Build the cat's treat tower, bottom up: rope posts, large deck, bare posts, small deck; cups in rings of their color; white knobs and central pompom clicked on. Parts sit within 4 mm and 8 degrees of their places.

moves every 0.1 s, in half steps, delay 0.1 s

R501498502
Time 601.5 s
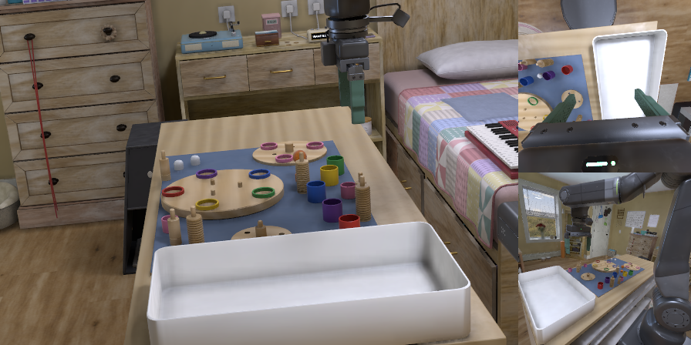C518 R532595604500600500506500400110e619514628

B499502499
R503500501 B498506495
B495513489
B492520484
B490526479
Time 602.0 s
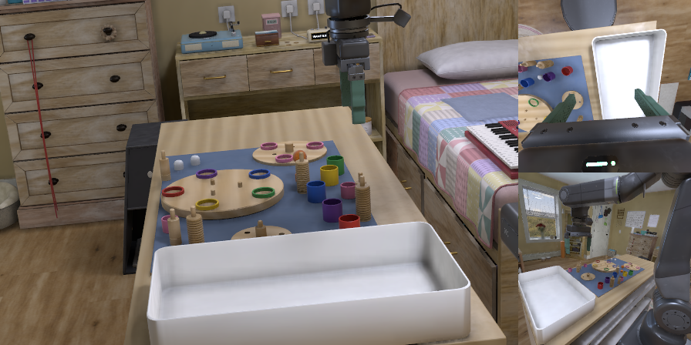C518 R533595603500600500504500400110e621514625

B488531474
B486537469
B484543465
B482548461
B481553458
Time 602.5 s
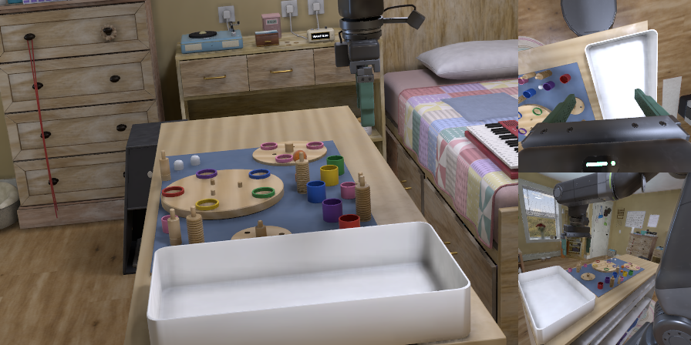C518 R539595597500600500492500400110e628514608

B480557454
B479560451
B478563449
B477565447
B476567445
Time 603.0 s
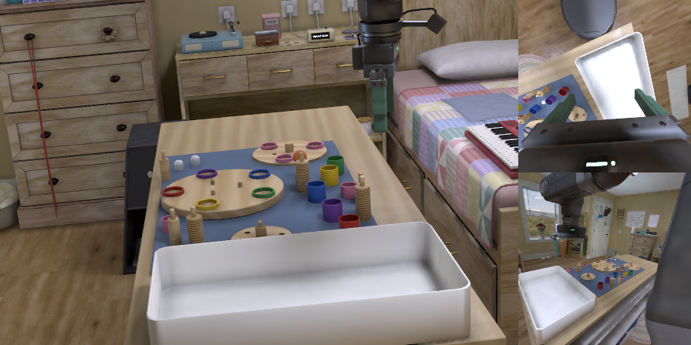C518 R544595587500600500475500403110e633514587

B476569444
B476570444
B476570444
B476569444
B476567445
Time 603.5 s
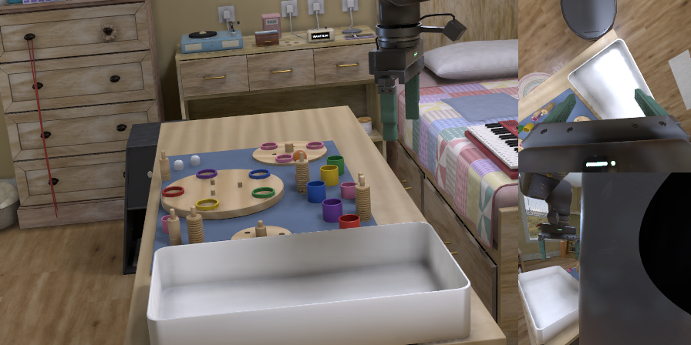C518 R549595573500600500454500411110e636514549

B477565447
B478563449
B479560451
B480556454
B481552457
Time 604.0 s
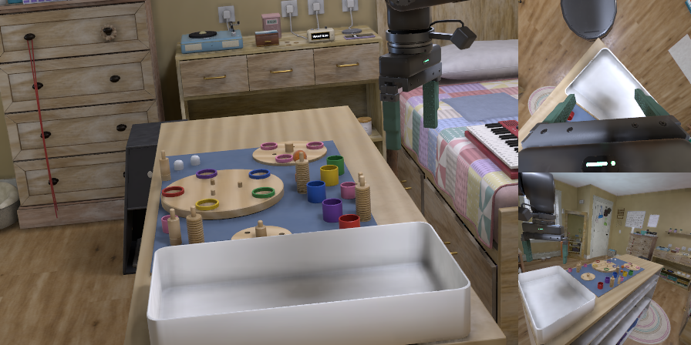C518 R551595560500600500438500422110e632514521

B482547461
B484542466
B486537470
B489531474
B491525479
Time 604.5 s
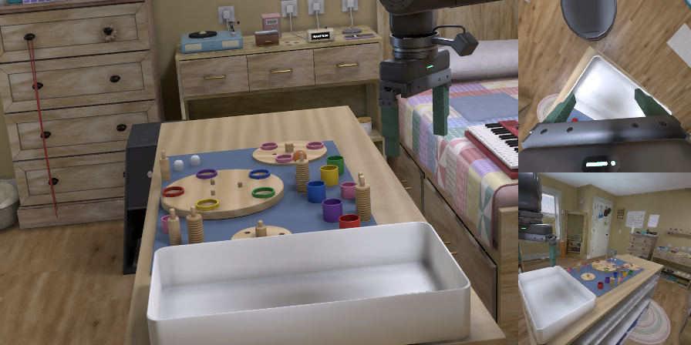C518 R551595552500600500429500430110e626514503

B493519485
B495513490
B497506495
hold
hold
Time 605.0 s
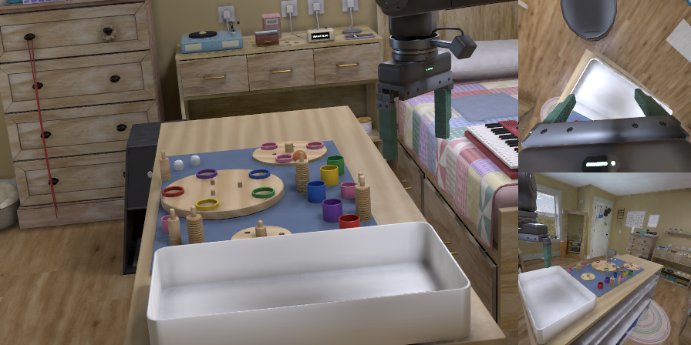C518 R550595550500600500426500432110e624514499

hold
hold
hold
B500501499
B500504497
B500508495
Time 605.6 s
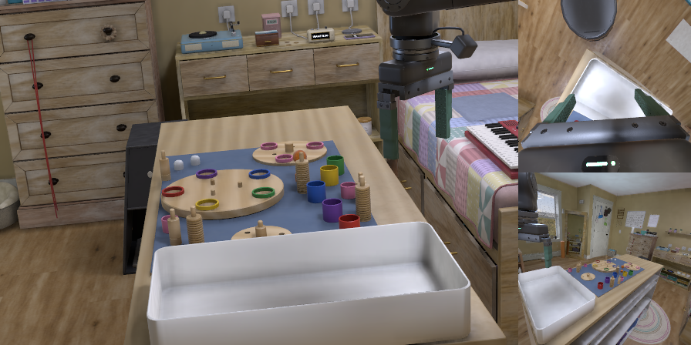C518 R551595550500600500426500432110e624514498

B500512493
B500516491
B500519488
B500523486
B500527483
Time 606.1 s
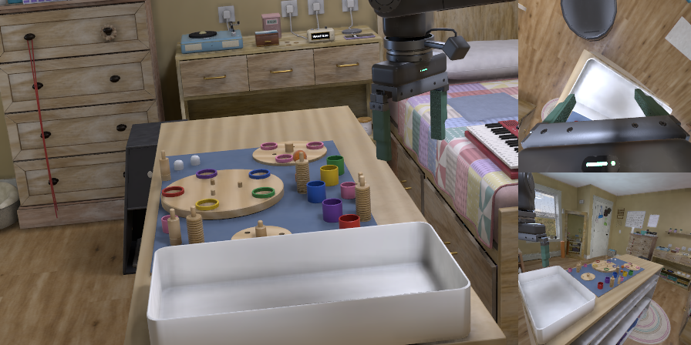C518 R548595549500600500424500435110e619514495

B500530481
B500533479
B500537477
B500540475
B500543473
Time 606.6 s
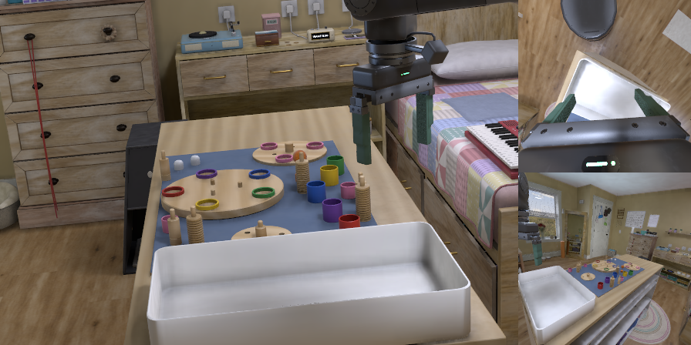C518 R540595545500600500419500441110e605514484

B500547471
B500550469
B501552468
B501555466
B501558464
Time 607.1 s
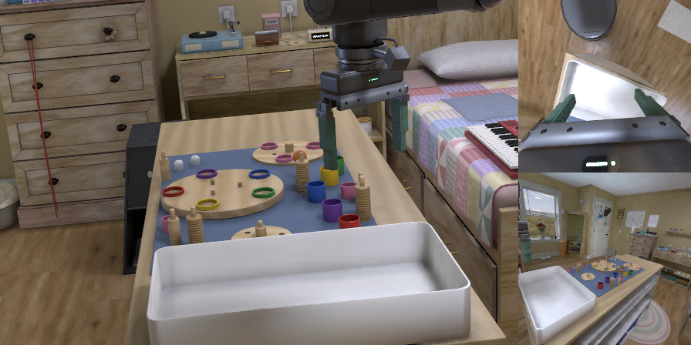C518 R528595540500600500413500451110e586514472

B501560463
B501562462
B501565460
B501567458
B502568457
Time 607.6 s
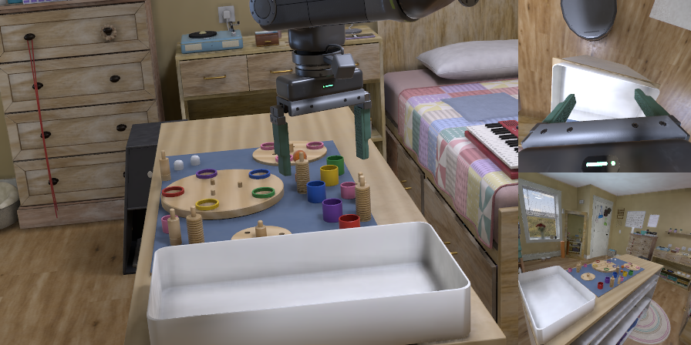C518 R513595537500600500407500464110e559514461

B502570456
B502572455
B502573455
B502574454
B502575453
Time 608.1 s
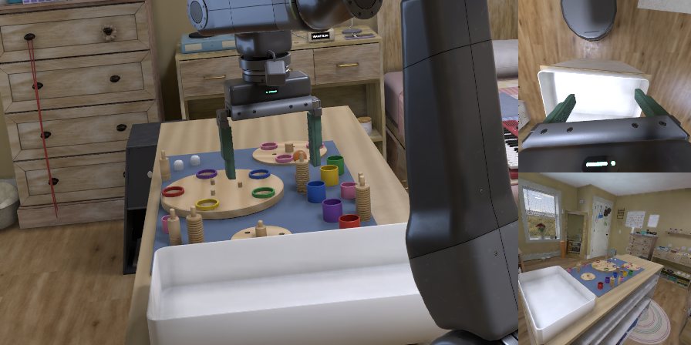C518 R496595536500600500402500478110e534514454

B502576453
B502576453
B502577452
B502577452
B502577452
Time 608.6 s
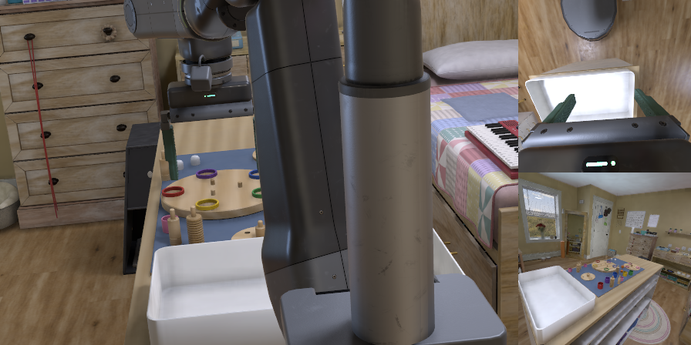C518 R475595538500600500400500498110e493514451

B502577452
B502577452
B502576453
B502575453
B501575454
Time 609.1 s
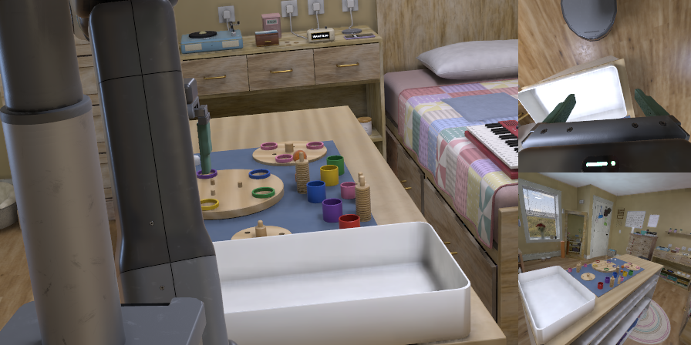C518 R457595544500600500401500515110e458514455

B500574455
B501572455
B502570456
B502569457
B502567458
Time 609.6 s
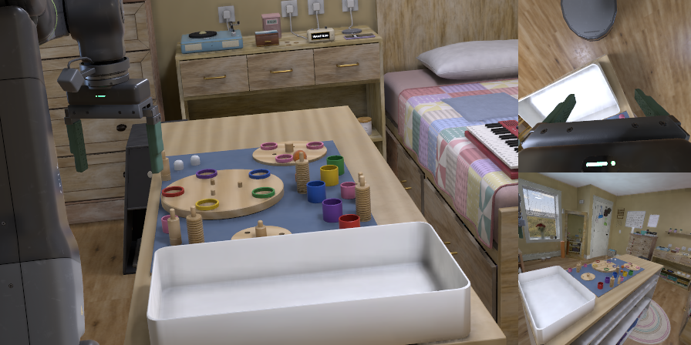C518 R439595552500600500405500532110e427514463

B502566459
B502563460
B501561462
B500560461
B499556465
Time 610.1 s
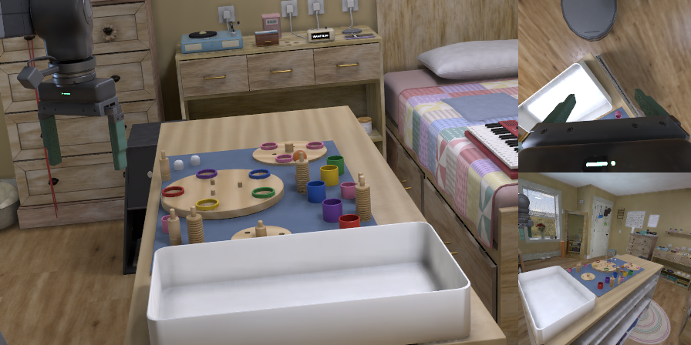C518 R427595561500600500411500546110e401514475

B500553468
B501551469
B502548471
B501544472
B501541474
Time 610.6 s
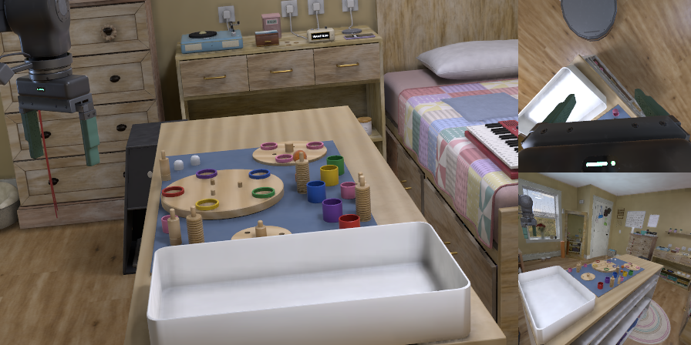C518 R416595570500600500417500556110e382514488

B500538476
B500535479
B500532481
B500528483
B500524485
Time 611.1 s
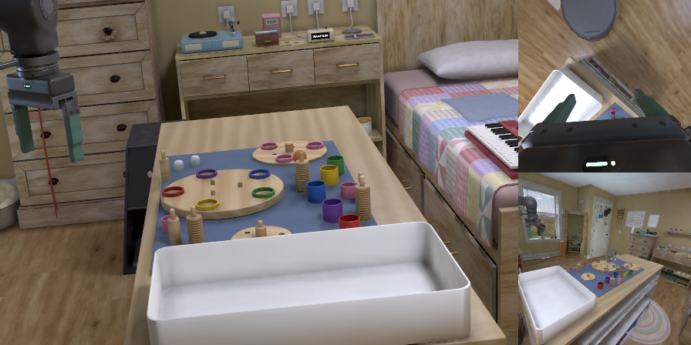C518 R410595577500600500422500563110e370514497

B500521487
B500517489
B500513491
B500509494
B500506497
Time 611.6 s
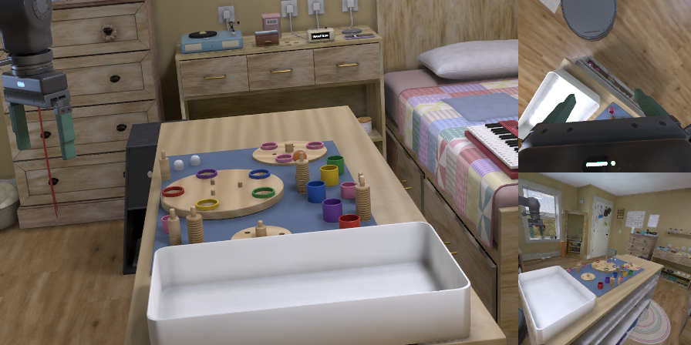C518 R408595581500600500425500566110e364514502

hold
hold
hold
hold
B501503498
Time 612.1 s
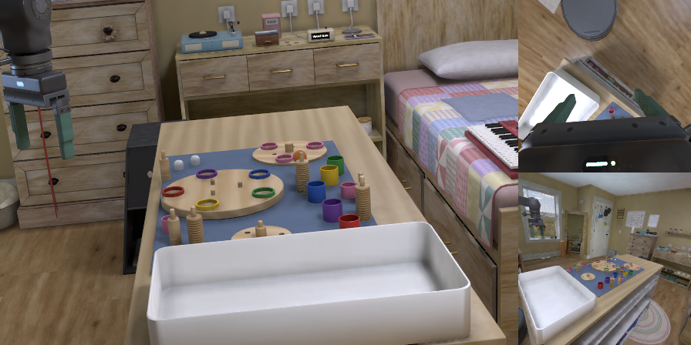C518 R408595581500600500425500566110e364514503

B503507496
B506512493
B508517491
B510522489
B512527486
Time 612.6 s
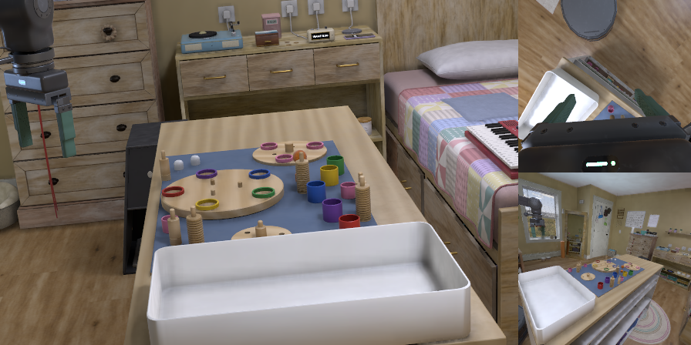C518 R408595585500600500426500568110e362514509

B514531483
B516535481
B518538479
B520542477
B522546475
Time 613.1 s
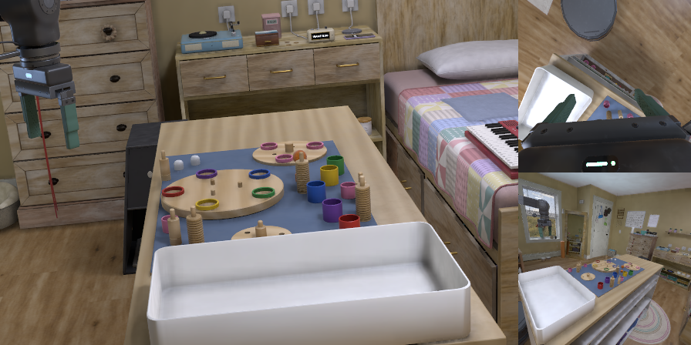C518 R408595599500600500431500573110e356514528

B523550473
B525553471
B527556469
B528558467
B529560466
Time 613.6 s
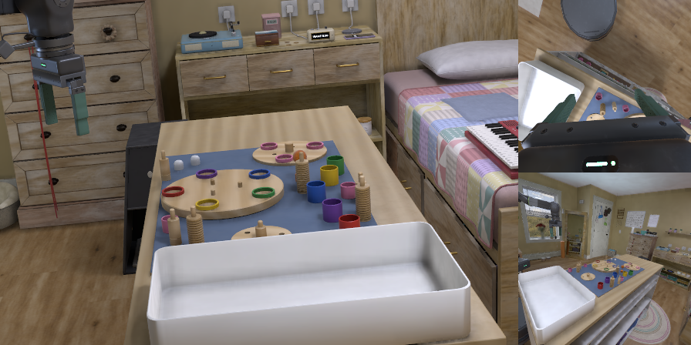C518 R410595621500600500440500580110e351514556

B530562466
B531564465
B532566464
B532567463
B532568463
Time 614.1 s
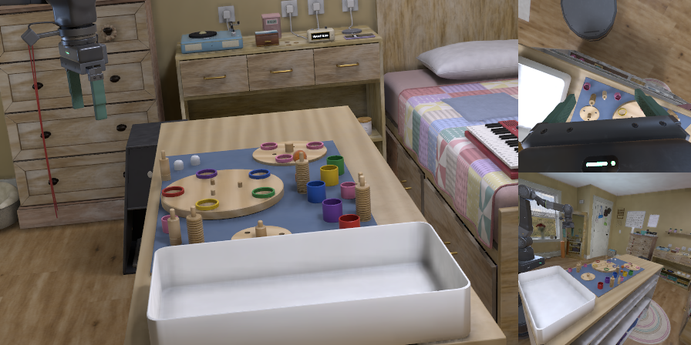C518 R416595647500600500451500587110e349514591

B533568462
B533568462
B533568463
B532567463
B532566463
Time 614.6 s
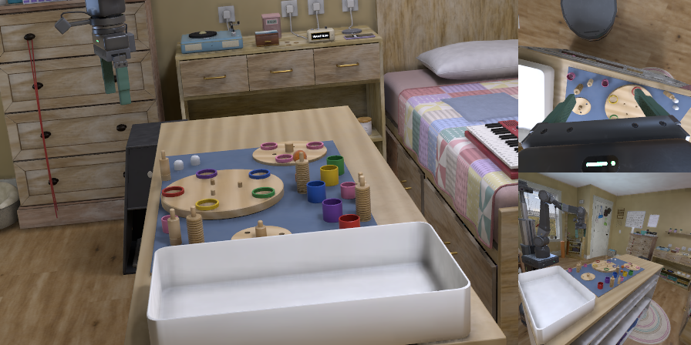C518 R425595674500600500463500593110e351514627

B532565464
B531564465
B530562466
B528559467
B527556469
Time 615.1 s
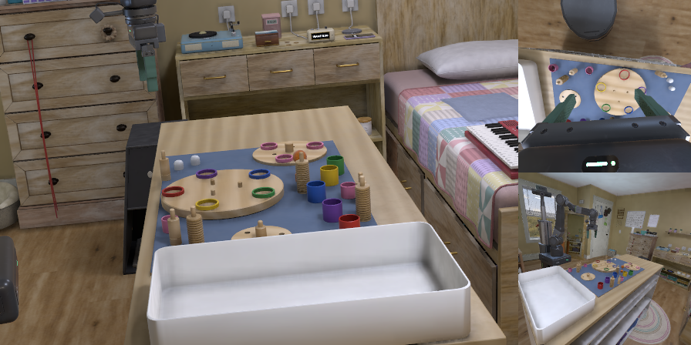C518 R437595695500600500475500597110e357514655

B526554470
B524552472
B522548474
B521544476
B519541478
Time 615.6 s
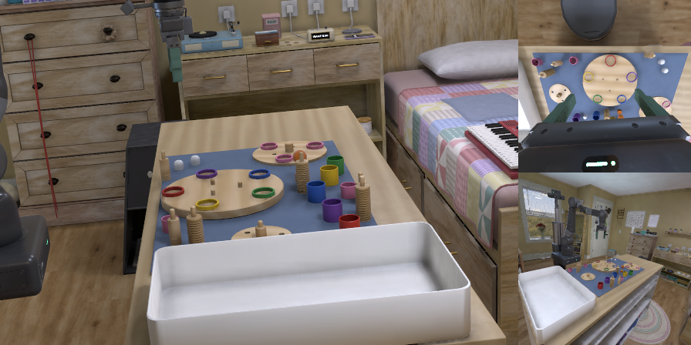C518 R449595714500600500486500599110e365514682

B517537480
B515532482
B513528484
B511524487
B509519489
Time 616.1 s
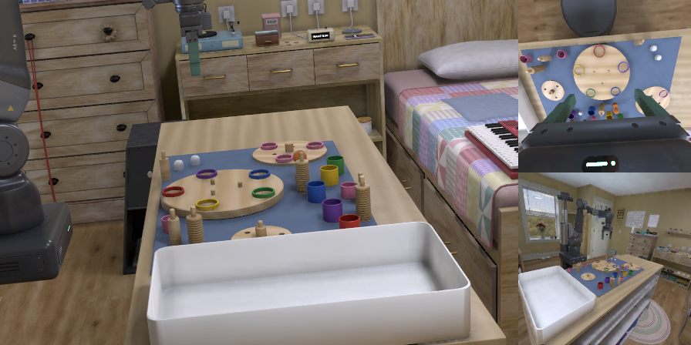C518 R460595726500600500493500600110e374514701

B507514492
B504510495
B502505497
hold
hold
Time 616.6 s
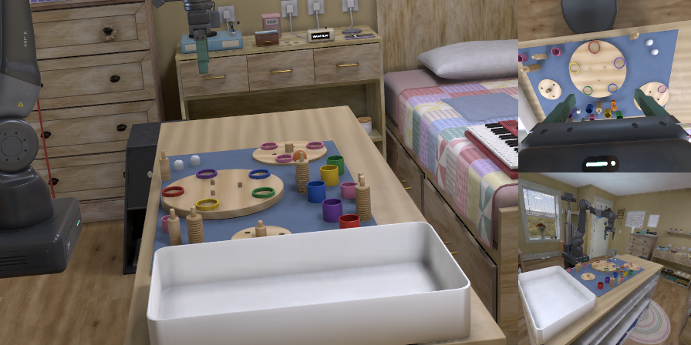C518 R463595729500600500496500600110e376514705

hold
hold
R502500499500500500460
R513510495500500500460
R530522493500500500460
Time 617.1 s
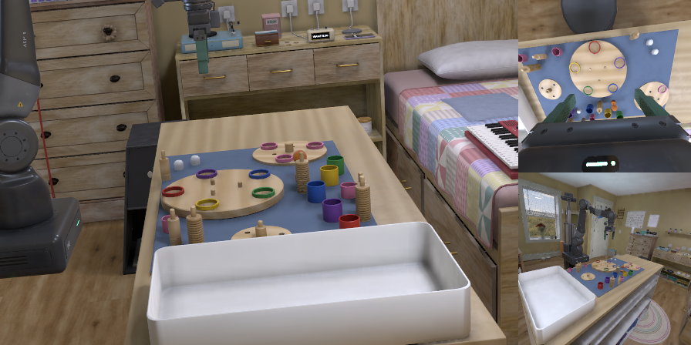C518 R463595728500600500496500600110e376514705

R549536491
R565546487500500500460
R576556486500500500460
R584562484499500498468
R586564483
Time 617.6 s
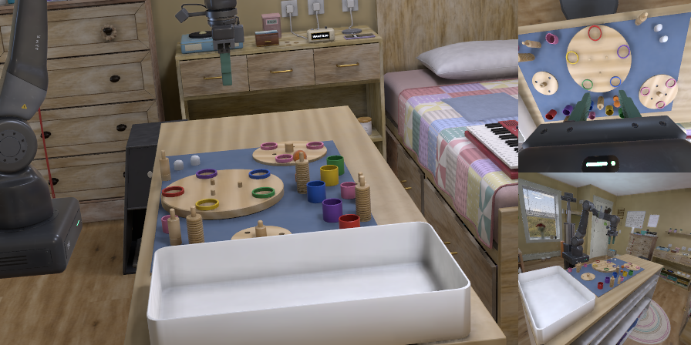C518 R477606726499600500496500600041e391518710

R584562484
R579560484
R576558486
R567552486
R557548489
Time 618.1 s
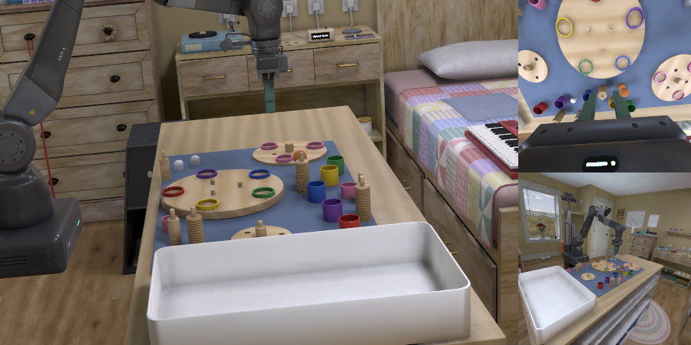C518 R502624721500600500496500600030e417533714

R545542491
R537538492
R526530493
R518522495500500500500
R508512498
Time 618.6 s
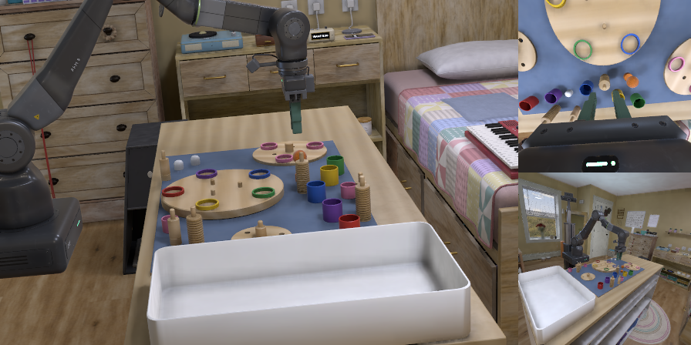C518 R512635719500600500496500600030e427541714

hold
hold
hold
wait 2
R496496497
hold
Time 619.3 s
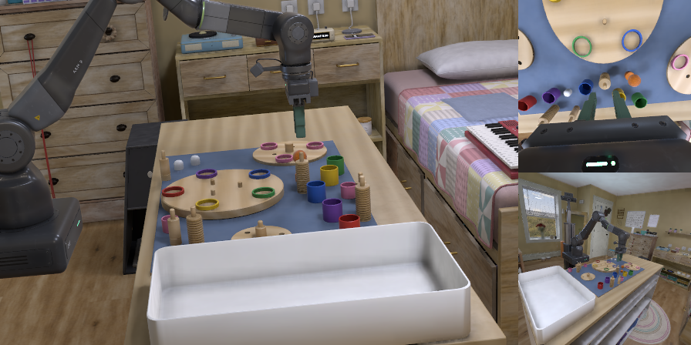C518 R513636719500600500496500600030e428542714

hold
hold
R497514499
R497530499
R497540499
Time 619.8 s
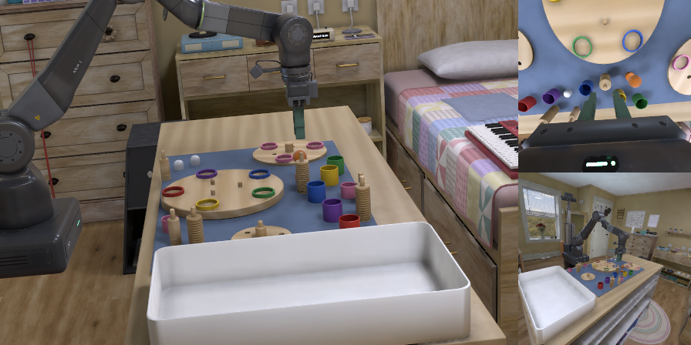C518 R513639719500600500496500600030e428542715

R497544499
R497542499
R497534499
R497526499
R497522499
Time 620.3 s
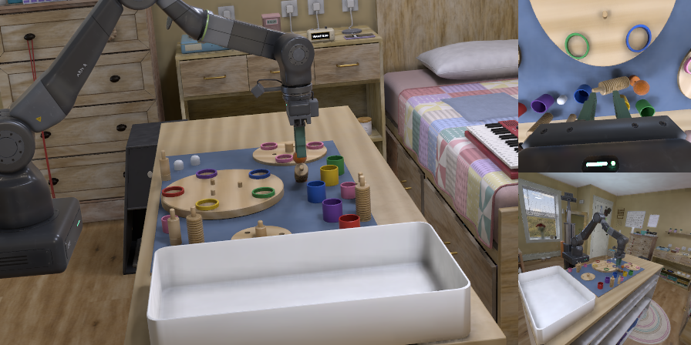C518 R513649719500600500496500600030e432546715

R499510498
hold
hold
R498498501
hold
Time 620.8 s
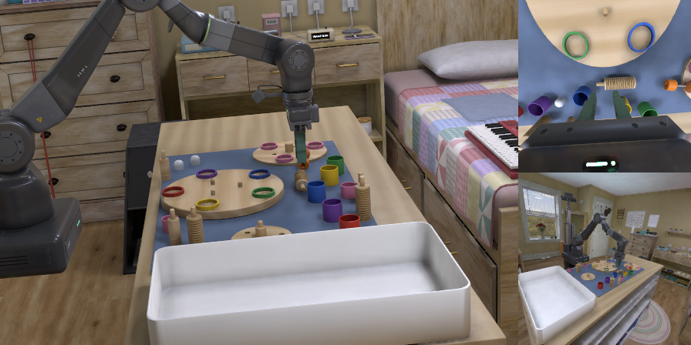C518 R513651719500600500496500600030e432546715

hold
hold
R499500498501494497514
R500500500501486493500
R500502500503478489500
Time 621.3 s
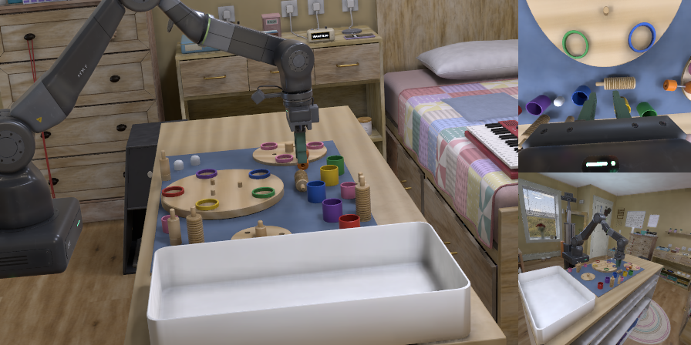C518 R513651719502600500491500600030e432546715

R501502502504474487500
R501504502503470485500
R502504504504466482500
R502504504506464481500
R502504504507464483500
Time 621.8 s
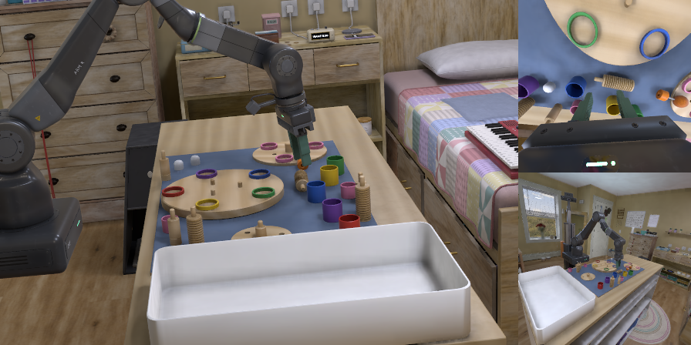C518 R514653720516598507463500593044e428542714

R502504504508466485500
R500502504510466484500
R501502506510466484500
R499504507511464486500
R501504506511464487500
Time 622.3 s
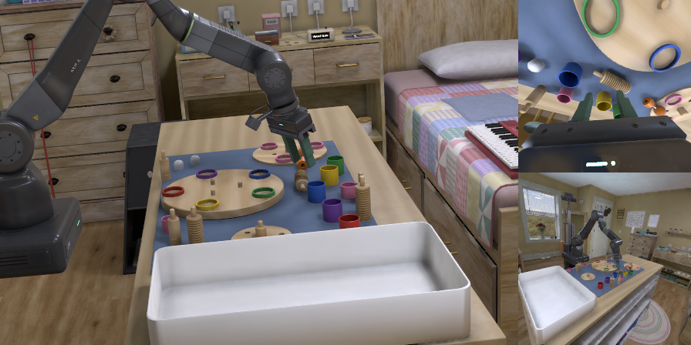C518 R515654722525594522435500576044e427540710

R498504505514466488500
R498502505514466488500
R496502506514464488500
R497502508515464490500
R496504506516464492500
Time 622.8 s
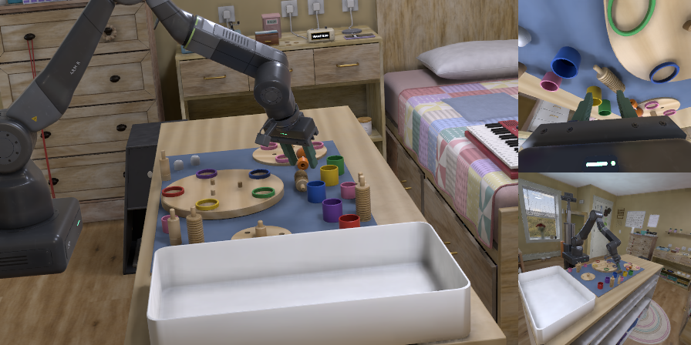C518 R515655724524588542414500551044e430542705

R496504506516464492500
R494502505519464493500
R494500505518466495500
R494502505516468496500
R494502505516470496500
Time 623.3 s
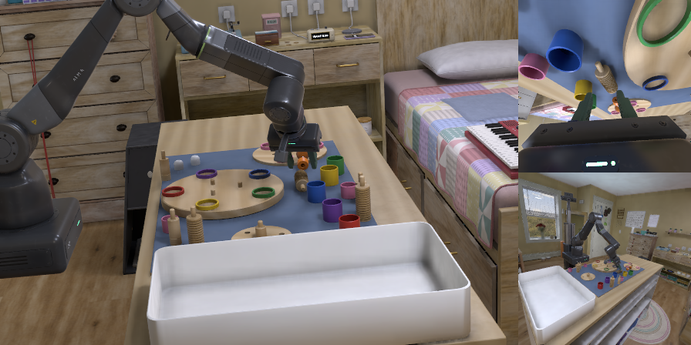C518 R514656725513579561402500521044e436548699

R493502504514474497500
R495502503511478499500
R495502503509482500500
R496500502509486500500
R496500502506490499500
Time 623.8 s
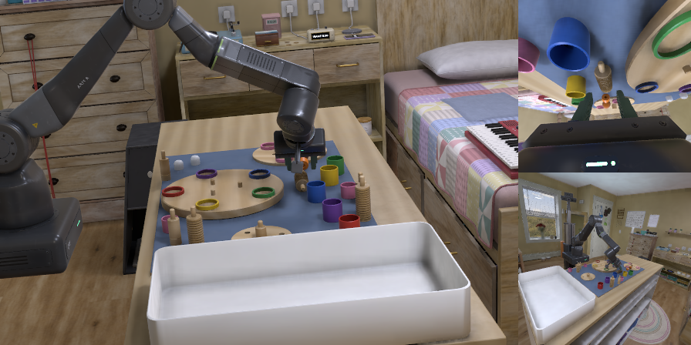C518 R513657726501572570400500502044e441554696

R496498502502494499500
hold
R497498499
hold
R499502498
R498516501
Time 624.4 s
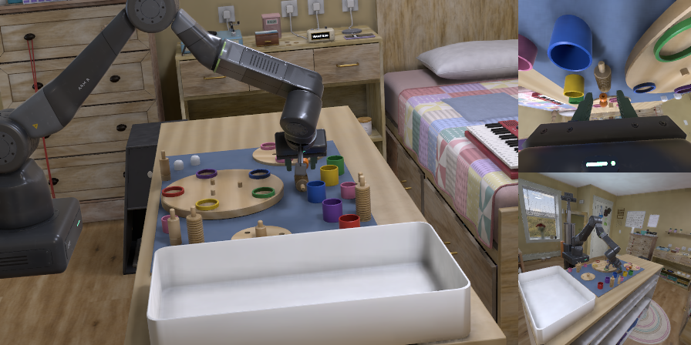C518 R513657726499571570400500499044e442555696

R498530501
R496538502
R497536499
R497530499
R497522499
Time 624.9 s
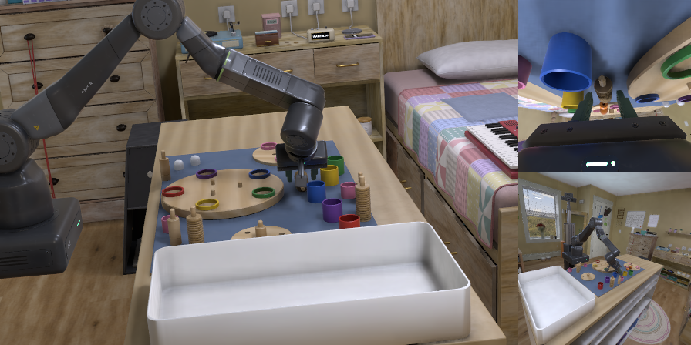C518 R513665726499571570400500499044e445559696

R498510501
R498502501
hold
hold
R498500501500500500474
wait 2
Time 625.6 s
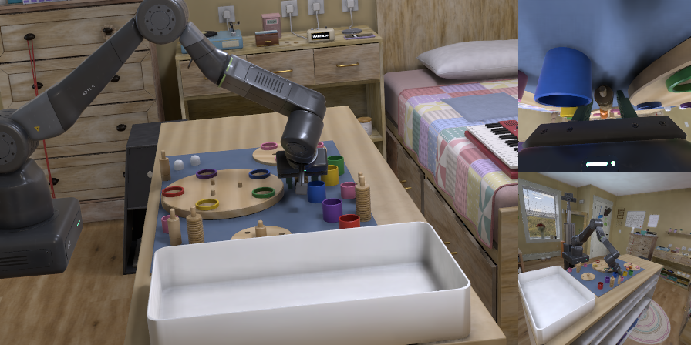C518 R513668726499571570400500499044e446561696

hold
hold
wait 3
R499484498500502500500
R499472498496504500500
R498468496487508500500
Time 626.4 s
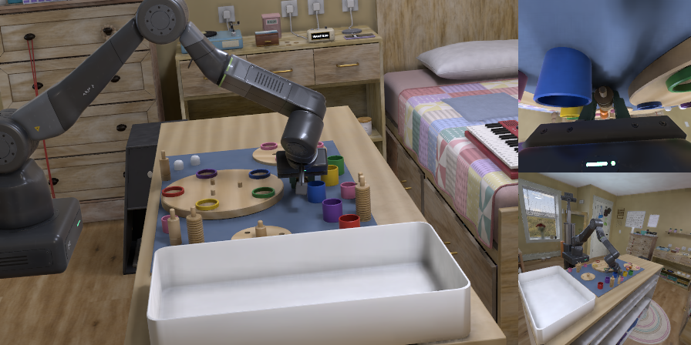C518 R513666726500571570400500500028e444559696

R496472497478514500500
R494474496471518501500
R490474494470520502500
R488474495469520505500
R486476494469520505500
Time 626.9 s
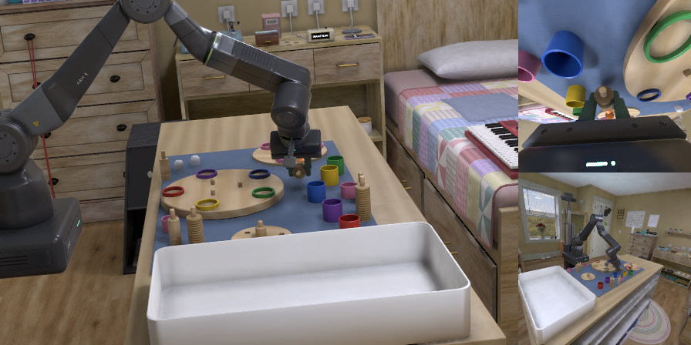C518 R511659725508585552401500515028e435547703

R481478494468520508500
R478478493468520508500
R476478492469520509500
R474480493471520510500
R471480492471520510500
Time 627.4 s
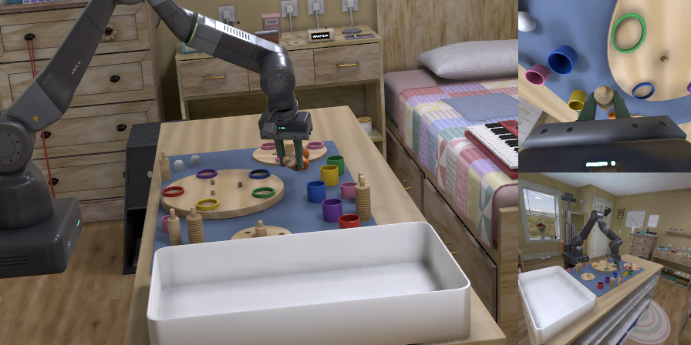C518 R506654723508597524406499533028e427540711

R470482493470520511500
R468482494471520513500
R468484494472520515500
R465484493472520516500
R465484493472520516500
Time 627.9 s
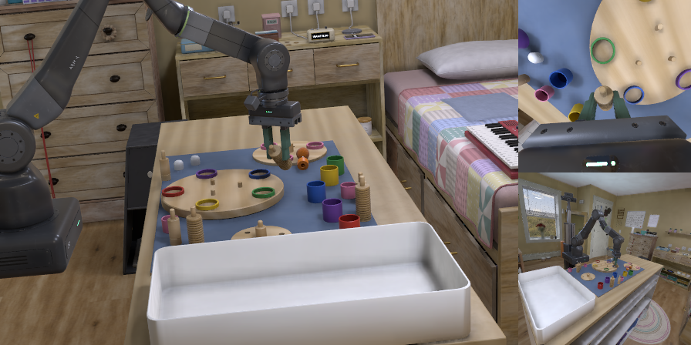C518 R498649721498600497414500550028e423538717

R465486493473520518500
R464488496476520519500
R464488496476520519500
R462488497476520519500
R462492497477520521500
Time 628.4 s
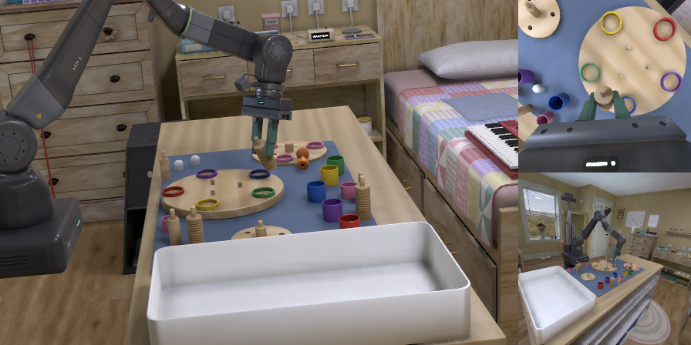C518 R489646720479595476424500566028e425541723

R462494497478520523500
R465496498481520523500
R468498499482518523500
R471502497483516520500
R475502499485514519500
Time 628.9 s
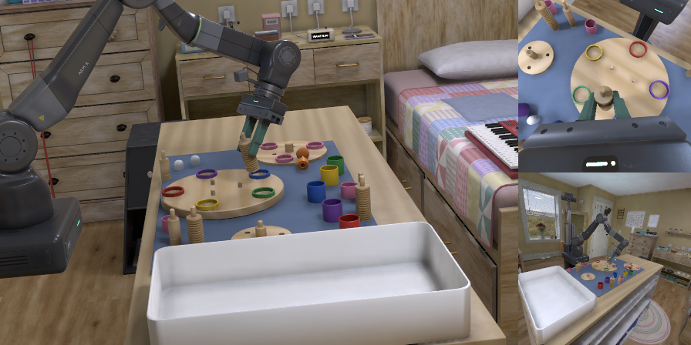C518 R480645720455582464437500578028e430548727

R478504500488512515500
R482504500491510514500
R486504498494508510500
R489502497495506507500
R495500498497504504500
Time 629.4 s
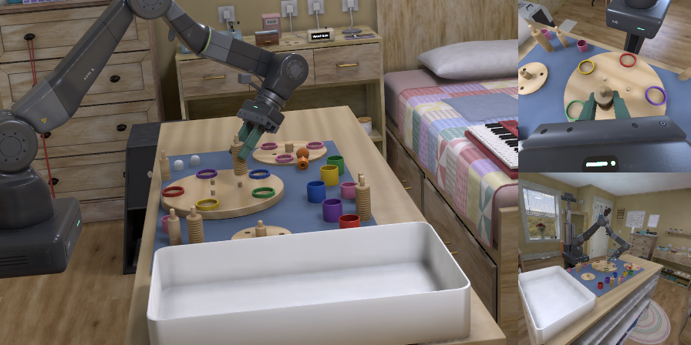C518 R476646720443573462445500583028e434553728

hold
hold
hold
R497510499
R497520499
R499522498
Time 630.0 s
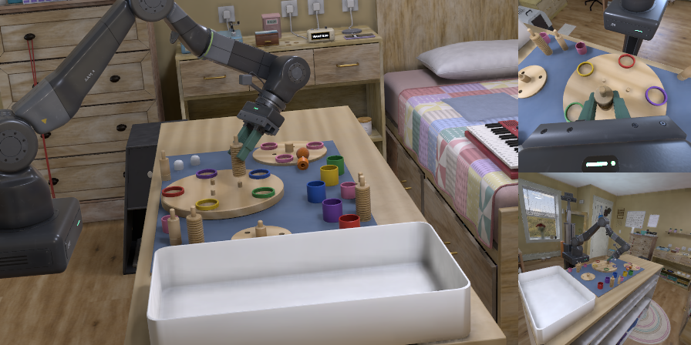C518 R475648720441571462446500584028e435555729

R499518498
R497520499
R497526499
R499532498
R500536500
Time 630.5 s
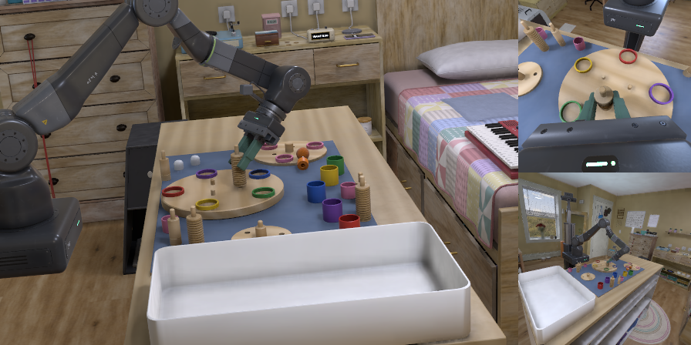C518 R475653720441571462446500584028e437557729

R497532499
hold
R497532499
hold
R497526499
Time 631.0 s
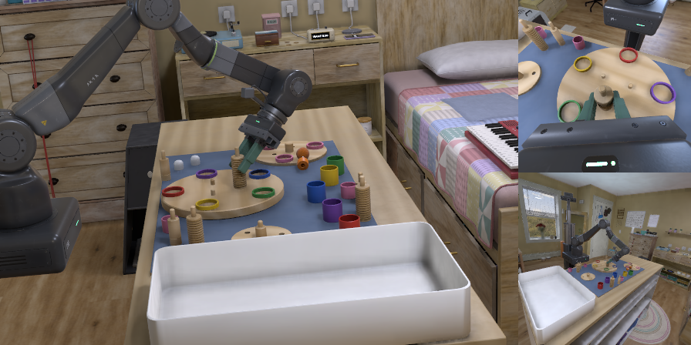C518 R476654720440570462446500584029e438559730

R497512499
R497498499
R497494499
hold
hold
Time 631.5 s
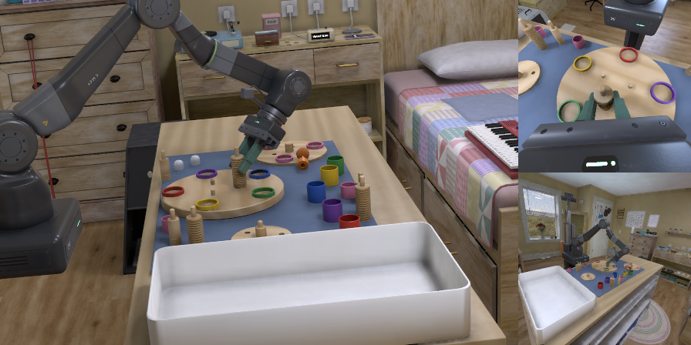C518 R475654720440571462446500584028e437558729

R497498499
hold
hold
hold
R497498499500500500513
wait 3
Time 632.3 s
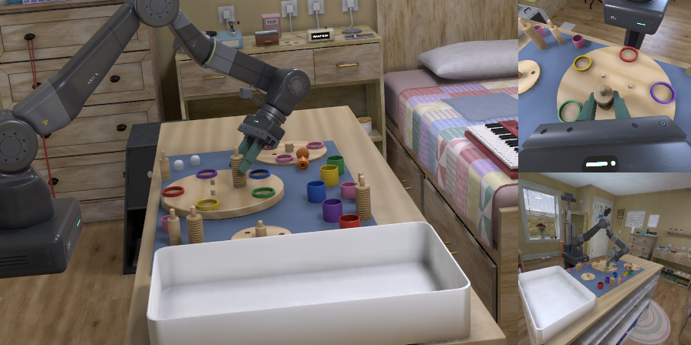C518 R475654720441571462446500584028e437557729

hold
hold
hold
hold
R510486506500500500494
R523470513
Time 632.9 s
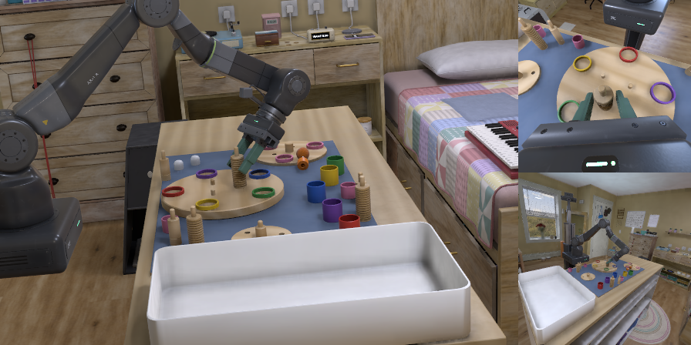C518 R476653721441571462446500584041e437557730

R534456518502502499500
R542452517504504495500
R555458498507510487500
R564468476512516480500
R572478452514518475500
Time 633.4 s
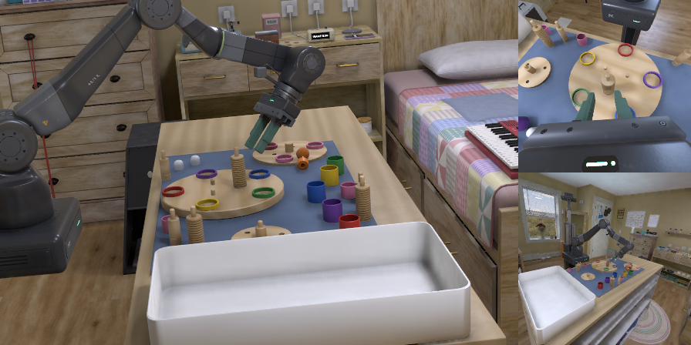C518 R490643722445578470452500588035e439558726

R575484437513518473500
R573488429511518474500
R573492424510518475500
R572494422510518475500
R572496422510518475500
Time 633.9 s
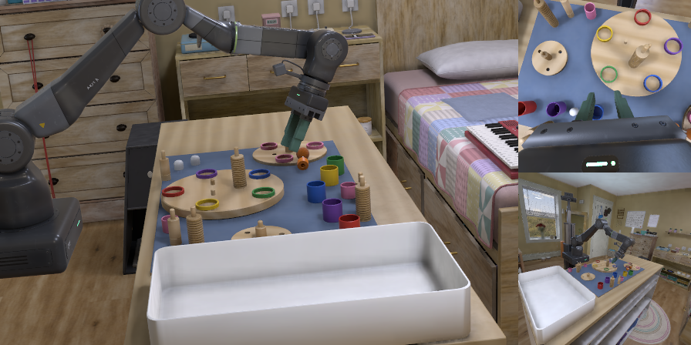C518 R510640703461591487468499595035e444560711

R572496422507518474500
R572496422504518473500
R570498426504516473500
R565498430505516475500
R557502437504516478500
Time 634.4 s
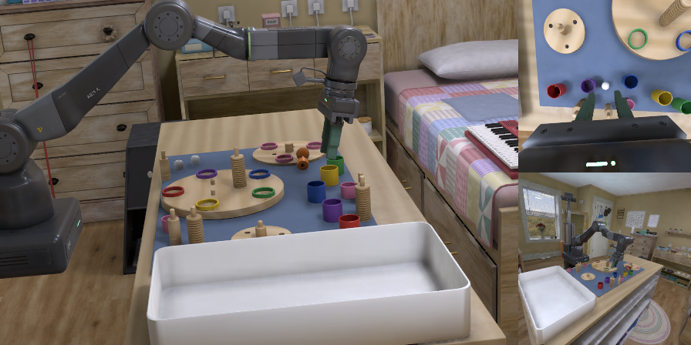C518 R530639683482598498484500599035e449567698

R550504445502514479500
R542508456502512481500
R534510465501510484500
R523512475500508487500
R516508483500506491500
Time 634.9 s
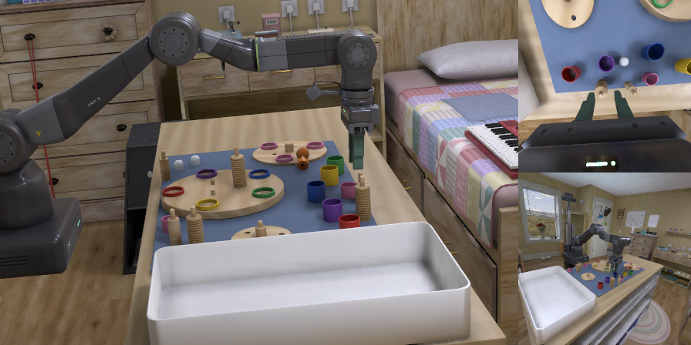C518 R541642671498600500494500600035e452572691

R507504492500502496500
R501502497
R498498501499500498500
hold
R496498502
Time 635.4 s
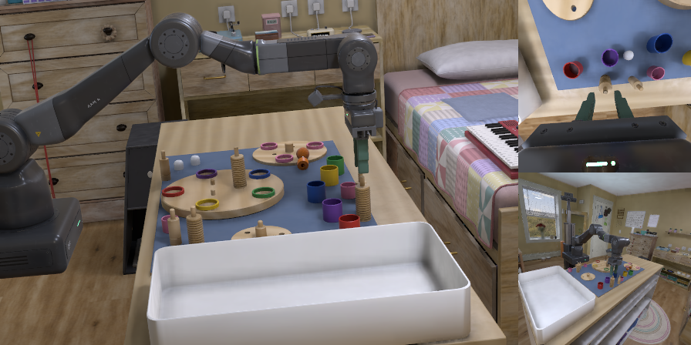C518 R542643670500600500496500600035e452572691

hold
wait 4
R499498503
hold
hold
hold
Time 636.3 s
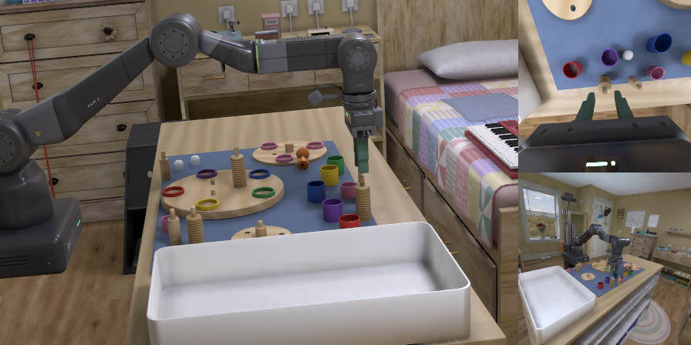C518 R542643670500600500496500600035e452572691

R496512502
R498524501
R498530501
R498530501
R498526501
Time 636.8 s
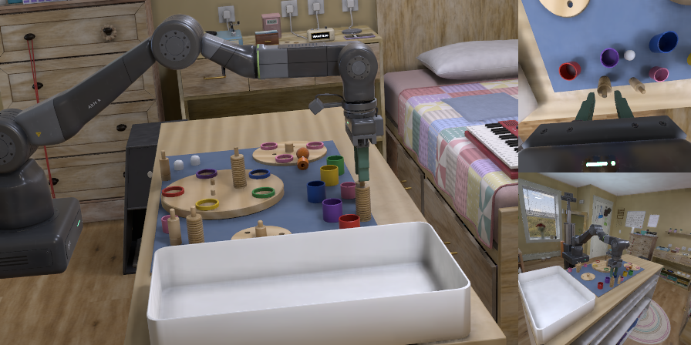C518 R542648670500600500496500600035e453573691

R498518501
hold
R496500500
hold
R498498501
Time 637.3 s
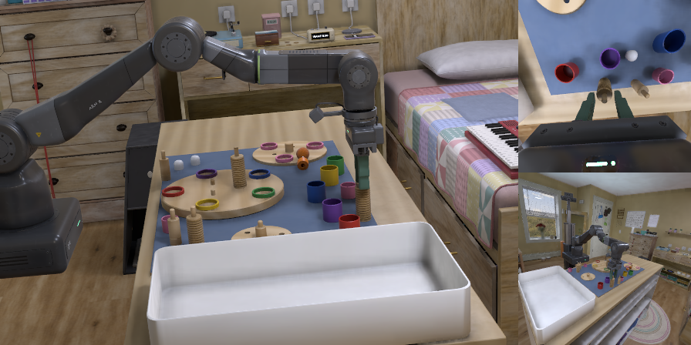C518 R542651670500600500496500600035e453574691

hold
hold
R498498501500500500465
hold
hold
hold
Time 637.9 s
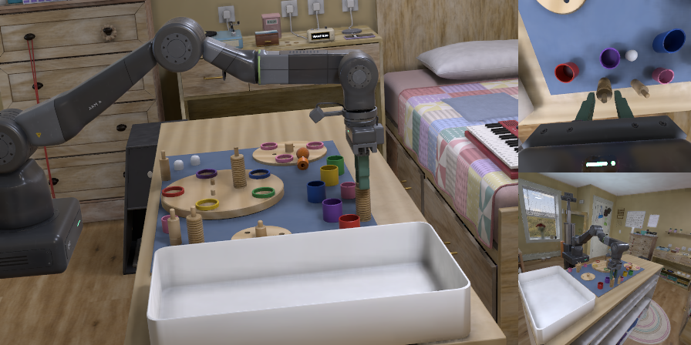C518 R542651670500600500496500600019e453575691

hold
hold
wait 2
R496478502
R496456505
R489436513
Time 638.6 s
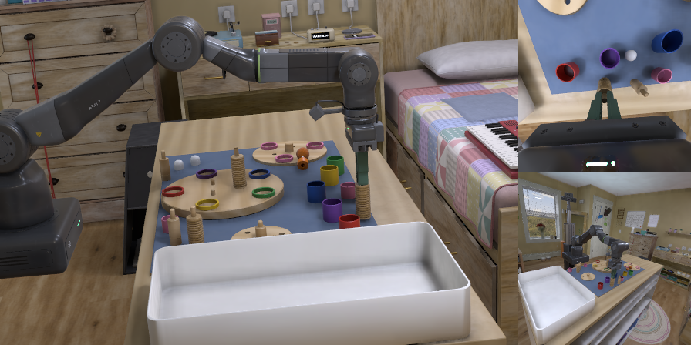C518 R542647671500600500496500600008e453573691

R478430523
R457436534
R432454542
R410472548
R400484551
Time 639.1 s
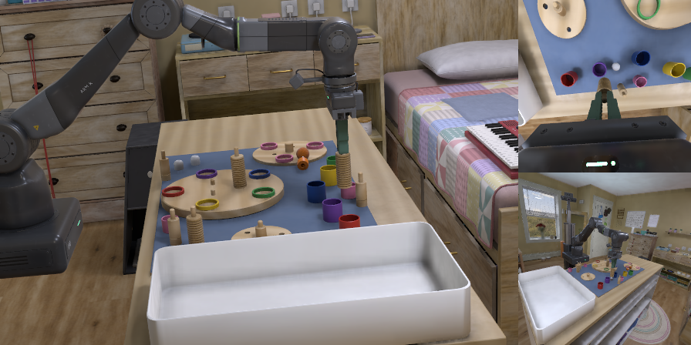C518 R529634680500600500496500600008e440552696

R397492549
R397498549
R396500547
R394500548
R394502548
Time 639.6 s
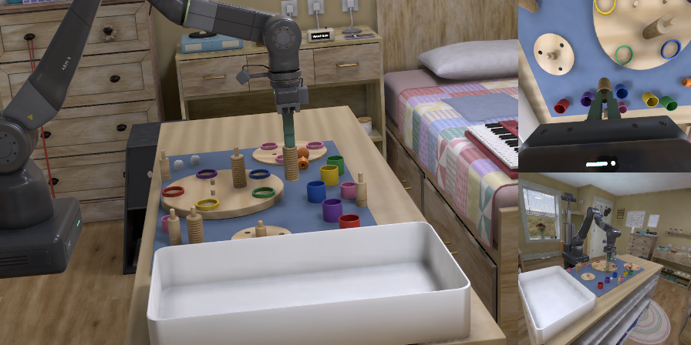C518 R501633693500600500496500600008e419532702

R396504547
R399504545
R403504543
R412506539
R423508535
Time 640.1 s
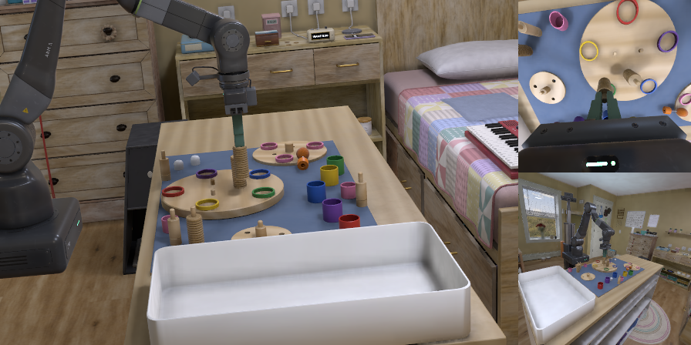C518 R475635705500600500496500600008e400522705

R436510528
R447512523
R459512517
R471510513
R483506506
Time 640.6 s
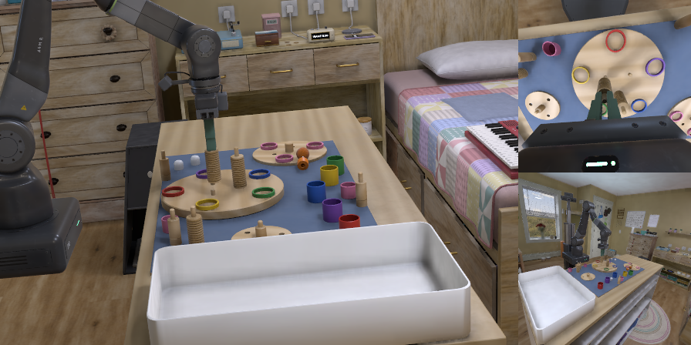C518 R462638711500600500496500600008e393519707

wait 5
R499500498
hold
hold
hold
R500510500
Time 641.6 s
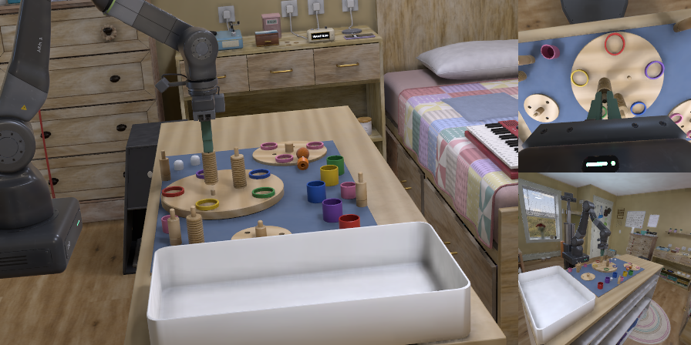C518 R462639711500600500496500600008e392519707

R499520498
R499524498
R499520498
R497520499
R497524499
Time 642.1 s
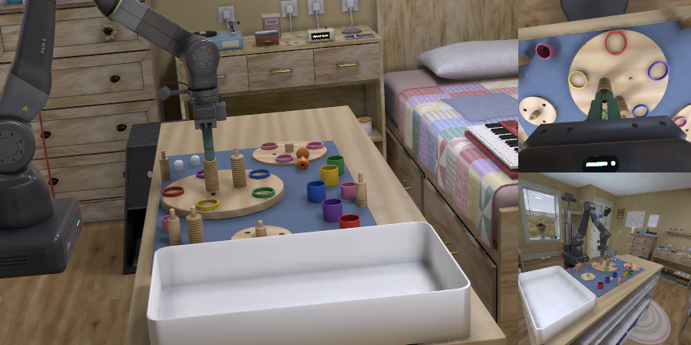C518 R462644711500600500496500600008e396520708

R497532499
R497536499
R497532499
hold
hold
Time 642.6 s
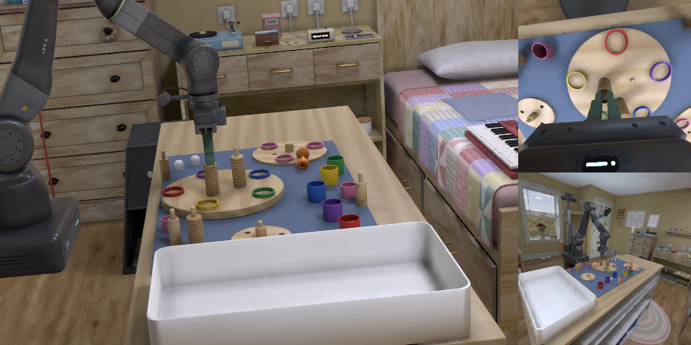C518 R462646711501600500496500600009e398521709

R497514499
R497500499
R497496499
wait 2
R497496499500500500521
hold
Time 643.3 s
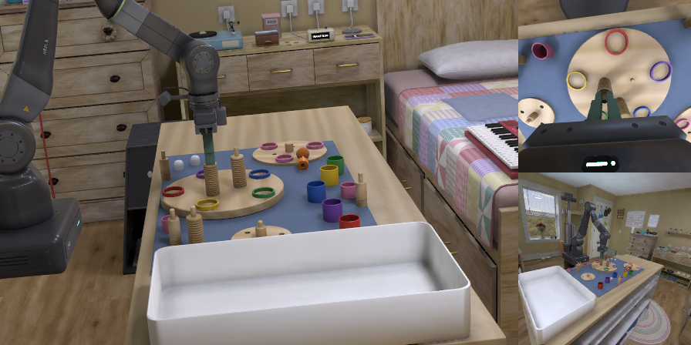C518 R462646711500600500496500600009e397521708

hold
hold
hold
hold
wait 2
R498480501
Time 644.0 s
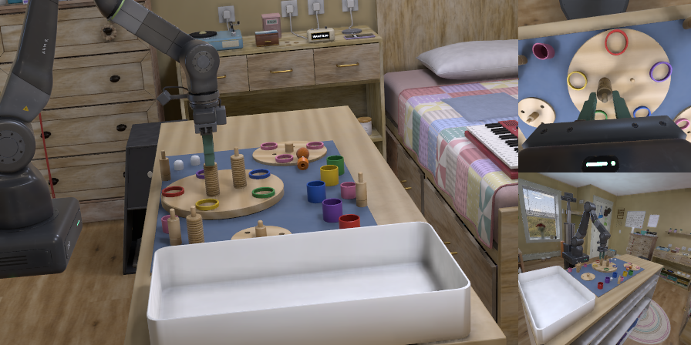C518 R462646711500600500496500600030e397521708

R498462496
R496454479
R494456458
R493468429
R491482408
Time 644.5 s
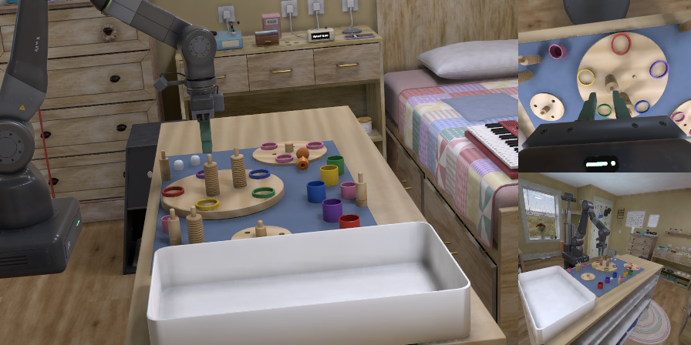C518 R461636702500600500496500600030e390518703

R490496397
R490502393
R489506391
R490508393
R490512397
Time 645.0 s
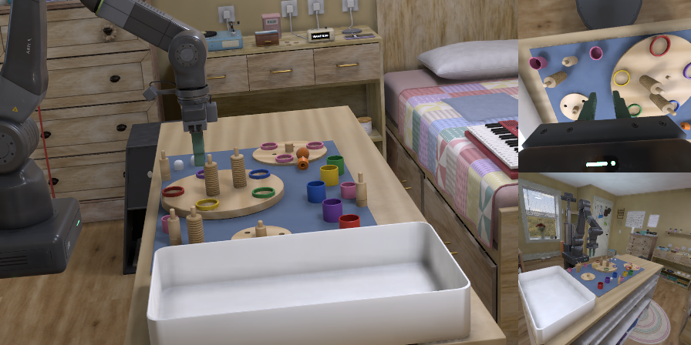C518 R459636674500600501496499600030e391518694

R490514402
R493514412
R495512424
R493514438
R494514449
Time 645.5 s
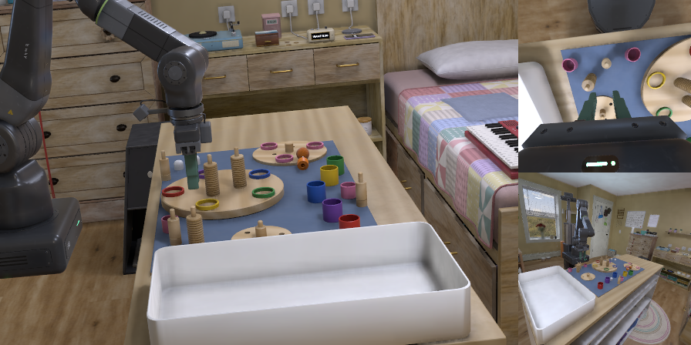C518 R457640651500600501496499600030e396520685

R495516460
R497514472
R497506486
hold
R498498501500500500500
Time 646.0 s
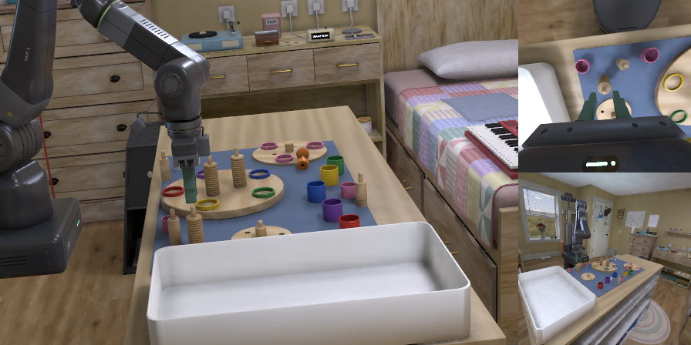C518 R457643645500600500496500600030e399522681

hold
R498502501
R498512501
R498524501
R498530501
R498530501
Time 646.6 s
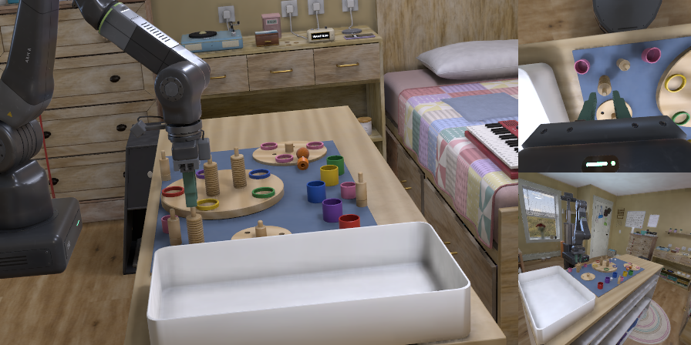C518 R457646645500600500496500600030e402523680

R498524501
R498516501
R498508501
hold
hold
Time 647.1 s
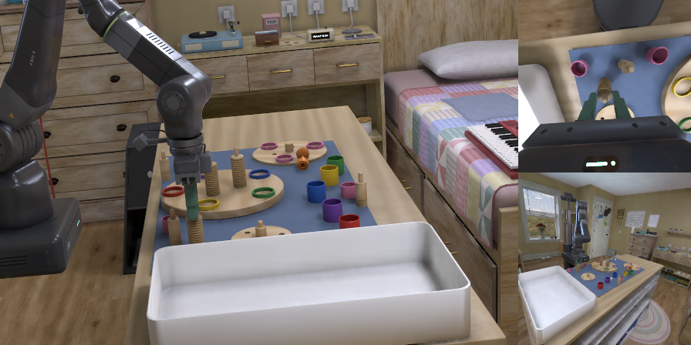C518 R457651645500600500496500600030e404525679

hold
hold
hold
R497498504
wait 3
R498500501500500500470
hold
hold
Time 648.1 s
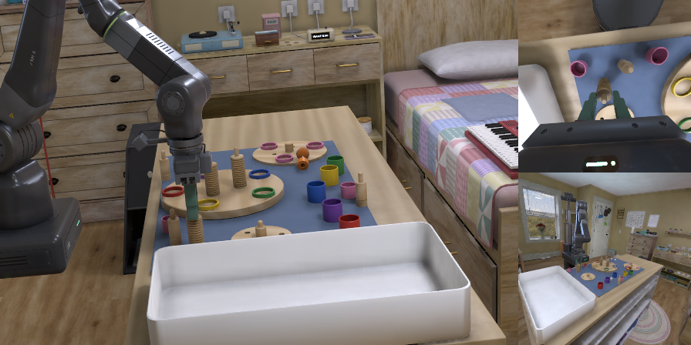C518 R457651645500600500496500600030e404525679

hold
hold
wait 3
R497480504
R499464512
R501454533
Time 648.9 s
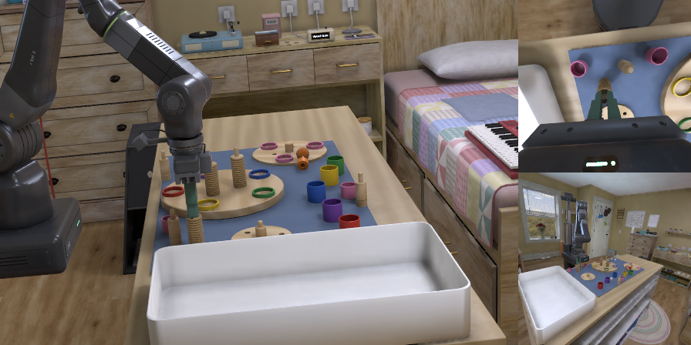C518 R457650645500600500496500600008e403524680

R504454556
R499462581
R492474598
R484482605
R479484603
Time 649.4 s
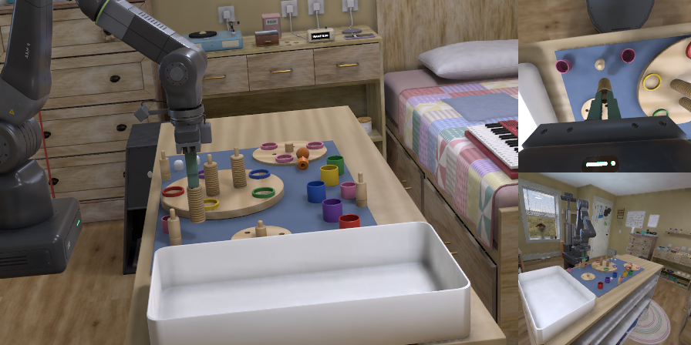C518 R457640664500600500496500600008e392518691

R474488603
R473490601
R473492601
R474492603
R480492605
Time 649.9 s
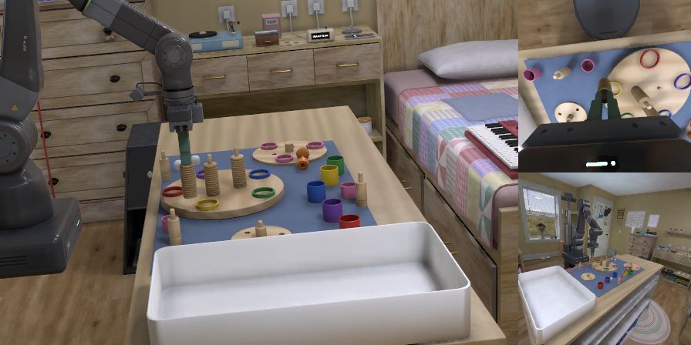C518 R451637689500600500496500600008e384515699

R486494604
R499496599
R514498592
R528500576
R538502561
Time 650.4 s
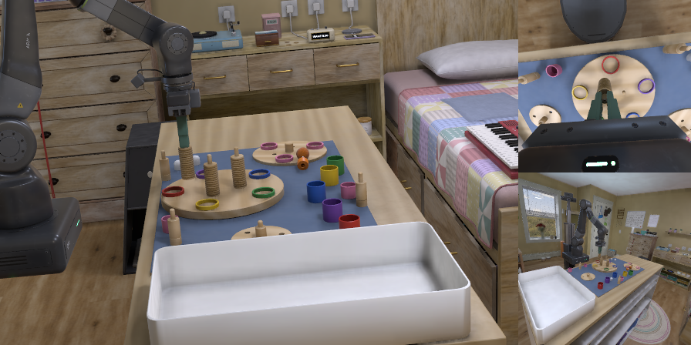C518 R450636718500600500496500600008e383516708

R542506546
R538510534
R530512523
R520510517
R509506509
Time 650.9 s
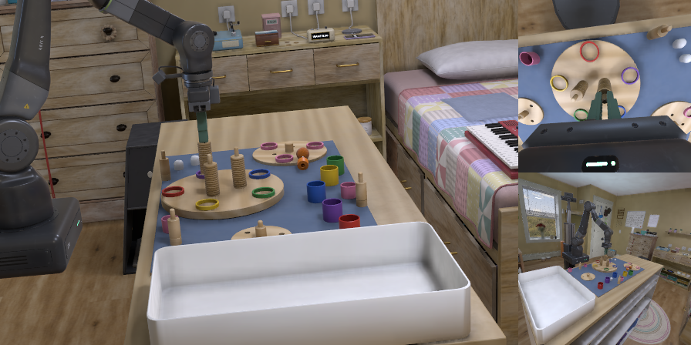C518 R459638729500600500496500600008e391519713

hold
R499498498
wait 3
R499498498
hold
hold
R498508496
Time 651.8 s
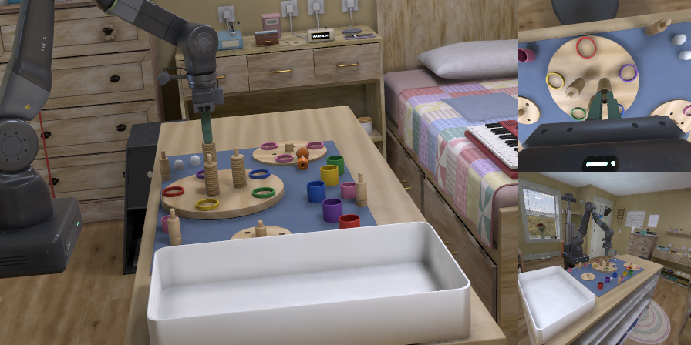C518 R460639729500600501496499600008e392520714

R498518496
R499522498
R497520499
R497522499
R497524499
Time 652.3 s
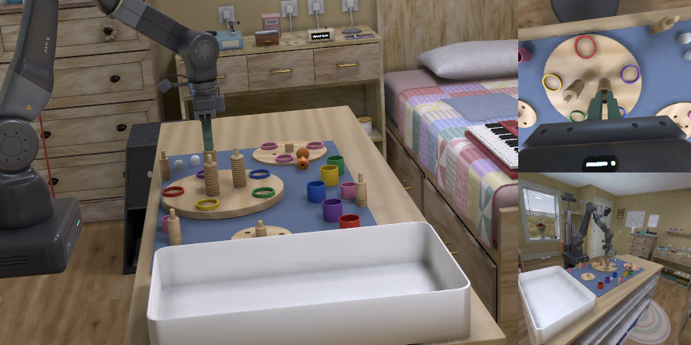C518 R460644729500600501496499600008e395521715

R497532499
R497538499
R497532499
hold
hold
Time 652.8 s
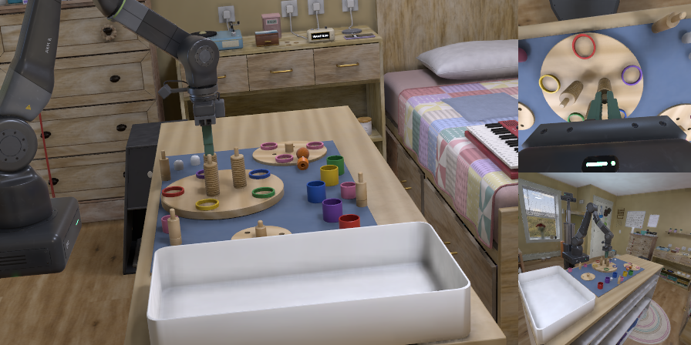C518 R461646729500600500495500600009e397522716

R497514499
R497500499
R497496499
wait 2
R497496499500500500537
hold
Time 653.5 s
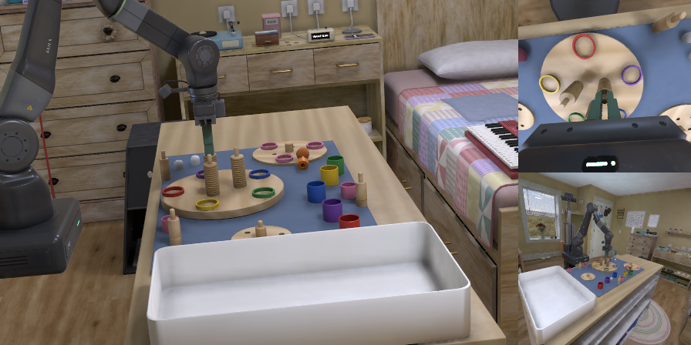C518 R461646729500600500496500600009e396522716

hold
hold
hold
hold
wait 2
R499480498
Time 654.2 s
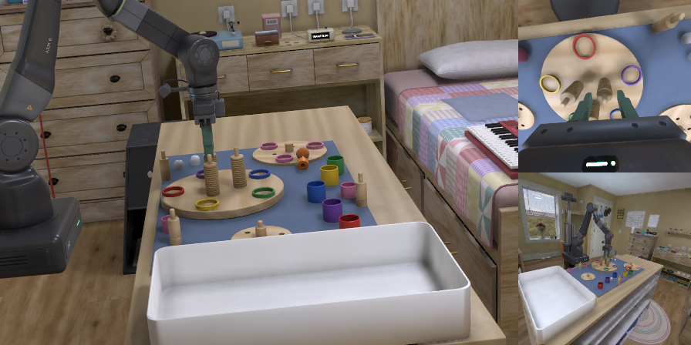C518 R460646729500600500496500600046e396522716

R500462500499498503500
R504460503499488507500
R510468506499476512500
R519478511498468517500
R528488515496466518500
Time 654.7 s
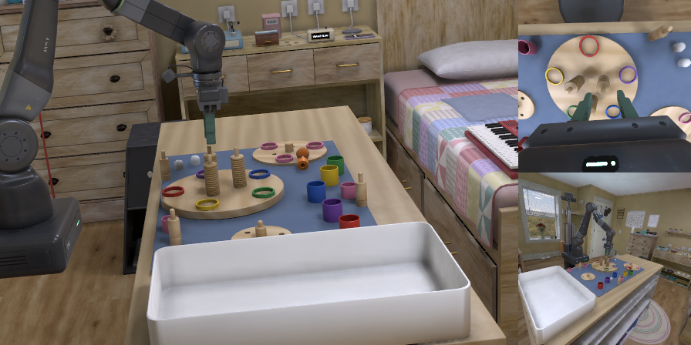C518 R463637730492600498480500598046e396522715

R534498523496466518500
R538504526493466517500
R541510526493466517500
R543514527493466517500
R544516529490466516500
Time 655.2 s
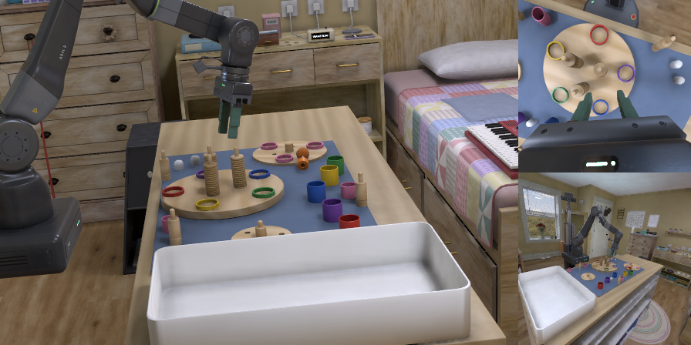C518 R474639737478597488450500587046e412532724

R547518530489466514500
R548518532489464514500
R549520529489466513500
R549522529488466511500
R549520529486466512500
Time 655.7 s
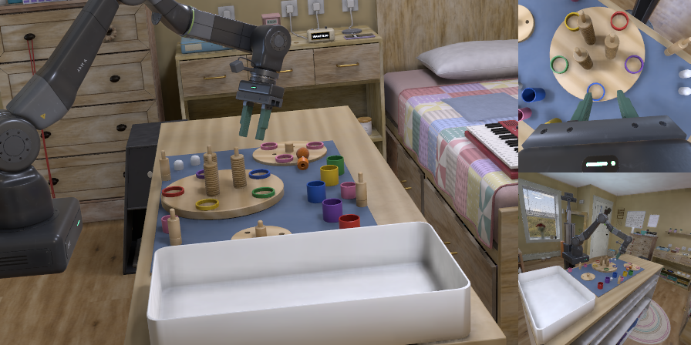C518 R487644746472591469425500566046e426549737

R551520530485466510500
R551522530485466510500
R550522528484466508500
R549524526484464508500
R549522526485466506500
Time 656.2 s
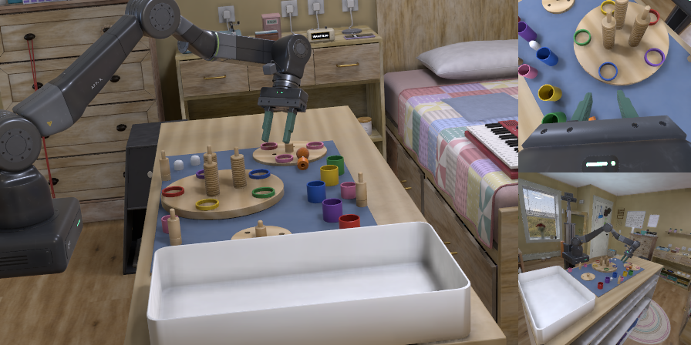C518 R500650753476583450409500542046e434566747

R546522524484468504500
R540520520486470503500
R534520518486474503500
R529518512487478502500
R522516509491482500500
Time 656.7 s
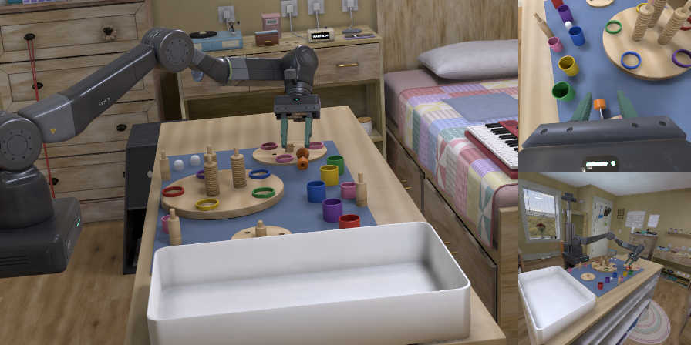C518 R512656760490573433401499514046e439592758

R514510506493486499500
R509508504496488500500
R505504502
hold
hold
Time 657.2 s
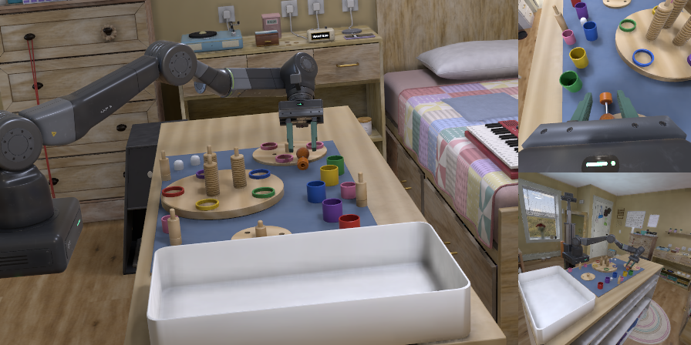C518 R515658762495571430400500506046e439597760

hold
R497512495
R495526491
R496534493
R498530496
R497526499
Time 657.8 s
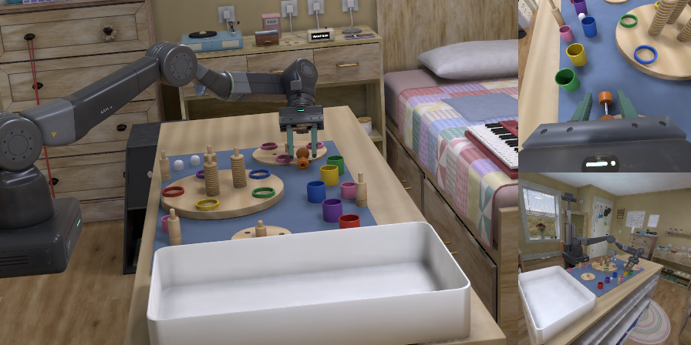C518 R515663761495571430400500506046e440598760

R496520497
hold
hold
R499498498
hold
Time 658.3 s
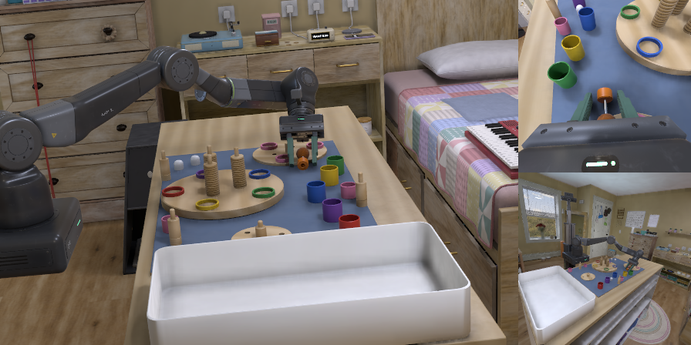C518 R515668761495571430400500506046e440601760

hold
R496496497500498500470
hold
hold
R499500498
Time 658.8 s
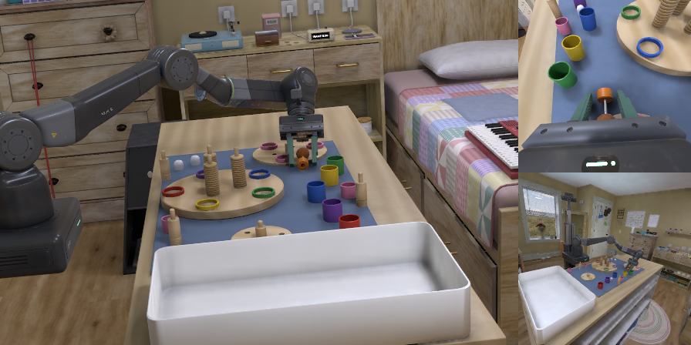C518 R515668761496571430400500505046e440600760

hold
hold
hold
hold
R499486498502502499500
R497476499506502499500
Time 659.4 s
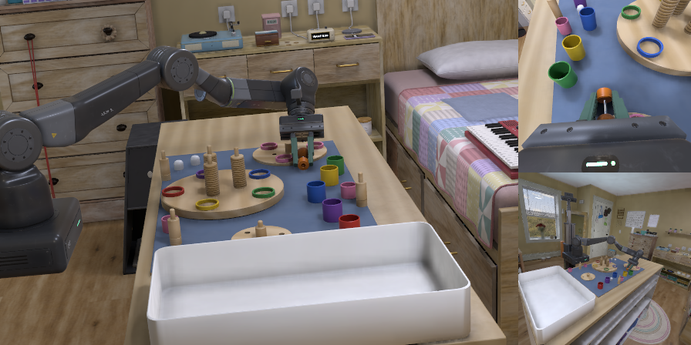C518 R515667761496571430400500506026e440600760

R497474499515502499500
R495484498524504499500
R496488497532504497500
R495490496537504497500
R495490494538506496500
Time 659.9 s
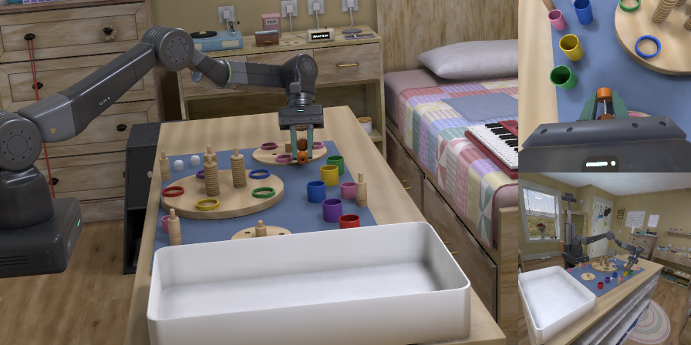C518 R515663761495583445400500508026e439587756

R495492494537506497500
R495492494537506497500
R495492491538506494500
R495492489538506494500
R495494489536506495500
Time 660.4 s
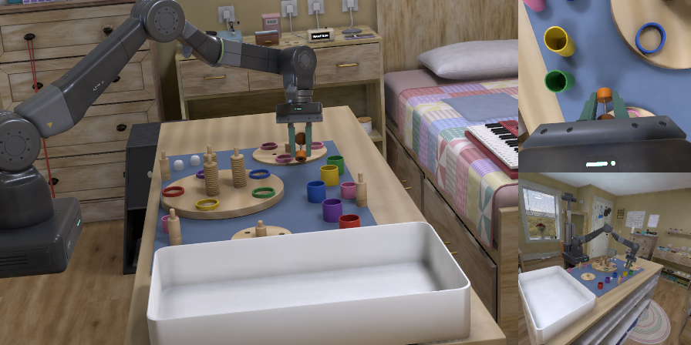C518 R514662759497598480401500514026e436565743

R495496489536506495500
R495498489538504494500
R495498487538504494500
R495500487537506492500
R496500488537506492500
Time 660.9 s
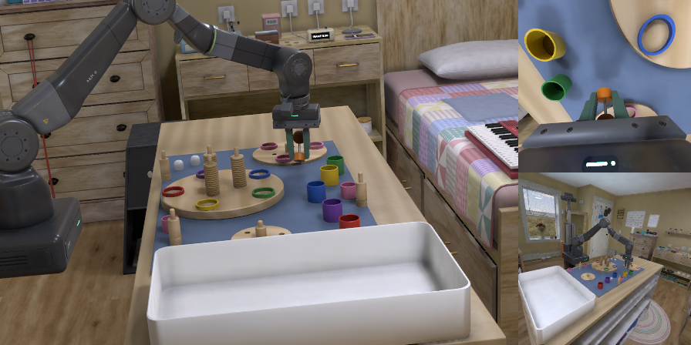C518 R513662757501599510402499518026e434556733

R495500489535504493500
R496502488535504493500
R496504488532506492500
R496502488529506494500
R495502491526504493500
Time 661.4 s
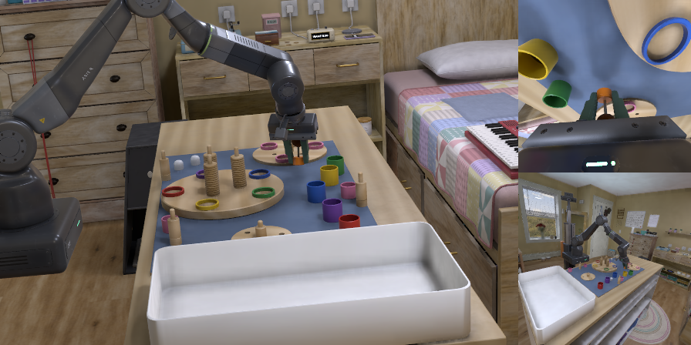C518 R512663754510590542403500524026e434550721

R496502493521502493500
R497502495518502495500
R498500496514502497500
R498500496511500499500
R496500497506500499500
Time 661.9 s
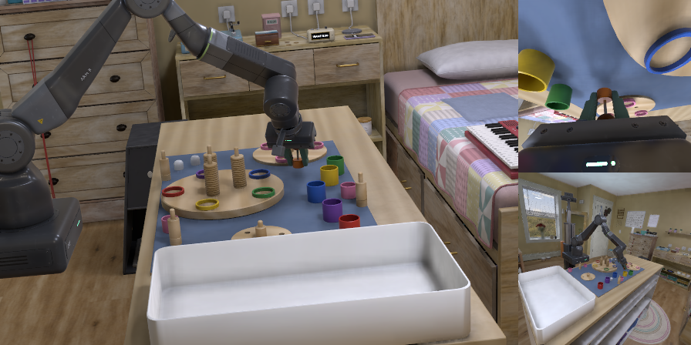C518 R512663752514582556403500525026e436550716

hold
R497498499
hold
R499500498
R497510499
R497520499
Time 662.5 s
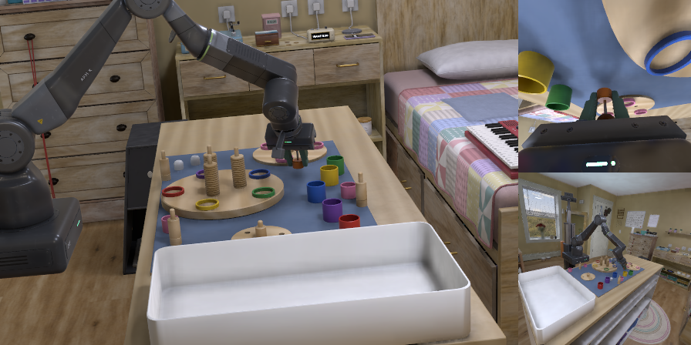C518 R512664752514581556403500525026e436551715

R498522501
R500516500
R499508498
hold
R497500499
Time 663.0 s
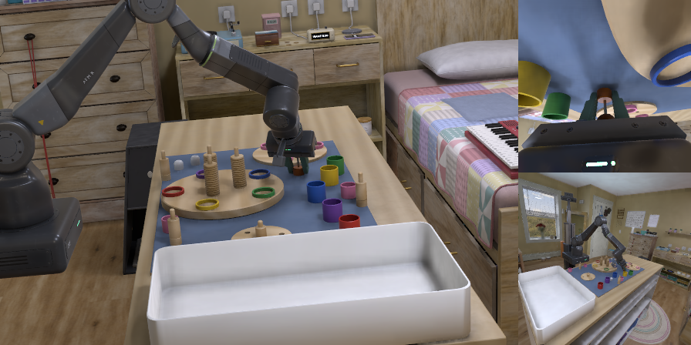C518 R512668752515581557403500525026e438553716

hold
R497500499500500500518
hold
hold
hold
hold
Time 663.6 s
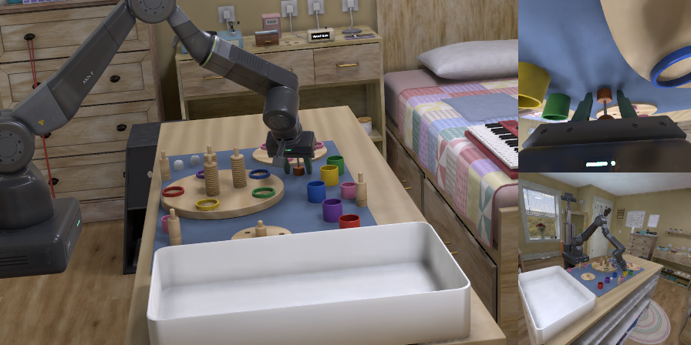C518 R512668752514581556403499526044e438553716

hold
hold
hold
R496482488
R492464475
R488446463497500499500
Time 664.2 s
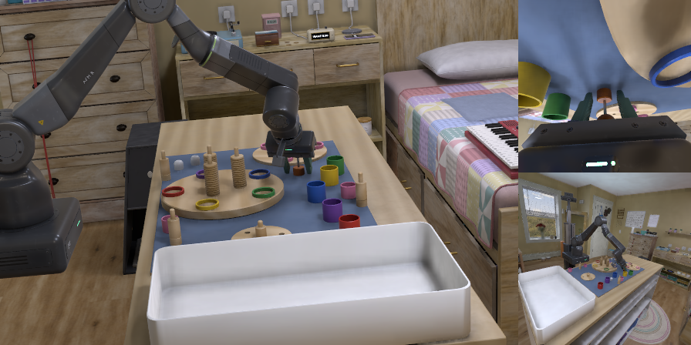C518 R512666751514581556403499526044e436550714

R488436463494500501500
R494430480487498505500
R501432506479498507500
R506446546471498506500
R506462578468498508500
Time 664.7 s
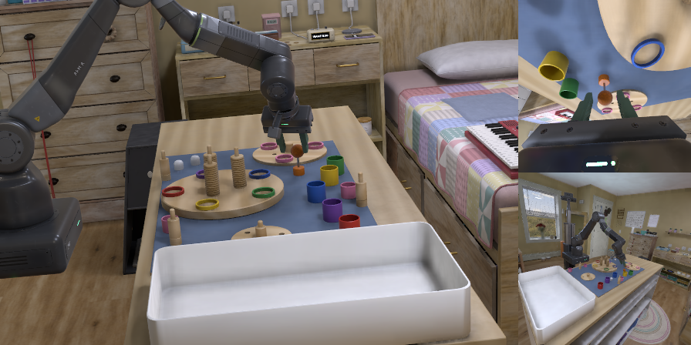C518 R511649747511588546403500525044e428542717

R501486598468498508500
R495506604470498507500
R490520602473498505500
R489526596476498506500
R488528585478498505500
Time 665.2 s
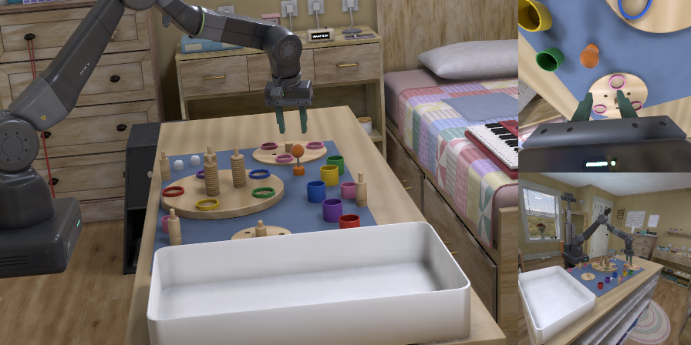C518 R510649773505598520403500523044e428552738

R489528575479498504500
R491526561482500505500
R492524547486500503500
R493520535489498501500
R495516525492498502500
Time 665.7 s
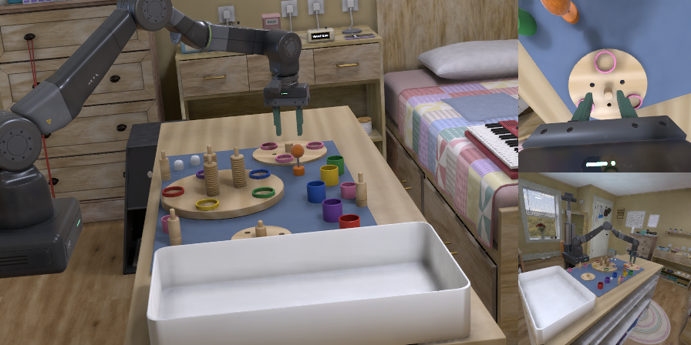C518 R508657791501600503402500522044e430565752

R497510513
hold
R496496497500500500500
R496496497
hold
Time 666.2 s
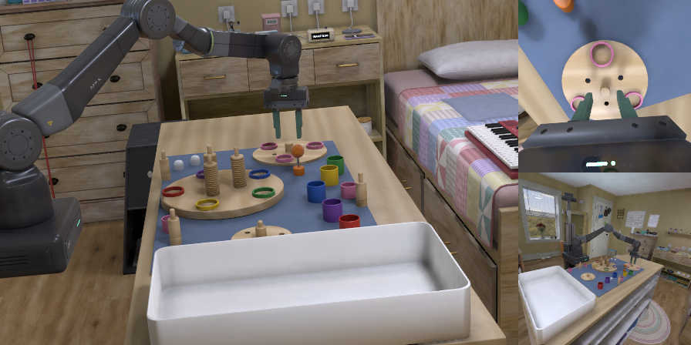C518 R507659794500600500402500521044e430568754

R499502498
R497512499
R497524499
R496528497
R498528496
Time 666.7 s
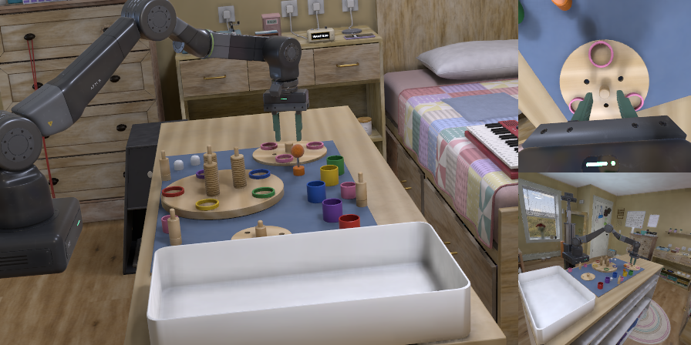C518 R507663794499600500402499521044e431570755

R499524498
R497518499
R497508499
hold
hold
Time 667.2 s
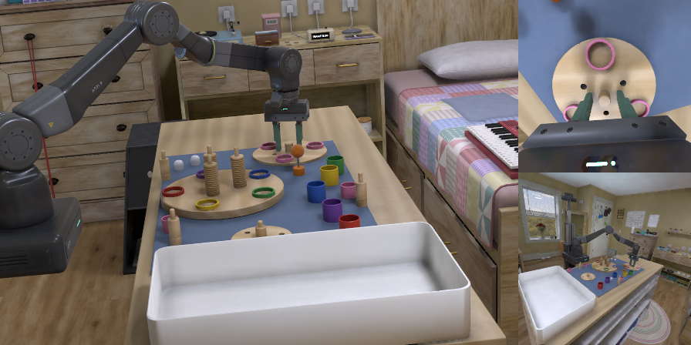C518 R507668794499600500402499521044e432572755

R499498498500500500466
hold
hold
hold
hold
hold
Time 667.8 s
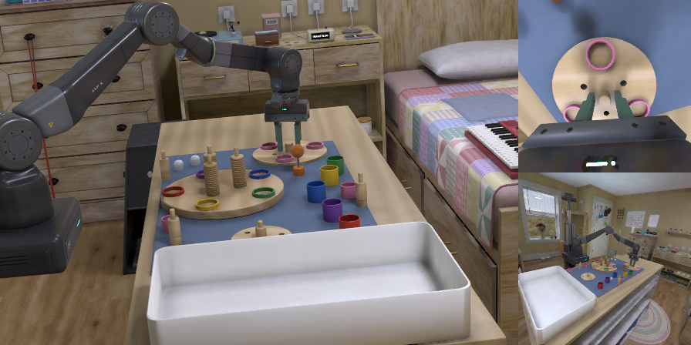C518 R507668794499600500402499521025e432572755

hold
hold
R496480497500502500500
R495462494500506500500
R488446486502516499500
R479438473500526500500
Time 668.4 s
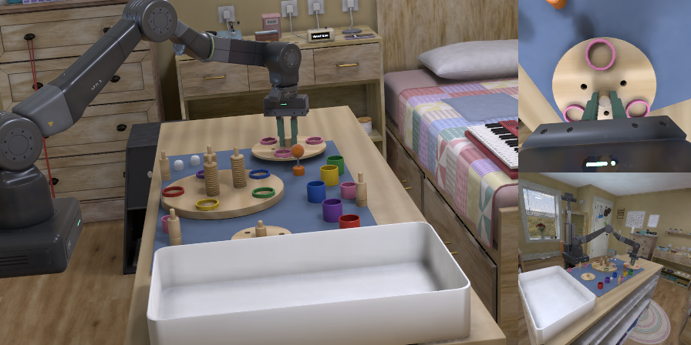C518 R507663793499600500403500525021e431570755

R468434460500532500500
R460436449500536500500
R455440440500538500500
R454444432500536500500
R454450424498536501500
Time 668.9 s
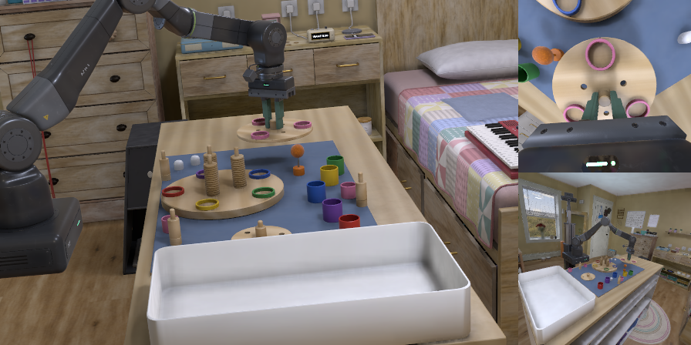C518 R496646779500600501418500557021e420547743

R454454420498536501500
R454458416500538500500
R455460413500538500500
R454464411500536500500
R454468411500536500500
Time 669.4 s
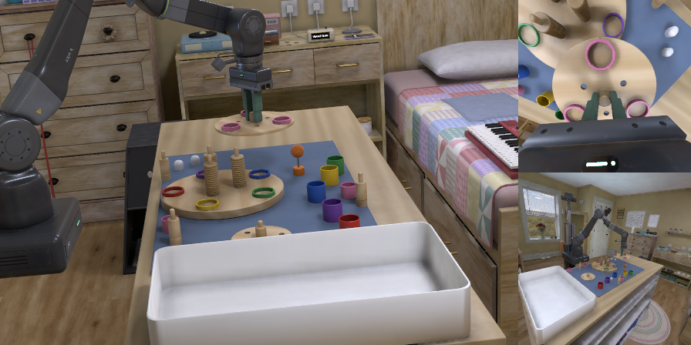C518 R485635757500600501442500581021e408531728

R453476409498536501500
R454482411498536501500
R456488415500534500500
R459494420500532500500
R463500429500530500500
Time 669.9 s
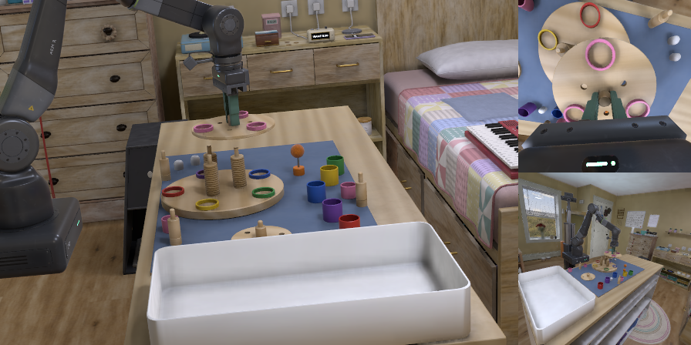C518 R473632734500600501471500596021e397522716

R469504440498526501500
R474506453498522501500
R479508464500520500500
R485508472500516500500
R489506479500510500500
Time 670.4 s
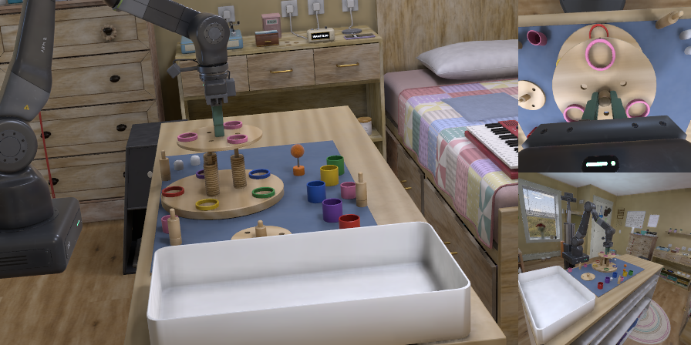C518 R467634722500600500491500600021e394520711

hold
R496498497500502500500
hold
hold
R497508499
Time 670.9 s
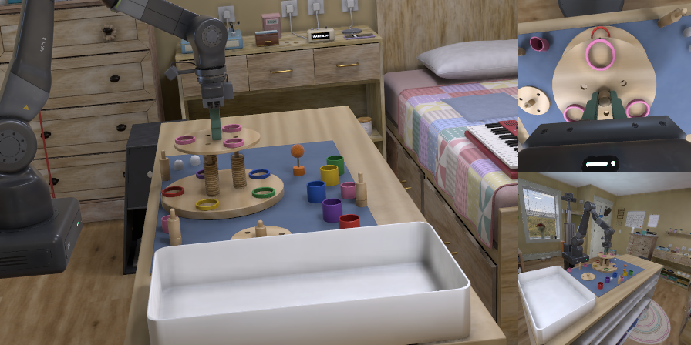C518 R466634720500600500494500600021e393520710

R497520499
R499522498
R499520498
R497522499
R497524499
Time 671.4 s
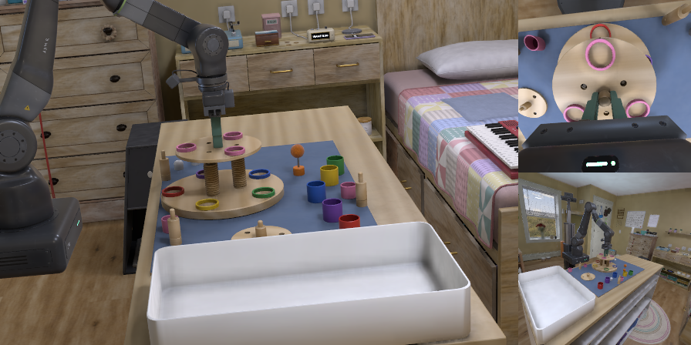C518 R466640720500600500494500600021e397521711

R498520501
R497516499
hold
hold
hold
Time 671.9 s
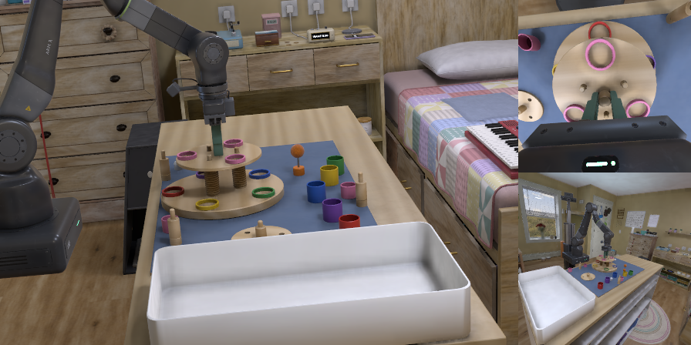C518 R466644720500600500494500600021e399522712

R499498498
hold
hold
hold
R497500499500500500512
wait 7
R498480501
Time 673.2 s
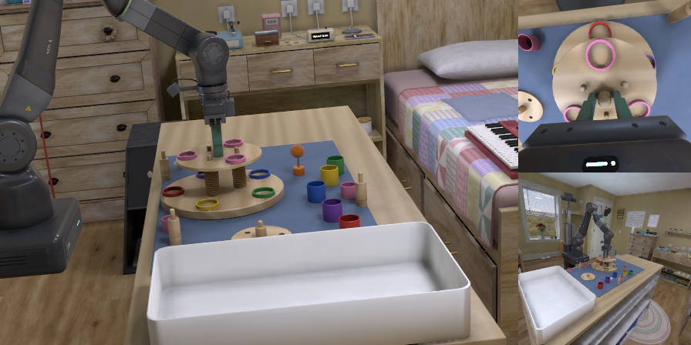C518 R466644720500600500494500600033e399522712

R496462502
R488454511500498500500
R474458524
R454474546500498500500
R437494566500496500500
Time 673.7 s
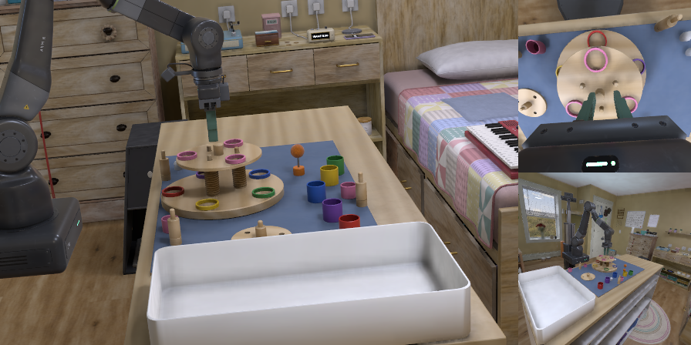C518 R461634726500600500493500600033e390518711

R428510578500496500500
R424518580500496500500
R426524579
R430528574502496499500
R435528567
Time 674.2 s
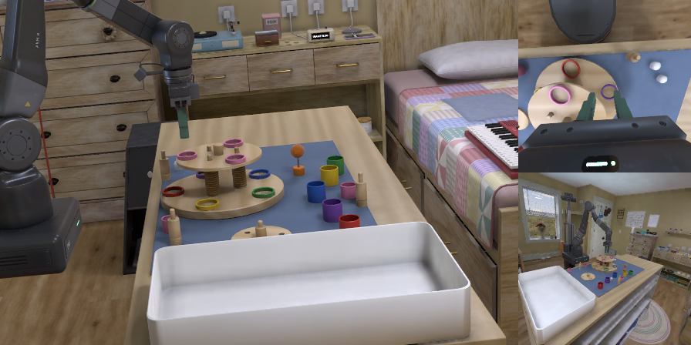C518 R442640747500600500489500599033e381517718

R444526558501498502500
R455526548501498502500
R462524540
R470520529
R479516520502498499500
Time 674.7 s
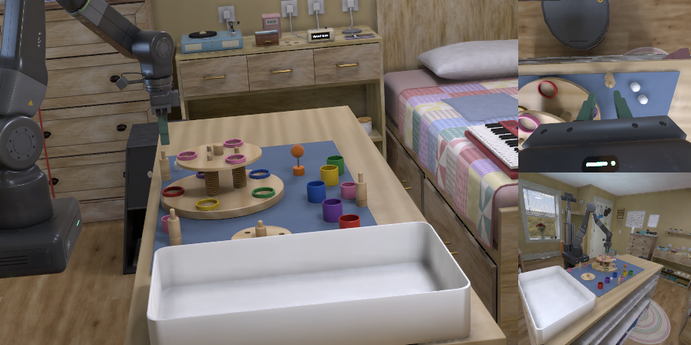C518 R430646760500600500488500599033e380518725

R489510510
hold
hold
hold
hold
R499512498
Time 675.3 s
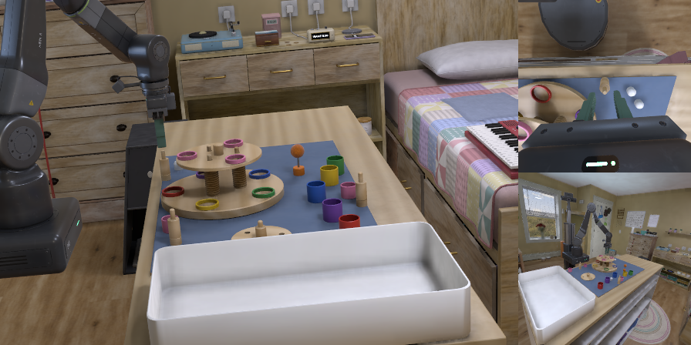C518 R429648761500600500487500599033e380519726

R499526498
R499532498
R502528499
R499524498
R499518498
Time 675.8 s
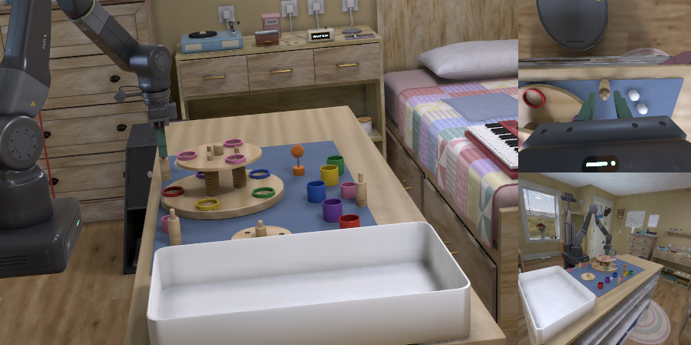C518 R429655761500600500487500599033e384521731

R499510498
hold
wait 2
R499498498500500500467
hold
hold
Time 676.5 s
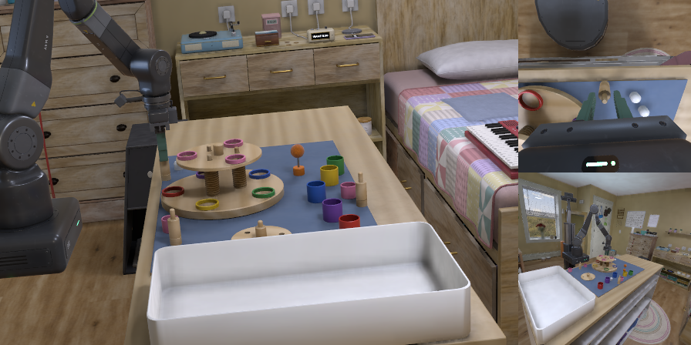C518 R429656761500600500487500599032e384522732

hold
hold
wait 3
R498482496
R502462495
R511442486
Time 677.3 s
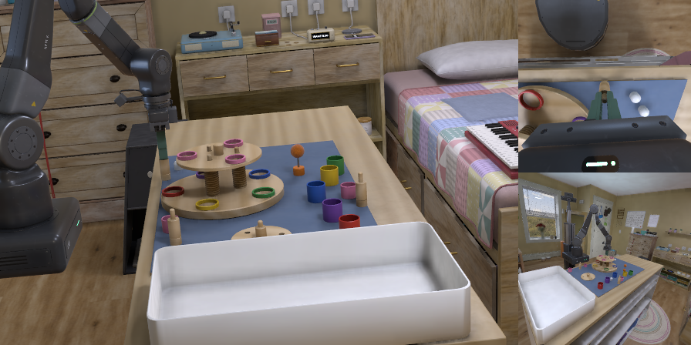C518 R429655761500600500487500599008e384521731

R521428476
R535422464
R544422455
R551424447
R554430443
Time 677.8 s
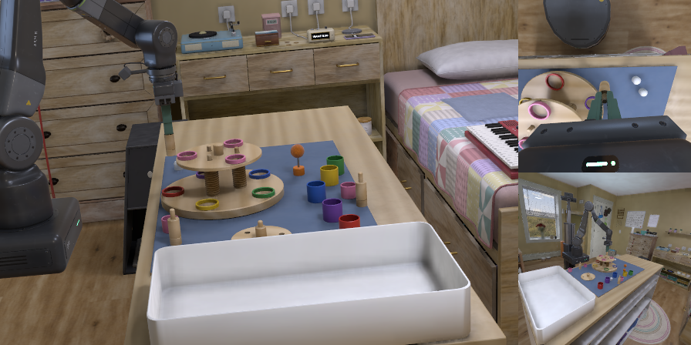C518 R438635753500600501487499599008e377515715

R557442441
R557454441
R552470444
R548482448
R542494456
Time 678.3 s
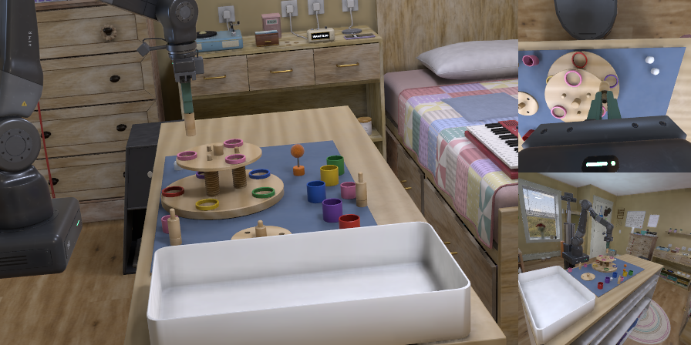C518 R452622737500600500487500599008e379515710

R534500462500500500500
R525504469
R519506477
R510506488
hold
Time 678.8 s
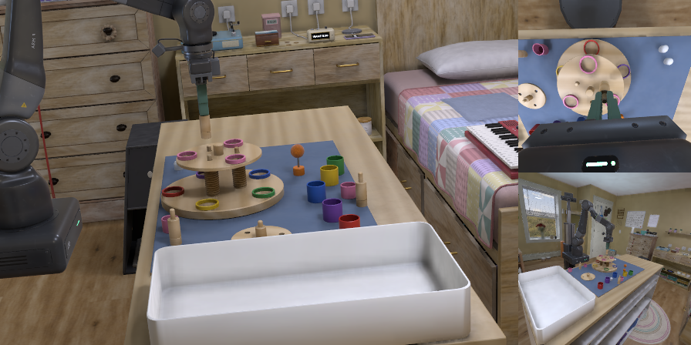C518 R461623729500600501487499599008e384516710

R497498499
hold
R497500499
R497510499
R500520500
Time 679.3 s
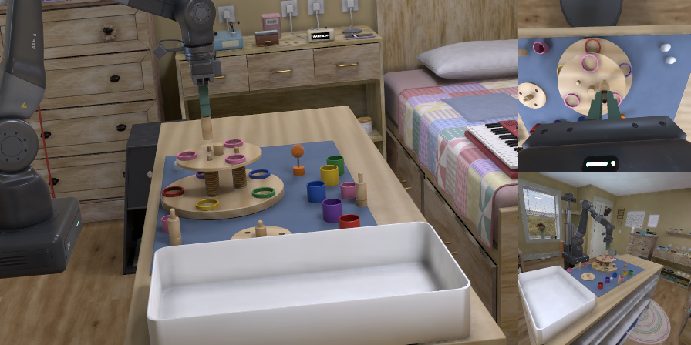C518 R461623729500600500487500599008e384516710

R500522500
R499520498
R497520499
R497524499
R497532499
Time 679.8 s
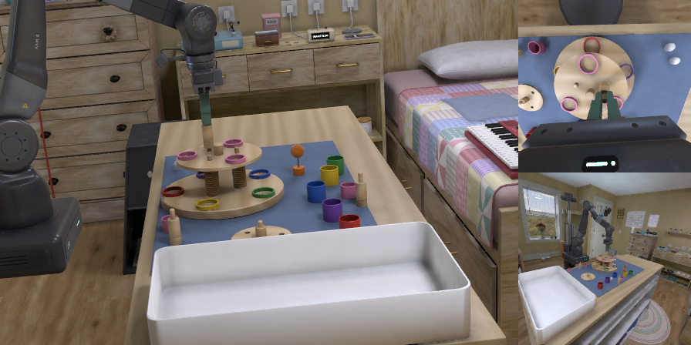C518 R461629729500600500487500599008e387517711

R499538498
R497534499
hold
hold
R499514498
R497498499
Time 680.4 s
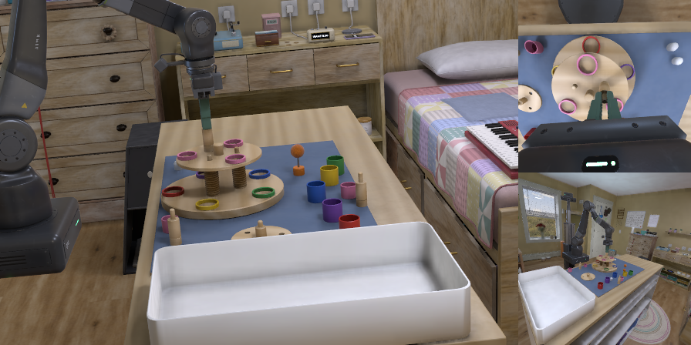C518 R461630729501600500487500599009e387518711

R497496499
hold
hold
R497496499500500500521
hold
hold
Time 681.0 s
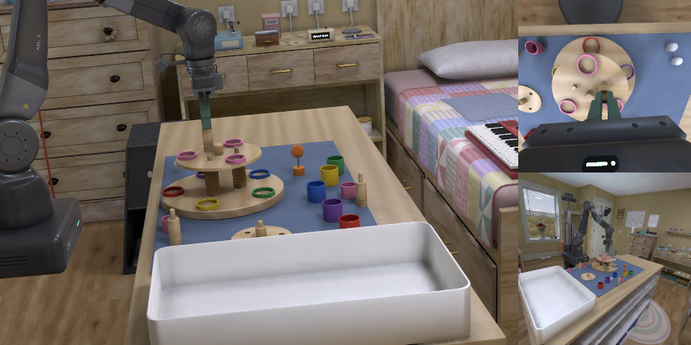C518 R460630729500600500487500599009e387518711

hold
hold
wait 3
R499480498
R497462495
R493454479
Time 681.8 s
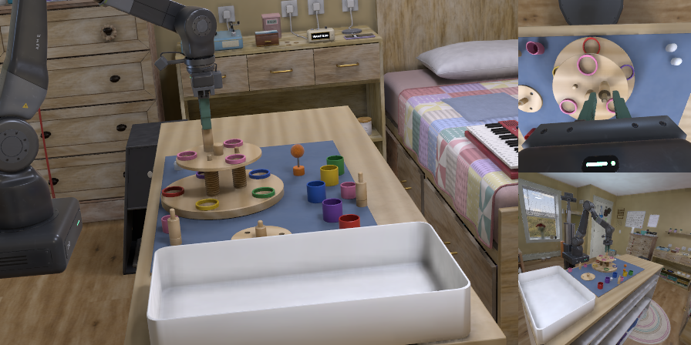C518 R461627729500600500487500599030e385517710

R490460458
R484480430
R480502409
R477518399
R476528397
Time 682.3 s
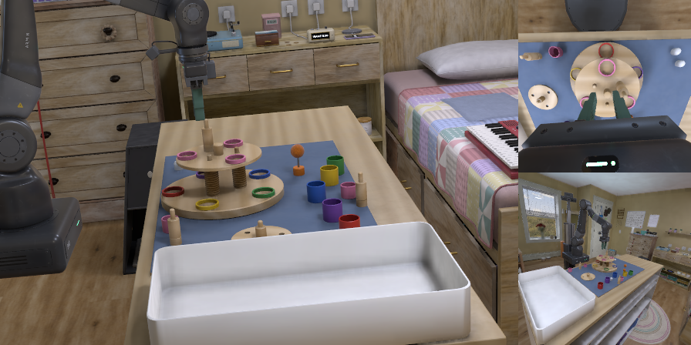C518 R458622715500600501487499599030e379515704

R476536397
R477538399
R477540399
R476540400
R477542404
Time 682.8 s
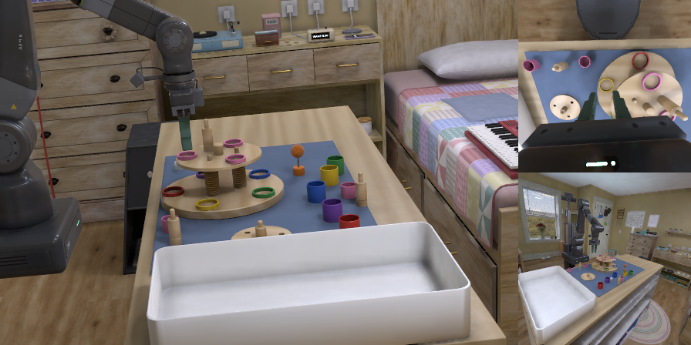C518 R451632685500600501487499599030e381515696

R481540411
R482540421
R484536430
R486532442
R488530455
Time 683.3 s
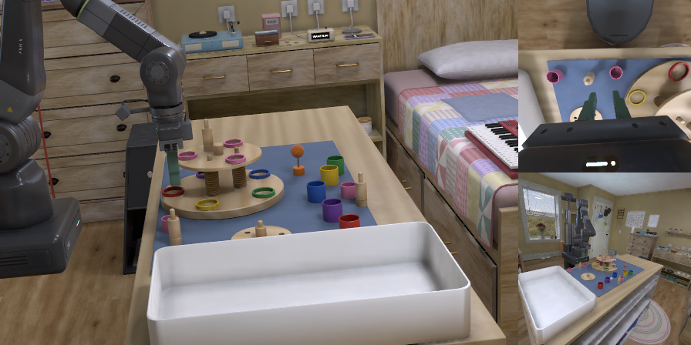C518 R446642663500600501487499599030e389517689

R492526466
R494520476
R496510488
hold
hold
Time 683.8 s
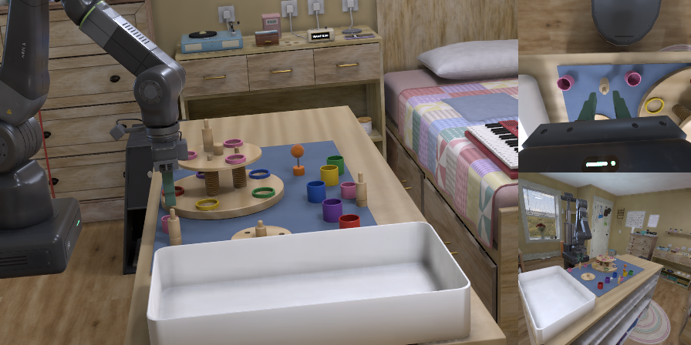C518 R445648656500600500487500599030e393519686

hold
hold
hold
R499500503
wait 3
R498512501
R500524500
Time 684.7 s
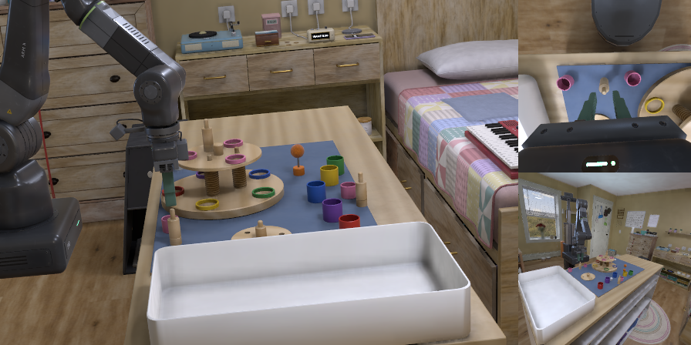C518 R445649657500600500487500599030e393519686

R500530500
R500528500
R498524501
R498518501
R496510502
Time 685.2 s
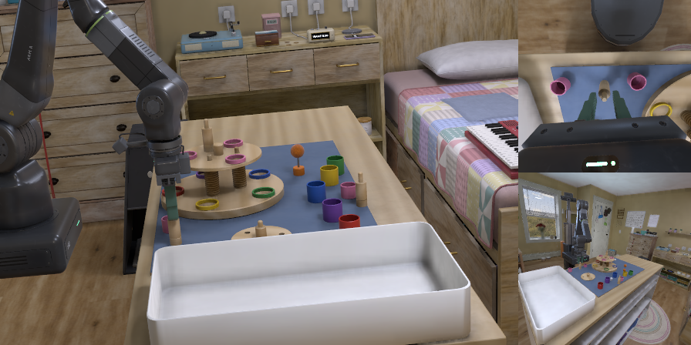C518 R445655657500600500487500599030e399521685

hold
hold
hold
R498500501500500500470
hold
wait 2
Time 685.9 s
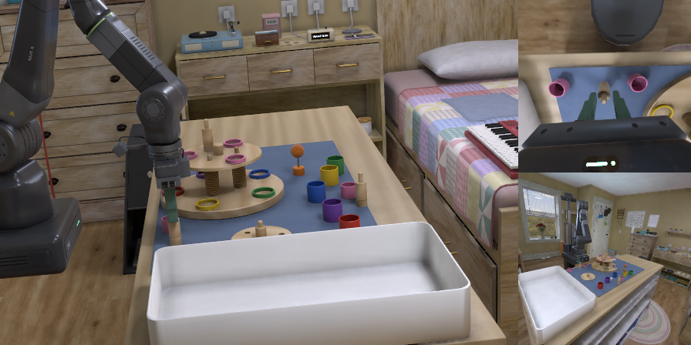C518 R445657657500600500487500599011e400522685

hold
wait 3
R501482502
R501462506
R504446521
R509436536
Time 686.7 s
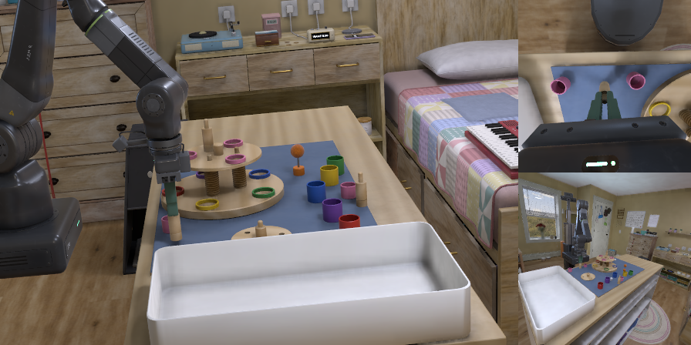C518 R445651658500600500487500599008e394519687

R515432555
R520434570
R523440580
R525444584
R525448584
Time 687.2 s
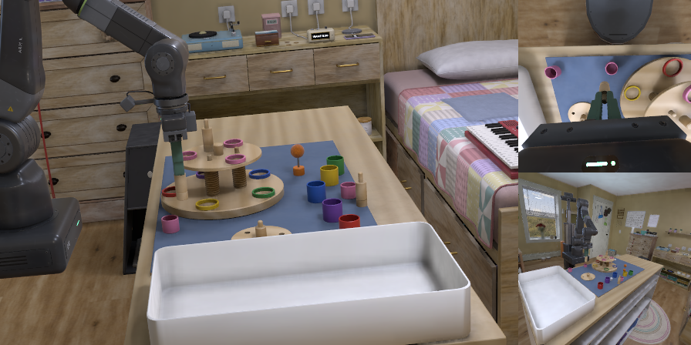C518 R450636672500600500487500599008e384515694

R525452584
R525460584
R523466580
R521474572
R520484564
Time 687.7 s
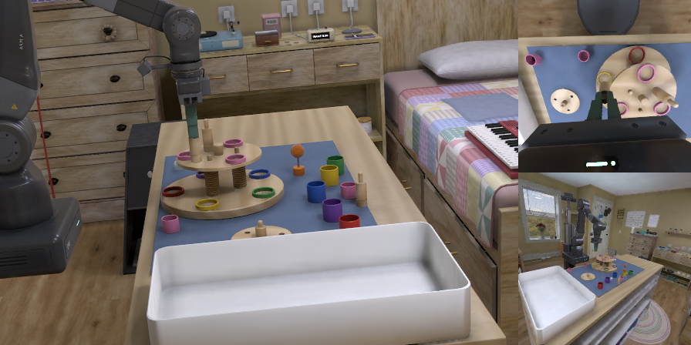C518 R457623697500600500487500599008e380514700

R515494555
R513500547
R510504537
R507506528
R505504513
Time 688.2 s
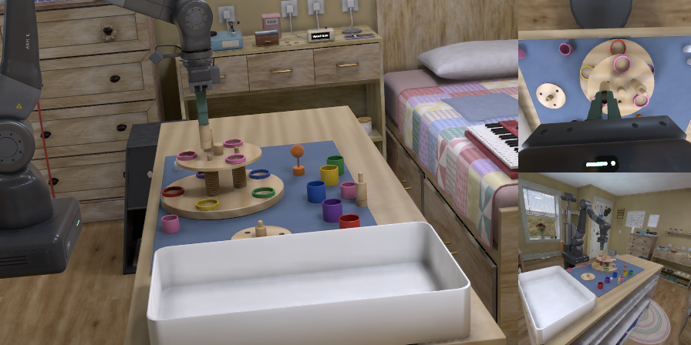C518 R461623710500600500487500599008e383515704

hold
R497500499
R497500499
hold
hold
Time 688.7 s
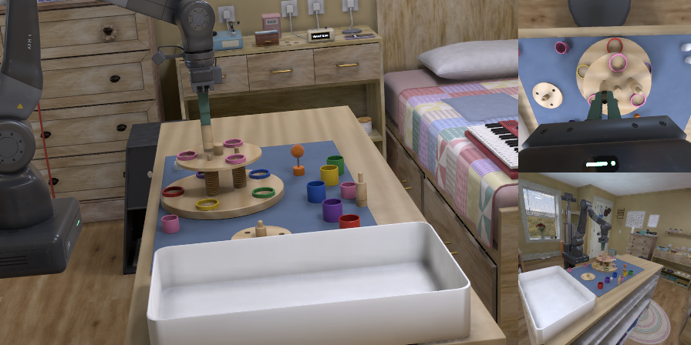C518 R462623711500600500487500599008e383516704

hold
R498500496
hold
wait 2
R497508499
R497520499
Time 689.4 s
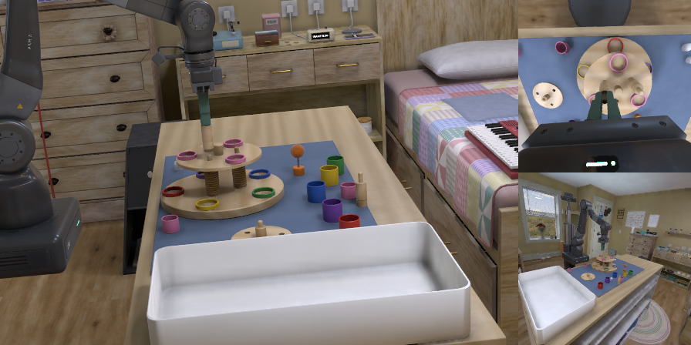C518 R462624711500600500487500599008e384516704

R499522498
R500520500
R498520501
R497524499
R497534499
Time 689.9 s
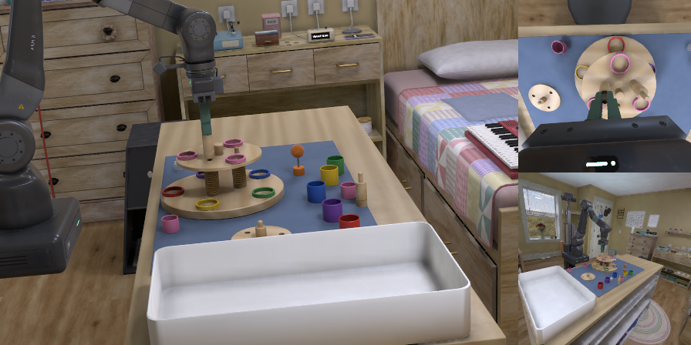C518 R462630711500600500487500599008e387517705

R497538499
R497536499
hold
hold
R499518498
R499500498
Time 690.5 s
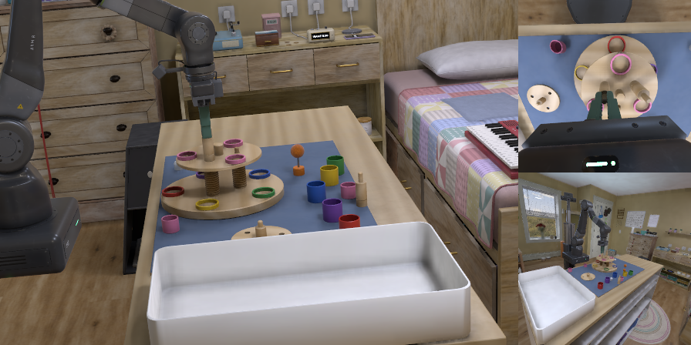C518 R462631711501600501487500599009e388517705

R497496499
hold
hold
R497496499500500500521
hold
hold
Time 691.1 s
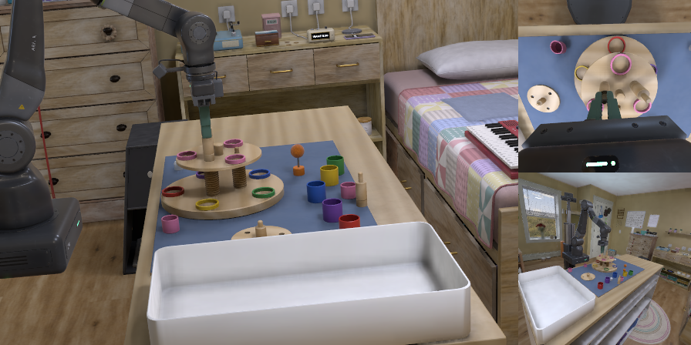C518 R462630711500600500487500599009e387517705

R499498498
hold
hold
hold
hold
R498482501
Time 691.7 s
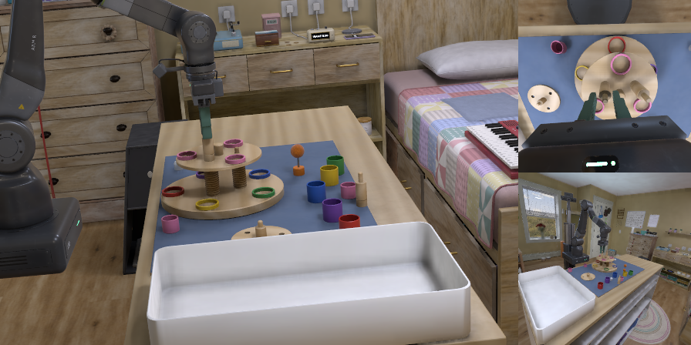C518 R462630710500600500487500599030e387517705

R502464499
R518460495
R537466490
R565486482
R586504478
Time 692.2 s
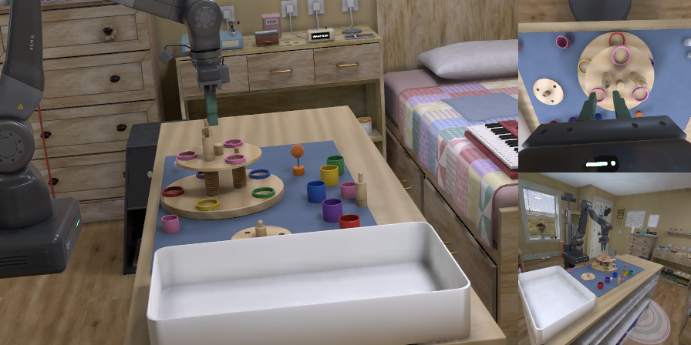C518 R470622709500600500487500599030e390517705

R596518477
R597524475
R599528474
R597530475
R597530475
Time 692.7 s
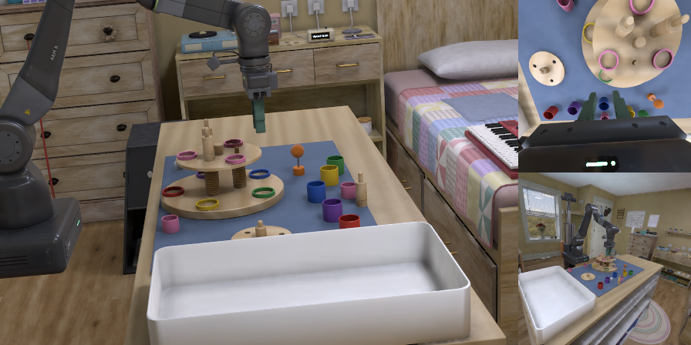C518 R494628703500600500487499599030e409526705

R598530477
R598532477
R595532476
R591532476
R586532478
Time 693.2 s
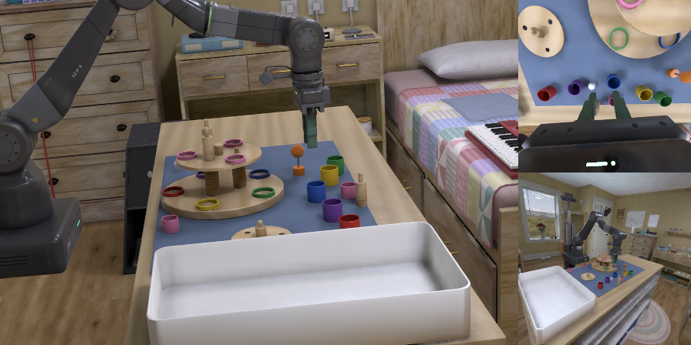C518 R521637696500600500487500599030e432544704

R576530481
R566528484
R554526486
R544524489
R532520492
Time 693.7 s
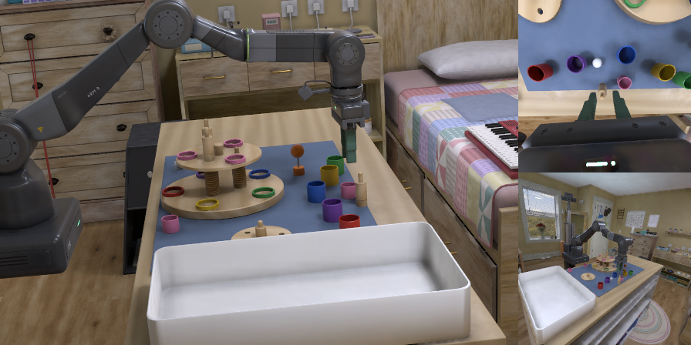C518 R540645691500600500487500599030e450568702

R522516495
R512508496
R502502499
hold
hold
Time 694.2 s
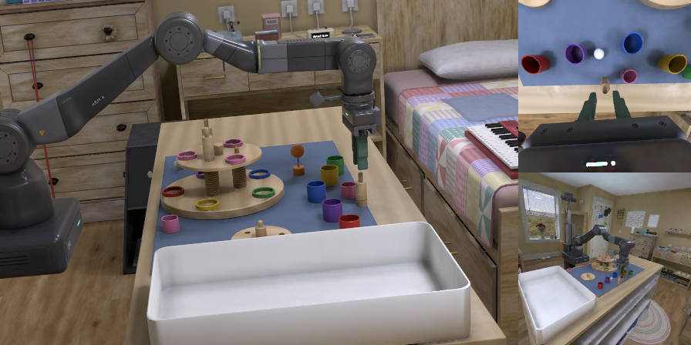C518 R543648691500600500487500599030e452573701

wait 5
R496510502
R496524500
R497530499
R499528498
R498524501
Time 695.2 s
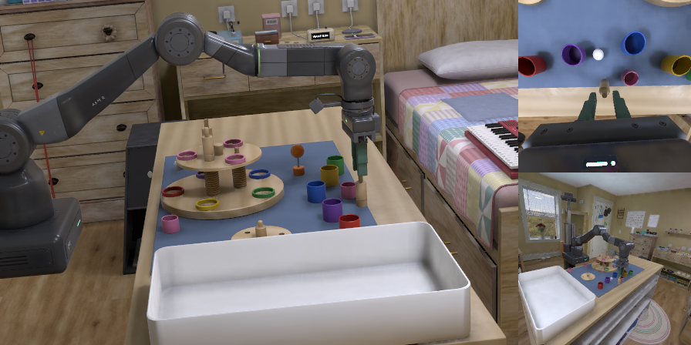C518 R543653691500600500487500599030e453575702

R498518501
hold
R497502499
hold
hold
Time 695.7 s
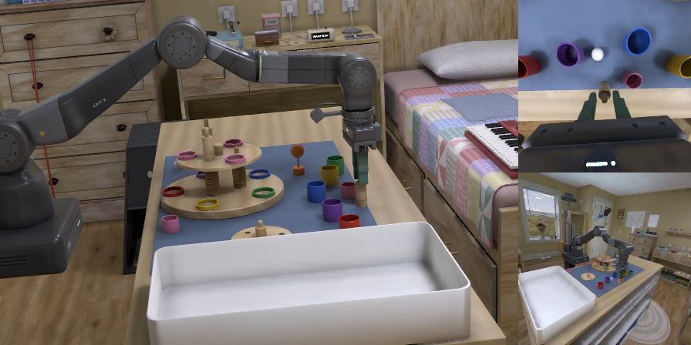C518 R543657691500600500487500599030e454575702

R498498501500500500470
hold
hold
hold
hold
hold
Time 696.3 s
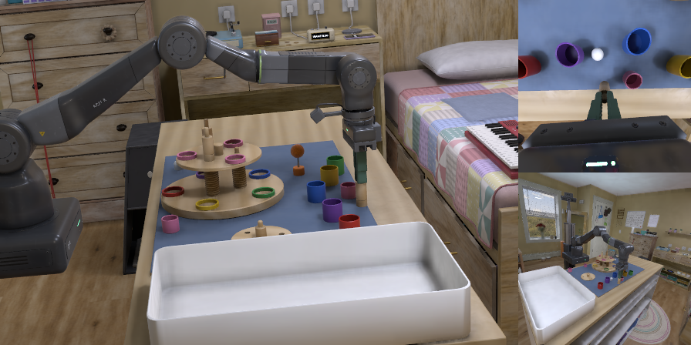C518 R543657691500600500487500599008e454575702

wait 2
R496480500
R490462503
R474444511
R456438520
R436436528
R422444536
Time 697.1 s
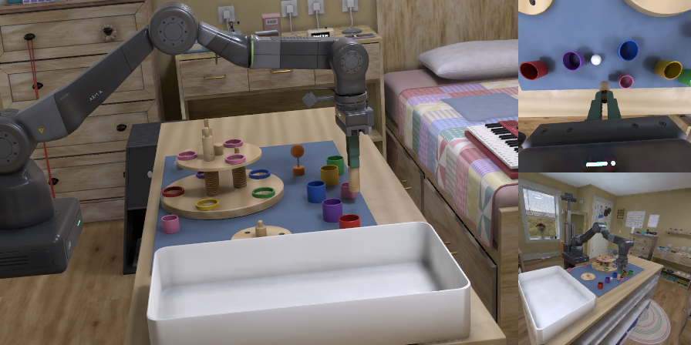C518 R537645694500600500487500599008e445560703

R412448539
R410452539
R411456541
R411458541
R408458540
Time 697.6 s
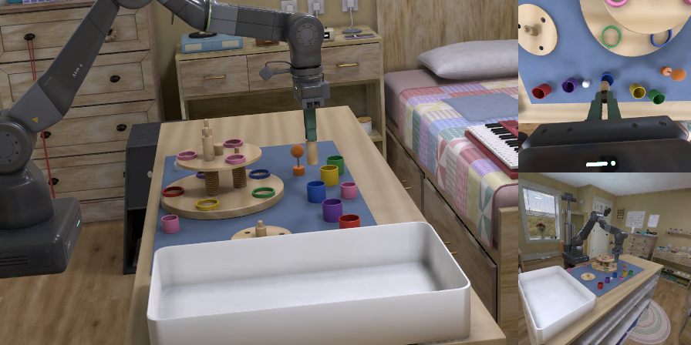C518 R514632704501600500487500599008e425538707

R408460540
R414466538
R417470536
R424478532
R432484530
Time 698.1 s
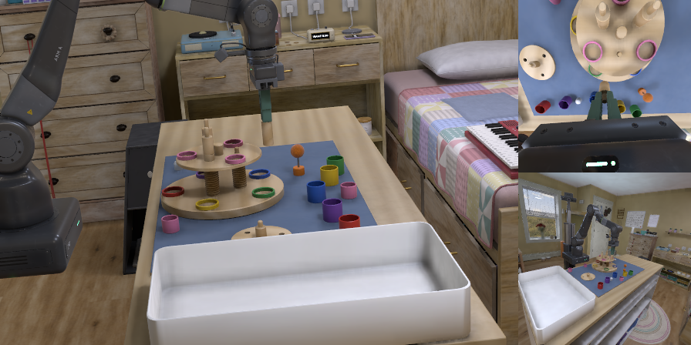C518 R491623715500600500487500599008e405525709

R443492525
R451498518
R461504516
R470506511
R483504506
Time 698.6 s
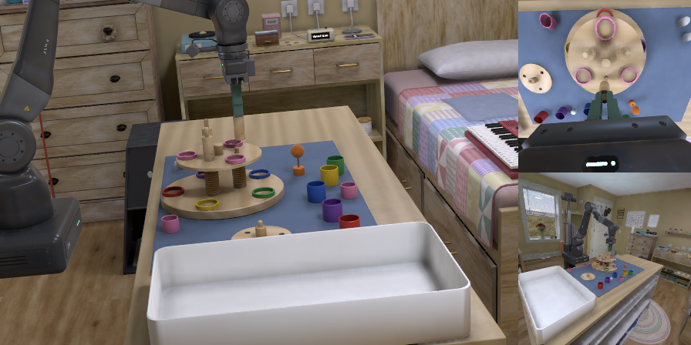C518 R478623721500600500487500599008e396521710

R494500501
hold
hold
hold
R497510499
R496520497
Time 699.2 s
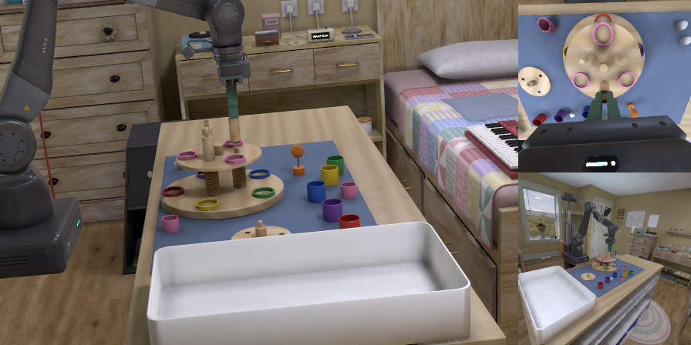C518 R477623721500600500487500599008e396521710

R497522499
R497518499
R497520499
R497524499
R497534499
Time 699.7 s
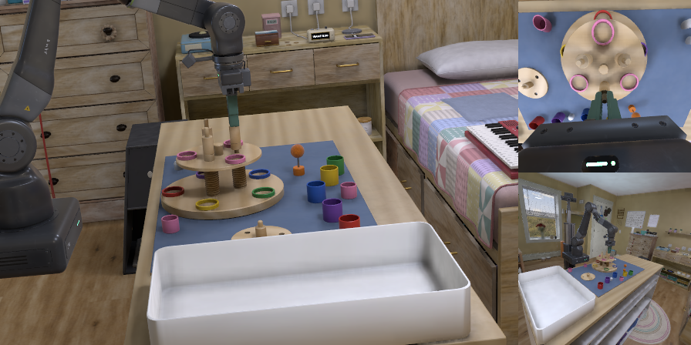C518 R477629721500600500487500599008e399522711

R497540499
R496534500
hold
hold
R497516499
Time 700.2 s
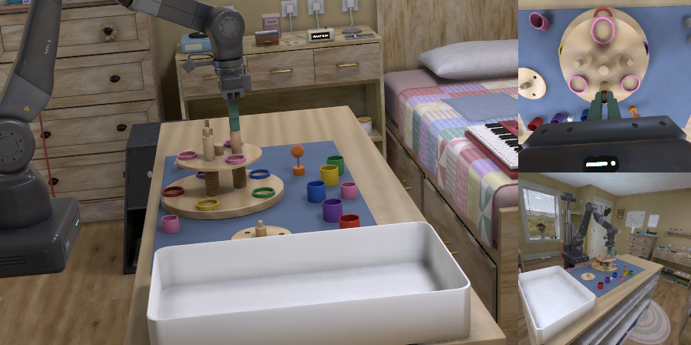C518 R477630721501600500487500599009e400522711

R497500499
R497496499
hold
hold
R496496500500500500533
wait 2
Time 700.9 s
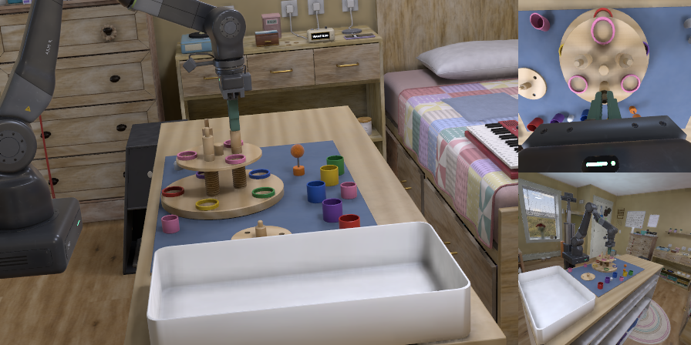C518 R477630721500600500487500599009e399522711

R497496499
hold
hold
hold
hold
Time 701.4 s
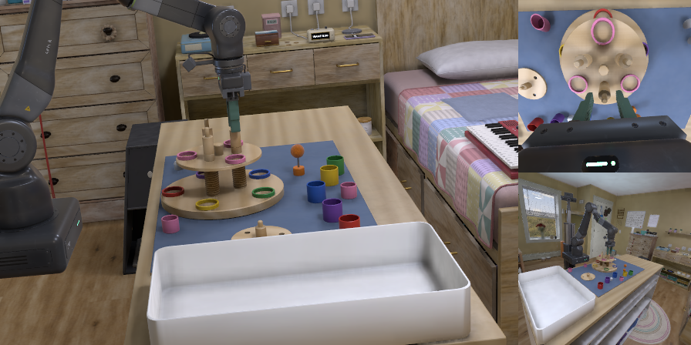C518 R477630721500600500487500599042e399522711

R497480499
R498460496500498500500
R502450481500492500500
R505456461500484500500
R507478436500478500500
R512504415500476500500
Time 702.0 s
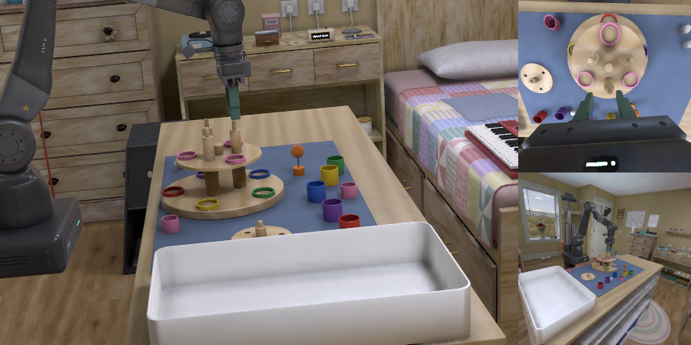C518 R477621717500600500481500598042e395520708

R515528402500476500500
R516542400500478500500
R514548401500478500500
R513550403500478500500
R514552405499480498500
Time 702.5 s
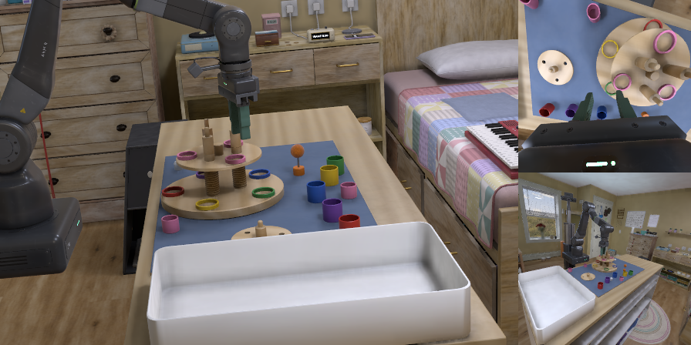C518 R482630690499600501458499591042e405524698

R514554405497480499500
R513554408497480499500
R512554415499480498500
R511550425500482500500
R509544435500484500500
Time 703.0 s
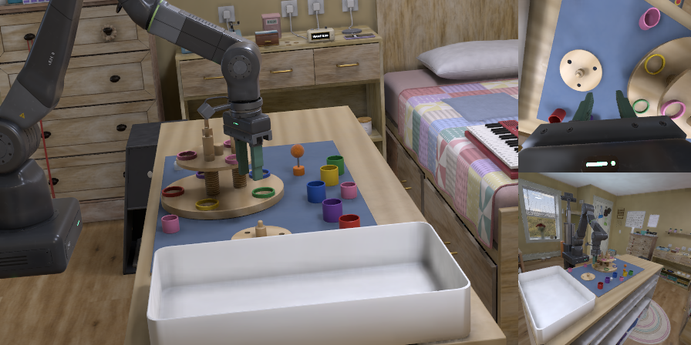C518 R486643667500600501443499582042e415530690

R508540446499486498500
R505536457499488498500
R504528469498492501500
R502520479498494501500
R499512489499496498500
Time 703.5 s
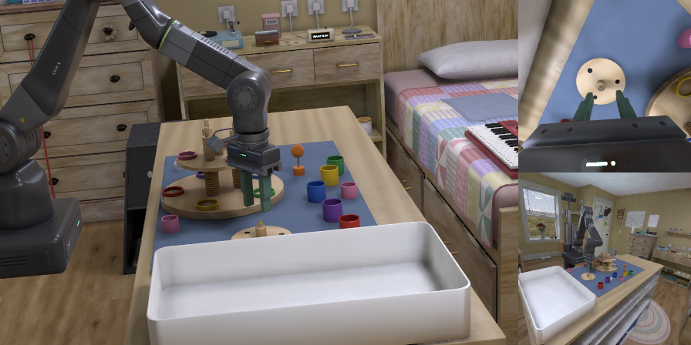C518 R488654653499600500434499575042e423537682

hold
R498498501500500500500
hold
hold
R498516501
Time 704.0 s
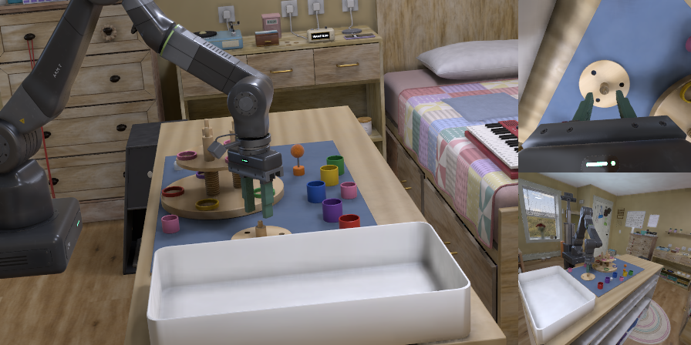C518 R489656652500600500432500574042e424538681

R498534501
R498544501
R498540501
R498534501
R498524501
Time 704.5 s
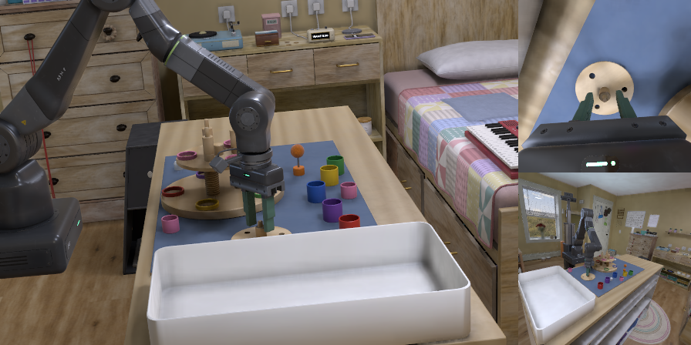C518 R489665652499600500432499574042e429542680

R498512501
hold
hold
hold
R498498501500500500468
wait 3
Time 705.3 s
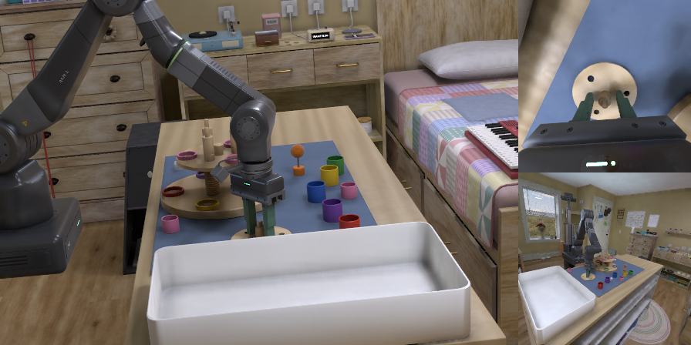C518 R489668652499600500432499574041e430543680

hold
hold
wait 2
R497480504
R496462506
R494442519499502498500
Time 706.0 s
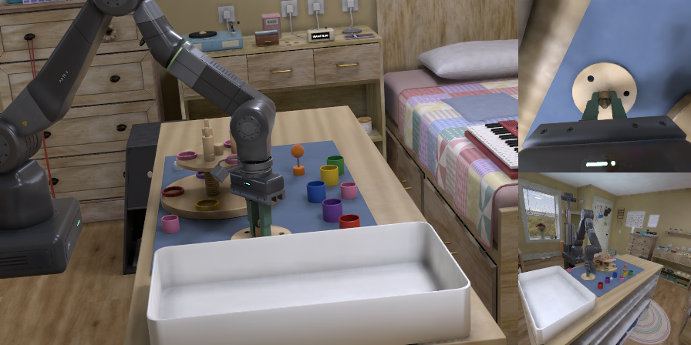C518 R489665652499600500432499574021e428541681

R491428534500504500500
R485420550500506500500
R483420563500506500500
R481422568500506500500
R481424573
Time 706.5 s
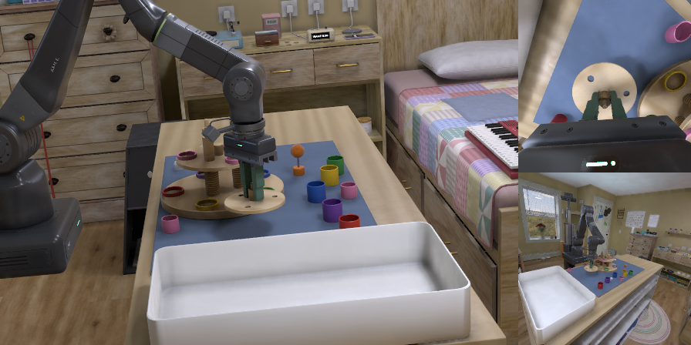C518 R486646664500600500436500577021e415530689

R480428575501504502500
R478428576501506502500
R478430576500506500500
R477432577500506500500
R474438581500506500500
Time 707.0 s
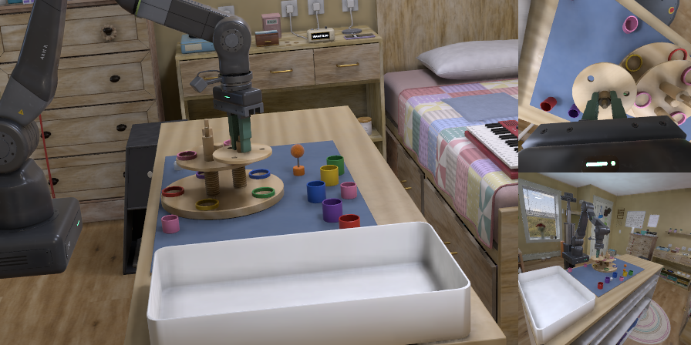C518 R481629682500600500439500579021e403523697

R471446584502506499500
R467460584
R465474581501504502500
R466488574501504502500
R469498567500504500500
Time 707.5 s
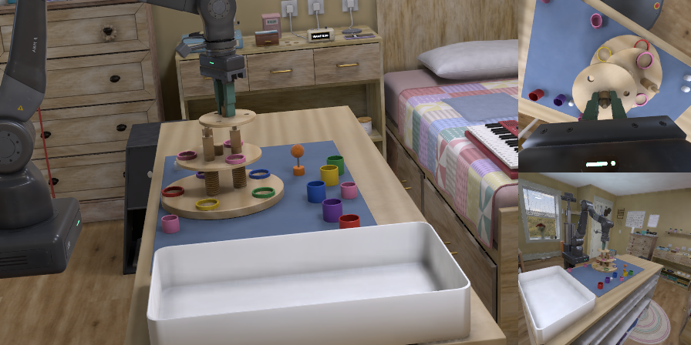C518 R472616706500600500443500582021e389517704

R473504557502504499500
R476508546502504499500
R482510534
R486510525500502500500
R493506513
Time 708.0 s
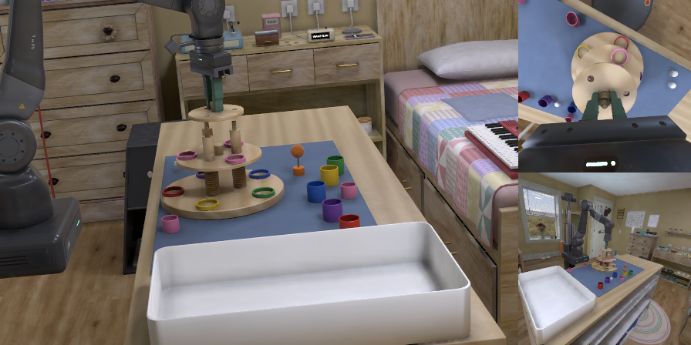C518 R467618719500600500446500584021e385516707

hold
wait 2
R497498499
hold
R497504499
R497514499
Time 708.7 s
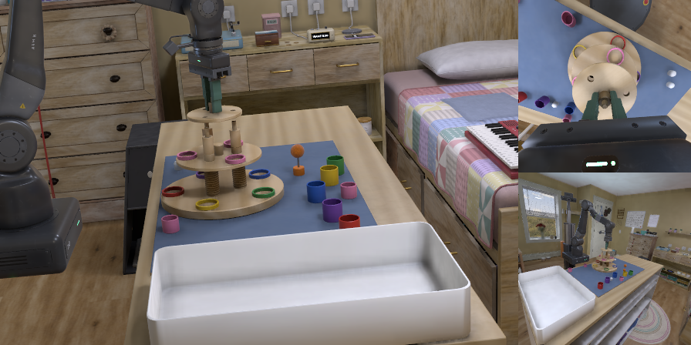C518 R466619720500600500446500584021e385516707

R499520498
R500520500
R500520500
R497524499
R497524499
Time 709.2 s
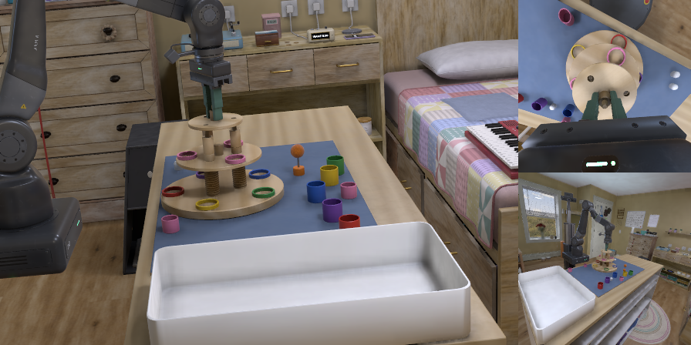C518 R466624720500600500446500584021e388517708

R497520499
R497512499
hold
hold
R499498498
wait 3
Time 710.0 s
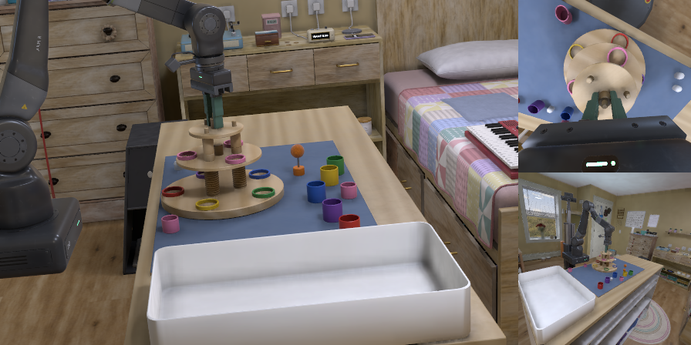C518 R466628720500600500446500584021e390518709

R498498501500500500525
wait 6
R497500499
hold
hold
R499482498500500500504
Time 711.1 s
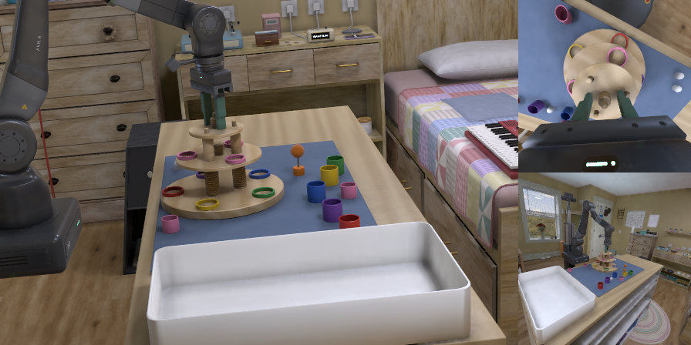C518 R466628720500600500446500584046e390518709

R500466500500498500500
R510450506501492497500
R523448515503484496500
R544464525506476495500
R561490532506472495500
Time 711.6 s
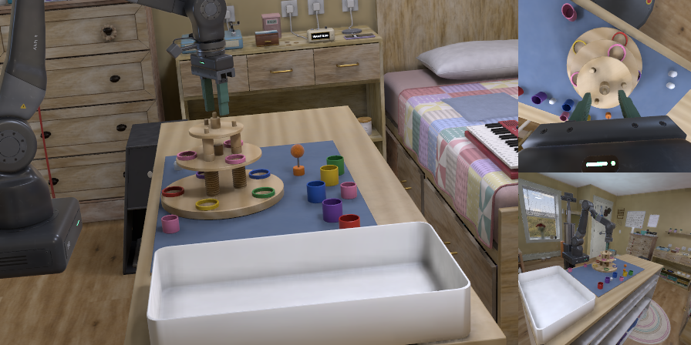C518 R469619722501600501441500581050e387517708

R578518534505470493500
R586536537507470492500
R588546536508470494500
R587550534508472494500
R587554534508472494500
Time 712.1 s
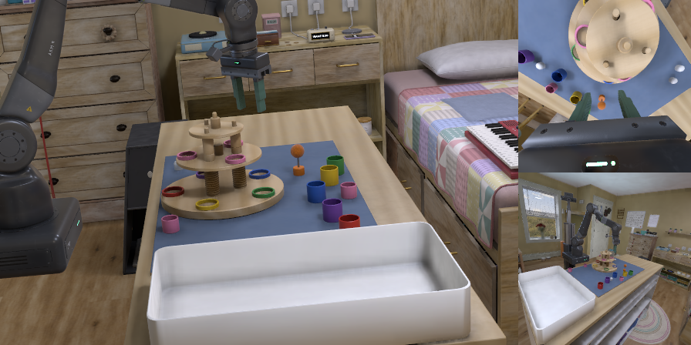C518 R492625732506599509420499560050e408527715

R584554533508472494500
R584556531508472494500
R584554531509472495500
R579554531507474496500
R573552528507476496500
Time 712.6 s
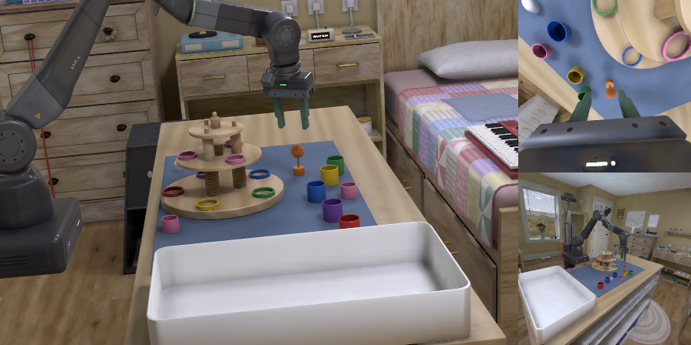C518 R515640741506598517407499537050e430545721

R563548526507478496500
R554542522507480496500
R543538518505482497500
R536534513505486497500
R527528509506488499500
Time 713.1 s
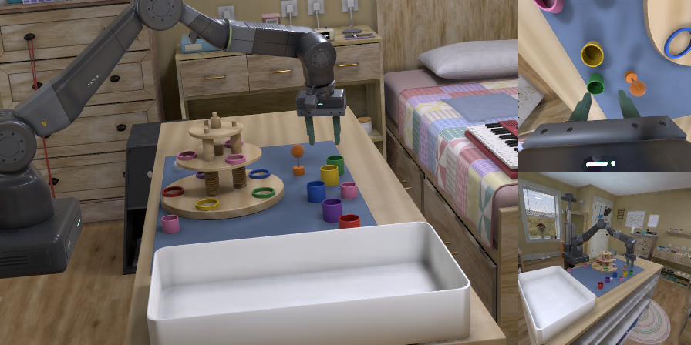C518 R530651747504597523402500520050e441560723

R519520506504490500500
R508510503
hold
hold
hold
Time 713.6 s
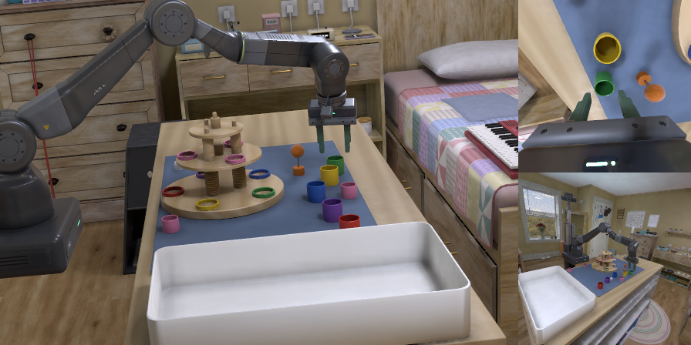C518 R534656749503597526401499513050e445567723

hold
R497514499500500500512
R497530499
R497538499
R499534498
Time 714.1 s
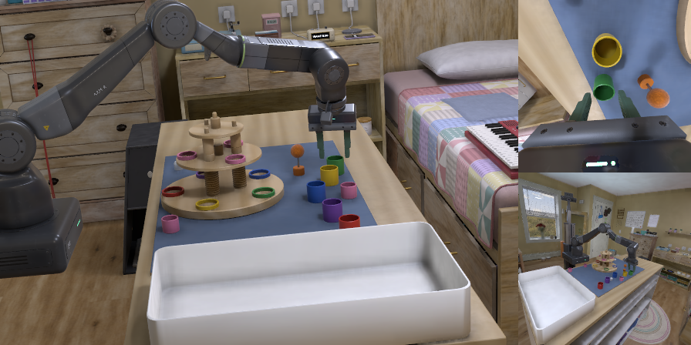C518 R534662749502597526401499513053e447569724

R499526498
R497520499
R497510499
hold
hold
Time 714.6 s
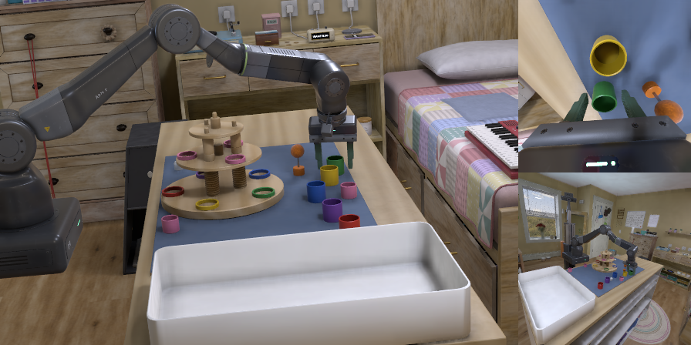C518 R534667749502597526401499513062e448571724

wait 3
R498496496
hold
R499498498
hold
hold
R497498499499500498476
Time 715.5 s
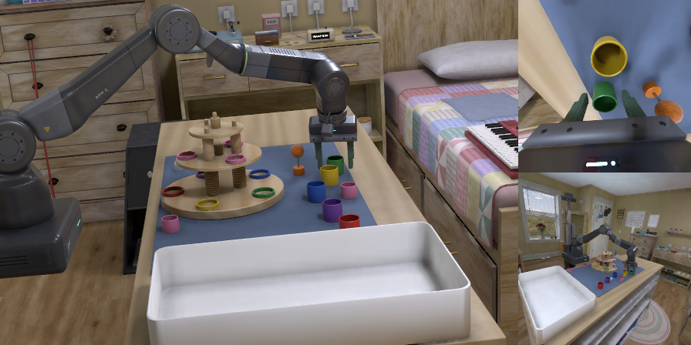C518 R534666749503597526401499513062e448571724

hold
hold
hold
hold
hold
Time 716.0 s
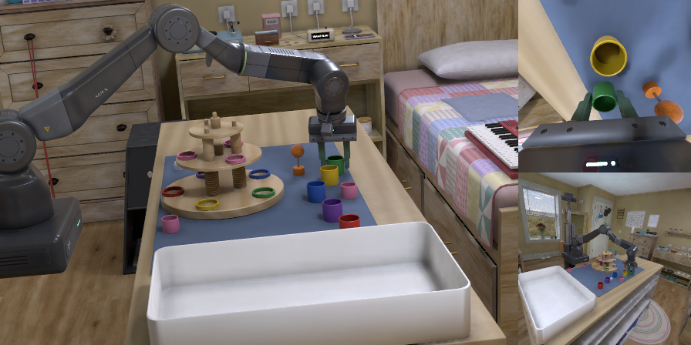C518 R534666749503597525401500513041e447571724

hold
R497498499500500500496
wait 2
R497480499500498500500
R494460496502492499500
R485442492502482499500
R474436484501472502500
R460440471500464500500
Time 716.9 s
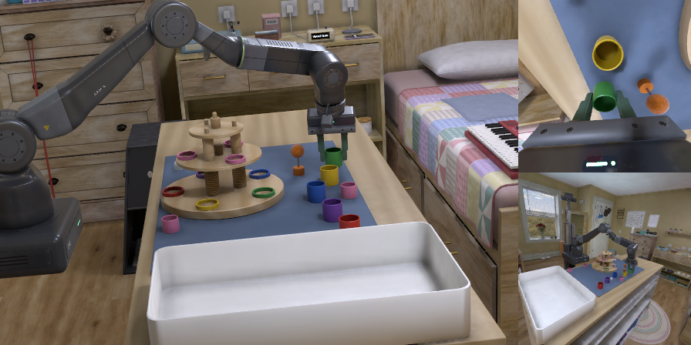C518 R533660748502597526400500506041e446567723

R449454454500462500500
R440470436500460500500
R437486425501460502500
R433496418499460503500
R433502413498460501500
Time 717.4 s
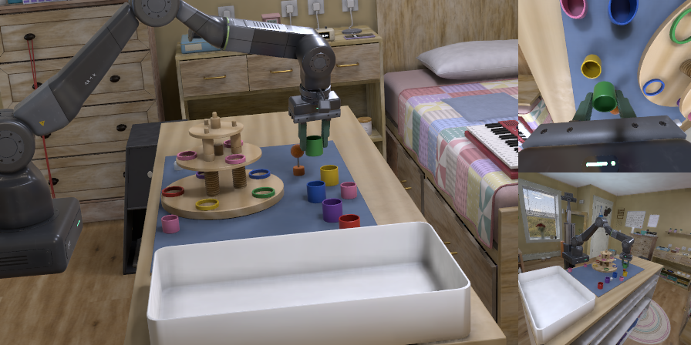C518 R519649735493596525404500471041e439554716

R433508413500462500500
R433510418500464500500
R438510428500466500500
R445510441498470501500
R454512454498474501500
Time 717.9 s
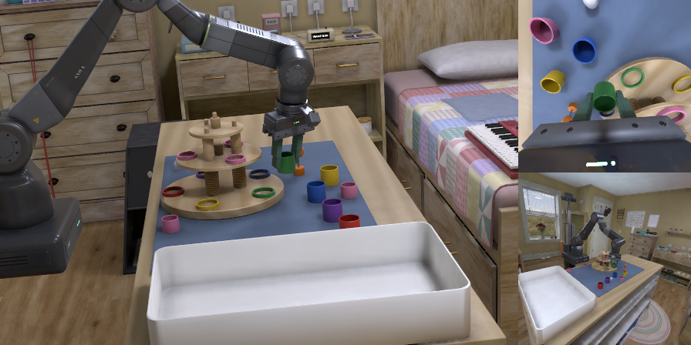C518 R501652712484596521421500438041e432544705

R459510465500478500500
R467508474500484500500
R474506484500488500500
R486502494
hold
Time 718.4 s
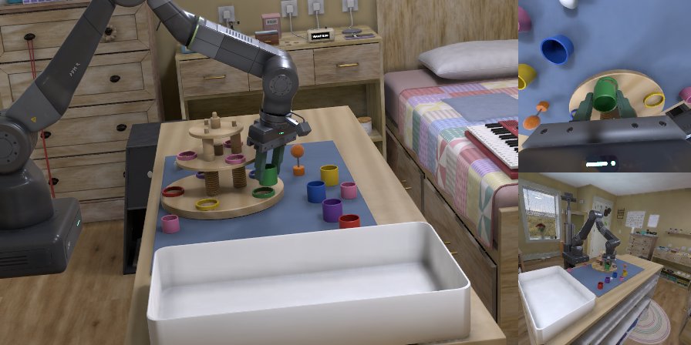C518 R492655704481596518432500426041e430541703

hold
hold
R499498498
R496502500
R489506505
R487510509
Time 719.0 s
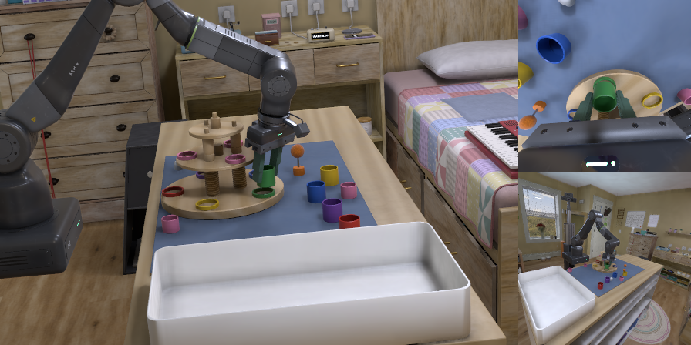C518 R491655704481597518432500426041e430541703

R488510506
R493514504
R496516502
R498516501
R497514499
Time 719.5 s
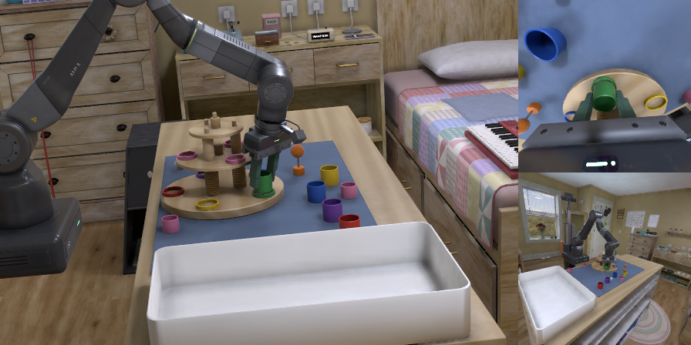C518 R490659705481597518432500426041e430542704

R497512499
hold
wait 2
R498498501500500500521
hold
hold
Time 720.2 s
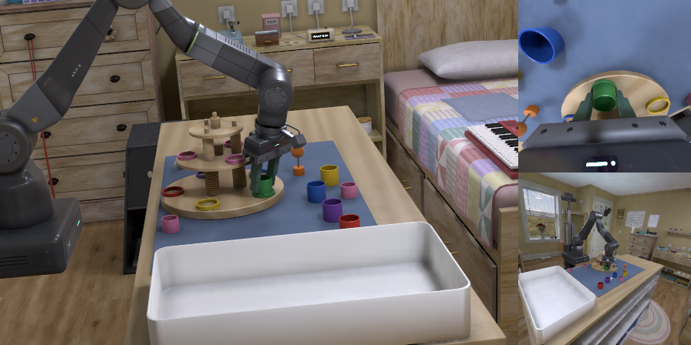C518 R490661706481596518432500426041e431543704

hold
hold
R499500498
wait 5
R498498501
hold
hold
R498500501
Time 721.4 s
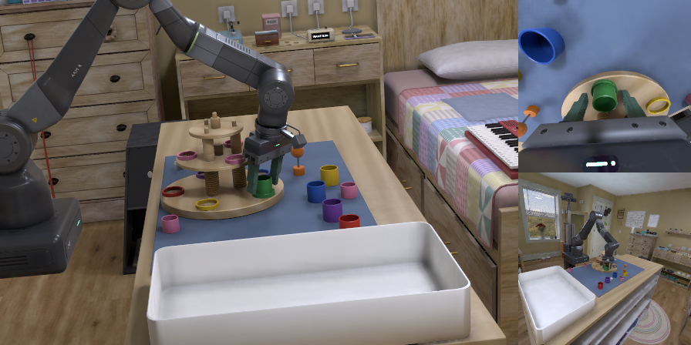C518 R490661706481596518432500426062e431543704

hold
R497496499
R501482497
R506466495
R514456493500508500500
R524454494500518500500
R541462506500526500500
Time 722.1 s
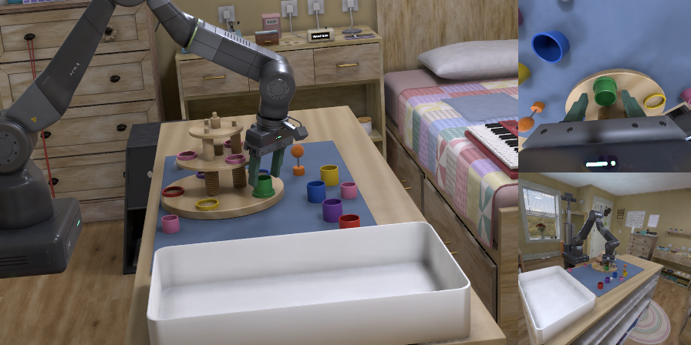C518 R492654705481596518429500429062e429541703

R557472518500532500500
R562486533500536500500
R563494544500536500500
R563502553499536498500
R562508556499536498500
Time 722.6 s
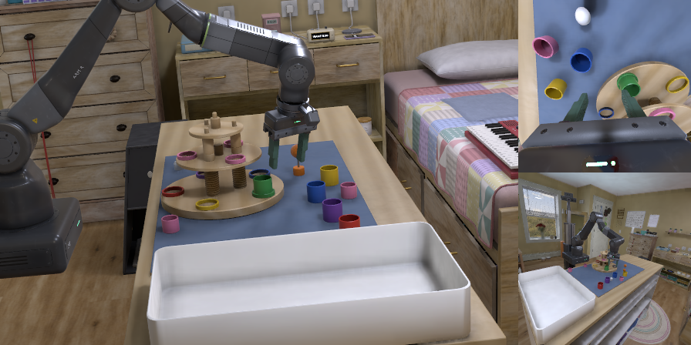C518 R508649712487597523411499454062e435547706

R560510555500534500500
R555512550500532500500
R547514543502528499500
R538514539501524497500
R531514529499520498500
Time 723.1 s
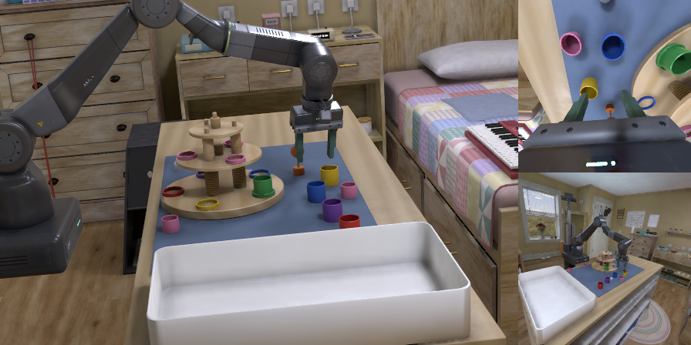C518 R523653726494597526402499482062e442557712

R525512523500518500500
R518512518500514500500
R511508512502510499500
R504504507502506499500
R500500500
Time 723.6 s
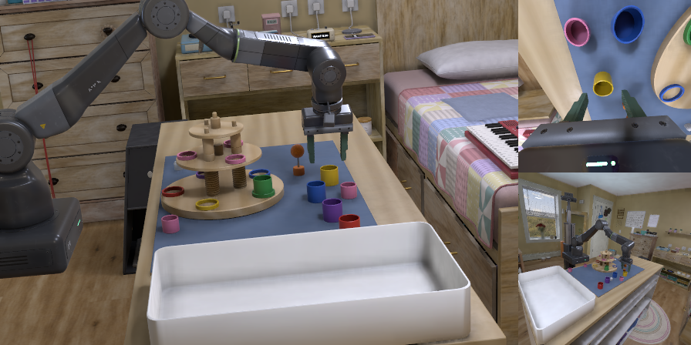C518 R529656731498597526400499495062e444561714

hold
hold
hold
R499514498
R499530498
R497538499
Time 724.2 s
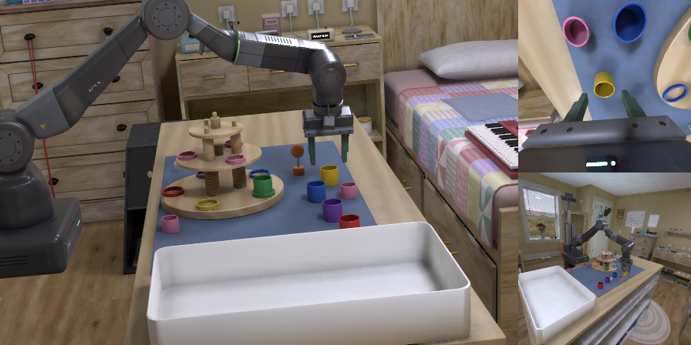C518 R529660731498596526400499495062e445563714

R498534501
R498528501
R497520499
R497510499
hold
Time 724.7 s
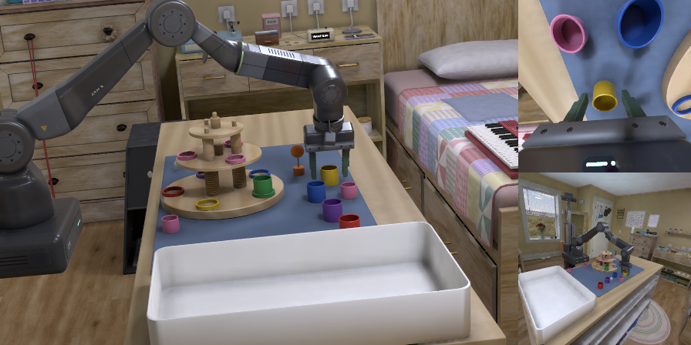C518 R529667731498596526400499495062e447566715

hold
hold
R499498498499500498475
hold
R497498499500500500500
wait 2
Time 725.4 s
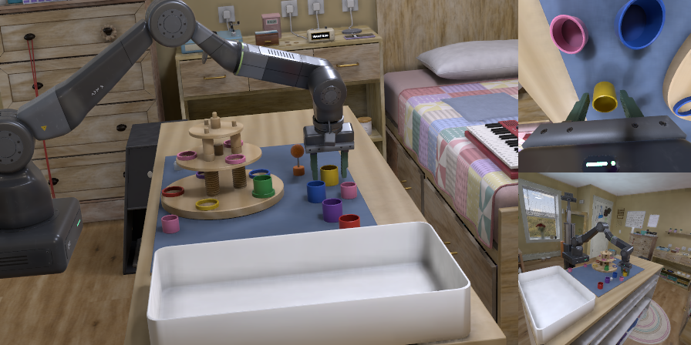C518 R529667731499597526400500495041e447566715

hold
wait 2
R496480497
R492460493500502500500
R479446477500508500500
R463444458500512500500
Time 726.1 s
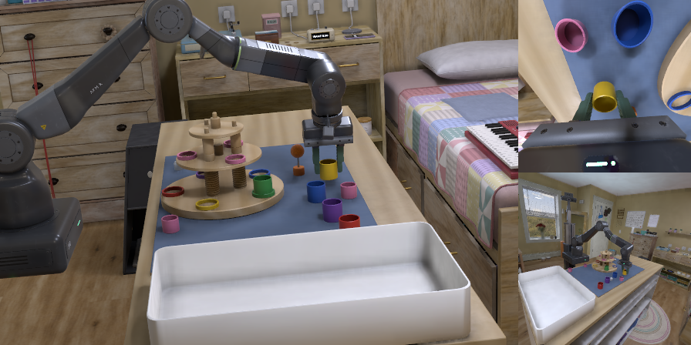C518 R527660729499597526400500498041e444561713

R447444440500512500500
R437452429500512500500
R433462422498514501500
R432468420499514503500
R428472422501512502500
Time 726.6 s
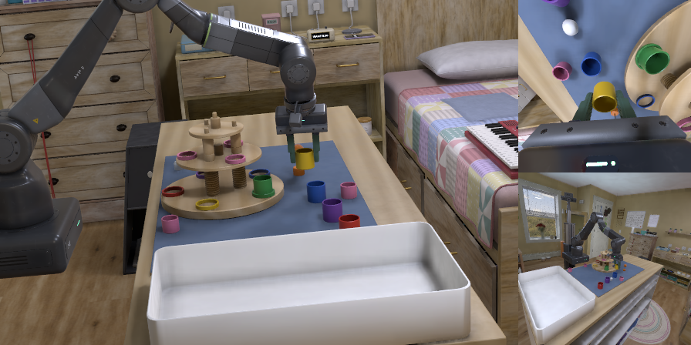C518 R513649713502597526400500509041e433546705

R427478423500512500500
R423488425498514501500
R419496429498514501500
R413508437500512500500
R410516447500512500500
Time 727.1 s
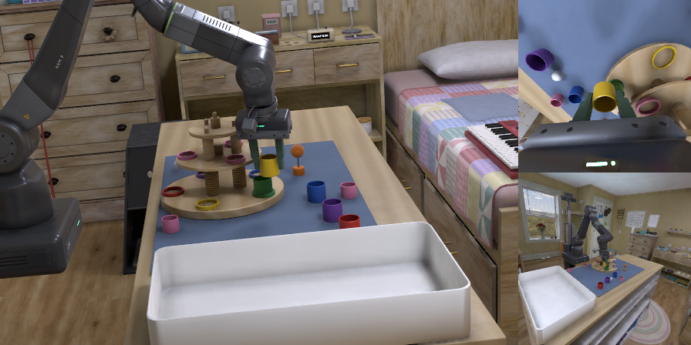C518 R490646691506596526403500523041e417531694

R407520464498514501500
R407520480498512501500
R415520496500510500500
R425518507500510500500
R438516516501510502500
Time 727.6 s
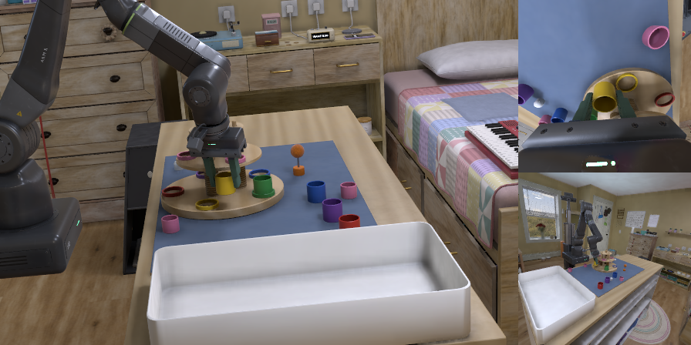C518 R468652686509597524406500533041e405524692

R449512519501508502500
R464510521500506500500
R473508518
R486504512500502500500
hold
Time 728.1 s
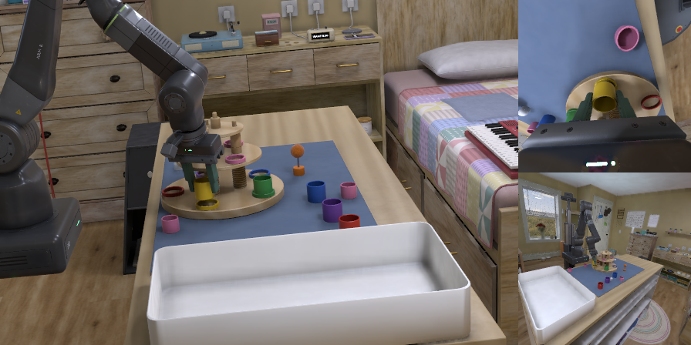C518 R459655691510597524407500538041e402522694

hold
hold
R502504508
R503510514
R503512514
R500512509
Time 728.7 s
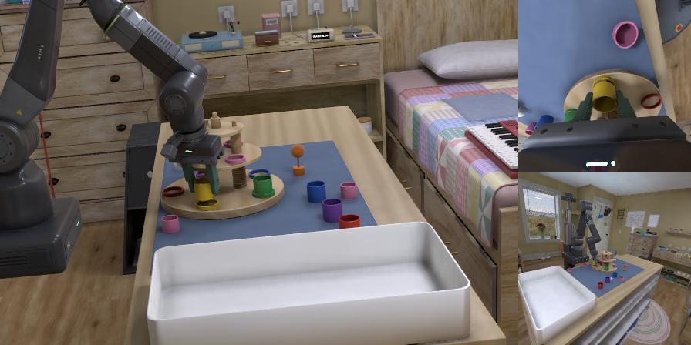C518 R459656692510597524408500538041e403523695

R500514504
R498516501
R498516501
R498514501
R498508501
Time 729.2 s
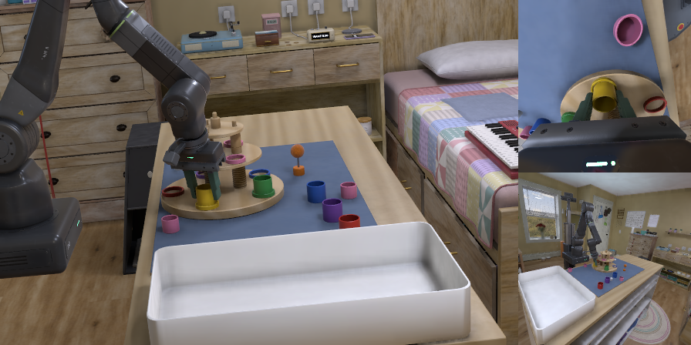C518 R460660694510596524408500538041e407524695

R497502499
hold
hold
R498500501500500500521
hold
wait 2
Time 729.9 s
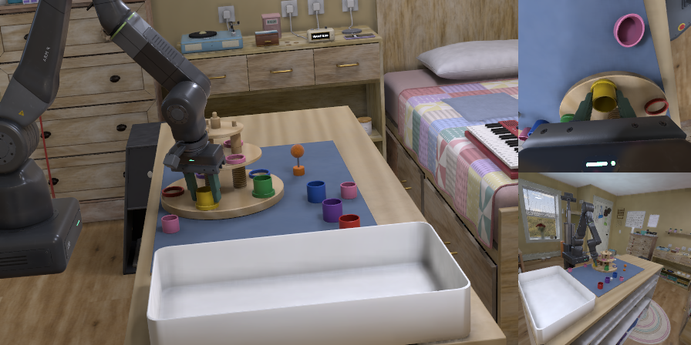C518 R460661694510597524408500538047e407525695

hold
hold
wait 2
R497480495
R496462488500502500500
R499450476500510500500
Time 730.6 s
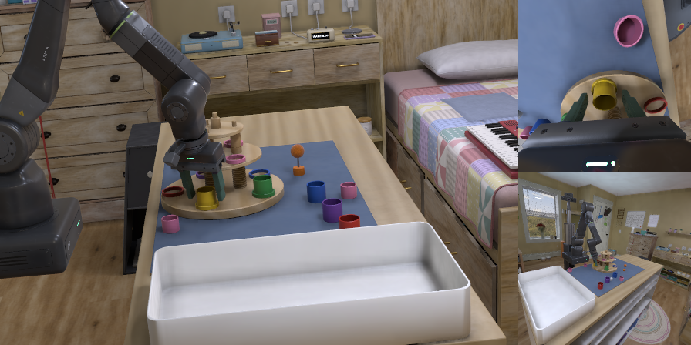C518 R459657692510597524408500539062e404523695

R511450465500520500500
R534460453500528500500
R558474447498534501500
R578486446498538501500
R588496448500538500500
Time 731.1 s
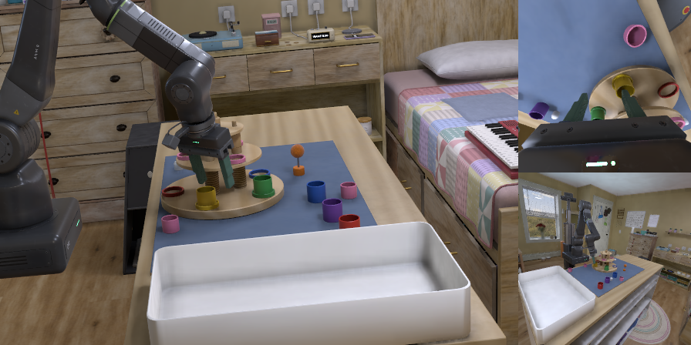C518 R471648680515597520421499562062e403523690

R595502449500538500500
R598504450499538498500
R599504451499538498500
R599504451499538498500
R600506453499538498500
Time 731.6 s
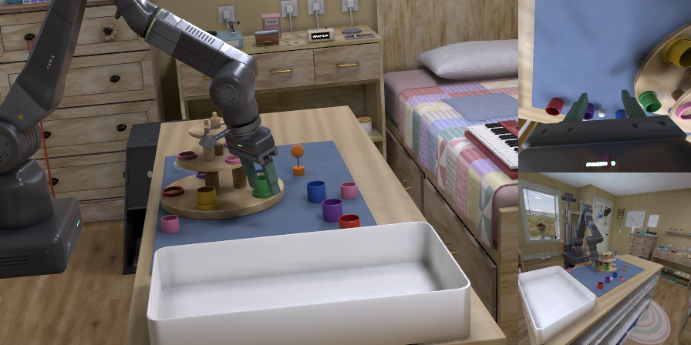C518 R498650667521597514448499585062e419533685

R597508452499538498500
R593508454499536498500
R588510457499534498500
R578510464499530498500
R566512471499528498500
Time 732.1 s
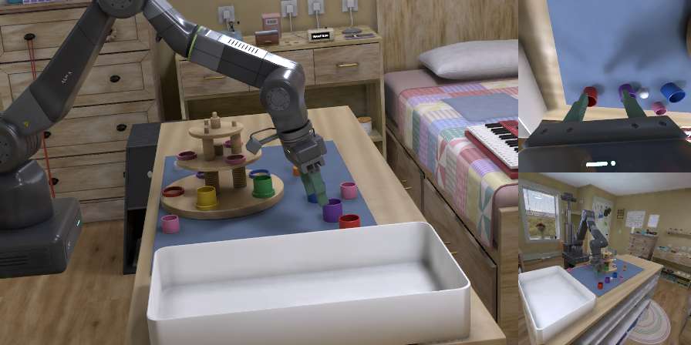C518 R523653655525597506478500597062e434547681

R551512476500524500500
R539512480500520500500
R528510485499514498500
R520508492499510498500
R509504495499506498500
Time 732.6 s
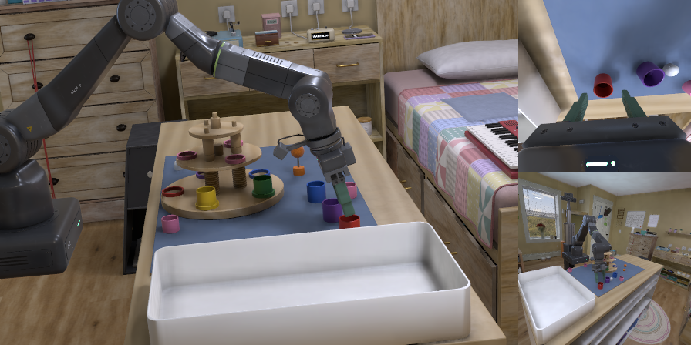C518 R533656650525597502494500600062e441556679

R502502499
hold
hold
R498512501
R498528501
R498536501
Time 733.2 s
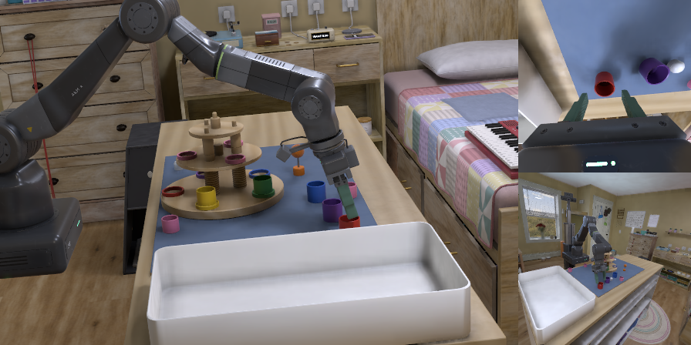C518 R534657649526597501495500600062e442557679

R496536502
R496530502
R498520501
R498510501
hold
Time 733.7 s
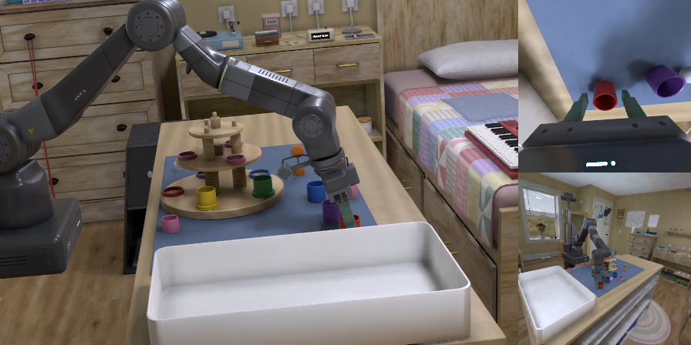C518 R534666649526597501495500600062e445562679

hold
hold
R498498501500500500475
hold
hold
hold
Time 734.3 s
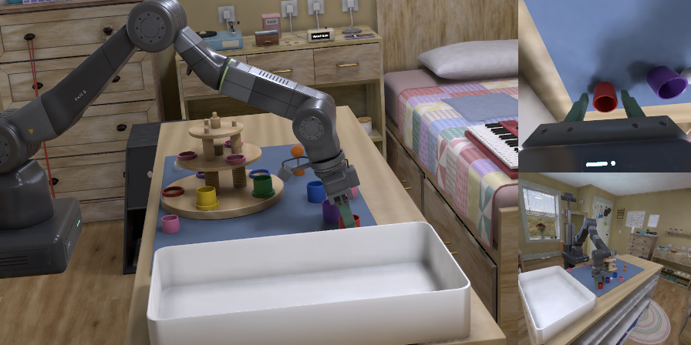C518 R534667649526597501495500600041e445562679

hold
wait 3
R495480503
R488460506500502500500
R463450515
R439450525500504500500
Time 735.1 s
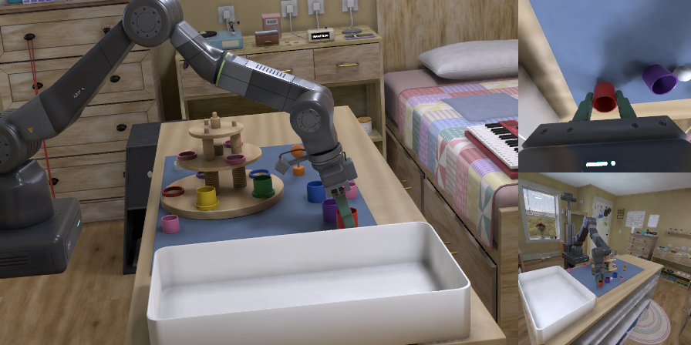C518 R532662650526597501496500600041e443559679

R416458534500504500500
R403466539500504500500
R398474541500504500500
R398478541501504502500
R398482541501504502500
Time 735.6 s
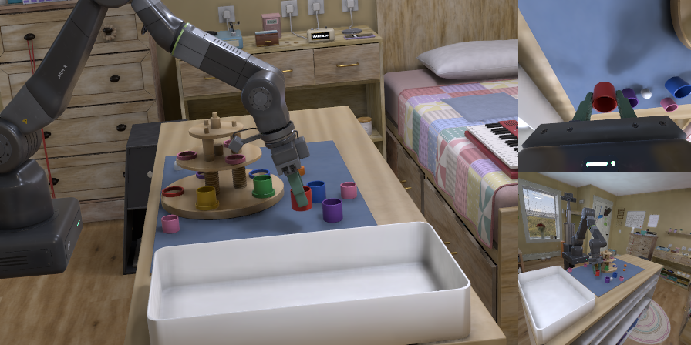C518 R505652660526596500500500600041e423536686

R397482540
R397482540500504500500
R398482541
R398484541499504503500
R398484541
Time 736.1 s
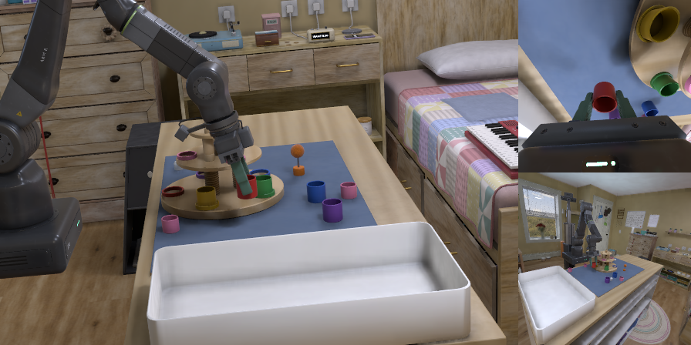C518 R478648671526597499504500600041e403523692

R399486543500504500500
R398488546
R399494548501504502500
R401502553501504502500
R409510560500504500500
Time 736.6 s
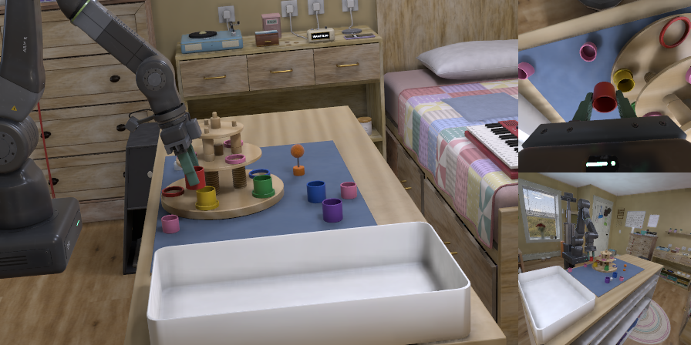C518 R451646684526597498507500600041e382515698

R418518567500504500500
R434522577501504502500
R448524583503504501500
R468522582
R482520574500502500500
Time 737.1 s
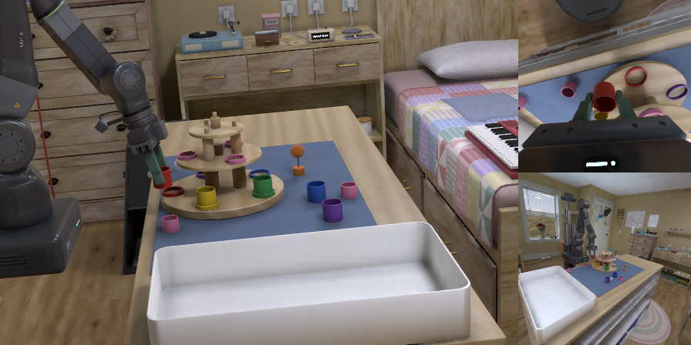C518 R435651704526597497511500599041e376514704

R495516565500504500500
R504514556
R511512544
R511508530
R508504516
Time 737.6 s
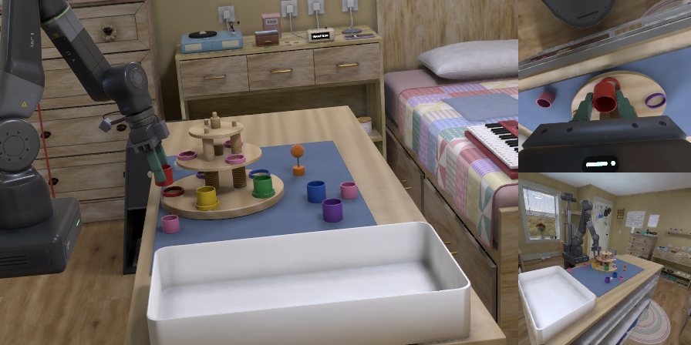C518 R436655718526597497512500599041e381516712

hold
hold
hold
R499498498500502500500
R502500499
R507506501
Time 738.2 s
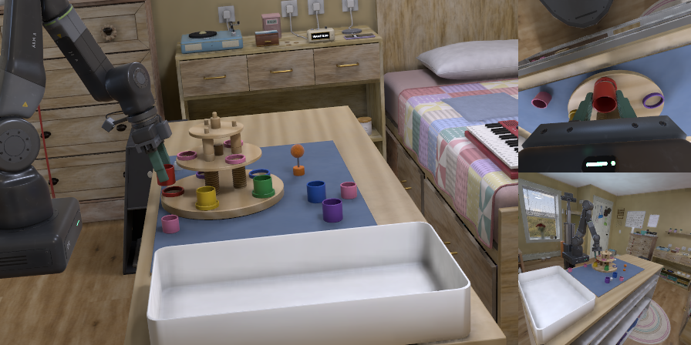C518 R436655718526597497513500599041e382516712

R513510500
R513512498
R509512500
R504514500
R502516499
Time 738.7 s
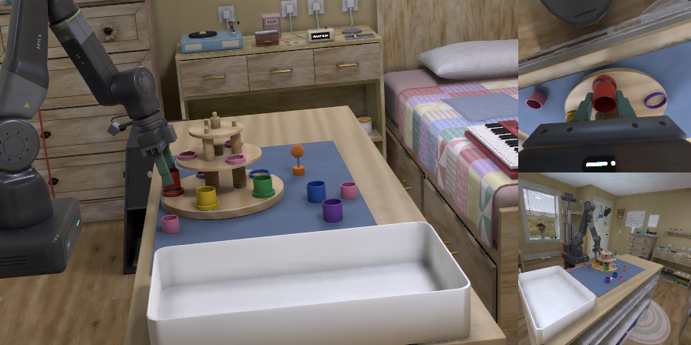C518 R439658718526597497513500599041e386518714

R499516498
R497514499
R497510499
hold
hold
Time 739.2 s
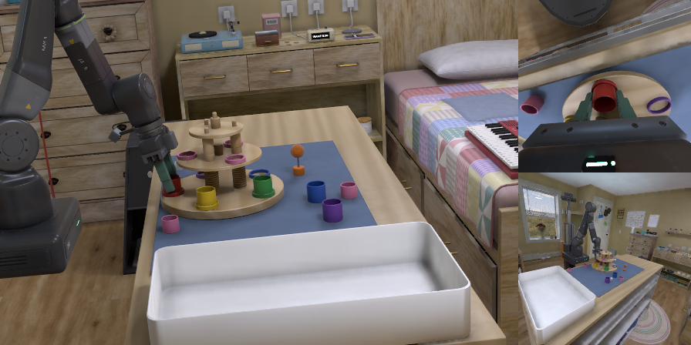C518 R439661718526597497513500599041e392520715

hold
R500500500500500500520
hold
hold
hold
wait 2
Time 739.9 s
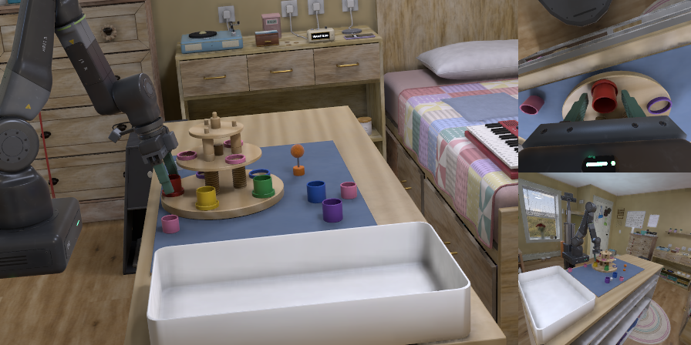C518 R439661718526597497513500599061e392520715

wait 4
R499500498
hold
hold
hold
R495482498
R489462497
R475444490500504500500
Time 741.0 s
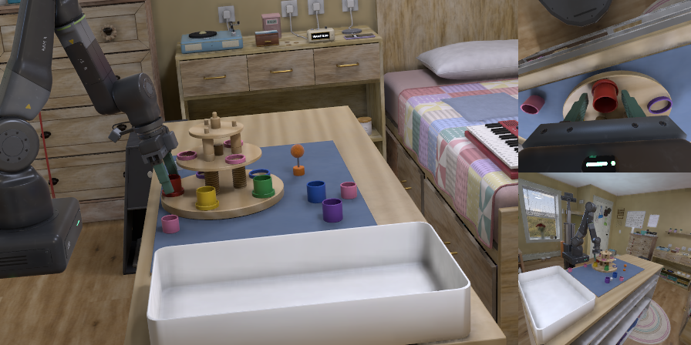C518 R439660718526597497513500599061e390519715

R466434477500508500500
R473434456500510500500
R488440437500512500500
R518452426498514501500
R547462424498514501500
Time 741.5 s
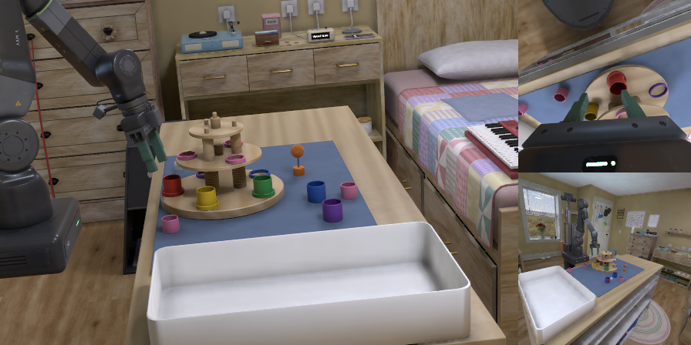C518 R433643707526596495521499598061e365512700

R572476429498514501500
R586486436498514501500
R597492443498514501500
R601496451499514498500
R602502459499514498500
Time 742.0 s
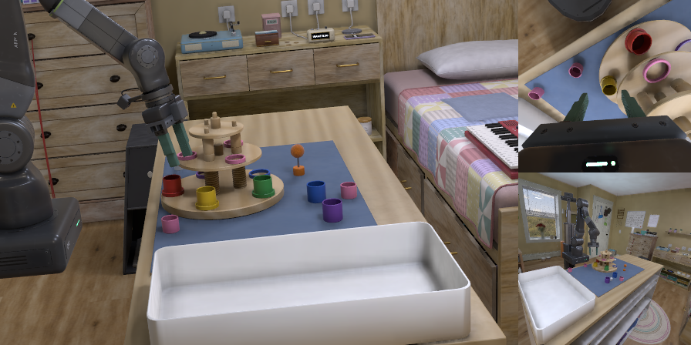C518 R454638691524597492533499594061e379514700

R603506465497512499500
R603510469497512499500
R603516472499512498500
R603520476500512500500
R601524477500512500500
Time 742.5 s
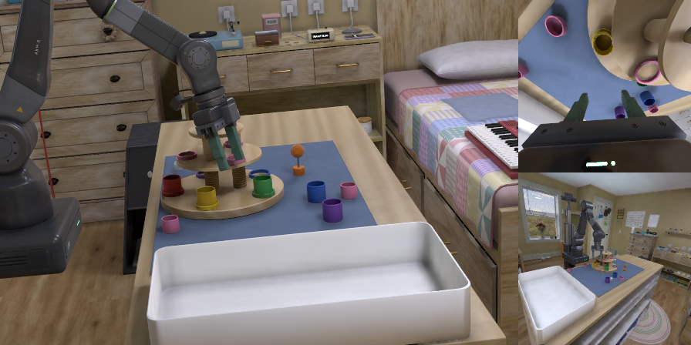C518 R481640682523597489544500590061e403523699

R600526480499512498500
R598526481499512498500
R594526481499512498500
R587526482499510498500
R578524485499510498500
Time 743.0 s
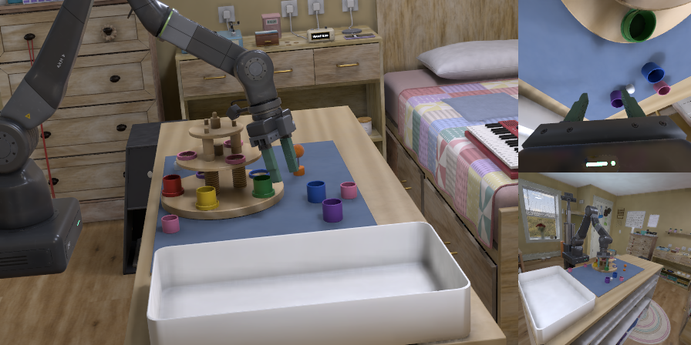C518 R506647677521597487553500585061e421534698

R567524486499508498500
R556522487499508498500
R546522490501506497500
R533518494502504499500
R523516497500504500500
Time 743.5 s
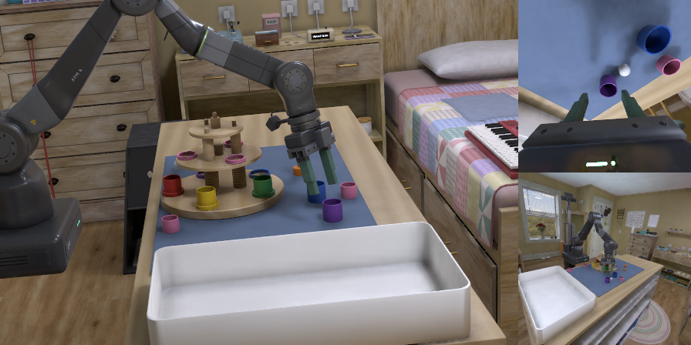C518 R525655674521597485560500580061e437548697

R513508498
hold
hold
hold
hold
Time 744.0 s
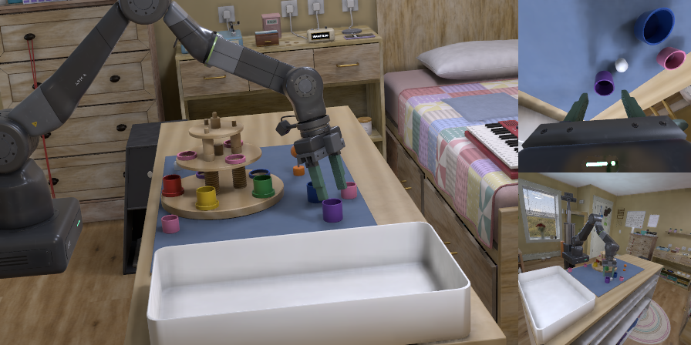C518 R527656673520597485561500580061e438550697

hold
hold
R496498502
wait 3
R498514501
R498530501
R498538501
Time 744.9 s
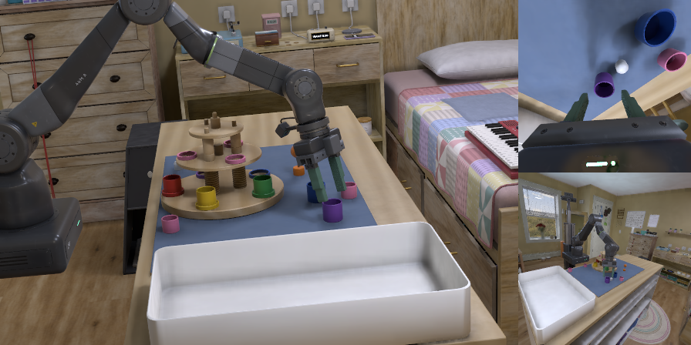C518 R527658673520597485561500579061e438551697

R498534501
R497528499
R497520499
R497510499
hold
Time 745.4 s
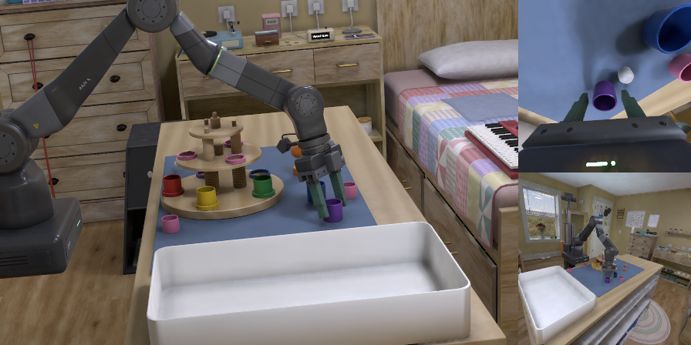C518 R527666673520597484561500580061e442555697

hold
hold
R498498501500500500476
hold
hold
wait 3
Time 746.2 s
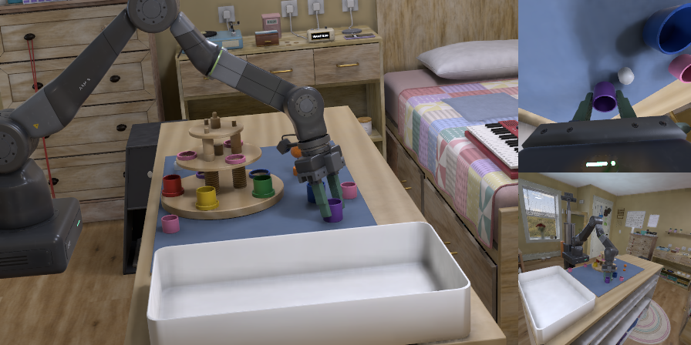C518 R527666673520597485561500580041e442555697

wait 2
R496480500
R495458503500502500500
R483440515500504500500
R473434534500506500500
R463436559500508500500
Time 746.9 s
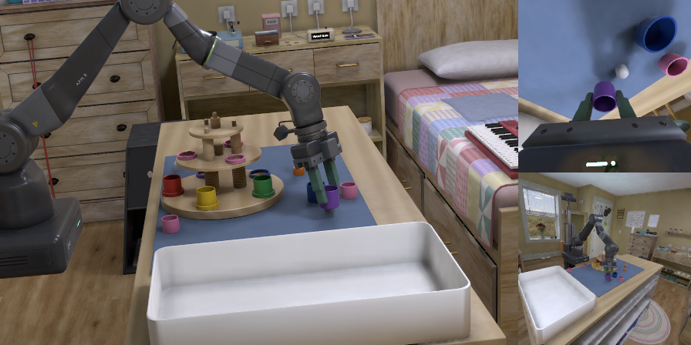C518 R524656677520597484563500578041e436548699

R458446580500508500500
R457456592500508500500
R457462596500508500500
R455466597500508500500
R455468597500508500500
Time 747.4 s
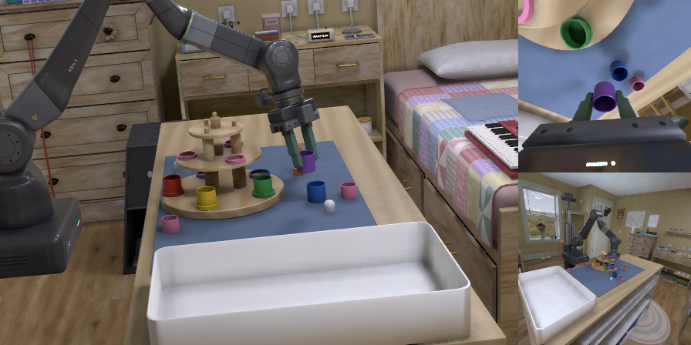C518 R513644701519597482569500573041e424537711

R455470597500508500500
R455470597500508500500
R453472596501508502500
R451476597503508501500
R446482595502506499500
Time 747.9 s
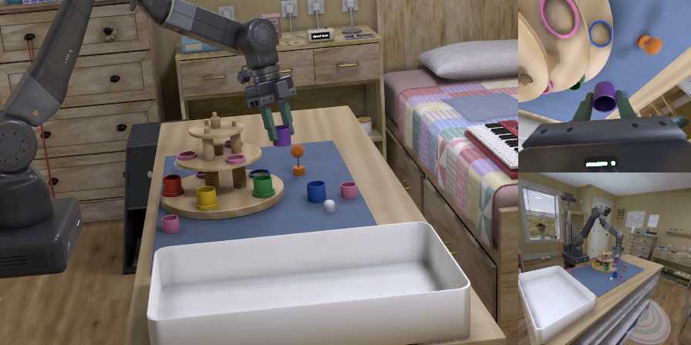C518 R502637725518597481573500568041e415533719

R442486593500506500500
R435496587500508500500
R427506580500508500500
R417516570501508502500
R410524557501508502500
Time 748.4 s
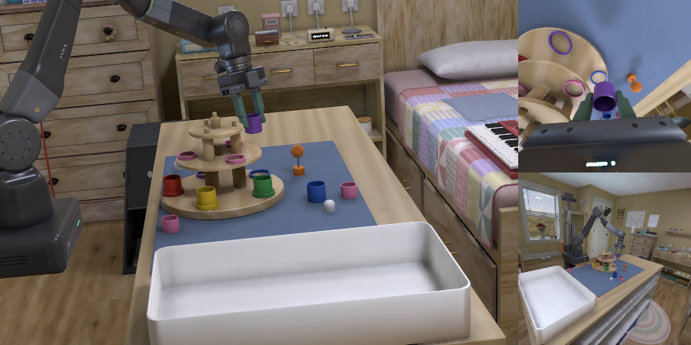C518 R482637750516596479578500562041e403529731

R410532539500508500500
R412538521502508499500
R422544497503508501500
R435544479501508502500
R453538470
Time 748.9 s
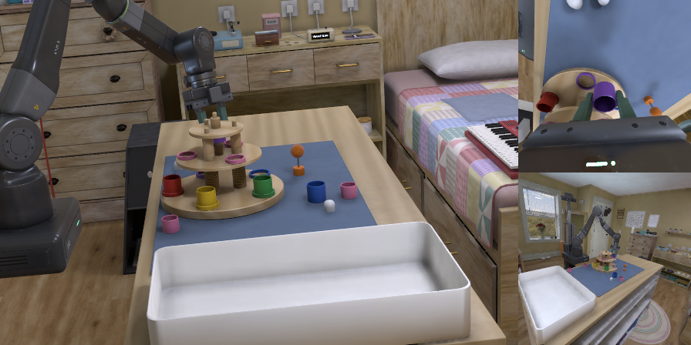C518 R461648754515597479583500556041e396527734

R464532469500504500500
R476526472500504500500
R484520477
R491512487
hold
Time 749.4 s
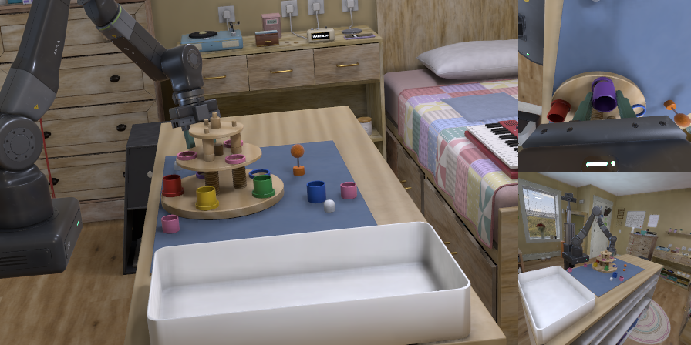C518 R455655748514597478584500554041e396527734

hold
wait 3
R501498497
R500498496
hold
hold
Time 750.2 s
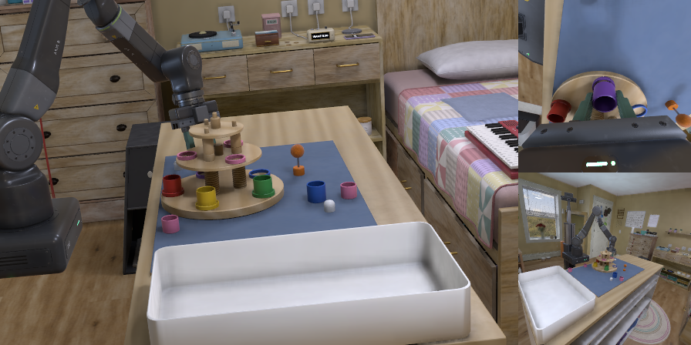C518 R455655748514597478584500554041e396527734

hold
R503504492
R505510484
R503512485
R502510490
R500514496
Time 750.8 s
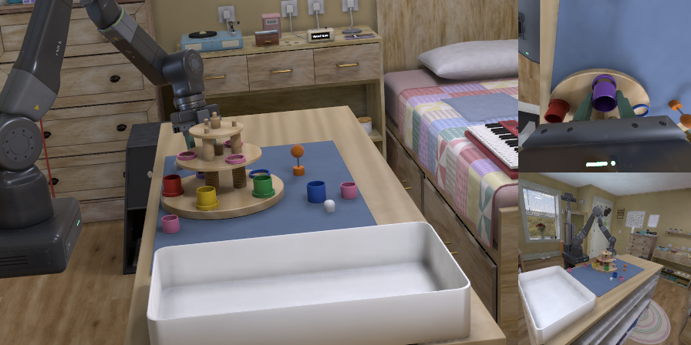C518 R456657746514597478584500554041e397528734

R499516498
R497516499
R497514499
R499508498
hold
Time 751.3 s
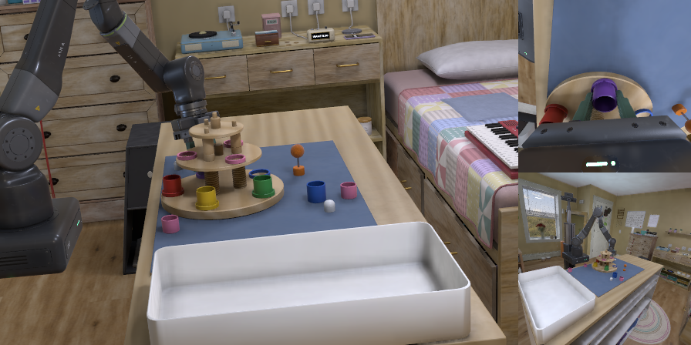C518 R456661746514597478584500554041e400530736

hold
R498500496500500500521
hold
hold
hold
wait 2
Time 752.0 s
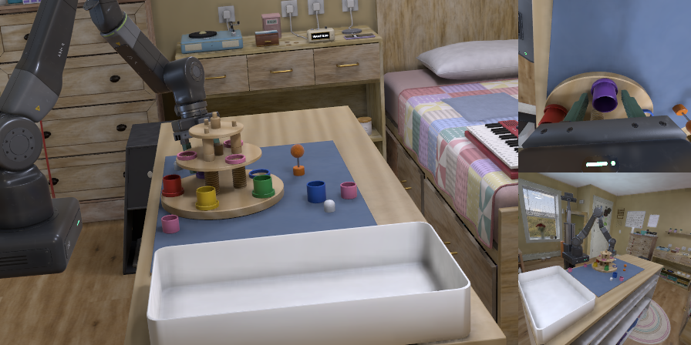C518 R456661746514597478584500554062e400530736

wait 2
R495480503
R494460510
R498442521502504499500
R505434531500510500500
R527430531500512500500
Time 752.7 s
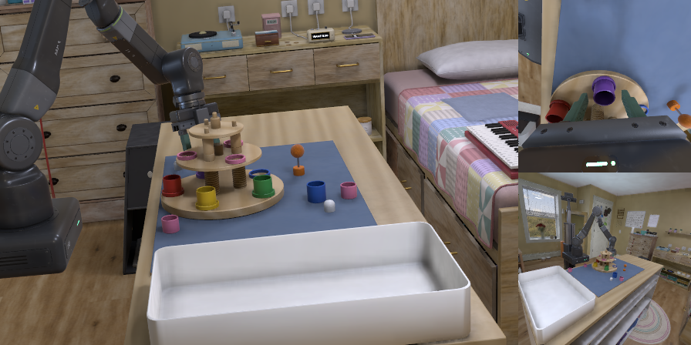C518 R456652749514597478585500552062e394526733

R549434522500512500500
R573446498500514500500
R587460478500514500500
R594472463500514500500
R593478454500514500500
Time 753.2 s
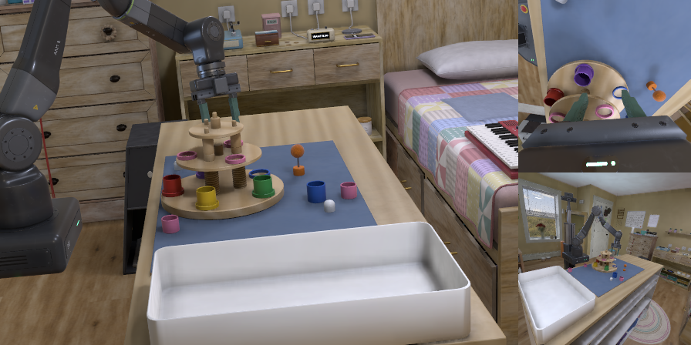C518 R471639751511597477591500543062e399527731

R591488444499512498500
R587496437499512498500
R580506432499512498500
R575514428500512500500
R569524424502512499500
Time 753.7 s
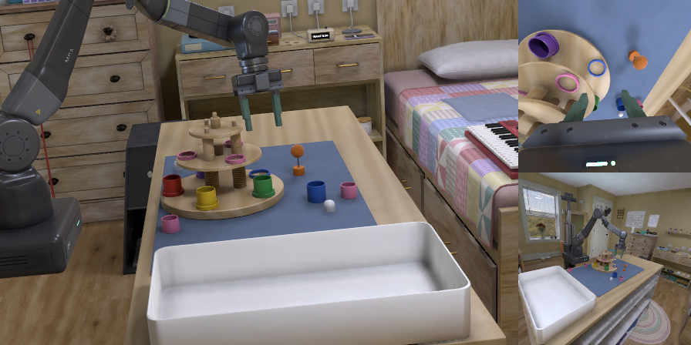C518 R497637734507597475595500530062e417536726

R563532421501512497500
R555536422499510498500
R548538428499510498500
R541538436499510498500
R533538442500508500500
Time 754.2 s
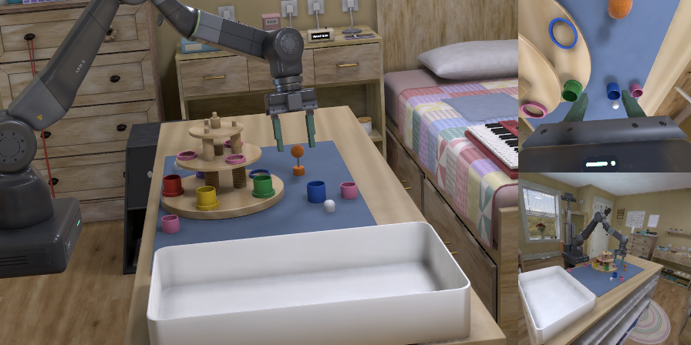C518 R513646714505597475598500520062e431546719

R525534453500508500500
R519530463499508498500
R515524472499506498500
R510522479
R505512488
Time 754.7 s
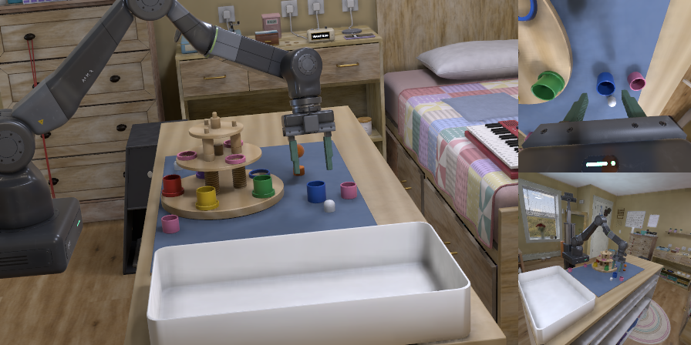C518 R519655705504597474599500514062e437552716

hold
hold
hold
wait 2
R496498502
hold
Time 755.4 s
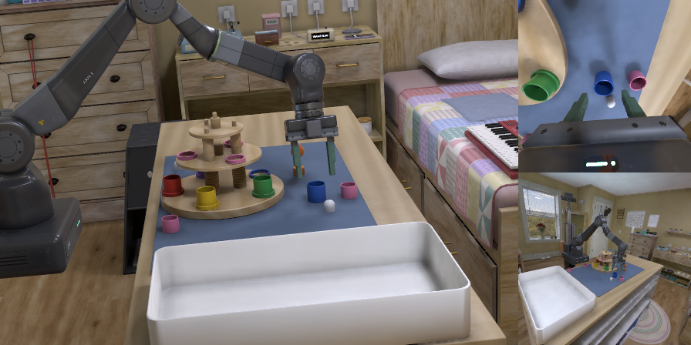C518 R520656703504597474599500514062e438553715

hold
hold
R497514499
R497530499
R497538499
R499534498
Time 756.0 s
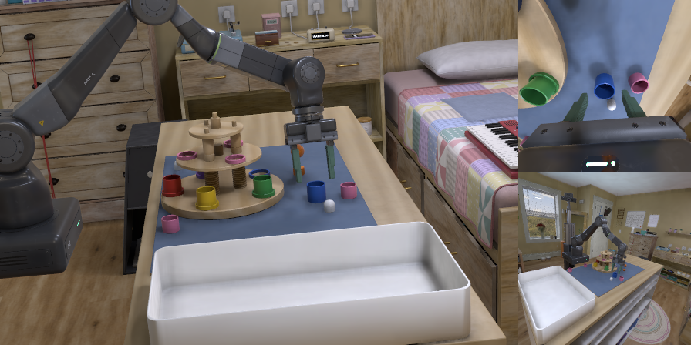C518 R520661704504597474599500514062e440555716

R497528499
R497520499
R497510499
hold
hold
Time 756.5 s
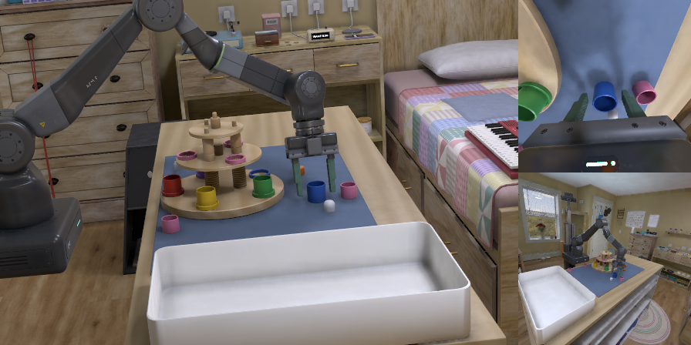C518 R520667703504597474599500514062e441558716

R500498500
R500498500500502500475
hold
R497498499500500500500
hold
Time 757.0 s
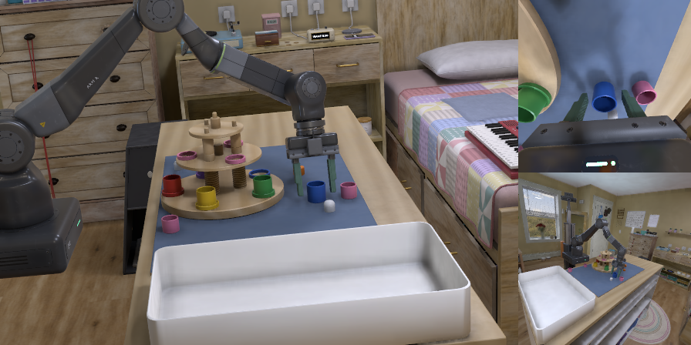C518 R520666703503597474599500513062e442558716

hold
hold
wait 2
R498482501500502500500
R496464505500506500500
R488456515500518500500
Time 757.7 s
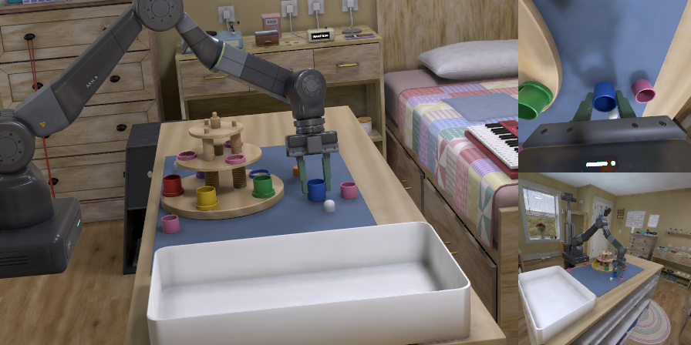C518 R520663704503597474599500511040e440556716

R478456532500528500500
R469462550500534500500
R461468565500538500500
R454476573500538500500
R449482576500538500500
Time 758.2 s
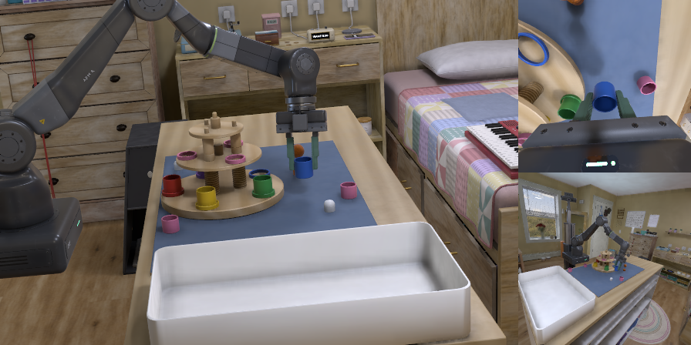C518 R511654718495597474598500480041e435551723

R445486573500538500500
R444492567500536500500
R446498557500532500500
R450502546502528499500
R452506534503524501500
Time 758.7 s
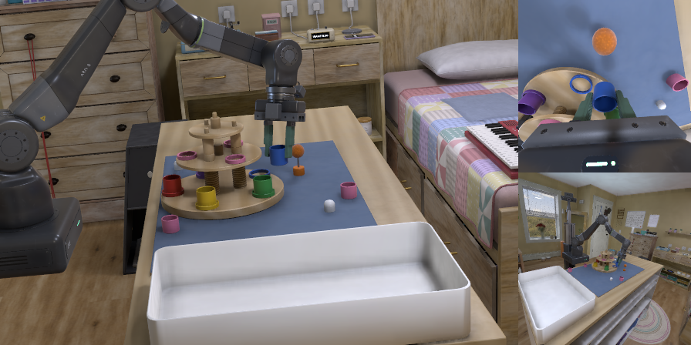C518 R497653735488597477587499451041e428547730

R458506524501520502500
R468506516500516500500
R476506510500512500500
R486502503
R493500499500502500500
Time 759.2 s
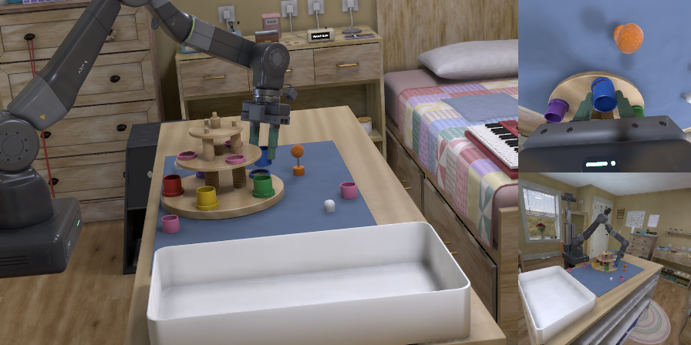C518 R490655740484597479580500439041e425546732

hold
hold
R493504495
R487510489
R487512489
R492510493
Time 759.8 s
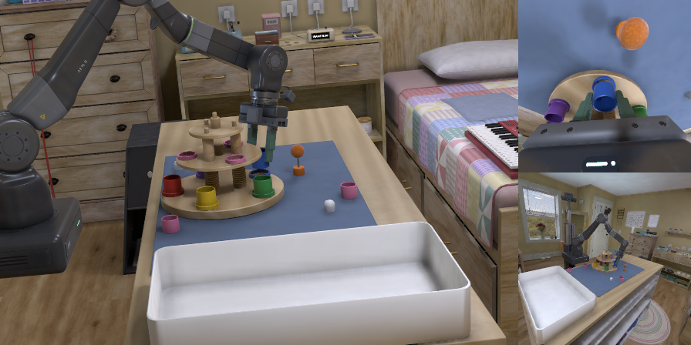C518 R488656738484597479579500439040e425545732

R495514496
R499516498
R499516498
R499512498
R497506499
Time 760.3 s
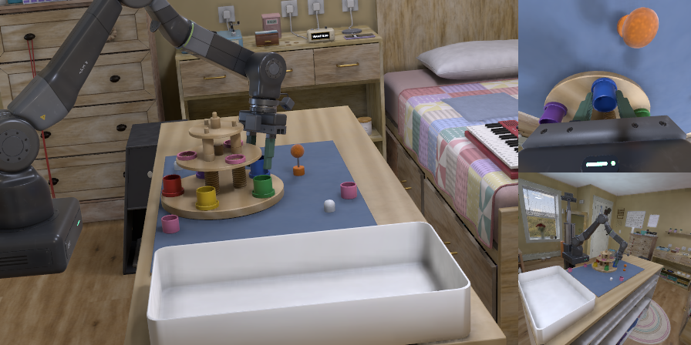C518 R488660738484596479579500439040e426547732

R497502499
hold
hold
R499500498500500500515
hold
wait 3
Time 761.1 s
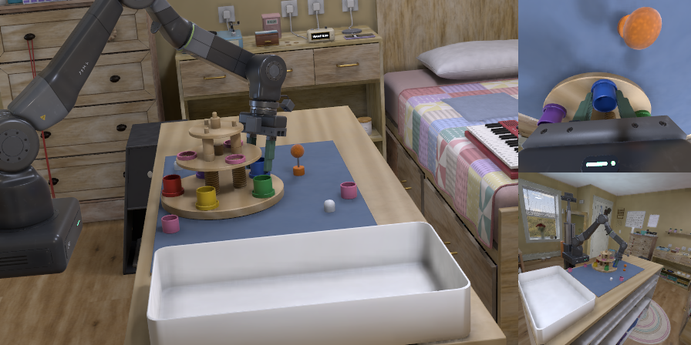C518 R488661738484597479579500439051e427547732

hold
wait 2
R501482502
R505464504
R516452505500496500500
R530452502500490500500
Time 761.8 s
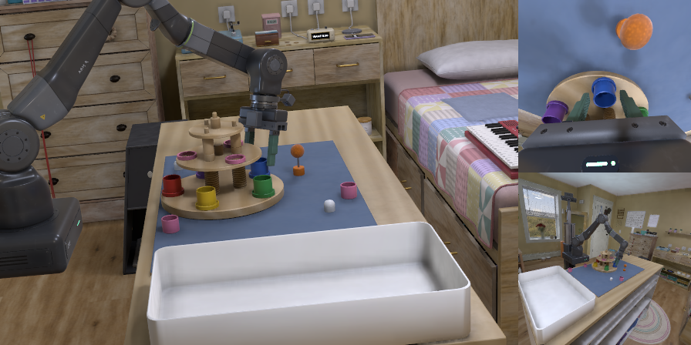C518 R490655739485596479580500440056e425546732

R554462488500484500500
R572476470498482501500
R582490449498480501500
R582500440500480500500
R581506434500480500500
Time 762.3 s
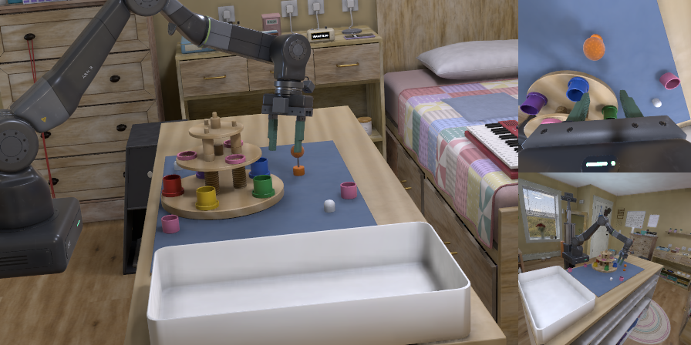C518 R509650730488596476589500454056e434553728

R578510433498482501500
R574514435498482501500
R570516439497482499500
R560516447499484498500
R552516453499488498500
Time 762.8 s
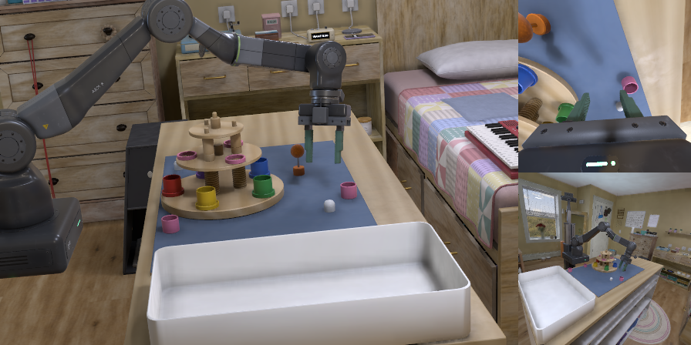C518 R527653715491596473595500468056e444565723

R542516460499488498500
R535516468500490500500
R526514476500492500500
R519514481499494498500
R509506491499496498500
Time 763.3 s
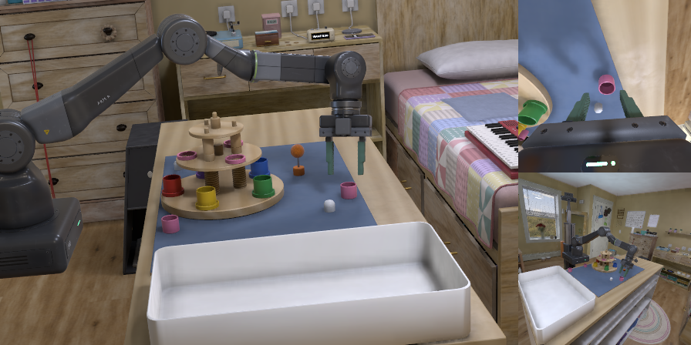C518 R538658706493596472597500478056e452578718

R501500497
hold
hold
R497510499
R497524499
R497530499
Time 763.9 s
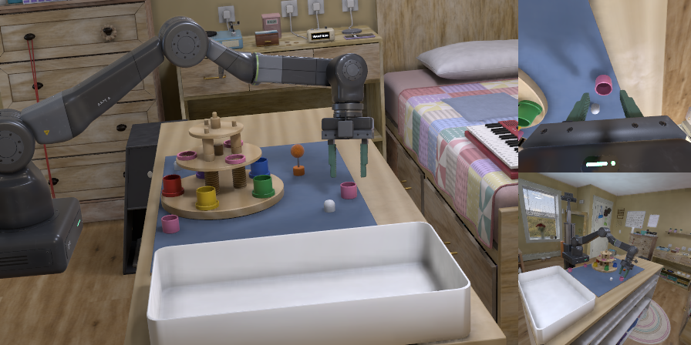C518 R538660705494596472598500478056e453579718

R497526499
R497522499
R497516499
R497508499
hold
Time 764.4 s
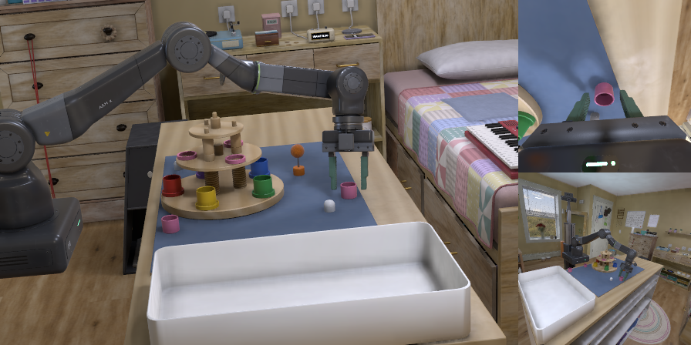C518 R538667705494596472598500478056e454581718

hold
R499498498500500500476
hold
hold
hold
hold
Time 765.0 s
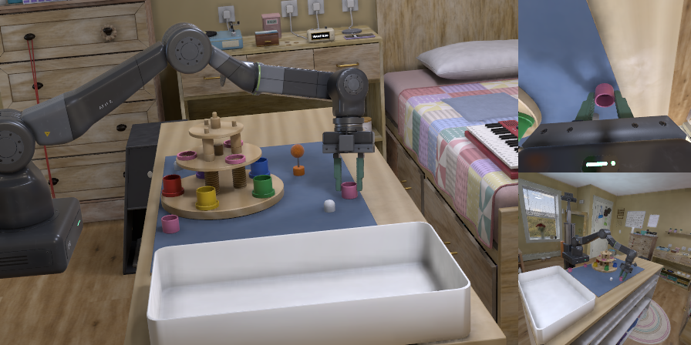C518 R538667705494596472598500478035e454581718

hold
R495478503500500500496
R489458505500502500500
R471438517500506500500
R449432528500508500500
R431432540500510500500
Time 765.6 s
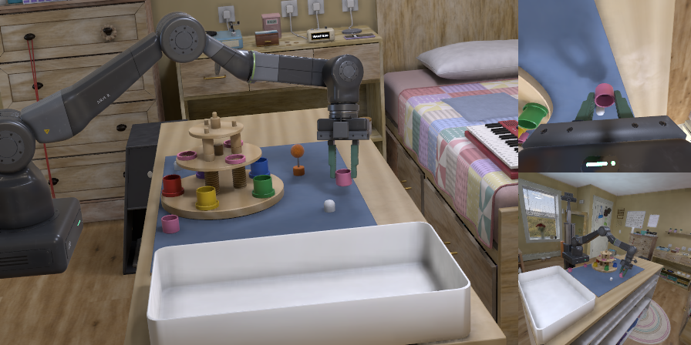C518 R532656709493596472597500475035e449570719

R418438547500510500500
R412444552500510500500
R408448554501510502500
R408452554501510502500
R408454554500510500500
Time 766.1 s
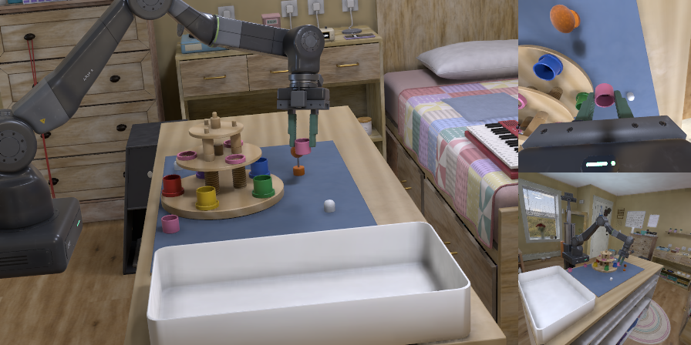C518 R509641723491596473594499466035e431548724

R408456552500510500500
R410462548501510502500
R416472543501510502500
R424482537501508502500
R433492528501508502500
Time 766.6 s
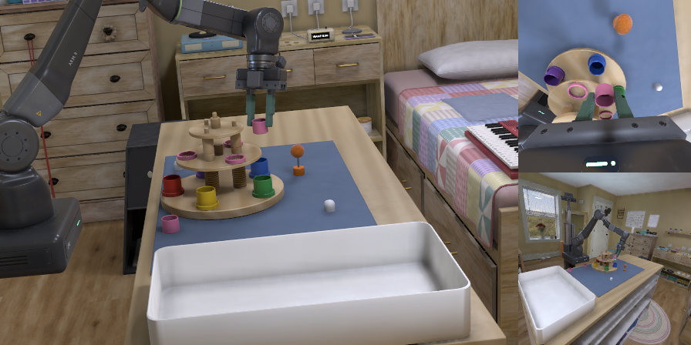C518 R489633735489596473591499459035e417537727

R444500522500508500500
R456506516
R467508510500504500500
R481506503
hold
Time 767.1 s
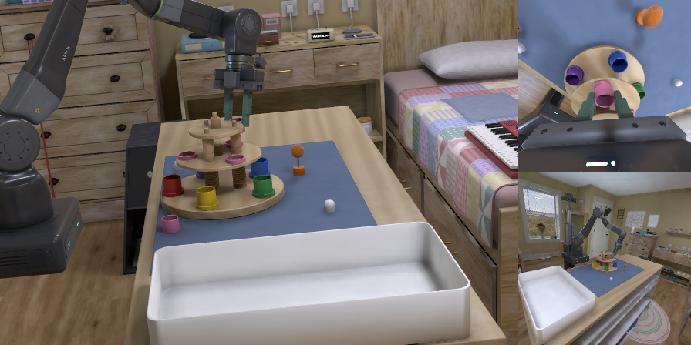C518 R476634740487596474589499454035e409531728

R497500499
hold
R496500497
R492504488
R487508480
R489510479
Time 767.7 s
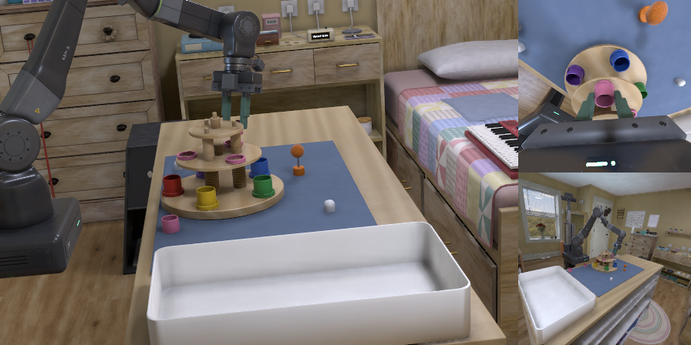C518 R475635738487596474589500454035e408531727

R492510484
R496514493
R498516496
R497516499
R497514499
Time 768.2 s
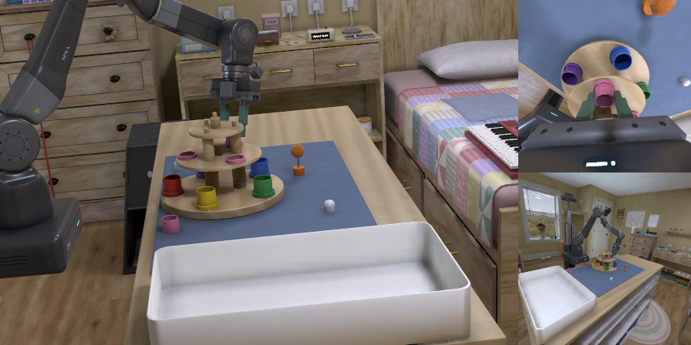C518 R474640736487596474589500454035e409532727

hold
R498502496
hold
hold
R499500498500500500521
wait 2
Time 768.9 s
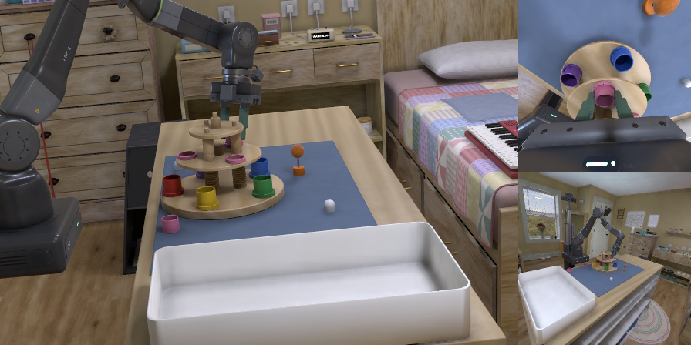C518 R474641736487596474589500454035e410532728

hold
hold
hold
hold
hold
R500480504
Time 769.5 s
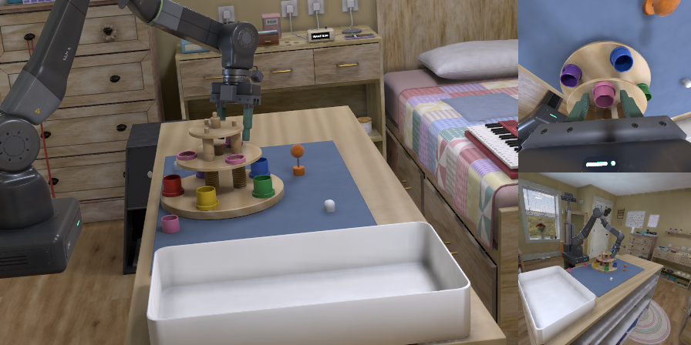C518 R474641736487596474589500454056e410532728

R504458512500496500500
R503440519500490500500
R498432517500486500500
R486434491500482500500
R475442456500478500500
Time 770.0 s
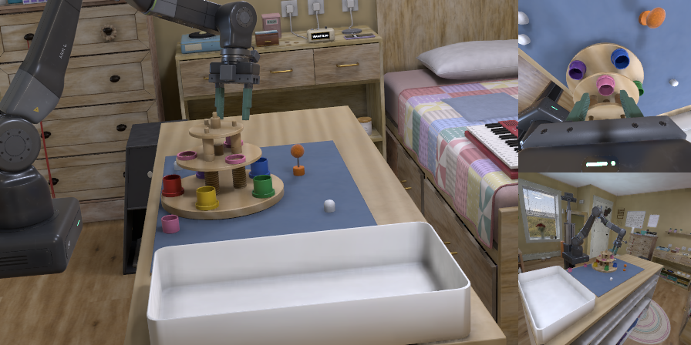C518 R474626739489596473593500463056e403528726

R465454423500478500500
R460468404500478500500
R460486392500478500500
R466500389500478500500
R470516389500480500500
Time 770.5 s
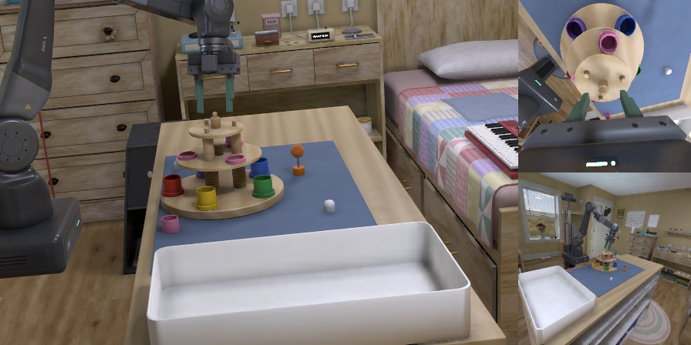C518 R466620717495596472598500481056e392520714

R472526393500480500500
R473534395498480501500
R473538395498480501500
R476542396500482500500
R476544397500482500500
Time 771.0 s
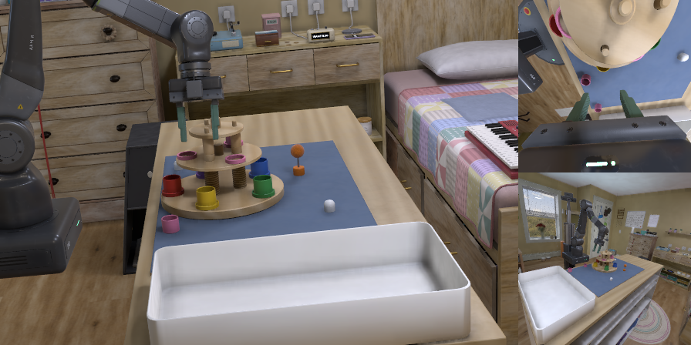C518 R459628688500596471600500500056e386516704

R476546397499480498500
R475546398499480498500
R475546398500482500500
R476548400498482501500
R479548403497482499500
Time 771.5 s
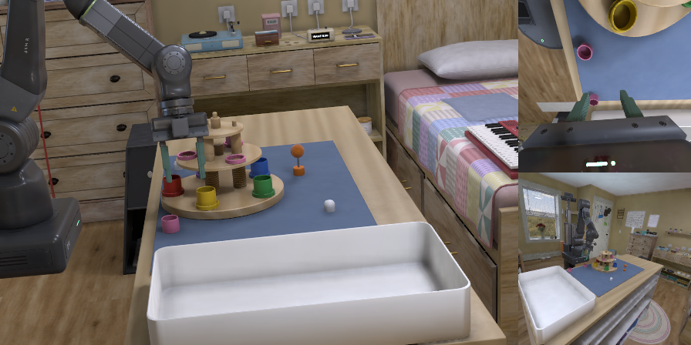C518 R452642658505596472598500519056e391517693

R479546407499482498500
R479544416500482500500
R483540428500484500500
R488536441497488499500
R489534452497490499500
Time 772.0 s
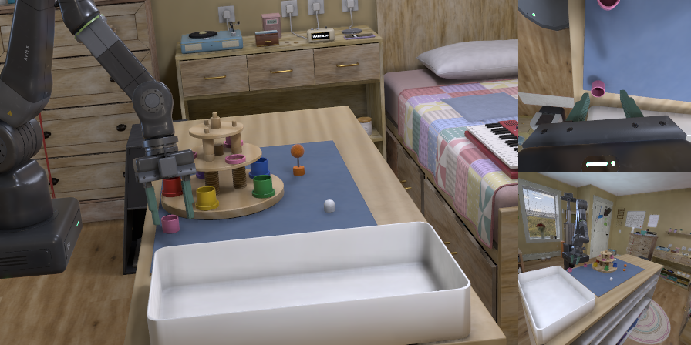C518 R447654636510596473594500534056e399522681

R491528464500492500500
R493522474500494500500
R496512488
hold
hold
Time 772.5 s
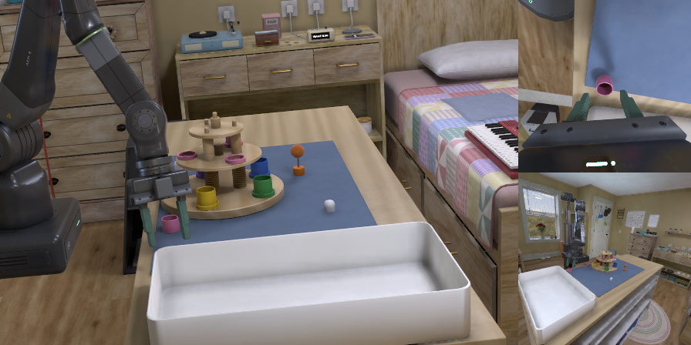C518 R446659630511596473593500538056e402524676

hold
R500498500500498500500
R500506500
R500518500
R498526501
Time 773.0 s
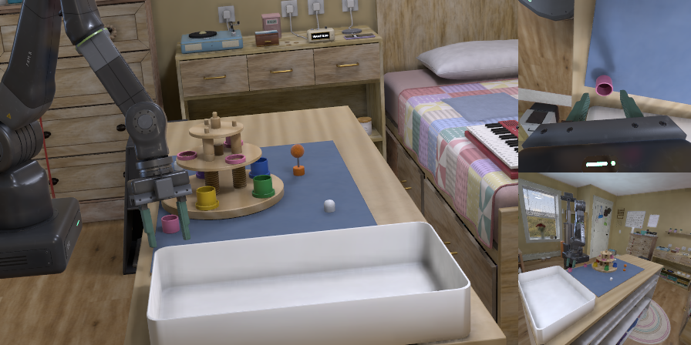C518 R446661630511596473592500539056e404525675

R500526500
R498524501
R498520501
R496514502
hold
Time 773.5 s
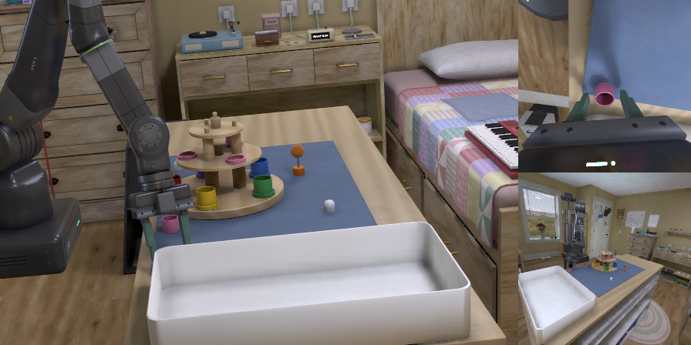C518 R446666630511596473592500539056e408528673

hold
hold
R501498502500500500475
hold
hold
hold
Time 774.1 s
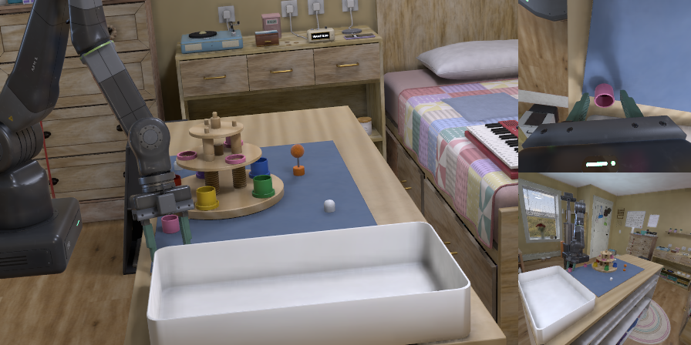C518 R446667630511596473592500539056e409529673

hold
hold
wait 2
R497480504499498498500
R497462508499494498500
R498450526500484500500
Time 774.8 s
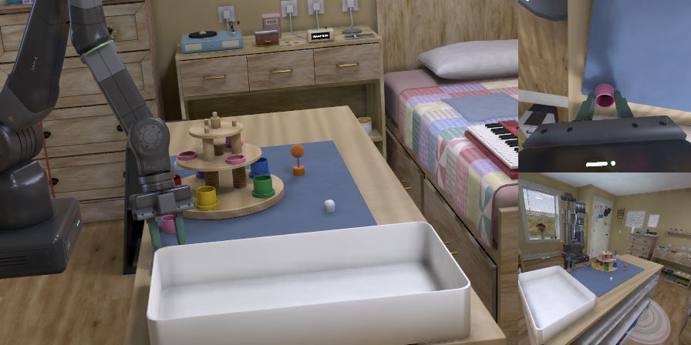C518 R446664631512596473592499540035e406526675

R499446546501472502500
R497446569500466500500
R495452586500462500500
R494456598500460500500
R494458602500462500500
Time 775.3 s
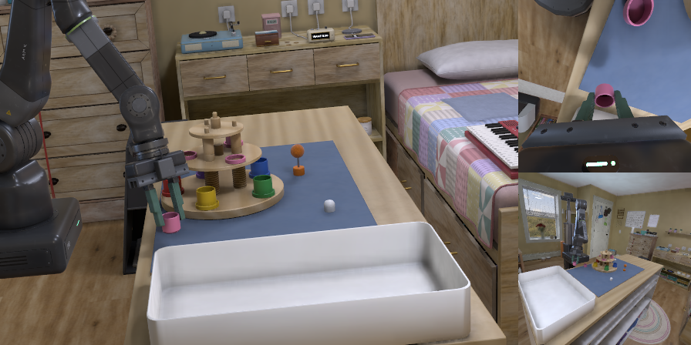C518 R446652644518596477579500561035e393519685

R493460605500462500500
R494464607503460501500
R495464608503460501500
R493466609501462502500
R494466611501462502500
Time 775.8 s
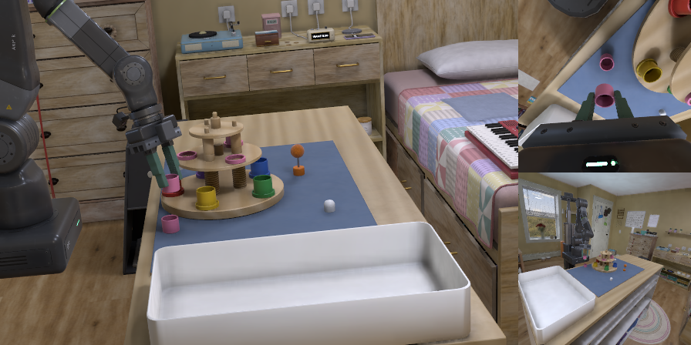C518 R444640675526596485549500587035e371513697

R498468609502462499500
R498472605502462499500
R499476599503464501500
R501484589503466501500
R503494580503470501500
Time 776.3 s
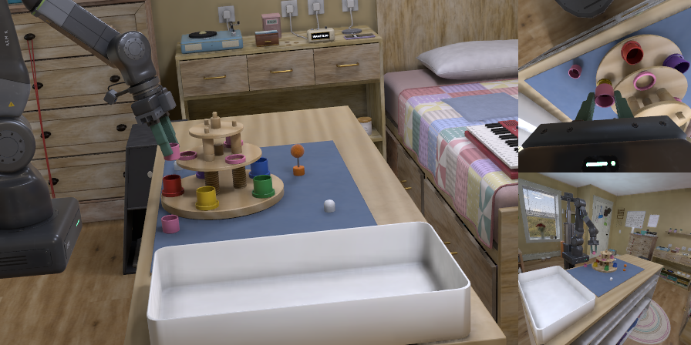C518 R443633703529596495517500599035e362512698

R504500565500476500500
R507506553500480500500
R504508538500484500500
R502508526503488501500
R502504513
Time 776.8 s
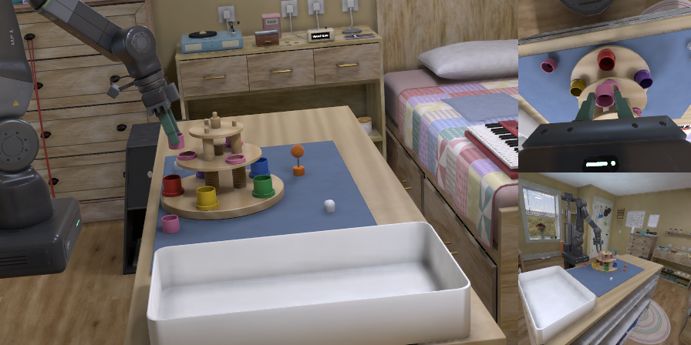C518 R444634718529596500497500600035e365512701

R502500504500498500500
R500500500
hold
hold
hold
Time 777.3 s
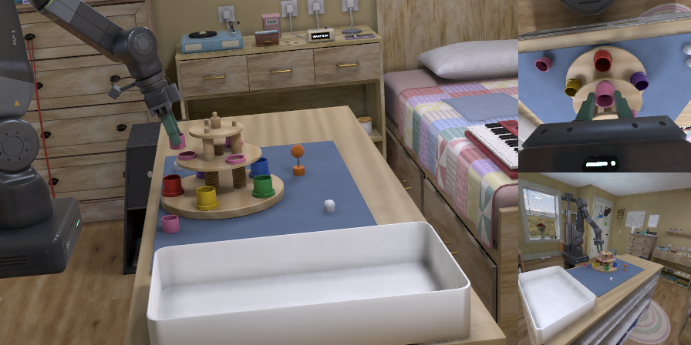C518 R444634719529596501496500600035e365512701

hold
R502500499
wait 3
R512504501
R523510502
R522514500
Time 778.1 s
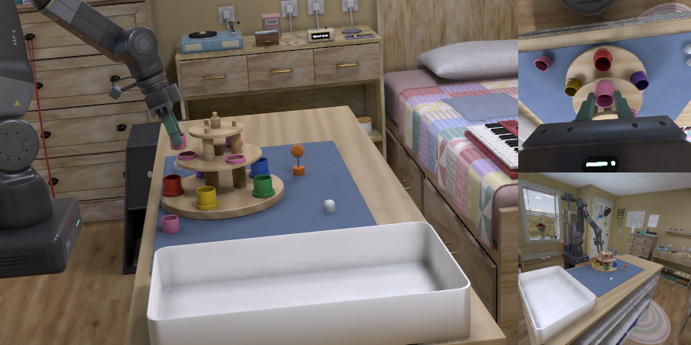C518 R446634719529596501495500600035e367512702

R513514500
R506514499
R502516499
R499516498
R498514501
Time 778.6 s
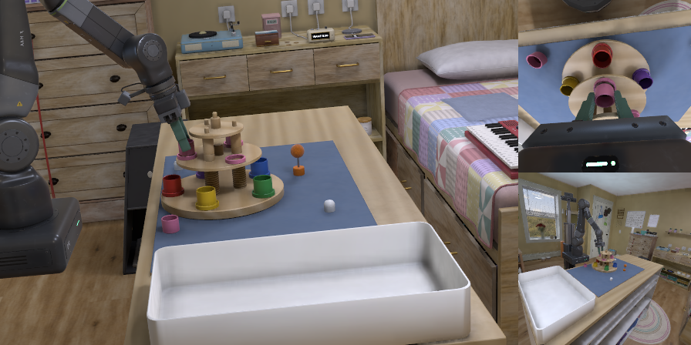C518 R449639719529596501496500600035e373513705

R497510499
hold
hold
R499500498500500500521
hold
hold
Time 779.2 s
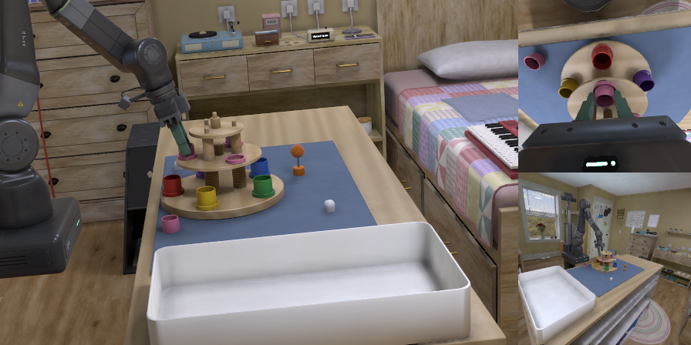C518 R449641719529596501495500600035e374514706

R500500500
R500500500
hold
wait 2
R495482498
R487466497500496500500
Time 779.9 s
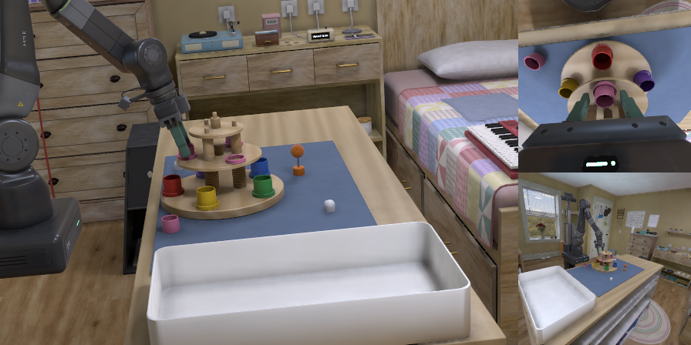C518 R449641719529596501495500600056e375514706

R483462489500484500500
R480468479500474500500
R482478464500466500500
R481488454500464500500
R485502445500462500500
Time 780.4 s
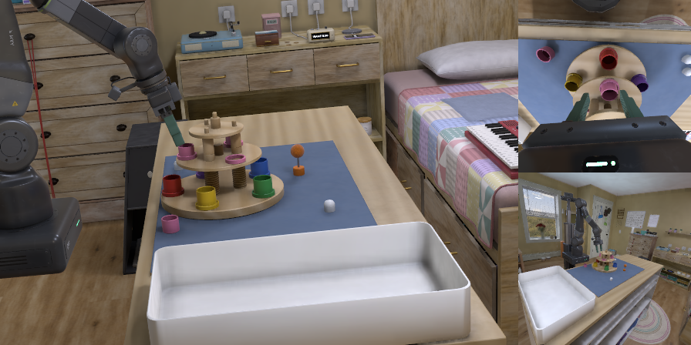C518 R445633714529596506478500598056e363512699

R487516439500462500500
R491528435500462500500
R494536436498460501500
R496544435498460501500
R496548435498460501500
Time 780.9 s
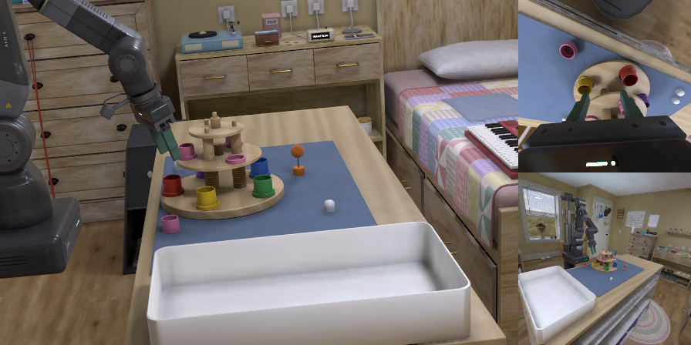C518 R442639697524596517443499582056e370512697

R497550437500462500500
R498548443500464500500
R499544449498468501500
R499540458497472499500
R499536467499476498500
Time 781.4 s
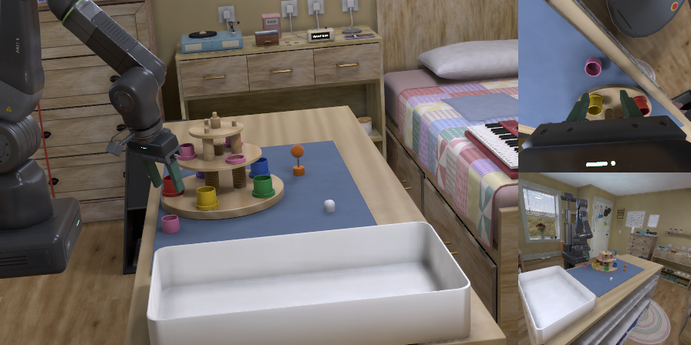C518 R441652681517596524420499560056e389517689

R498530474500480500500
R496524479498484501500
R497518486498488501500
hold
R499502498500498500500
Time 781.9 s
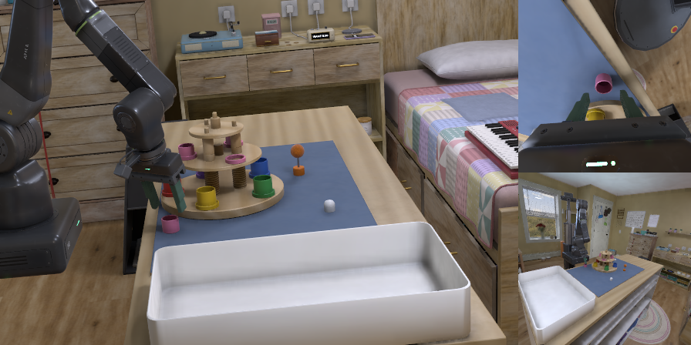C518 R441659675513596526411499546056e396520685

hold
hold
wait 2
R497498504
hold
hold
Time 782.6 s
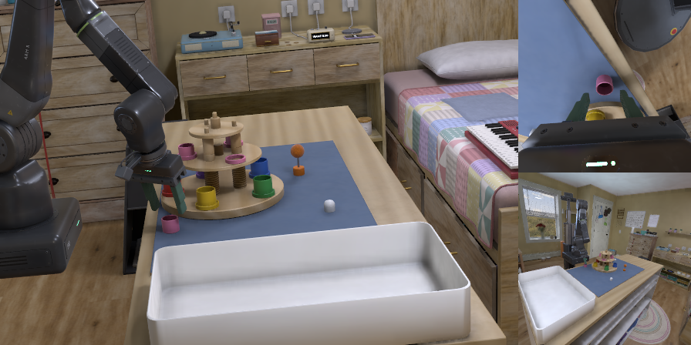C518 R441659675513596526411499546056e396520685

hold
R498512501
R498524501
R498528501
R498526501
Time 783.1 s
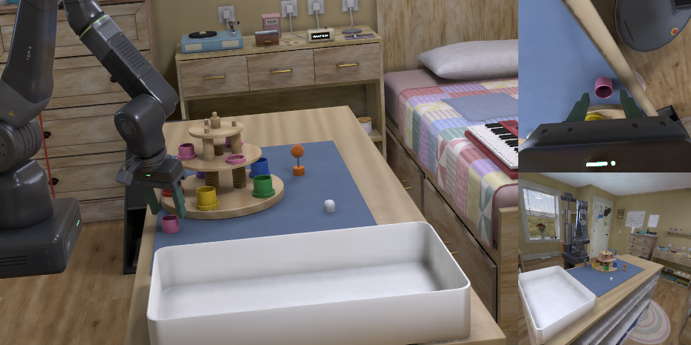C518 R441663675513596526411499546056e400522684

R498522501
R498518501
R498510501
hold
hold
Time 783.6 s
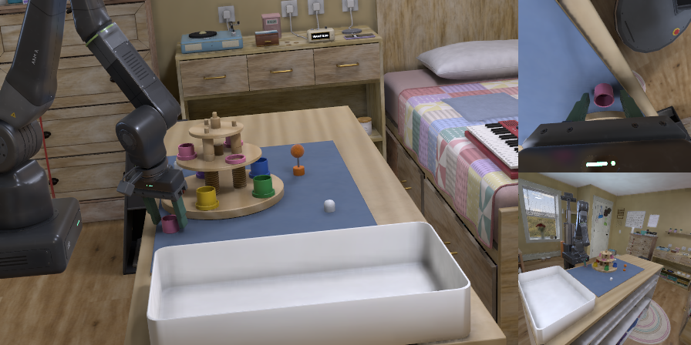C518 R441667675513596526411499546056e404524682

R500498500499500498475
hold
R498500501500500500500
hold
hold
R498498501
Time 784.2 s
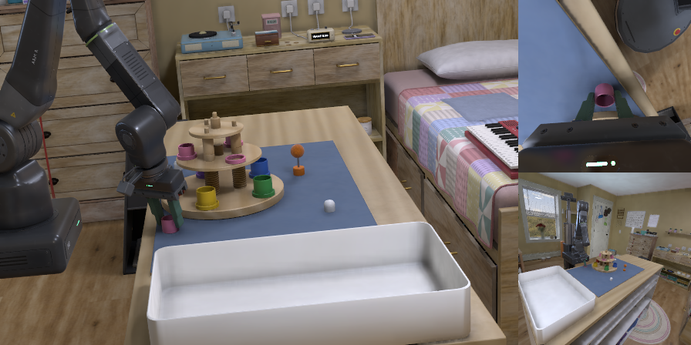C518 R441667675513596526411500546035e404524682

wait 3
R498482501500498500500
R501464502500492500500
R508450507500482500500
R517446511500474500500
R529440517500468500500
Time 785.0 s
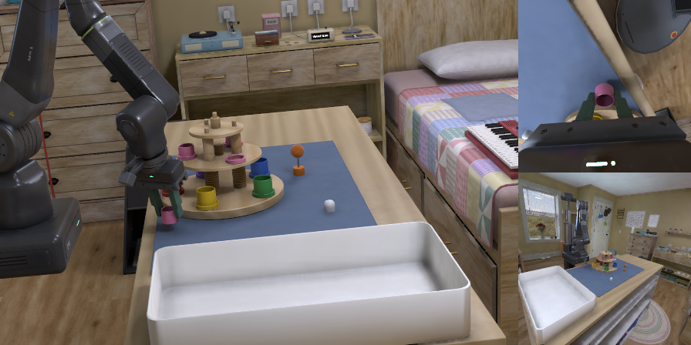C518 R442659676511596527407500538035e397520685

R539438523500464500500
R545440526500462500500
R550442531502462499500
R552444532502462499500
R553448533500462500500
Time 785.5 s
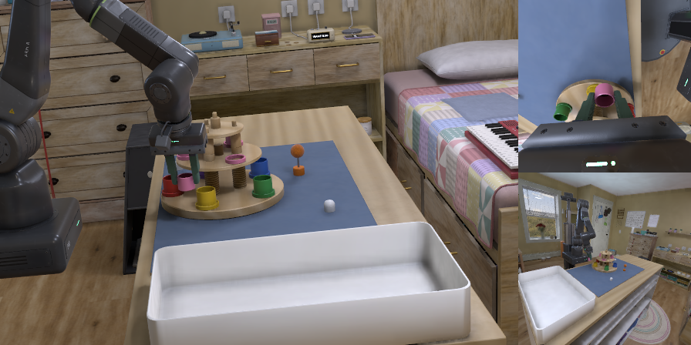C518 R454643683501596529400500505035e394519690

R555456537500462500500
R557464541502462499500
R553472542502464499500
R549482542500466500500
R542490539500470500500
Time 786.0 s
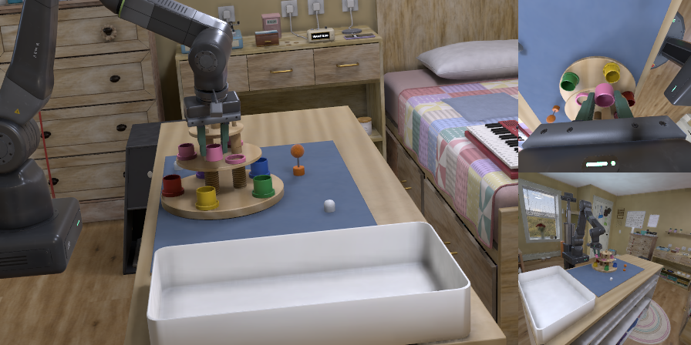C518 R469633693491596528405500470035e402522695

R537498533502474499500
R529504526502478499500
R521506523500480500500
R514508518500484500500
R511506512499488498500
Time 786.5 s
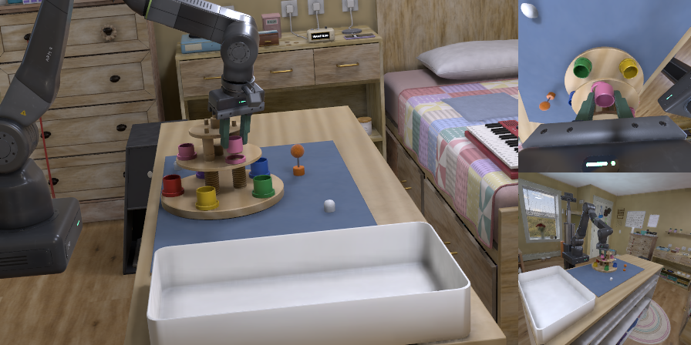C518 R477633700485596525413499451035e409526698

hold
hold
hold
hold
hold
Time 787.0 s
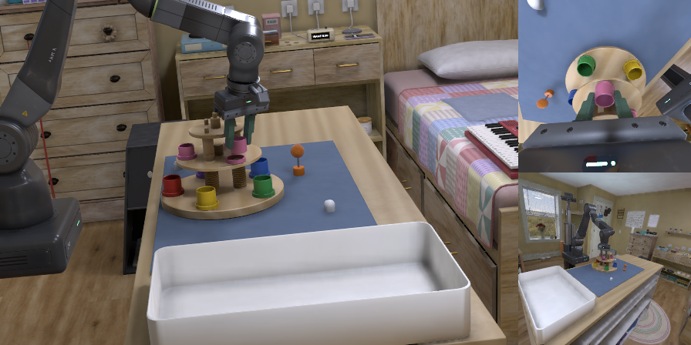C518 R479634702484596524416500446035e411527699

R497500499
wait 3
R491504509
R485508519
R485510519
R490512512
R494516505
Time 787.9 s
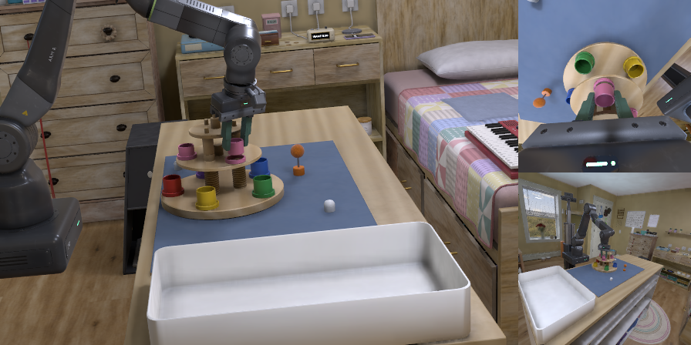C518 R476636705484596524416500446035e410526700

R496516502
R500516500
R500514500
R497508499
hold
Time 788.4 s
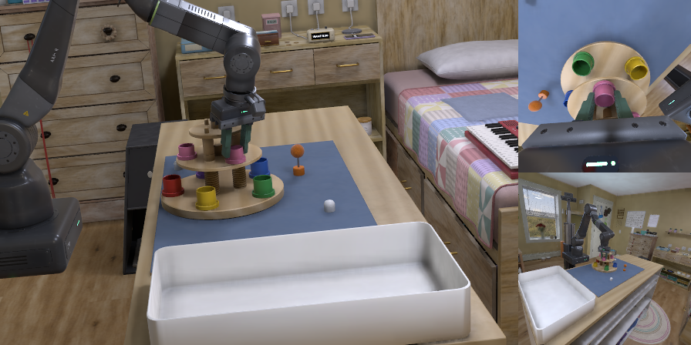C518 R476641705484596524416500446035e412528701

hold
hold
R497500499500500500512
hold
hold
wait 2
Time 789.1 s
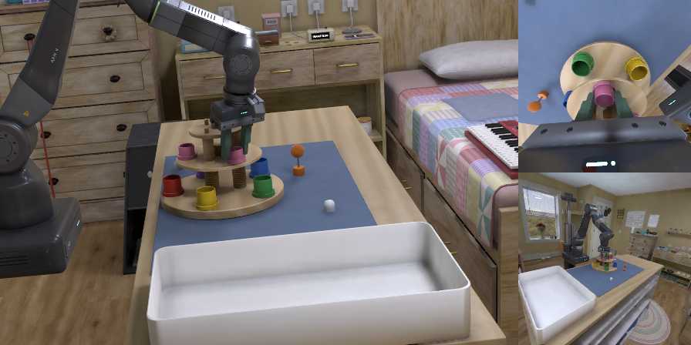C518 R476641705484596524416500446047e412528700

hold
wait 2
R503482496
R507466492500504500500
R515464486497514499500
R524472481494526496500
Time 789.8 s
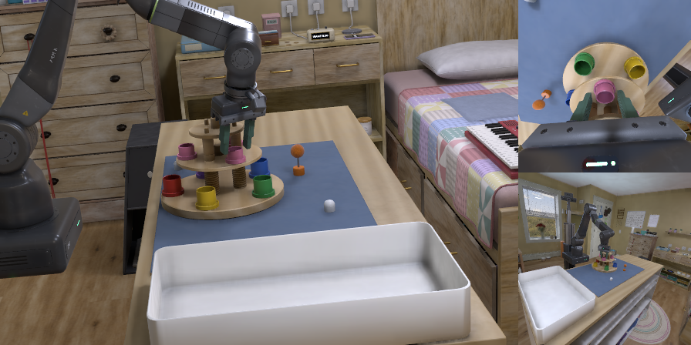C518 R477636704485596524414500449047e411527700

R534482478494534496500
R543490478494536496500
R551500476492538497500
R553508477492538497500
R552516478490538498500
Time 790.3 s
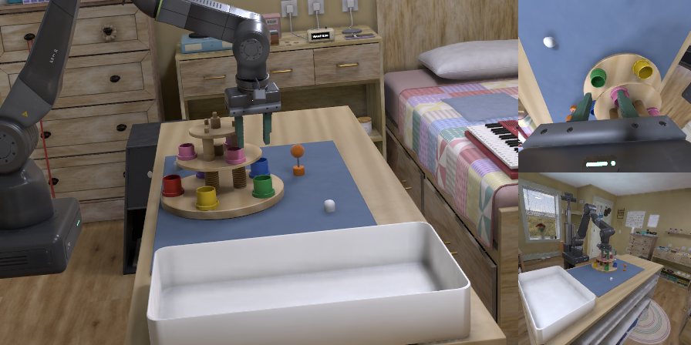C518 R490634697496598521402499482047e414529698

R551524481490536498500
R553528482490536498500
R554532483493538499500
R553534484491538500500
R550536483491538500500
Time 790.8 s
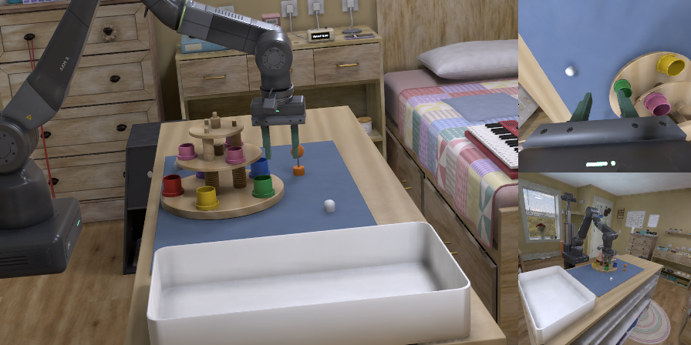C518 R504641693501599514401499513047e422535698

R549538486491536500500
R549538486492536502500
R546538485492536502500
R543538487492534502500
R535534489493530504500
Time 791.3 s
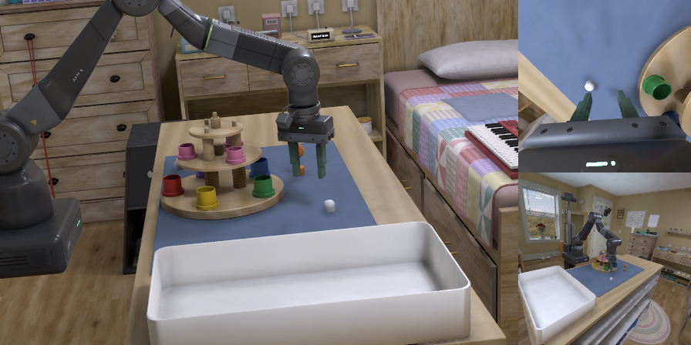C518 R518653688502600505413500549047e437549699

R529530492495528503500
R523526493496524502500
R518522495496520502500
R513516495496514502500
R508512498498510501500
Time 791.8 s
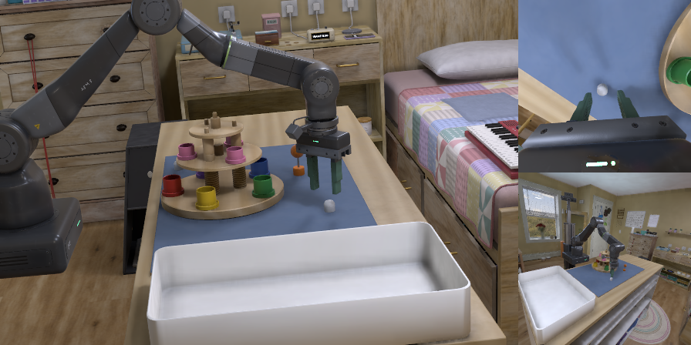C518 R525660687500600501424499566047e444558699

R504506498
R499502498500502500500
hold
hold
R498510501
R498524501
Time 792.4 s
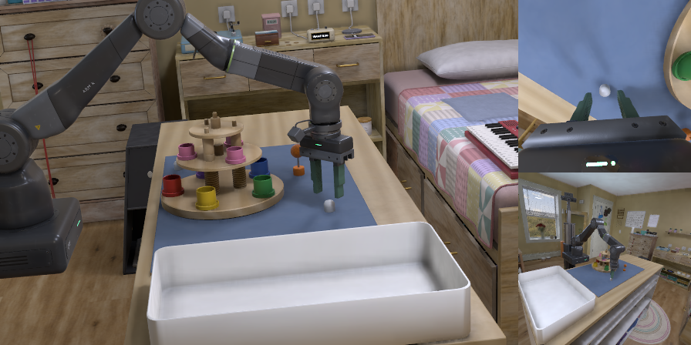C518 R525661686499600500426499568047e445559699

R497532499
R499530498
R497524499
R498518501
R498508501
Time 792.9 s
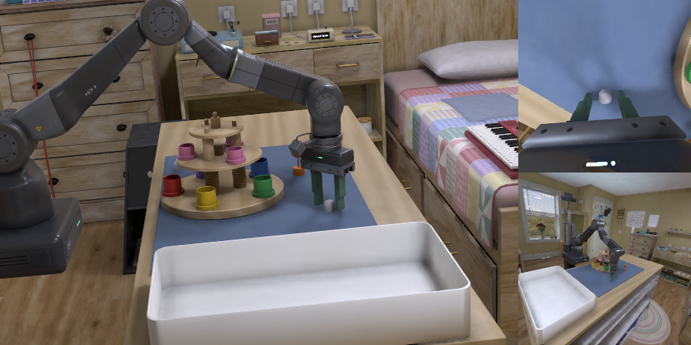C518 R525668686499600500426499567047e447562699

R498502501
hold
hold
R498498501500500500465
hold
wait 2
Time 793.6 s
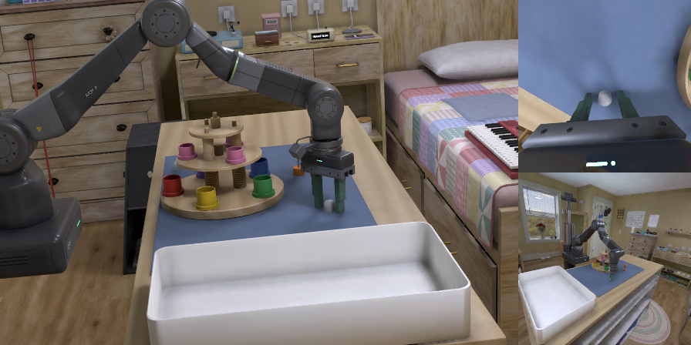C518 R525670686499600500426499567030e447563699

hold
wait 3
R496480500
R492458502499502498500
R476438506499506498500
R459428512500510500500
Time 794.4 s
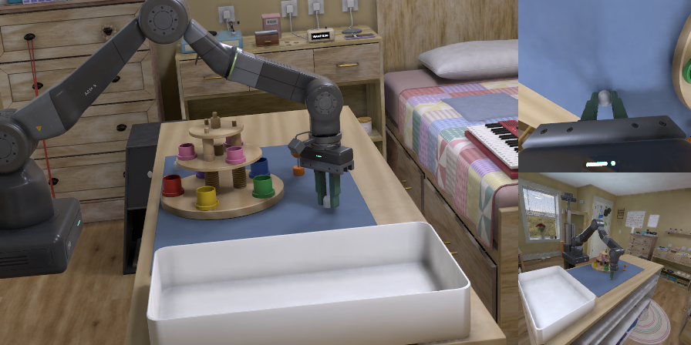C518 R524664687500600500427500568023e443557700

R441420517500512500500
R427422520501512502500
R419424521501512502500
R418428524501512502500
R416430525498512501500
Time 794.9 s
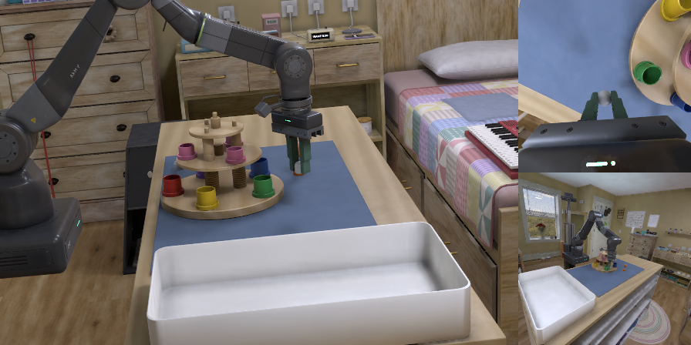C518 R507644692500600501435500576023e425537702

R416432525498512501500
R414432526500510500500
R413436527501510502500
R413442527501512502500
R416452530501512502500
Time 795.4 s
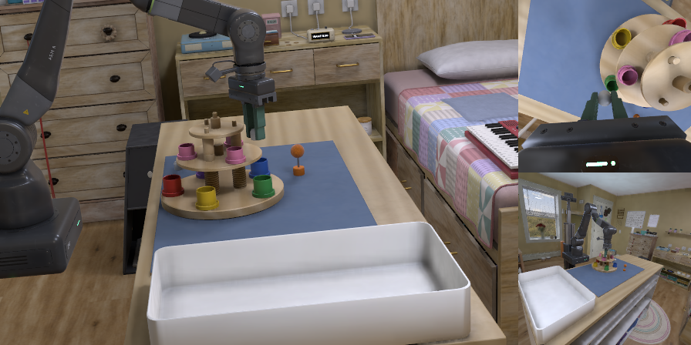C518 R487628698500600500442500582023e405524703

R422464531500510500500
R429476532500510500500
R441488530501510502500
R452498529501508502500
R465504527500506500500
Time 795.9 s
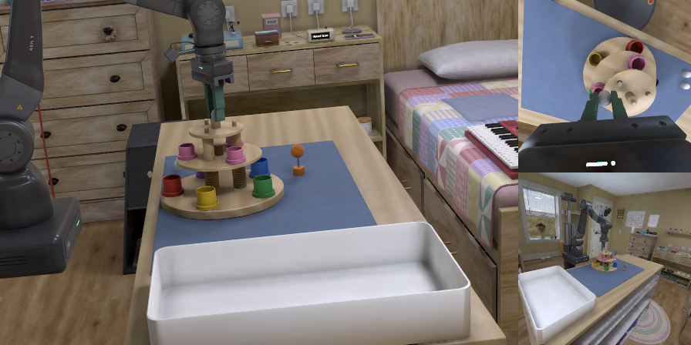C518 R467619706500600500451500587023e386516703

R474506520500504500500
R486504512
hold
hold
hold
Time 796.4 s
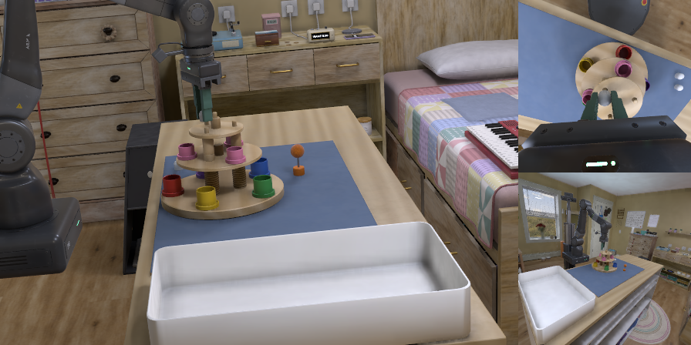C518 R461621711500600500454500589023e382515704

R500510500
R500520500
R500522500
R497520499
R497522499
R497524499
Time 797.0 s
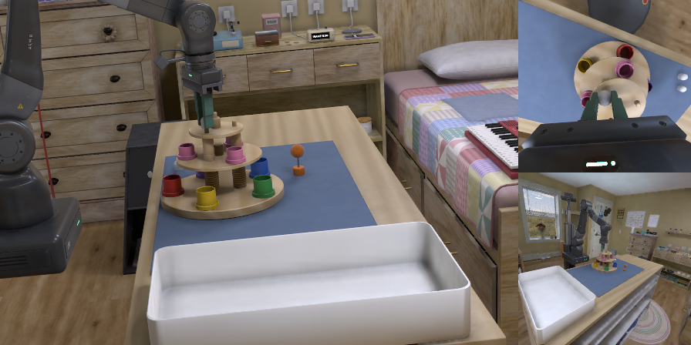C518 R462626711500600500454500589023e385516705

R500528500
R497530499
R497530499
hold
hold
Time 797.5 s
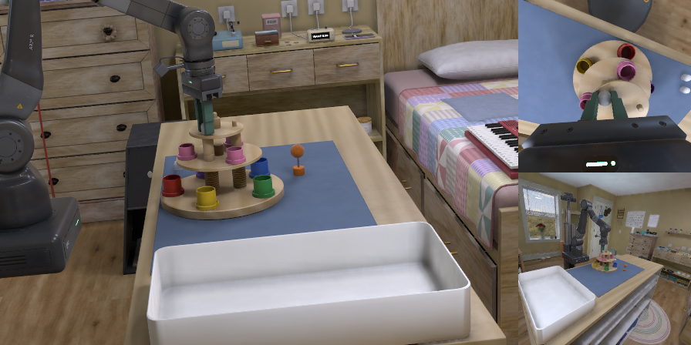C518 R462628711501600500454500589023e386516705

R497514499
R497502499
R497500499
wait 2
R497500499500500500521
hold
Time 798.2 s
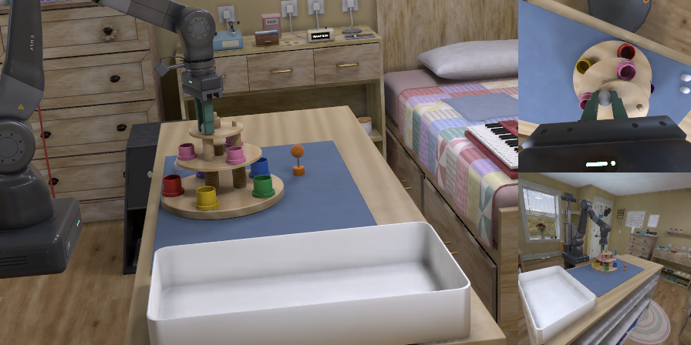C518 R462628711500600500454500589023e386516705

hold
hold
hold
hold
hold
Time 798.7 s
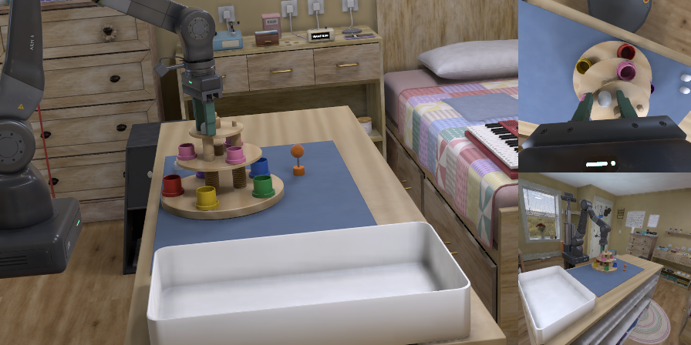C518 R461628711500600500454500589044e386516705

hold
R497480499
R496462502
R488450515500506500500
R478452532500510500500
R468470557500512500500
R460492579500514500500
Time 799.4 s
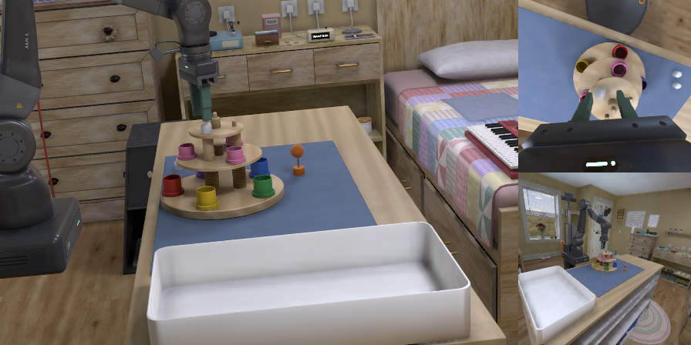C518 R459618715501600500458500591044e377514704

R457514592501516502500
R461528594501514502500
R464542593500514500500
R465550590500514500500
R468556586502514499500
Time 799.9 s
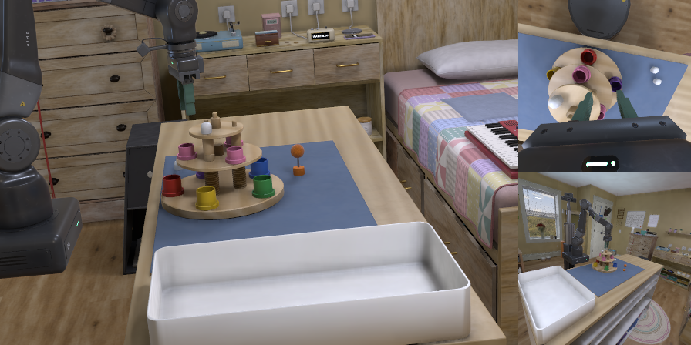C518 R448624740500600499471501596044e377515712

R471562583503514501500
R472566582503514501500
R476568580502514499500
R478566576500512500500
R478564570500512500500
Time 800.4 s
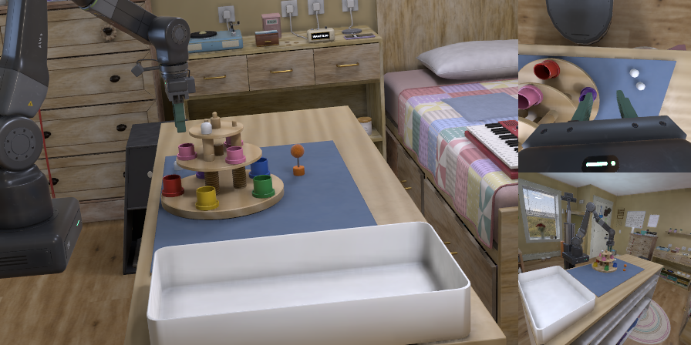C518 R441642762500600500483500599044e385521728

R480558562502512499500
R484552551502510499500
R487546540503508501500
R490540532503508501500
R492532524500506500500
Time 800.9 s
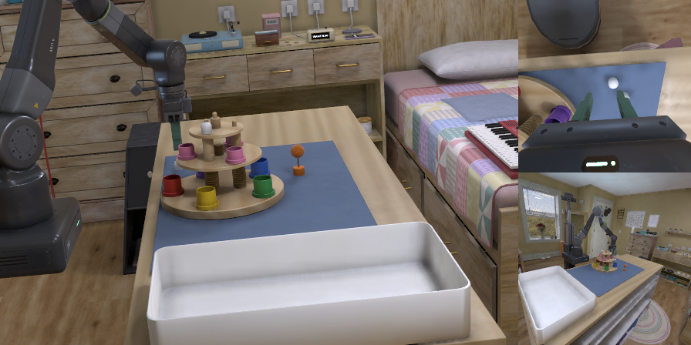C518 R436656777500600500493500600044e389528741

R493524517500504500500
R495514507
hold
R499498498
hold
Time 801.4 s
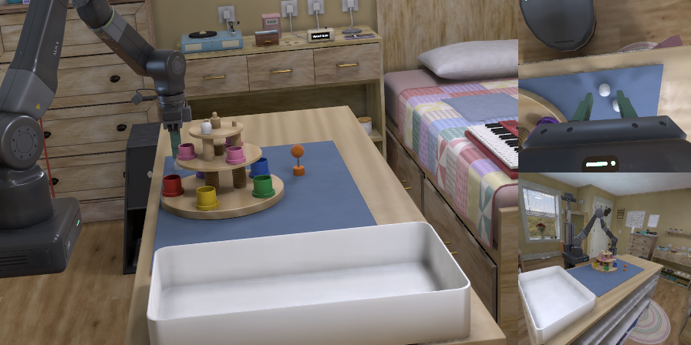C518 R435661781500600500496500600044e390530745

hold
hold
R499512498
R499526498
R499532498
R499528498
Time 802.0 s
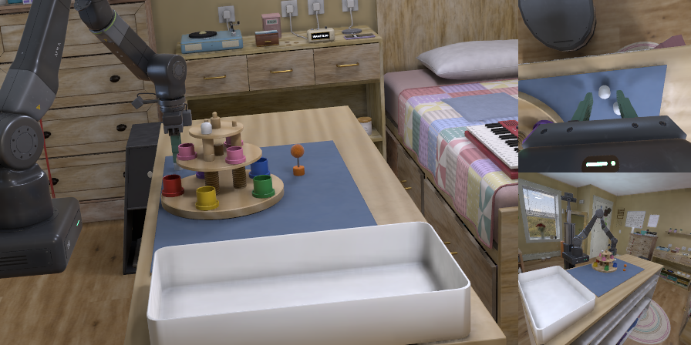C518 R436665781500600500495500600044e392532747

R499524498
R499518498
R499510498
hold
hold
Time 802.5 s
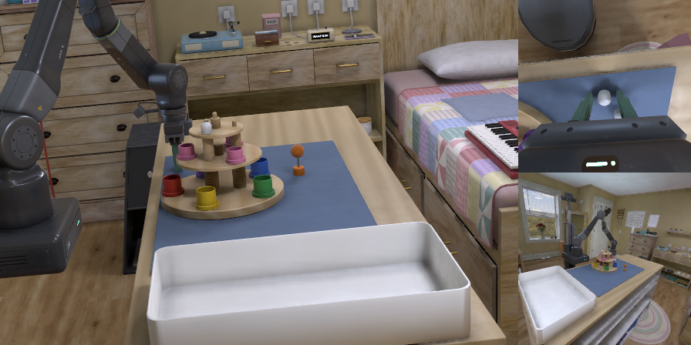C518 R436670781500600500495500600044e394534750

hold
R499498498500500500468
hold
hold
hold
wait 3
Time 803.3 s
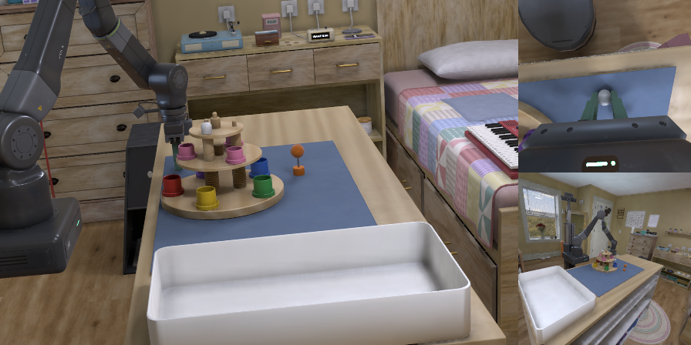C518 R436670781500600500495500600022e394534750

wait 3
R498480496502502499500
R501458493502504499500
R507436478500508500500
R517424462500512500500
R524418445500516500500
R529416433500518500500
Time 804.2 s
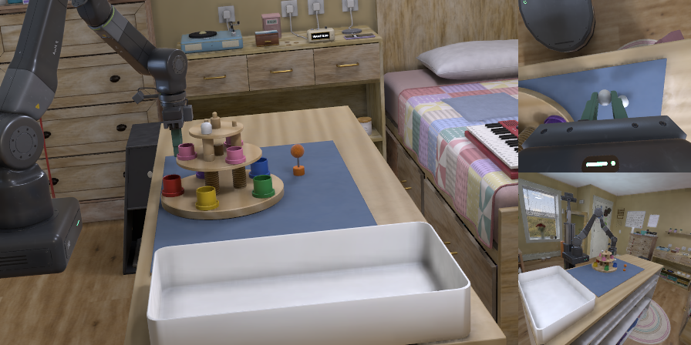C518 R437658777500600501501499600022e390528741

R532418427498518501500
R536422425498516501500
R535426424499516498500
R537426423499516498500
R535430424500516500500
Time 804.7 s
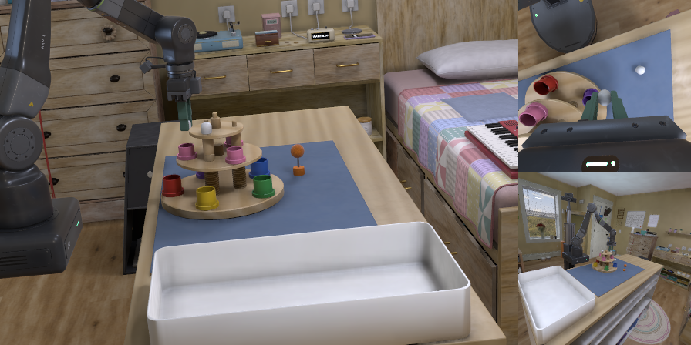C518 R446636758500600501517499599022e384519722

R535438424498516501500
R533448429497516499500
R530460435499514498500
R527474443500512500500
R524488450500510500500
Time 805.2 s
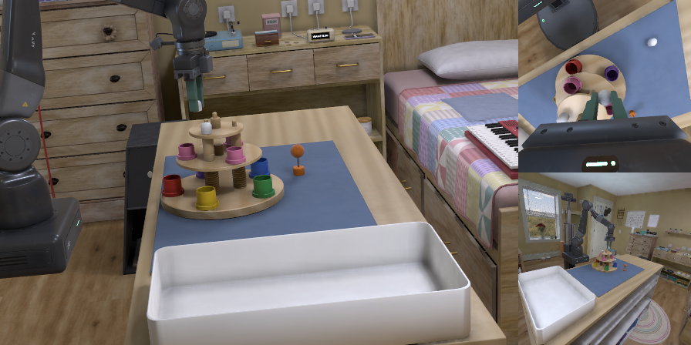C518 R456620737500600501532499595022e380515710

R520502460500510500500
R514506470500508500500
R507506483
hold
hold
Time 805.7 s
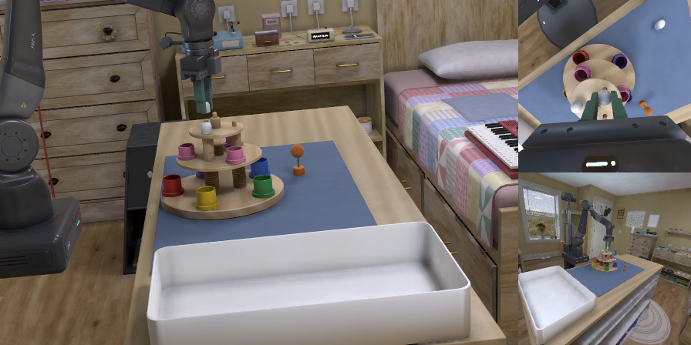C518 R461621729500600501538499592022e383516709

hold
R500508500
R499518498
R499522498
R497520499
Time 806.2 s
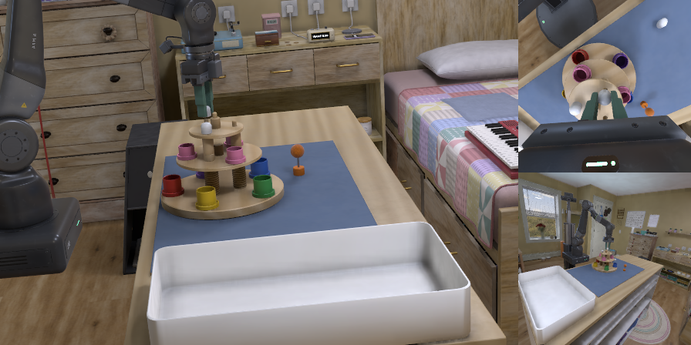C518 R461624729500600501538499592022e384516710

R497522499
R497524499
R499528498
R499530498
R497530499
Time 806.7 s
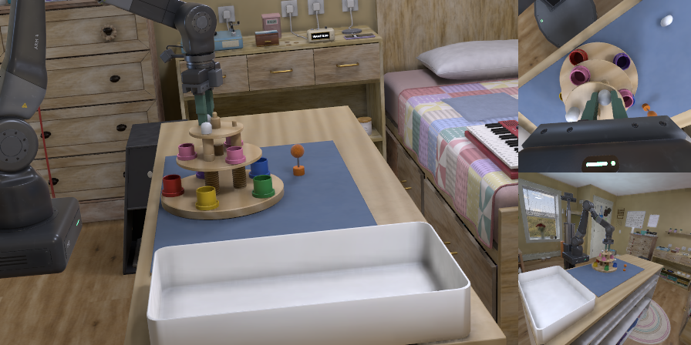C518 R461628729501600501538499592023e387517711

R497530499
hold
hold
R497514499
R497502499
R497500499
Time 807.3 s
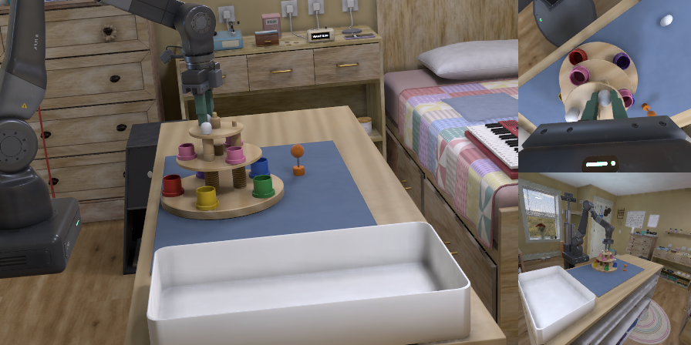C518 R461628729501600501538499592022e386517711

hold
hold
R497500499498500501522
hold
hold
hold
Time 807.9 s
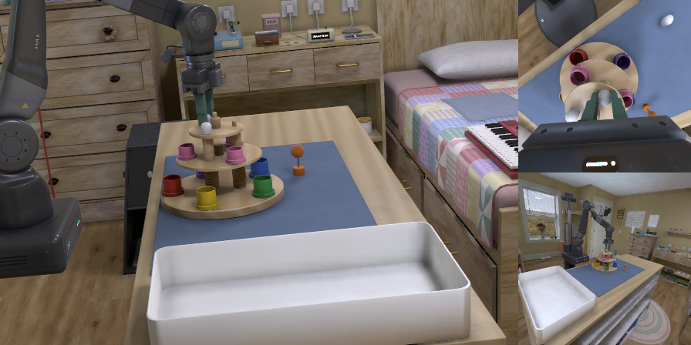C518 R461628729500600500538500592022e386517711

hold
hold
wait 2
R499480498
R498460501
R489452514
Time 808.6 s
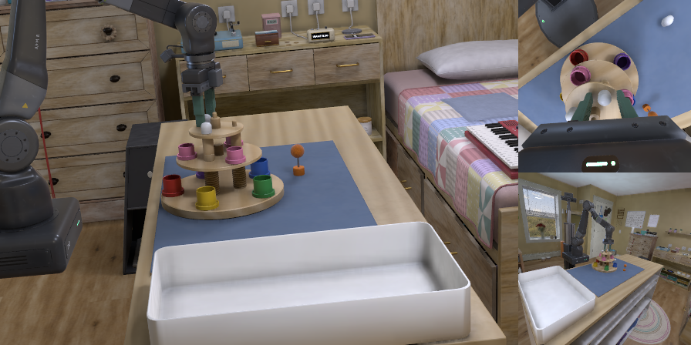C518 R461625729500600500538500592044e384516710

R483456533
R476478555
R472504573
R473532583
R477550586
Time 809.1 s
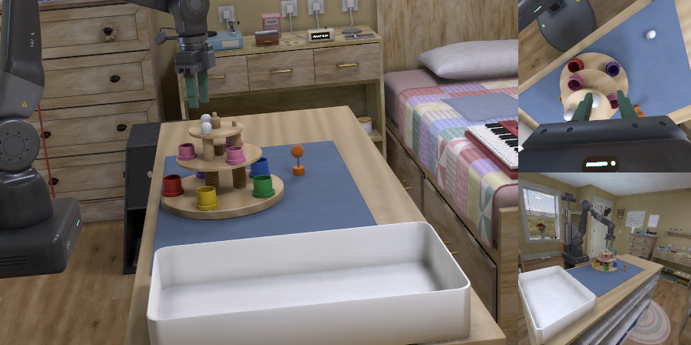C518 R456619740500600500538500592044e380516712

R479562585
R480566584
R481568582
R482570579
R485568575
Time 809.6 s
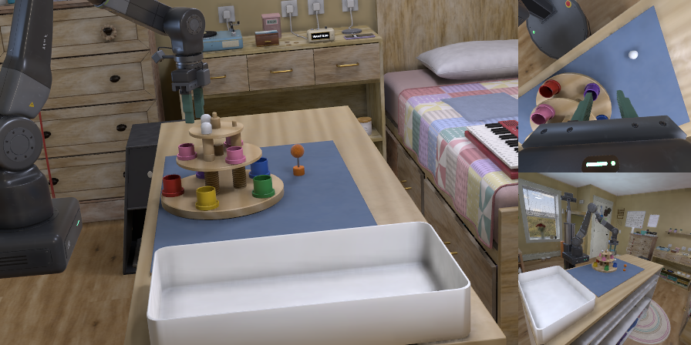C518 R450637765500600499538501592044e389523730

R485564571
R486558561
R488554551
R491546543
R491540534
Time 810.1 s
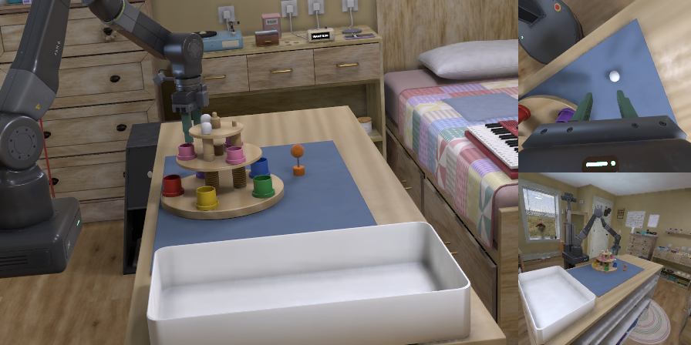C518 R447653782500600499538501592044e393530742

R493532526502500499500
R495524516
R497512508
hold
hold
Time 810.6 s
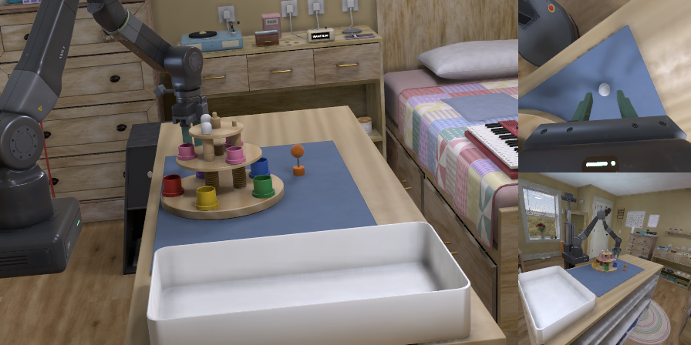C518 R446661788500600500538500592044e396535749

hold
hold
hold
R498498496
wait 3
R499512498
R498524496
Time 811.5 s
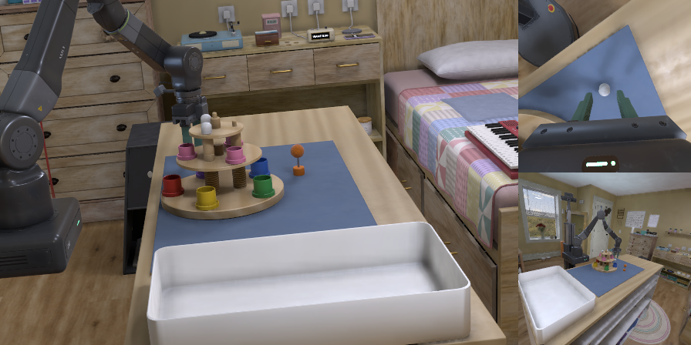C518 R446661788500600500538500592044e396535749

R498532496
R499530498
R499524498
R499518498
hold
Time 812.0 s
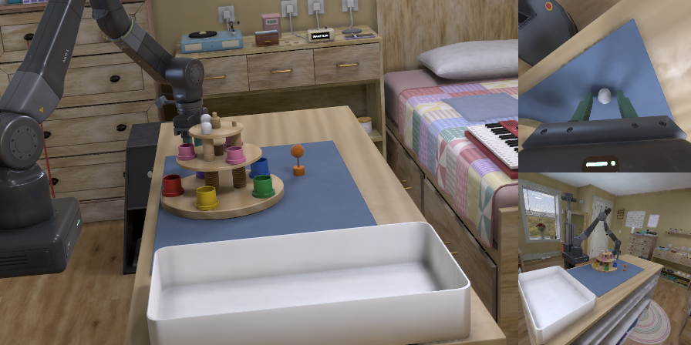C518 R446669788500600500538500592044e399539753

R499502498
hold
hold
R499498498500500500468
hold
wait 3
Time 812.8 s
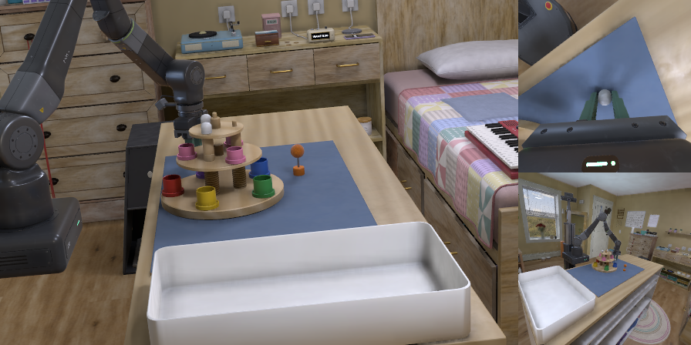C518 R446670788500600500538500592023e399539753

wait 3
R499480498
R502462495
R510444479
R518432466
R531426450
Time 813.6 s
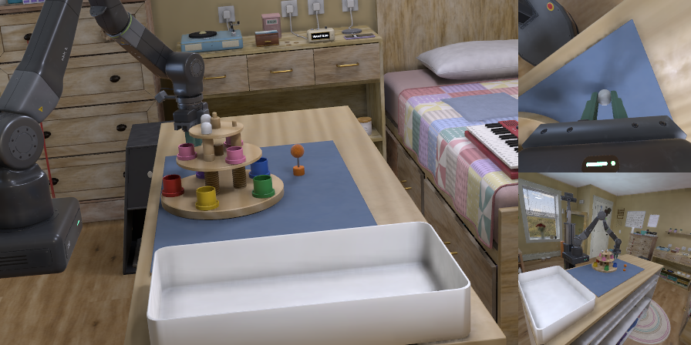C518 R447661785500600500538500592022e396533746

R539428440
R541432432
R542432429
R544434428
R546436427
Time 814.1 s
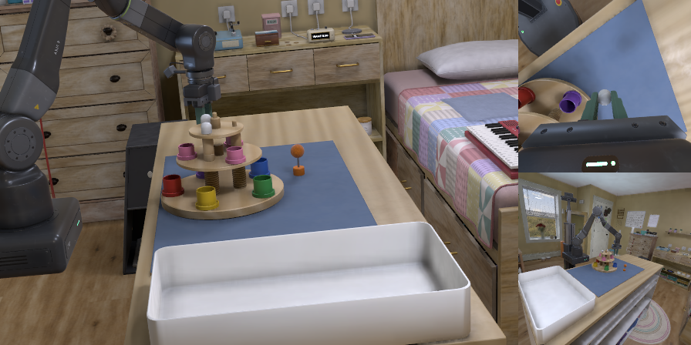C518 R458642769500600500538500592022e395526731

R546440427
R545440425
R543442422
R539446419
R535456419
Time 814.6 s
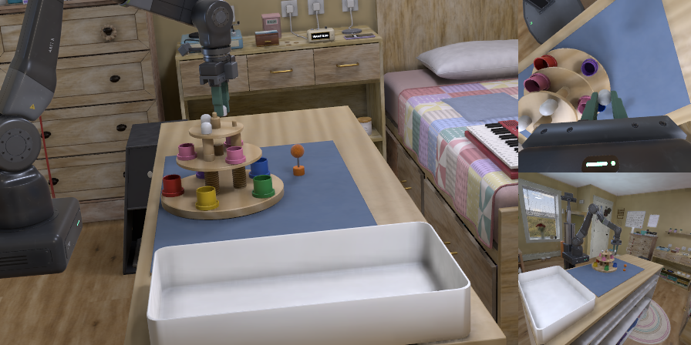C518 R471626749500600500538500592022e395522719

R530466419
R524476425
R516484431
R506492438
R499498446
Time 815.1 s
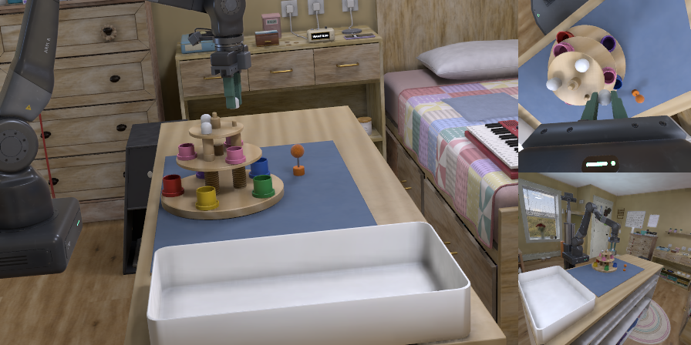C518 R478619729500600500538500592022e396521712

R495504460
R493506472
R493504486
hold
hold
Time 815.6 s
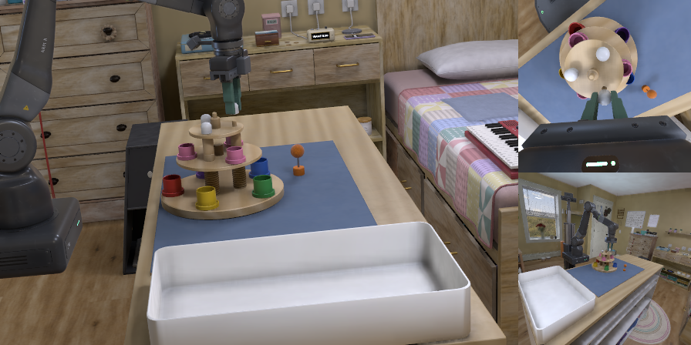C518 R477620721500600500538500592022e395520710

hold
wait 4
R498510501
R497520499
R499522498
R499518498
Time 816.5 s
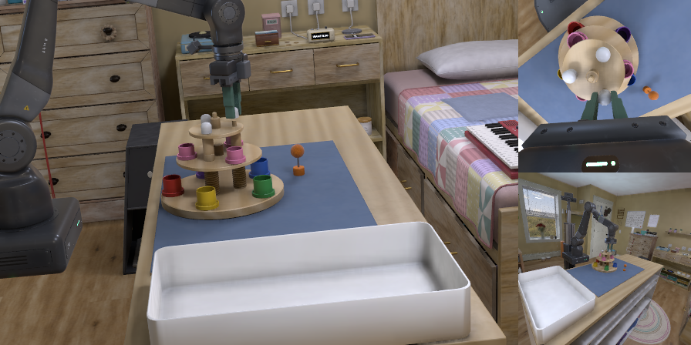C518 R477624721500600500538500592022e396521710

R497520499
R497524499
R497528499
R497530499
R498530501
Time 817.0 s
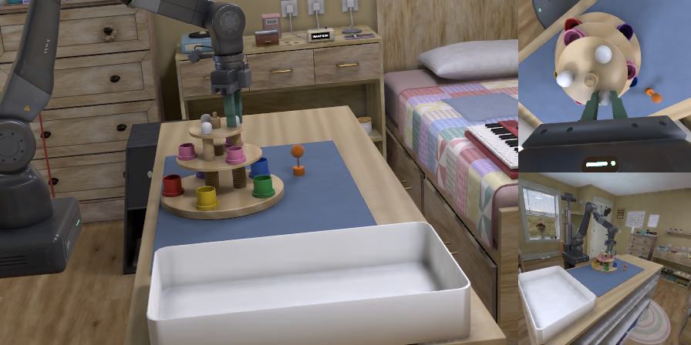C518 R477628721501600500538500592022e398521711

hold
R497530499
hold
R497528499
R498516501
R498502501
R498500501
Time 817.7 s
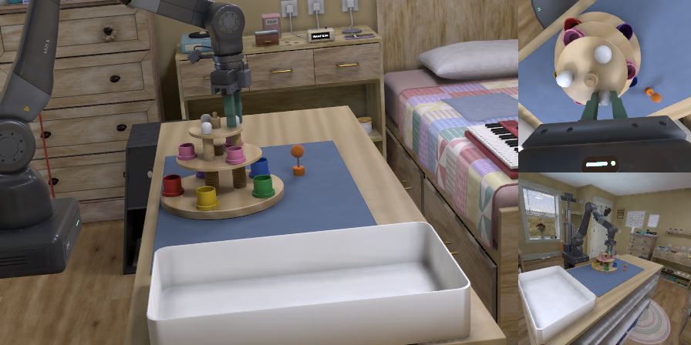C518 R477628721501600500538500592022e398522711

R497500499
hold
hold
R497500499500500500525
hold
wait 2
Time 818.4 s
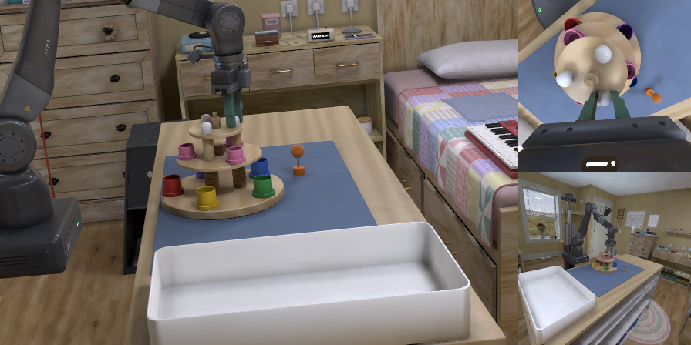C518 R477628721500600500538500592048e398522711

hold
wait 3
R497482499
R499464503
R505450511498502492500
R515450524494502485500
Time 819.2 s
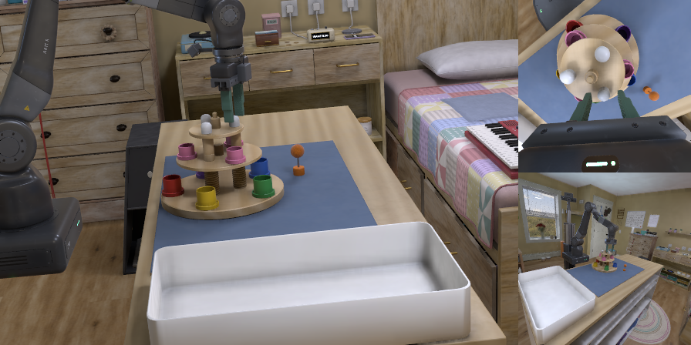C518 R478622722502600499539500592047e395520710

R526464543492504480500
R536488556491504478500
R542520564490504476500
R545544565489504474500
R544562563490504476500
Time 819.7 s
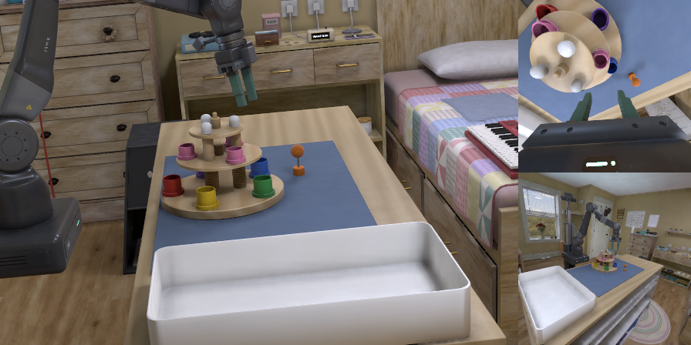C518 R486620735520598491542500591047e395521716

R542568559491504478500
R538570552492502480500
R534568548492502480500
R527562540491502482500
R524554533493502486500
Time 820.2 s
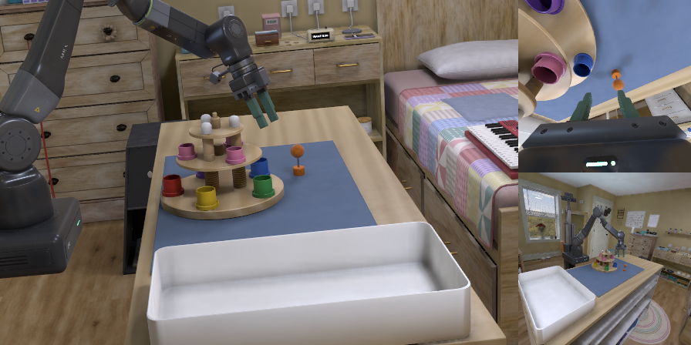C518 R498640751539590480545500589047e408532732

R520546526495502487500
R515540520496502488500
R510532515497502490500
R508524512496500493500
R505512504
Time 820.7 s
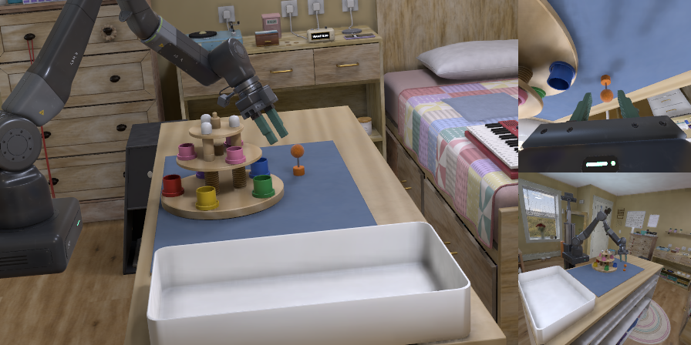C518 R502650757546585476546500589047e414540740

R500502500
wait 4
R498498496
R499498494
hold
hold
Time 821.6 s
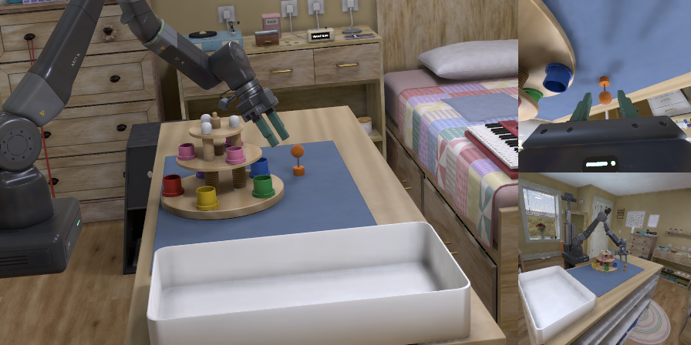C518 R502651756547585476546500589047e414540740

hold
R506510495
R512524489
R520538485
R523542484
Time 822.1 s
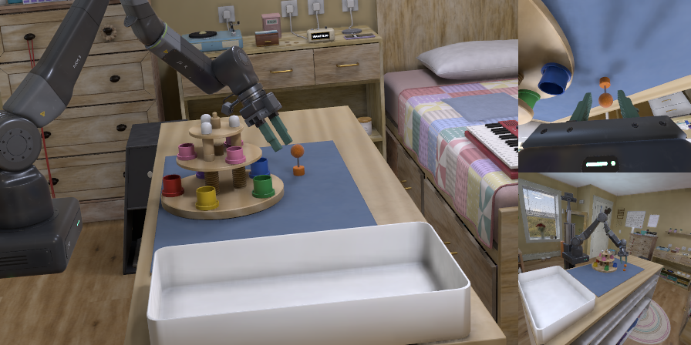C518 R505654755547585476546500589047e416542740

R523544484
R522540486
R519534488
R515528490
R512522492
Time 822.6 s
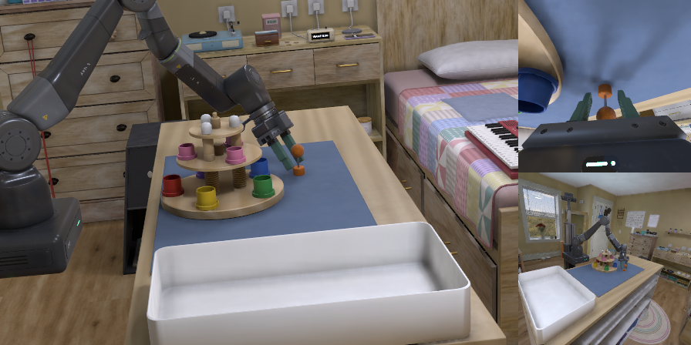C518 R511666752547585476546500589047e425551741

R508516494
R504506495
hold
hold
R496498497502500499468
hold
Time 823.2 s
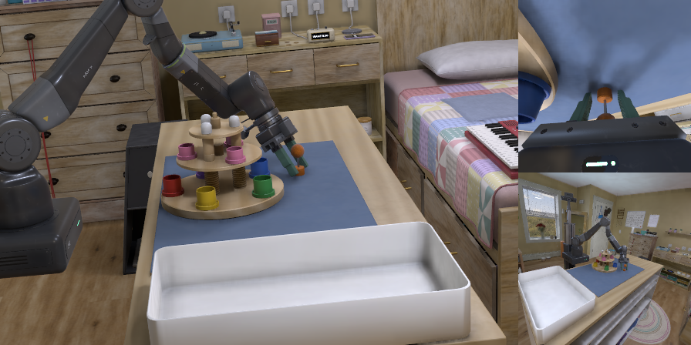C518 R513668751547585476546500589047e427552741

R499498498
hold
hold
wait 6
R498500501
hold
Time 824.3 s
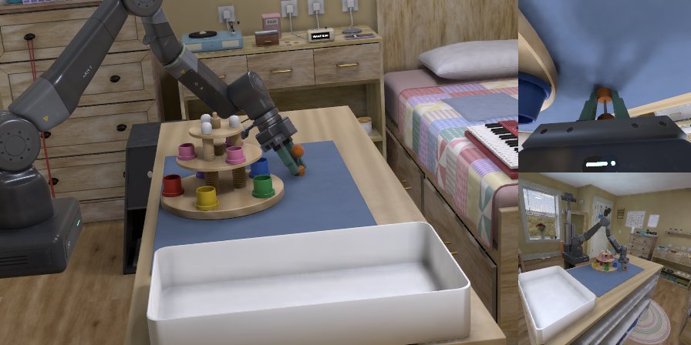C518 R513668751547585476546500589027e427553741

hold
R499500498500500500500
R499496498
R496482497
R495464496500502500500
R486442489500506500500
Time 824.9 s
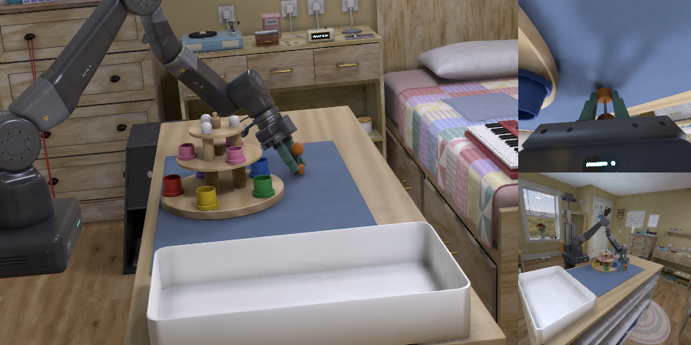C518 R512665751547585476546500589027e425550740

R476426483500510500500
R465416475500512500500
R455412469500512500500
R449412466500512500500
R445414463498512501500
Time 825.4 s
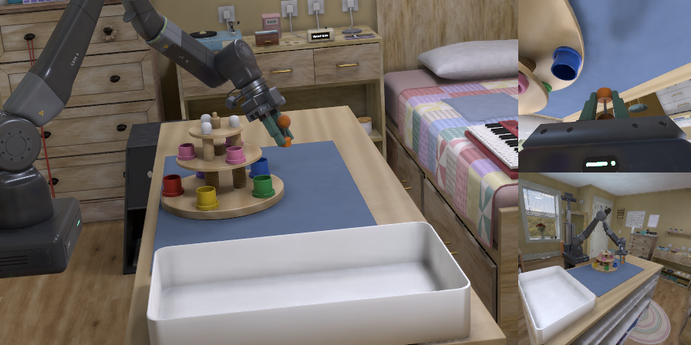C518 R504646746545585472554499584027e415539735

R444418461498512501500
R444418461500512500500
R440422459500512500500
R437426456500512500500
R437436456500514500500
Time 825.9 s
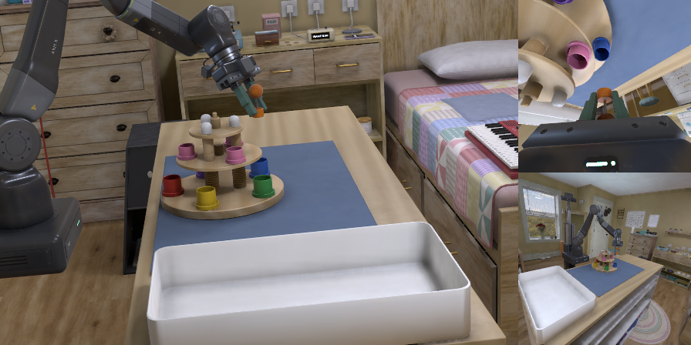C518 R487622734541585467563499577027e394522722

R437444456498512501500
R440458459498512501500
R444470461500510500500
R450484465500508500500
R457494468500508500500
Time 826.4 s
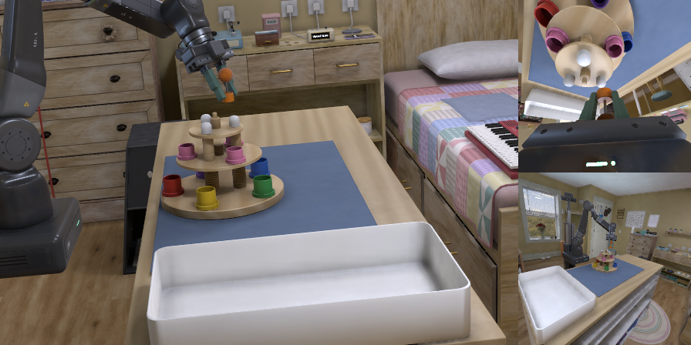C518 R473613725538585463570499571027e381516714

R468504476500508500500
R476508483500506500500
R486506491
hold
hold
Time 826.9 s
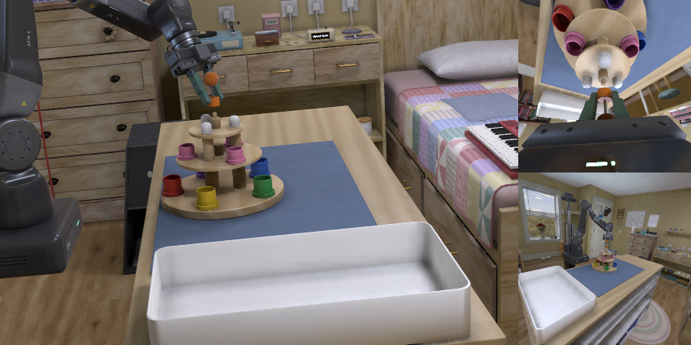C518 R467613720536585461574499568027e376515710

R499510498
R497520499
R497522499
R499520498
R499520498
R499522498
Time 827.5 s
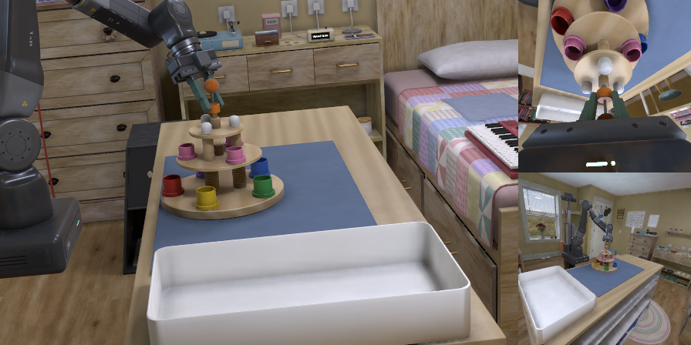C518 R467618720536585461574499568027e378515712

R500528500
R499526498
R497528499
hold
hold
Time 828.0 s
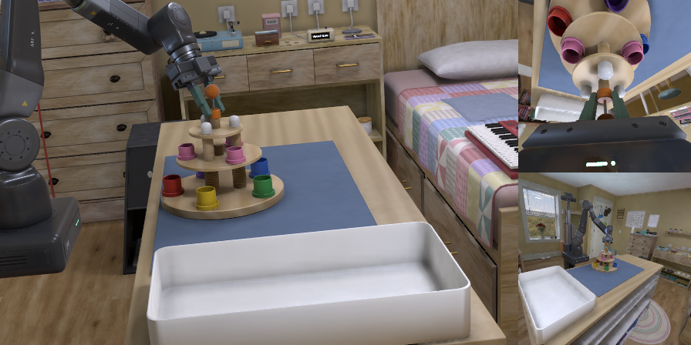C518 R467621720538584460573499568027e380516713

R499514498
R497504499
R497502499
hold
hold
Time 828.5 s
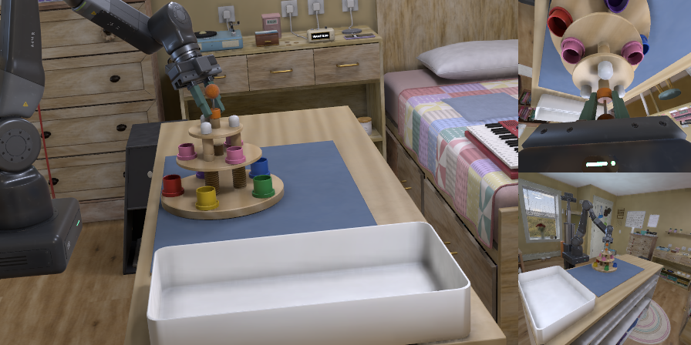C518 R467620720537584461574499568027e379516713

R499500498500500500500
hold
hold
hold
R498500501500500500533
hold
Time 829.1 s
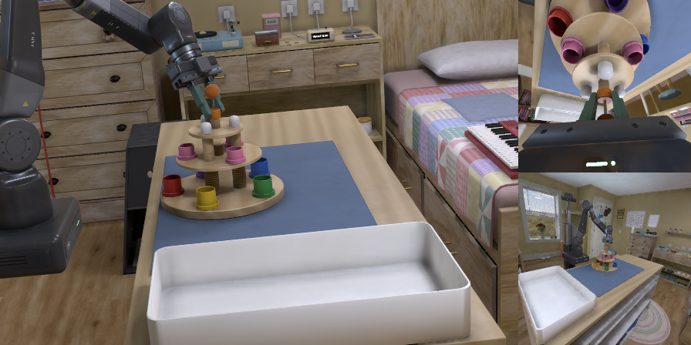C518 R467620720537584461574499568027e379516713

hold
R499500498
hold
R499498498
hold
hold
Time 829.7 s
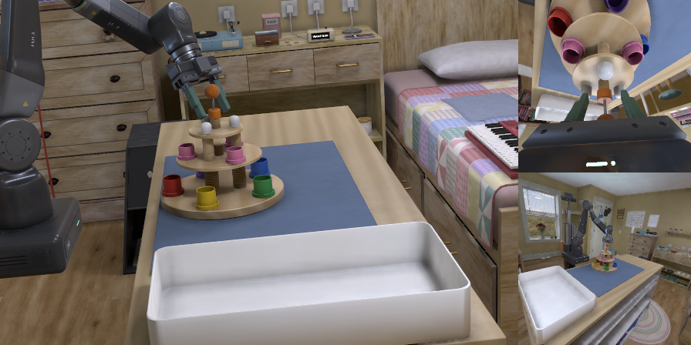C518 R467620720537584461574499568060e379516713

R490484507501500502500
R483466515
R476444524501500502500
R470432529
R467428533
R470432529
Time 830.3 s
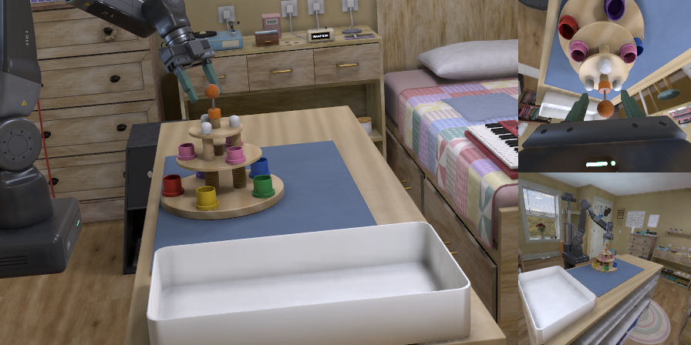C518 R462610725536585461573500568060e372514709

R475442526
R480452522
R484462517
R488470511
R494484505
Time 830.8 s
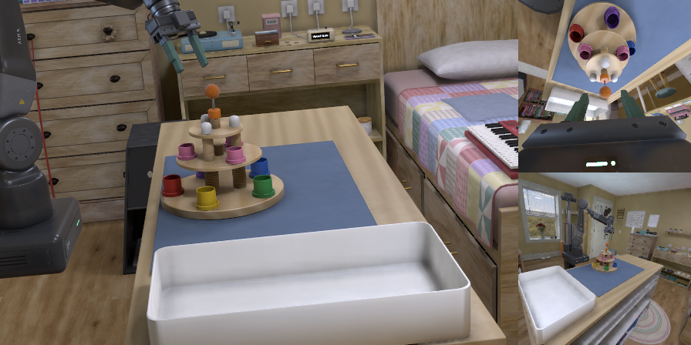C518 R456595732536585461573500568060e365512706

hold
hold
R499500498
hold
hold
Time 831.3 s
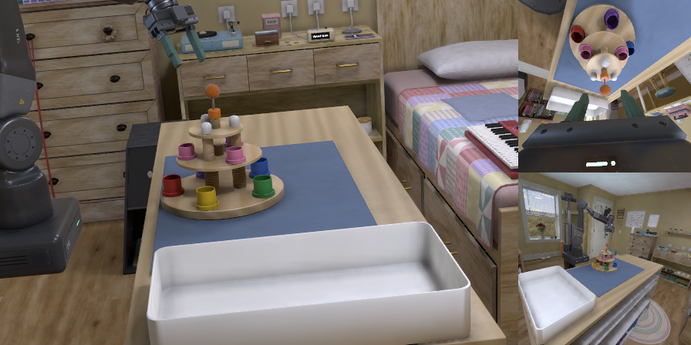C518 R455593733536585461574500568060e364512705

hold
hold
hold
hold
hold
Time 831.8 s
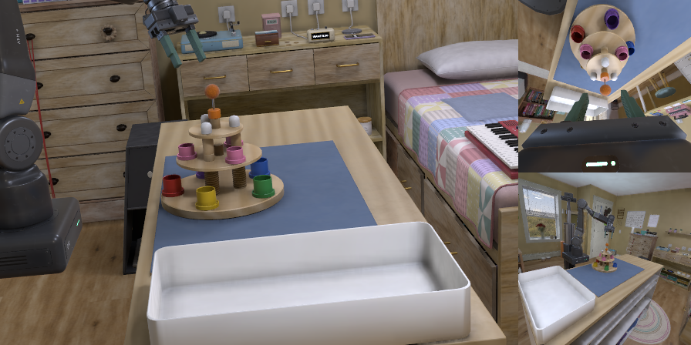C518 R455593733536585461574500568060e364512705

done
